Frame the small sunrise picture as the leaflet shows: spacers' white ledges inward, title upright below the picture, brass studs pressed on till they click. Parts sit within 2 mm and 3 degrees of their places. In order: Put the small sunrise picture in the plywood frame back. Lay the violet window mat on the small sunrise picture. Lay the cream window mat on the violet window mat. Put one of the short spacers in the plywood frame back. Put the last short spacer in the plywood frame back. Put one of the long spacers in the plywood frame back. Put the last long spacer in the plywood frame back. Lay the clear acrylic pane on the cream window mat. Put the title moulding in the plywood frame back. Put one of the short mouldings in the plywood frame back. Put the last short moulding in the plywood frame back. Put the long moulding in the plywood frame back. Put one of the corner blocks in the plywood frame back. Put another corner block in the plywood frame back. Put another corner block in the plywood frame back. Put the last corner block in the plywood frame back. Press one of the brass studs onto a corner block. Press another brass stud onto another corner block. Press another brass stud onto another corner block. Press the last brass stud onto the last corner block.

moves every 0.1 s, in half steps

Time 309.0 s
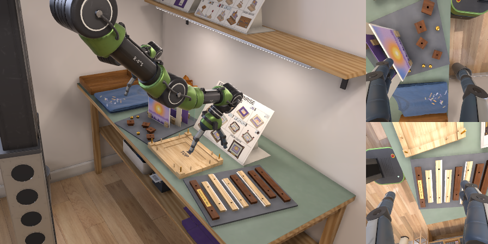C528 R537692554500600500593500537126t500425646i512574647m488574647e492609504 L453692681500600500407500463126t500575645i512426647m488426647e430617613

R497498496 L499498496t500499500i500501500m500501500
R506504497512494498500 L512500488499510492500t500491500i500509500m500509500
R518512497529482493500 L532502472499526480500t500488500i500512500m500512500
R531516491551466487500 L556500448498550464500t500489500i500511500m500511500
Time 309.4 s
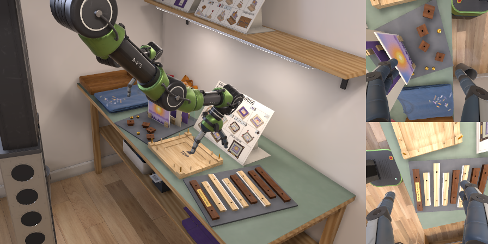C528 R538693554501600506592497540126t500425646i512574647m488574647e492611502 L455692680504600499405504468116t500567646i512434647m488434647e429618611

R540514483571448478500 L576494422498572452500t500489500i500511500m500511500
R538502471580432468500 L582482399501592445500t500489500i500511500m500511500
R529486457580424458500 L578468385505602446500t500489500i500511500m500511500
R512468441572418447500 L562452376512606449500t500489500i500511500m500511500
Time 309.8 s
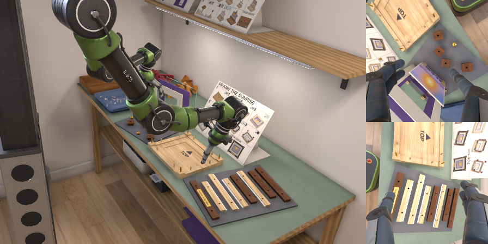C528 R545693551506584554565456562126t500425646i512574647m488574647e484623486 L471689663533594488409535523086t500552646i512449647m488449647e423629594

R494458426563414441500 L547440372517608455500t500489500i500511500m500511500
R475450411549410433500 L529428369523610458500t500489500i500511500m500511500
R458444396538408427500 L514418370530610462500t500489500i500511500m500511500
R444442384525408423500 L501408372537606467500t500489500i500512500m500512500
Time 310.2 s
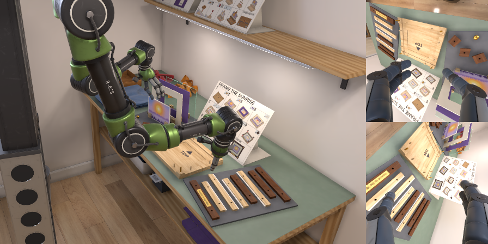C528 R542685539500564576514424564126t500425646i512574647m488574647e467633470 L476679643543587477446545571063t500540646i512461647m488461647e412636574

R434442373513410419500 L489402376544602472500t500488500i500512500m500512500
R429444366498412417500 L484408393543586477500t500488500i500512500m500512500
R426444362486416417500 L482422418537568481500t500487500i500513500m500513500
R428444362474422419500 L487448449524542488500t500487500i500513500m500513500
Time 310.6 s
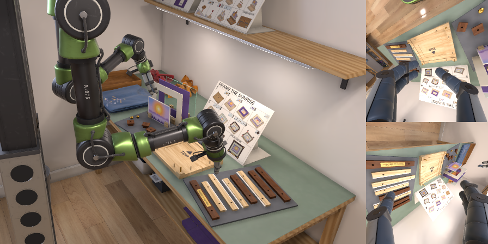C528 R530674513489567574439437548126t500425646i512574647m488574647e445637459 L474662623542588477501525597030t500524646i512477647m488477647e400637557

R432442363464428421500 L492474477511522494500t500494498i500505499m500505499
R443446382462440431500 Lt500483494i500513496m500513496
R458454406465454447500 Lt500494498i500505498m500505498
R474468440474472468500 Lt500487496i500511497m500511497
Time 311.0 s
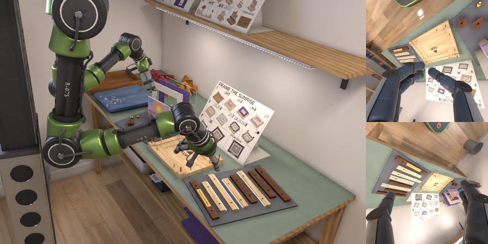C528 R521665493496583555408476530126t500425646i512574647m488574647e425635456 L474660621542588477507522597007t500511643i512487645m488487645e397637555

R486484468485486484500 Lt500501501i500500501m500500501
Lt500507503i500496502m500496502
hold
hold
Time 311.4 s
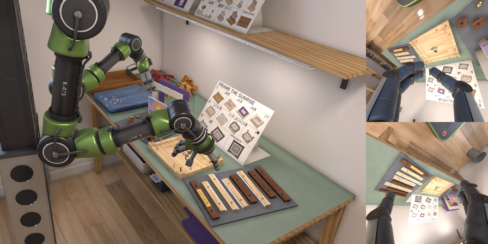C528 R520664490498586552406481528126t500425646i512574647m488574647e422634456 L474660621542588476507523597013t500515645i512485646m488485646e397637555

hold
hold
hold
R496498499 L496498499
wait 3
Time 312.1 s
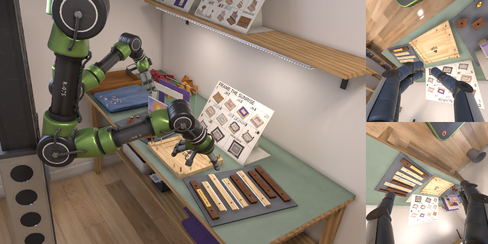C528 R520664490498586552406481528126t500425646i512574647m488574647e421634456 L474660621542588476507523597015t500517645i512485646m488485646e397637555

L498498498 B500501500
B500506499
B500515499
R496498503 B500525498
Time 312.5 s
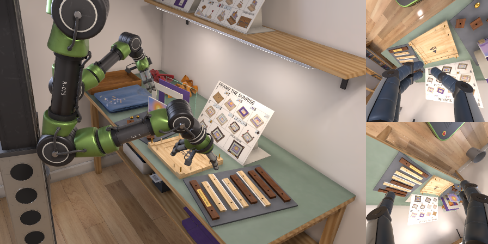C528 R519664492498585552406480528126t500425646i512574647m488574647e420634458 L473659623542588477507522597015t500517645i512485646m488485646e397637557

L495502507 B501535497
B501544495
B501552495
B501558494
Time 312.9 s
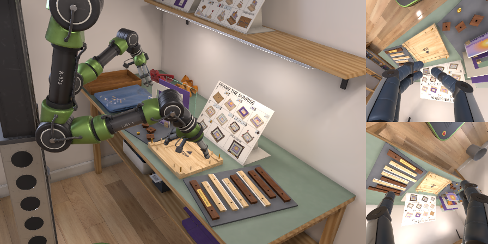C528 R512664510499586552406481529126t500425646i512574647m488574647e414634474 L468660641542588476509523597015t500517645i512485646m488485646e391637573

B501562494
B501565494
B501567494
B502566494
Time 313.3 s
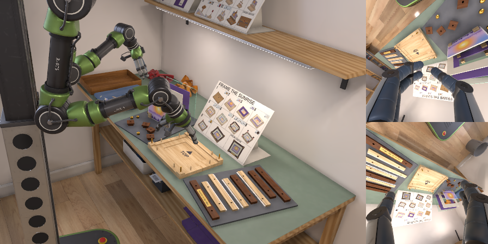C528 R503664530499586552407481531126t500425646i512574647m488574647e404634499 L462660662541588475510523597015t500517645i512485646m488485646e383637599

B501564494
B501560494
B501555494
L499496494502500500500 B501548495
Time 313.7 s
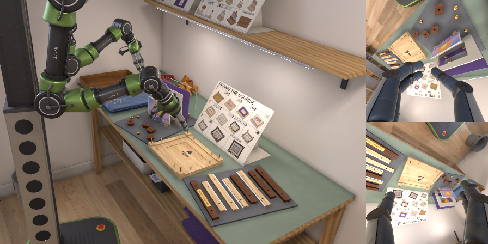C528 R494664555501586551407481533126t500425646i512574647m488574647e395634523 L455660688541588474512523597015t500517645i512485646m488485646e376637623

B500540496
R501500492502500500500 B500531497
B501521498
L499498494 B501510499
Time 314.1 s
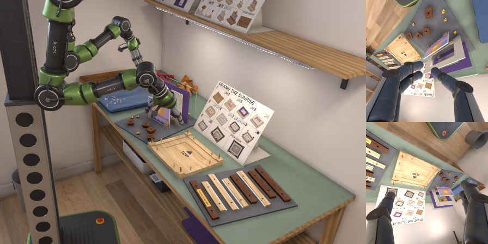C528 R490664565501585552408481533126t500425646i512574647m488574647e391634536 L452660699541588474513522597015t500517645i512485646m488485646e372636635

hold
hold
hold
R496498501
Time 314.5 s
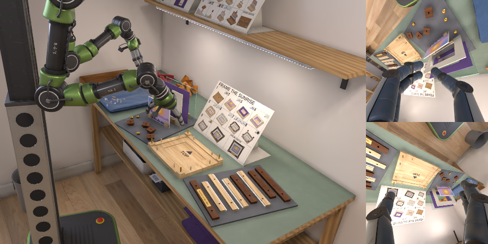C528 R491664564501585552408481533126t500425646i512574647m488574647e390634536 L453660697540588475513522597015t500517645i512485646m488485646e372636636

hold
hold
hold
hold
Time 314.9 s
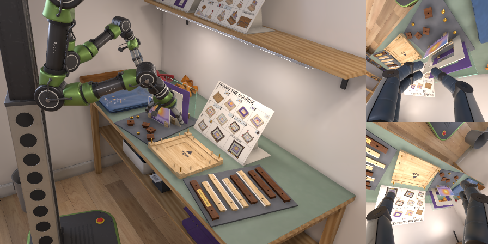C528 R491664565501585552408481533126t500425646i512574647m488574647e390634536 L452660698541588474513522597015t500517645i512485646m488485646e372636636

hold
hold
R498504498 L498502498
R498512500e500514500 L498512500e500514500
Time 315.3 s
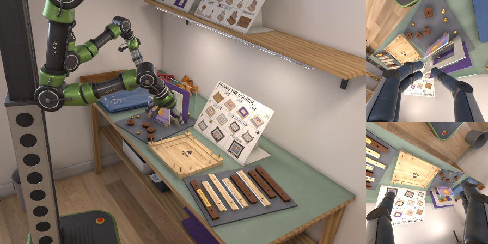C528 R491664564501585552408481533126t500425646i512574647m488574647e390634536 L452660698541588475513522597015t500517645i512485646m488485646e372636636

R498526500e500528500 L498526500e500528500
R498540500e500544500 L498542500e500544500
R498552498e498550500 L498552498e498550498
R498564498e496552501 L498564498e497552496
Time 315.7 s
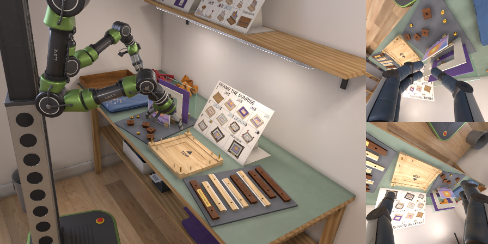C528 R491670565501585552408481533126t500425646i512574647m488574647e390640536 L452666698541588475513522597015t500517645i512485646m488485646e372642636

R498562498e498552500 L498562498e497552496
R498556498e500552500 L498556498e500552498
R498552498e500552500 L498550498e500552500
R498552498e500552500 L498550498e500552500
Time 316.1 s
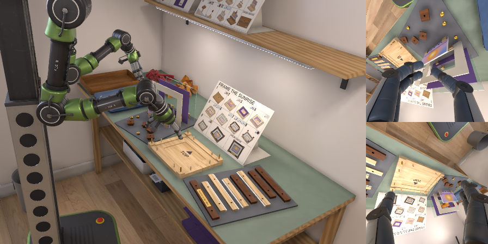C528 R491682564501585552408481533126t500425646i512574647m488574647e390649536 L452678698541588474513522597015t500517645i512485646m488485646e372651635

R498550500e500552500 L498548500e500552500
R498550500e500552500 L500550500e500552502
R498550500e500552500 L500550500e500552502
R498550498e500552500 L498550498e500552500
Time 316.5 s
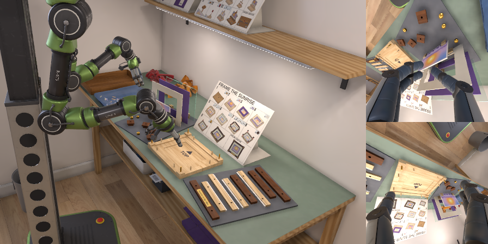C528 R491690565501585552408481533126t500425646i512574647m488574647e390658536 L452686698541588474513522597015t500517645i512485646m488485646e372660636

R498548498e500552500 L498548498e500552500
R498550498e500552500 L498550498e500552500
R500552498e500552500 L498552498e500552500
R500552498e500552500 L498550500e500552500
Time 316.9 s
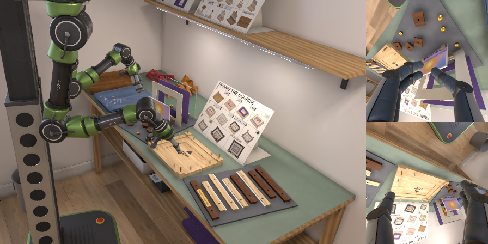C528 R491700564501585552408481533126t500425646i512574647m488574647e390667536 L452696698541588474513522597015t500517645i512485646m488485646e372669636

R500548500e502552500 L498548500e500552500
R498542500e502552500 L498542500e502552502
R498532500e504548499 L498532498e503548504
R498518498 L498518498
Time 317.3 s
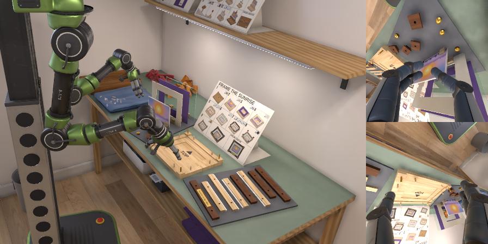C528 R491706565501585552408481533126t500425646i512574647m488574647e390676536 L452702698541588475513522597015t500517645i512485646m488485646e372678636

hold
hold
hold
hold
L523492494
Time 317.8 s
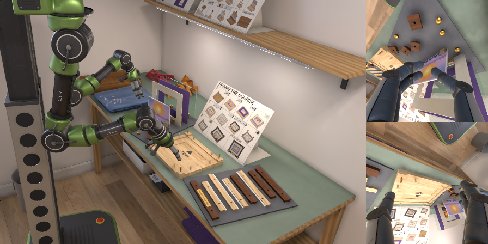C528 R491707564501585552408481533126t500425646i512574647m488574647e390677536 L452703698541588475513522597015t500517645i512485646m488485646e372680636

L549484488504506499500
L576476479520536497500
L587472475538568496500
L591474474551592487500
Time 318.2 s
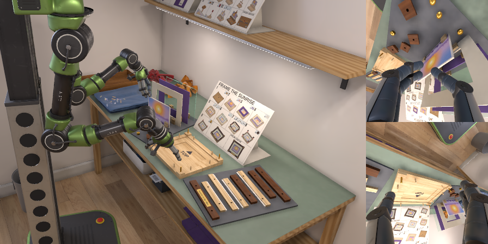C528 R491707564501585552408481533126t500425646i512574647m488574647e390677536 L463700695537590476530513595015t500517645i512485646m488485646e376680641

L585480475552594481500
L566504481537572481500
L546522486522542488500
L523526492
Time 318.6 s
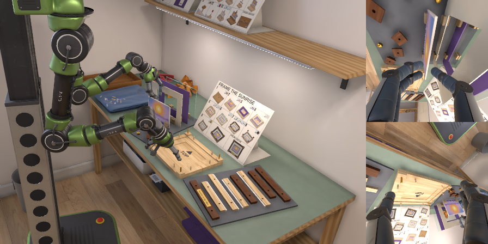C528 R491707564501585552408481533126t500425646i512574647m488574647e390677536 L476700692535592483569487571015t500517645i512485646m488485646e378680643

hold
hold
L498500500500500498500
hold
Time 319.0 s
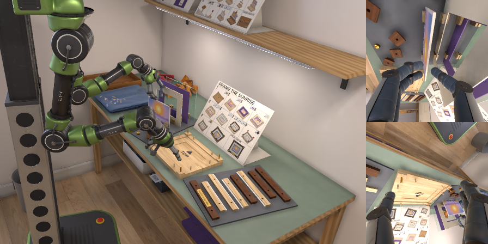C528 R491707564501585552408481533126t500425646i512574647m488574647e390677536 L477701692535592483570486570015t500517645i512485646m488485646e378680642

hold
hold
L498498498
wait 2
L500516502502500498500
L503534506502502498500
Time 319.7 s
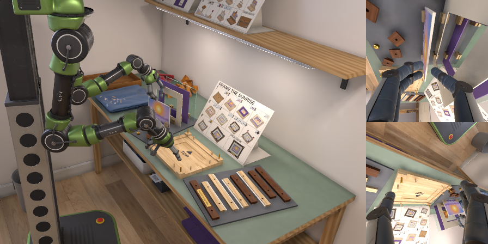C528 R491707564501585552408481533126t500425646i512574647m488574647e390677536 L477703692536592483570486570015t500517645i512485646m488485646e378680642

L503548508
L501548504
L498534500
hold
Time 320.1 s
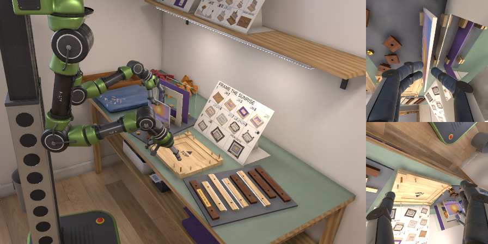C528 R491707564501585552408481533126t500425646i512574647m488574647e390677536 L478710693536592483570485570015t500517645i512485646m488485646e377680641

L498504498
hold
hold
Lt500495500i500504500m500504500
hold
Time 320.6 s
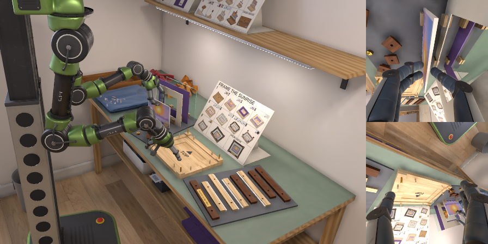C528 R491707564501585552408481533126t500425646i512574647m488574647e390677536 L478711693536592483570485570011t500514645i512486646m488486646e376680641

Lt500495500i500504500m500504500
Lt500495500i500505500m500505500
Lt500495500
Lt500495500i500505500m500505500
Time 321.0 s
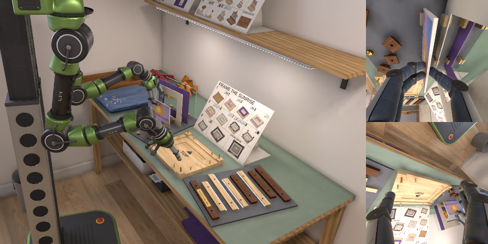C528 R491707564501585552408481533126t500425646i512574647m488574647e390677536 L478710693536592483570485570002t500509646i512490647m488491647e376680641

Lt500501500i500499500m500505500
Lt500496498i500504499m500503499
Lt500487494i500510496m500508496
Lt500479489i500515493m500513493
Lt500479488i500516492m500515492
Li500517492
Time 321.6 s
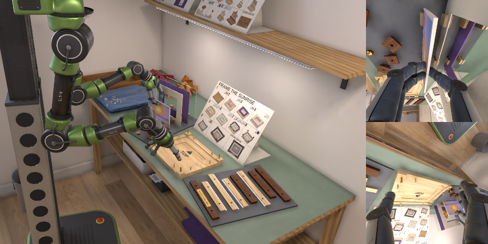C528 R491707564501585552408481533126t500425646i512574647m488574647e390677536 L478711693536592483570485570000t500507645i512491646m488492646e376680641

L498498500502500500500t500480489
hold
hold
hold
L498474500
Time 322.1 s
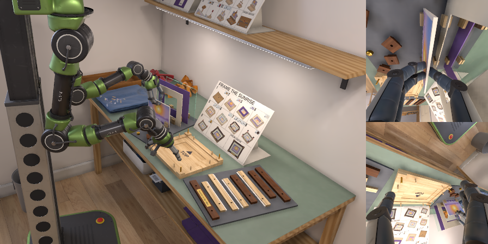C528 R491707564501585552408481533126t500425646i512574647m488574647e390677536 L478711693536592483570485570000t500507645i512491646m488493646e376680641

L499446496
L505410483500500500500
L514392461496502503500
L530396424493504507500
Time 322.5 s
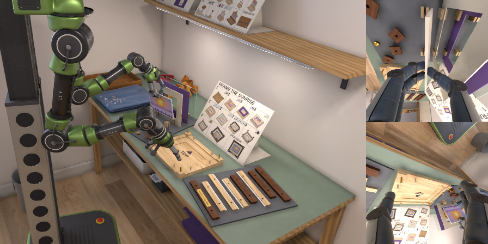C528 R491707564501585552408481533126t500425646i512574647m488574647e390677536 L479696689535592482571486569000t500507644i512491646m488492646e379680643

L542416387488508512500
L553454361483510517500
L557484348481512521500
L559510346480514524500
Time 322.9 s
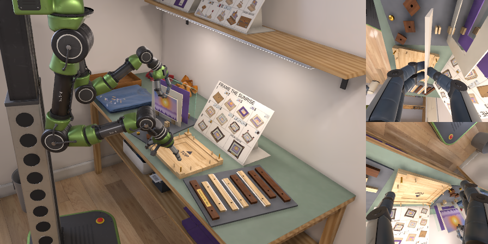C528 R491707564501585552408481533126t500425646i512574647m488574647e390677536 L488689666524593472575500566000t500507644i512491646m488492646e389679646

L559522344480514524500t500482490m500517492
L559528344479514522500
L559528344481512521500
L559528344482512523500
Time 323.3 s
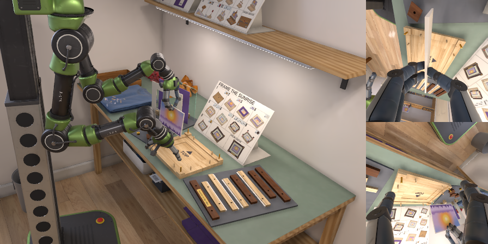C528 R491707564501585552408481533126t500425646i512574647m488574647e390677536 L498693643511592462579515560000t500507644i512491646m488492646e400677645

L559530346484512523500
L556534354487510518500
L551538368490508512500
L535546405
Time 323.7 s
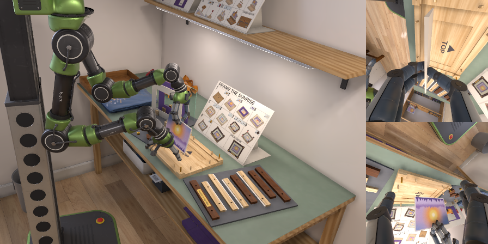C528 R491707564501585552408481533126t500425646i512574647m488574647e390677536 L508698617498589455580529553000t500507644i512491646m488492646e414673640

L519548444
L507538479
L501520494
hold
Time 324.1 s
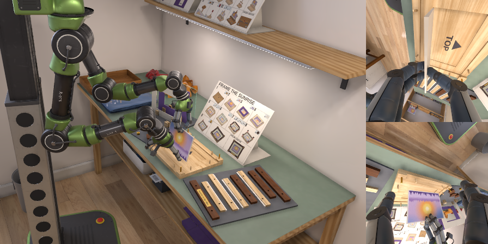C528 R491707564501585552408481533126t500425646i512574647m488574647e390677536 L510705610497588453580530552000t500507644i512491646m488492646e415672637

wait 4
L498498502
Lt500483491m500517491
L498498502
hold
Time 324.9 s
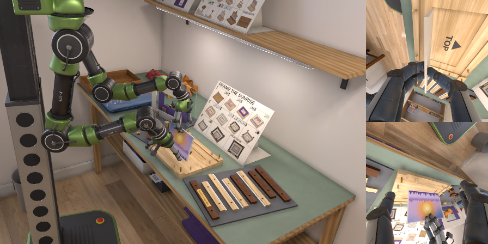C528 R491707564501585552408481533126t500425646i512574647m488574647e390677536 L510705610497588453580530552000t500507644i512491646m488492646e415672637

hold
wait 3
L491512497498508502500
L487526494497512505500
L487526494498512502500
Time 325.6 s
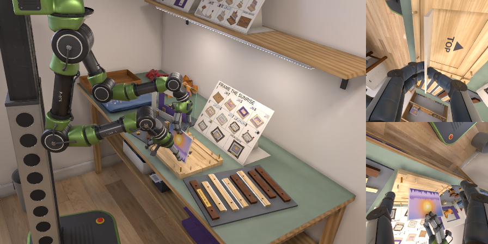C528 R491707564501585552408481533126t500425646i512574647m488574647e390677536 L509708609493588453581532548000t500507644i512491646m488492646e415672638

hold
L496502499
hold
hold
hold
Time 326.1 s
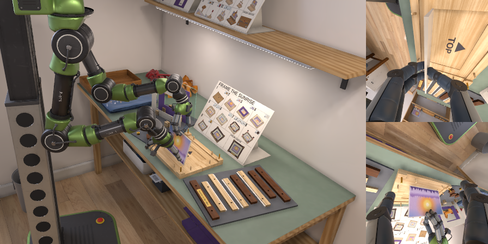C528 R491707564501585552408481533126t500425646i512574647m488574647e390677536 L509709609493588453582532547000t500507644i512491646m488492646e414673638

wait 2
L498502498
L498506498
L498508498
L498508498
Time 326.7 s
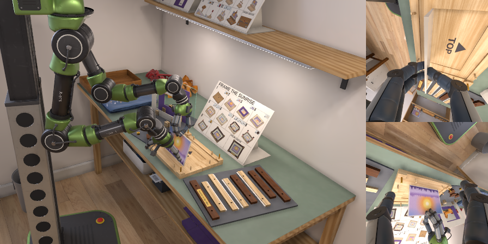C528 R491707564501585552408481533126t500425646i512574647m488574647e390677536 L509710609493588453582532547000t500507644i512491646m488492646e414673638

L499506496
L499502494t500484492i500518491m500518491
L499500496
L498500498
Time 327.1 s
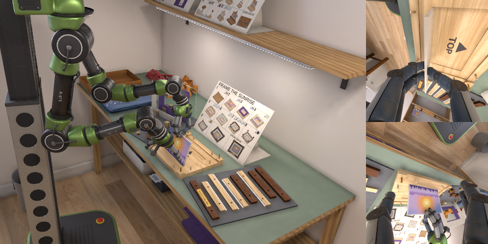C528 R491707564501585552408481533126t500425646i512574647m488574647e390677536 L509711608493588453582532547000t500507644i512491646m488492646e414673637

L496502501
L494504503
hold
hold
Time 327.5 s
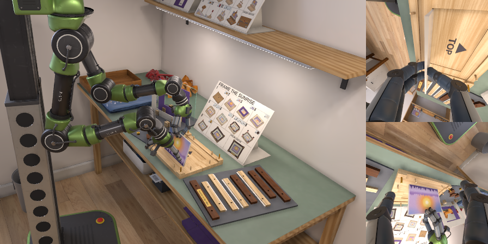C528 R491707564501585552408481533126t500425646i512574647m488574647e390677536 L509712608493588453582532547000t500507644i512491646m488492646e414673638

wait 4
L498500500498500502500t500492497i500509496m500510496
L501502504t500501500i500501500m500501500
L508506509498500502500t500501500i500499500m500499500
L516512513498500502500t500502500i500497500m500497500
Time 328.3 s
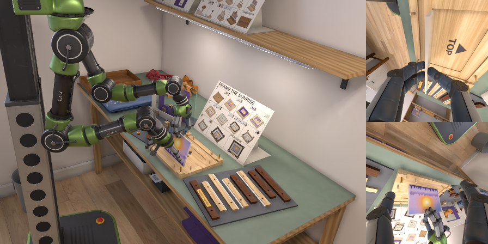C528 R491707564501585552408481533126t500425646i512574647m488574647e390677536 L509712609492587452582533547001t500509645i512490647m488491647e414673638

L523520518499500504500t500503500i500496500m500496500
L528526522t500508500i500492500m500492500
L532534523498500502500t500517500i500485500m500485500
L534542523t500522501i500481500m500480500
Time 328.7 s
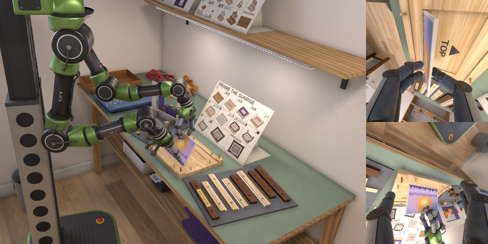C528 R491707564501585552408481533126t500425646i512574647m488574647e390677536 L514716612490587451581535546018t500517645i512482647m488483647e419671639

L532548523498500500500
L530552521t500509500
L523550518
L521548515
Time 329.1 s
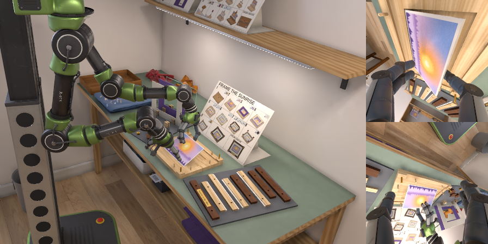C528 R491707564501585552408481533126t500425646i512574647m488574647e390677536 L519725616489586450581536546049t500534646i512468647m488468647e425668640

L514542510
L510534509
L507524507
L508516509
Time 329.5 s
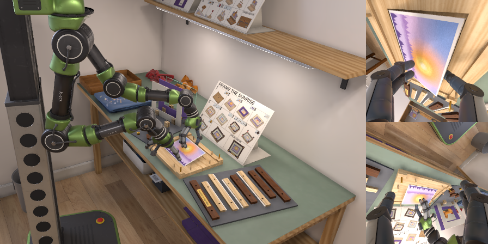C528 R491707564501585552408481533126t500425646i512574647m488574647e390677536 L522732617489586450581536546050t500534645i512467647m488467647e427666640

L512506508
L512502508
L512498508
L508500509
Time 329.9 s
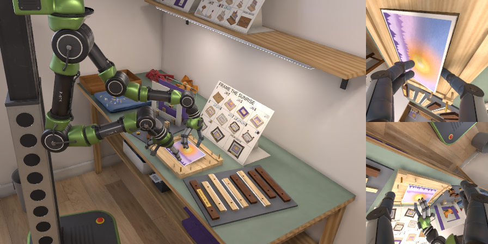C528 R491707564501585552408481533126t500425646i512574647m488574647e390677536 L524733619490586451581536546050t500534645i512467647m488467647e430665641

hold
L498500502
L493500495
L486500492
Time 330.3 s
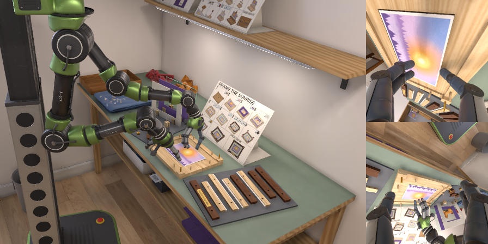C528 R491707564501585552408481533126t500425646i512574647m488574647e390677536 L524733619490586451581536546050t500534645i512467647m488467647e430664641

L482500489
L482500491
L487500494
L493498497
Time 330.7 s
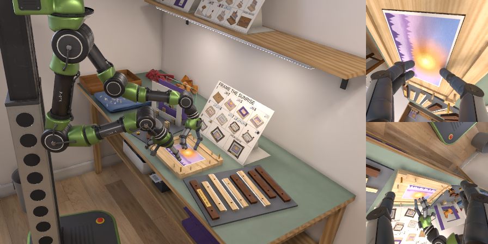C528 R491707564501585552408481533126t500425646i512574647m488574647e390677536 L522733618490586451581536546050t500534645i512467647m488467647e428666640

L496498499
hold
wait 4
L498470502t500492500i500509500m500508500
L497440507t500488500i500512500m500512500
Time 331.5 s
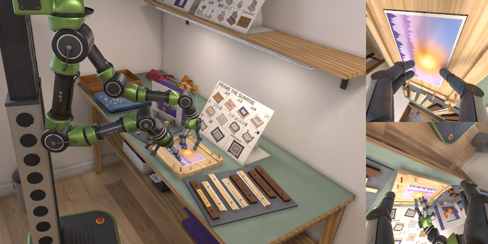C528 R491707564501585552408481533126t500425646i512574647m488574647e390677536 L522733618490586451581536546047t500533645i512469647m488469647e427666640

L493402528502498498500t500488500i500513500m500512500
L483384556502496498500t500494500i500504500m500505500
L476376585503494495500t500494498i500506498m500505498
L469378607505492493500t500497500i500504500m500503500
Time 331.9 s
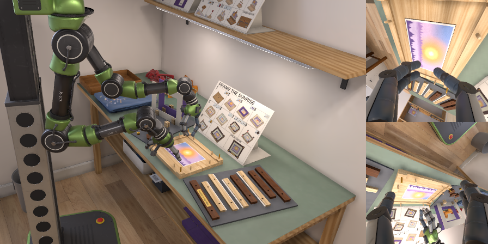C528 R491707564501585552408481533126t500425646i512574647m488574647e390677536 L520715625493587452581534548024t500521645i512480647m488479646e424668643

L465384617507490491500t500496499i500504499m500503499
L466386621508488488500t500490497i500508498m500508498
L466388621508486488500t500500501i500501500m500500501
L466388623508486488500t500494498i500505498m500505499
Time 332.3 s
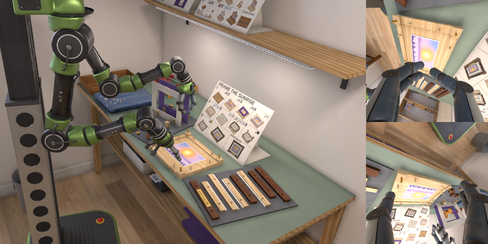C528 R491707564501585552408481533126t500425646i512574647m488574647e390677536 L514695645502589455579526555011t500514643i512486645m488485645e419670649

L465396628508486488500t500503502i500498501m500499501
L462408634510488490500t500497499i500502500m500503499
L460436645510488490500t500504502i500497502m500499501
L457462653510488490500m500499501
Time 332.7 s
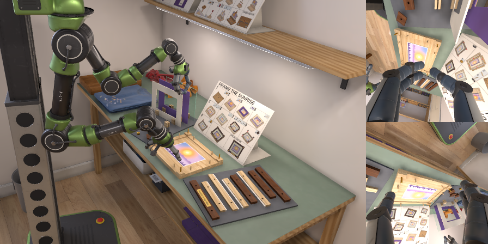C528 R491707564501585552408481533126t500425646i512574647m488574647e390677536 L508679668512591461576517563011t500514644i512486646m488486645e418670656

L456486660510486490500
L456496662510486490500i500499500
L456502660509488492500
L458508649507492493500
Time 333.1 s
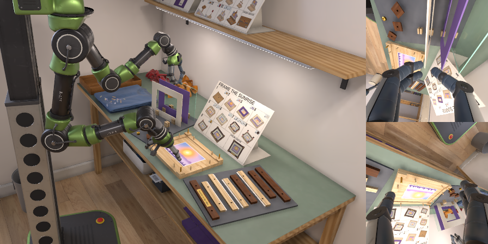C528 R491707564501585552408481533126t500425646i512574647m488574647e390677536 L501678696520592467572510569016t500517646i512484647m488484646e415670664

L468526613
L480540570
L489536532
hold
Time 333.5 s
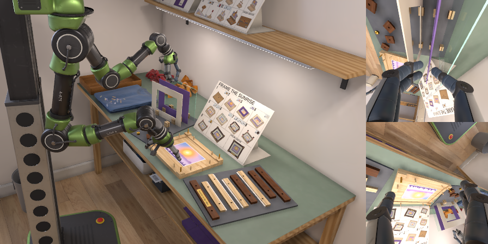C528 R491707565501585552408481533126t500425646i512574647m488574647e390677536 L497682711522592468571507570016t500517646i512484647m488484646e412670669

hold
hold
hold
hold
hold
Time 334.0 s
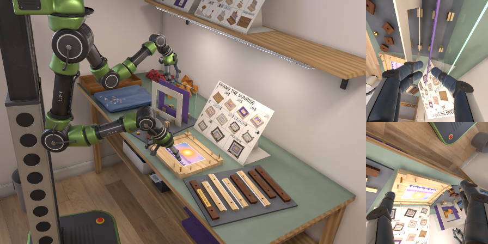C528 R491707564501585552408481533126t500425646i512574647m488574647e390677536 L497684712522592469570507571016t500517646i512484647m488484646e412670669

L499498496
hold
hold
hold
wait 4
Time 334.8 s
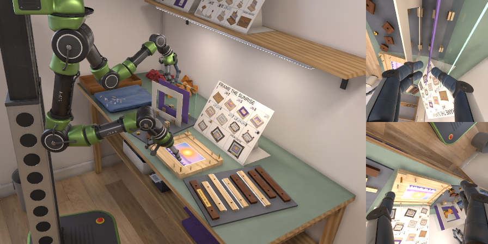C528 R491707564501585552408481533126t500425646i512574647m488574647e390677536 L497684712522592469570507571016t500517646i512484647m488484646e412670669

L498516502
L501536504
L501550504
L500548502500500500500
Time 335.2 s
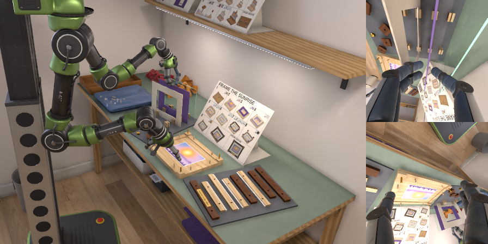C528 R491707564501585552408481533126t500425646i512574647m488574647e390677536 L497690712522592469570507571016t500517646i512484647m488484646e411670668

L498534500
hold
hold
hold
hold
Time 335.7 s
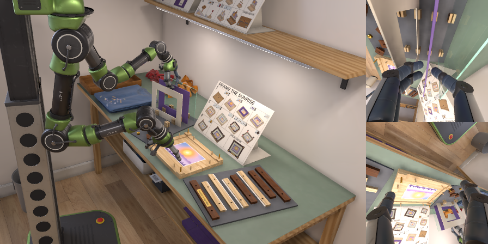C528 R491707564501585552408481533126t500425646i512574647m488574647e390677536 L497693713522592469570507571016t500517646i512484647m488484646e409671667

Lt500495500i500505500m500505500
hold
Lt500495500i500505500m500505500
Lt500495500i500505500m500505500
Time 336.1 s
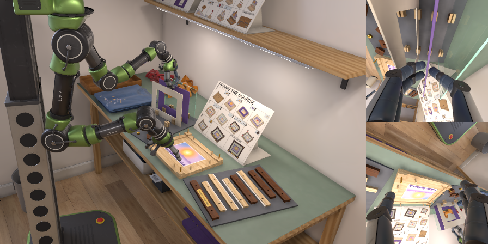C528 R491707564501585552408481533126t500425646i512574647m488574647e390677536 L497693713522592469570507571006t500512646i512489647m488489647e409671667

Lt500495500i500505500m500505500
Lt500495500i500505500m500505500
Lt500499500i500501500m500501500
Lt500492496i500506497m500506497
Lt500484491i500511494m500512494
Lt500480488i500515492m500516492
hold
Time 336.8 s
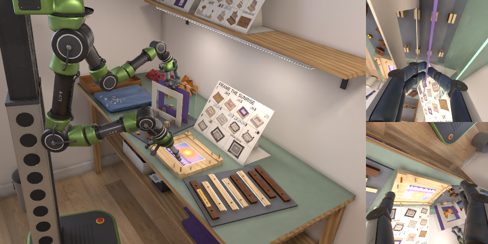C528 R491707565501585552408481533126t500425646i512574647m488574647e390677536 L497693713522592469570507571000t500507644i512493646m488493646e409671667

Li500515493m500516492
L498484498t500482490
L498462498
L505434493
L517412479
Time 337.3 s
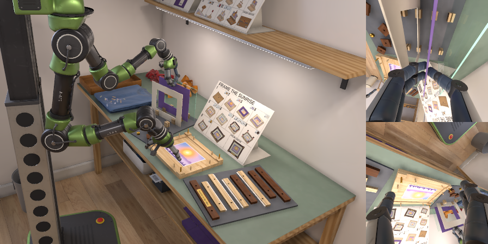C528 R491707565501585552408481533126t500425646i512574647m488574647e390677536 L497690713522592469570507571000t500507644i512493646m488493646e411670668

L539410453498502502500
L566426422
L586448396495504505500
L598462382493506507500
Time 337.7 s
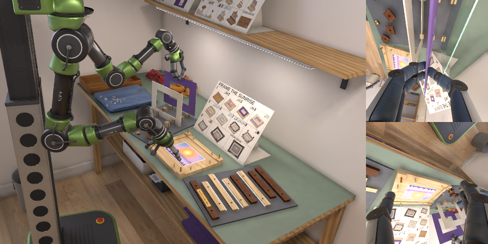C528 R491707565501585552408481533126t500425646i512574647m488574647e390677536 L507675702520592468571509570000t500507644i512493646m488493646e420666668

L601468379491508508500
L601470379491508508500
L601470379491508508500
L601470379493508509500
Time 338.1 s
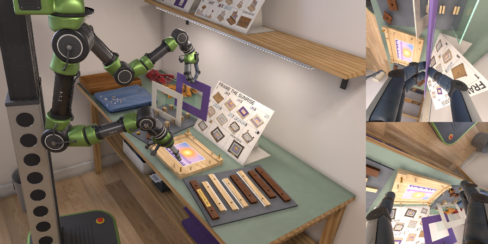C528 R491707564501585552408481533126t500425646i512574647m488574647e390677536 L523671684515592463573515566000t500507644i512493646m488493646e434659664

L601470379493508509500
L599470378493508509500
L572478374491508508500
L527494370491508508500
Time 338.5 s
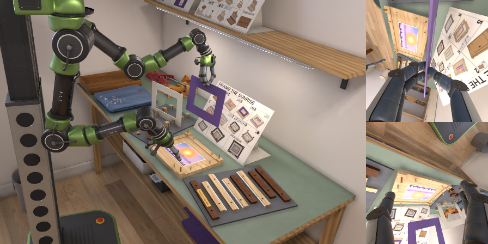C528 R491707564501585552408481533126t500425646i512574647m488574647e390677536 L542666660506590458576524561000t500507644i512493646m488493646e448647657

L474514371491508508500
L430528376493508509500
L405536382493508509500
L395540386493508509500
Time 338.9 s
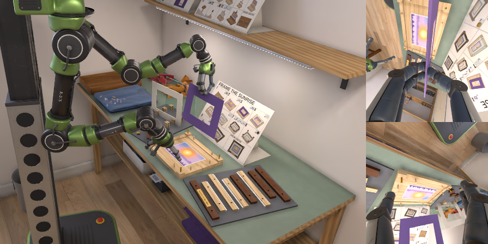C528 R491707564501585552408481533126t500425646i512574647m488574647e390677536 L535670638499589454577530556000t500507644i512493646m488493646e444653648

L396542388491508510500
L396542388493506509500
L399544393493506509500
L404548401
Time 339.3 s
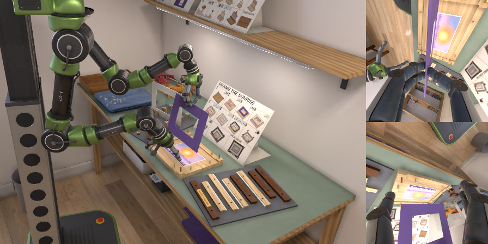C528 R491707564501585552408481533126t500425646i512574647m488574647e390677536 L517677618493587451577536552000t500507644i512493646m488493646e431664640

L424552424
L449554450
L476544476
L490526491
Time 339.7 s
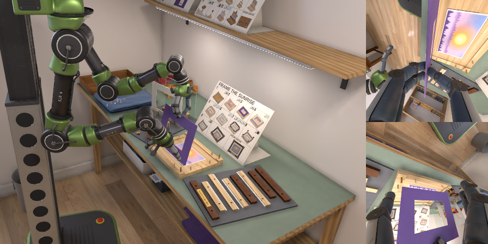C528 R491707564501585552408481533126t500425646i512574647m488574647e390677536 L507686607492586450577537551000t500507644i512493646m488493646e421669637

hold
hold
Lt500483491i500516492m500517492
L496498501
hold
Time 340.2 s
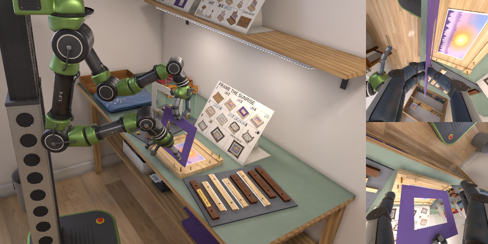C528 R491707564501585552408481533126t500425646i512574647m488574647e390677536 L507688607492586450577537551000t500507644i512493646m488493646e421670637

hold
L496498503
hold
hold
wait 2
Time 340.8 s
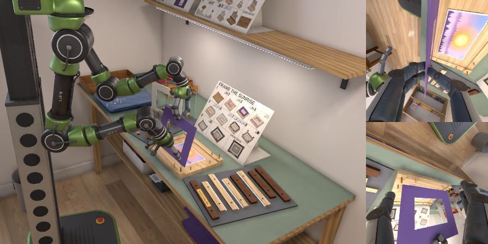C528 R491707564501585552408481533126t500425646i512574647m488574647e390677536 L507688607492586450577538551000t500507644i512493646m488493646e420670637

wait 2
L491512495500506500500
L484522491500510500500
L484522491500510500500
hold
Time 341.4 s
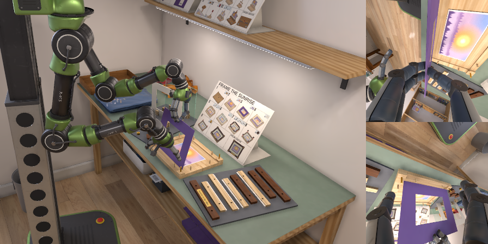C528 R491707564501585552408481533126t500425646i512574647m488574647e390677536 L505690607490586450579538548000t500507644i512493646m488493646e419671637

hold
L496500501
hold
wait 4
L498500500498498498500
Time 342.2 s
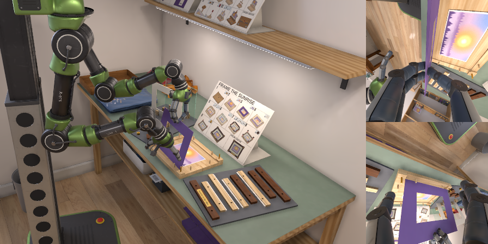C528 R491707564501585552408481533126t500425646i512574647m488574647e390677536 L505691606489586450580537547000t500507644i512493646m488493646e418671637

L498500502495498497500
hold
L498498502496498499500
hold
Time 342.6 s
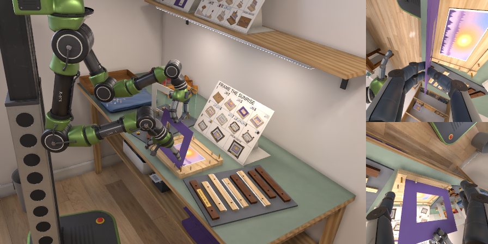C528 R491707564501585552408481533126t500425646i512574647m488574647e390677536 L505691606490585449580538547000t500507644i512493646m488493646e417671637

L498498500
L498498500500500500500t500483492m500518491
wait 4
L498494500
L498492500
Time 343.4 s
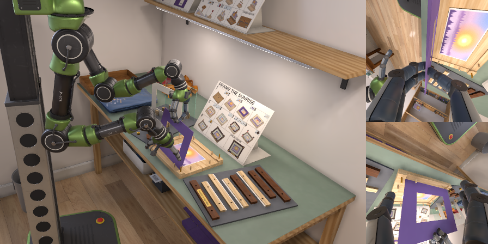C528 R491707564501585552408481533126t500425646i512574647m488574647e390677536 L505691606490585448579538547000t500508645i512493646m488493646e418671637

L498492500
hold
hold
hold
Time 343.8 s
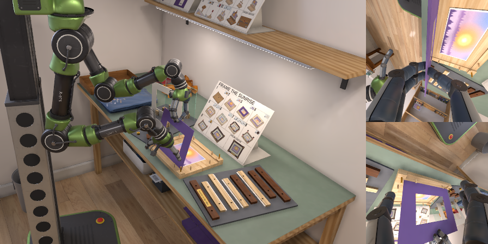C528 R491707564501585552408481533126t500425646i512574647m488574647e390677536 L505690606490585448579538547000t500508645i512493646m488493646e418671637

L496502501498498498500
L496504501495498497500
hold
hold
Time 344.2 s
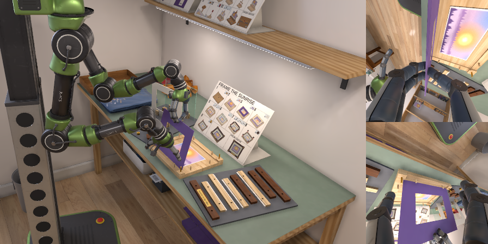C528 R491707564501585552408481533126t500425646i512574647m488574647e390677536 L505691606492584447580538547000t500508645i512493646m488493646e417672637

L498500500498500500500
hold
hold
hold
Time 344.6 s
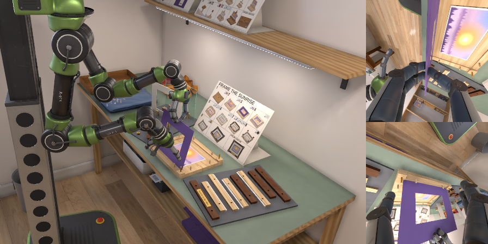C528 R491707564501585552408481533126t500425646i512574647m488574647e390677536 L505691606492584446579538547000t500508645i512493646m488493646e417672638

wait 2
L496502503
L497508505
L497512505
L496510503
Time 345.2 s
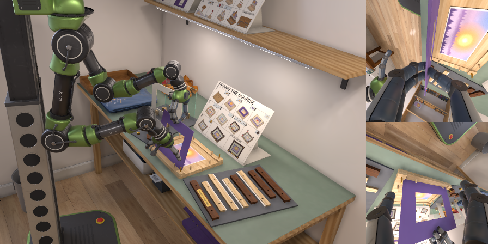C528 R491707564501585552408481533126t500425646i512574647m488574647e390677536 L505692607492584446579538547000t500508645i512493646m488493646e416672638

L498506498
L499502494
L499504494
L497506496
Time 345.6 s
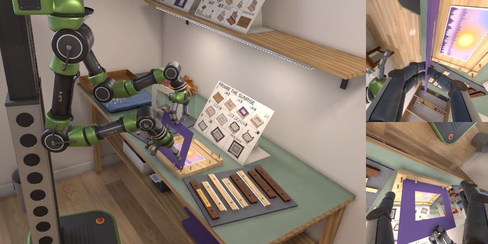C528 R491707564501585552408481533126t500425646i512574647m488574647e390677536 L505693606492584446580538547000t500508645i512493646m488493646e416672638

hold
hold
hold
L498500500
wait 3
Li500515493m500518490
hold
hold
Lt500491497i500508497m500509496
L501500504500500498500t500499500i500501500m500500501
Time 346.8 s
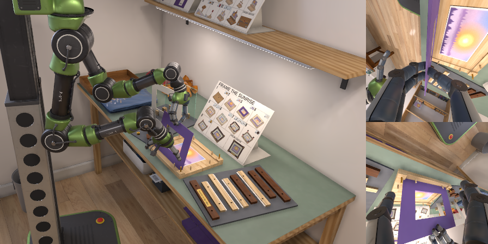C528 R491707564501585552408481533126t500425646i512574647m488574647e390677536 L505694606492584446580538547000t500508645i512493646m488493646e416672638

L512504510t500501500i500499500m500499500
L523512518502500498500t500503500i500497500m500498500
L535522527t500504499i500497499m500497499
L542532531t500508500i500492500m500491500
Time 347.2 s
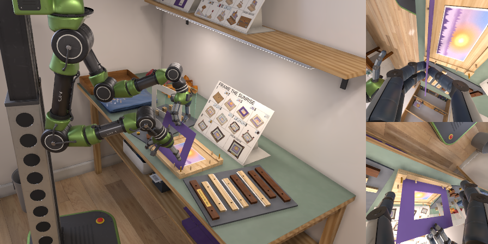C528 R491707564501585552408481533126t500425646i512574647m488574647e390677536 L508696609492584447580537547003t500511645i512490646m488491647e417671638

L550542534t500516500i500484500m500484500
L553550536t500521501i500479501m500479500
L553560536501500496500t500516500
L551566536i500490500m500490500
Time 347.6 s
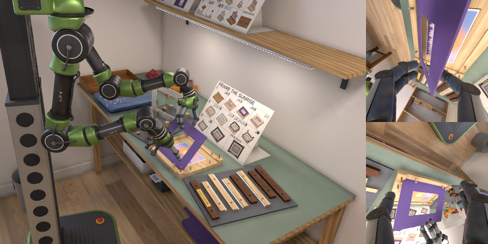C528 R491707564501585552408481533126t500425646i512574647m488574647e390677536 L517704615492584447580537547043t500531646i512472647m488471647e423669640

L546570533
L542572529t500501500
L534570523
L527568518
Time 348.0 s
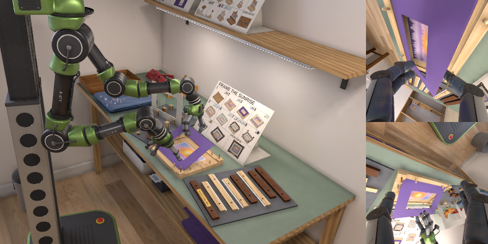C528 R491707564501585552408481533126t500425646i512574647m488574647e390677536 L525717620493584447580536547050t500534645i512467647m488467647e428666642

L521562515
L514558512
L510548509
L505538507
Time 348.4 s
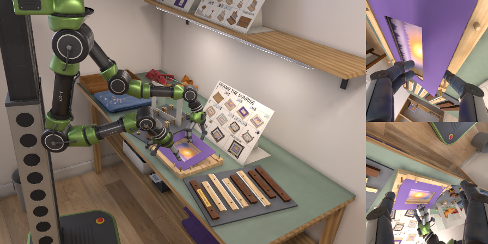C528 R491707564501585552408481533126t500425646i512574647m488574647e390677536 L528727622493584447580536547050t500534645i512467647m488467647e432663643

L505526507
L507516507
L509506507
L509502507
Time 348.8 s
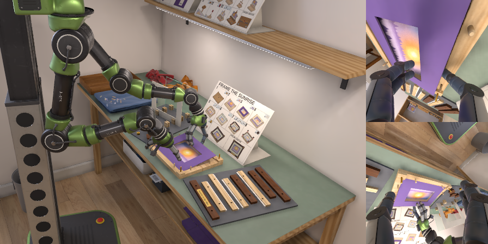C528 R491707564501585552408481533126t500425646i512574647m488574647e390677536 L530731623493585447580536547050t500534645i512467647m488467647e434661643

L509500507
L512498508
L507500505
L500500502
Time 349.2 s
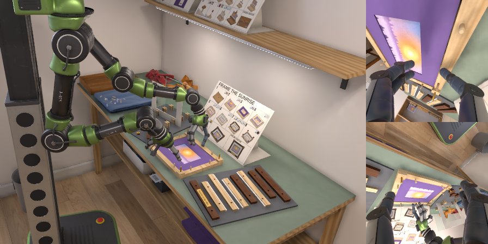C528 R491707564501585552408481533126t500425646i512574647m488574647e390677536 L532731624494585447581536547050t500534645i512467647m488467647e437660644

L489502496
L485500492
L482500491
L482498491
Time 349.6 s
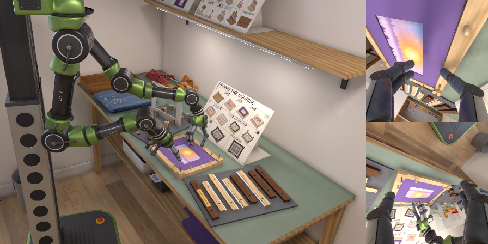C528 R491707564501585552408481533126t500425646i512574647m488574647e390677536 L530732623494585447581536547050t500534645i512467647m488467647e435661643

L486498492
hold
hold
hold
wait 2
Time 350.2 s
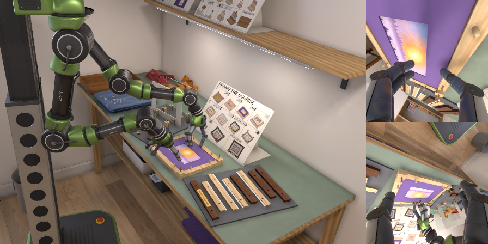C528 R491707564501585552408481533126t500425646i512574647m488574647e390677536 L529732622494585447581536547050t500534645i512467647m488467647e433662643

hold
L500498500
hold
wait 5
L496472503t500492500i500508500m500509500
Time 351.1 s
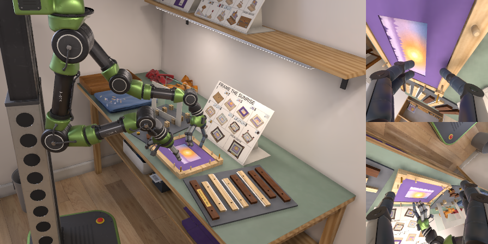C528 R491707564501585552408481533126t500425646i512574647m488574647e390677536 L529732622494585447581536547050t500534645i512467647m488468647e433662643

L495444505t500488500i500512500m500512500
L488408522502498500500t500488500i500512500m500512500
L477388542502496498500t500492500
L461380569505494495500t500494499i500504499m500505499
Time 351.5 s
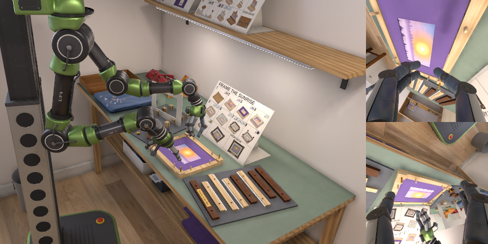C528 R491707564501585552408481533126t500425646i512574647m488574647e390677536 L527716627496585448580534549024t500521645i512480647m488480647e430665644

L450382588507492493500t500497500i500503500m500503500
L444388599509490490500t500496499i500503499m500504499
L442390603509488490500t500489496i500509497m500509497
L443390605510488490500t500499500i500501500m500501500
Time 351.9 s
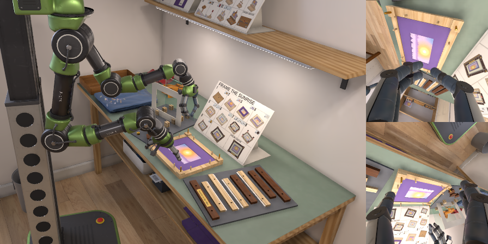C528 R491707564501585552408481533126t500425646i512574647m488574647e390677536 L518697643504588452579527556010t500513643i512486645m488487645e421669648

L443392605511488492500t500493498i500505499m500505499
L439398608511490492500t500504503i500498502m500497502
L436410614511490492500t500497500i500502500m500503500
L432436623511488492500t500505502i500498501m500497501
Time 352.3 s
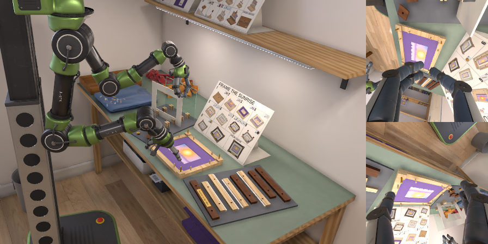C528 R491707564501585552408481533126t500425646i512574647m488574647e390677536 L508680662512590459576518563010t500513645i512486646m488487646e417671653

L427464634513488492500
L424484639513488492500
L424496641513490492500
L426504636509492492500
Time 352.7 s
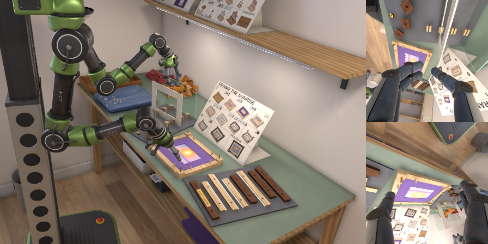C528 R491707564501585552408481533126t500425646i512574647m488574647e390677536 L497677683519592465572511568015t500517646i512485646m488484646e410673658

L432512627507494495500
L449526596
L467538558
L484534525
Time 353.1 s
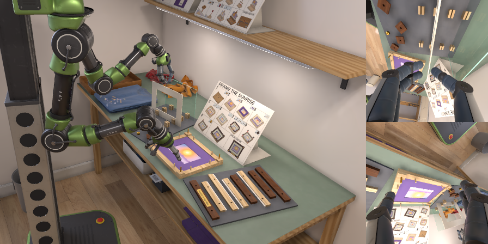C528 R491707565501585552408481533126t500425646i512574647m488574647e390677536 L488681701522592468571507570016t500517646i512484646m488484646e404674662

hold
L498504500502498500500
hold
hold
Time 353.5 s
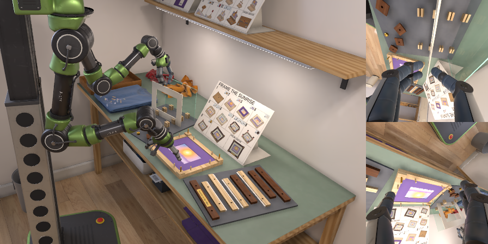C528 R491707564501585552408481533126t500425646i512574647m488574647e390677536 L487684702522592469570507571016t500517646i512484646m488484646e403675662

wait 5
L498498498
hold
hold
L498518502
L499536506
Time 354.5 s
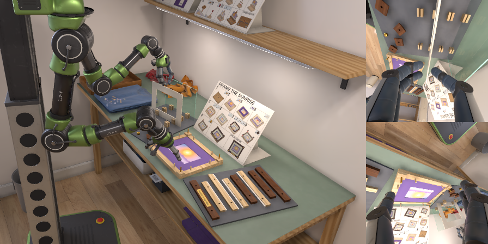C528 R491707564501585552408481533126t500425646i512574647m488574647e390677536 L487685702522592469570507571016t500517646i512484646m488484646e403675661

L499550506
L499548504
L498534500500500500500
hold
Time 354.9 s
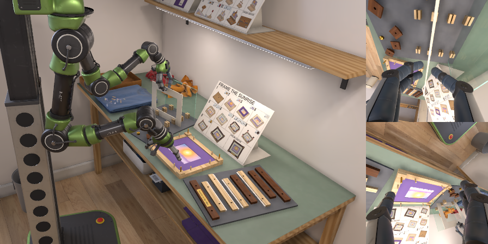C528 R491707564501585552408481533126t500425646i512574647m488574647e390677536 L487693703522592469570507571016t500517646i512484646m488484646e401676660

L498504498
hold
hold
Lt500495500i500503500m500504500
Li500504500
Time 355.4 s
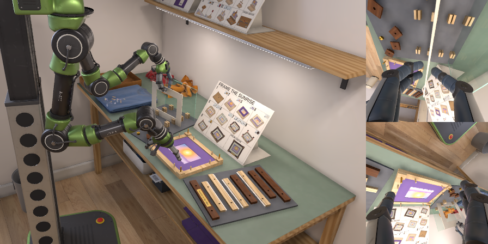C528 R491707564501585552408481533126t500425646i512574647m488574647e390677536 L487693703522592469570507571014t500516646i512485646m488485646e400676660

Lt500495500m500505500
Lt500495500i500504500m500505500
Lt500495500i500504500m500505500
Lt500495500i500504500m500505500
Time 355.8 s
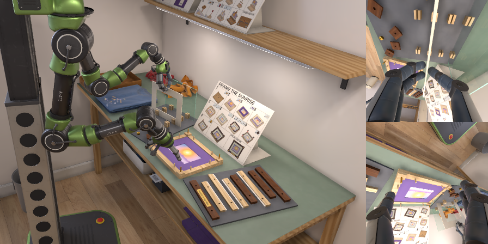C528 R491707564501585552408481533126t500425646i512574647m488574647e390677536 L487693703522592469570507571004t500510646i512489646m488490647e400676660

Lt500498500i500504500m500502500
Lt500500499i500504500m500500499
Lt500495497i500502499m500504498
Lt500486494i500507497m500510496
Lt500479490i500512494m500515494
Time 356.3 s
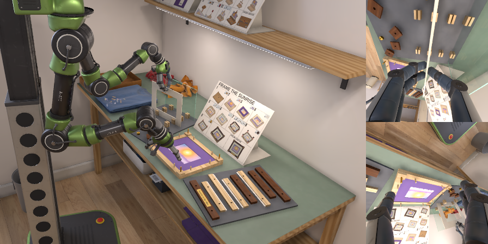C528 R491707564501585552408481533126t500425646i512574647m488574647e390677536 L487693703522592469570507571000t500508645i512492646m488492646e400676660

Lt500479488i500515492m500517492
L500494498t500480489m500518492
L500476498
L499452496t500481490
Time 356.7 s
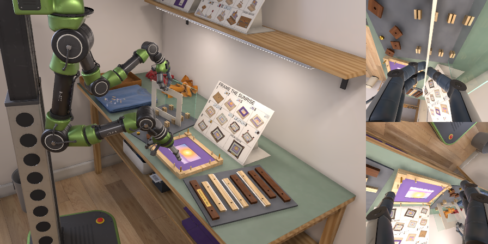C528 R491707564501585552408481533126t500425646i512574647m488574647e390677536 L487691703522592469570507571000t500506645i512492646m488492647e401676660

L501424484
L505412461498502502500
L515432418497504505500
L522462381493506507500
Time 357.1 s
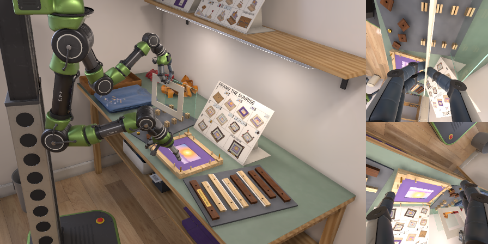C528 R491707565501585552408481533126t500425646i512574647m488574647e390677536 L489679695520593468571509570000t500506645i512492646m488492647e405674661

L526488356490510510500
L529498347488510512500
L528502345488512512500
L529504347488512512500
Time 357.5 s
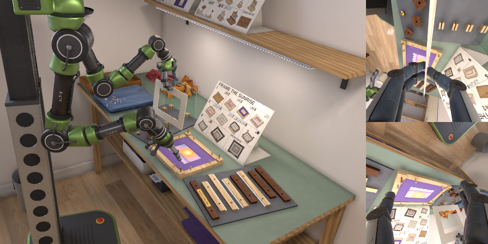C528 R491707564501585552408481533126t500425646i512574647m488574647e390677536 L494679672513592462574517566000t500506645i512492646m488492647e408674655

L529504347488512512500
L529502347488512514500
L531502347488512514500
L531502347488512514500
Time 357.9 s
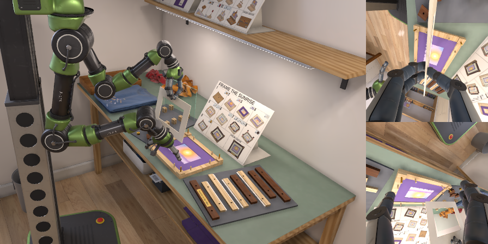C528 R491707564501585552408481533126t500425646i512574647m488574647e390677536 L500680642501589455577528558000t500506645i512492646m488492647e413673648

L529504347490510514500
L529504349490510512500
L527510360491508510500
L522516377
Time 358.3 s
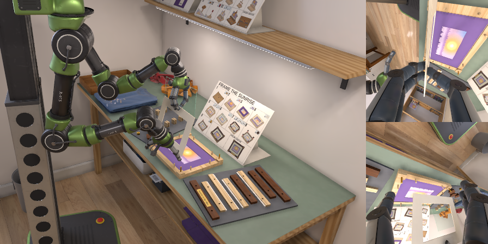C528 R491707564501585552408481533126t500425646i512574647m488574647e390677536 L505681617492587450577537552000t500506645i512492646m488492647e421670641

L516530412496502503500
L507538448
L501530480
L497516494
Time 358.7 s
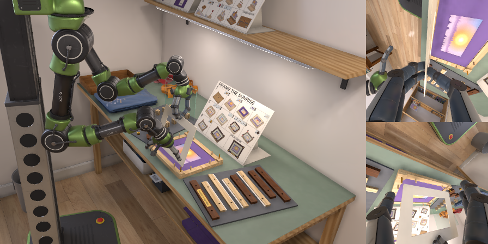C528 R491707564501585552408481533126t500425646i512574647m488574647e390677536 L507686607491586450577538551000t500506645i512492646m488492647e421669637

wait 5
L498498502
hold
hold
Lt500482490i500516492m500518491
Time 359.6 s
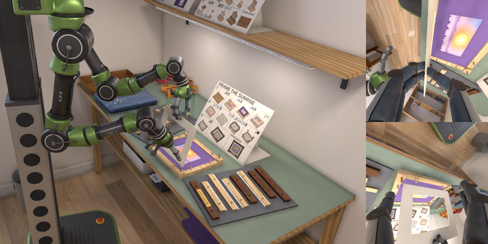C528 R491707564501585552408481533126t500425646i512574647m488574647e390677536 L507687607491586450577538551000t500506645i512492646m488492647e421670637

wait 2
L494514503498504498500
L490530504498506498500
L490530504
L494516501
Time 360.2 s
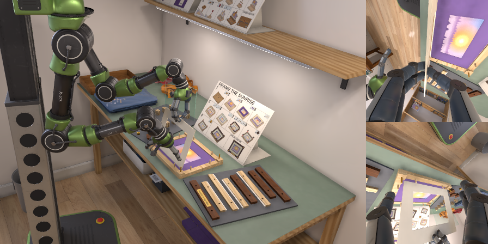C528 R491707564501585552408481533126t500425646i512574647m488574647e390677536 L506690608491586449579538549000t500506645i512492646m488492647e419671637

hold
hold
hold
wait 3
L498498500498500498500
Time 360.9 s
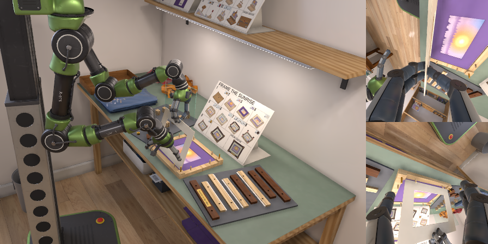C528 R491707564501585552408481533126t500425646i512574647m488574647e390677536 L506691608491586449579538549000t500506645i512492646m488492647e418671637

L500500500495500497500
hold
hold
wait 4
L498498500498498498500
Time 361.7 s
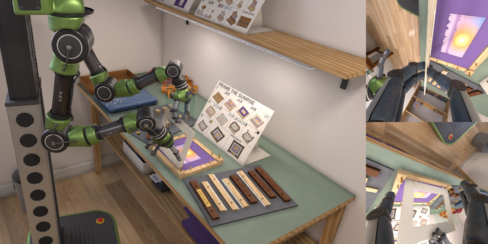C528 R491707564501585552408481533126t500425646i512574647m488574647e390677536 L506691608492585448579538548000t500506645i512492646m488492647e418671638

L498498502495496497500
Lt500483491
hold
hold
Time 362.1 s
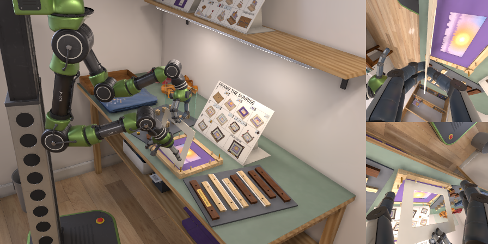C528 R491707564501585552408481533126t500425646i512574647m488574647e390677536 L506691608494584446579537549000t500506645i512492646m488492647e417672638

hold
L498500500498500500500
hold
hold
hold
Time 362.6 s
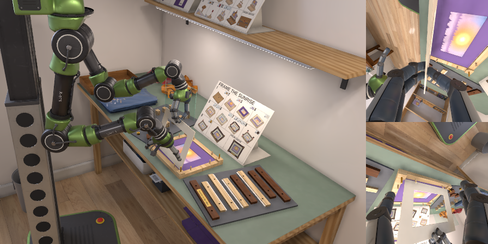C528 R491707564501585552408481533126t500425646i512574647m488574647e390677536 L507691608493583445579538548000t500506645i512492646m488492647e417672638

L498500500498498498500
L498500500495498497500
hold
hold
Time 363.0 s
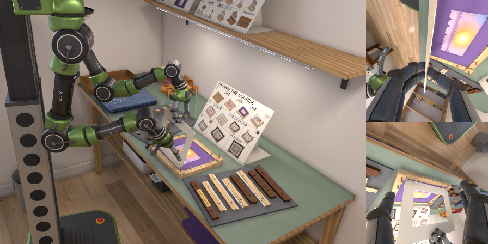C528 R491707564501585552408481533126t500425646i512574647m488574647e390677536 L507692608495583444579538548000t500506645i512493646m488492647e416672638

hold
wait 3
L498500500498498498500
L498500500495498497500
hold
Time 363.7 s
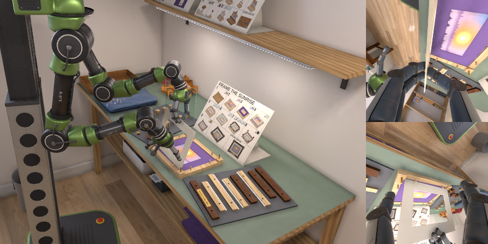C528 R491707564501585552408481533126t500425646i512574647m488574647e390677536 L507692608495582443579538549000t500506645i512493645m488492647e416672639

hold
hold
hold
Li500516492m500519490
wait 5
L496492501
L496486501
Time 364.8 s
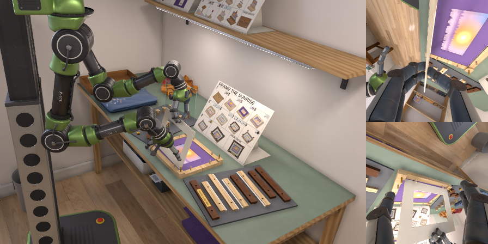C528 R491707564501585552408481533126t500425646i512574647m488574647e390677536 L507691608496582443579538548000t500507645i512493645m488492647e416672639

L498480500
L498480500
hold
L498492500
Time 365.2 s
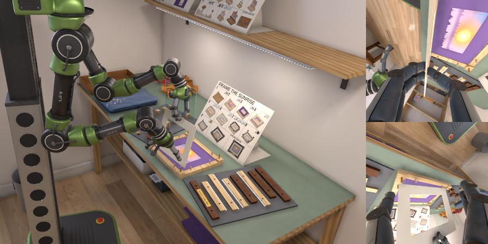C528 R491707564501585552408481533126t500425646i512574647m488574647e390677536 L507689608496582442579538548000t500507645i512493646m488493646e416672639

hold
hold
hold
L498502502498498498500
L497504505496496499500
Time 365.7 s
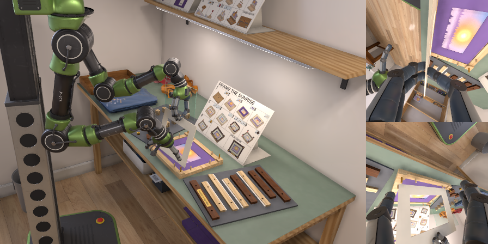C528 R491707564501585552408481533126t500425646i512574647m488574647e390677536 L507688608496581442579538548000t500507645i512493646m488493646e416672639

hold
hold
hold
hold
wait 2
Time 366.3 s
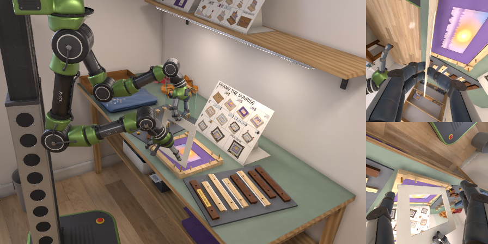C528 R491707564501585552408481533126t500425646i512574647m488574647e390677536 L507689608498581441578538549000t500507645i512493646m488493646e415672639

hold
L498490500
L498484500
hold
L498492500
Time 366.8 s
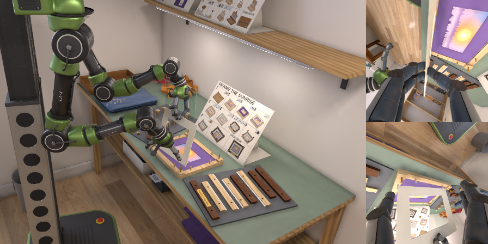C528 R491707564501585552408481533126t500425646i512574647m488574647e390677536 L507688608498581441578538549000t500507645i512493646m488493646e416672639

hold
hold
L500506500505506505500
L502512502510510509500
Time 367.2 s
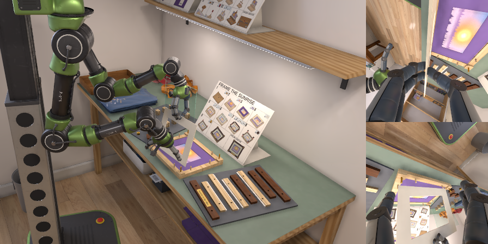C528 R491707564501585552408481533126t500425646i512574647m488574647e390677536 L507688608496581442578539548000t500507645i512493646m488493646e417672639

L502512502510510509500
L500506502507506505500
hold
hold
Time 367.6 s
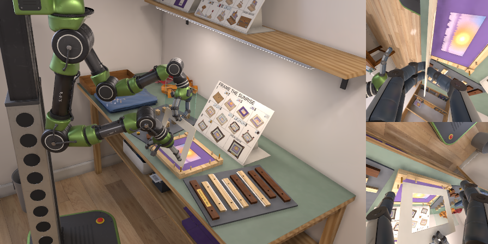C528 R491707564501585552408481533126t500425646i512574647m488574647e390677536 L507689609491583445579539547000t500507645i512493646m488493646e419670638

hold
L498498500t500483492
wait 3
L496502501
L496504501
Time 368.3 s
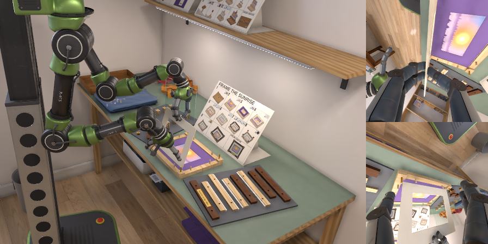C528 R491707564501585552408481533126t500425646i512574647m488574647e390677536 L507689608491583445579539547000t500507645i512493646m488493646e419670638

L496508501
L496508501
L494506503
L493504505
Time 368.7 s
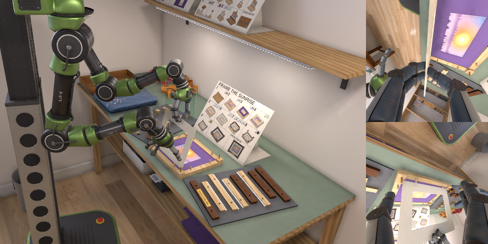C528 R491707564501585552408481533126t500425646i512574647m488574647e390677536 L507691609491583445579539547000t500507645i512493646m488493646e419671638

L493504505
L496508503
L498510500
L500510498
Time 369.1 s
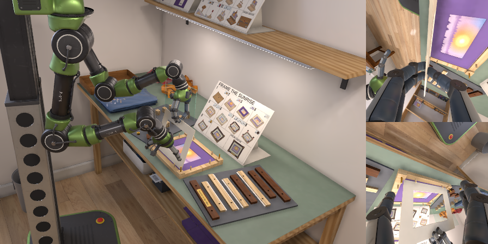C528 R491707564501585552408481533126t500425646i512574647m488574647e390677536 L506692609491583445579539547000t500507645i512493646m488493646e418671639

L498508498
L498506498
L498504498
L498504498
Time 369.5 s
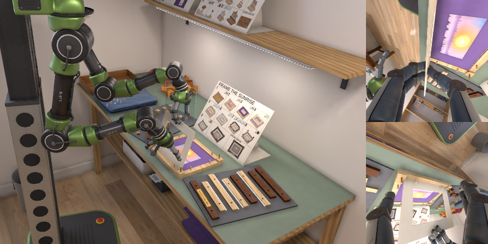C528 R491707564501585552408481533126t500425646i512574647m488574647e390677536 L506694609491583445579539547000t500507645i512493646m488493646e417671639

L498502498
hold
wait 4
Rt500508500i500492500m500492500 Lt500491496i500509496m500510495
Rt500512500i500488500m500488500 L501502504t500499500i500501500m500501500
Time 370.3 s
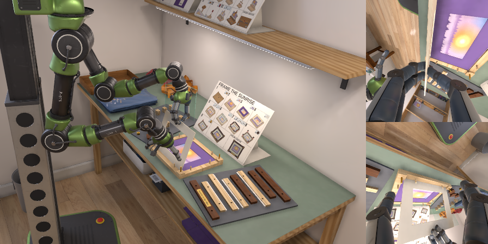C528 R491707564501585552408481533126t500425646i512573647m488573647e390677536 L507694608491583445579539547000t500507645i512493646m488493646e417671638

Rt500511500i500489500m500489500 L510508510502500498500t500502500i500499500m500499500
Rt500510499i500490499m500490499 L521516517t500503500i500497500m500497500
Rt500511500i500489500m500489500 L530526523502500498500t500504500i500497500m500496500
Rt500511500i500489500m500489500 L539532528502500498500t500509500i500492500m500492500
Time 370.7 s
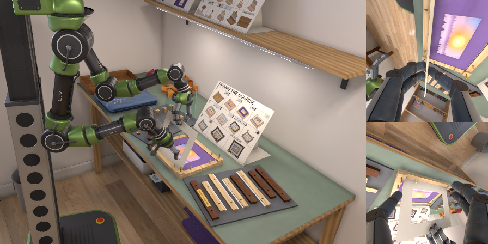C528 R491707564501585552408481533097t500442646i512556647m488556647e390677536 L510696611491584446579538547004t500510646i512490646m488490647e419671639

Rt500512500i500488500m500488500 L544542531501500496500t500516500i500484500m500485500
Rt500502500i500500499m500500499 L548552532t500521500i500478501m500479500
Rt500509500i500493500m500493500 L548560532501500496500i500484501m500484500
Rt500503500i500497500m500497500 L546566533i500491500
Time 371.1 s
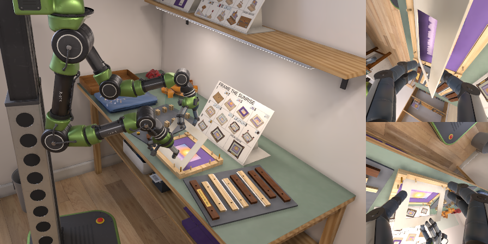C528 R491707564501585552408481533081t500450646i512549646m488549646e390677536 L517704616492584446580537547038t500528646i512473647m488473647e423669641

Rt500504500i500495500m500495500 L542570529
Rt500509499i500493500m500493500 L537572526502498498500
Rt500521497i500484499m500484499 L530570521m500499500
Rt500499500i500499500m500499500 L523566518
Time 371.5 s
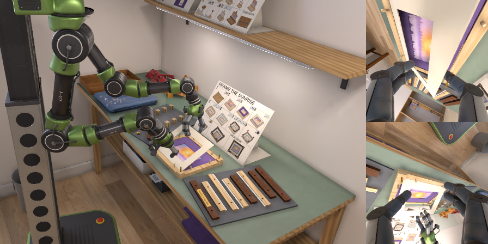C528 R491707564501585552408481533065t500460645i512541647m488541647e390677536 L524716620493584447580537547049t500534646i512467647m488468647e428666642

Ri500504500m500504500 L518560513
L514554510
Ri500504500 L507546507
L505536507
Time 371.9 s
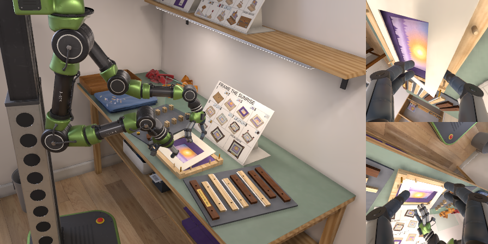C528 R491707564501585552408481533068t500457646i512542646m488542646e390677536 L528727623493585447580536548050t500534646i512467647m488467647e432663643

Rm500501500 L505526507
L507516507
L509506507
L509500507
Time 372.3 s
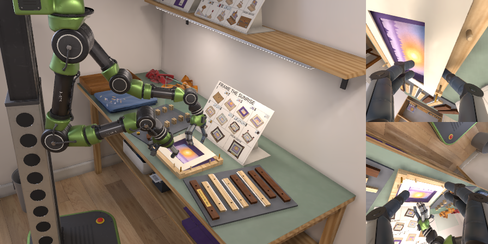C528 R491707564501585552408481533070t500456646i512543647m488543646e390677536 L529731624494585447580536548050t500534646i512467647m488467647e434662643

L510498509
L510500509
hold
L500500500
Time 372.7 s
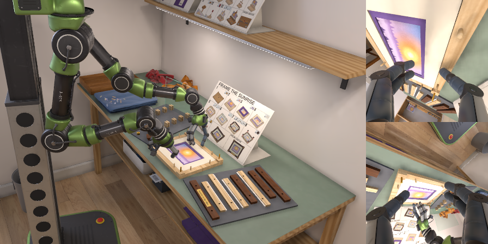C528 R491707564501585552408481533070t500456646i512543647m488543646e390677536 L531732625494585447580536548050t500534646i512467647m488467647e436660644

L491500495
L485500492
L482500491
L482500491
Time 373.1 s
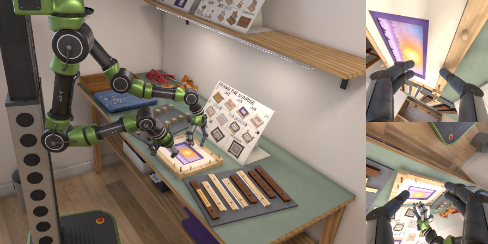C528 R491707564501585552408481533070t500456646i512543647m488543646e390677536 L530732624494585447580536548050t500534646i512467647m488467647e434662644

L486500492
hold
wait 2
L498498500
hold
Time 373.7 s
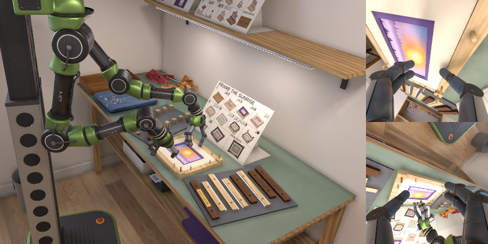C528 R491707564501585552408481533070t500456646i512543647m488543646e390677536 L528732623494585447580536548050t500534646i512467647m488467647e432663643

Lt500501500
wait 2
R523504494t500508500i500492500m500491500 L498474500
R550510485500508500500t500512500i500488500m500488500 L496446503
R577516477496538501500t500512500i500488500m500488500 L482414515502496498500
R585518473492574501500t500512500i500488500m500488500 L463400535501492496500
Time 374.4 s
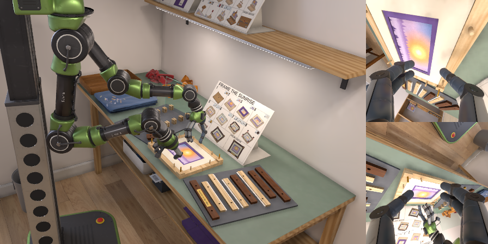C528 R498709562504585552410480539050t500466646i512533647m488533647e396679537 L528725624495585447580535549050t500535646i512467647m488467647e431664643

R576516479489602504500t500512500i500488500m500488500 L433408562505484493500
R562512485489618504500t500512500i500488500m500488500 L409426584507476491500
R551508489489626506500t500508498i500494499m500494499 L393442597509472490500
R549506490489630506500t500503500i500497500m500498500 L388450602509470490500
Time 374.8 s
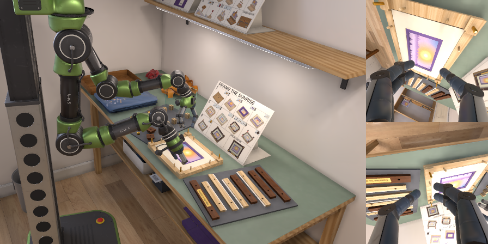C528 R509712559526588539444481581025t500478646i512521647m488521647e404680535 L518712634504587450576530558050t500535646i512467647m488467647e414673646

R551506489493630505500t500507498i500495499m500495499 L388452604510470490500
R551508489500628500500t500516494i500487496m500487496 L390454604510470490500
R553510489516622485500t500503499i500498499m500498499 L391452602511470492500
R551512487531616468500t500494502i500503501m500503501 L391452602511470492500
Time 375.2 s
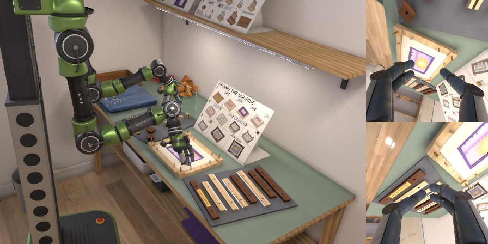C528 R520714557546589506525481595005t500490642i512512644m488512644e420680540 L497703654520589458565520574050t500535646i512467647m488467647e395678646

R548512484546612460500 L391454600511474494500
R542510483556610462500 L396456595509480494500
R538508485564610471500 L414464580506488497500
R536508488570610480500 L437472559
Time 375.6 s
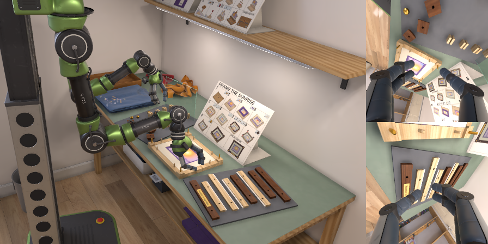C528 R528716554564577494568447551020t500481645i512518646m488518646e423679541 L480695670528590466555514582050t500535646i512467647m488467647e383680644

R539508489569610490500 L465484534
R537506490569610500500 L483494517
R539504489567612511500
R538504487565612522500
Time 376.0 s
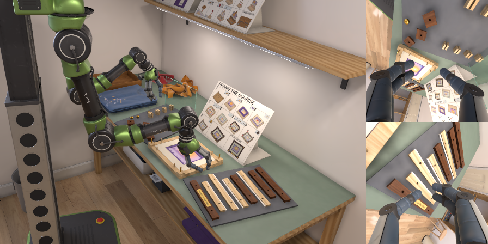C528 R535717552558580484576440477020t500481645i512518646m488518646e432678541 L475693675528590467554514583050t500535646i512467647m488467647e381680644

R542504487559610535500 L498498498
R546504484553606548500
R550504485543600562500
R550504485532592572500
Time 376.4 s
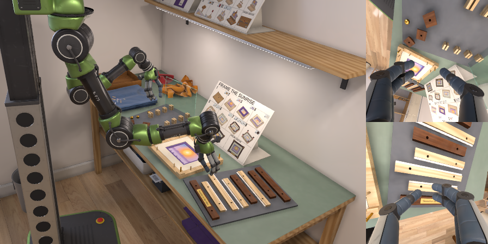C528 R541719550530594484557468424020t500481645i512518646m488518646e452671540 L475693675528590467554514583050t500535646i512467647m488467647e381680644

R548504486526594558500
R546504484520606537500
R544508482515618514500
R542506483508626497500
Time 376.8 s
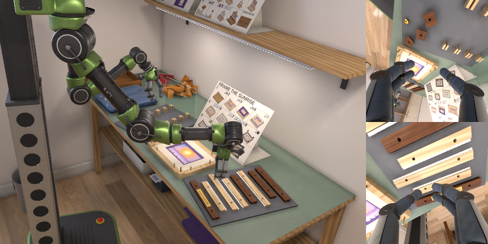C528 R550720548491599493508494401020t500481645i512518646m488518646e469661536 L476693675528590467554514583050t500535646i512467647m488467647e381680644

R544508484502630487500
R546510484499630484500
R560518482495628485500
R571526478493620485500
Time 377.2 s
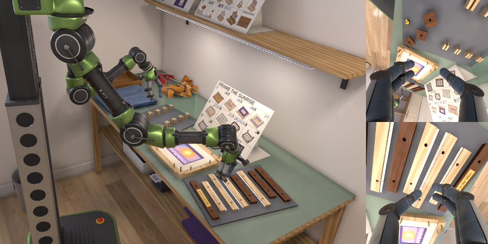C528 R559722545494600502430497429020t500481645i512518646m488518646e464665535 L475693674528590467554514583050t500535646i512467647m488467647e381680644

R566538481494590487500
R548548486494554491500
R523540492
R508524497
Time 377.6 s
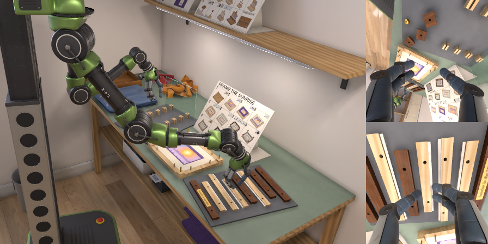C528 R569728543499600501407499462020t500481645i512518646m488518646e467663537 L475693675528590467554514583050t500535646i512467647m488467647e381680644

hold
hold
hold
hold
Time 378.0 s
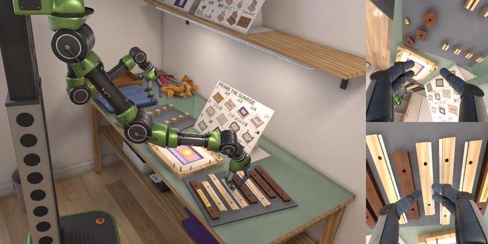C528 R569730542500600500407500463020t500481645i512518646m488518646e467663537 L475693674528590467554514583050t500535646i512467647m488467647e381680644

hold
hold
R500512498
R499526496
R499534496
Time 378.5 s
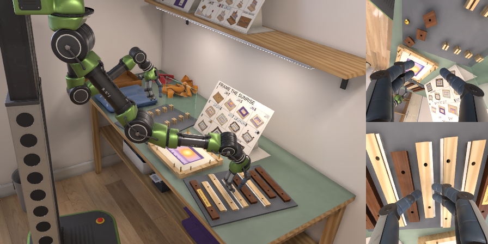C528 R569732542500600500407500463020t500481645i512518646m488518646e468662537 L475693674528590467554514583050t500535646i512467647m488467647e381680644

R498530498
R498518500
hold
hold
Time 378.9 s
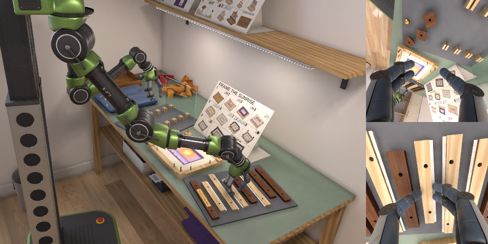C528 R570736542500600500407500463020t500481645i512518646m488518646e469662537 L475693674528590467554514583050t500535646i512467647m488467647e381680644

hold
Rt500504500i500496500m500496500
hold
Rt500499500i500501500
Rm500496501
Rt500504499i500496499m500499500
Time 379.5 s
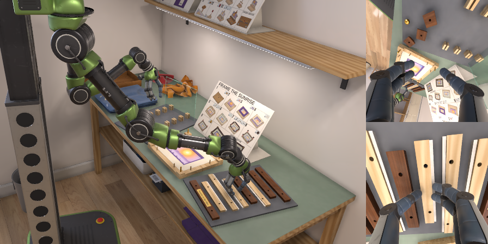C528 R570736542500600500407500463019t500481645i512519647m488515647e469662537 L475693674528590467554514583050t500535646i512467647m488467647e381680644

Rt500507498i500494499m500497499
hold
hold
hold
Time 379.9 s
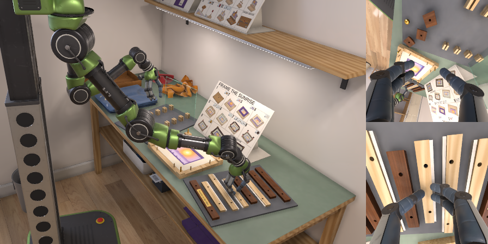C528 R570736542500600500407500463010t500487644i512515646m488514646e469662537 L475693675528590467554514583050t500535646i512467647m488467647e381680644

R496480499t500503500i500497499m500497499
R496454501t500503499i500496499m500496499
R491420510t500504499i500496499m500496499
R480404526500496500500t500504499i500496499m500496499
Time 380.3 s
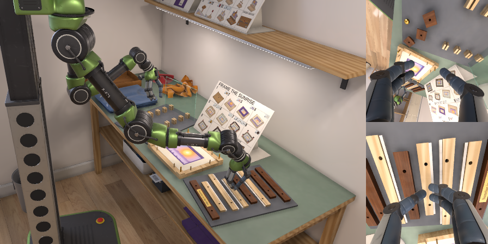C528 R569730542500600500407500463004t500490643i512511645m488511645e467663537 L475693674528590467554514583050t500535646i512467647m488467647e381680644

R455418560500484500500t500498502i500500501m500500501
R431448595500468500500t500499503i500499502m500499502
R413476620500450500500t500500503i500498502m500499502
R429490597500454500500t500503501i500496501m500497501
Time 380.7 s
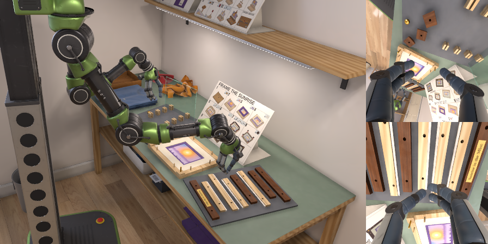C528 R558719558501600500416501446002t500490646i512509647m488510647e458669541 L475693675528590467554514583050t500535646i512467647m488467647e381680644

R459498556500470500500t500505500i500494500m500495500
Rt500504499i500497499m500497499
Rt500509496i500492497m500492497
Rt500514493i500488495m500488495
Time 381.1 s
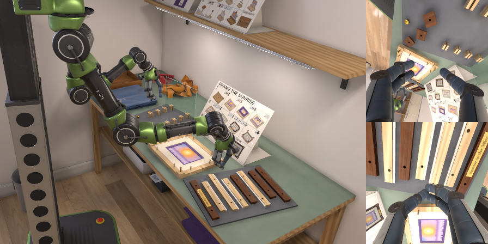C528 R555719563501600500421500439000t500495645i512505646m488505646e454670542 L475693675528590467554514583050t500535646i512467647m488467647e381680644

Rt500515492i500488494m500488494
Rt500508496i500494497m500494497
R503500491t500505497i500496498m500497498
R514504475t500496500i500504500m500504500
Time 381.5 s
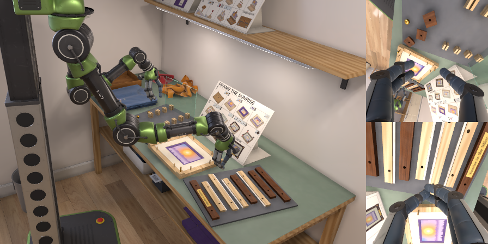C528 R555719562501600500421500439000t500497644i512504646m488504645e455670542 L475693675528590467554514583050t500535646i512467647m488467647e381680644

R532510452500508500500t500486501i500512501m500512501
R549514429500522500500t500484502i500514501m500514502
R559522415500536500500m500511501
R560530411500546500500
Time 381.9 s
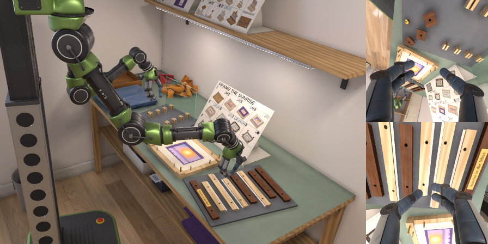C528 R564722550500600500413500450018t500482645i512517647m488517647e461667539 L475693675528590467554514583050t500535646i512467647m488467647e381680644

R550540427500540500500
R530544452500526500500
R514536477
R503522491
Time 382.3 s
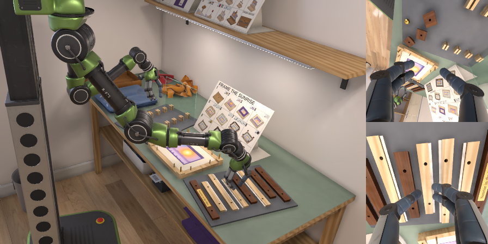C528 R569730542499600500407499464020t500481646i512518647m488518646e467663537 L475693674528590467554514583050t500535646i512467647m488467647e381680644

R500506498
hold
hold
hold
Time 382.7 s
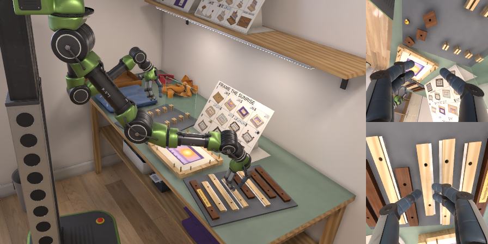C528 R569730542500600500407500464020t500481646i512518647m488518646e467663537 L475693674528590467554514583050t500535646i512467647m488467647e381680644

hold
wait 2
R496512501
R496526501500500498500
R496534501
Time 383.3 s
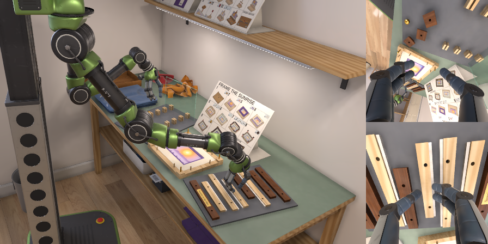C528 R569732542500600500407500464020t500481646i512518647m488518646e467663537 L475693674528590467554514583050t500535646i512467647m488467647e381680644

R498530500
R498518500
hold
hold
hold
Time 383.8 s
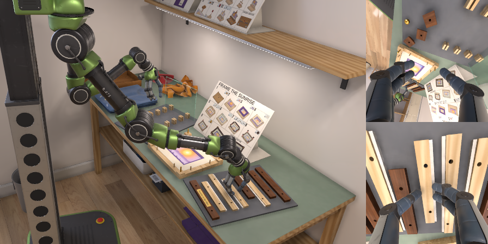C528 R569736542501600500407500464020t500481646i512518647m488518646e468662537 L475693675528590467554514583050t500535646i512467647m488467647e381680644

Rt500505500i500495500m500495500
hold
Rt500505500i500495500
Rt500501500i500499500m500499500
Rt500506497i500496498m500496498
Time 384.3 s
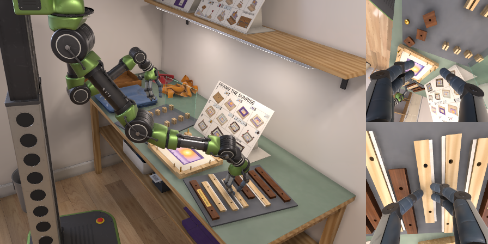C528 R569736542501600500407501464014t500484646i512515647m488515647e468662537 L475693675528590467554514583050t500535646i512467647m488467647e381680644

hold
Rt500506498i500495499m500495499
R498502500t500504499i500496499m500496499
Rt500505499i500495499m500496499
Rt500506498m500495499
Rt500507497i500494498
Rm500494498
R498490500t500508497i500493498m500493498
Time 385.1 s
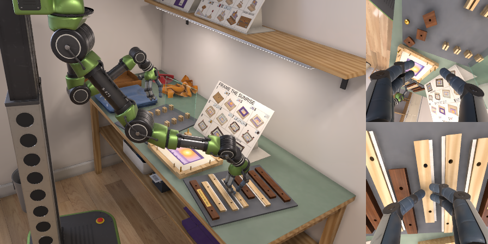C528 R569736542501600500407500464008t500488644i512513646m488513646e468662537 L475693675528590467554514583050t500535646i512467647m488467647e381680644

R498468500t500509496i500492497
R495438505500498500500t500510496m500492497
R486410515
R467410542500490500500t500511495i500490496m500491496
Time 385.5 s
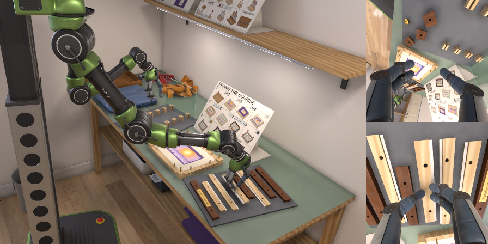C528 R569728543501600500407500463008t500488644i512513646m488513646e466664537 L475693674528590467554514583050t500535646i512467647m488467647e381680644

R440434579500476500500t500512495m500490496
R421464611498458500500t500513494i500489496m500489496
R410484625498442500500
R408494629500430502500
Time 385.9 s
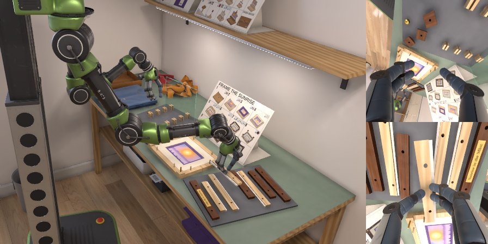C528 R557719559501600499416500445008t500488644i512513646m488513646e456669541 L475693675528590467554514583050t500535646i512467647m488467647e381680644

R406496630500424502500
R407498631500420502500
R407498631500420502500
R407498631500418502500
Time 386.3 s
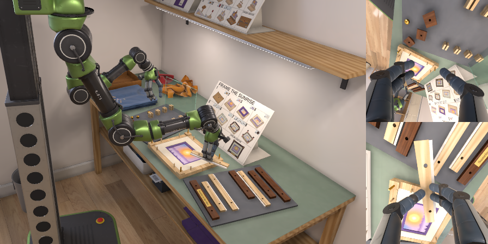C528 R541719581501600499449499414008t500488644i512513646m488513647e448673546 L475693675528590467554514583050t500535646i512467647m488467647e381680644

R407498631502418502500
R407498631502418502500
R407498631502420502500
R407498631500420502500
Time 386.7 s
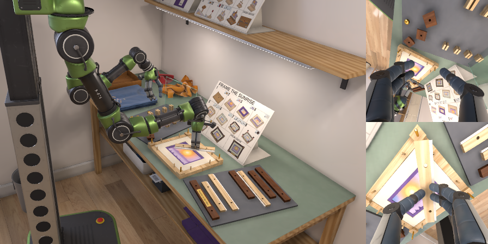C528 R525718603501600499495499400008t500488644i512513647m488513647e445673552 L475693675528590467554514583050t500535646i512467647m488467647e381680644

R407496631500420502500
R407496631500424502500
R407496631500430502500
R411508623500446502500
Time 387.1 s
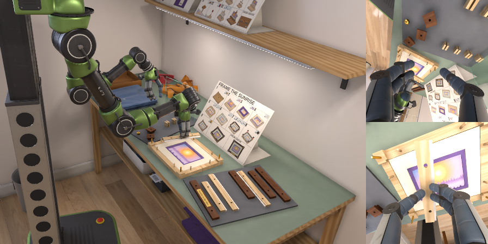C528 R509718625501600499539498408008t500488644i512513647m488513647e445671560 L475693675528590467554514583050t500535646i512467647m488467647e381680644

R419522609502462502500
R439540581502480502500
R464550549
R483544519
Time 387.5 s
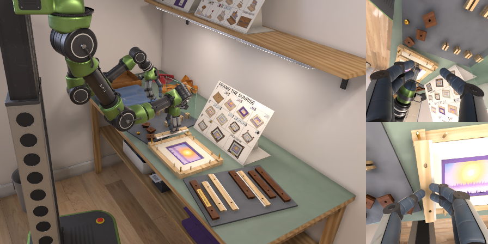C528 R498724641501600499554499416008t500488644i512513647m488513647e444669567 L475693675528590467554514583050t500535646i512467647m488467647e381680644

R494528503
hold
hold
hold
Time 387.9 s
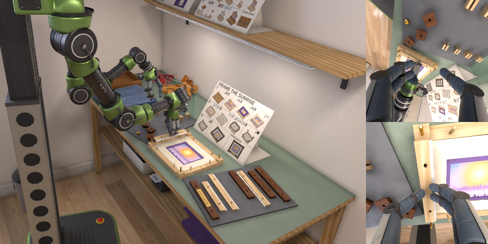C528 R498727642500600500554499416008t500488644i512513647m488513647e444669567 L475693675528590467554514583050t500535646i512467647m488467647e381680644

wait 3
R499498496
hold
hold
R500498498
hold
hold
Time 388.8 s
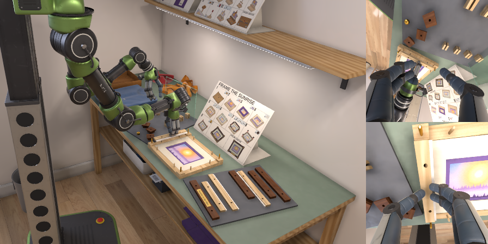C528 R498727641500600500554500416008t500488644i512513647m488513647e444670567 L475693675528590467554514583050t500535646i512467647m488467647e381680644

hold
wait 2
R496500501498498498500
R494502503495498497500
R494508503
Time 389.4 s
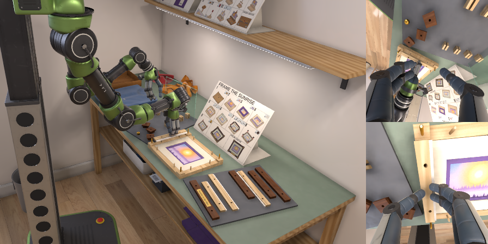C528 R497728642502600498555498417008t500488644i512513647m488513647e444669568 L475693675528590467554514583050t500535646i512467647m488467647e381680644

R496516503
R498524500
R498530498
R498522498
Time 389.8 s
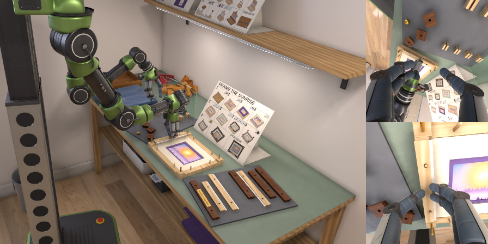C528 R497732642502600497555497417008t500488644i512513647m488513647e444669568 L475693675528590467554514583050t500535646i512467647m488467647e381680644

hold
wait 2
Ri500489495m500489495
Rt500508496i500493496m500493496
Rt500500499i500500499m500500499
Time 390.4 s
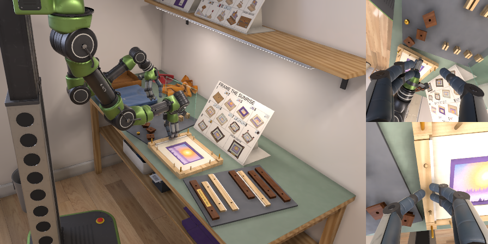C528 R497733642502600498555497417008t500488644i512513646m488513646e444669568 L475693675528590467554514583050t500535646i512467647m488467647e381680644

Rt500494501i500504500m500504500
Rt500492502i500505501m500505501
hold
hold
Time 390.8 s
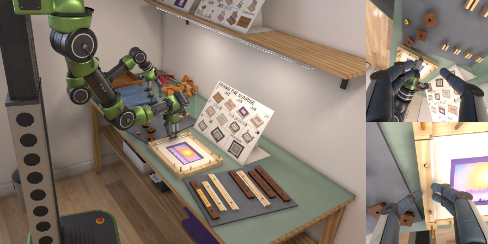C528 R497733642502600498555497417019t500481646i512517647m488517647e444669568 L475693675528590467554514583050t500535646i512467647m488467647e381680644

Rt500499500i500501500m500501500
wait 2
R499470496t500498500i500503500m500503500
R504444487500502500500
R520428452498512498500i500502500m500502500
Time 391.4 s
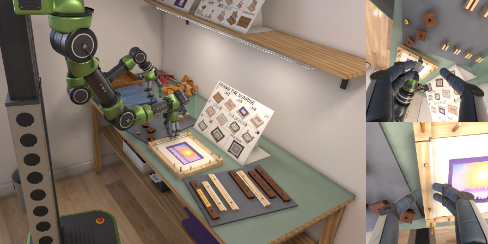C528 R497729642502600498555497417024t500479646i512520647m488520647e444669568 L475693675528590467554514583050t500535646i512467647m488467647e381680644

R538438410498524498500
R554462373498546498500
R562484353496564499500
R567498345496580501500
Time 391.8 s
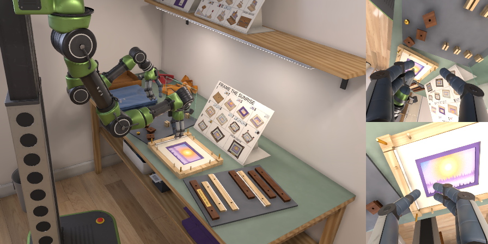C528 R504721627502600497540496408025t500478646i512520647m488520647e441673558 L475693675528590466554514583050t500535646i512467647m488467647e381680644

R569502342494586501500
R569504342494590499500
R569504344494590499500
R569506344494590499500
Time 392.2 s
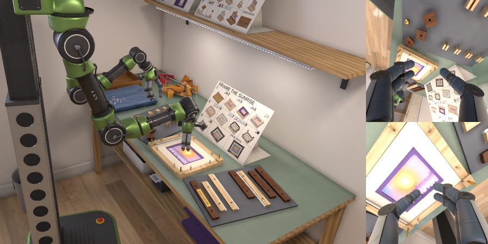C528 R516722600499600493490493401025t500478646i512520647m488520647e437676549 L475693675528590467554514583050t500535646i512467647m488467647e381680644

R569504344494590501500
R569504342494590501500
R571504342494590501500
R571504342494588503500
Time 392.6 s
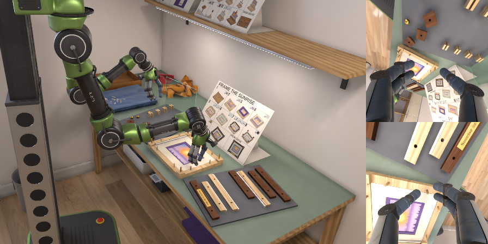C528 R530723570493600493436490424025t500478646i512520647m488520647e439676543 L475693675528590467554514583050t500535646i512467647m488467647e381680644

R571504344494584503500
R569506344496570503500
R564512353496554501500
R548528388496532501500
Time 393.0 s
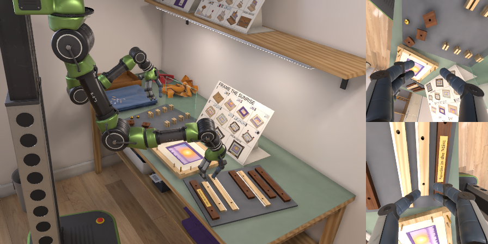C528 R542724544488599496410487459025t500478646i512520647m488520647e447674538 L475693675528590467554514583050t500535646i512467647m488467647e381680644

R530542428
R513536467498504498500
R504518487
R500504498
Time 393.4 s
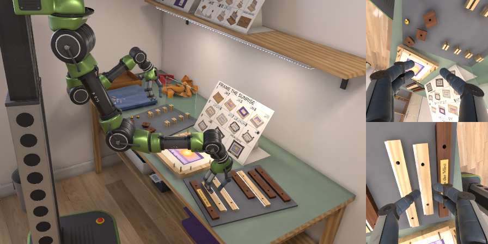C528 R546730535488599496407487465025t500478646i512520647m488520647e450672536 L475693674528590467554514583050t500535646i512467647m488467647e381680644

hold
hold
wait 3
R498498502
hold
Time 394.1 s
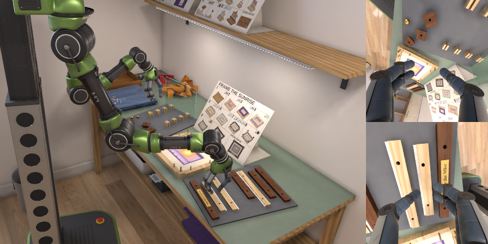C528 R546730535488599495407487465025t500478646i512520647m488520647e450672536 L475693674528590467554514583050t500535646i512467647m488467647e381680644

hold
hold
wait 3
R498514498
R498528498500498500500
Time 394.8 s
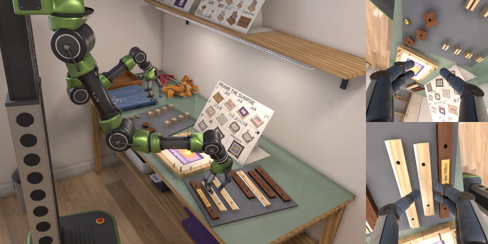C528 R547730535488599495407487465025t500478646i512520647m488520647e450672536 L475693674528590467554514583050t500535646i512467647m488467647e381680644

R498536498
R500530500
R498520500
hold
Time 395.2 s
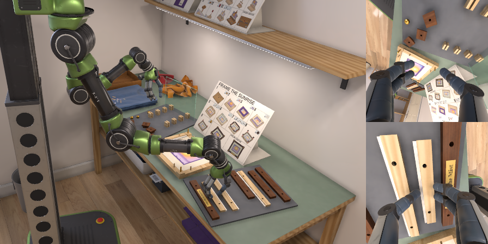C528 R547736535488599495408487464025t500478646i512520647m488520647e451672536 L475693674528590467554514583050t500535646i512467647m488467647e381680644

hold
R498498500
hold
Rt500505500i500495500m500496500
Rt500506500m500495500
Rt500503500i500499500m500499500
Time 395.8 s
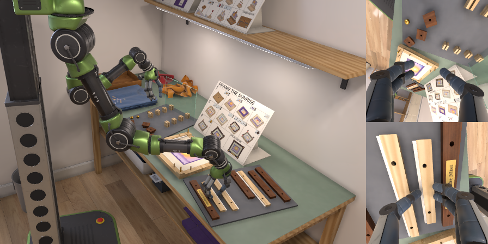C528 R547736535488599495408487464021t500481646i512519647m488519647e451672536 L475693674528590467554514583050t500535646i512467647m488467647e381680644

Rt500505498i500495498m500495498
Rt500507497i500493498m500493498
Rt500508497i500493498m500493498
Ri500494498m500494498
Rt500506498i500493498m500493498
Rt500507498
Rt500508497i500492498m500492498
R498498500t500509496i500491497
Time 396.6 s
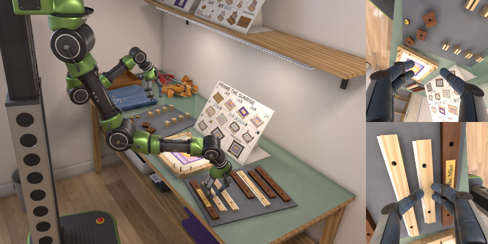C528 R547736535488599495408487464014t500485644i512516646m488516646e451672536 L475693675528590467554514583050t500535646i512467647m488467647e381680644

R498478500t500510496m500491497
R498454502500498500500
R496420511500492500500t500511495i500489496m500489496
R492406526500478500500
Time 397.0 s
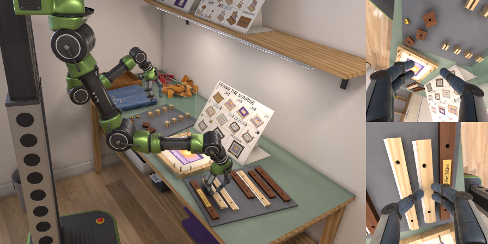C528 R547732535488599495408487464014t500485644i512516646m488516646e450672536 L475693674528590467554514583050t500535646i512467647m488467647e381680644

R484418551500452500500t500513495i500488496m500488496
R480446574500424500500
R477474589500406502500
R479488591500400502500
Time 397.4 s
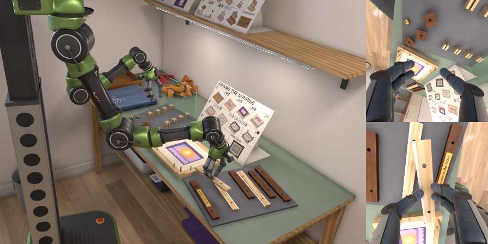C528 R544719546491599490428487432014t500485645i512516647m488516647e450672538 L475693674528590467554514583050t500535646i512467647m488467647e381680644

R479494591500398502500
R479496589502398500500
R476494587502398500500
R476494587502398500500
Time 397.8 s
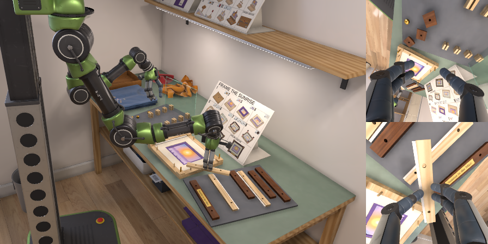C528 R540718561498599487480486403014t500485645i512516647m488516647e452671542 L475693675528590467554514583050t500535646i512467647m488467647e381680644

R476494587500398502500
R477498589500400502500
R477510591500412502500
R476528587502430502500
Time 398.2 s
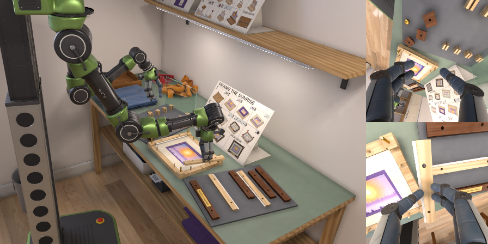C528 R536718577505599487537486408014t500485645i512516647m488516647e456669548 L475693675528590467554514583050t500535646i512467647m488467647e381680644

R482544564500456502500
R488550537
R494536513500494500500
R498518502
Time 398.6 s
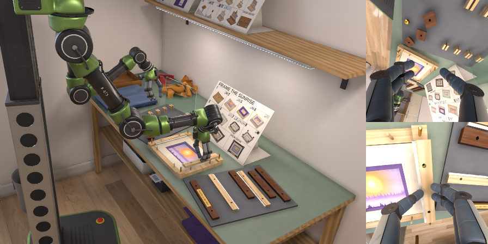C528 R534726585507599488555487417014t500485645i512516647m488516647e457668551 L475693675528590467554514583050t500535646i512467647m488467647e381680644

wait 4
R498498498
hold
hold
hold
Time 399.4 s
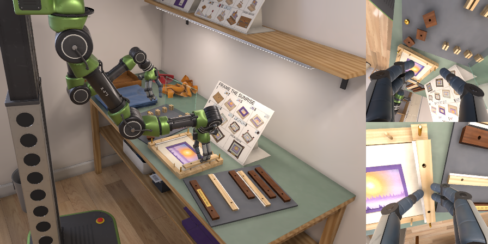C528 R534727585507599489554487417014t500485645i512516647m488516647e457668551 L475693675528590467554514583050t500535646i512467647m488467647e381680644

R498500498504500501500
R499504496507500503500
R499508496507500503500
R499512496
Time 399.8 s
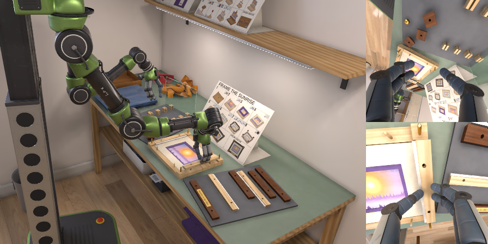C528 R534728585506599492555490417014t500485645i512516647m488516647e458668551 L475693675528590467554514583050t500535646i512467647m488467647e381680644

R498516498
R500520498
R498524498
R498524498
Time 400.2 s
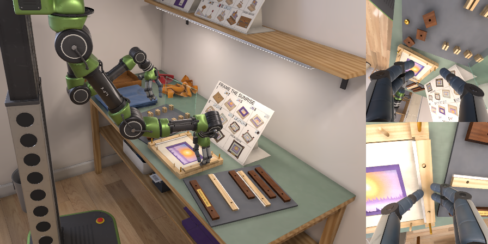C528 R534731585506600492555490417014t500485645i512515647m488515647e458667551 L475693675528590467554514583050t500535646i512467647m488467647e381680644

R498518498
hold
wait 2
Rt500513495i500490496m500490496
Rt500505498i500496498m500496498
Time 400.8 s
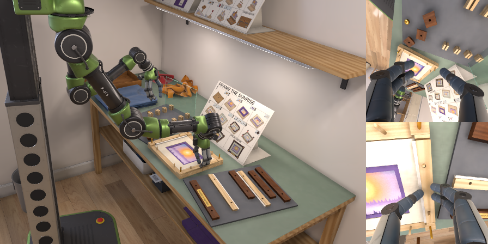C528 R534733585506600492554490417014t500485645i512515647m488515647e458667551 L475693675528590467554514583050t500535646i512467647m488467647e381680644

Rt500497500i500502500m500502500
Rt500494501i500505500m500505500
Rt500493501
Rt500496501i500505501m500505501
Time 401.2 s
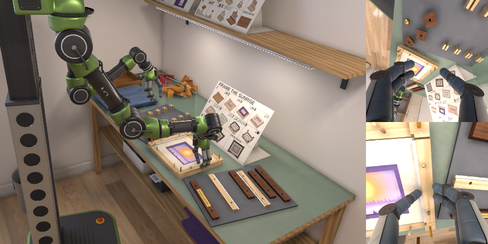C528 R534733584506600492555490417023t500479646i512519646m488519646e458668551 L475693675528590467554514583050t500535646i512467647m488467647e381680644

Rt500499500i500502500m500502500
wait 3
R498480500
R498460500
R498436500
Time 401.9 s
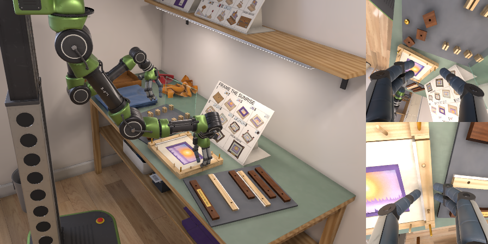C528 R534732585506600492555490417025t500479646i512521646m488521646e458668550 L475693675528590467554514583050t500535646i512467647m488467647e381680644

R498426500
R500428500
R498442498
R498464498
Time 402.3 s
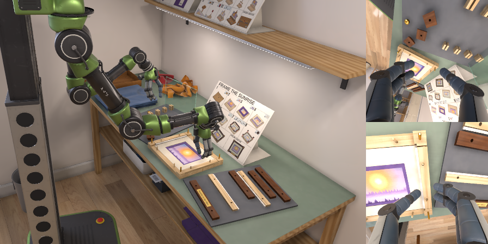C528 R534720585506600492555490417025t500479646i512521646m488521646e458668551 L475693675528590467554514583050t500535646i512467647m488467647e381680644

R498482498
hold
hold
hold
hold
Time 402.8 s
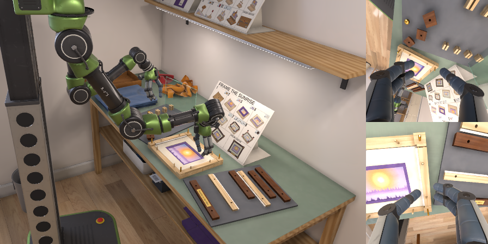C528 R534717585506600492555490417025t500479646i512521646m488521646e458668551 L475693675528590467554514583050t500535646i512467647m488467647e381680644

B500500505
B500499513
B501499523
B501498532
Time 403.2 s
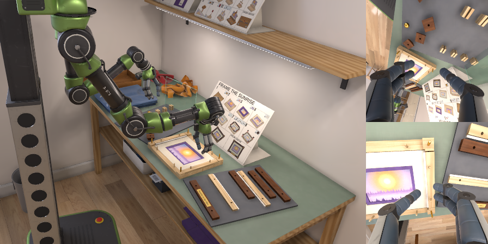C528 R534717591506600492558490419025t500479646i512521646m488521646e459668553 L471693679529590468550514585050t500535646i512467647m488467647e379680644

B501498542
B502497551
B502497558
B502496565
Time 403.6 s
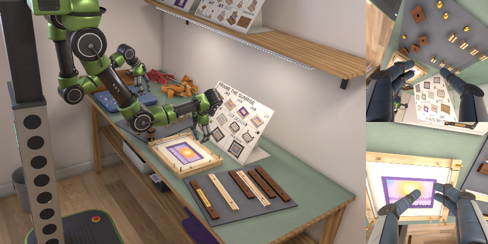C528 R532717614507600493570490429025t500479646i512521646m488521646e464667564 L457693691534590473537514592050t500535646i512467647m488467647e372680643

B502496571
B503496577
B503496580
B503495583
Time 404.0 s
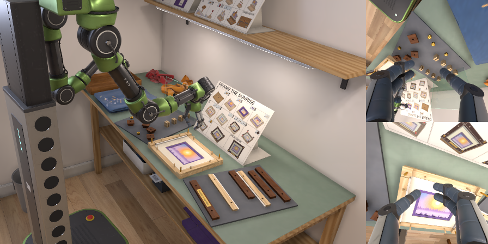C528 R523717647508600495584490446025t500479646i512521646m488521646e467667582 L433693705539590481516514598050t500535646i512467647m488467647e361680640

B503495585
B503495586
B503495585
B502496583
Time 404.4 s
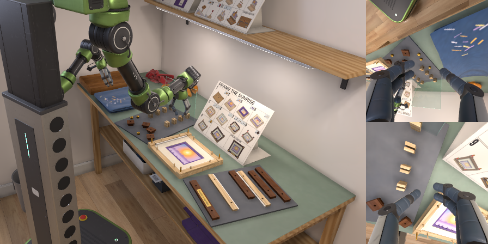C528 R506717679509600497594490468025t500479646i512521646m488521646e467667603 L403693714543590491491514599050t500535646i512467647m488467647e350680633

B502496580
B502496576
B503496571
B503496565
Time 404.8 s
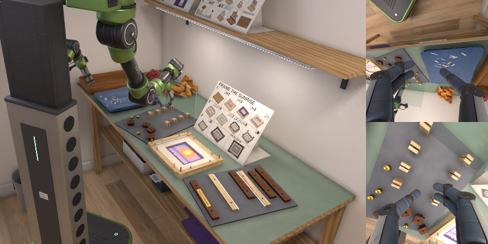C528 R483717704510600499599490489025t500479646i512521646m488521646e462668621 L376693715544590500471514595050t500535646i512467647m488467647e341680624

B502497558
B501497550
B501498541
B501498532
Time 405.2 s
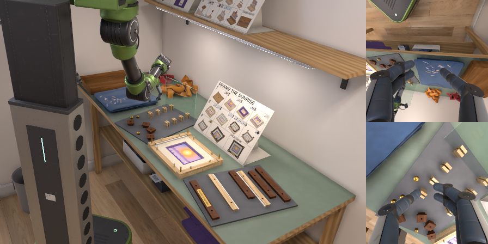C528 R467717716510600500599490503025t500479646i512521646m488521646e457668632 L359693713543590506458514590050t500535646i512467647m488467647e337680618

B501499523
B500499513
hold
hold
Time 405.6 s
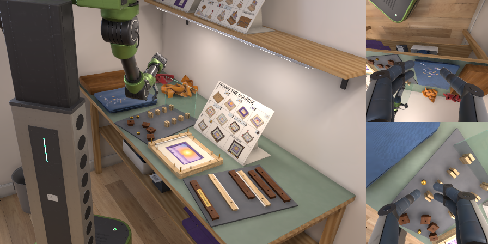C528 R463717719510600501599490506025t500479646i512521646m488521646e454668636 L355693712543590508455514588050t500535646i512467647m488467647e335680615

hold
hold
hold
R516498475506502499500t500502500i500497500m500497500
R534498450512506498500t500504499
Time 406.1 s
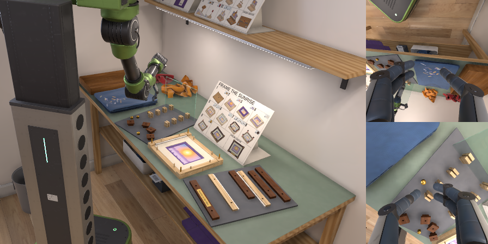C528 R463717718510599502599490506024t500479646i512520646m488520646e455668635 L355693712543590508455514588050t500535646i512467647m488467647e335680616

R560500413518514497500t500502500i500498500m500498500
R577500390518522497500t500505498i500496499m500497499
R588500375514532498500t500499500i500499500m500500501
R592500371508540499500i500501500m500500501
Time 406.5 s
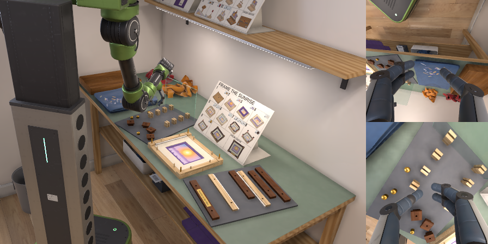C528 R475717702512599510599489493017t500483644i512517646m488517646e454676616 L356693712543590508455514588050t500535646i512467647m488467647e335680615

R594500370500550502500m500501500
R596500370495556505500t500499501
R596498370491562508500
R596500370490566510500
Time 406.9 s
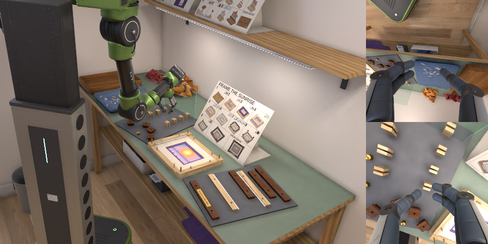C528 R492717680512599506593491463020t500481646i512518646m488518646e452679602 L355693712543590508455514588050t500535646i512467647m488467647e335680616

R596500370490568510500
R596500370491570510500
R595500368493570507500
R598498370495572507500
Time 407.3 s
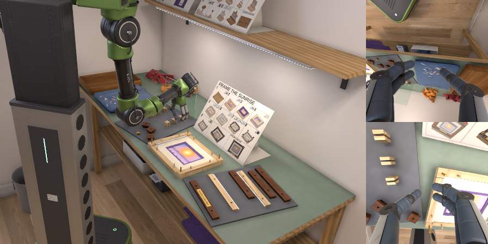C528 R509717658506600498571494430021t500481646i512519646m488518646e451680596 L356693712543590508455514588050t500535646i512467647m488467647e335680616

R597500368497574505500
R598500370498576502500
R595502368500578500500
R595504368500578500500
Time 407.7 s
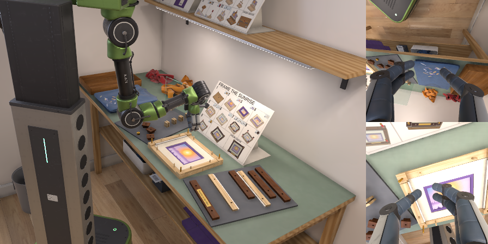C528 R525717636501600496534496406021t500481646i512519646m488518646e452680593 L356693712543590508455514588050t500535646i512467647m488467647e335680616

R595506368500578500500
R597508368500578500500
R597508368502578498500
R597508368502578498500
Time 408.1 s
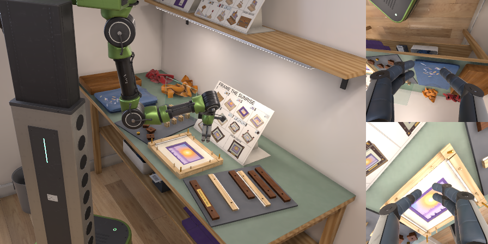C528 R542719614499600497488497401021t500481646i512519646m488518646e456679591 L356693712543590508455514588050t500535646i512467647m488467647e335680616

R597508368502578498500
R597508368500580498500
R597510368500580498500
R597510368499578496500
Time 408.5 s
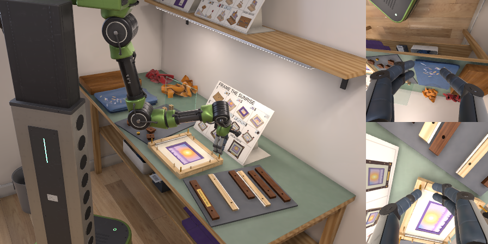C528 R559720592498600499445498417021t500481646i512519646m488518646e465677587 L356693712543590508455514588050t500535646i512467647m488467647e335680616

R597508368499574496500
R597508366499570496500
R597506368499562496500
R595508368499550496500
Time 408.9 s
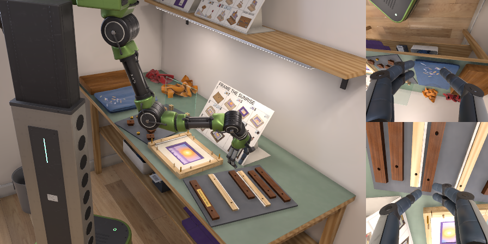C528 R575722569499600500415499447021t500481646i512519646m488518646e478673581 L356693712543590508455514588050t500535646i512467647m488467647e335680616

R594512372499536496500
R587518380500526498500
R566530410
R541538442
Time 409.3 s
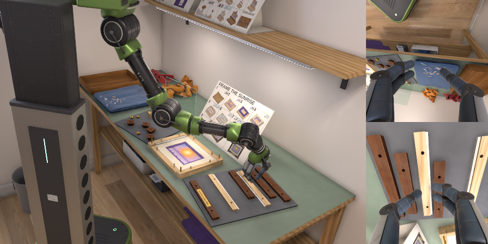C528 R589725551499600501407500462021t500481646i512519646m488518646e494664571 L356693712543590508455514588050t500535646i512467647m488467647e335680616

R518532475498502498500
hold
hold
R500498500
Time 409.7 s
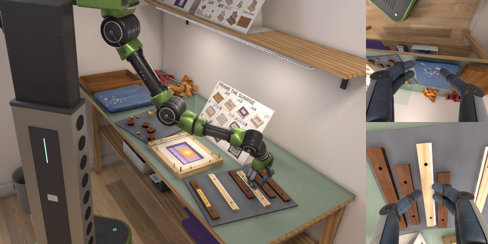C528 R593730546500600500407500464021t500481646i512519646m488518646e497661570 L356693712543590508455514588050t500535646i512467647m488467647e335680616

hold
hold
hold
R498498500
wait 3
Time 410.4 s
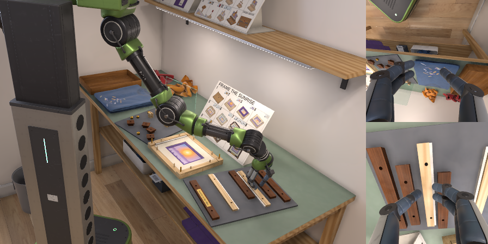C528 R593730546500600500407500464021t500481646i512519646m488518646e497661570 L356693712543590508455514588050t500535646i512467647m488467647e335680616

R498512498
R496526499
R496532499
R496530499
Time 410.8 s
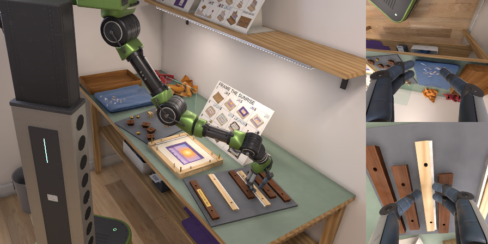C528 R593734546500600500407500464021t500481646i512519646m488518646e497660569 L356693712543590508455514588050t500535646i512467647m488467647e335680616

hold
R496508499
hold
Ri500500501
Rm500500501
Rt500505500i500497501m500497501
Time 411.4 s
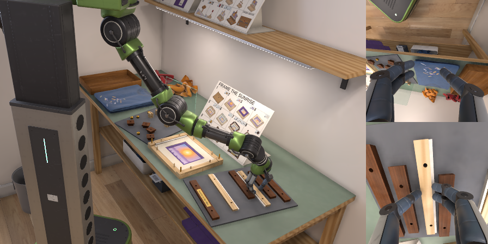C528 R593736546500600500407500464020t500481646i512518646m488517646e498660569 L356693712543590508455514588050t500535646i512467647m488467647e335680616

Ri500495500m500496501
R498502500t500501500i500495500m500495500
Ri500494500m500494500
Rt500504499i500498499m500497499
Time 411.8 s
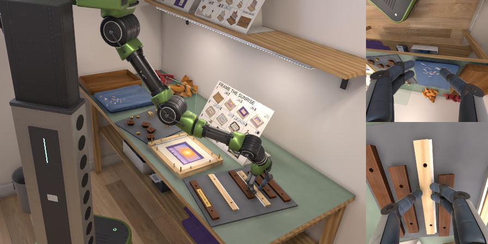C528 R592736546500600500407500464015t500482646i512514647m488514647e498660569 L356693712543590508455514588050t500535646i512467647m488467647e335680616

Rt500508497i500496498m500496498
Rm500496498
Rt500507498i500496499
Ri500496499m500496499
Rt500506498i500495499m500495499
Rt500507497i500495498m500495498
Ri500494498m500494498
R498500500t500508497m500493498
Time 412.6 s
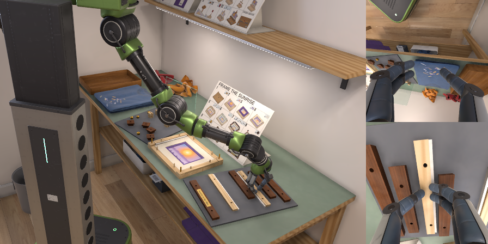C528 R593736546500600500407500464008t500487645i512512646m488512646e498660569 L356693712543590508455514588050t500535646i512467647m488467647e335680616

R498482500t500509496i500493497
R498456500t500510496i500492497m500492497
R493424507
R483406521t500512495i500491496m500491496
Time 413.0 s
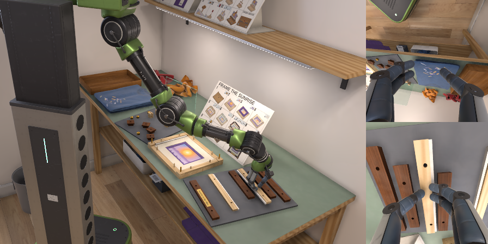C528 R593732546500600500407500464008t500487645i512512646m488512646e496662570 L356693712543590508455514588050t500535646i512467647m488467647e335680616

R461418555500496500500
R438444590502494500500t500513494i500490496m500489495
R422472617500490500500
R416486628500490500500t500514493i500489495
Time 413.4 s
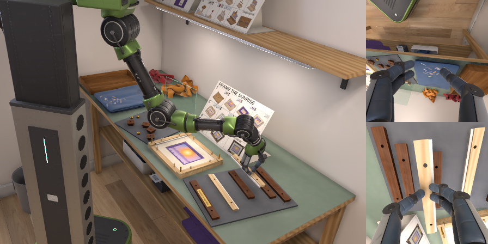C528 R586719556501600500408500462008t500487645i512512646m488512646e485669577 L356693712543590508455514588050t500535646i512467647m488467647e335680616

R415494630500488502500
R414496628502488502500
R414496628502488502500
R414496628502488500500
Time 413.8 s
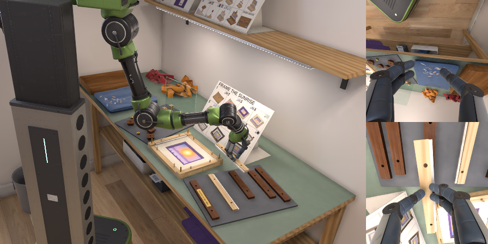C528 R571718578500600500411500455008t500488644i512513646m488512646e469676586 L356693712543590508455514588050t500535646i512467647m488467647e335680616

R414496628502488500500
R414496628500488502500
R414494628500488502500
R416498626500490502500
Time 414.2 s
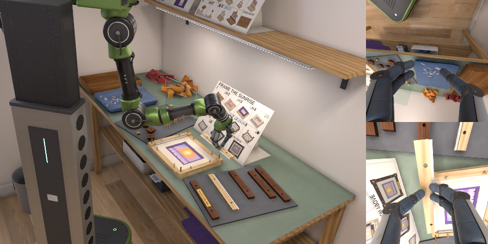C528 R555718604500600499414500448008t500488644i512513646m488513646e455679590 L356693712543590508455514588050t500535646i512467647m488467647e335680616

R424514612502492500500
R436532592
R457546560
R477548530
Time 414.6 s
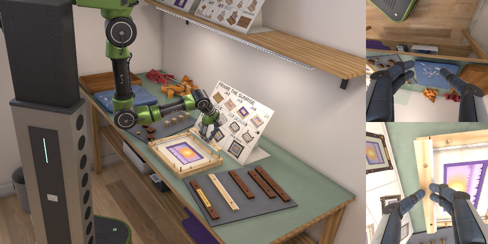C528 R543722621501600499416500445008t500488644i512513646m488513646e446680590 L356693712543590508455514588050t500535646i512467647m488467647e335680616

R491536510
hold
hold
hold
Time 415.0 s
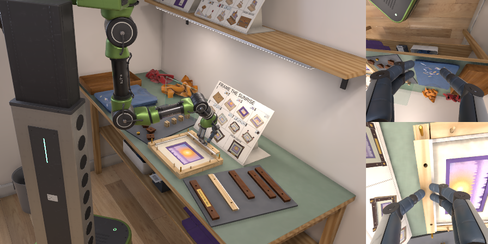C528 R542727622500600500416500445008t500488644i512513646m488513646e444680590 L356693712543590508455514588050t500535646i512467647m488467647e335680616

hold
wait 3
R500500500499498504500
R502502502499498506500
R504506501499498506500
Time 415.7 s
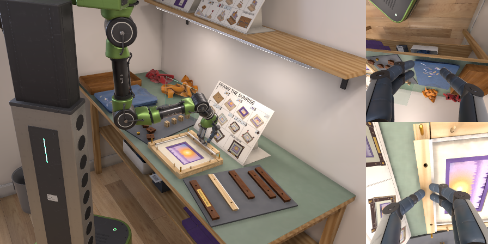C528 R543727622498600499417498445008t500488644i512513646m488513646e446680590 L356693712543590508455514588050t500535646i512467647m488467647e335680616

R502510500499500504500
R502516500
R500520500
R500524500
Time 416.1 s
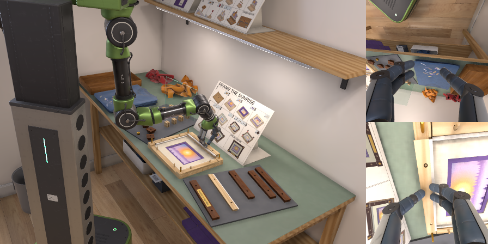C528 R543730622497600499417496445008t500488644i512513646m488513646e447680591 L356693712543590508455514588050t500535646i512467647m488467647e335680616

R500524498
R498518498
R498510498
hold
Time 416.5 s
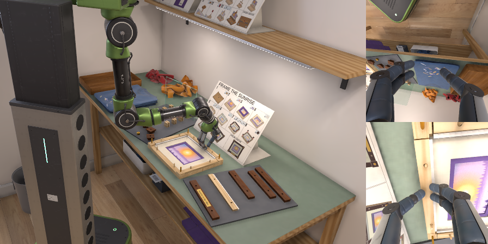C528 R543733622497600499417497445008t500488644i512513646m488513646e447680591 L356693712543590508455514588050t500535646i512467647m488467647e335680616

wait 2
Rt500512495i500490496m500490496
Rt500504498i500496498m500496498
Rt500496501i500503500m500503500
Rt500493501i500505500m500506500
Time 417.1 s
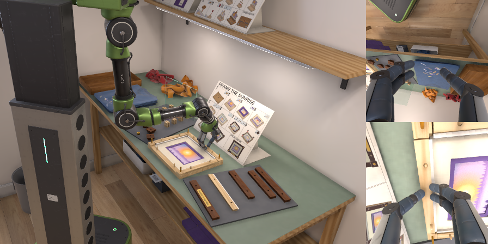C528 R543733622497600499417497445010t500487644i512514646m488513646e447680591 L356693712543590508455514588050t500535646i512467647m488467647e335680616

Rt500492502i500506501
hold
Rt500498500
hold
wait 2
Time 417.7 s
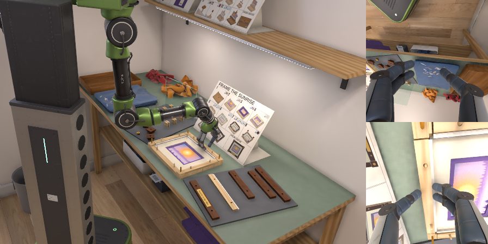C528 R543733622497600499417497445021t500480645i512519647m488519646e447680591 L356693712543590508455514588050t500535646i512467647m488467647e335680616

R500480498
R500460498
R500436498
R498426498
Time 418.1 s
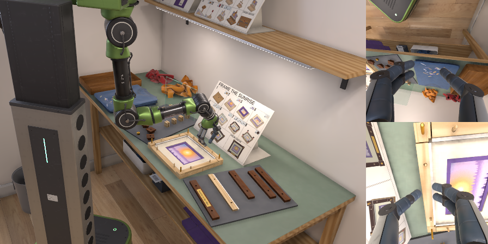C528 R543726622497600499417497445021t500480645i512519647m488519646e447680591 L356693712543590508455514588050t500535646i512467647m488467647e335680616

R500428498
R500442498500500502500
R500464498
hold
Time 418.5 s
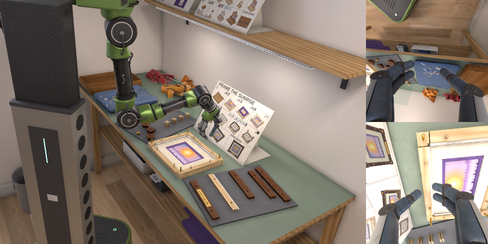C528 R543717622496600499417496445021t500480645i512519647m488519646e449680591 L356693712543590508455514588050t500535646i512467647m488467647e335680616

hold
hold
hold
R498498500 B500501496
B501502487
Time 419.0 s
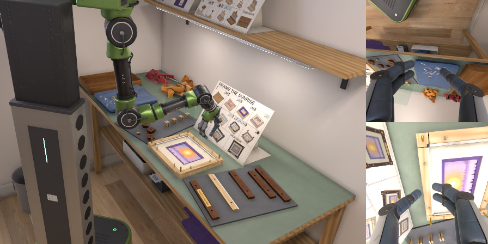C528 R543717621496600499416496446021t500480645i512519647m488519646e449680591 L356693712543590507456514589050t500535646i512467647m488467647e335680616

B502504477
B504506467
B504508458
R498498498 B505510450
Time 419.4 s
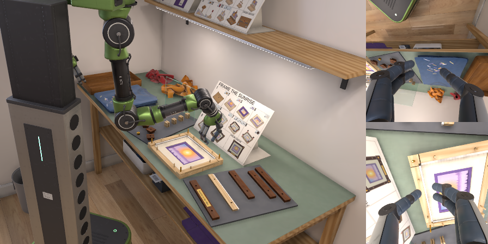C528 R544717610496600499412496453021t500480645i512519647m488519646e448680587 L366693716543590504463514592050t500535646i512467647m488467647e337680622

B506511442
B507512435
B507513429
B508514424
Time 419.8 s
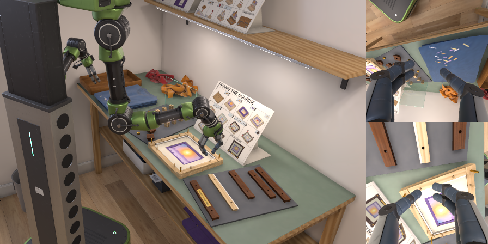C528 R542717580496600500404496472021t500480645i512519647m488519646e444680580 L389693722543590495483514598050t500535646i512467647m488467647e341680634

B508514419
B509515416
B509515415
B509516415
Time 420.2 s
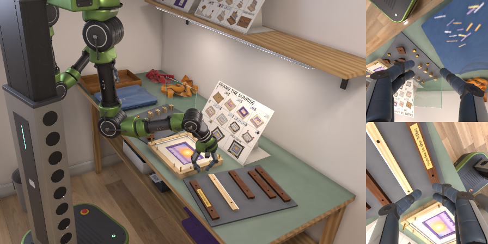C528 R532717548496600501400496496021t500480645i512519647m488519646e437680571 L418693722541590484507514599050t500535646i512467647m488467647e349680648

B509515415
B509515417
B508514419
B508514423
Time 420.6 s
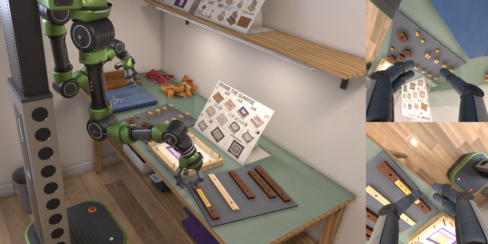C528 R515717519496600502402496520021t500480645i512519647m488519646e427680564 L445693715536590475530514594050t500535646i512467647m488467647e361680659

B507513428
B507512435
B506511442
B505510450
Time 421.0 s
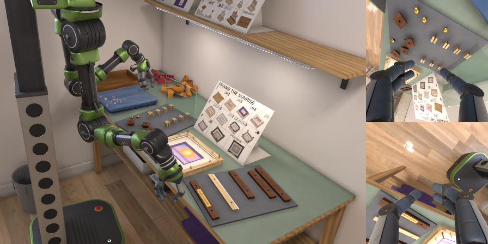C528 R497717500497600503407496537021t500480645i512519647m488519646e419680560 L464693706531590469547514587050t500535646i512467647m488467647e372680667

B504508458
B503506467
B502504476
B501502486
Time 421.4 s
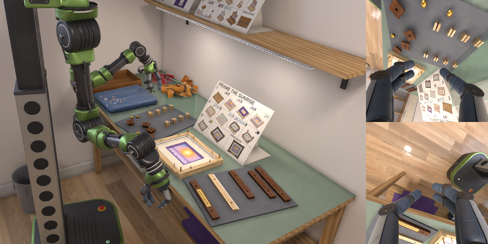C528 R487717493497600503411496545021t500480645i512519647m488519646e414680559 L473693700528590467554514583050t500535646i512467647m488467647e379680669

hold
hold
hold
R518500513t500498500i500502500m500502500
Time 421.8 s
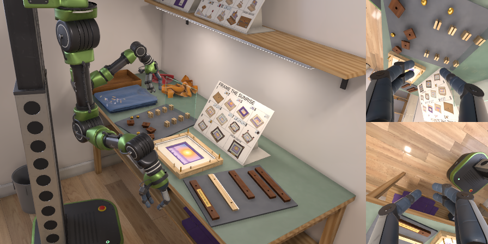C528 R487717492497600503411496546021t500480645i512519647m488519646e414680558 L473693699528590467555514583050t500535646i512467647m488467647e379680670

R543502529500498500500
R577506550498486502500
R602510564496474503500
R620510575499464504500
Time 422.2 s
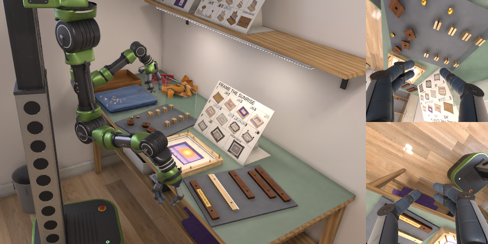C528 R498718499496600502408495540025t500478645i512520647m488521647e418680557 L473693699528590467555514583050t500535646i512467647m488467647e379680670

R625512578503460504500
R627510580505452503500
R627510580505448503500
R629510581503444504500
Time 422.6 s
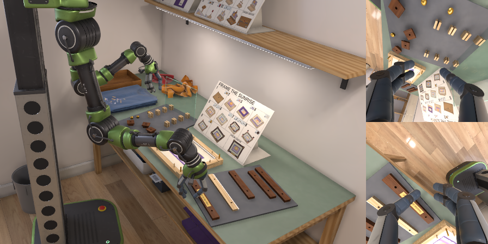C528 R522720514492600501401491510025t500478645i512520647m488521647e430677552 L473693699528590467555514583050t500535646i512467647m488467647e379680670

R629510581501442504500
R629510581499442504500
R627510580499442504500
R623514579499452504500
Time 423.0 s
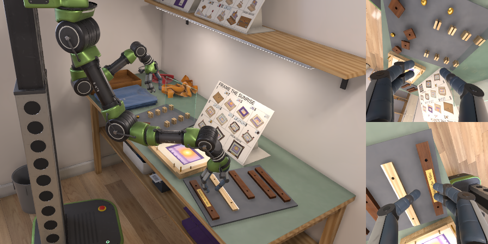C528 R545723528488599497404487476025t500478645i512520647m488521647e449671550 L473693699528590467555514583050t500535646i512467647m488467647e379680669

R612522572500462502500
R582534553500478500500
R548540532
R520532513
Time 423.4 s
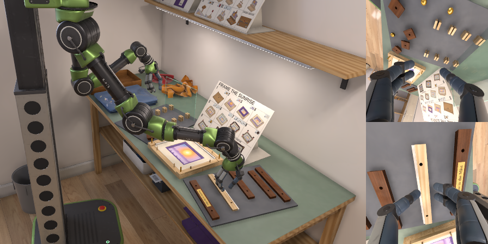C528 R558729537487599495408486464025t500478645i512520647m488521647e464662551 L473693699528590467555514583050t500535646i512467647m488467647e379680669

R505516503
hold
hold
hold
hold
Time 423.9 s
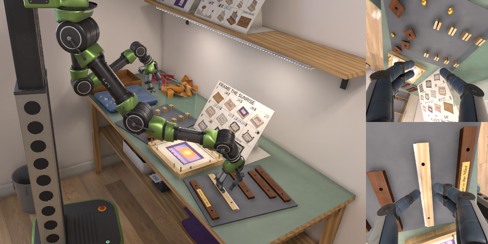C528 R559730538488599495408487464025t500478645i512520647m488521647e465661551 L473693699528590467555514583050t500535646i512467647m488467647e379680669

hold
hold
R498496498
hold
hold
R498498500
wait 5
R498512500
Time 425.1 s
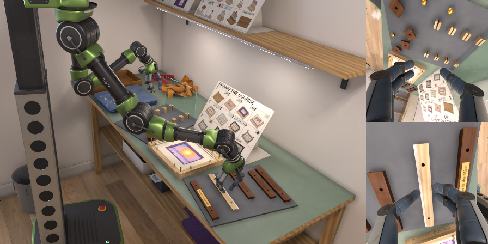C528 R559730537488599495408487464025t500478645i512520647m488521647e465661551 L473693699528590467555514583050t500535646i512467647m488467647e379680669

R498526502
R498534502
R500530502
R498518500
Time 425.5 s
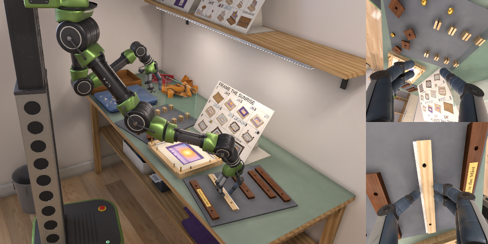C528 R559736537488599495408487464025t500478645i512520647m488521647e466660551 L473693699528590467555514583050t500535646i512467647m488467647e379680669

hold
hold
hold
R498498500
Rt500503500i500496500m500496500
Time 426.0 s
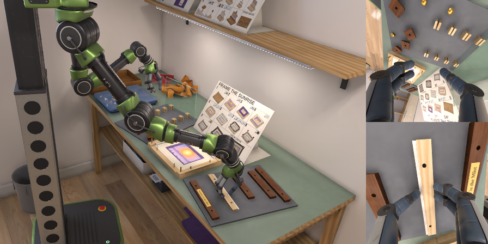C528 R559736537488599495408487464025t500478645i512520647m488521647e466660551 L473693699528590467555514583050t500535646i512467647m488467647e379680669

Rt500504500i500495500m500495500
Rt500504500i500495500m500495500
Rt500499500i500499499m500499499
Rt500506498i500494498m500495498
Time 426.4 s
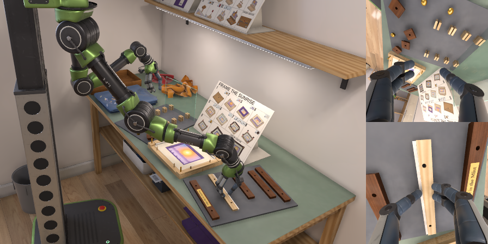C528 R559736537488599495408487464019t500481645i512517647m488517646e467660551 L473693699528590467555514583050t500535646i512467647m488467647e379680669

Rt500507498i500493498m500494498
Rt500507498
Rt500505498i500494498m500495498
Rt500506498i500493498m500494498
Rt500507498m500493498
Rt500508497i500492497
Ri500491497m500492497
R498496500t500509496m500491497
R498478500
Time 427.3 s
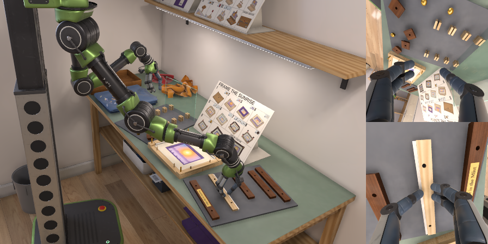C528 R559736537488599495408487464014t500485644i512516646m488515646e467660551 L473693699528590467555514583050t500535646i512467647m488467647e379680669

R496452503t500511495i500489496m500490496
R490418510
R473402523t500513495i500488496m500489496
R442418550500496500500
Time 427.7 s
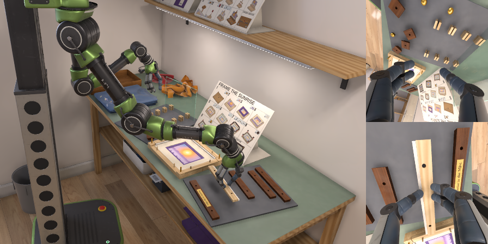C528 R557723539488599495408487464014t500484644i512515646m488515646e463663552 L473693699528590467555514583050t500535646i512467647m488467647e379680669

R408448579500492502500
R385476601500488502500
R378488606500488502500
R376494608500486502500
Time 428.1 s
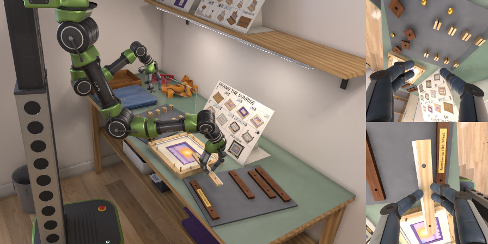C528 R538718555489599494410487458014t500484644i512515646m488515646e446673559 L473693699528590467555514583050t500535646i512467647m488467647e379680669

R376496608500486502500
R376496608500486502500
R376496608500486502500
R376496608502486502500
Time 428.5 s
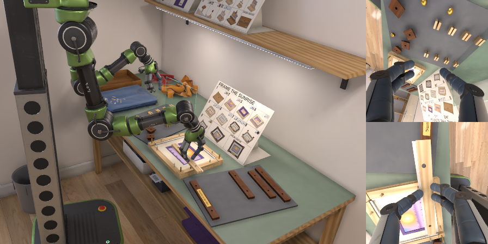C528 R517718574489599493414487451014t500484644i512515646m488515646e426679563 L473693699528590467555514583050t500535646i512467647m488467647e379680669

R378498606502486502500
R389514596
R403530583500494502500
R434548556
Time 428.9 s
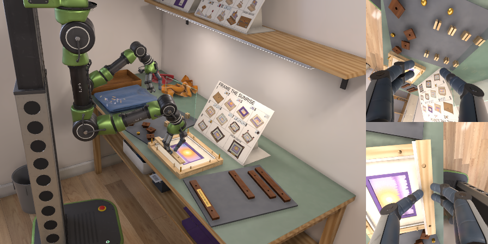C528 R499720589489599492417487446014t500484644i512515646m488515646e410680563 L473693700528590466555514583050t500535646i512467647m488467647e379680670

R465552530
R488538510
R496520503502500500500
hold
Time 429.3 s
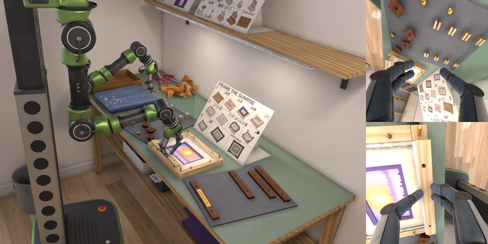C528 R496727592489599492417487446014t500484644i512515646m488515646e406680562 L473693699528590466555514583050t500535646i512467647m488467647e379680670

R498500498
hold
hold
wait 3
R498504498502498498500
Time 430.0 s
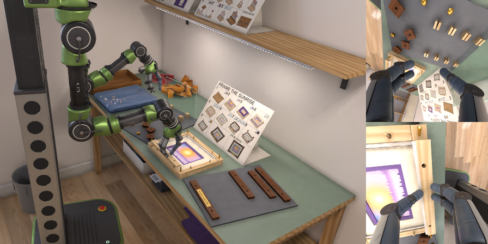C528 R496727592489599493417487446014t500484644i512515646m488515646e406680562 L473693699528590466555514583050t500535646i512467647m488467647e379680670

R498510498503498495500
R496518499
R496522499
R496528499
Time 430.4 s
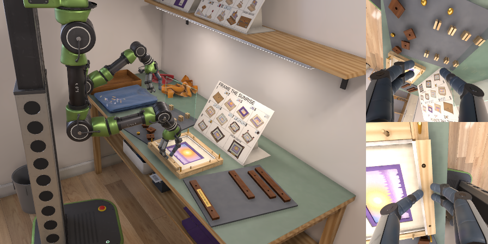C528 R496730592491599494417489445014t500484644i512515646m488515646e404680561 L473693699528590466555514583050t500535646i512467647m488467647e379680670

R498530498
R498524500
hold
R498502500
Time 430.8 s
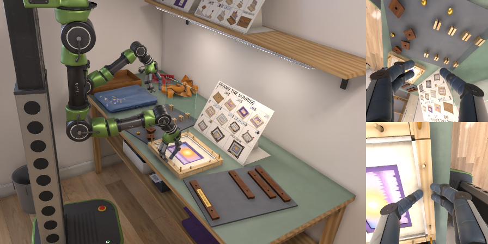C528 R496733592491599494417489445014t500484644i512515646m488515646e404680561 L473693700528590466555514583050t500535646i512467647m488467647e379680670

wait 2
Rt500512495i500490496m500491496
Rt500505498i500497498m500497498
Rt500497501i500503500m500504500
Rt500494501i500506500m500506500
Rt500493501i500507501m500506501
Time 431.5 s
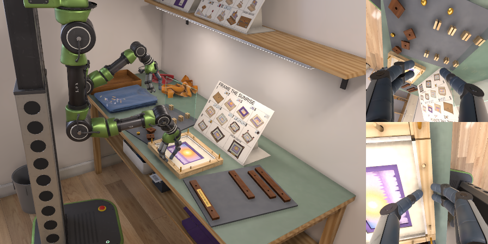C528 R496733592491599494417489445018t500482645i512517646m488517646e404680561 L473693700528590466555514583050t500535646i512467647m488467647e379680670

hold
Rt500498500i500502500
hold
Ri500499500
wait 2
R500476498t500491500i500509500m500509500 L516490509t500491500i500508500m500509500
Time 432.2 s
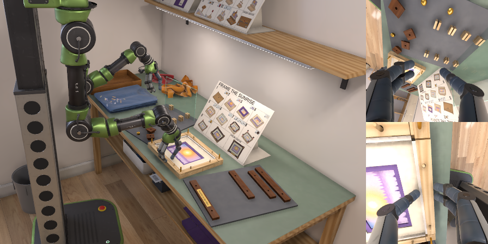C528 R496733592491599494417489445027t500477645i512521647m488521647e404680561 L473693700528590466555514583050t500534646i512467647m488467647e379680670

R499450496502502498500t500483500i500518500m500518500 L537480524t500488500i500512500m500512500
R501418482517512495500t500476500i500524500m500524500 L564468542502506500500t500488500i500512500m500512500
R499404460535526494500t500474500i500527500m500527500 L585458557506512499500t500492500
R499408425557540488500t500473500i500528500m500527500 L598452564508520499500t500494498i500504499m500505499
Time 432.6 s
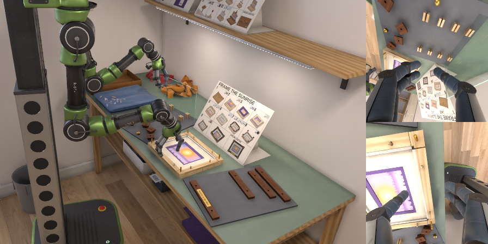C528 R497720588494600507412498452082t500449646i512549647m488549647e402680561 L484688707526591467558513580024t500521646i512480647m488480647e390679675

R500424394568548482500t500473500i500525500m500523500 L602448566510524498500t500497500i500503500m500503500
R499438374569550476500t500481500i500520499m500517500 L602452566510524498500t500496499i500503499m500504499
R501448372562548473500t500489499i500512499m500513499 L598462563510520498500t500489496i500509497m500509497
R500458392543534478500 L575488550508514499500t500499500i500501500m500501500
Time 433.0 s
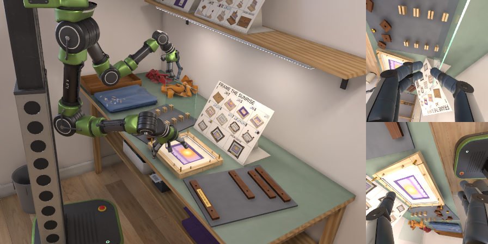C528 R497710571510590541405521478126t500426646i512572647m488571647e393678568 L500681717522592468568509573014t500515644i512484645m488485645e410672687

R500470419522520488500 L548514532t500494498i500505499m500505499
R502482451 L521522515t500504503i500498502m500497502
Lt500498500i500502500m500502500
Lt500504502i500498501m500497501
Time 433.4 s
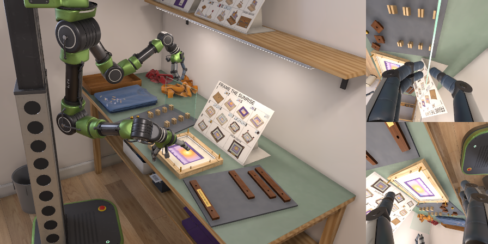C528 R498706561519585549404527489126t500425645i512574647m488574646e395679570 L506684722521593469570508571011t500514644i512486646m488486646e414669689

L498500498t500503501
hold
hold
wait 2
L499500496
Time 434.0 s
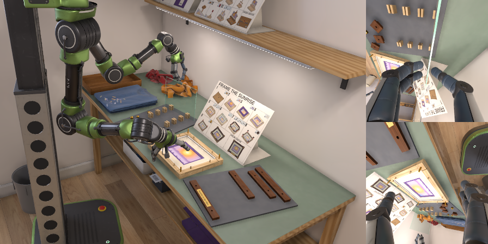C528 R498706561519585549404527489126t500425645i512574647m488574646e395679570 L506684722522593469570507571015t500517645i512484646m488484646e414669689

hold
hold
L498498498
hold
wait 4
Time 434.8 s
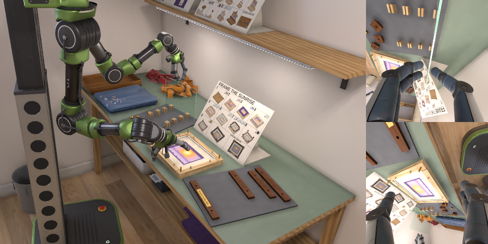C528 R498706561519585549404527489126t500425645i512574647m488574646e395679570 L507684721522593469570507571015t500517645i512484646m488484646e414669689

L499516506
L500534510
L498550511
L499550504500500498500
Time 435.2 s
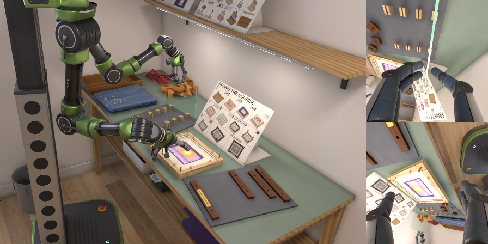C528 R498706561519585549404527489126t500425645i512574647m488574646e395679570 L507689722522593469570507571016t500517645i512484646m488484646e413670689

L498534500
hold
hold
hold
Lt500496500i500503500m500504500
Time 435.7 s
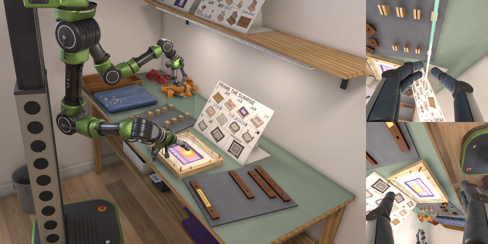C528 R498706561519585549404527489126t500425645i512574647m488574646e395679570 L507693723522592469570507571016t500517645i512484646m488484646e411671688

Lt500495500i500504500
Lt500495500m500504500
Lt500495500i500504500m500505500
Lt500495500i500504500
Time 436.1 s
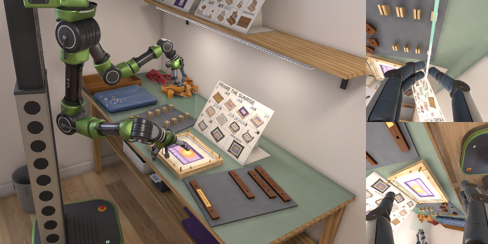C528 R498706561519585549404527489126t500425645i512574647m488574646e395679570 L507693723522592469570507571006t500511646i512488646m488489646e411671688

Lt500495500i500504500m500505500
Lt500495500i500504500m500505500
Lt500500499i500504500m500500499
Lt500495497i500503499m500504498
Lt500487493i500508496m500510495
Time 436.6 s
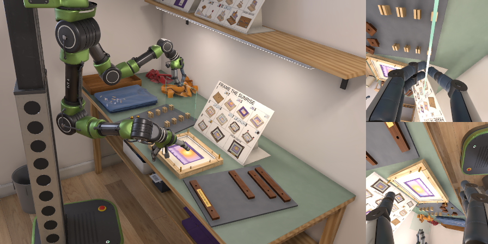C528 R498706561519585549404527489126t500425645i512574647m488574646e395679570 L507693723523592469570507571001t500509646i512492647m488491647e411671688

Lt500480489i500513493m500515493
Lt500480489i500514493m500516493
hold
Li500514493m500516493
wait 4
L498496500
hold
hold
L496472499
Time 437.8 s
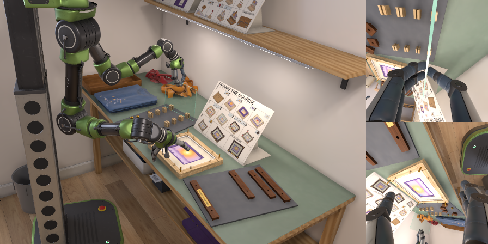C528 R498706561519585549404527489126t500425645i512574647m488574646e395679570 L507693723522592469570507571000t500507644i512493646m488492646e411671688

L497446496
L497414484
L498398462500502502500
L499400421497504505500
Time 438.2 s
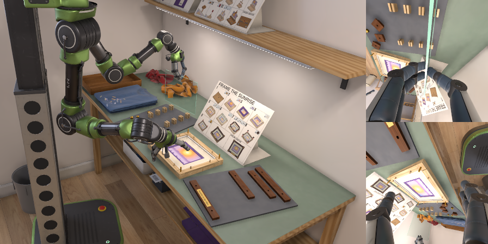C528 R498706561519585549404527489126t500425645i512574647m488574646e395679570 L507679719522592469570507571000t500507644i512492646m488492646e414669689

L498416383495506507500
R500500498 L500444354491508508500
L498466342490508510500
L497488338490510512500
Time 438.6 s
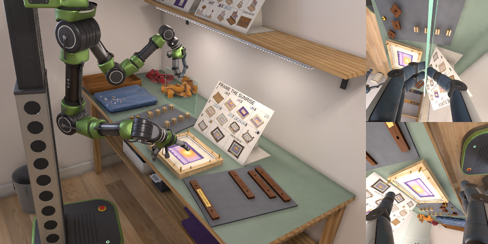C528 R498706561519585549404527489126t500425645i512574647m488574646e395679570 L507670695516592464573513567000t500507644i512492646m488492646e419668683

L497502336490510512500
L497510338490510512500
L499514338488510512500
L499514338488510512500
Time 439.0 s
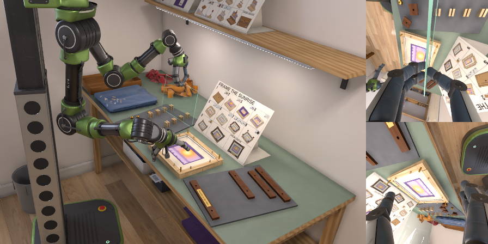C528 R498706561519585549404527489126t500425645i512574647m488574646e395679570 L507672667508590458575522562000t500507644i512492646m488492646e420669673

L499514338490512512500
L497512338490512512500
L497514338490510512500t500482490i500515492m500516492
L497514338490508512500
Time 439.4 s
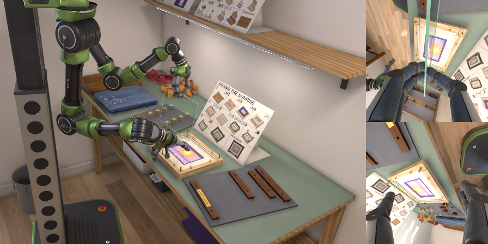C528 R498706561519585549404527489126t500425645i512574647m488574646e395679570 L507674642499588453577530556000t500506644i512492646m488492646e422668664

L497514340492508512500
L497518348493508507500
L497524365495506505500
L496536403
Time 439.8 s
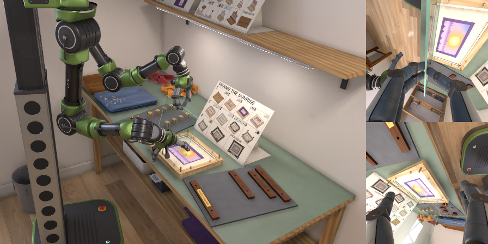C528 R498706561519585549404527489126t500425645i512574647m488574646e395679570 L507679612492586450578537551000t500506644i512493646m488492646e425665654

L497540444
R496498503 L497532480
L497516496
hold
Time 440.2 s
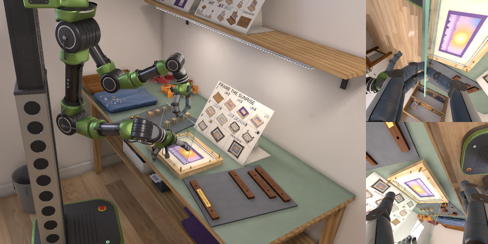C528 R498706561519585549404527489126t500425645i512574647m488574646e395679570 L507684608492586450578537551000t500506644i512493646m488492646e424665652

hold
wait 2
Lt500483491
hold
L497498505
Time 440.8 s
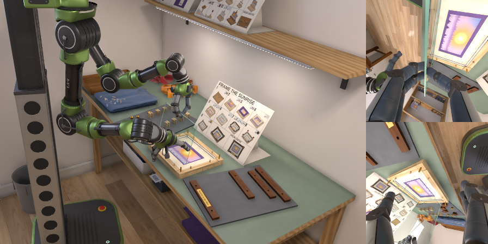C528 R498706561519585549404527489126t500425645i512574647m488574646e395679570 L507684608492586450578537551000t500507644i512493646m488492646e423666652

hold
hold
hold
hold
hold
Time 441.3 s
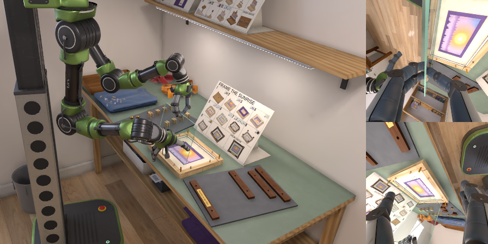C528 R498706561519585549404527489126t500425645i512574647m488574646e395679570 L507684608492586450578537551000t500507644i512493646m488492646e423666652

hold
L489514496496504503500
L482528491493508505500
L482528491
L489514496494504503500
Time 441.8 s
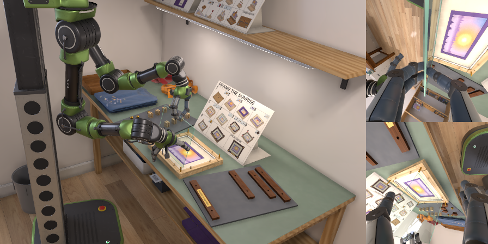C528 R498706561519585549404527489126t500425645i512574647m488574646e395679570 L505688607488584448578540547000t500507644i512493646m488492646e422667652

hold
hold
hold
hold
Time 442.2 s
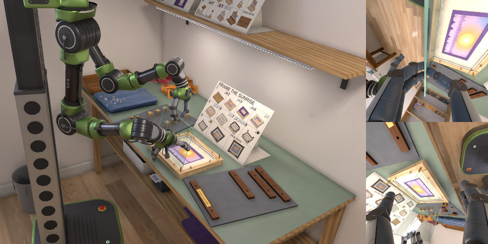C528 R498706561519585549404527489126t500425645i512574647m488574646e395679570 L505688606488584447579541546000t500507644i512493646m488492646e422667653

hold
hold
L494500501
L494502499
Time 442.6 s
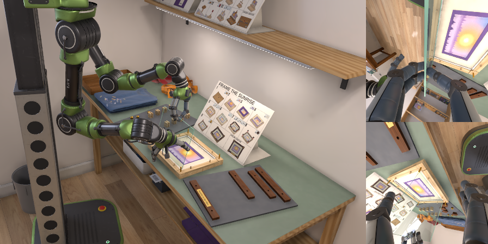C528 R498706561519585549404527489126t500425645i512574647m488574646e395679570 L505688606488584447579541546000t500507644i512493646m488492646e422667653

L494506499
L496506499
L498504498
L499500496
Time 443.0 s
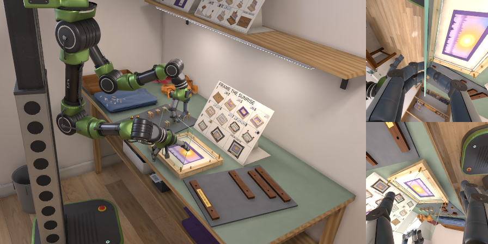C528 R498706561519585549404527489126t500425645i512574647m488574646e395679570 L504690606488584447579541546000t500507644i512493646m488492646e421667653

L499500496t500483492i500516492m500517491
L498500498
L494502503
L493502505
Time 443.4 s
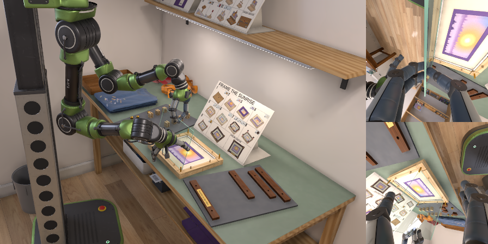C528 R498706561519585549404527489126t500425645i512574647m488574646e395679570 L504690605488584447579541546000t500507645i512493646m488492646e421667653

L495502505
hold
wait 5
L498502502
L499500504
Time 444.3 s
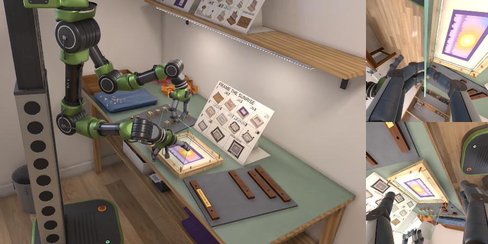C528 R498706561519585549404527489126t500425645i512574647m488574646e395679570 L504690606488584447579541546000t500507645i512493646m488492646e421667653

L499502506
L499504506498502500500
L497504505
L494504503
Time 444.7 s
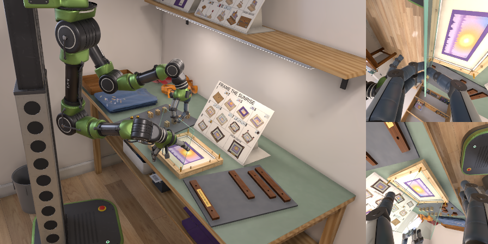C528 R498706561519585549404527489126t500425645i512574647m488574646e395679570 L505690607487583446579541545000t500507645i512493646m488492646e421667653

L492504501
L492506499
hold
hold
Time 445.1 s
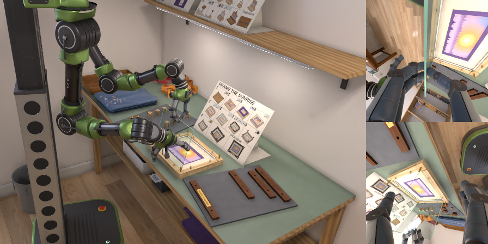C528 R498706561519585549404527489126t500425645i512574647m488574646e395679570 L504690606488583446579541545000t500507645i512493646m488492646e421667653

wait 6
Lt500484492i500517491
hold
hold
L494500499
L494496499
hold
L496496501
hold
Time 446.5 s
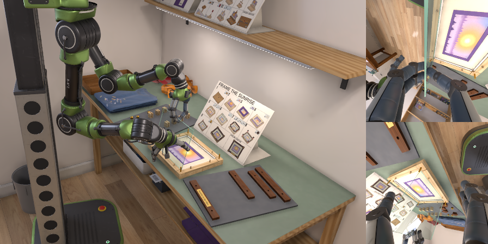C528 R498706561519585549404527489126t500425645i512574647m488574646e395679570 L504690606487583446579541545000t500507645i512493646m488492646e421667653

hold
L500496502500502500500
L503496504
hold
hold
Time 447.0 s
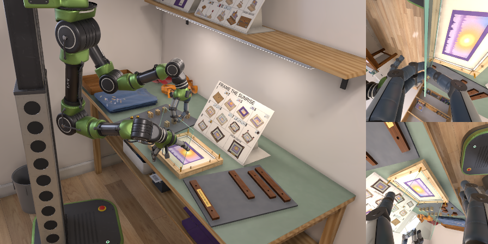C528 R498706561519585549404527489126t500425645i512574647m488574646e395679570 L505690606487583446579541545000t500507645i512493646m488492646e421667653

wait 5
L496496501
hold
L496498503
L498502502
L500502500
L499500496
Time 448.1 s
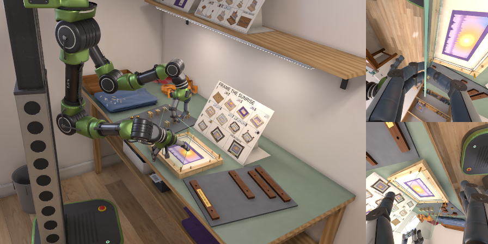C528 R498706561519585549404527489126t500425645i512574647m488574646e395679570 L505690607487583446579541545000t500507645i512493646m488492646e421667653

L499500494
L497500496
L496500501
L494500503
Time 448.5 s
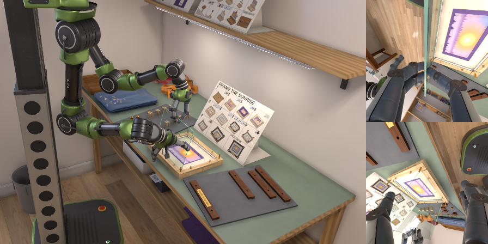C528 R498706561519585549404527489126t500425645i512574647m488574646e395679570 L505690606487583446579541545000t500507645i512493646m488492646e421667653

hold
hold
L498498502
hold
Lt500485493
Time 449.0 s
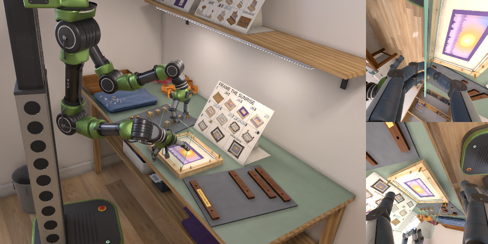C528 R498706561519585549404527489126t500425645i512574647m488574646e395679570 L505690606487583446579541545000t500507645i512493646m488492646e421667653

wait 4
Rt500509500i500492500m500491500 L496498503502500500500t500492497i500509496m500509496
Rt500512500i500488500m500487500 L499500504502500498500t500501500i500501500m500501500
Rt500512500i500489500m500488500 L510506510t500501500i500499500m500499500
Rt500511500i500489500m500489500 L524512520502500498500t500502500i500497500m500497500
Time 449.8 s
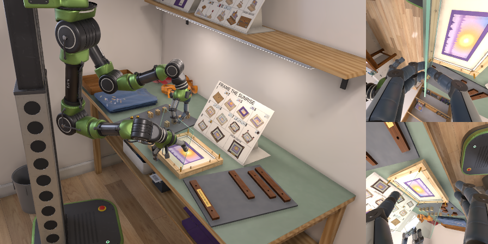C528 R498706561519585549404527489112t500435646i512564647m488563647e395679570 L505690606487584447580540545000t500508645i512492646m488492647e421667653

Rt500511500i500489500m500489500 L537522528504500497500t500503499i500496499m500496499
Rt500511500i500489500m500489500 L544532531503500495500t500509500i500492500m500492500
Rt500511500i500489500m500489500 L548544534t500518500i500484500m500484500
Rt500501500i500501500m500500499 L551552538501500496500t500526500i500479501m500480501
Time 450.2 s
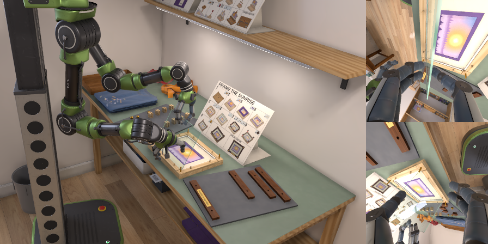C528 R498706561519585549404527489082t500450646i512550647m488549647e395679570 L512696612489585448580538545018t500518645i512483646m488483646e424665654

Rt500505500i500497500m500496500 L553562538501500496500t500524499
Rt500503500i500497500m500497500 L551568538503500495500t500518498m500491500
Rm500495500 L546572533
Rt500503500i500496500m500496500 L542574529
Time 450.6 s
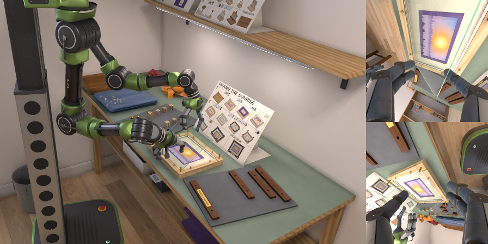C528 R498706561519585549404527489076t500453646i512547647m488546647e395679570 L521706617489586449581537546058t500543644i512468647m488468647e429663656

Rt500502500i500499500m500499500 L533574525t500499501
Rt500509499i500494499m500494500 L528570520t500496501
Rt500501500i500497500m500499500 L519564515t500494501
L514556512t500493501
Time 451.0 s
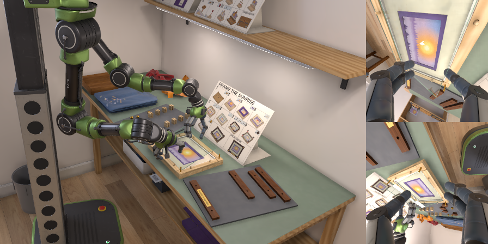C528 R498706561519585549404527489067t500459645i512543647m488542647e395679570 L527719621490586450581537546059t500543644i512467647m488467647e434659657

L508548509t500493501
L507540507t500493501
L507528507t500494500
L507518507t500494500
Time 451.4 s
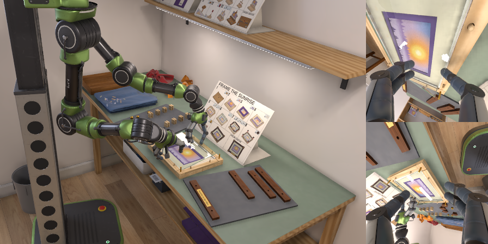C528 R498706561519585549404527489069t500456646i512543647m488543647e395679570 L529728623490586450581536546052t500536646i512467647m488467647e436657657

L507506507
L510500509
L510498509
L510498509
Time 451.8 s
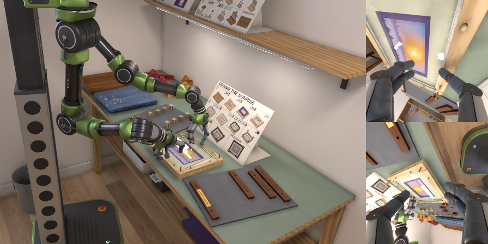C528 R498706561519585549404527489069t500456646i512543647m488543647e395679570 L531729624490586450581536546048t500532646i512467647m488467647e439655658

L505498505
L498500502t500500499
L489500498t500502500
L485500494
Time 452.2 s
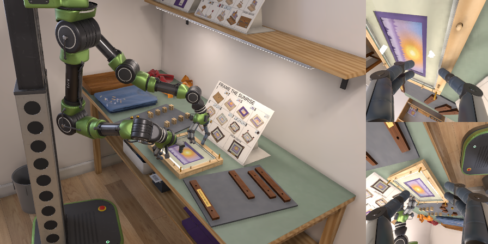C528 R498706561519585549404527489069t500456646i512543647m488543647e395679570 L532729624490586450581536546048t500532645i512467647m488467647e439655658

L482498491
L482498491t500501500
hold
L491500497
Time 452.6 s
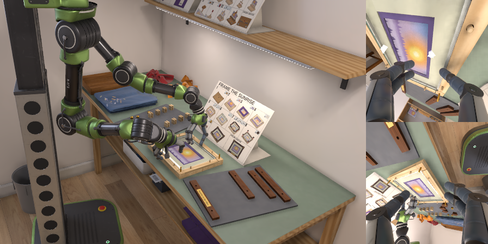C528 R498706561519585549404527489069t500456646i512543647m488543647e395679570 L529729623490586450581536546049t500534646i512467647m488467647e436657657

hold
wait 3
R496498503
hold
hold
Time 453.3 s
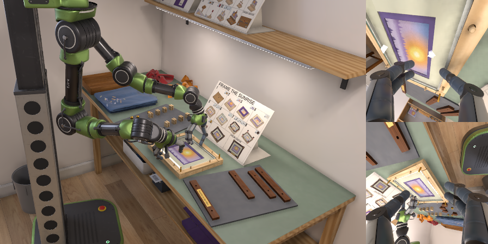C528 R498706561519585549404527489069t500456646i512543647m488543647e395679570 L529729623490586450581536546050t500534645i512467647m488467647e436657657

hold
hold
Lt500501500
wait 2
R498492500 L498494502
R498480500e500482500 L498480502e500482500
R498462500e500464500 L498462500e500466500
R496446501e500450500 L498444500e498452500
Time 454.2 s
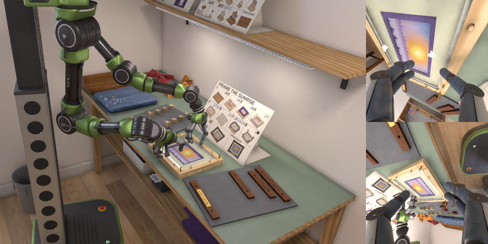C528 R498703561519585549404527489069t500456646i512543647m488543647e395676570 L529727623490586450581536546050t500535645i512467647m488467647e436655657

R496438501e502448500 L496438501e498450500
R496440501e502450500 L496440501e498450500
R498448502e502450500 L496448501e500448500
R498464502e498452500 L498464500e504448499
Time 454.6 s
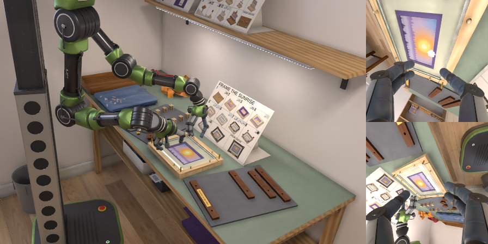C528 R498693561519585549404527489069t500456646i512543647m488543647e395668570 L529717623491586450581536546050t500535645i512467647m488467647e436647657

Re498468500 Le504464499
hold
R498498500
L498496502
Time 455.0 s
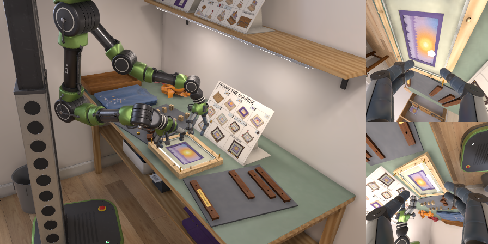C528 R498691561519585549404527489069t500456646i512543647m488543647e395664570 L529715623490586450581536546050t500535645i512467647m488467647e436642657

hold
hold
R514510485t500507500i500493500m500492500 L482498523
R535528466498500500500t500512500i500488500m500488500 L464496549500498500500
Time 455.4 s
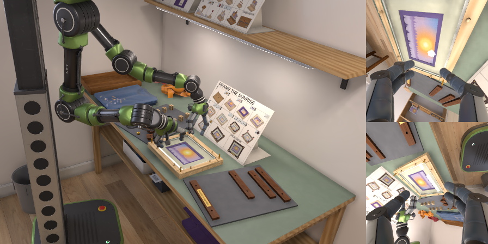C528 R499692560519585549404527489067t500458646i512541647m488541647e395664570 L529714623490586450581536546050t500535645i512467647m488467647e436643657

R561548441489496504500t500512500i500488500m500488500 L439496583500492500500
R580562423477492508500t500512500i500488500m500488500 L423494606500486502500
R594572411464486514500t500513500i500487500m500488500 L409494623501474506500
R600574408454484518500t500508500i500492500m500492500 L404492630500466510500
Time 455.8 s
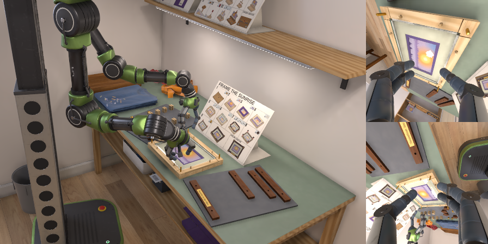C528 R511702548513591540404522483036t500473646i512526647m488526647e411665562 L517714639494586450577536552050t500535645i512467647m488467647e421654665

R602576408448482517500t500506498i500495498m500496499 L401492632500460512500
R600576408446482515500t500504500i500496500m500497500 L401494632500458512500
R596578411449482513500t500505499i500496499m500497499 L401494632500456512500
R586580419455484512500t500509497i500493498m500493498 L403494632498456513500
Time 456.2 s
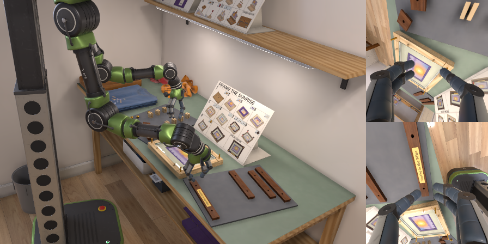C528 R529716532500599513405504468023t500480645i512520646m488521646e432662553 L501713662501586449560541569050t500535645i512467647m488467647e403661670

R563576441469490507500t500501500i500499500m500499500 L403494634498456513500
R536568463t500505498i500496499m500496499 L403494632496456513500
R514544485t500496502i500502501m500501501 L404494630498462511500
L409494623497470509500
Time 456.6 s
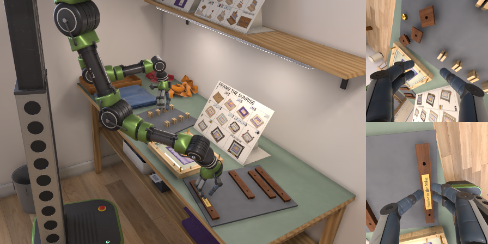C528 R538728523496600499407496464015t500485644i512516645m488517645e444658549 L484712684509585448537545581050t500535645i512467647m488467647e391664673

R498504500i500502501 L424494604
L442496579
Rt500499500 L465498546500498502500
hold
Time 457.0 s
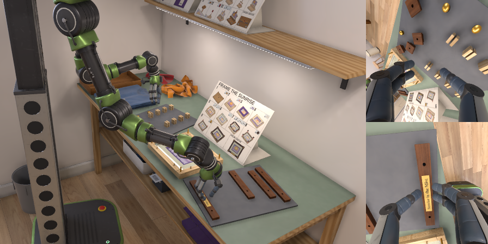C528 R538729523497600499407497464020t500481645i512518646m488518646e444658549 L473711699511585448530547583050t500535645i512467647m488467647e386665673

hold
hold
hold
hold
L498500502
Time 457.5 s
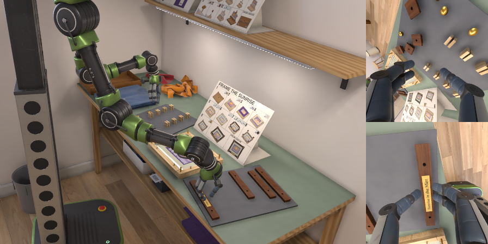C528 R538729523497600499407497464021t500481645i512518646m488518646e443658549 L473711699510585448530547583050t500535645i512467647m488467647e386665673

hold
L500500502
hold
hold
hold
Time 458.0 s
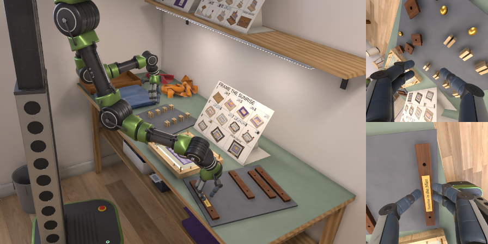C528 R538729523497600499407497464021t500481645i512518646m488518646e444658549 L473711699510585448530547583050t500535645i512467647m488467647e386665673

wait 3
R498512500
R500526502
R500536502
R500532500
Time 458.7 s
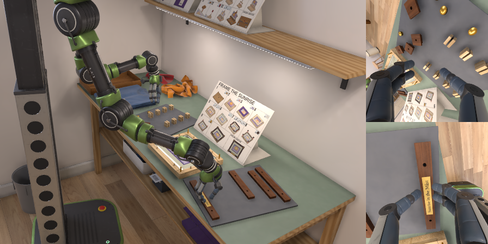C528 R538733524497600499407497464021t500481645i512518646m488518646e445658549 L473711699510585448530547583050t500535645i512467647m488467647e386665673

R498520500
R496508501
hold
hold
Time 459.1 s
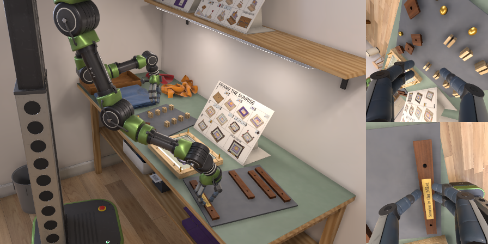C528 R538735523497600499407497464021t500480645i512518646m488518646e445657549 L473711699510585448530547583050t500535645i512467647m488467647e386665673

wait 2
R498500500
Rm500500501
Ri500501501
hold
R498502500
hold
Rt500504500i500495500m500496500
Rt500505500i500494500m500495500
Rt500500501m500495500
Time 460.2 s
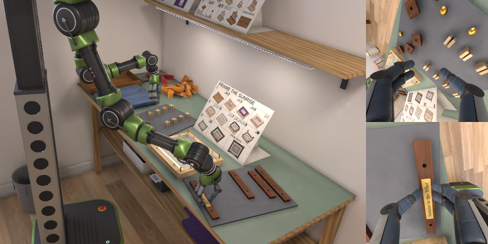C528 R538735523497600499407497464017t500483646i512517648m488517647e445657549 L473711700510585448530547583050t500535645i512467647m488467647e386665673

Rt500498500i500493499m500494500
Ri500492499m500493500
Rm500493499
Ri500498499m500493499
Rm500495499
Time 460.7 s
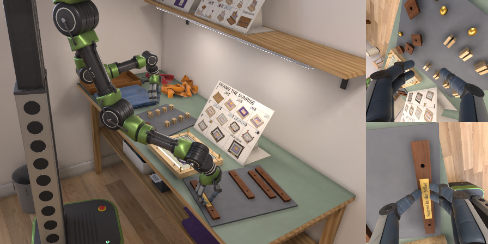C528 R538735523497600499407497464015t500481646i512513647m488513647e445657549 L473711700510585448530547583050t500535645i512467647m488467647e386665673

Rt500506498i500494498m500494498
Rt500512495i500490496m500490495
Rt500516493i500486494m500486494
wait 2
R498480500
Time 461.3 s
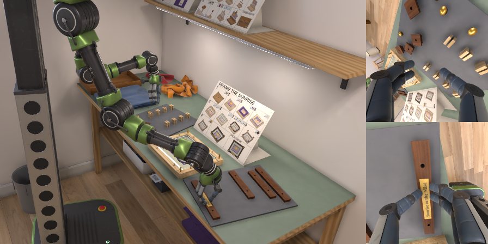C528 R538735523497600499407497464013t500482645i512513647m488512647e445657549 L473711700510585448530547583050t500535645i512467647m488467647e386665673

R498456502
R493422509498498500500
R484404525
R462416561500496500500
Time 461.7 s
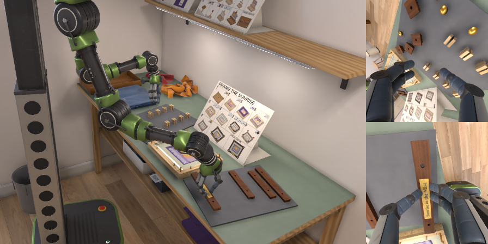C528 R537723526497600498407496463013t500482645i512513647m488512647e442659550 L473711699510585448530547583050t500535645i512467647m488467647e386665673

R439444598500492500500
R424474625500488500500
R419488633500488500500
R418494636502486502500
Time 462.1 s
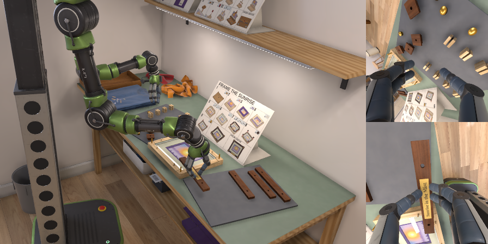C528 R524718546498600498409497458013t500482645i512513647m488512647e427664558 L473711700510585448530547583050t500535645i512467647m488467647e386665673

R417494634502486502500
R417494634502486502500
R417494634500486500500
R417496634500486500500
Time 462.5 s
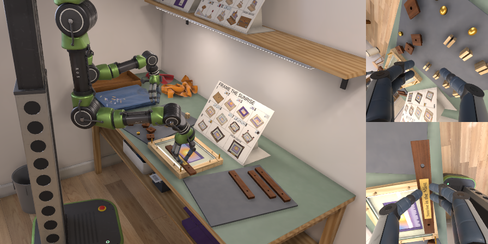C528 R510717569497600497413496450013t500482645i512513647m488512647e412665563 L473711700510585448530547583050t500535645i512467647m488467647e386665673

R419498631502488500500
R427514620502490500500
R438530600
R458548566
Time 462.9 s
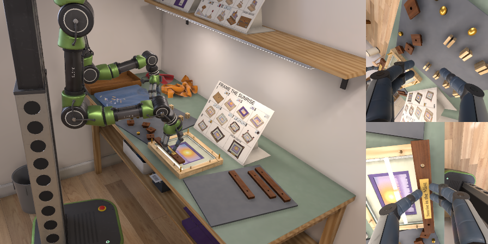C528 R498720589498600497416496445013t500482645i512513647m488512647e401665561 L473711700510585448530547583050t500535645i512467647m488467647e386665673

R477550534502498502500
R492538512
hold
hold
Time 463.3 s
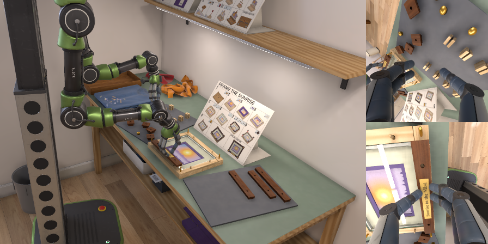C528 R496726592497600498417496445013t500482645i512513647m488512647e400665560 L473711700510585448530547583050t500535645i512467647m488467647e386665673

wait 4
R500498498
hold
hold
R500498500
hold
hold
hold
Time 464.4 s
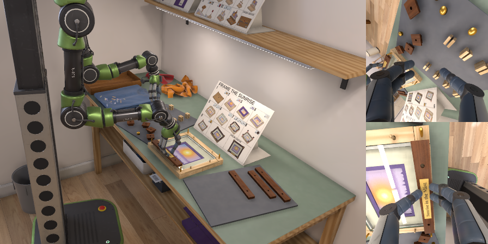C528 R496726592497600498417496445013t500482645i512513647m488512647e400665560 L473711700510585448530547583050t500535645i512467647m488467647e386665673

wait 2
R495502497
R491506495502500500500
R491510495
R493512497
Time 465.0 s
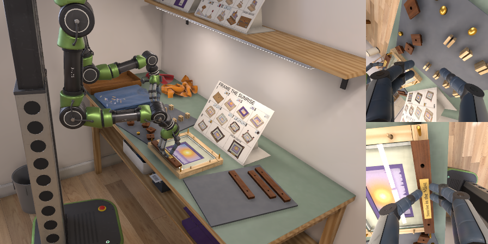C528 R496727591497600499417497445013t500482645i512513647m488512647e399665560 L473711700510585448530547583050t500535645i512467647m488467647e386665673

R497516496
R498518498
R498514498
hold
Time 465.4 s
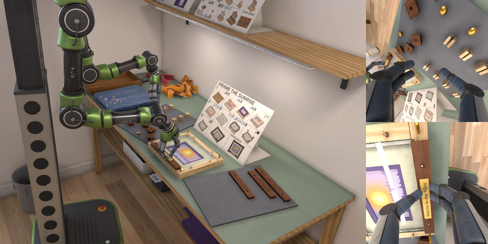C528 R495730591497600499417497445013t500482645i512513647m488512647e399665560 L473711700510585448530547583050t500535645i512467647m488467647e386665673

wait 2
Rt500515494m500487494
Rt500511496i500492496m500492496
Rt500503499i500501499m500501499
Rt500497501i500507500m500508500
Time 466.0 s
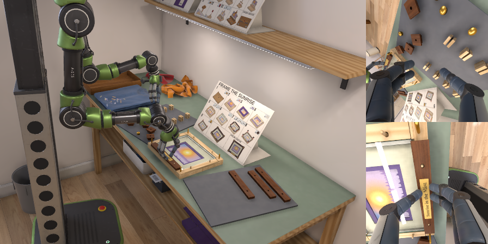C528 R495730591497600499417497445014t500482645i512513646m488513646e399665560 L473711700510585448530547583050t500535645i512467647m488467647e386665673

Rt500496501i500509500m500509500
Rt500495501
Ri500503500m500503500
R500500500t500497500
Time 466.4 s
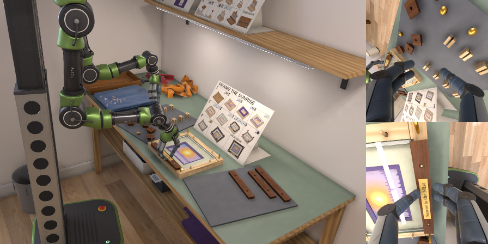C528 R495730591497600499417497445026t500478645i512521646m488521647e399665560 L473711700510585448530547583050t500535645i512467647m488467647e386665673

hold
hold
Rt500501500
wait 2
R498480498t500501500
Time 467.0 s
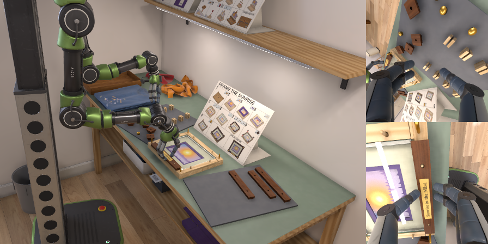C528 R495730591497600499417497445026t500478645i512521646m488521647e399665560 L473711700510585448530547583050t500535645i512467647m488467647e386665673

R498460498
R498436498
R498426500
R498428500
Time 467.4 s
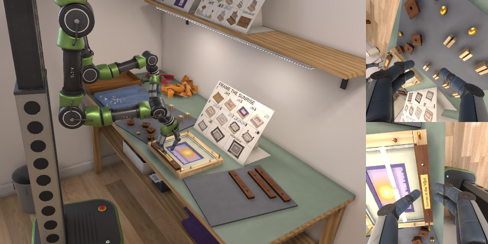C528 R495721591497600499417497445026t500478645i512521646m488521647e399665560 L473711700510585448530547583050t500535645i512467647m488467647e386665673

R500442500
R500464498
hold
hold
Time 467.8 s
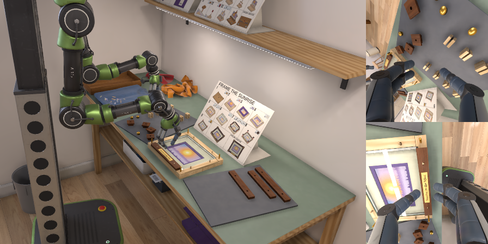C528 R495714591497600499417497445025t500478645i512521646m488521647e399665560 L473711700510585448530547583050t500535645i512467647m488467647e386665673

hold
hold
B500498502
B499493510
B498486521
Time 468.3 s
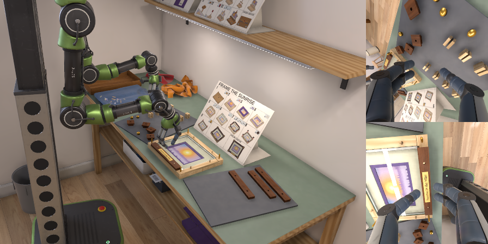C528 R496714592497600498418497443025t500478645i512521646m488521647e400665559 L472711700511585448528547584050t500535645i512467647m488467647e386665673

B496478533
B495471544
B495464555
B495458563
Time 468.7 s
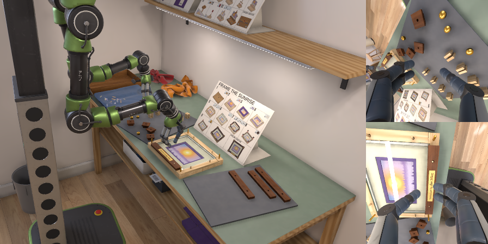C528 R499714595497600498425497434025t500478645i512521646m488521647e407665552 L463711700517585450519547586050t500535645i512467647m488467647e380665662

B495453570
B494450576
B494448580
B494446582
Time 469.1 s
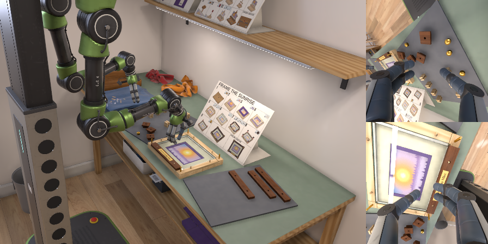C528 R505714603498600498443497418025t500478645i512521646m488521647e424665540 L444711696529585456498547588050t500535645i512467647m488467647e374665643

B495446583
B495447581
B494449577
B494452572
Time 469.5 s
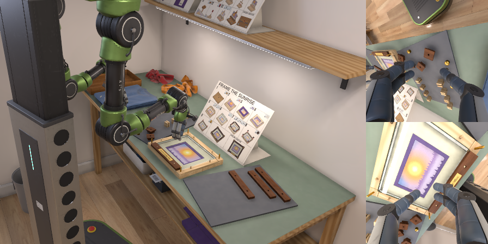C528 R508714612498600497463497407025t500478645i512521646m488521647e444665532 L428711689538585463477547585050t500535645i512467647m488467647e371665620

B495457566
B495462558
B496469548
R496498501 B496476538
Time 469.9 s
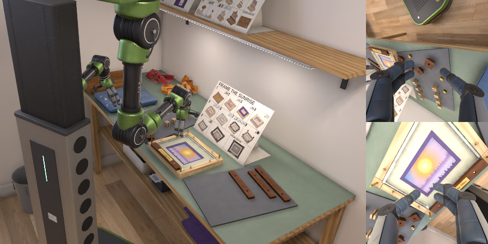C528 R509714618499600497478497403025t500478645i512521646m488521647e460665530 L418711681543585470464547581050t500535645i512467647m488467647e373665604

B497483526
B498490514
hold
hold
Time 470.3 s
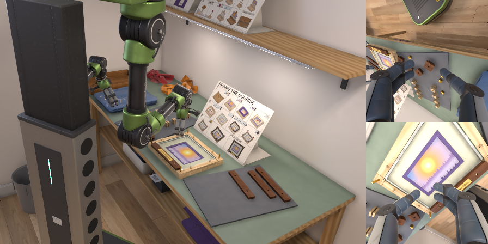C528 R509714620499600497481497402025t500478645i512521646m488521647e464665529 L416711679544585472461547579050t500535645i512467647m488467647e374665599

hold
R521500482t500502500i500499500m500499500
R551504463500502500500t500507498i500495499m500495499
R589508436500508500500t500502500i500499500m500498500
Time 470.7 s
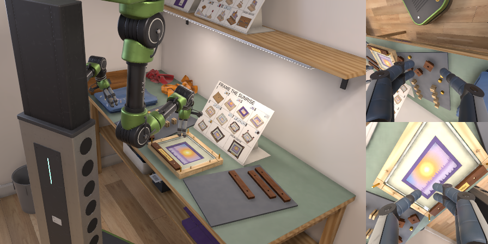C528 R514714617499600497481497402019t500482645i512518646m488518646e463665529 L416711680544585471461547579050t500535645i512467647m488467647e374665599

R614512420500518500500t500507497i500494498m500494498
R631512409500532500500t500498501i500500501m500501501
R636512406500544498500i500501501m500501501
R638512406500552498500m500502501
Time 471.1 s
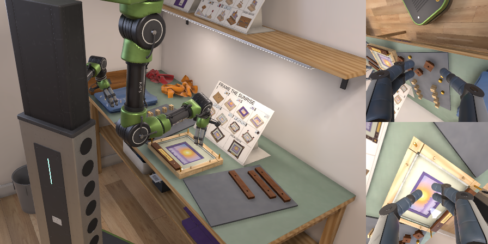C528 R536716602498600498462497407019t500481645i512518647m488518647e462665533 L416711680544585471461547579050t500535645i512467647m488467647e374665599

R640512403498556498500
R640512403498558498500
R640512403498560498500
R640512403498560498500
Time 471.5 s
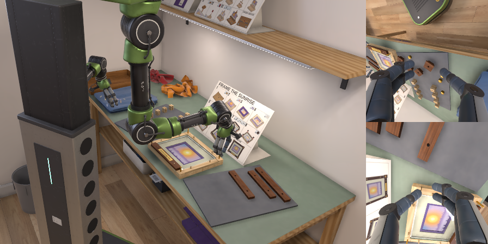C528 R560719586497600498433497425021t500481645i512518647m488518647e469665539 L416711680544585471461547579050t500535645i512467647m488467647e374665599

R640512403498558498500
R640512403498558498500
R640512405497556496500
R636516406497548496500
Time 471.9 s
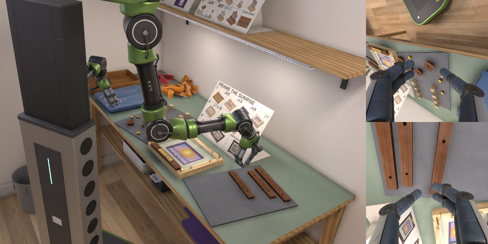C528 R584721570496600499412496452021t500481645i512518647m488518647e484664542 L416711680544585471461547579050t500535645i512467647m488467647e374665599

R627520411498536498500
R596534433498522498500
R562542457
R527536481
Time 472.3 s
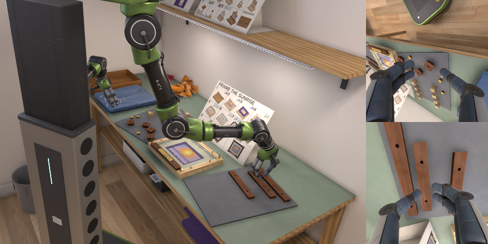C528 R599727559496600499407496463021t500481645i512518647m488518647e500660543 L416711680544585471461547579050t500535645i512467647m488467647e374665599

hold
hold
R498498500
hold
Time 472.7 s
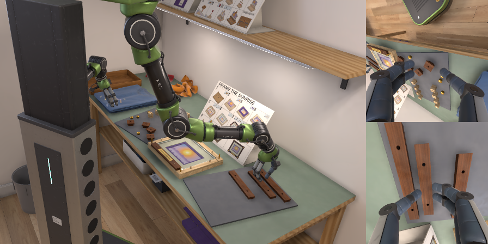C528 R601729559497600498407496463021t500481645i512518647m488518647e501660543 L416711680544585471461547579050t500535645i512467647m488467647e374665599

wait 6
R498498500
hold
hold
R498512500502502500500
R498526502
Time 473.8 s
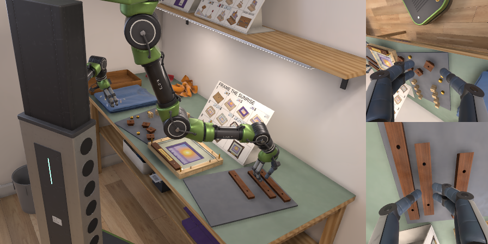C528 R601730559497600499407496464021t500481645i512518647m488518647e502660543 L416711680544585471461547579050t500535645i512467647m488467647e374665599

R498536500
R500532500
R500520498
hold
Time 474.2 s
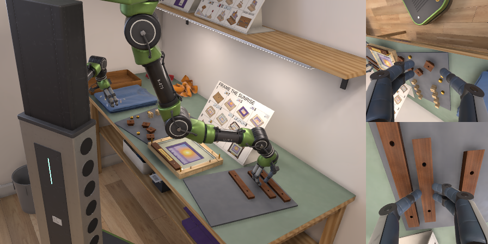C528 R601735559497600499407496464021t500481645i512519647m488519647e503659543 L416711680544585471461547579050t500535645i512467647m488467647e374665599

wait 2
Ri500495500m500495500
hold
Ri500494500m500495500
Ri500494499m500494499
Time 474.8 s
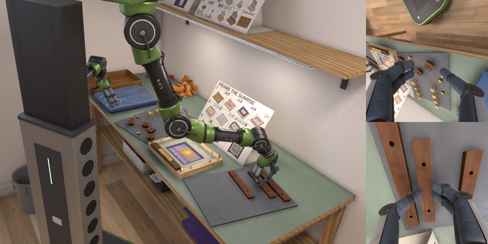C528 R601735559497600499407496464020t500480645i512517647m488517647e503659543 L416711680544585471461547579050t500535645i512467647m488467647e374665599

Ri500493499m500493499
Ri500493499
Rm500499499
Rt500506498i500496498m500496498
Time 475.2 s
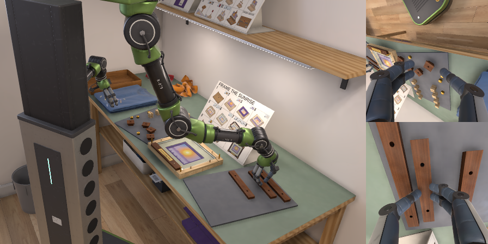C528 R601735559497600499407497464016t500480645i512512647m488513647e503659543 L416711680544585471461547579050t500535645i512467647m488467647e374665599

Rt500512496i500492497m500492497
Rt500516493i500488494m500488495
Rt500514494
hold
Ri500488495
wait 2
R498476500
R496450501
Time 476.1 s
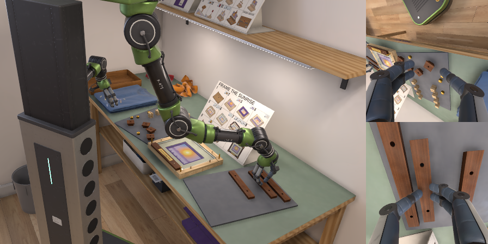C528 R601735559496600499407496464013t500482644i512513647m488513646e503659543 L416711680544585471461547579050t500535645i512467647m488467647e374665599

R486414511500498498500
R466400524500494500500
R428418555500480500500
R398450582500466500500
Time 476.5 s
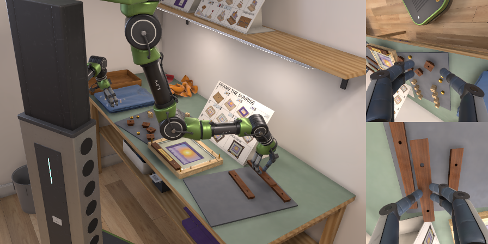C528 R597720563497600499408497461013t500482644i512513647m488513646e496661543 L416711680544585471461547579050t500535645i512467647m488467647e374665599

R375480600500448500500
R368492606500434500500
R366496606500426502500
R366496606500422502500
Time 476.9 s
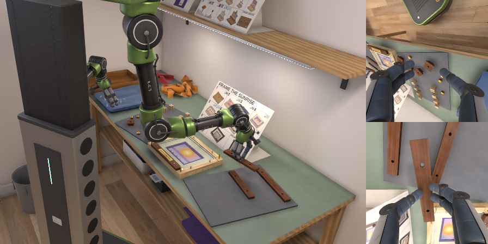C528 R575718580499600497427497432013t500482644i512513647m488513646e481665542 L416711680544585471461547579050t500535645i512467647m488467647e374665599

R366496608500422502500
R366498608500420502500
R366498608502420502500
R366498606502420502500
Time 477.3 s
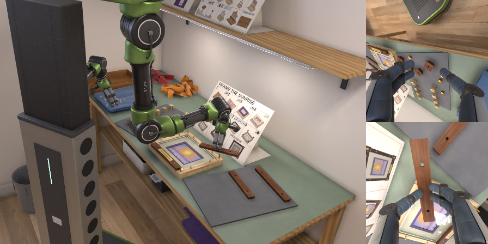C528 R552717598500600496465496406013t500482644i512513647m488513646e472665540 L416711680544585471461547579050t500535645i512467647m488467647e374665599

R366496606502420502500
R366496608502420502500
R366496608500420502500
R366498608500422502500
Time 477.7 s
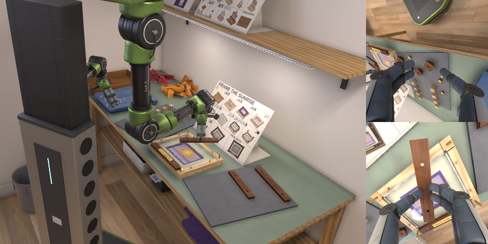C528 R532716614502600496506496400013t500482644i512513647m488513646e470665539 L416711680544585471461547579050t500535645i512467647m488467647e374665599

R366498606500428502500
R370500605503436504500
R377512598503452504500
R393528585503468504500
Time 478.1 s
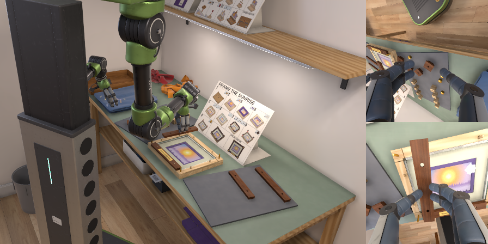C528 R507717634503600497548496413013t500482644i512513647m488513646e473665545 L416711680544585471461547579050t500535645i512467647m488467647e374665599

R425544557500484502500
R459552531
R484540511
hold
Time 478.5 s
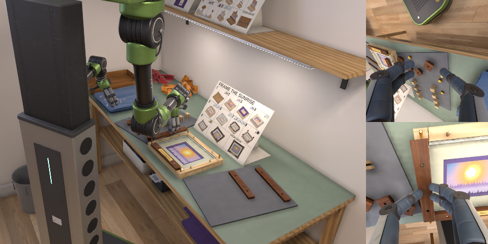C528 R497725642502600496554496416013t500482644i512513647m488513646e474665549 L416711680544585471461547579050t500535645i512467647m488467647e374665599

R500504500
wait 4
R500500498
hold
hold
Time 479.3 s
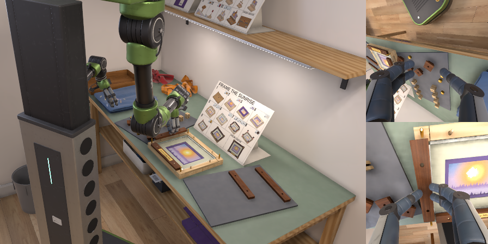C528 R497726642502600497554496416013t500482644i512513647m488513646e474665549 L416711680544585471461547579050t500535645i512467647m488467647e374665599

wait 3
R501502494
R500506488502500502500
R500508488
R501508492
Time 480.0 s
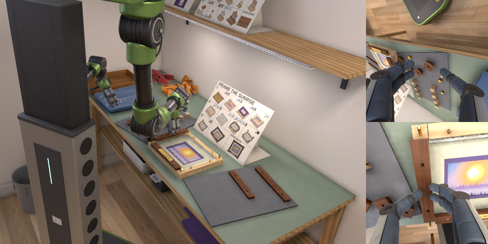C528 R498726641502600498554497416013t500482644i512513647m488513646e473665547 L416711680544585471461547579050t500535645i512467647m488467647e374665599

R501506496
R501504496
R499504496
R498504498
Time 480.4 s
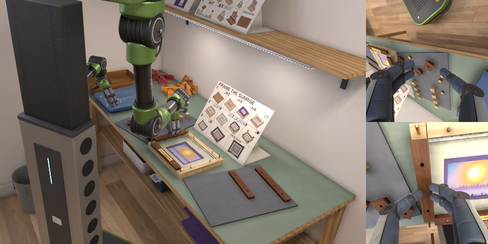C528 R498728640501600498554498416013t500482644i512513647m488513646e473665547 L416711680544585471461547579050t500535645i512467647m488467647e374665599

R498510498
R498514500
R500512498
hold
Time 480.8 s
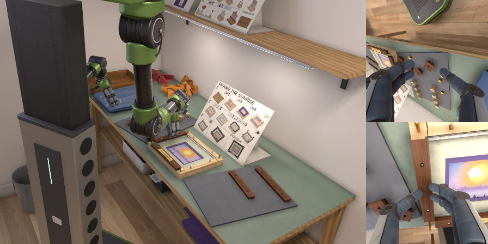C528 R498730641501600498554497416013t500482644i512513647m488513646e473665547 L416711680544585471461547579050t500535645i512467647m488467647e374665599

R500500498
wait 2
Rt500513495i500490495m500489495
Rt500506498i500497498m500497498
Rt500499501i500505500m500504500
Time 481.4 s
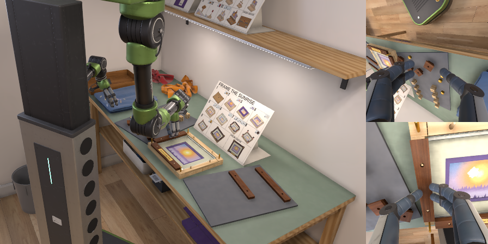C528 R498730640501600498554497416014t500483644i512513646m488513646e473665547 L416711680544585471461547579050t500535645i512467647m488467647e374665599

Rt500496501i500507500m500507500
Rt500495501i500508500m500508500
R500500498t500495501i500505500m500505500
Ri500502500
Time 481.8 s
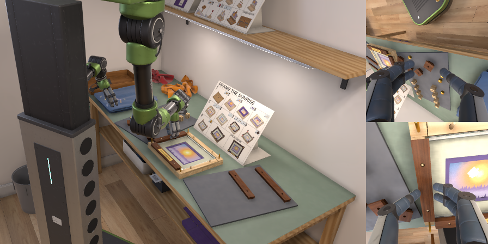C528 R498730640501600498554497416025t500479645i512520646m488520646e473665547 L416711680544585471461547579050t500535645i512467647m488467647e374665599

Rt500499500
hold
Rt500501500
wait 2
R500472498t500502499i500499500
R505446491500502500500t500507498i500495499m500496499
R529430467500508500500t500512496i500491498m500491498
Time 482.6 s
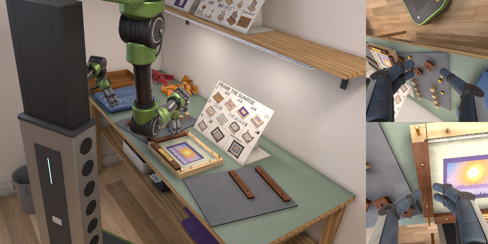C528 R498725640501600498554498416019t500482644i512518646m488519646e473665547 L416711680544585471461547579050t500535645i512467647m488467647e374665599

R554438434500518500500t500515494i500489496m500488496
R581460405500536500500t500498501i500501501m500501501
R594484387498552500500t500491503i500506502
R603500379498566500500t500490504
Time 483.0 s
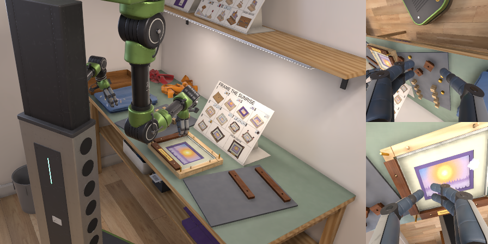C528 R512718625500600498534498406016t500484644i512517646m488517646e470665539 L416711680544585471461547579050t500535645i512467647m488467647e374665599

R605506379498574498500t500495502i500503501
R605508379498580498500
R605508379498582498500
R605508377498582498500
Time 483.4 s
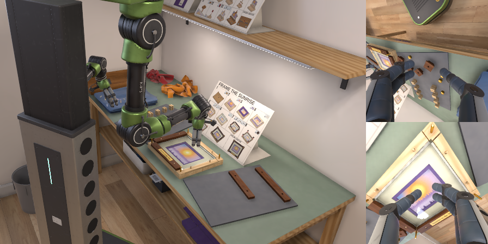C528 R530720604498600497488497401020t500481645i512518646m488518646e463665533 L416711680544585471461547579050t500535645i512467647m488467647e374665599

R607508376498582498500
R607506376498582498500
R607508376498582498500
R607508376497582496500
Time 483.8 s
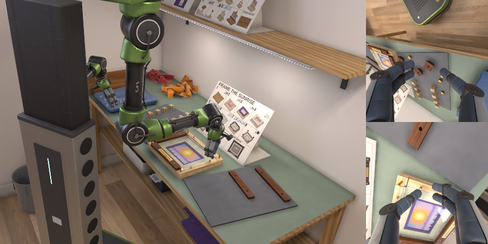C528 R548721584497600498443497418020t500481645i512518646m488518646e461665535 L416711680544585471461547579050t500535645i512467647m488467647e374665599

R607508376497580496500
R607506376498578498500
R607506376498572498500
R606512381498558498500
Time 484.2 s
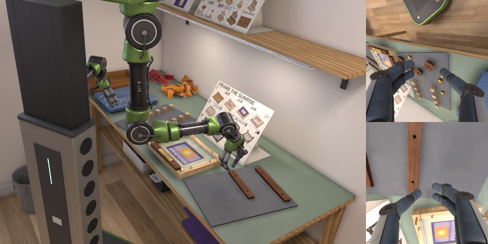C528 R567722563496600499413496450020t500481645i512518646m488518646e467665538 L416711680544585471461547579050t500535645i512467647m488467647e374665599

R599518388498542498500
R573532415498524498500
R546542446
R520536474
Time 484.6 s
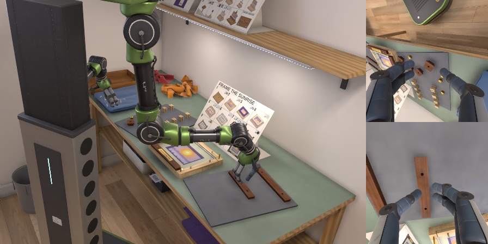C528 R579728550496600499407496463021t500481645i512518646m488518646e478665539 L416711680544585471461547579050t500535645i512467647m488467647e374665599

hold
hold
hold
hold
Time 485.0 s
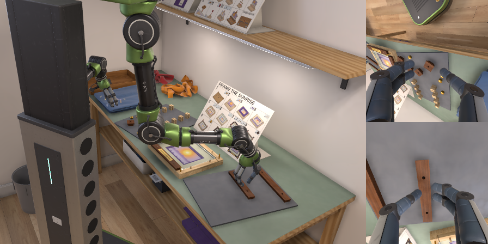C528 R579729549497600499407497463021t500481645i512518646m488518646e479665539 L416711680544585471461547579050t500535645i512467647m488467647e374665599

hold
hold
R496498515
R493500530500502500500
R491500542500504500500
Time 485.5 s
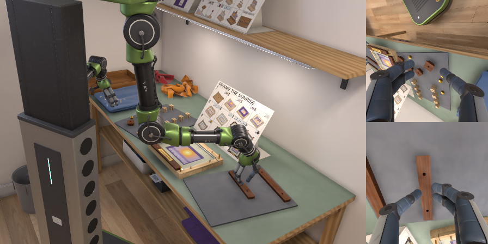C528 R579729551497600499407497464021t500481645i512518646m488518646e479665539 L416711680544585471461547579050t500535645i512467647m488467647e374665599

R493500540
R494498527
hold
hold
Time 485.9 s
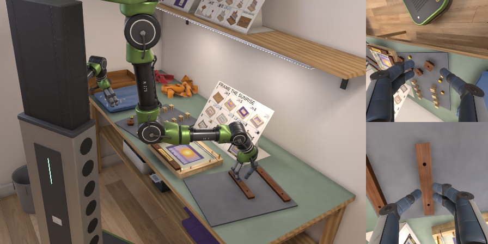C528 R578730557497600499406496465021t500481645i512518646m488518646e478665540 L416711680544585471461547579050t500535645i512467647m488467647e374665599

hold
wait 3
R500512498
R500526498
R500534498
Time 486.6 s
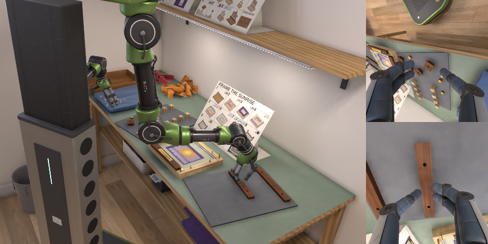C528 R578732557497600499406496465021t500481645i512518646m488518646e479665540 L416711680544585471461547579050t500535645i512467647m488467647e374665599

R500530498
R498520498
hold
hold
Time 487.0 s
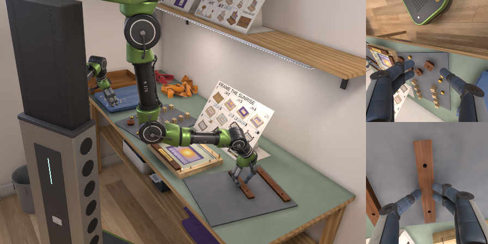C528 R578735556497600499406497465020t500481645i512518646m488518646e479665540 L416711680544585471461547579050t500535645i512467647m488467647e374665599

hold
Rt500505500i500496500m500496500
Rt500502500
Rt500499500i500495500
Ri500495500m500495500
Rt500499500i500494500m500495500
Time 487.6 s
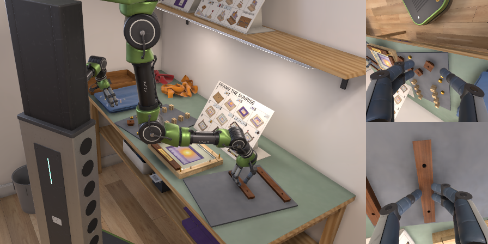C528 R578735556497600499406496465018t500481646i512517647m488516646e479665540 L416711680544585471461547579050t500535645i512467647m488467647e374665599

Rm500495500
Ri500493500m500500499
Ri500493499
Ri500492499
Ri500491499
Rm500501501
hold
Ri500490498
Rt500507498i500490496m500496498
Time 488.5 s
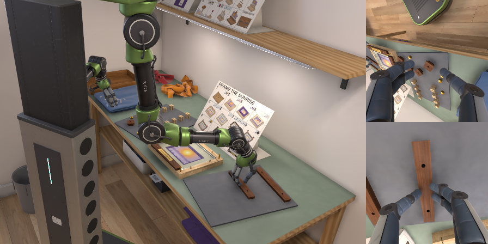C528 R578735556497600498406496465017t500481646i512514649m488516647e479665540 L416711680544585471461547579050t500535645i512467647m488467647e374665599

Rt500513495i500486494m500491496
Rt500516493i500482492m500488495
Ri500483493
hold
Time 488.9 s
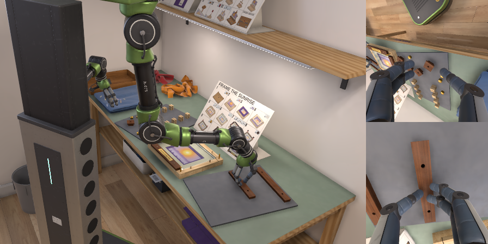C528 R578735556497600498406496465008t500484644i512514648m488505642e479665540 L416711680544585471461547579050t500535645i512467647m488467647e374665599

Rm500499500
hold
hold
R498482498
R496456501
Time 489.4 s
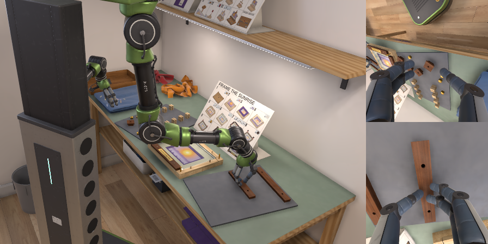C528 R578735556497600498406496465007t500485644i512515649m488504642e479665540 L416711680544585471461547579050t500535645i512467647m488467647e374665599

R489422506502492500500
R476404514500478500500
R452418528500450500500
R434446542500424500500
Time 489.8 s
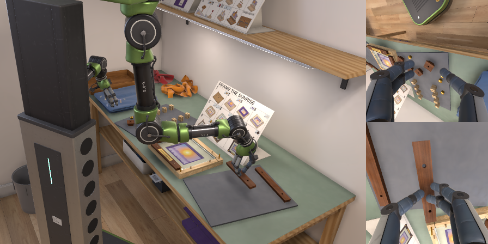C528 R576722558497600498409497458007t500486643i512516649m488504642e475665539 L416711680544585471461547579050t500535645i512467647m488467647e374665599

R423476550500406500500
R424488552502398500500
R423494550502396502500
R423496550502396502500
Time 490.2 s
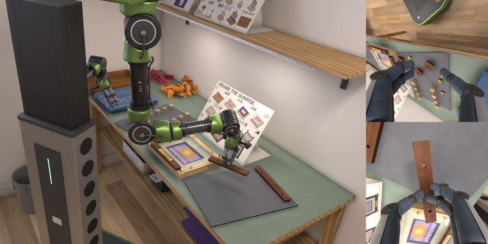C528 R562718567499600497450497414007t500486643i512516649m488504642e469665539 L416711680544585471461547579050t500535645i512467647m488467647e374665599

R423496550500396502500
R423494550500398500500
R423494550500396502500
R421498550500400502500
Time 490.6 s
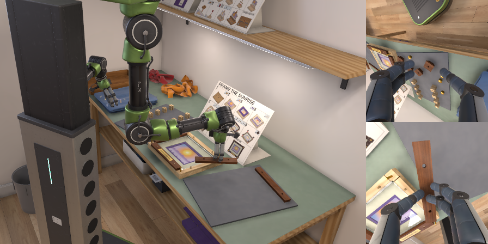C528 R549717576502600496509496400007t500486643i512516649m488504642e466665538 L416711680544585471461547579050t500535645i512467647m488467647e374665599

R422512552500410502500
R421530550500426502500
R441546536500454502500
R465552520
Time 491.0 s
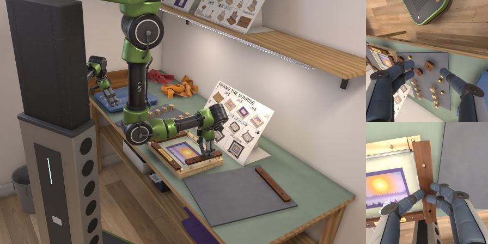C528 R536721584503600496552495415007t500486643i512516649m488504642e465665537 L416711680544585471461547579050t500535645i512467647m488467647e374665599

R487538506502494502500
hold
hold
hold
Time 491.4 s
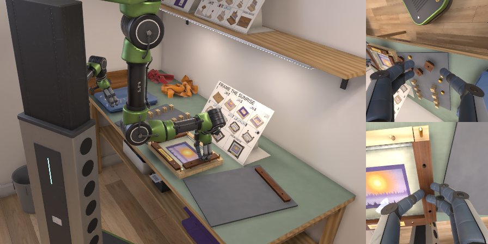C528 R535726585502600497555497416007t500486643i512516649m488504642e464665536 L416711680544585471461547579050t500535645i512467647m488467647e374665599

hold
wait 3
R498502498500502498500
R498504498499504496500
R496506499499504496500
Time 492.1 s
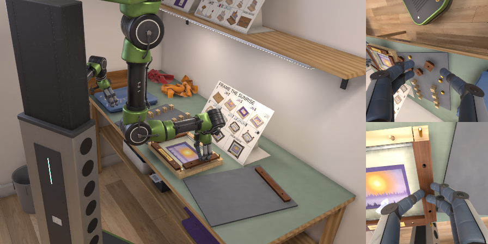C528 R534726585503600497554496416007t500486643i512516649m488504642e464665536 L416711680544585471461547579050t500535645i512467647m488467647e374665599

R498506498
R498506500
R498506500
hold
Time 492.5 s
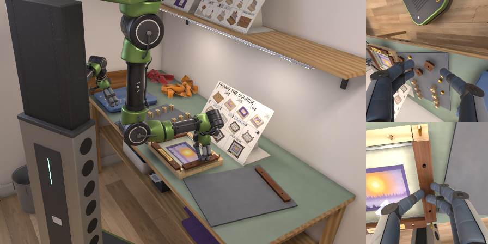C528 R534727585504600497553495415007t500487643i512516649m488504642e463665536 L416711680544585471461547579050t500535645i512467647m488467647e374665599

R500506498
R500510498
R500516498
R500512498
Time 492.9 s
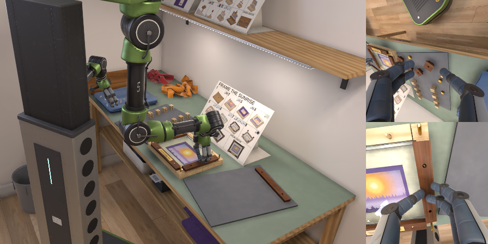C528 R534729585504600497553495415006t500487643i512516649m488504642e463665536 L416711680544585471461547579050t500535645i512467647m488467647e374665599

hold
hold
Rt500511496
Rt500507497i500485493m500503501
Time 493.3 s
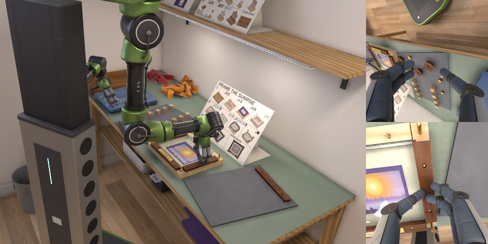C528 R534729585504600497553495415007t500487643i512516649m488504642e463665536 L416711680544585471461547579050t500535645i512467647m488467647e374665599

Rt500499500i500495496m500509503
Rt500495502i500502497m500513504
Rt500494502i500503498m500511503
Ri500504499m500507502
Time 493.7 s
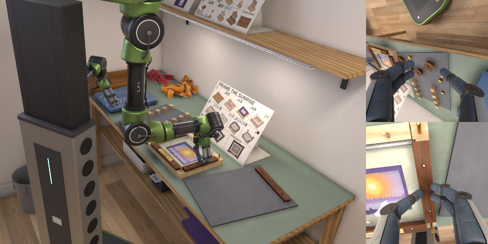C528 R534730585504600497553495415014t500484644i512516647m488513645e463665536 L416711680544585471461547579050t500535645i512467647m488467647e374665599

Rm500505501
Ri500501500m500504501
hold
Rm500501500
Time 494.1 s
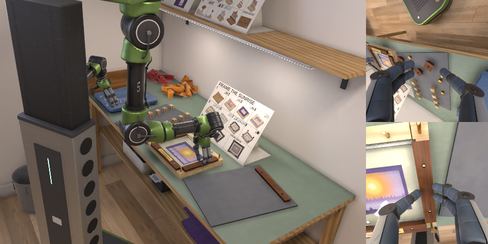C528 R534730585504600497553495415022t500480645i512519646m488519647e463665536 L416711680544585471461547579050t500535645i512467647m488467647e374665599

Rm500499500
Rm500499500
R500494498
R502470498
R509446494500504500500
R544434482500518500500
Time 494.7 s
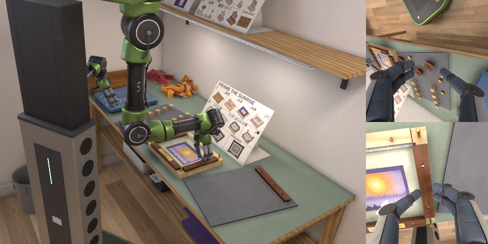C528 R535724585504600497552495415022t500480645i512519646m488519647e463665536 L416711680544585471461547579050t500535645i512467647m488467647e374665599

R585442465500540500500
R625466450500568500500
R644490441500594502500
R654504437500610502500
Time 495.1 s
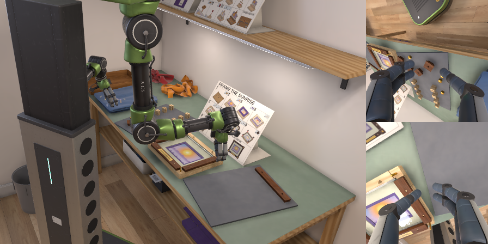C528 R556719577501600496513496401022t500480645i512519646m488519647e472665539 L416711680544585471461547579050t500535645i512467647m488467647e374665599

R656508437500616500500
R658508437500618500500
R656510437500618498500
R658510437502618498500
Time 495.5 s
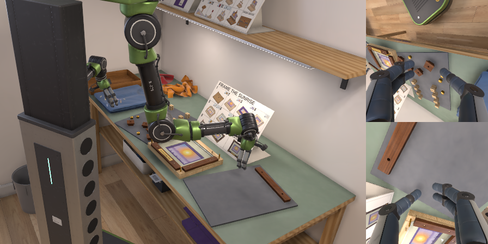C528 R583721566497600496446495416022t500480645i512519646m488519647e488664541 L416711680544585471461547579050t500535645i512467647m488467647e374665599

R656510437499614496500
R654512439499600496500
R644518443499580496500
R608532457499550496500
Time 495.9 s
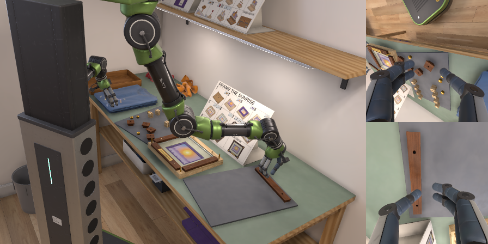C528 R606723558495600499411495454022t500480645i512519646m488519647e508657542 L416711680544585471461547579050t500535645i512467647m488467647e374665599

R568544472
R530536487
R509518494499502496500
hold
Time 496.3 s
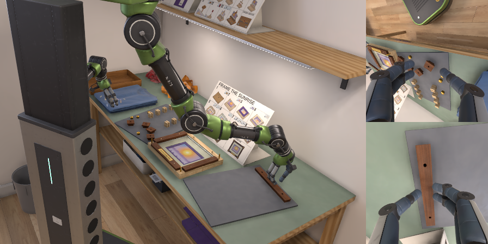C528 R616729554496600499407496464022t500480645i512519646m488519647e517652542 L416711680544585471461547579050t500535645i512467647m488467647e374665599

hold
hold
R498500500
hold
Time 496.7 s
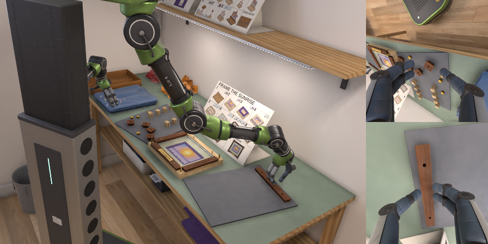C528 R615729554497600499407497464022t500480645i512519646m488519647e517653542 L416711680544585471461547579050t500535645i512467647m488467647e374665599

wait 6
R496496501
hold
hold
hold
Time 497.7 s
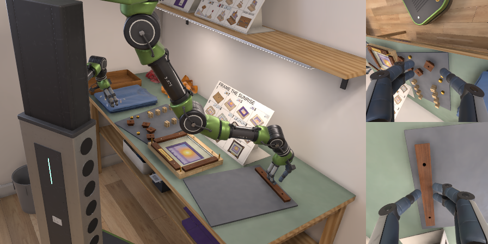C528 R615729554497600499407497464022t500480645i512519646m488519647e516653542 L416711680544585471461547579050t500535645i512467647m488467647e374665599

R498512500
R498526500
R498534500
R498528500
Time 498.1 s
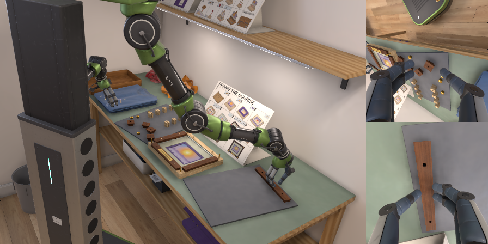C528 R615733555497600499407497464022t500480645i512519646m488519647e518652542 L416711680544585471461547579050t500535645i512467647m488467647e374665599

R496518501
hold
R496500499500500500500
hold
R498498498t500501500
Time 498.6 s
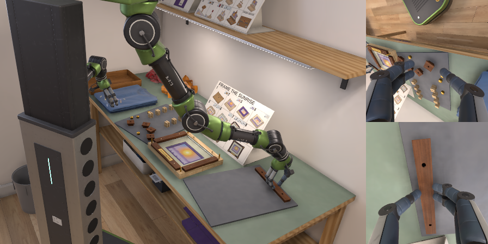C528 R615735555497600499407497464022t500480646i512519646m488519647e519652542 L416711680544585471461547579050t500535645i512467647m488467647e374665599

Rt500501500i500497500m500496500
Ri500496500m500495500
Rm500499500
Ri500496501
Ri500496500
Ri500495500m500501500
Ri500494500
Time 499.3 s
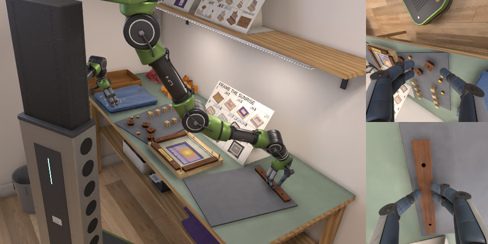C528 R615735555497600499407497464019t500480646i512515647m488517647e519652542 L416711680544585471461547579050t500535645i512467647m488467647e374665599

hold
Ri500493499
Rt500499500i500492499
Rt500501500i500497499m500499500
Rt500507498i500493497m500494498
Rt500513496i500488495m500490497
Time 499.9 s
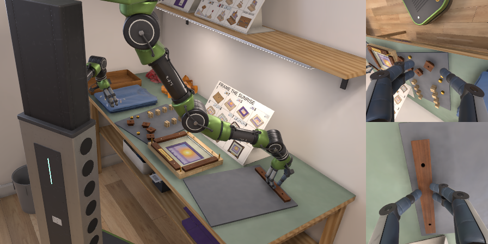C528 R615735554497600499407496464016t500482645i512514648m488516647e519652542 L416711680544585471461547579050t500535645i512467647m488467647e374665599

Rt500515493i500485493m500488495
Ri500485494
Rt500513494m500496498
hold
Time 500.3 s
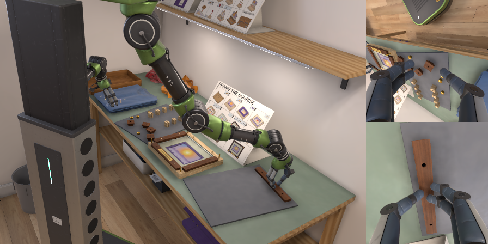C528 R615735555497600499407497464008t500485644i512516648m488505642e519651542 L416711680544585471461547579050t500535645i512467647m488467647e374665599

hold
R496478499
R494450501500498500500
R485414505500488500500
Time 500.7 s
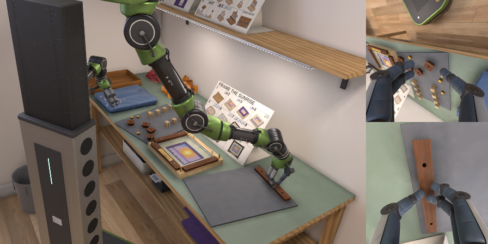C528 R615734555497600499407496464008t500486643i512516648m488505642e517652542 L416711680544585471461547579050t500535645i512467647m488467647e374665599

R466398512500474500500
R443410522500444500500
R425438527500418500500
R424466529500400502500
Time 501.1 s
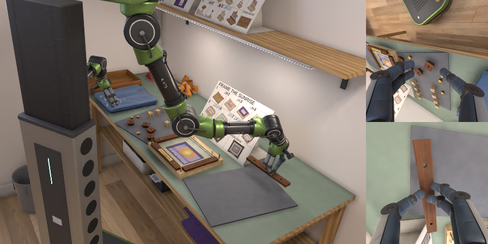C528 R607717558498600497420497440007t500487643i512516648m488505642e508657542 L416711680544585471461547579050t500535645i512467647m488467647e374665599

R431480526500392502500
R441486524502390502500
R447488521502390502500
R448488519502392502500
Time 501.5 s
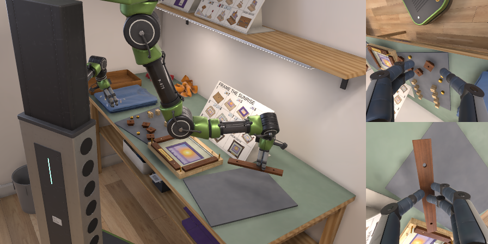C528 R597715562499600496471496404007t500487643i512516648m488505642e505658541 L416711680544585471461547579050t500535645i512467647m488467647e374665599

R448488519500392502500
R448488519500392500500
R449488521501392494500
R446488519498400476500
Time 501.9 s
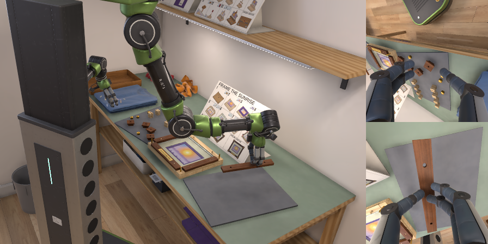C528 R589713564502600496526495404007t500487643i512516648m488505642e506658542 L416711680544585471461547579050t500535645i512467647m488467647e374665599

R443488520497408456500
R438490519493412444500
R438488519488412441500
R444490518481410446500
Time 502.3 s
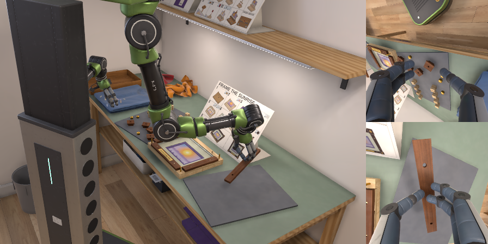C528 R581712568529596501570480432007t500487643i512516648m488505642e489663542 L416711680544585471461547579050t500535645i512467647m488467647e374665599

R450490517476408453500
R456492514469406461500
R458492513466404467500
R460494513461404472500
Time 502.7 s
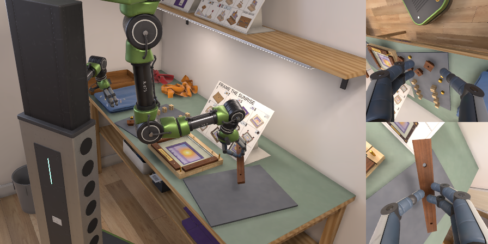C528 R573710571551585511585451481007t500487643i512516648m488505642e475665540 L416711680544585471461547579050t500535645i512467647m488467647e374665599

R462492513459404476500
R462492513457404483500
R464492514455404487500
R467494518452404494500
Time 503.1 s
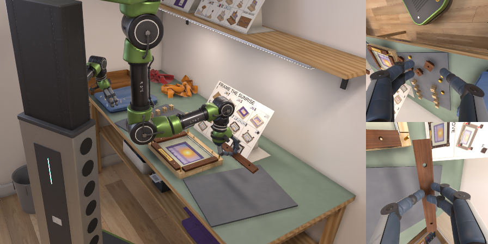C528 R565708574553582523567444548007t500487643i512516648m488505642e469665538 L416711680544585471461547579050t500535645i512467647m488467647e374665599

R469496521451404498500
R470496527450406504500
R471496531451406510500
R474498539452406516500
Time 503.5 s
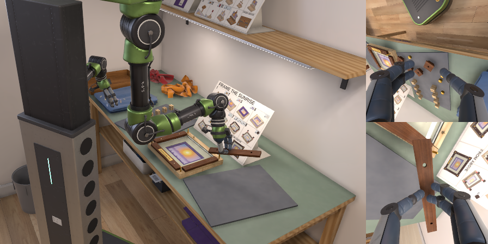C528 R561708578541588524533461586007t500487643i512516648m488505642e469665539 L416711680544585471461547579050t500535645i512467647m488467647e374665599

R477502544453406522500
R478506552456408530500
R481508556459408535500
R481508558465408532500
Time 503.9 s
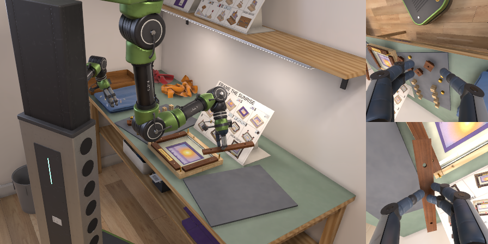C528 R556709587513598513477491597007t500487643i512516648m488505642e477665544 L416711680544585471461547579050t500535645i512467647m488467647e374665599

R481508556474404525500
R480508552486398513500
R480506548495394505500
R479506546500394500500
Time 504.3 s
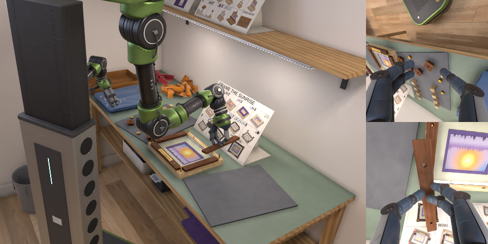C528 R552711596497600502427496568007t500487643i512516648m488505642e479665547 L416711680544585471461547579050t500535645i512467647m488467647e374665599

R479506546502394500500
R480508548502392500500
R478510552502392500500
R476510561502392498500
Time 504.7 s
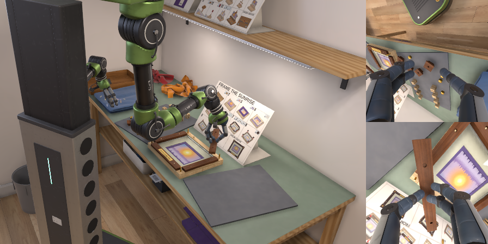C528 R549713604496600499401496510007t500487643i512516648m488505642e475665544 L416711680544585471461547579050t500535645i512467647m488467647e374665599

R473514567504396499500
R469530578504406499500
R467548581502422500500
R474558563502450500500
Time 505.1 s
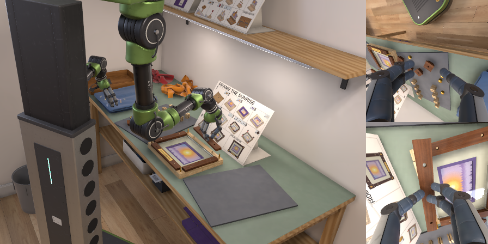C528 R544717617497600497411496455007t500487643i512516648m488505642e474665544 L416711680544585471461547579050t500535645i512467647m488467647e374665599

R484558537
R492542514
hold
hold
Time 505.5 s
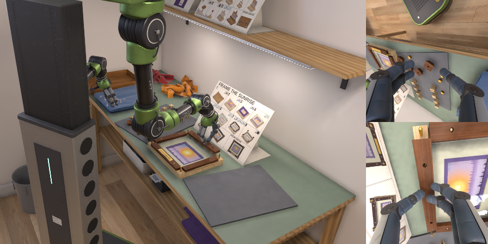C528 R542725622497600497416496446007t500487643i512516648m488505642e475665546 L416711680544585471461547579050t500535645i512467647m488467647e374665599

R500498498502500500500
R500498498
hold
hold
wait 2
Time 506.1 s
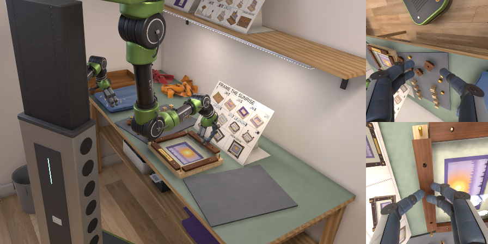C528 R542725622498600498416497446007t500487643i512516648m488505642e475665546 L416711680544585471461547579050t500535645i512467647m488467647e374665599

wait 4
R500500498
hold
hold
R500498498
hold
R500498498500500502500
R502498500501500504500
R502500500501500508500
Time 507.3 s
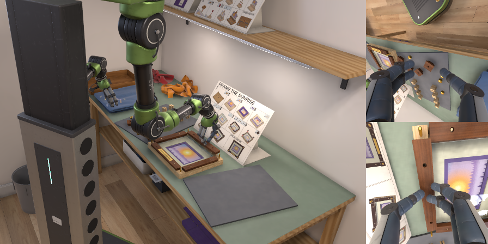C528 R542726622497600498416496446007t500487643i512516648m488505642e475665546 L416711680544585471461547579050t500535645i512467647m488467647e374665599

R504500499501500508500
R504502499501500508500
R502504500501500506500
R500506500
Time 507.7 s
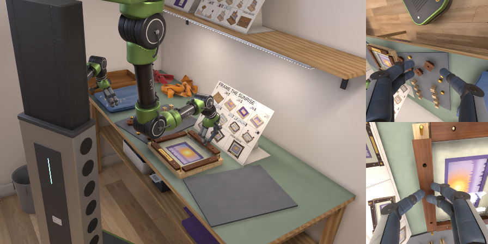C528 R543726622492600499416493446007t500487643i512516648m488505642e477665547 L416711680544585471461547579050t500535645i512467647m488467647e374665599

R498506498
hold
R497502496
R500504498
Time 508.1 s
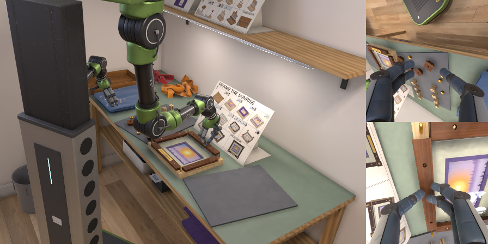C528 R543727622491600499416492446007t500487643i512516648m488505642e477665547 L416711680544585471461547579050t500535645i512467647m488467647e374665599

R500510498
R500514500
R500512500
hold
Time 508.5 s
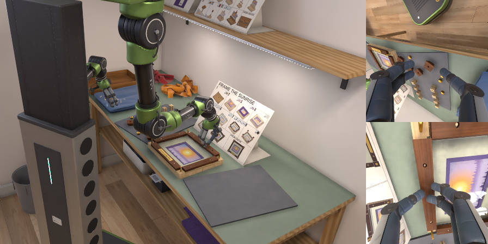C528 R543729622491600499416492446007t500487643i512517649m488505642e477665547 L416711680544585471461547579050t500535645i512467647m488467647e374665599

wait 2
R500500498t500509496
Rt500505498i500486494m500503502
Rt500498501i500496497m500510504
Rt500493502i500502498m500513504
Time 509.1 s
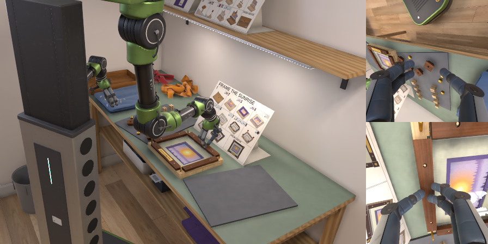C528 R543730622491600499416492446009t500486643i512517648m488509644e477665548 L416711680544585471461547579050t500535645i512467647m488467647e374665599

Rt500492503i500503499m500511503
Rt500494502i500504499
Ri500502500
hold
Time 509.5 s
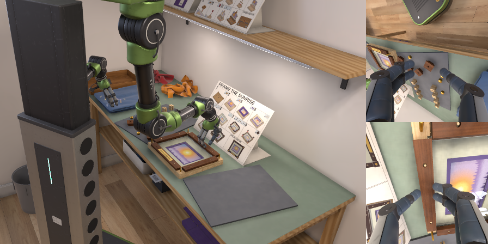C528 R543730622491600499416492446023t500479646i512520647m488519647e477665548 L416711680544585471461547579050t500535645i512467647m488467647e374665599

hold
R500470498
R497442494501504504500
R487414472499518516500
R474408440495532533500
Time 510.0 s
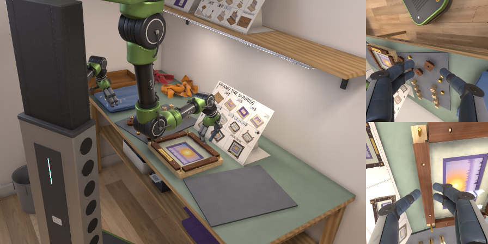C528 R542722621489599499415490448024t500479646i512520647m488519647e477665547 L416711680544585471461547579050t500535645i512467647m488467647e374665599

R459424403496542545500
R450448383496546549500
R449472389498534539500
R457482412498520523500
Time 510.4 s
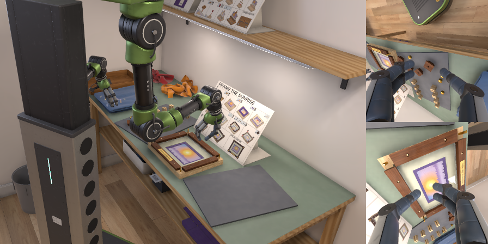C528 R536712606467594503410469468024t500479646i512520647m488519647e473665542 L416711680544585471461547579050t500535645i512467647m488467647e374665599

R473490448
R486496476499502504500
hold
hold
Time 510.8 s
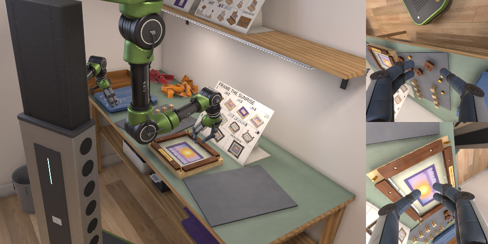C528 R531710598461592504411463473024t500479646i512520647m488519647e470665539 L416711680544585471461547579050t500535645i512467647m488467647e374665599

hold
R499498496
hold
B500499498
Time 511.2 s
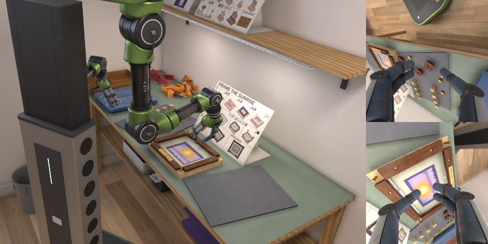C528 R531710597460592504411463473024t500479646i512520647m488519647e470665539 L416711680544585471461547579050t500535645i512467647m488467647e374665599

B498498490
B496497479
B493496466
B491495455
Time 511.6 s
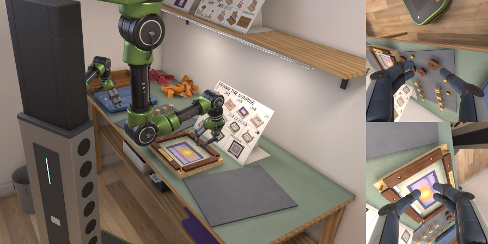C528 R534710589461592506410463478024t500479646i512520647m488519647e469665534 L423711678543585469466547581050t500535645i512467647m488467647e377665599

B489494445
B488493437
B486492430
B485492424
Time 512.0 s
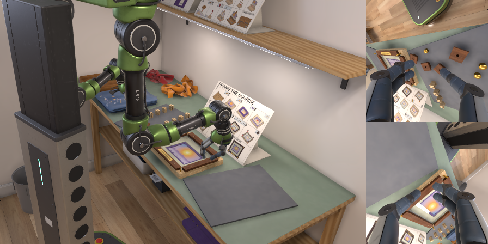C528 R540710561462592513407463494024t500479646i512520647m488519647e467665518 L447711668537585462481547586050t500535645i512467647m488467647e387665599

B484492420
B484492418
B484491418
B484491419
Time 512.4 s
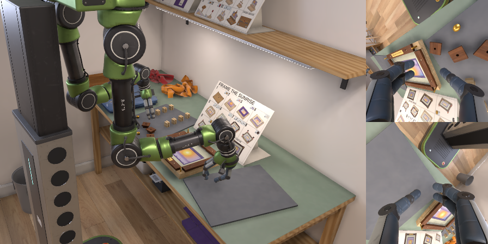C528 R540710523466592522408463516024t500479646i512520647m488519647e459665498 L474711648527585455501547588050t500535645i512467647m488467647e400665595

B485492423
B486492428
B487493435
B489494443
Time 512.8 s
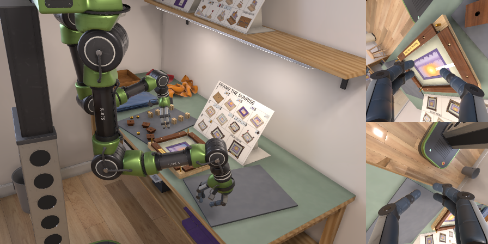C528 R533710490472592528414463534024t500479646i512520647m488519647e448665483 L494711626517585450519547586050t500535645i512467647m488467647e411665590

B491495453
B493496463
B495497475
B497498487
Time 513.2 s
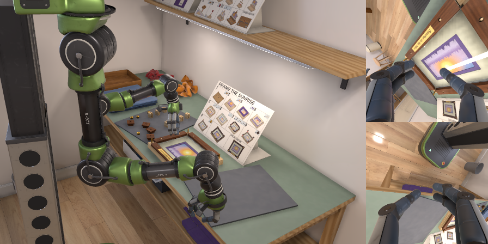C528 R526710473475592531418463544024t500479646i512520647m488519647e441665476 L503711613511585449529547584050t500535645i512467647m488467647e416665586

hold
hold
L494500503t500499500i500501500m500501500
L479504518t500491500i500505500m500505500
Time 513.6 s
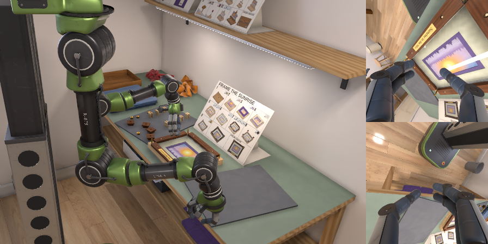C528 R526710472475592531418463544024t500479646i512520647m488519647e440665475 L503711612511585448530547583050t500535645i512467647m488467647e417665586

L460510537502498502500t500495500
L431518562517486505500t500495500i500505500m500505500
L410526582532474509500t500495500i500505500m500505500
L396532593547460516500t500498500i500502500m500501500
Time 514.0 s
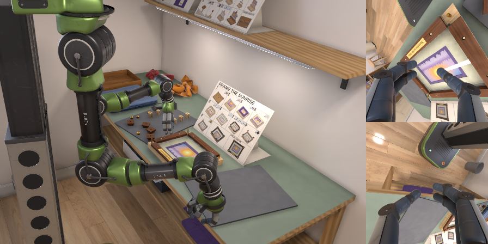C528 R526710472475592531418463544024t500479646i512520647m488519647e440665475 L496713619511588453525543587039t500528646i512472647m488472647e411665583

L391532598557452523500t500494498i500505499m500504499
L393536597558450529500t500499500i500503500m500502500
L402542590551456528500t500493498i500505499m500506499
L429550569534470521500t500487496i500510497m500511497
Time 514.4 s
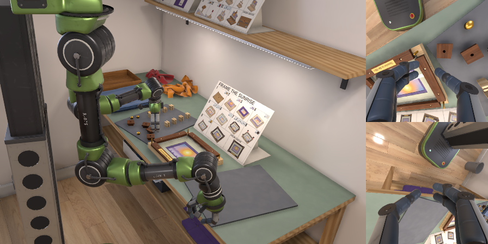C528 R525710472475592531418463544024t500479646i512520647m488519647e441665475 L478719636507598484496516599031t500524645i512476646m488476646e403665578

L456552542520484513500t500502501i500499501m500500501
L479538520t500506502i500497501
hold
L496506501
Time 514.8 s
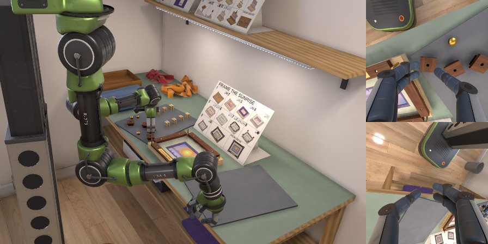C528 R526710472475592531418463544024t500479646i512520647m488519647e441665475 L470727644501600496485504599028t500523645i512478646m488478647e403665577

L498500498500500500500
hold
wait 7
L500500498
hold
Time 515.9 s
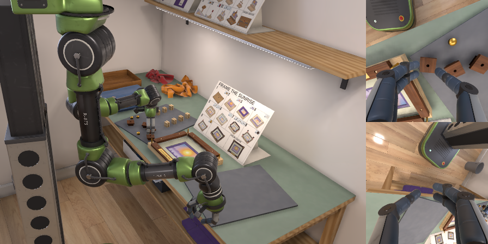C528 R526710472475592531418463544024t500479646i512520647m488519647e441665475 L470728644501600496485504599030t500524645i512477646m488477647e403665577

hold
hold
L500512502
L503526504500498500500
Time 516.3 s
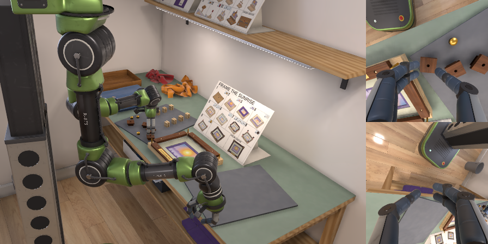C528 R526710472475592531418463544024t500479646i512520647m488519647e441665475 L470729644500600496485504599030t500524645i512477646m488477647e403665578

L503534504
L500530502
L500520500
hold
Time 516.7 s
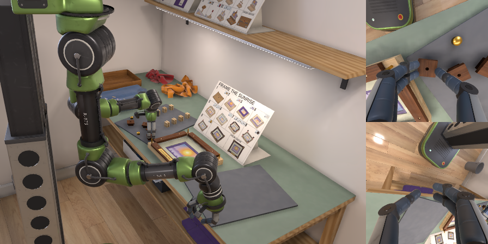C528 R526710472475592531418463544024t500479646i512520647m488519647e441665475 L471734644500600496484504599030t500524645i512477646m488477647e404665578

L498502498
Lm500500499
hold
Lt500501500i500504500m500501499
Lm500499500
Li500505500
Li500505500
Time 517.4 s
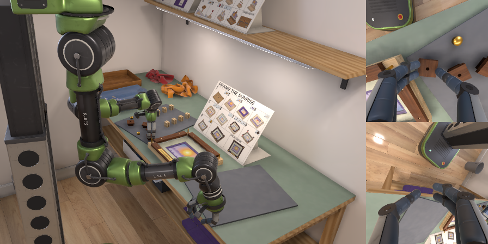C528 R526710472475592531418463544024t500479646i512520647m488519647e441665475 L471734644501600496484504599031t500525645i512478647m488477646e404665578

Li500505500
Li500506499
Li500507499
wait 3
Li500501499
Lt500491498i500508498m500506499
Lt500483494i500514495m500513496
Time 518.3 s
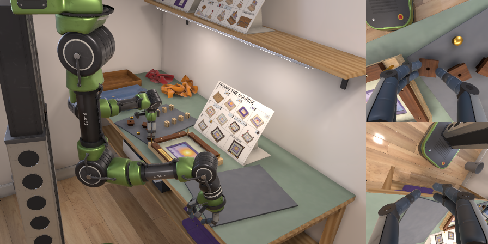C528 R526710472475592531418463544024t500479646i512520647m488519647e441665475 L471733644500600496484504599029t500525645i512481647m488477646e404665579

Lt500477491i500520493m500517494
Lt500481492
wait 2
L496480501
L498454500
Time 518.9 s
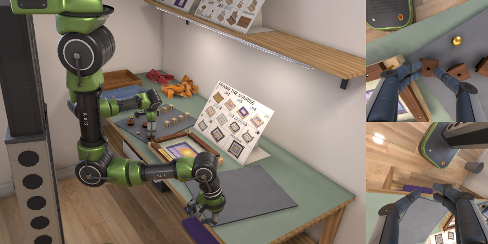C528 R526710472475592531418463544024t500479646i512520647m488519647e441665475 L471732644500600496484504599023t500521644i512482647m488481645e404665579

L507422495
L524408486502506500500
L561422465500518500500
L597448447500532500500
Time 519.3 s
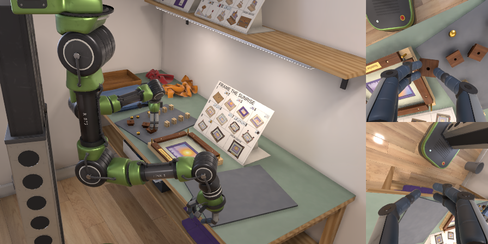C528 R525710472475592531418463544024t500479646i512520647m488519647e441665475 L477718641500600497490503599023t500521644i512482647m488481645e405665579

L624474432498546500500
L636488428500558500500
L638494426500564498500
L638496426500566498500
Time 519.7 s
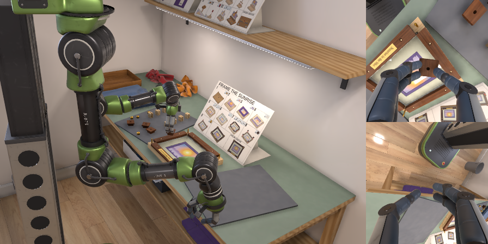C528 R526710472475592531418463544024t500479646i512520647m488519647e441665475 L500716629499600497523503597023t500521644i512482647m488481645e414665583

L638496426498566498500
L638496426498566498500
L638496426498566498500
L638496426500566498500
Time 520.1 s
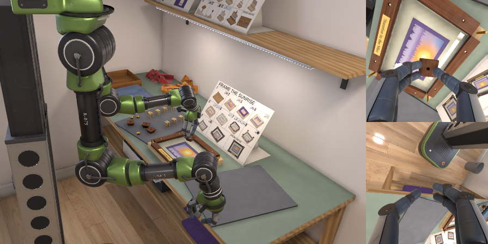C528 R526710472475592531418463544024t500479646i512520647m488519647e440665475 L524716617497600497559504581023t500521644i512482647m488481645e429662585

L638496428500564498500
L636496428500558498500
L628498432500544498500
L615502438499528496500
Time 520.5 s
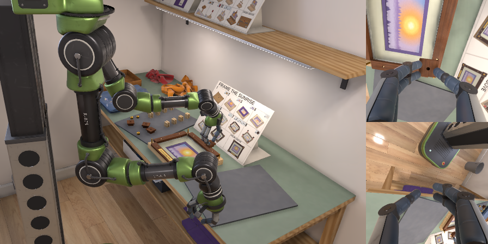C528 R526710472475592531418463544024t500479646i512520647m488519647e440665475 L547716604496600499581504558023t500521644i512482647m488481645e447656585

L584514455499514496500
L552526473
L522524488498502498500
hold
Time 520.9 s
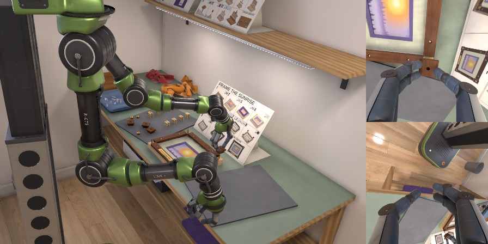C528 R526710472475592531418463544024t500479646i512520647m488519647e440665475 L557719600497600499583504555023t500521644i512482647m488481645e458650584

L500502500
hold
hold
hold
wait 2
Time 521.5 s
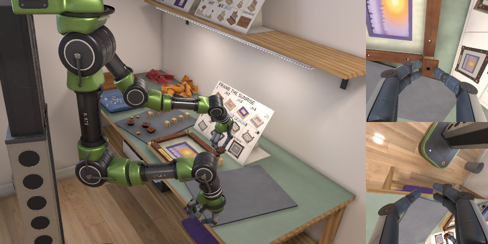C528 R526710472475592531418463544024t500479646i512520647m488519647e440665475 L557720600497600498584504555023t500521644i512482647m488481645e458649584

L498500498504498501500
L497504496507496503500
L497508494507496503500
L497512496
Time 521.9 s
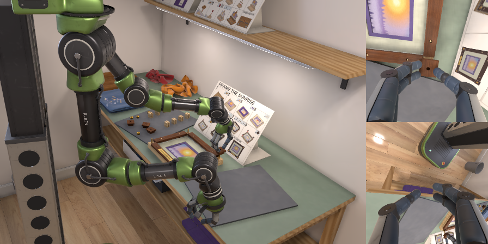C528 R526710472475592531418463544024t500479646i512520647m488519647e440665475 L557721599496600501582503556023t500521644i512482647m488481645e459649583

L498516498502498502500
L500518500
L500520500
L500522500
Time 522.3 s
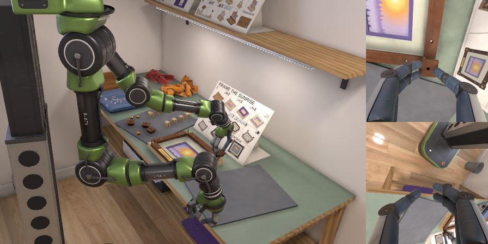C528 R526710472475592531418463544024t500479646i512520647m488519647e440665475 L557724599495600501582504557023t500521644i512482647m488481645e461648583

L498524500
L496524501
L496518501
hold
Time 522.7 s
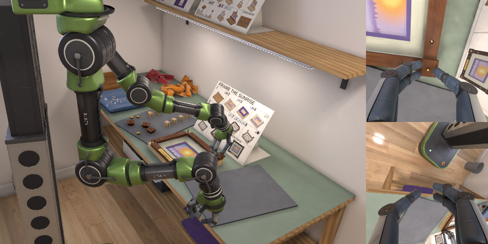C528 R526710472475592531418463544024t500479646i512520647m488519647e440665475 L557728599495600501582503557023t500521644i512482647m488481645e462647583

hold
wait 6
Lt500483493i500517493m500512496
Lt500492497i500507496m500505498
Lt500502501i500496499m500496501
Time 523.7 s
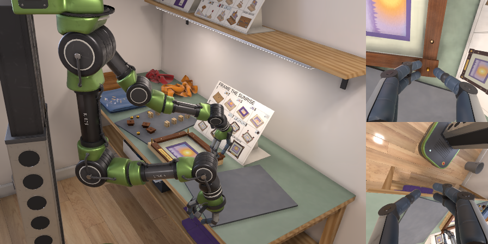C528 R526710472475592531418463544024t500479646i512520647m488519647e440665475 L557728599495600501582503557023t500521644i512481647m488481645e462647583

Lt500506501i500493499m500493501
Lt500507501i500492500m500492501
Lt500507502m500496501
Lt500503501i500498500
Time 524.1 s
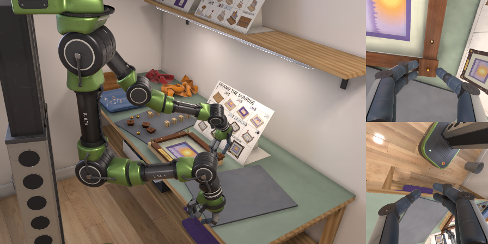C528 R526710472475592531418463544024t500479646i512520647m488519647e440665475 L557728599495600501582503557036t500527645i512474646m488474646e462647583

Lt500500501
Lt500499500
L496498501
hold
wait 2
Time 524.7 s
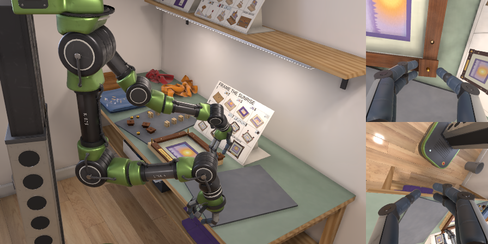C528 R526710472475592531418463544024t500479646i512520647m488519647e440665475 L557728599495600501582503557037t500528646i512474646m488474647e462647583

L496472503t500497500i500503501m500503500
L491448506t500495499i500502500m500504499
L464432526500490498500t500498500m500502500
L431436548500478500500i500501500
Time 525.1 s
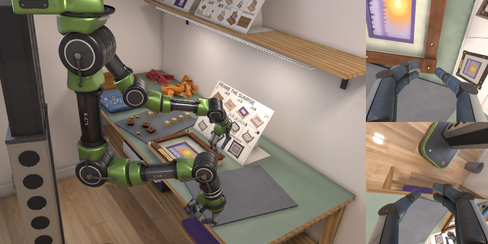C528 R526710472475592531418463544024t500479646i512520647m488519647e440665475 L554720601496600501580503559031t500524646i512476646m488477647e458650583

L399460572500456500500
L381482585498436500500
L372502593498420500500
L370508595498412500500
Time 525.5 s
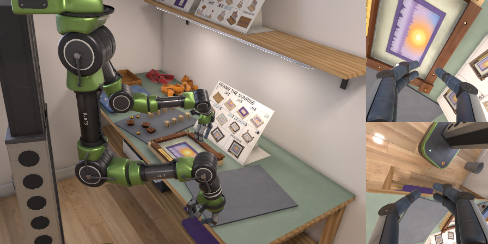C528 R525710472475592531418463544024t500479646i512520647m488519647e440665475 L534717615496600498554503584032t500525646i512476647m488476647e443658586

L370508595500408500500
L368508595500406500500
L368508595502406500500
L366510596502406500500
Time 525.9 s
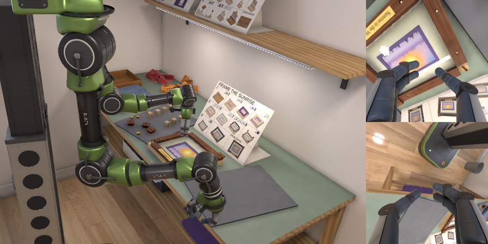C528 R526710472475592531418463544024t500479646i512520647m488519647e440665475 L512718631499600496502504600032t500525646i512476647m488476647e431662588

L368510593502406500500
L368508593500406500500
L368508595500408500500
L368510593502412500500
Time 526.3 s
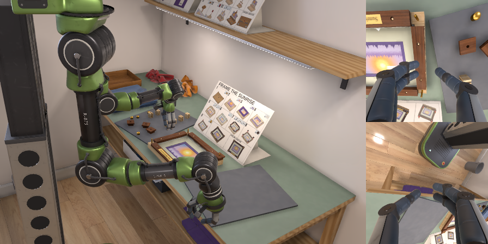C528 R526710472475592531418463544024t500479646i512520647m488519647e440665475 L492720645502600496455504589032t500525646i512476647m488476647e423663589

L372514593502428502500
L381520585502446502500
L409532564500470502500
L442542538
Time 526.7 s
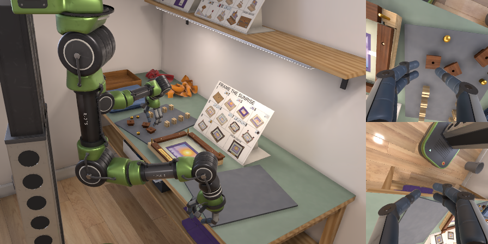C528 R525710472475592531418463544024t500479646i512520647m488519647e440665475 L471724660503600497426504568032t500525646i512476647m488476647e419664591

L472536517502496502500
L489520506
hold
hold
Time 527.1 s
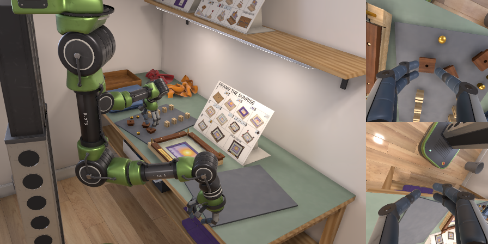C528 R526710472475592531418463544024t500479646i512520647m488519647e440665475 L469728661502600498426503567032t500525646i512476647m488476647e418664591

hold
hold
hold
L500498500
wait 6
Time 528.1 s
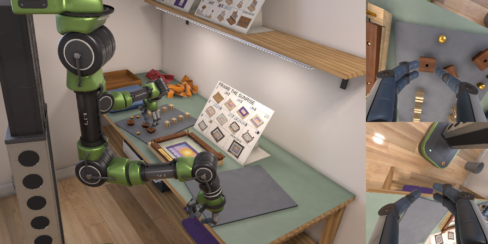C528 R526710472475592531418463544024t500479646i512520647m488519647e440665475 L469727661502600498426503567032t500525646i512476647m488476647e418664591

L500514502
L503528504500502498500
L503536504
L500532502
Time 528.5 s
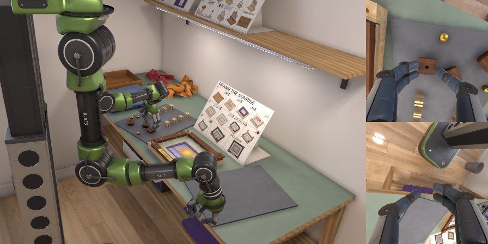C528 R526710472475592531418463544024t500479646i512520647m488519647e440665475 L470732662503600498426504567032t500525646i512476647m488476647e419664592

L500520500
L498508498500500500500
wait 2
Lt500499500i500505500m500505500
hold
Li500505500m500505500
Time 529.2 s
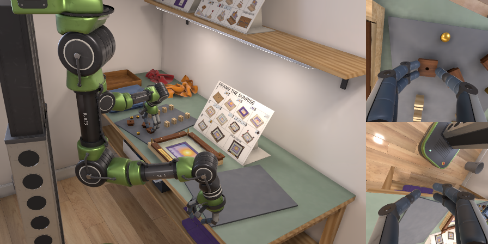C528 R526710472475592531418463544024t500479646i512520647m488519647e440665475 L470733662503600498426504568030t500525646i512479647m488478647e419664592

L498502498i500506500m500506500
Li500506500m500506500
Li500501500m500506500
Lt500494498i500504498m500504498
Lt500485495i500510496m500511496
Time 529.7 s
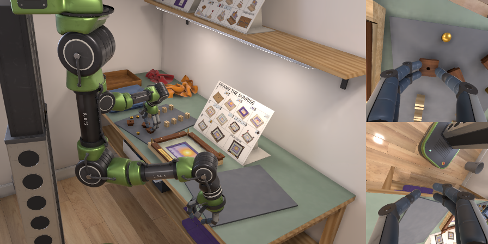C528 R526710472475592531418463544024t500479646i512520647m488519647e440665475 L470733662503600498426504568026t500525646i512482647m488482647e419664592

Lt500477491i500517494m500517493
Lt500478491i500518493m500518493
Lm500518492
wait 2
L498480500
L500454498
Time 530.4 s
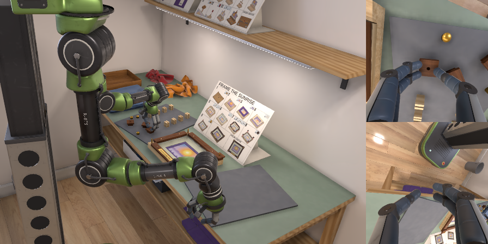C528 R526710472475592531418463544024t500479646i512520647m488519647e440665475 L470733662503600498426504568023t500522645i512482647m488482647e419664592

L504420487500504500500
L511404468500510500500
L528420428500530500500
L546450391500552500500
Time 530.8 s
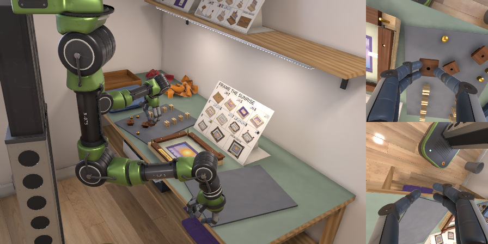C528 R526710472475592531418463544024t500479646i512520647m488519647e440665475 L471721659503600498429503570023t500522645i512482647m488482647e417664589

L558478362500576500500
L562490353498590500500
L562496352498600500500
L562498352498604500500
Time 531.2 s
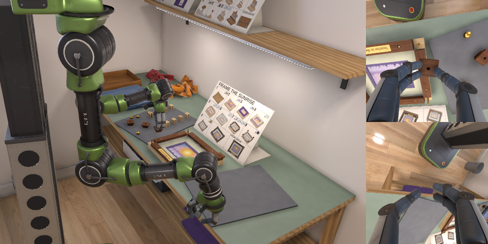C528 R526710472475592531418463544024t500479646i512520647m488519647e440665475 L483716633501600497472503596023t500522645i512482647m488482647e409665581

L564498349500604498500
L564498349498604498500
L564498349498604498500
L564496351498604498500
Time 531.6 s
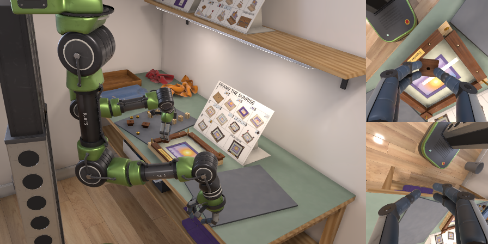C528 R526710472475592531418463544024t500479646i512520647m488519647e441665475 L494716608498600497533503594023t500522645i512482647m488482647e404665580

L564498349498600498500
L564498351498592498500
L561500358498570498500
L555504371498548498500
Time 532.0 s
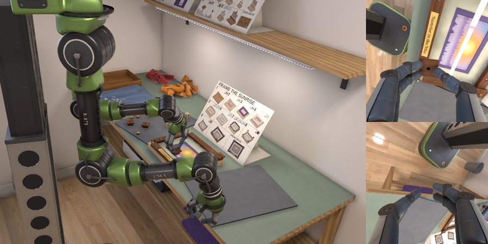C528 R526710472475592531418463544024t500479646i512520647m488519647e441665475 L505715583497600499577503564023t500522645i512482647m488482647e407665580

L540518404
L526528437
L511524470
L504512487498502498500
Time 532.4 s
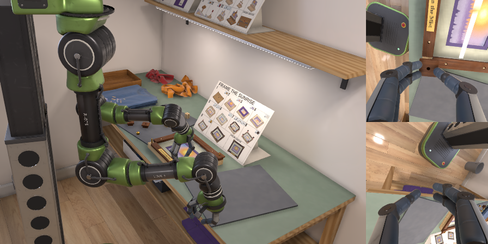C528 R526710472475592531418463544024t500479646i512520647m488519647e440665475 L511719570497600499583503555023t500522645i512482647m488482647e413665578

L500502498
L498500500
hold
hold
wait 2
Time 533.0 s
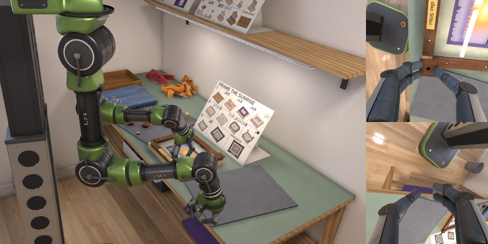C528 R526710472475592531418463544024t500479646i512520647m488519647e440665475 L511720569497600498584503555023t500522645i512482647m488482647e413665578

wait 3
L496504499502500502500
L493508495505500503500
L493514495
L493518497
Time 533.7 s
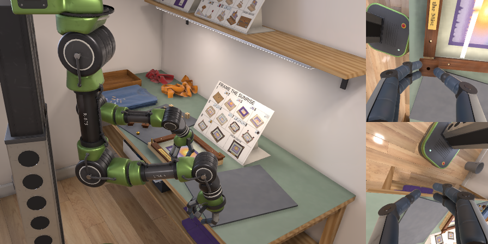C528 R526710472475592531418463544024t500479646i512520647m488519647e440665475 L510721569496600500584503555023t500522645i512482647m488482647e414665578

L496522499
L496526499
L498528500
L498528502
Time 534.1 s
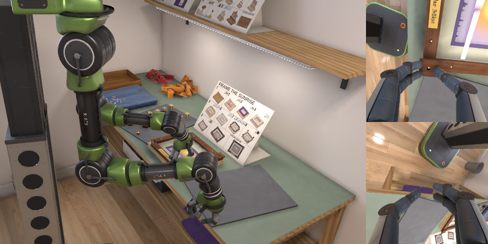C528 R526710472475592531418463544024t500479646i512520647m488519647e440665475 L510726569496600500584503555023t500522645i512482647m488482647e414665578

L498520502
L498510502
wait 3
Lt500480492i500516493m500516493
Lt500489497i500507497m500507497
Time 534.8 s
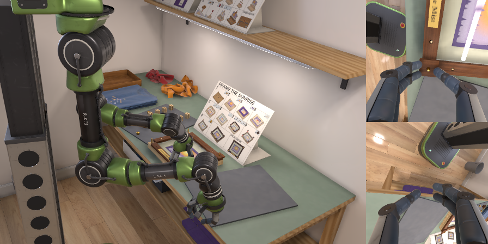C528 R526710472475592531418463544024t500479646i512520647m488519647e440665475 L510728569496600500584504555023t500522645i512482647m488482647e414665578

Lt500501500i500497499m500497499
Lt500504501i500494500m500494500
Lt500505501i500493500m500493500
Li500495501
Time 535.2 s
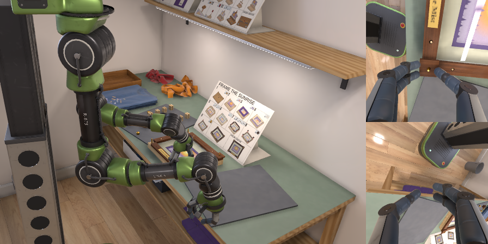C528 R526710472475592531418463544024t500479646i512520647m488519647e440665475 L510728569496600500584503555030t500524645i512477646m488477646e414665578

Lm500498500
hold
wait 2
L498470500t500498500i500502500m500501500
L493444509t500493498i500506498m500505499
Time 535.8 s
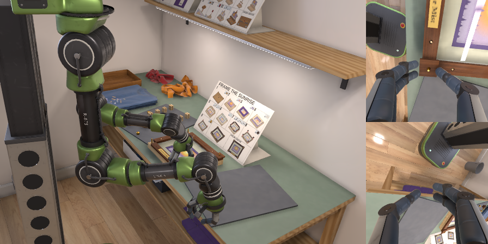C528 R526710472475592531418463544024t500479646i512520647m488519647e440665475 L510727569496600500584504555033t500526646i512475647m488475646e414665578

L477430544500496500500t500488496i500510497m500509498
L458440588500490500500t500501500i500499500m500500501
L442464625500478500500i500496501m500497501
L433486645500468500500
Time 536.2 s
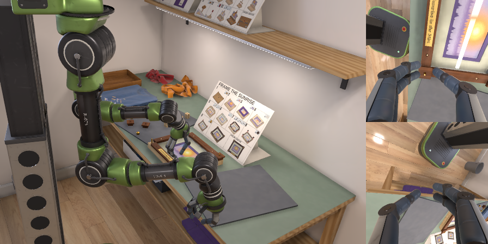C528 R526710472475592531418463544024t500479646i512520647m488519647e440665475 L505717581496600500581503559026t500522644i512478646m488478646e407665580

L430502652500462500500
L429508654500458500500
L429510656500458500500
L429510656502456500500
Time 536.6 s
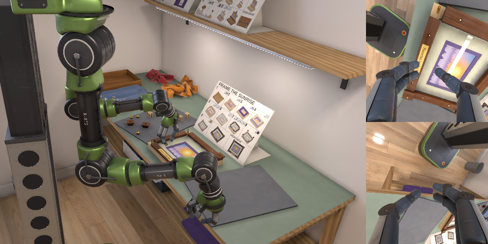C528 R526710472475592531418463544024t500479646i512520647m488519647e441665475 L494717603496600498567504574031t500524645i512477646m488477647e399665578

L429508656502456498500
L427508654502456500500
L427508654502456500500
L429510656502456500500
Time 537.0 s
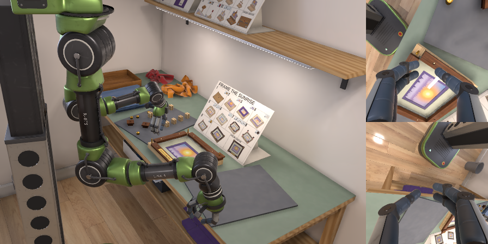C528 R526710472475592531418463544024t500479646i512520647m488519647e441665475 L481719633498600496543504590031t500524645i512476646m488476647e400665576

L429510656502456500500
L429510658502460500500
L431512654502466500500
L433516645502474500500
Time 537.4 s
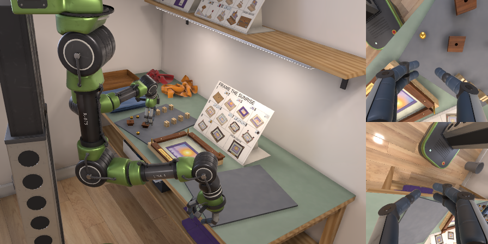C528 R526710472475592531418463544024t500479646i512520647m488519647e441665475 L470720656499600496523504597031t500524645i512476646m488476647e407665581

L450532610
L465542571502492502500
L483536533
L494520513
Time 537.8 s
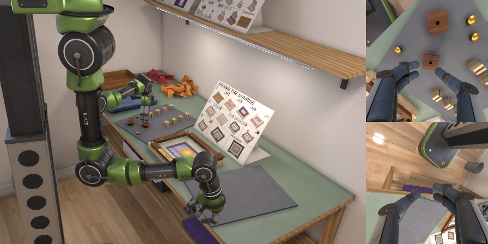C528 R526710472475592531418463544024t500479646i512520647m488519647e440665475 L462727675500600496513504599031t500524645i512476646m488476647e411665588

hold
hold
hold
hold
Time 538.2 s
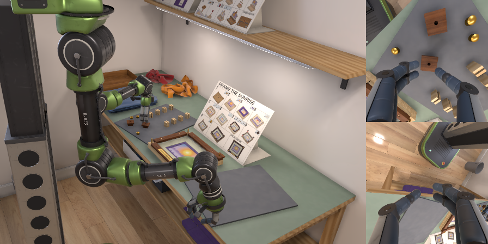C528 R526710472475592531418463544024t500479646i512520647m488519647e440665475 L462728675499600496513504599031t500524645i512476646m488476647e411665588

hold
hold
L498512502500502500500
L497524507
L497532507
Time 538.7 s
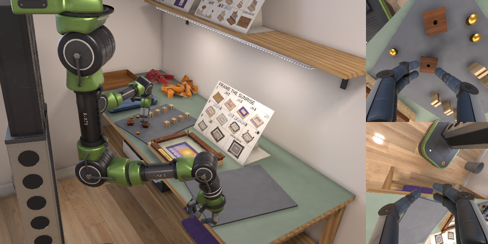C528 R526710472475592531418463544024t500479646i512520647m488519647e440665475 L461730676499600496514504599031t500524645i512476646m488476647e412665589

L497530505
L498520500
hold
hold
hold
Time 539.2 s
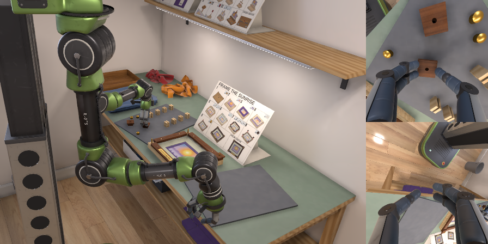C528 R526710472475592531418463544024t500479646i512520647m488519647e440665475 L461734676499600496514504599031t500525645i512476646m488476647e412665589

Lt500501500i500504500m500505500
hold
Li500504500m500505500
Li500505500m500506499
Lt500501500
Li500504500m500506499
Li500501500m500501500
Lt500491498i500506498m500506498
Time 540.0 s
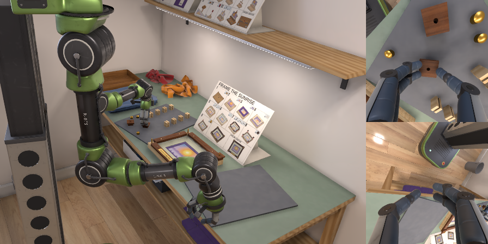C528 R526710472475592531418463544024t500479646i512520647m488519647e441665475 L461733676499600496514504599028t500527645i512482647m488482647e412665589

Lt500482494i500512495m500513495
Lt500477491i500517493m500517493
hold
hold
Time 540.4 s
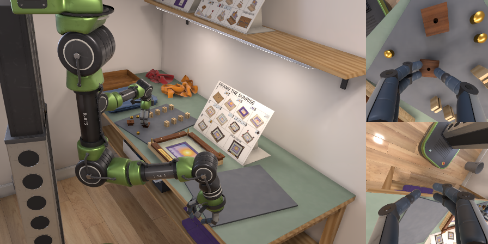C528 R526710472475592531418463544024t500479646i512520647m488519647e441665475 L461733676499600496514504599023t500522644i512482646m488483646e412665589

L498478500
L500450500
L513418496500496500500
L534404486500490500500
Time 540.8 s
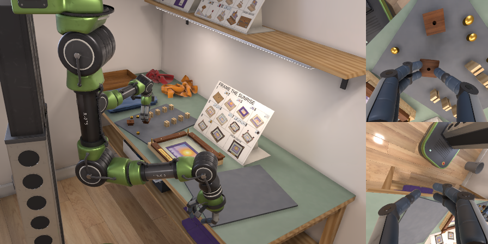C528 R526710472475592531418463544024t500479646i512520647m488519647e441665475 L463725676499600496513504599023t500522644i512483646m488483646e412665589

L576420471500472500500
L615450458500454500500
L644476449500440500500
L655490445500434500500
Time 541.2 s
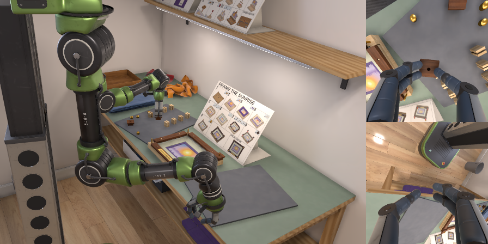C528 R526710472475592531418463544024t500479646i512520647m488519647e441665475 L482716669500600497486503599023t500522644i512483646m488483646e419664593

L657492445500432500500
L653494444500434500500
L645494447500444500500
L630498452500458498500
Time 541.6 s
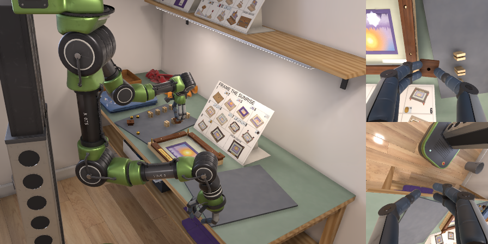C528 R526710472475592531418463544024t500479646i512520647m488519647e440665475 L509716660501600497451503587023t500522644i512483646m488483646e440657601

L599512463500476498500
L563524475
L530522487
hold
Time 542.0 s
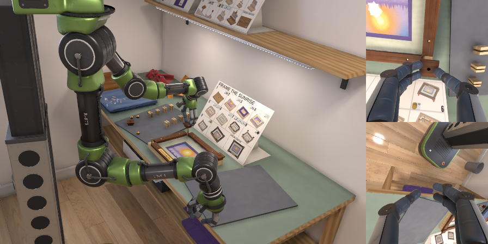C528 R526710472475592531418463544024t500479646i512520647m488519647e440665475 L520719656502600497445503584023t500522644i512483646m488483646e452650604

L500502498
L498500500
hold
hold
hold
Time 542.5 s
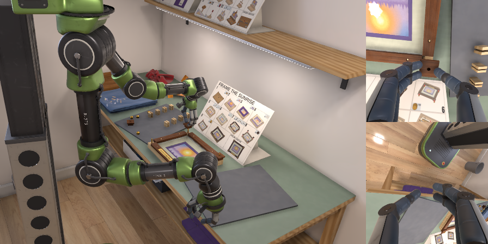C528 R526710472475592531418463544024t500479646i512520647m488519647e440665475 L520720656502600497445503584023t500522644i512483646m488483646e452650604

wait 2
L499502496498498502500
L501508494499498504500
L501512494499498504500
L500518498
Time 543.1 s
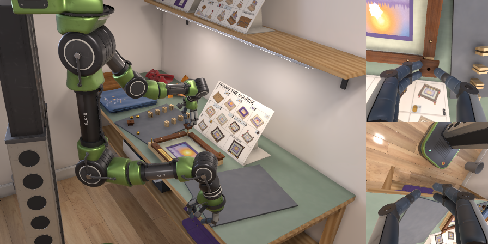C528 R526710472475592531418463544024t500479646i512520647m488519647e440665475 L520721655500600496445503583023t500522644i512483646m488483646e454649604

L498522500
L498526500
L498528498
L498526498
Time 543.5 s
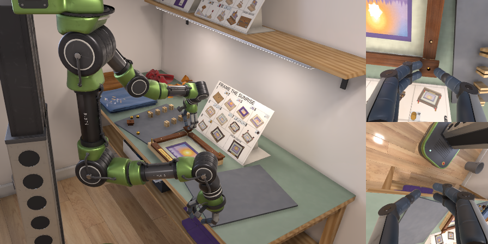C528 R526710472475592531418463544024t500479646i512520647m488519647e440665475 L520725655500600496444503583023t500522644i512482646m488482646e455647605

L498518498
L498508498
hold
hold
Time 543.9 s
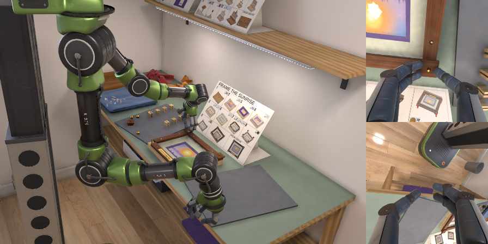C528 R526710472475592531418463544024t500479646i512520647m488519647e440665475 L520728655500600496444503583023t500522644i512483646m488483646e456647605

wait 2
Lt500482493i500514494m500515494
Lt500491497i500506497m500506497
Lt500501501i500495500m500495500
Lt500505501i500492500m500492500
Lt500506502i500491501m500491501
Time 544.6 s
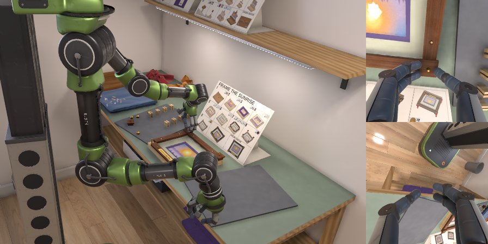C528 R526710472475592531418463544024t500479646i512520647m488519647e440665475 L520728655500600496444503583024t500522644i512481646m488481646e456647605

Lt500504501i500495501m500495501
hold
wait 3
L498472500t500497499i500502499m500502499
L488446502t500492498i500506499m500506499
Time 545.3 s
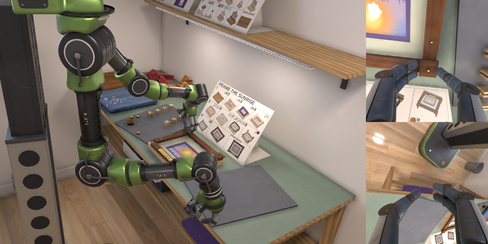C528 R526710472475592531418463544024t500479646i512520647m488519647e440665475 L520727655500600496444503583035t500527645i512474647m488474647e456647605

L454432514500504500500t500497499i500502499m500503499
L413440525500508500500t500493498i500506499m500507499
L375464538500516500500t500503501i500499500m500499500
L352488545500522500500i500499501m500498501
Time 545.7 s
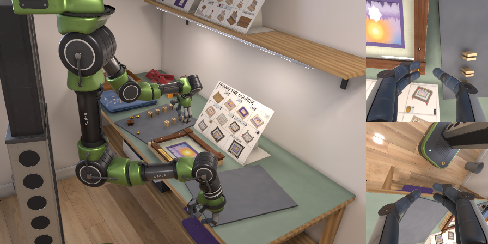C528 R526710472475592531418463544024t500479646i512520647m488519647e440665475 L512718658500600496447503585024t500520644i512479646m488480646e443655602

L342504549500526500500
L340510549500528500500
L342510549502528498500
L342512549502528498500
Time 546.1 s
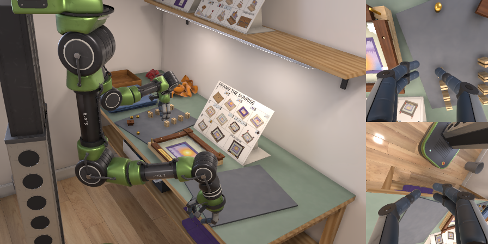C528 R525710472475592531418463544024t500479646i512520647m488519647e440665475 L482718667500600496462504592031t500525645i512477647m488477647e424662596

L340512549502528498500
L342512547502526500500
L346514547502522500500
L355520543502518500500
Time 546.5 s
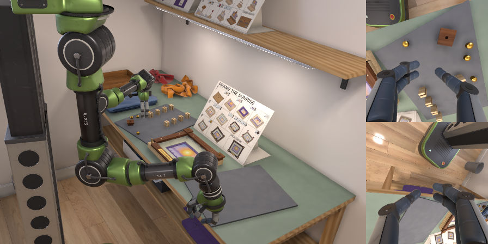C528 R526710472475592531418463544024t500479646i512520647m488519647e440665475 L458720674501600496476504597031t500525645i512477647m488477647e411665588

L390534533
L431544522
L469536509
L488520502
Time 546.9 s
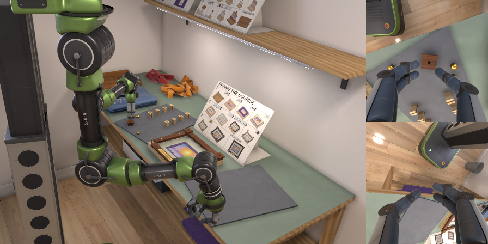C528 R526710472475592531418463544024t500479646i512520647m488519647e441665475 L440727680501600496482504598031t500525645i512477647m488477647e408665586

hold
hold
hold
hold
hold
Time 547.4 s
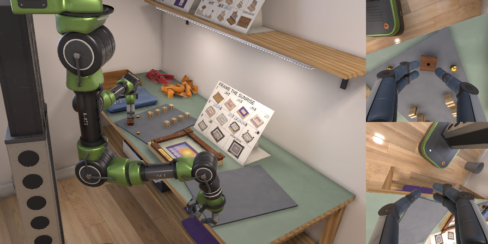C528 R526710472475592531418463544024t500479646i512520647m488519647e441665475 L440727680501600497482503598031t500525645i512477647m488477647e408665585

hold
L498512502
L497526505
L497534505
L496532501
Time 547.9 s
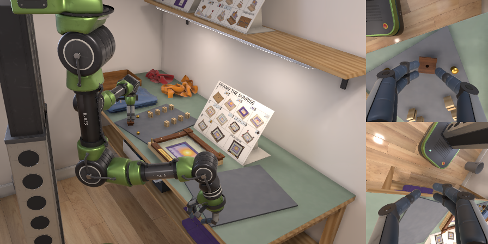C528 R526710472475592531418463544024t500479646i512520647m488519647e441665475 L440731680501600497482504598031t500525645i512477647m488477647e409665586

L498520498
hold
hold
hold
Li500499500
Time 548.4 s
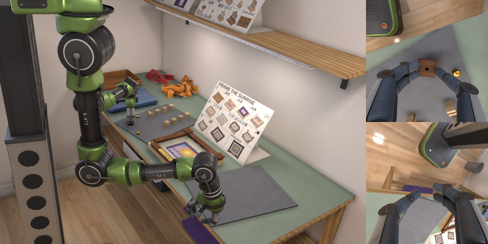C528 R526710472475592531418463544024t500479646i512520647m488519647e441665475 L440733680501600497482503598031t500525645i512477647m488477647e409665586

Li500505500m500505500
hold
Li500505500m500505500
Li500506500m500506500
Lm500506499
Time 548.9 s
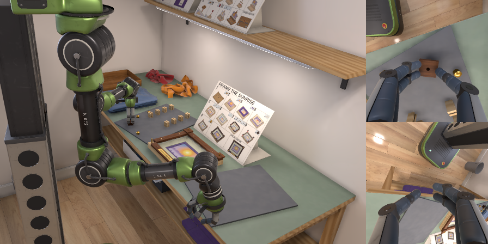C528 R526710472475592531418463544024t500479646i512520647m488519647e441665475 L440733680501600497482504598028t500525645i512481647m488480647e409665586

Li500506499m500506499
Li500507499m500506499
Lt500496499i500504499m500504499
Lt500487496i500511496m500510496
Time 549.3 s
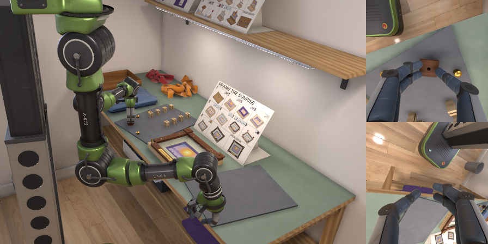C528 R526710472475592531418463544024t500479646i512520647m488519647e441665475 L440733680501600496482504598024t500524645i512483647m488483647e409665586

Lt500479492i500517493m500516493
Lt500479491i500519492m500518492
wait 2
L498478502
L500450500
L508416486500498500500
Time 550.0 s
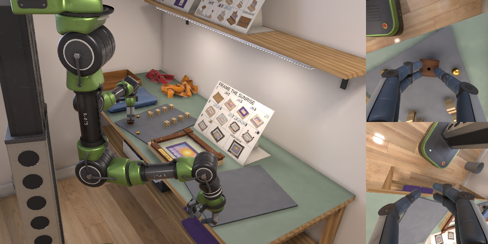C528 R526710472475592531418463544024t500479646i512520647m488519647e441665475 L440730681501600497482503598023t500523644i512483647m488483647e409665586

L522402462500494500500
L545420421500486500500
L566452387500476500500
L580480363498468500500
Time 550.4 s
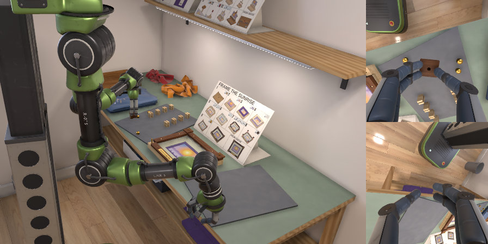C528 R525710472475592531418463544024t500479646i512520647m488519647e440665475 L446717670501600497475503597023t500523644i512483647m488483647e406665580

L587492355498464500500
L589494355498462500500
L587496355500462500500
L582498362500468498500
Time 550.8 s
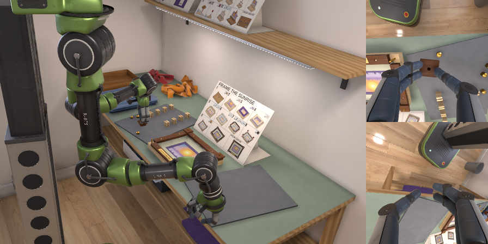C528 R526710472475592531418463544024t500479646i512520647m488519647e441665475 L462715646501600498455503589023t500523644i512483647m488483647e402665577

L576504374498476498500
L557516403
L538528435
L519526466498498500500
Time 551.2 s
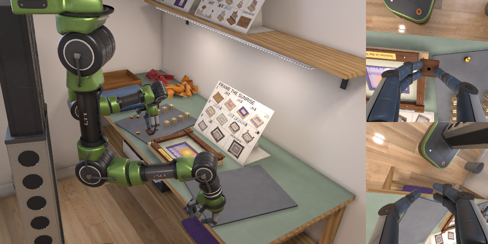C528 R526710472475592531418463544024t500479646i512520647m488519647e441665475 L473717628502600498446503584023t500523644i512483647m488483647e403665578

hold
hold
hold
hold
hold
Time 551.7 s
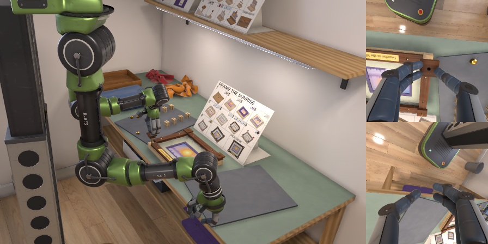C528 R526710472475592531418463544024t500479646i512520647m488519647e440665475 L474719626502600497445503584023t500523644i512483647m488483647e403665579

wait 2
L499504496498500502500
L501510494497500505500
L501516494
L499518496
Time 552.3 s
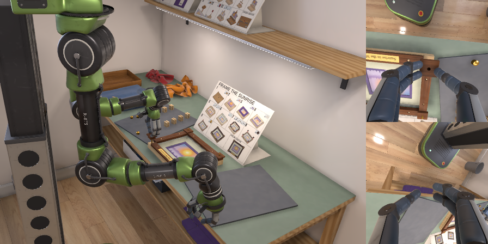C528 R526710472475592531418463544024t500479646i512520647m488519647e441665475 L474721625500600496445503584023t500523644i512483647m488483647e404665579

L496522499
L494526499
L496530499
L498530498
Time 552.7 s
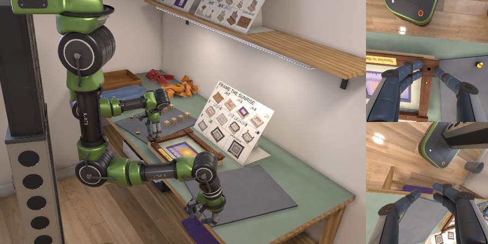C528 R526710472475592531418463544024t500479646i512520647m488519647e440665475 L474724625500600496445503584023t500523644i512483647m488483647e404665579

L498522498
hold
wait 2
Lt500479492i500518493
Lt500485495i500512495m500512495
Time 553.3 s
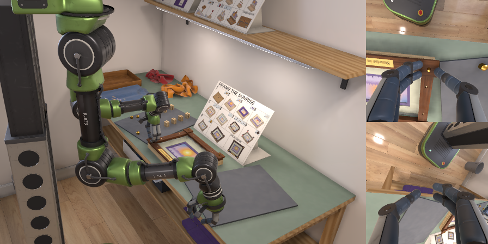C528 R526710472475592531418463544024t500479646i512520647m488519647e440665475 L474728625500600496445503584023t500523644i512483647m488483647e405665579

Lt500495499i500501498m500501498
Lt500503501i500493500m500493500
Lt500504501i500491500m500491500
Lt500506501i500491500
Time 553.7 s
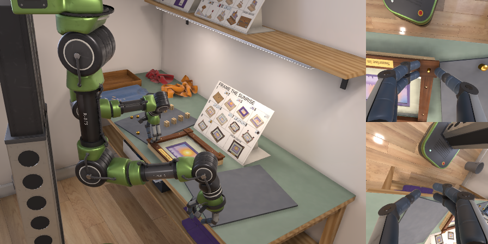C528 R526710472475592531418463544024t500479646i512520647m488519647e440665475 L474728625500600496445503584031t500525645i512477647m488477646e404665579

Li500496500
Lt500503501m500499500
Lt500500501
Lt500499500
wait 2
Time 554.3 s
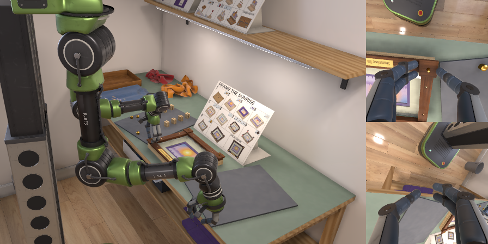C528 R526710472475592531418463544024t500479646i512520647m488519647e441665475 L474728625499600496445503584036t500527646i512474646m488474646e405665579

L498474500t500494500i500505500m500505500
L495452507500498500500
L477442532500492498500t500495500i500505500
L454454563500484498500t500498499i500501500m500501500
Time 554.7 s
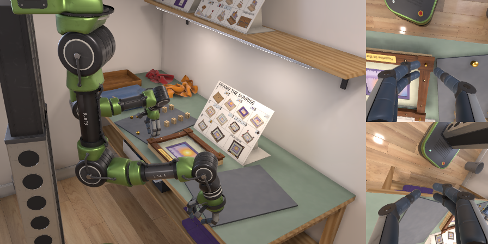C528 R526710472475592531418463544024t500479646i512520647m488519647e441665475 L473722626500600496444503583026t500522646i512479647m488478646e404665579

L431484593499474496500t500493498i500505499m500505499
L419512609499470496500t500497500i500502500m500501500
L417536611502468498500t500493498i500506499m500505499
L422548604502472498500t500503501i500500501m500500501
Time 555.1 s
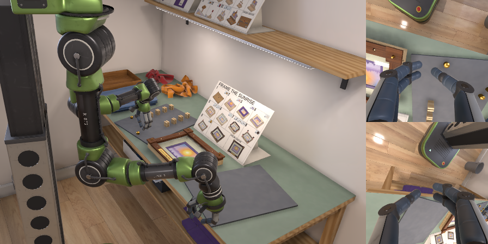C528 R525710472475592531418463544024t500479646i512520647m488519647e441665475 L459723646503600495430506571016t500516644i512483646m488482646e405665579

L442556577502480500500
L465554546
L485538519i500499500
hold
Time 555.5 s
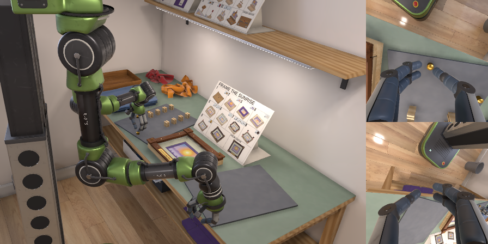C528 R526710472475592531418463544024t500479646i512520647m488519647e441665475 L453731654504600495426506567022t500520645i512482647m488481647e407665581

hold
L498500498502500500500
hold
hold
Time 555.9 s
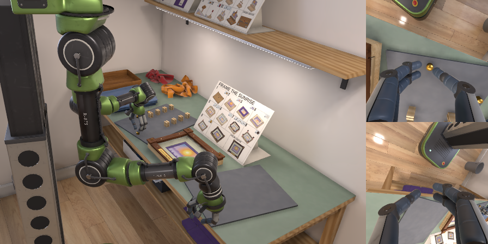C528 R526710472475592531418463544024t500479646i512520647m488519647e441665475 L453731654504600496426505567022t500520645i512481647m488481647e407665580

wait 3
L495514509
L492526515
L493536517
L496532511
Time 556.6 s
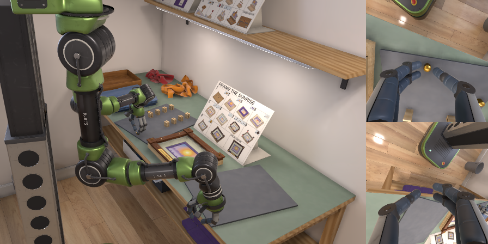C528 R526710472475592531418463544024t500479646i512520647m488519647e441665475 L453734655504600496426505567022t500520645i512481647m488481647e407665582

L499520504
hold
hold
hold
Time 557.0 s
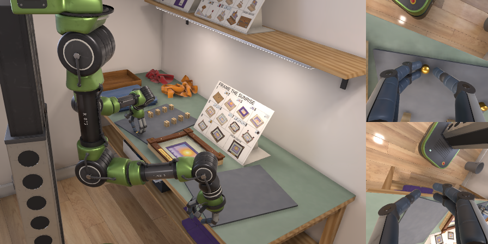C528 R526710472475592531418463544024t500479646i512520647m488519647e441665475 L452737656504600497426505567022t500520645i512481647m488481647e408665582

hold
Lt500496501i500505500m500506500
Lt500496500
Lt500495500i500505500m500506500
L500504498t500494500i500506500m500506500
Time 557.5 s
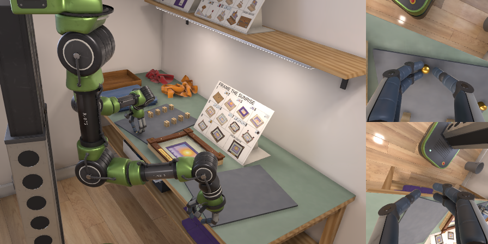C528 R526710472475592531418463544024t500479646i512520647m488519647e441665475 L452737656503600497425505566015t500518646i512485647m488486647e408665582

Li500506500m500506500
Lt500494500i500506500m500506500
Lt500497499i500506499m500507499
Lt500493497i500503498m500504498
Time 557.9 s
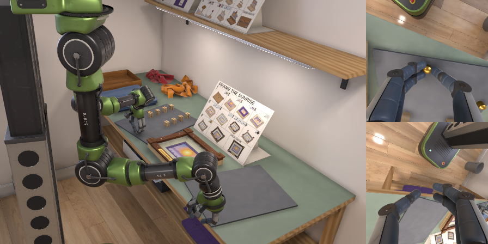C528 R526710472475592531418463544024t500479646i512520647m488519647e441665475 L452737657503600497425504566009t500517647i512490647m488491648e408665582

Lt500487494i500507496m500507496
Lt500481492i500510495m500510495
Lt500482492i500511495m500511495
Lm500511495
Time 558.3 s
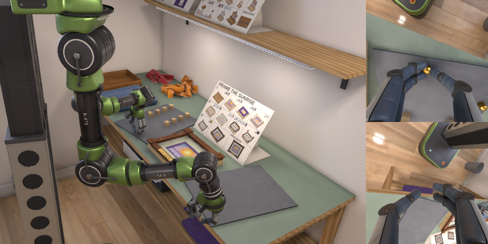C528 R526710472475592531418463544024t500479646i512520647m488519647e441665475 L452737657503600497426505567005t500514645i512491646m488492647e408665582

Lt500484493i500512495
hold
hold
L499478496
L503452495
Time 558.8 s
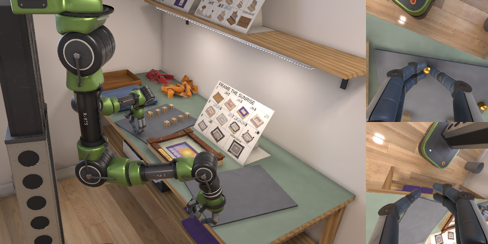C528 R526710472475592531418463544024t500479646i512520647m488519647e441665475 L452737656504600496426505567005t500514645i512491646m488492647e408665582

L518422489500502500500
L540412475500508500500
L577430454500524500500
L611458437500544500500
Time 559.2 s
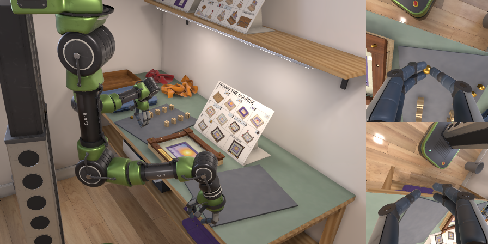C528 R525710472475592531418463544024t500479646i512520647m488519647e441665475 L461723651503600497431505572005t500514645i512491646m488492647e408665582

L634480427498566500500
L643490421498582500500
L643492421498592498500t500485494m500512494
L642492419500596498500
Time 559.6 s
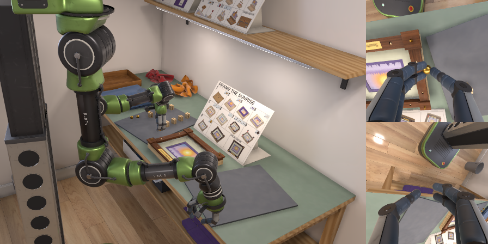C528 R526710472475592531418463544024t500479646i512520647m488519647e441665475 L483721640501600495465505594005t500514645i512491646m488492647e413665584

L640490419500598498500
L642492419500598498500
L643492421498598498500
L643492421498598498500
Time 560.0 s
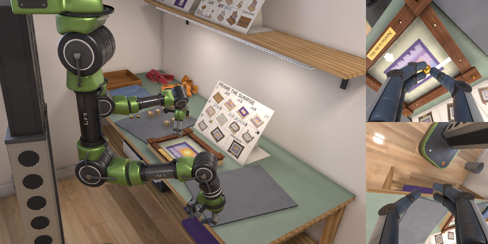C528 R526710472475592531418463544024t500479646i512520647m488519647e440665475 L507720627498600496522505597005t500514645i512491646m488492646e422664585

L643492421498598498500
L645490421497596496500
L645490421499590496500
L643490421499582496500
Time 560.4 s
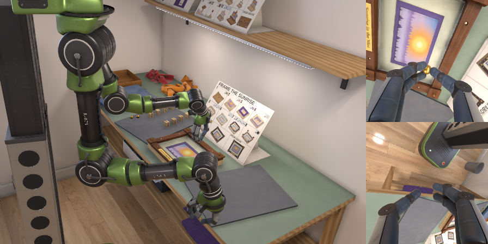C528 R526710472475592531418463544024t500479646i512520647m488519647e440665475 L535719612495600497575506566005t500514645i512491646m488492646e437660586

L633494425499562496500
L622498433498542498500
L591512450
L559524468
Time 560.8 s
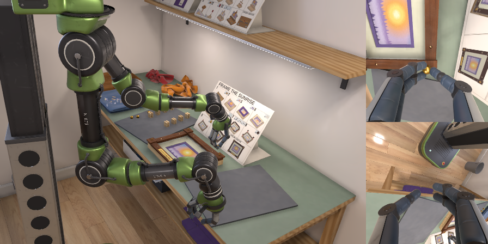C528 R526710472475592531418463544024t500479646i512520647m488519647e440665475 L554719602494600498588506547005t500514645i512491646m488492646e456651585

L526524485499502496500
L509512494
hold
hold
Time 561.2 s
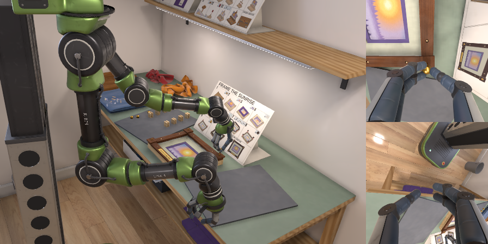C528 R526710472475592531418463544024t500479646i512520647m488519647e440665475 L557722600496600498589505546005t500514645i512491646m488492646e459649585

hold
hold
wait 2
L496506501
L494512499
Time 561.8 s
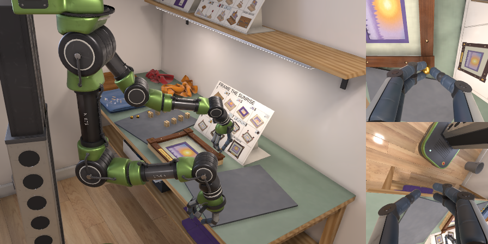C528 R526710472475592531418463544024t500479646i512520647m488519647e440665475 L557722600496600498589505546005t500514645i512491646m488492646e459649585

L494518499t500486494i500513494
L496518499
L496518501
L498514500
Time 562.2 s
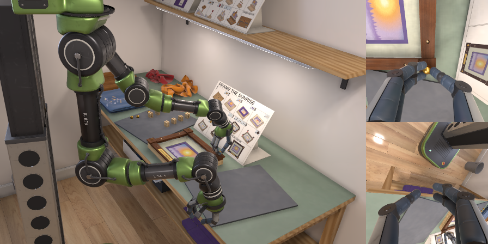C528 R526710472475592531418463544024t500479646i512520647m488519647e440665475 L557726600496600498589505546005t500514645i512491646m488492646e460648585

L498508500
hold
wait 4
L496498501
hold
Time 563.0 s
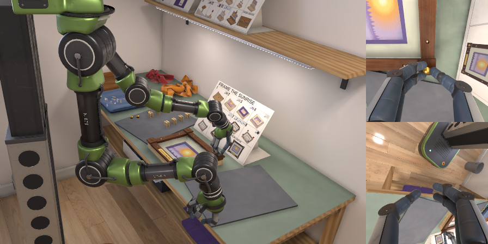C528 R526710472475592531418463544024t500479646i512520647m488519647e440665475 L557727600496600498589505546005t500514645i512491646m488492646e460648585

hold
L496500501t500482493i500516493m500515493
L496502501t500473486i500523488m500522488
L496508501t500471484i500524486m500524487
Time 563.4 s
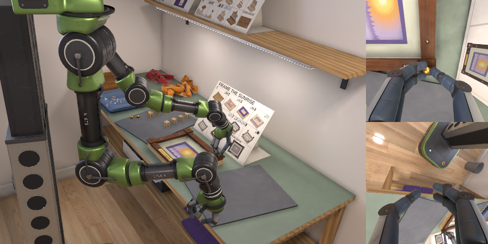C528 R526710472475592531418463544024t500479646i512520647m488519647e440665475 L557727599496600498589505546005t500514645i512492646m488492646e460648585

L496510501
L496514501
L496516501i500523487
L496520501
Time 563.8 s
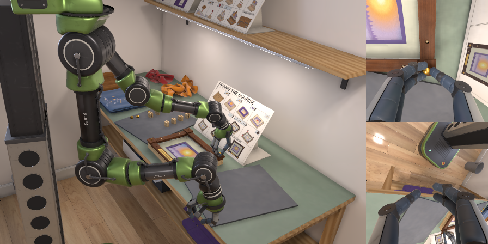C528 R525710472475592531418463544024t500479646i512520647m488519647e440665475 L557728600496600498589504546003t500513644i512493645m488493646e461648585

L494522501
hold
Lt500471483i500522488m500523487
L492514501
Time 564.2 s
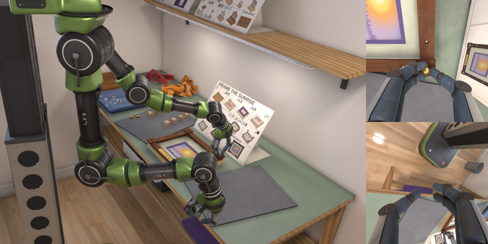C528 R525710472475592531418463544024t500479646i512520647m488519647e441665475 L557728600497600498589504546003t500512644i512492645m488492646e461647585

L492506499
L492496499
L492490499
L492488499
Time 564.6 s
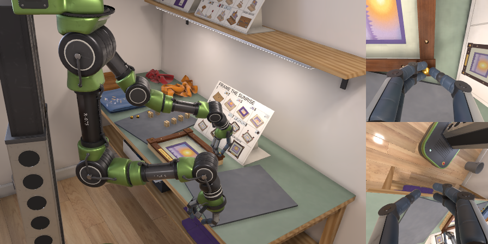C528 R526711472475592531418463544024t500479646i512520647m488519647e440666475 L557728600496600498589505546003t500512644i512492645m488492646e460648585

hold
hold
hold
hold
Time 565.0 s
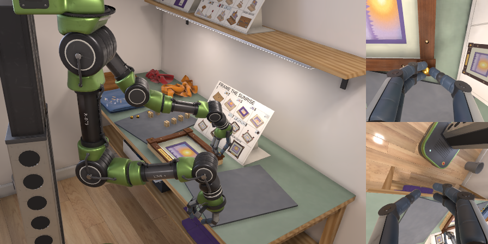C528 R526710472475592531418463544024t500479646i512520647m488519647e440665475 L557727599496600497589505546003t500512644i512492645m488492646e459649585

hold
L498494502
Lt500474485i500520490m500521489
L498494502t500487495i500509496m500510496
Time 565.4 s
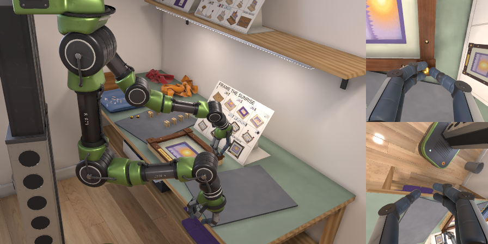C528 R526710472475592531418463544024t500479646i512520647m488519647e440665475 L557727599495600497589505546003t500512644i512492645m488492646e460648585

L498496502t500501500i500499500m500499500
Lt500501500i500499500m500498500
Lt500502499i500498499m500497499
Lt500503499i500497499m500497499
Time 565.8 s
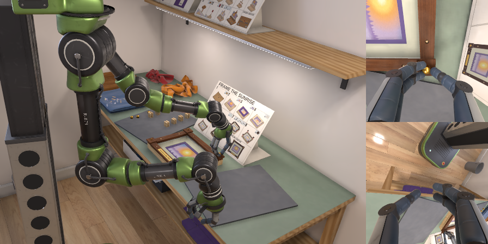C528 R525710472475592531418463544024t500479646i512520647m488519647e440665475 L557727599496600498589505546009t500515645i512489646m488489646e460648585

Lm500497500
Li500497500m500498500
Lt500500501i500497500m500497500
L496480501t500501501i500495501m500494500
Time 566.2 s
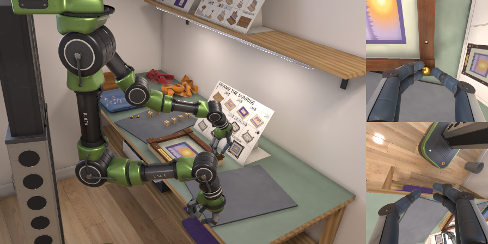C528 R526710472475592531418463544024t500479646i512520647m488519647e440665475 L557727600496600498589505546015t500518644i512486645m488486646e460648585

L494454501
L473436521500496500500t500502501i500496501m500497501
L446434550500492502500
L416454579500482502500
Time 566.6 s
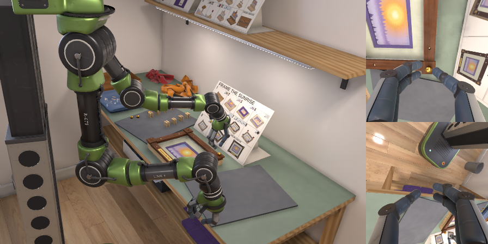C528 R526710472475592531418463544024t500479646i512520647m488519647e440665475 L552717604496600498587505548021t500519645i512482646m488481647e454652586

L397480597500472500500
L386502607500462500500
L381510610500452500500
L383510609500446502500
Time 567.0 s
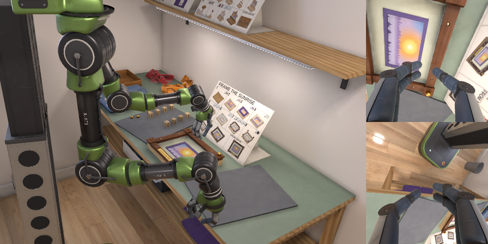C528 R526710472475592531418463544024t500479646i512520647m488519647e440665475 L533717622497600496574505567021t500520646i512481646m488481647e440659589

L383510609500444502500
L383512609500444502500
L381512610500444502500
L383512611500442500500
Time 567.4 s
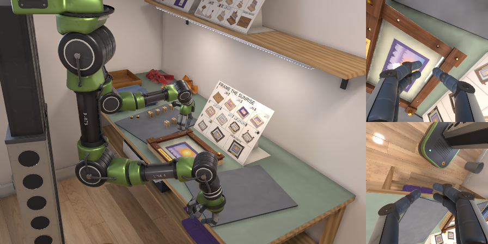C528 R526710472475592531418463544024t500479646i512520647m488519647e440665475 L515719638498600495551506586021t500520646i512481646m488481647e428662590

L383510611502442500500
L383510609502444502500
L383510609500444502500
L383510609500444502500
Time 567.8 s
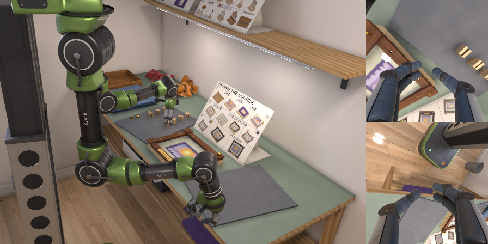C528 R526710472475592531418463544024t500479646i512520647m488519647e440665475 L492721659500600494516506599021t500520646i512481646m488481647e422663592

L383510609500442502500
L383510609502444502500
L385510609502444502500
L385510609502448502500
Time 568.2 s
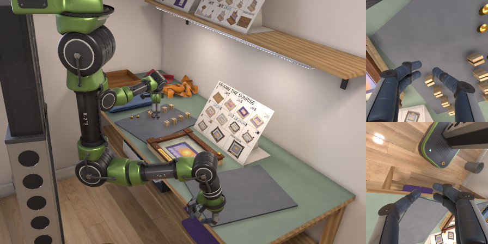C528 R526710472475592531418463544024t500479646i512520647m488519647e440665475 L472723678502600494482506598021t500520646i512481646m488481647e420663596

L383512609500452502500
L384514607500462502500
L390518604502472502500
L412528582502484502500
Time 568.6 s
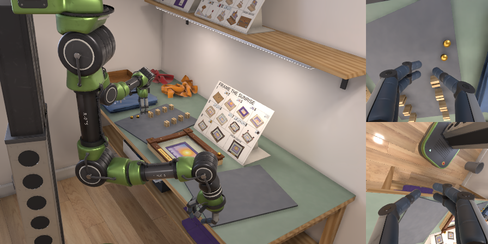C528 R526710472475592531418463544024t500479646i512520647m488519647e440665475 L453726696502600494461506592021t500520646i512481646m488481647e419661605

L442542552502492500500
L470538525
hold
L496506501
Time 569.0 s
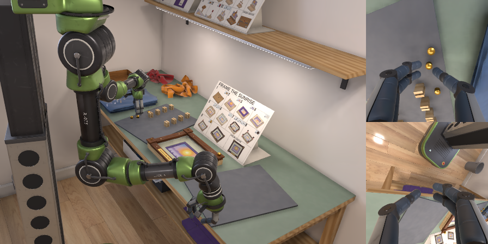C528 R526710472475592531418463544024t500479646i512520647m488519647e440665475 L447731701503600495459506591021t500520646i512481646m488481647e419660610

hold
hold
hold
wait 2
L502498498
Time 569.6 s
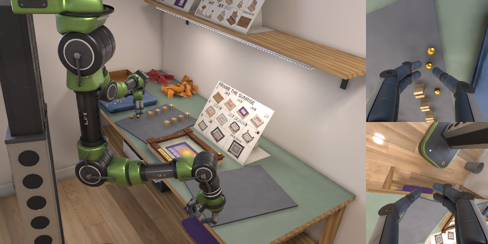C528 R526710472475592531418463544024t500479646i512520647m488519647e440665475 L447732701503600495459505591021t500520646i512481646m488481647e419660610

hold
hold
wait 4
L497512507
L496526511
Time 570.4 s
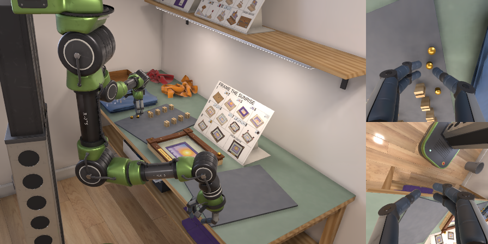C528 R526710472475592531418463544024t500479646i512520647m488519647e440665475 L448732701503600495459505591021t500520646i512481646m488481647e419659610

L496534511
L497530507
L498520502
hold
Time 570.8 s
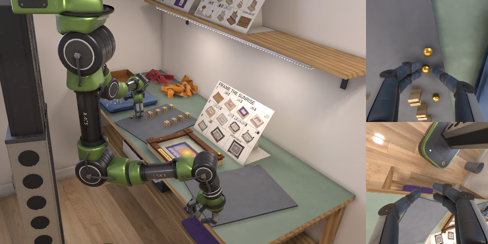C528 R526710472475592531418463544024t500479646i512520647m488519647e440665475 L447737703503600495459505591021t500519645i512481646m488481647e420658613

Lt500501500
hold
Lt500502500
Lt500497501i500504500m500505500
Lt500497501m500506500
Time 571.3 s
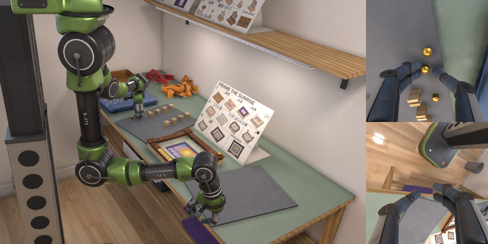C528 R526710472475592531418463544024t500479646i512520647m488519647e440665475 L447737703502600496459505591020t500519645i512482646m488482647e420658613

Lt500497501i500505500m500506500
Lt500495500i500505500m500506499
Lt500494500i500505500m500506500
Li500505500m500506500
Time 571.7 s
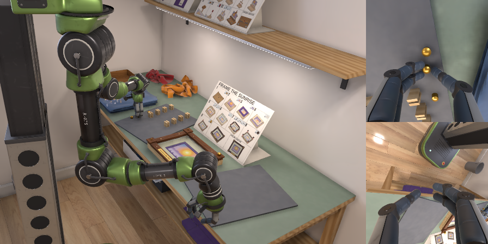C528 R525710472475592531418463544024t500479646i512520647m488519647e440665475 L447737704502600496459505591011t500516646i512487647m488489647e420658613

Li500505500m500505500
Lt500495498i500502499m500503499
Lt500489495i500506497m500507496
L499504494498500500500t500483492i500510495m500511494
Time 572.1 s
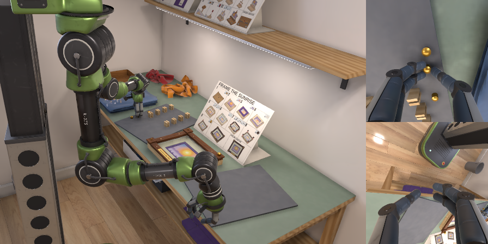C528 R525710472475592531418463544024t500479646i512520647m488519647e441665475 L447737704502600496459505591008t500515646i512489647m488492647e420658613

Lt500482492i500512495m500511495
L499502494
Li500512495
hold
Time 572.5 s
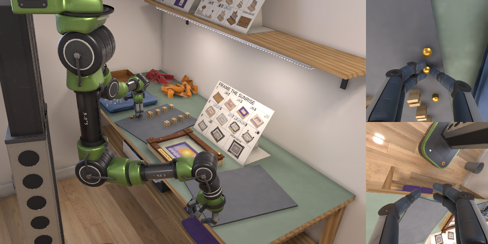C528 R526710472475592531418463544024t500479646i512520647m488519647e440665475 L447737703502600495459505591005t500513645i512490646m488493646e420658613

Lt500485494
hold
L499498496
L499478496
L501452494
L508422478
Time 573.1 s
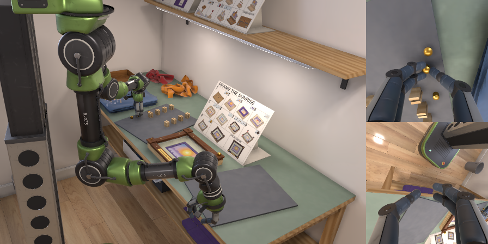C528 R526710472475592531418463544024t500479646i512520647m488519647e440665475 L447735703502600495459505591005t500513645i512489646m488492646e420659612

L519412454500502500500
L538430414500506500500
L553458379500510500500
L565482357498516500500
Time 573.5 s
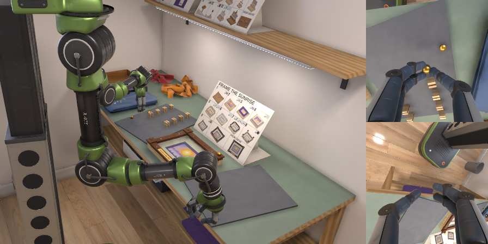C528 R525710472475592531418463544024t500479646i512520647m488519647e440665475 L453723691502600496462505592005t500513645i512489646m488492646e418662601

L568490351498520500500
L570492348498526500500
L568494349500528498500
L568494349500528498500
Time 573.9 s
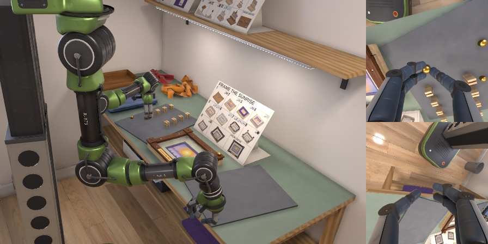C528 R526710472475592531418463544024t500479646i512520647m488519647e440665475 L465721666501600496474504597005t500513645i512489646m488492646e412665587

L568494349498528498500i500513494m500511495
L568494349498528500500
L570494350498528500500
L570494350498528498500
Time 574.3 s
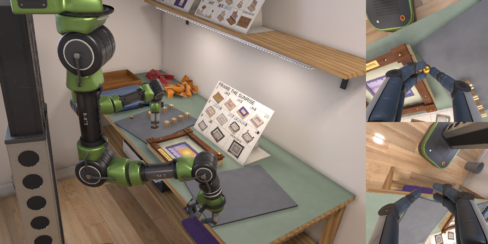C528 R526710472475592531418463544024t500479646i512520647m488519647e441665475 L477720640500600496490504599005t500513645i512489646m488492646e406665580

L570494350498526498500
L568494349498526498500
L568494349498528500500
L568494349498528498500
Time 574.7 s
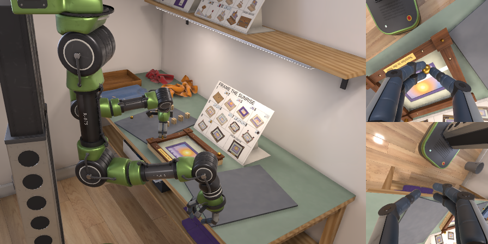C528 R526710472475592531418463544024t500479646i512520647m488519647e441665475 L489719615499600496506504600005t500513645i512489646m488492646e405665580

L570494350496528499500
L570494350498524498500
L568494351498520500500
L567496357498516500500
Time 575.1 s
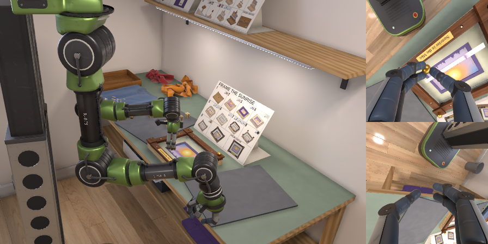C528 R526710472475592531418463544024t500479646i512520647m488519647e441665475 L501718590499600496521504598005t500513645i512489646m488492646e412665579

L561500370
L546514401
L527526434
L511524468
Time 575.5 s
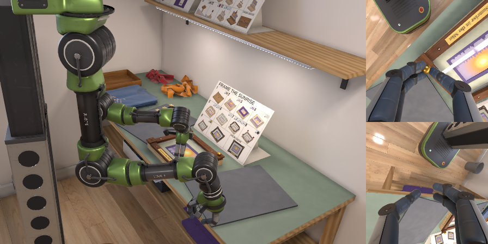C528 R526710472475592531418463544024t500479646i512520647m488519647e440665475 L510719572498600496525504597005t500513645i512489646m488492646e423664576

L504512487
hold
hold
hold
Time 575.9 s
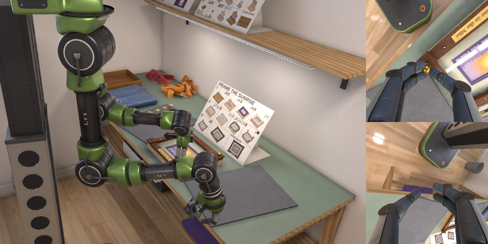C528 R526710472475592531418463544024t500479646i512520647m488519647e440665475 L511722570498600495525505597005t500513645i512489646m488492646e424664575

Lt500486494i500514493
hold
L496500503
hold
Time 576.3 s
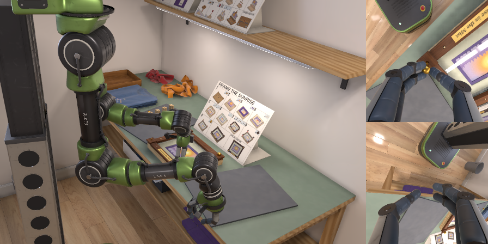C528 R526710472475592531418463544024t500479646i512520647m488519647e440665475 L511722570498600495525505597005t500513645i512490646m488492646e424664576

hold
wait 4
L496506499
L494512499
L492518499
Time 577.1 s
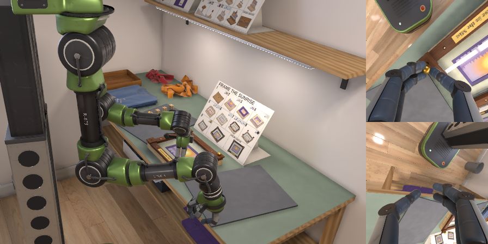C528 R526710472475592531418463544024t500479646i512520647m488519647e440665475 L511723570498600495525505597005t500513645i512490646m488492646e423664576

L494518499
L494516501
L496514501
hold
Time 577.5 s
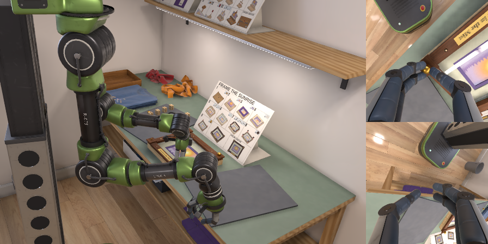C528 R526710472475592531418463544024t500479646i512520647m488519647e440665475 L510726570498600495525505597005t500513645i512490646m488493646e423664576

L498506500
L498502500
hold
hold
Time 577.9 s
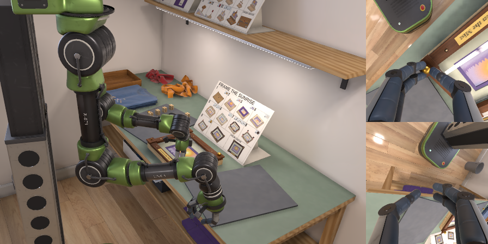C528 R526710472475592531418463544024t500479646i512520647m488519647e440665475 L510727570498600495525505597005t500513645i512490646m488493646e423664576

L498500500t500483493i500517492m500513494
L498504500t500474486i500524487m500520489
L498508500t500472484i500525486m500522488
L498510500i500525486
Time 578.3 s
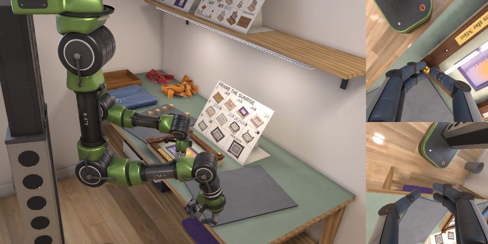C528 R526710472475592531418463544024t500479646i512520647m488519647e440665475 L510727570498600495525505597003t500512645i512490646m488494645e423664576

L496512501
L496516501
L496518501
L496522499
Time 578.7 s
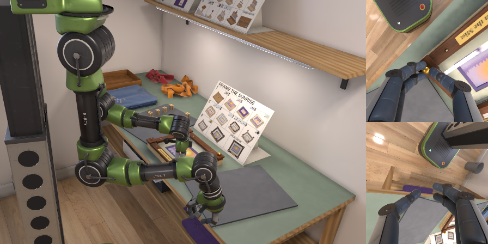C528 R525710472475592531418463544024t500479646i512520647m488519647e440665475 L510728570499600495525505597003t500512644i512490645m488494645e423664576

Lt500472483i500523489
L496520499
L496512499
L496504499
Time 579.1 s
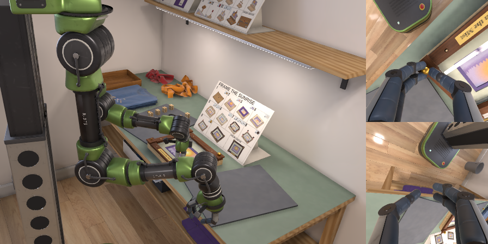C528 R525710472475592531418463544024t500479646i512520647m488519647e441665475 L511728570499600495525505597002t500511643i512490645m488494645e423664576

L496496499
L496488499
hold
hold
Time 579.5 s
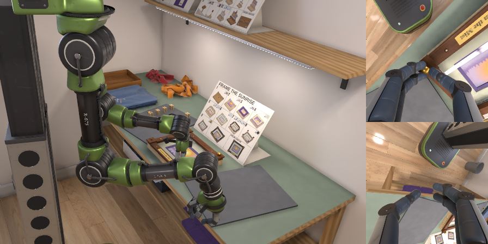C528 R526710472475592531418463544024t500479646i512520647m488519647e441666475 L510728570498600495525505597003t500511643i512490646m488494646e423664576

L496490499
hold
hold
hold
L502496498t500478489i500518492m500516492
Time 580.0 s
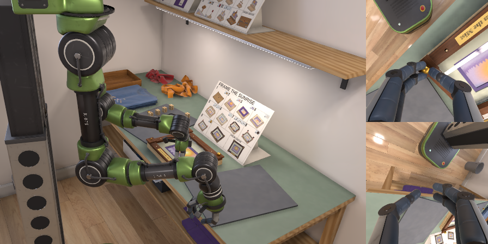C528 R526710472475592531418463544024t500479646i512520647m488519647e440665475 L510727570498600495525505597003t500511644i512490646m488494646e423664576

L502498498t500492497i500506498m500506498
Lt500501500i500499500m500499500
Lt500502500i500498500m500498500
Lt500502499i500497499m500497499
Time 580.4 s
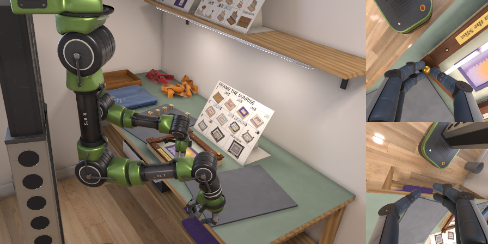C528 R525710472475592531418463544024t500479646i512520647m488519647e440665475 L510727570498600495525505597008t500515645i512488647m488492646e423664576

L500500500t500502499i500497499m500496499
Lt500502499i500497500m500496500
L498496500t500503500i500496500m500494501
L496470503t500503501i500496500m500493501
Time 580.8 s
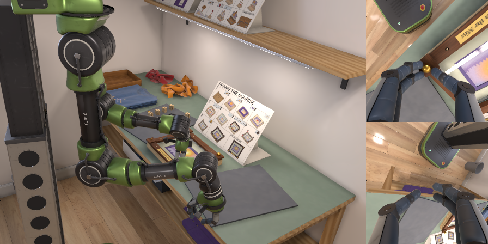C528 R526710472475592531418463544024t500479646i512520647m488519647e440665475 L510727569498600495525505597014t500517644i512484646m488488646e423664576

L492444512500498500500m500494501
L473430545500482500500t500501501
L453436583500460500500t500501501i500500501m500498500
L434458615500424498500
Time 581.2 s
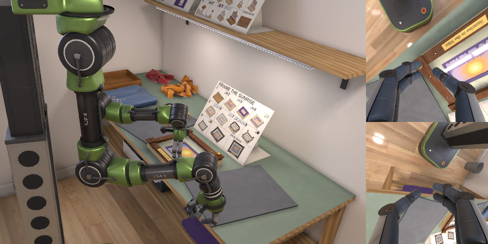C528 R526710472475592531418463544024t500479646i512520647m488519647e440665475 L507717576499600495516505599021t500519645i512481646m488482646e420664577

L429480630499396494500m500499500
L423498633497378480500
L425506630494374465500
L425510622494372454500
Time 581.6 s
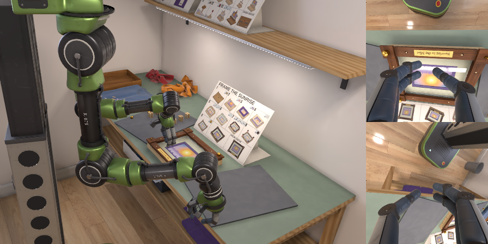C528 R526710472475592531418463544024t500479646i512520647m488519647e440665475 L494716600517598496446512583021t500520645i512481647m488481646e410665580

L428512616490370453500
L433512607487370458500
L440510599483368460500
L445510593480368465500
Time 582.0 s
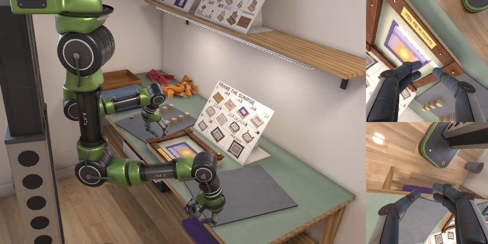C528 R525710472475592531418463544024t500479646i512520647m488519647e441665475 L483717619540591511410537521021t500520645i512481647m488481646e398665577

L448510590478368467500
L450508588475368472500
L450508586471368474500
L452508585468368477500
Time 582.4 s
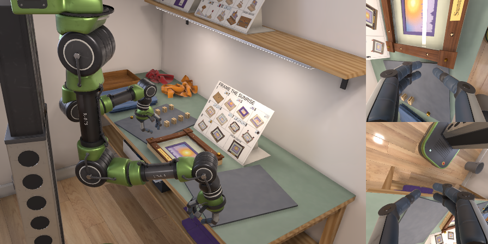C528 R526710472475592531418463544024t500479646i512520647m488519647e441665475 L475719634539587530430549447021t500520645i512481647m488481646e397665573

L452508585466368481500
L452506589463368486500
L451506594460368491500
L450508600455370496500
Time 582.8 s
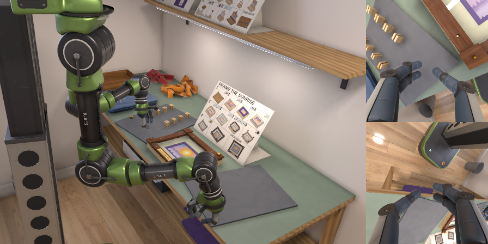C528 R526710472475592531418463544024t500479646i512520647m488519647e441665475 L466721650520592533495535406021t500520645i512481647m488481646e404665577

L447508606451372500500
L442508615447374509500
L439508620445376513500
L434510625459374509500
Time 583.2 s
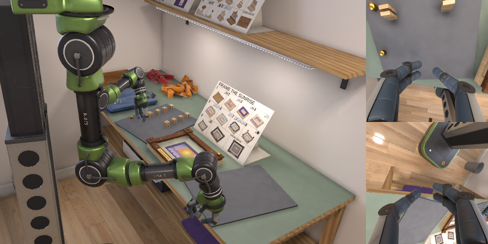C528 R526710472475592531418463544024t500479646i512520647m488519647e441665475 L456723669499600509563508422021t500520645i512481647m488481646e412664595

L430512627478374504500
L427514630494390501500
L428520628500414500500
L442534599502448500500
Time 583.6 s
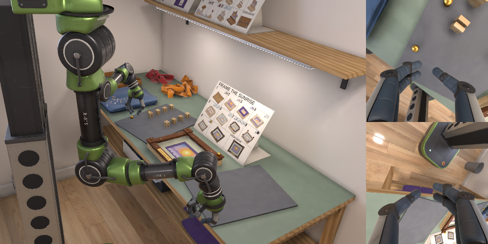C528 R525710472475592531418463544024t500479646i512520647m488519647e440665475 L444726691495600500596504473021t500520645i512481647m488481646e412660610

L462546563504474501500
L482538527504492501500
L493520509
hold
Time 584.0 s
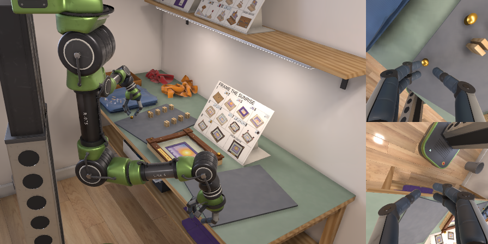C528 R526710472475592531418463544024t500479646i512520647m488519647e441665475 L440732697495600500598505480021t500520645i512481647m488481646e412658616

hold
hold
hold
hold
L502498498
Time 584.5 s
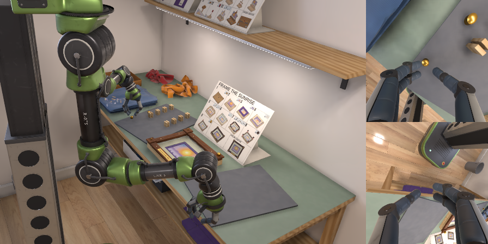C528 R525710472475592531418463544024t500479646i512520647m488519647e440665475 L440732697495600501598505480021t500520645i512481647m488481646e412658616

L502498498
hold
hold
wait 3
L497512505
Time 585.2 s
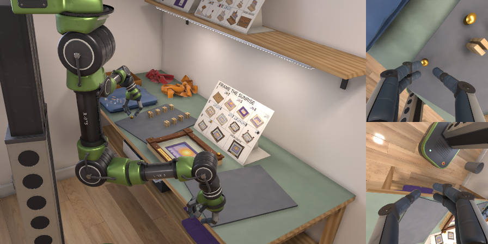C528 R526710472475592531418463544024t500479646i512520647m488519647e440665475 L441732697495600501598505480021t500520645i512481647m488481646e412658616

L493526509
L493534509
L495530505
L496518501
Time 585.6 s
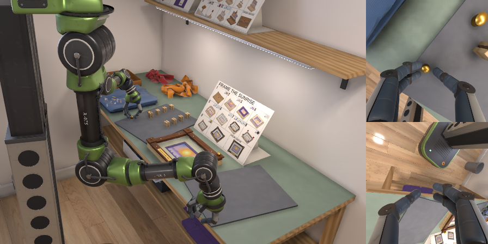C528 R526710472475592531418463544024t500479646i512520647m488519647e441665475 L440737698495600501598505480021t500520645i512481647m488481646e412657619

hold
L498502498
hold
Lt500501500
Lt500497500i500505499m500504500
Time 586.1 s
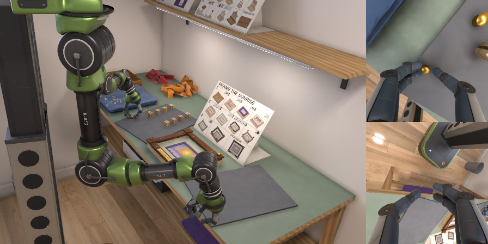C528 R526710472475592531418463544024t500479646i512520647m488519647e440665475 L440737698495600501598505480021t500520645i512482647m488481646e412656620

Lt500496500
Li500505500m500505500
Lt500495500i500504500m500505500
Lt500495500i500504500m500505500
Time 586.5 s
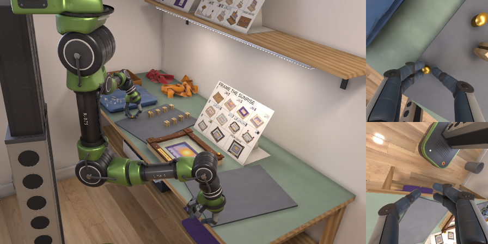C528 R526710472475592531418463544024t500479646i512520647m488519647e441665475 L440737699495600501598505480013t500517646i512487647m488487647e412656620

Lt500495500i500505500m500505500
Lt500494500i500505500m500505500
Lt500499500i500505500m500502500
Lt500495498i500502499m500502499
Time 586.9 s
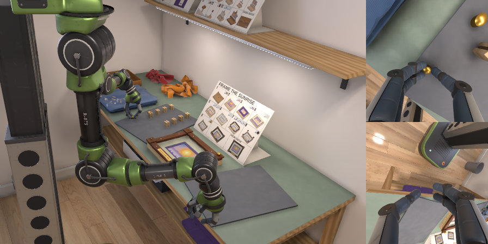C528 R526710472475592531418463544024t500479646i512520647m488519647e440665475 L440737699495600501598505480009t500517647i512490647m488490647e412656620

Lt500489495i500506497m500507497
Lt500483492i500510495m500511495
Lt500483493i500511495m500512495
hold
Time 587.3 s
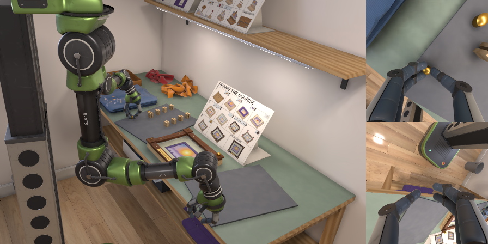C528 R526710472475592531418463544024t500479646i512520647m488519647e441665475 L440738699495600501598505480006t500514645i512492646m488491646e412656620

Lt500485494m500511495
hold
hold
L497476496
L501452496
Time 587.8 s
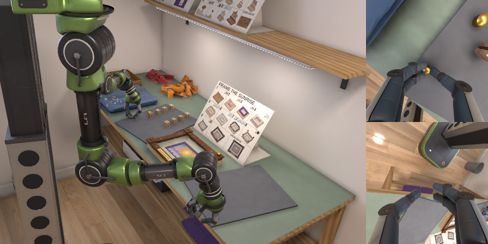C528 R526710472475592531418463544024t500479646i512520647m488519647e440665475 L440737699495600501598505480005t500514645i512492646m488491646e412656619

L518422489
L542410475
L579428452500504500500
L613454434500506500500
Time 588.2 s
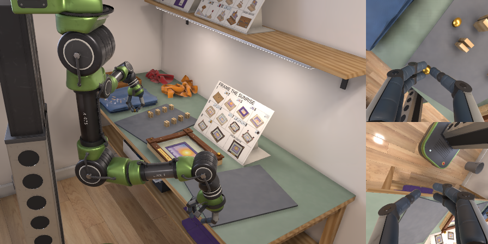C528 R525710472475592531418463544024t500479646i512520647m488519647e440665475 L446724695495600502598505479005t500514645i512491646m488491646e413659614

L635478424500510500500
L643486421500510500500
L642488419498510498500
L642488419500510498500
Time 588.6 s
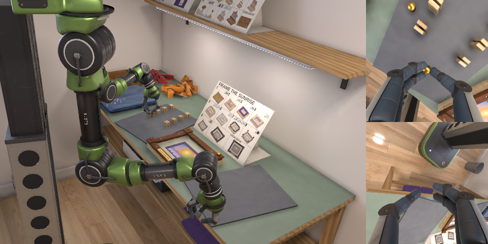C528 R526710472475592531418463544024t500479646i512520647m488519647e441665475 L470721683494600502596506474005t500514645i512491646m488491646e419660608

L640488419500512498500
L641488421500512498500
L641488421500510498500
L641488421500510498500
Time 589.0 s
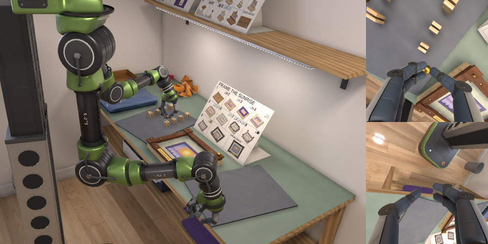C528 R526710472475592531418463544024t500479646i512520647m488519647e440665475 L495719669494600502594506467005t500514645i512491646m488491646e427659607

L635490424500508498500
L622496431
L591510448
L557524464
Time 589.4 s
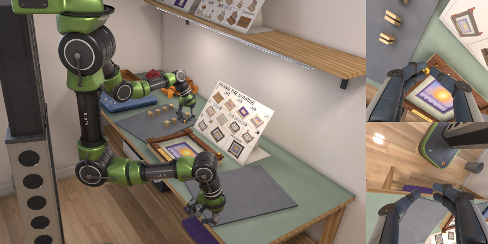C528 R526710472475592531418463544024t500479646i512520647m488519647e440665475 L516719658495600502593506464005t500514645i512491646m488491646e437656607

L527522481
Lt500487495i500512495m500512495
hold
hold
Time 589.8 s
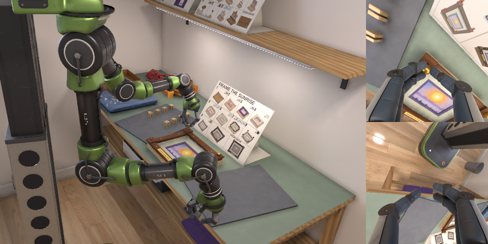C528 R526710472475592531418463544024t500479646i512520647m488519647e440665475 L520722656495600502593505464005t500514645i512492646m488491646e439655607

hold
hold
hold
L496498501
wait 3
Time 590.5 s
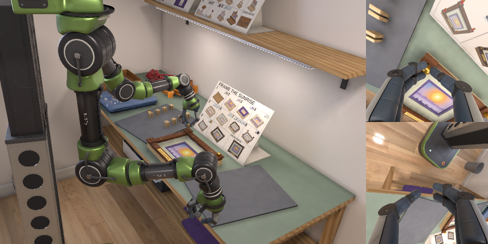C528 R526710472475592531418463544024t500479646i512520647m488519647e440665475 L520722656495600502593505464005t500514645i512492646m488491646e439655607

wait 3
L498506498
L498514498
L498520498
L498520500
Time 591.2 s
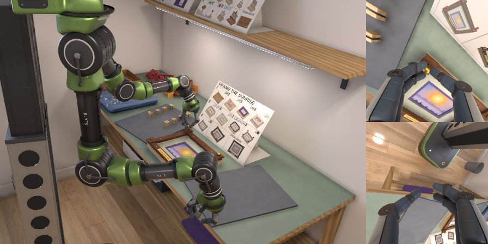C528 R526710472475592531418463544024t500479646i512520647m488519647e440665475 L520724656495600502593505464005t500514645i512492646m488491646e439655607

L498518500
L498516500
hold
hold
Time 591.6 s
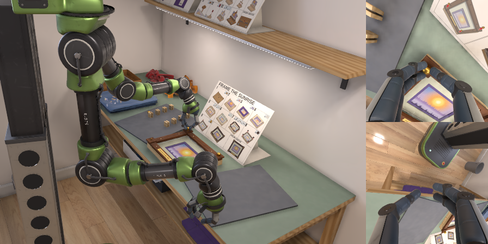C528 R526710472475592531418463544024t500479646i512520647m488519647e440665475 L520727656495600502593505464005t500514645i512492646m488491646e440655607

hold
hold
L498500498t500479490i500518491m500518491
L498504498t500472485i500523487m500523487
L498508498m500523487
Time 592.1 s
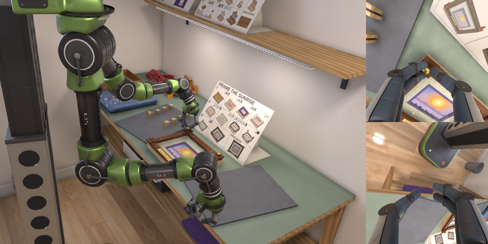C528 R526710472475592531418463544024t500479646i512520647m488519647e440665475 L520727656495600502593505464003t500513644i512493646m488492645e440655607

L498510498t500472485i500523487m500523487
L498514498
L498518498
L498520500
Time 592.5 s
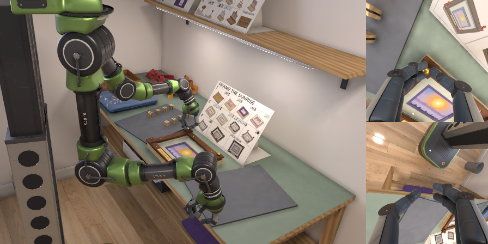C528 R525710472475592531418463544024t500479646i512520647m488519647e440665475 L520728656496600502593505464003t500512644i512493645m488492645e440654608

L496524501
L496524501t500472483i500521488m500522488
L496522501
L496514501
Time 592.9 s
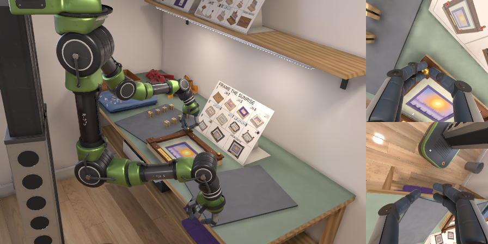C528 R525710472475592531418463544024t500479646i512520647m488519647e441665475 L520728656496600502593505464003t500511643i512492645m488491645e441654608

L494506501
L494498501
L494490501
hold
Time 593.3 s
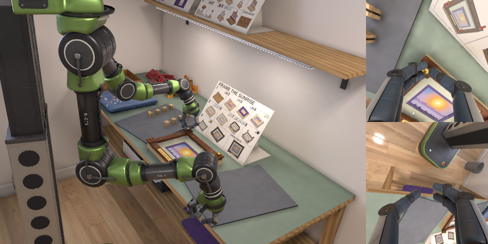C528 R526710472475592531418463544024t500479646i512520647m488519647e441666475 L520728656495600502593505464003t500512643i512492645m488491645e440655608

L496490499
hold
hold
hold
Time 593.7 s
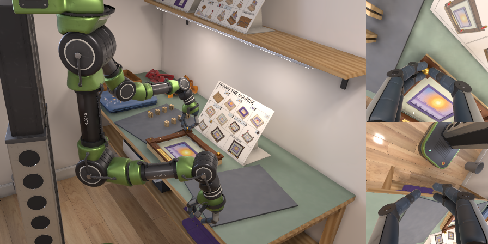C528 R526710472475592531418463544024t500479646i512520647m488519647e440666475 L520727656495600502593505464003t500511643i512492645m488491645e440655607

L500492500
L500494500t500479489i500517492m500518492
L500496500t500493497i500506498m500506498
L500498500t500501500i500499500m500499500
Lt500502500i500498499m500499499
Lt500503500i500498499m500498499
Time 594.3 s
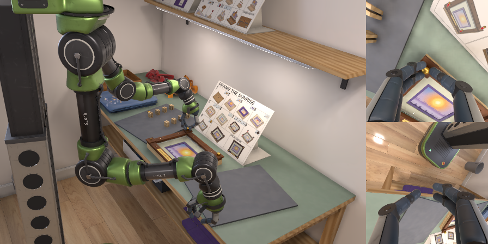C528 R525710472475592531418463544024t500479646i512520647m488519647e440665475 L520727656495600502593505464008t500514644i512489646m488488646e440655607

Li500498499m500498499
Lt500502500m500498500
L498500498t500499500m500499500
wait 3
L497500496
hold
hold
L498500498
hold
hold
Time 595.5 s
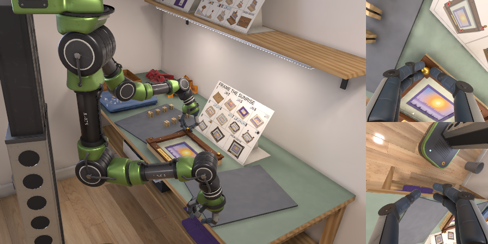C528 R526710472475592531418463544024t500479646i512520647m488519647e440665475 L520728656495600502593505464011t500514644i512487645m488486646e440655607

L496470501t500501500i500499500m500499500
L491444506
L465426534500490500500
L436432566500476500500t500503501i500496501m500497501
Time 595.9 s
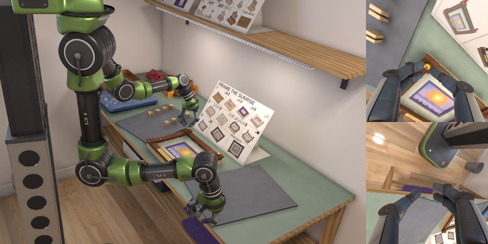C528 R526710472475592531418463544024t500479646i512520647m488519647e440665475 L519722656495600502593505464012t500515644i512487645m488485646e438656607

L407456597500456500500t500504501i500495501
L392478614500440500500m500497501
L385494621500430500500t500503501
L385498623500428502500
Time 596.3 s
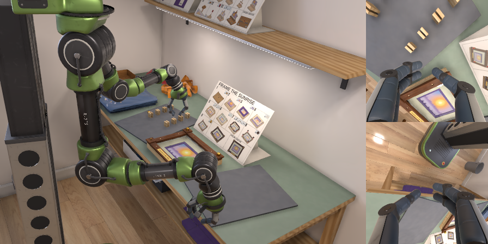C528 R525710472475592531418463544024t500479646i512520647m488519647e440665475 L501715675496600500600505495020t500519645i512482646m488482647e431657609

L385500621500426502500m500499500
L385500623500426502500
L385508621500426500500
L387520621502428500500
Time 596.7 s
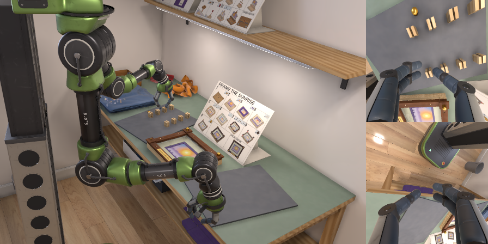C528 R526710472475592531418463544024t500479646i512520647m488519647e440665475 L481716696496600497592505538021t500520645i512482646m488481647e426656615

L395546611502438502500
L407566599502450502500
L433576570502470502500
L458570542502484502500
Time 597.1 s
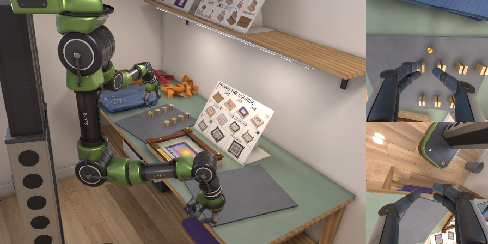C528 R525710472475592531418463544024t500479646i512520647m488519647e440665475 L465725713497600495575506566021t500520645i512482646m488481647e423652625

L482548515
hold
hold
hold
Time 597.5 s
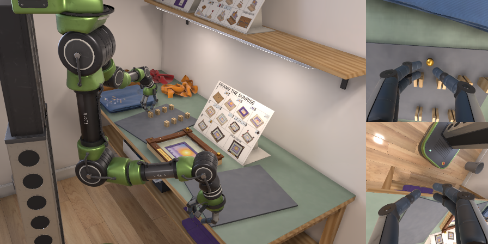C528 R526710472475592531418463544024t500479646i512520647m488519647e440665475 L463732716496600496574506567021t500520645i512482646m488481647e423650628

L500498498
hold
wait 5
L500496498
L502496500
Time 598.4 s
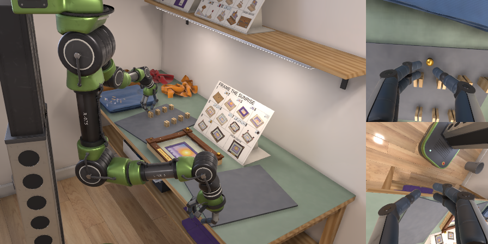C528 R526710472475592531418463544024t500479646i512520647m488519647e440665475 L463732716496600496574506567021t500520645i512482646m488481647e423650628

hold
hold
hold
L497510507
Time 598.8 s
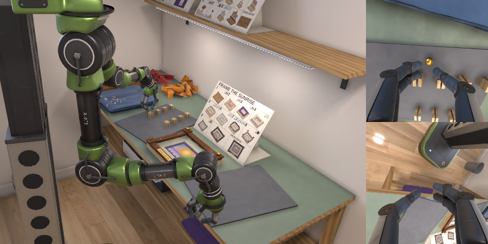C528 R526710472475592531418463544024t500479646i512520647m488519647e440665475 L463732716496600496574506567021t500520645i512482646m488481647e424650628

L497524517
L497532517
L498530511
L498520502
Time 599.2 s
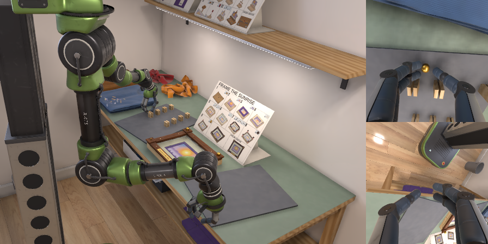C528 R526710472475592531418463544024t500479646i512520647m488519647e440665475 L463737718496600496574506567021t500520645i512482646m488481647e425646634

hold
hold
hold
hold
Lt500497500i500503500m500504500
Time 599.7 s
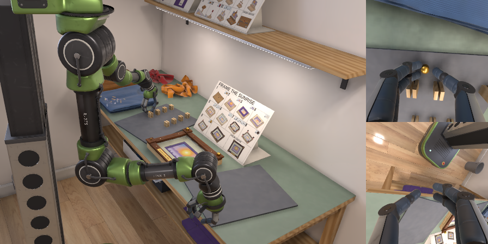C528 R525710472475592531418463544024t500479646i512520647m488519647e440665475 L463737719496600496574505567021t500519645i512482646m488481647e425645634

Lt500496500i500504500m500505500
Li500504500m500505500
L497500496500500500500t500496500i500504500m500505500
Lt500495500i500504500m500505500
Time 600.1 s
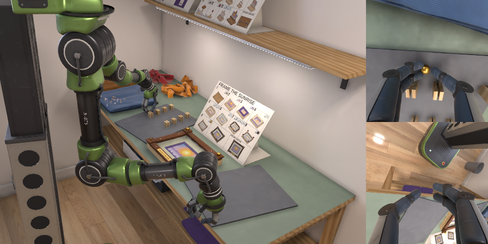C528 R526710472475592531418463544024t500479646i512520647m488519647e440665475 L463737719496600497574505567014t500517645i512486646m488486647e425646634

Li500504500m500505500
Lt500495500i500504500m500506500
Lt500499500i500501500m500501500
Lt500493497i500504498m500505497
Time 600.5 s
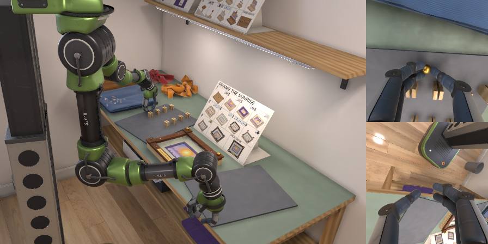C528 R526710472475592531418463544024t500479646i512520647m488519647e440665475 L463737719496600497574505567009t500515646i512488647m488490648e425646634

Lt500487494i500508496m500509495
Lt500483492i500511495m500512494
hold
Li500511496
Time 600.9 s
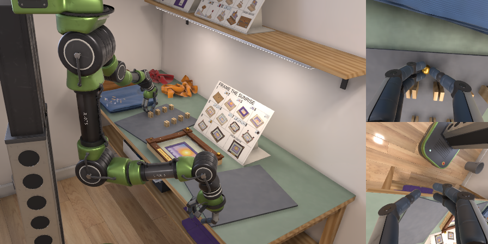C528 R526710472475592531418463544024t500479646i512520647m488519647e440665475 L463738719496600497574505567005t500512644i512489646m488491646e425646634

Lt500486494
hold
hold
L500474498
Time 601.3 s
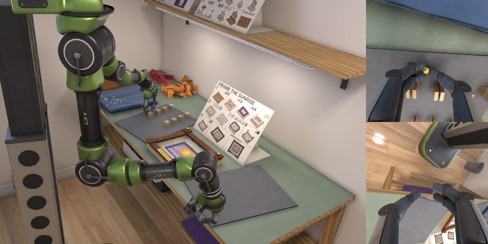C528 R526710472475592531418463544024t500479646i512520647m488519647e440665475 L463737719496600496574505567005t500512644i512489646m488491646e425646634

L499448494
L502420473500504500500
L503410445500512500500
L508428401500534500500
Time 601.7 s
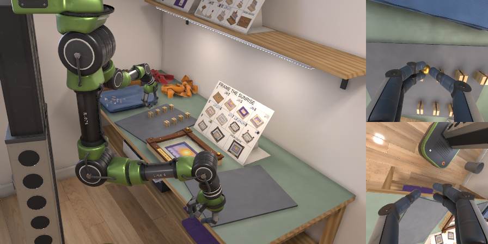C528 R526710472475592531418463544024t500479646i512520647m488519647e440665475 L464725714496600497576505564005t500512644i512489646m488491646e423652626

L511454364500556500500
L515478339498578500500
L518486331498592500500
L518490331498598500500t500487494i500512494
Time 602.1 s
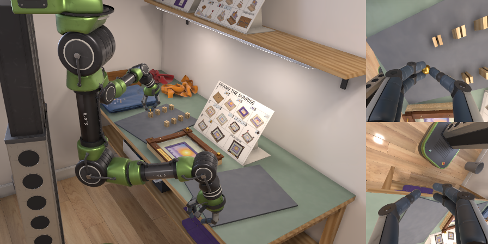C528 R525710472475592531418463544024t500479646i512520647m488519647e440665475 L467721687495600499597505525005t500512644i512489646m488491646e418661607

L518490331498602500500
L516490331498602500500
L516490331498602498500
L516490331498598498500
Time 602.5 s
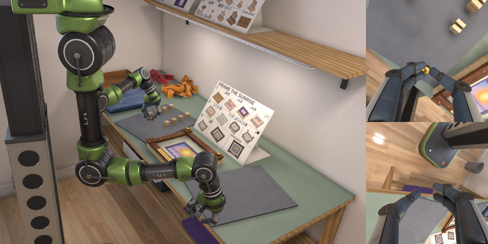C528 R526710472475592531418463544024t500479646i512520647m488519647e440665475 L470719659495600503594506466005t500512644i512490646m488491646e412665591

L516492333498592498500
L515494339498574500500
L514500354496552501500
L510512389496528501500
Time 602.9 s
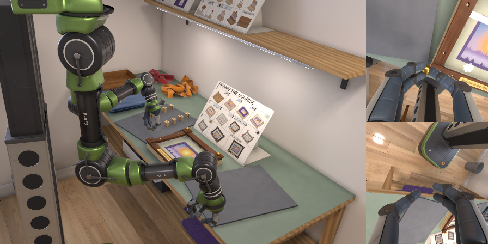C528 R526710472475592531418463544024t500479646i512520647m488519647e441665475 L473718635496600505574506433005t500512644i512490646m488491646e405665579

L506526428
L502524463498504498500
hold
L499504496
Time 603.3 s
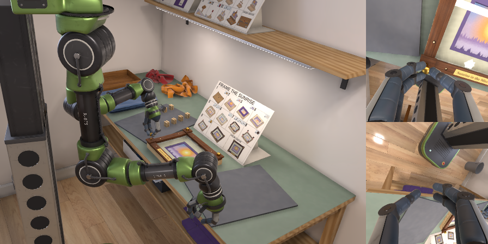C528 R526710472475592531418463544024t500479646i512520647m488519647e441665475 L474721626496600504570505429005t500512644i512490646m488491646e402665575

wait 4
L498500500
hold
hold
L498500500
hold
hold
L498506500
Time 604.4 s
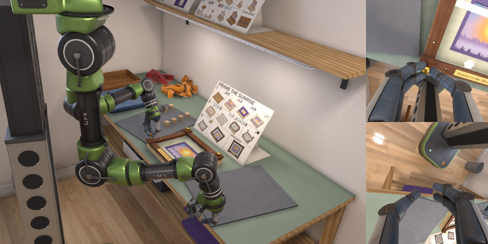C528 R526710472475592531418463544024t500479646i512520647m488519647e441665475 L474722626497600504570505429005t500512644i512490646m488491646e402665576

L496514501
L496518501
L496518501
L498518500
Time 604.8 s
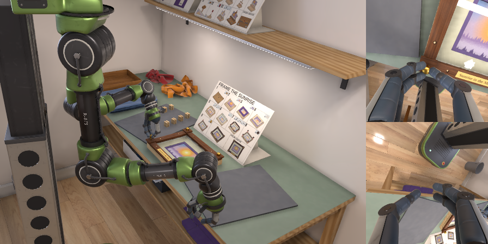C528 R526710472475592531418463544024t500479646i512520647m488519647e441665475 L473725626497600504570505429005t500512644i512490646m488491646e402665576

L498516500
hold
L498504500
hold
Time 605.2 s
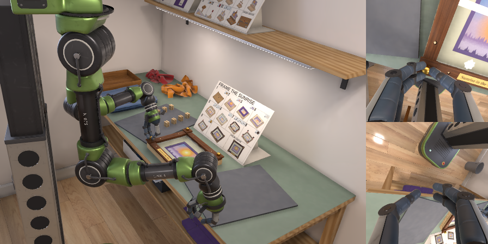C528 R526710472475592531418463544024t500479646i512520647m488519647e441665475 L473727626497600504570505429005t500512644i512490645m488491646e402665576

hold
hold
L498502500t500479490i500517492m500517492
L498504500t500473485i500522488m500523488
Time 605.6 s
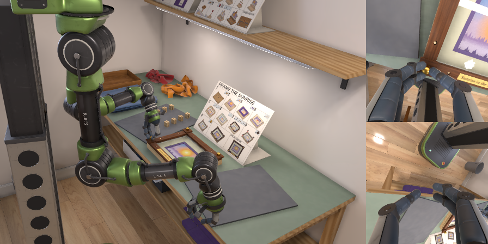C528 R526710472475592531418463544024t500479646i512520647m488519647e441665475 L473727626497600504570505429005t500512644i512490645m488491646e402665576

L498508500t500473484i500523488
L498512500
L498514500
L498518500
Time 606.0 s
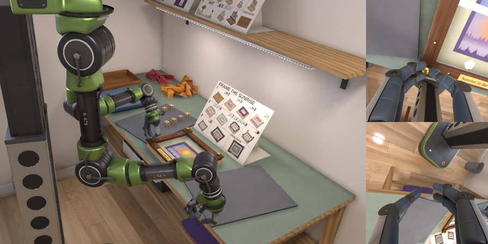C528 R526710472475592531418463544024t500479646i512520647m488519647e441665475 L473728626497600504570505429003t500511643i512491645m488492646e402665576

L498520502
L498522502
Lt500473484i500521489
hold
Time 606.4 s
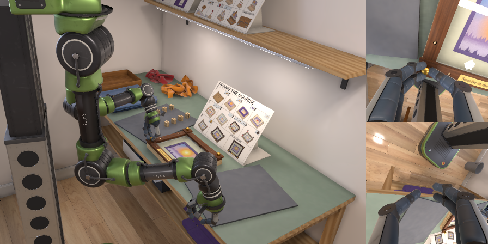C528 R525710472475592531418463544024t500479646i512520647m488519647e441665475 L473728626497600504570505429003t500511643i512490645m488492645e402665576

L498514502
L498506502
L498498502
L498490502
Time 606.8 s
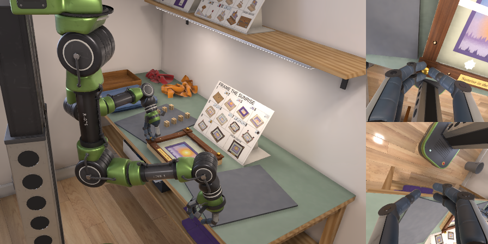C528 R526710472475592531418463544024t500479646i512520647m488519647e441666475 L473728626496600504570505429003t500511643i512490645m488492645e402665576

L498490502500500500500
hold
hold
hold
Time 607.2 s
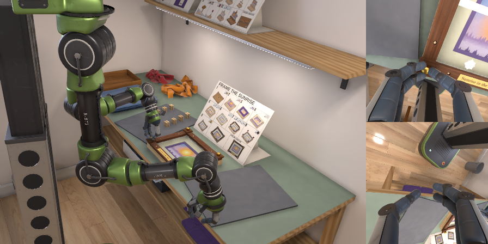C528 R526710472475592531418463544024t500479646i512520647m488519647e441666475 L473728626496600504570505429003t500511643i512490645m488492646e402665576

hold
L498496498t500479489i500517492m500517491
L498500498t500493497i500506498m500506498
Lt500501500i500499500m500499500
Lt500502500i500498500m500498500
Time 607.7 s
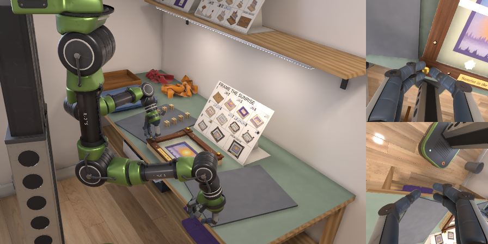C528 R526710472475592531418463544024t500479646i512520647m488519647e440665475 L473727626497600504570505429007t500513644i512489646m488490646e402665576

Lt500502500i500497500m500497500
Lt500502500
Lt500501499m500498499
L498496500t500503499i500497499m500496499
L498476500t500513501i500485500m500484500
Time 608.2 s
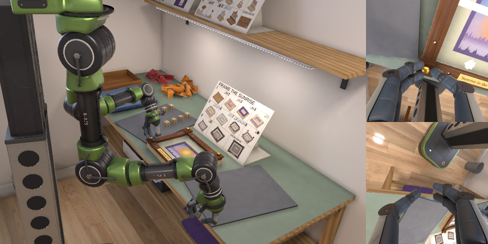C528 R526710472475592531418463544024t500479646i512520647m488519647e441665475 L473727626496600504570505429013t500516643i512485646m488487646e402665576

L496450503502496502500t500522502i500477500m500477501
L484424515515474506500t500525502i500475501m500475501
L467414534530448511500t500517501
L445432560542422521500m500490500
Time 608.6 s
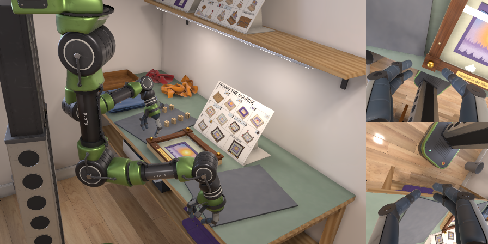C528 R526710472475592531418463544024t500479646i512520647m488519647e441665475 L471717629493599510578512439063t500541645i512460646m488461647e399665574

L429458581548408530500
L421482595545406537500
L421490597539414538500t500501500
L433494584527440528500
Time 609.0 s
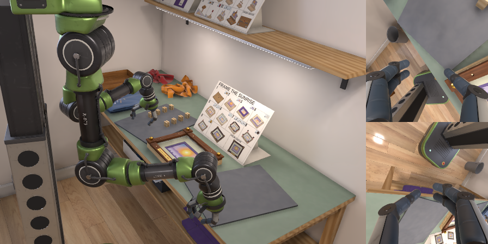C528 R526710472475592531418463544024t500479646i512520647m488519647e441665475 L458711643464590523592539492069t500543646i512457646m488457647e399665574

L448494564515468518500
L466498538
L481498517
hold
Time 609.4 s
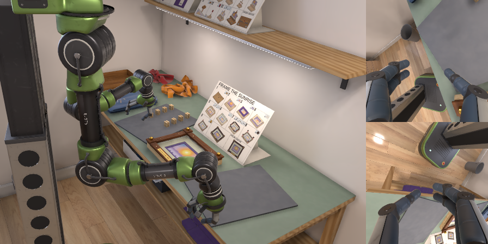C528 R526710472475592531418463544024t500479646i512520647m488519647e441665475 L451711652454586523589545508070t500544646i512457646m488457647e402665575

hold
hold
hold
hold
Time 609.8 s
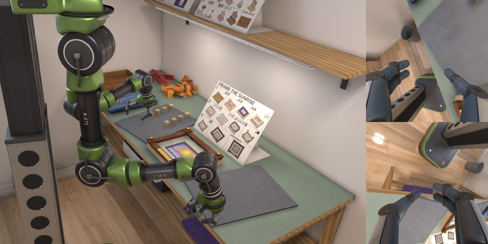C528 R526710472475592531418463544024t500479646i512520647m488519647e441665475 L451711652454586523589546508070t500544646i512457646m488457647e402665575

hold
hold
hold
hold
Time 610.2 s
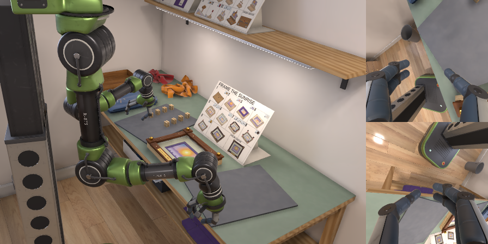C528 R526710472475592531418463544024t500479646i512520647m488519647e441665475 L451711652454586523589546508070t500544646i512457646m488457647e402665575

hold
hold
hold
hold
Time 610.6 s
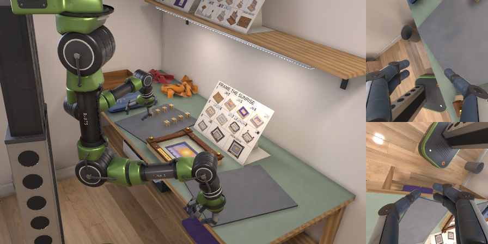C528 R526710472475592531418463544024t500479646i512520647m488519647e441665475 L451711652454586523589546508070t500544646i512457646m488457647e402665575

done
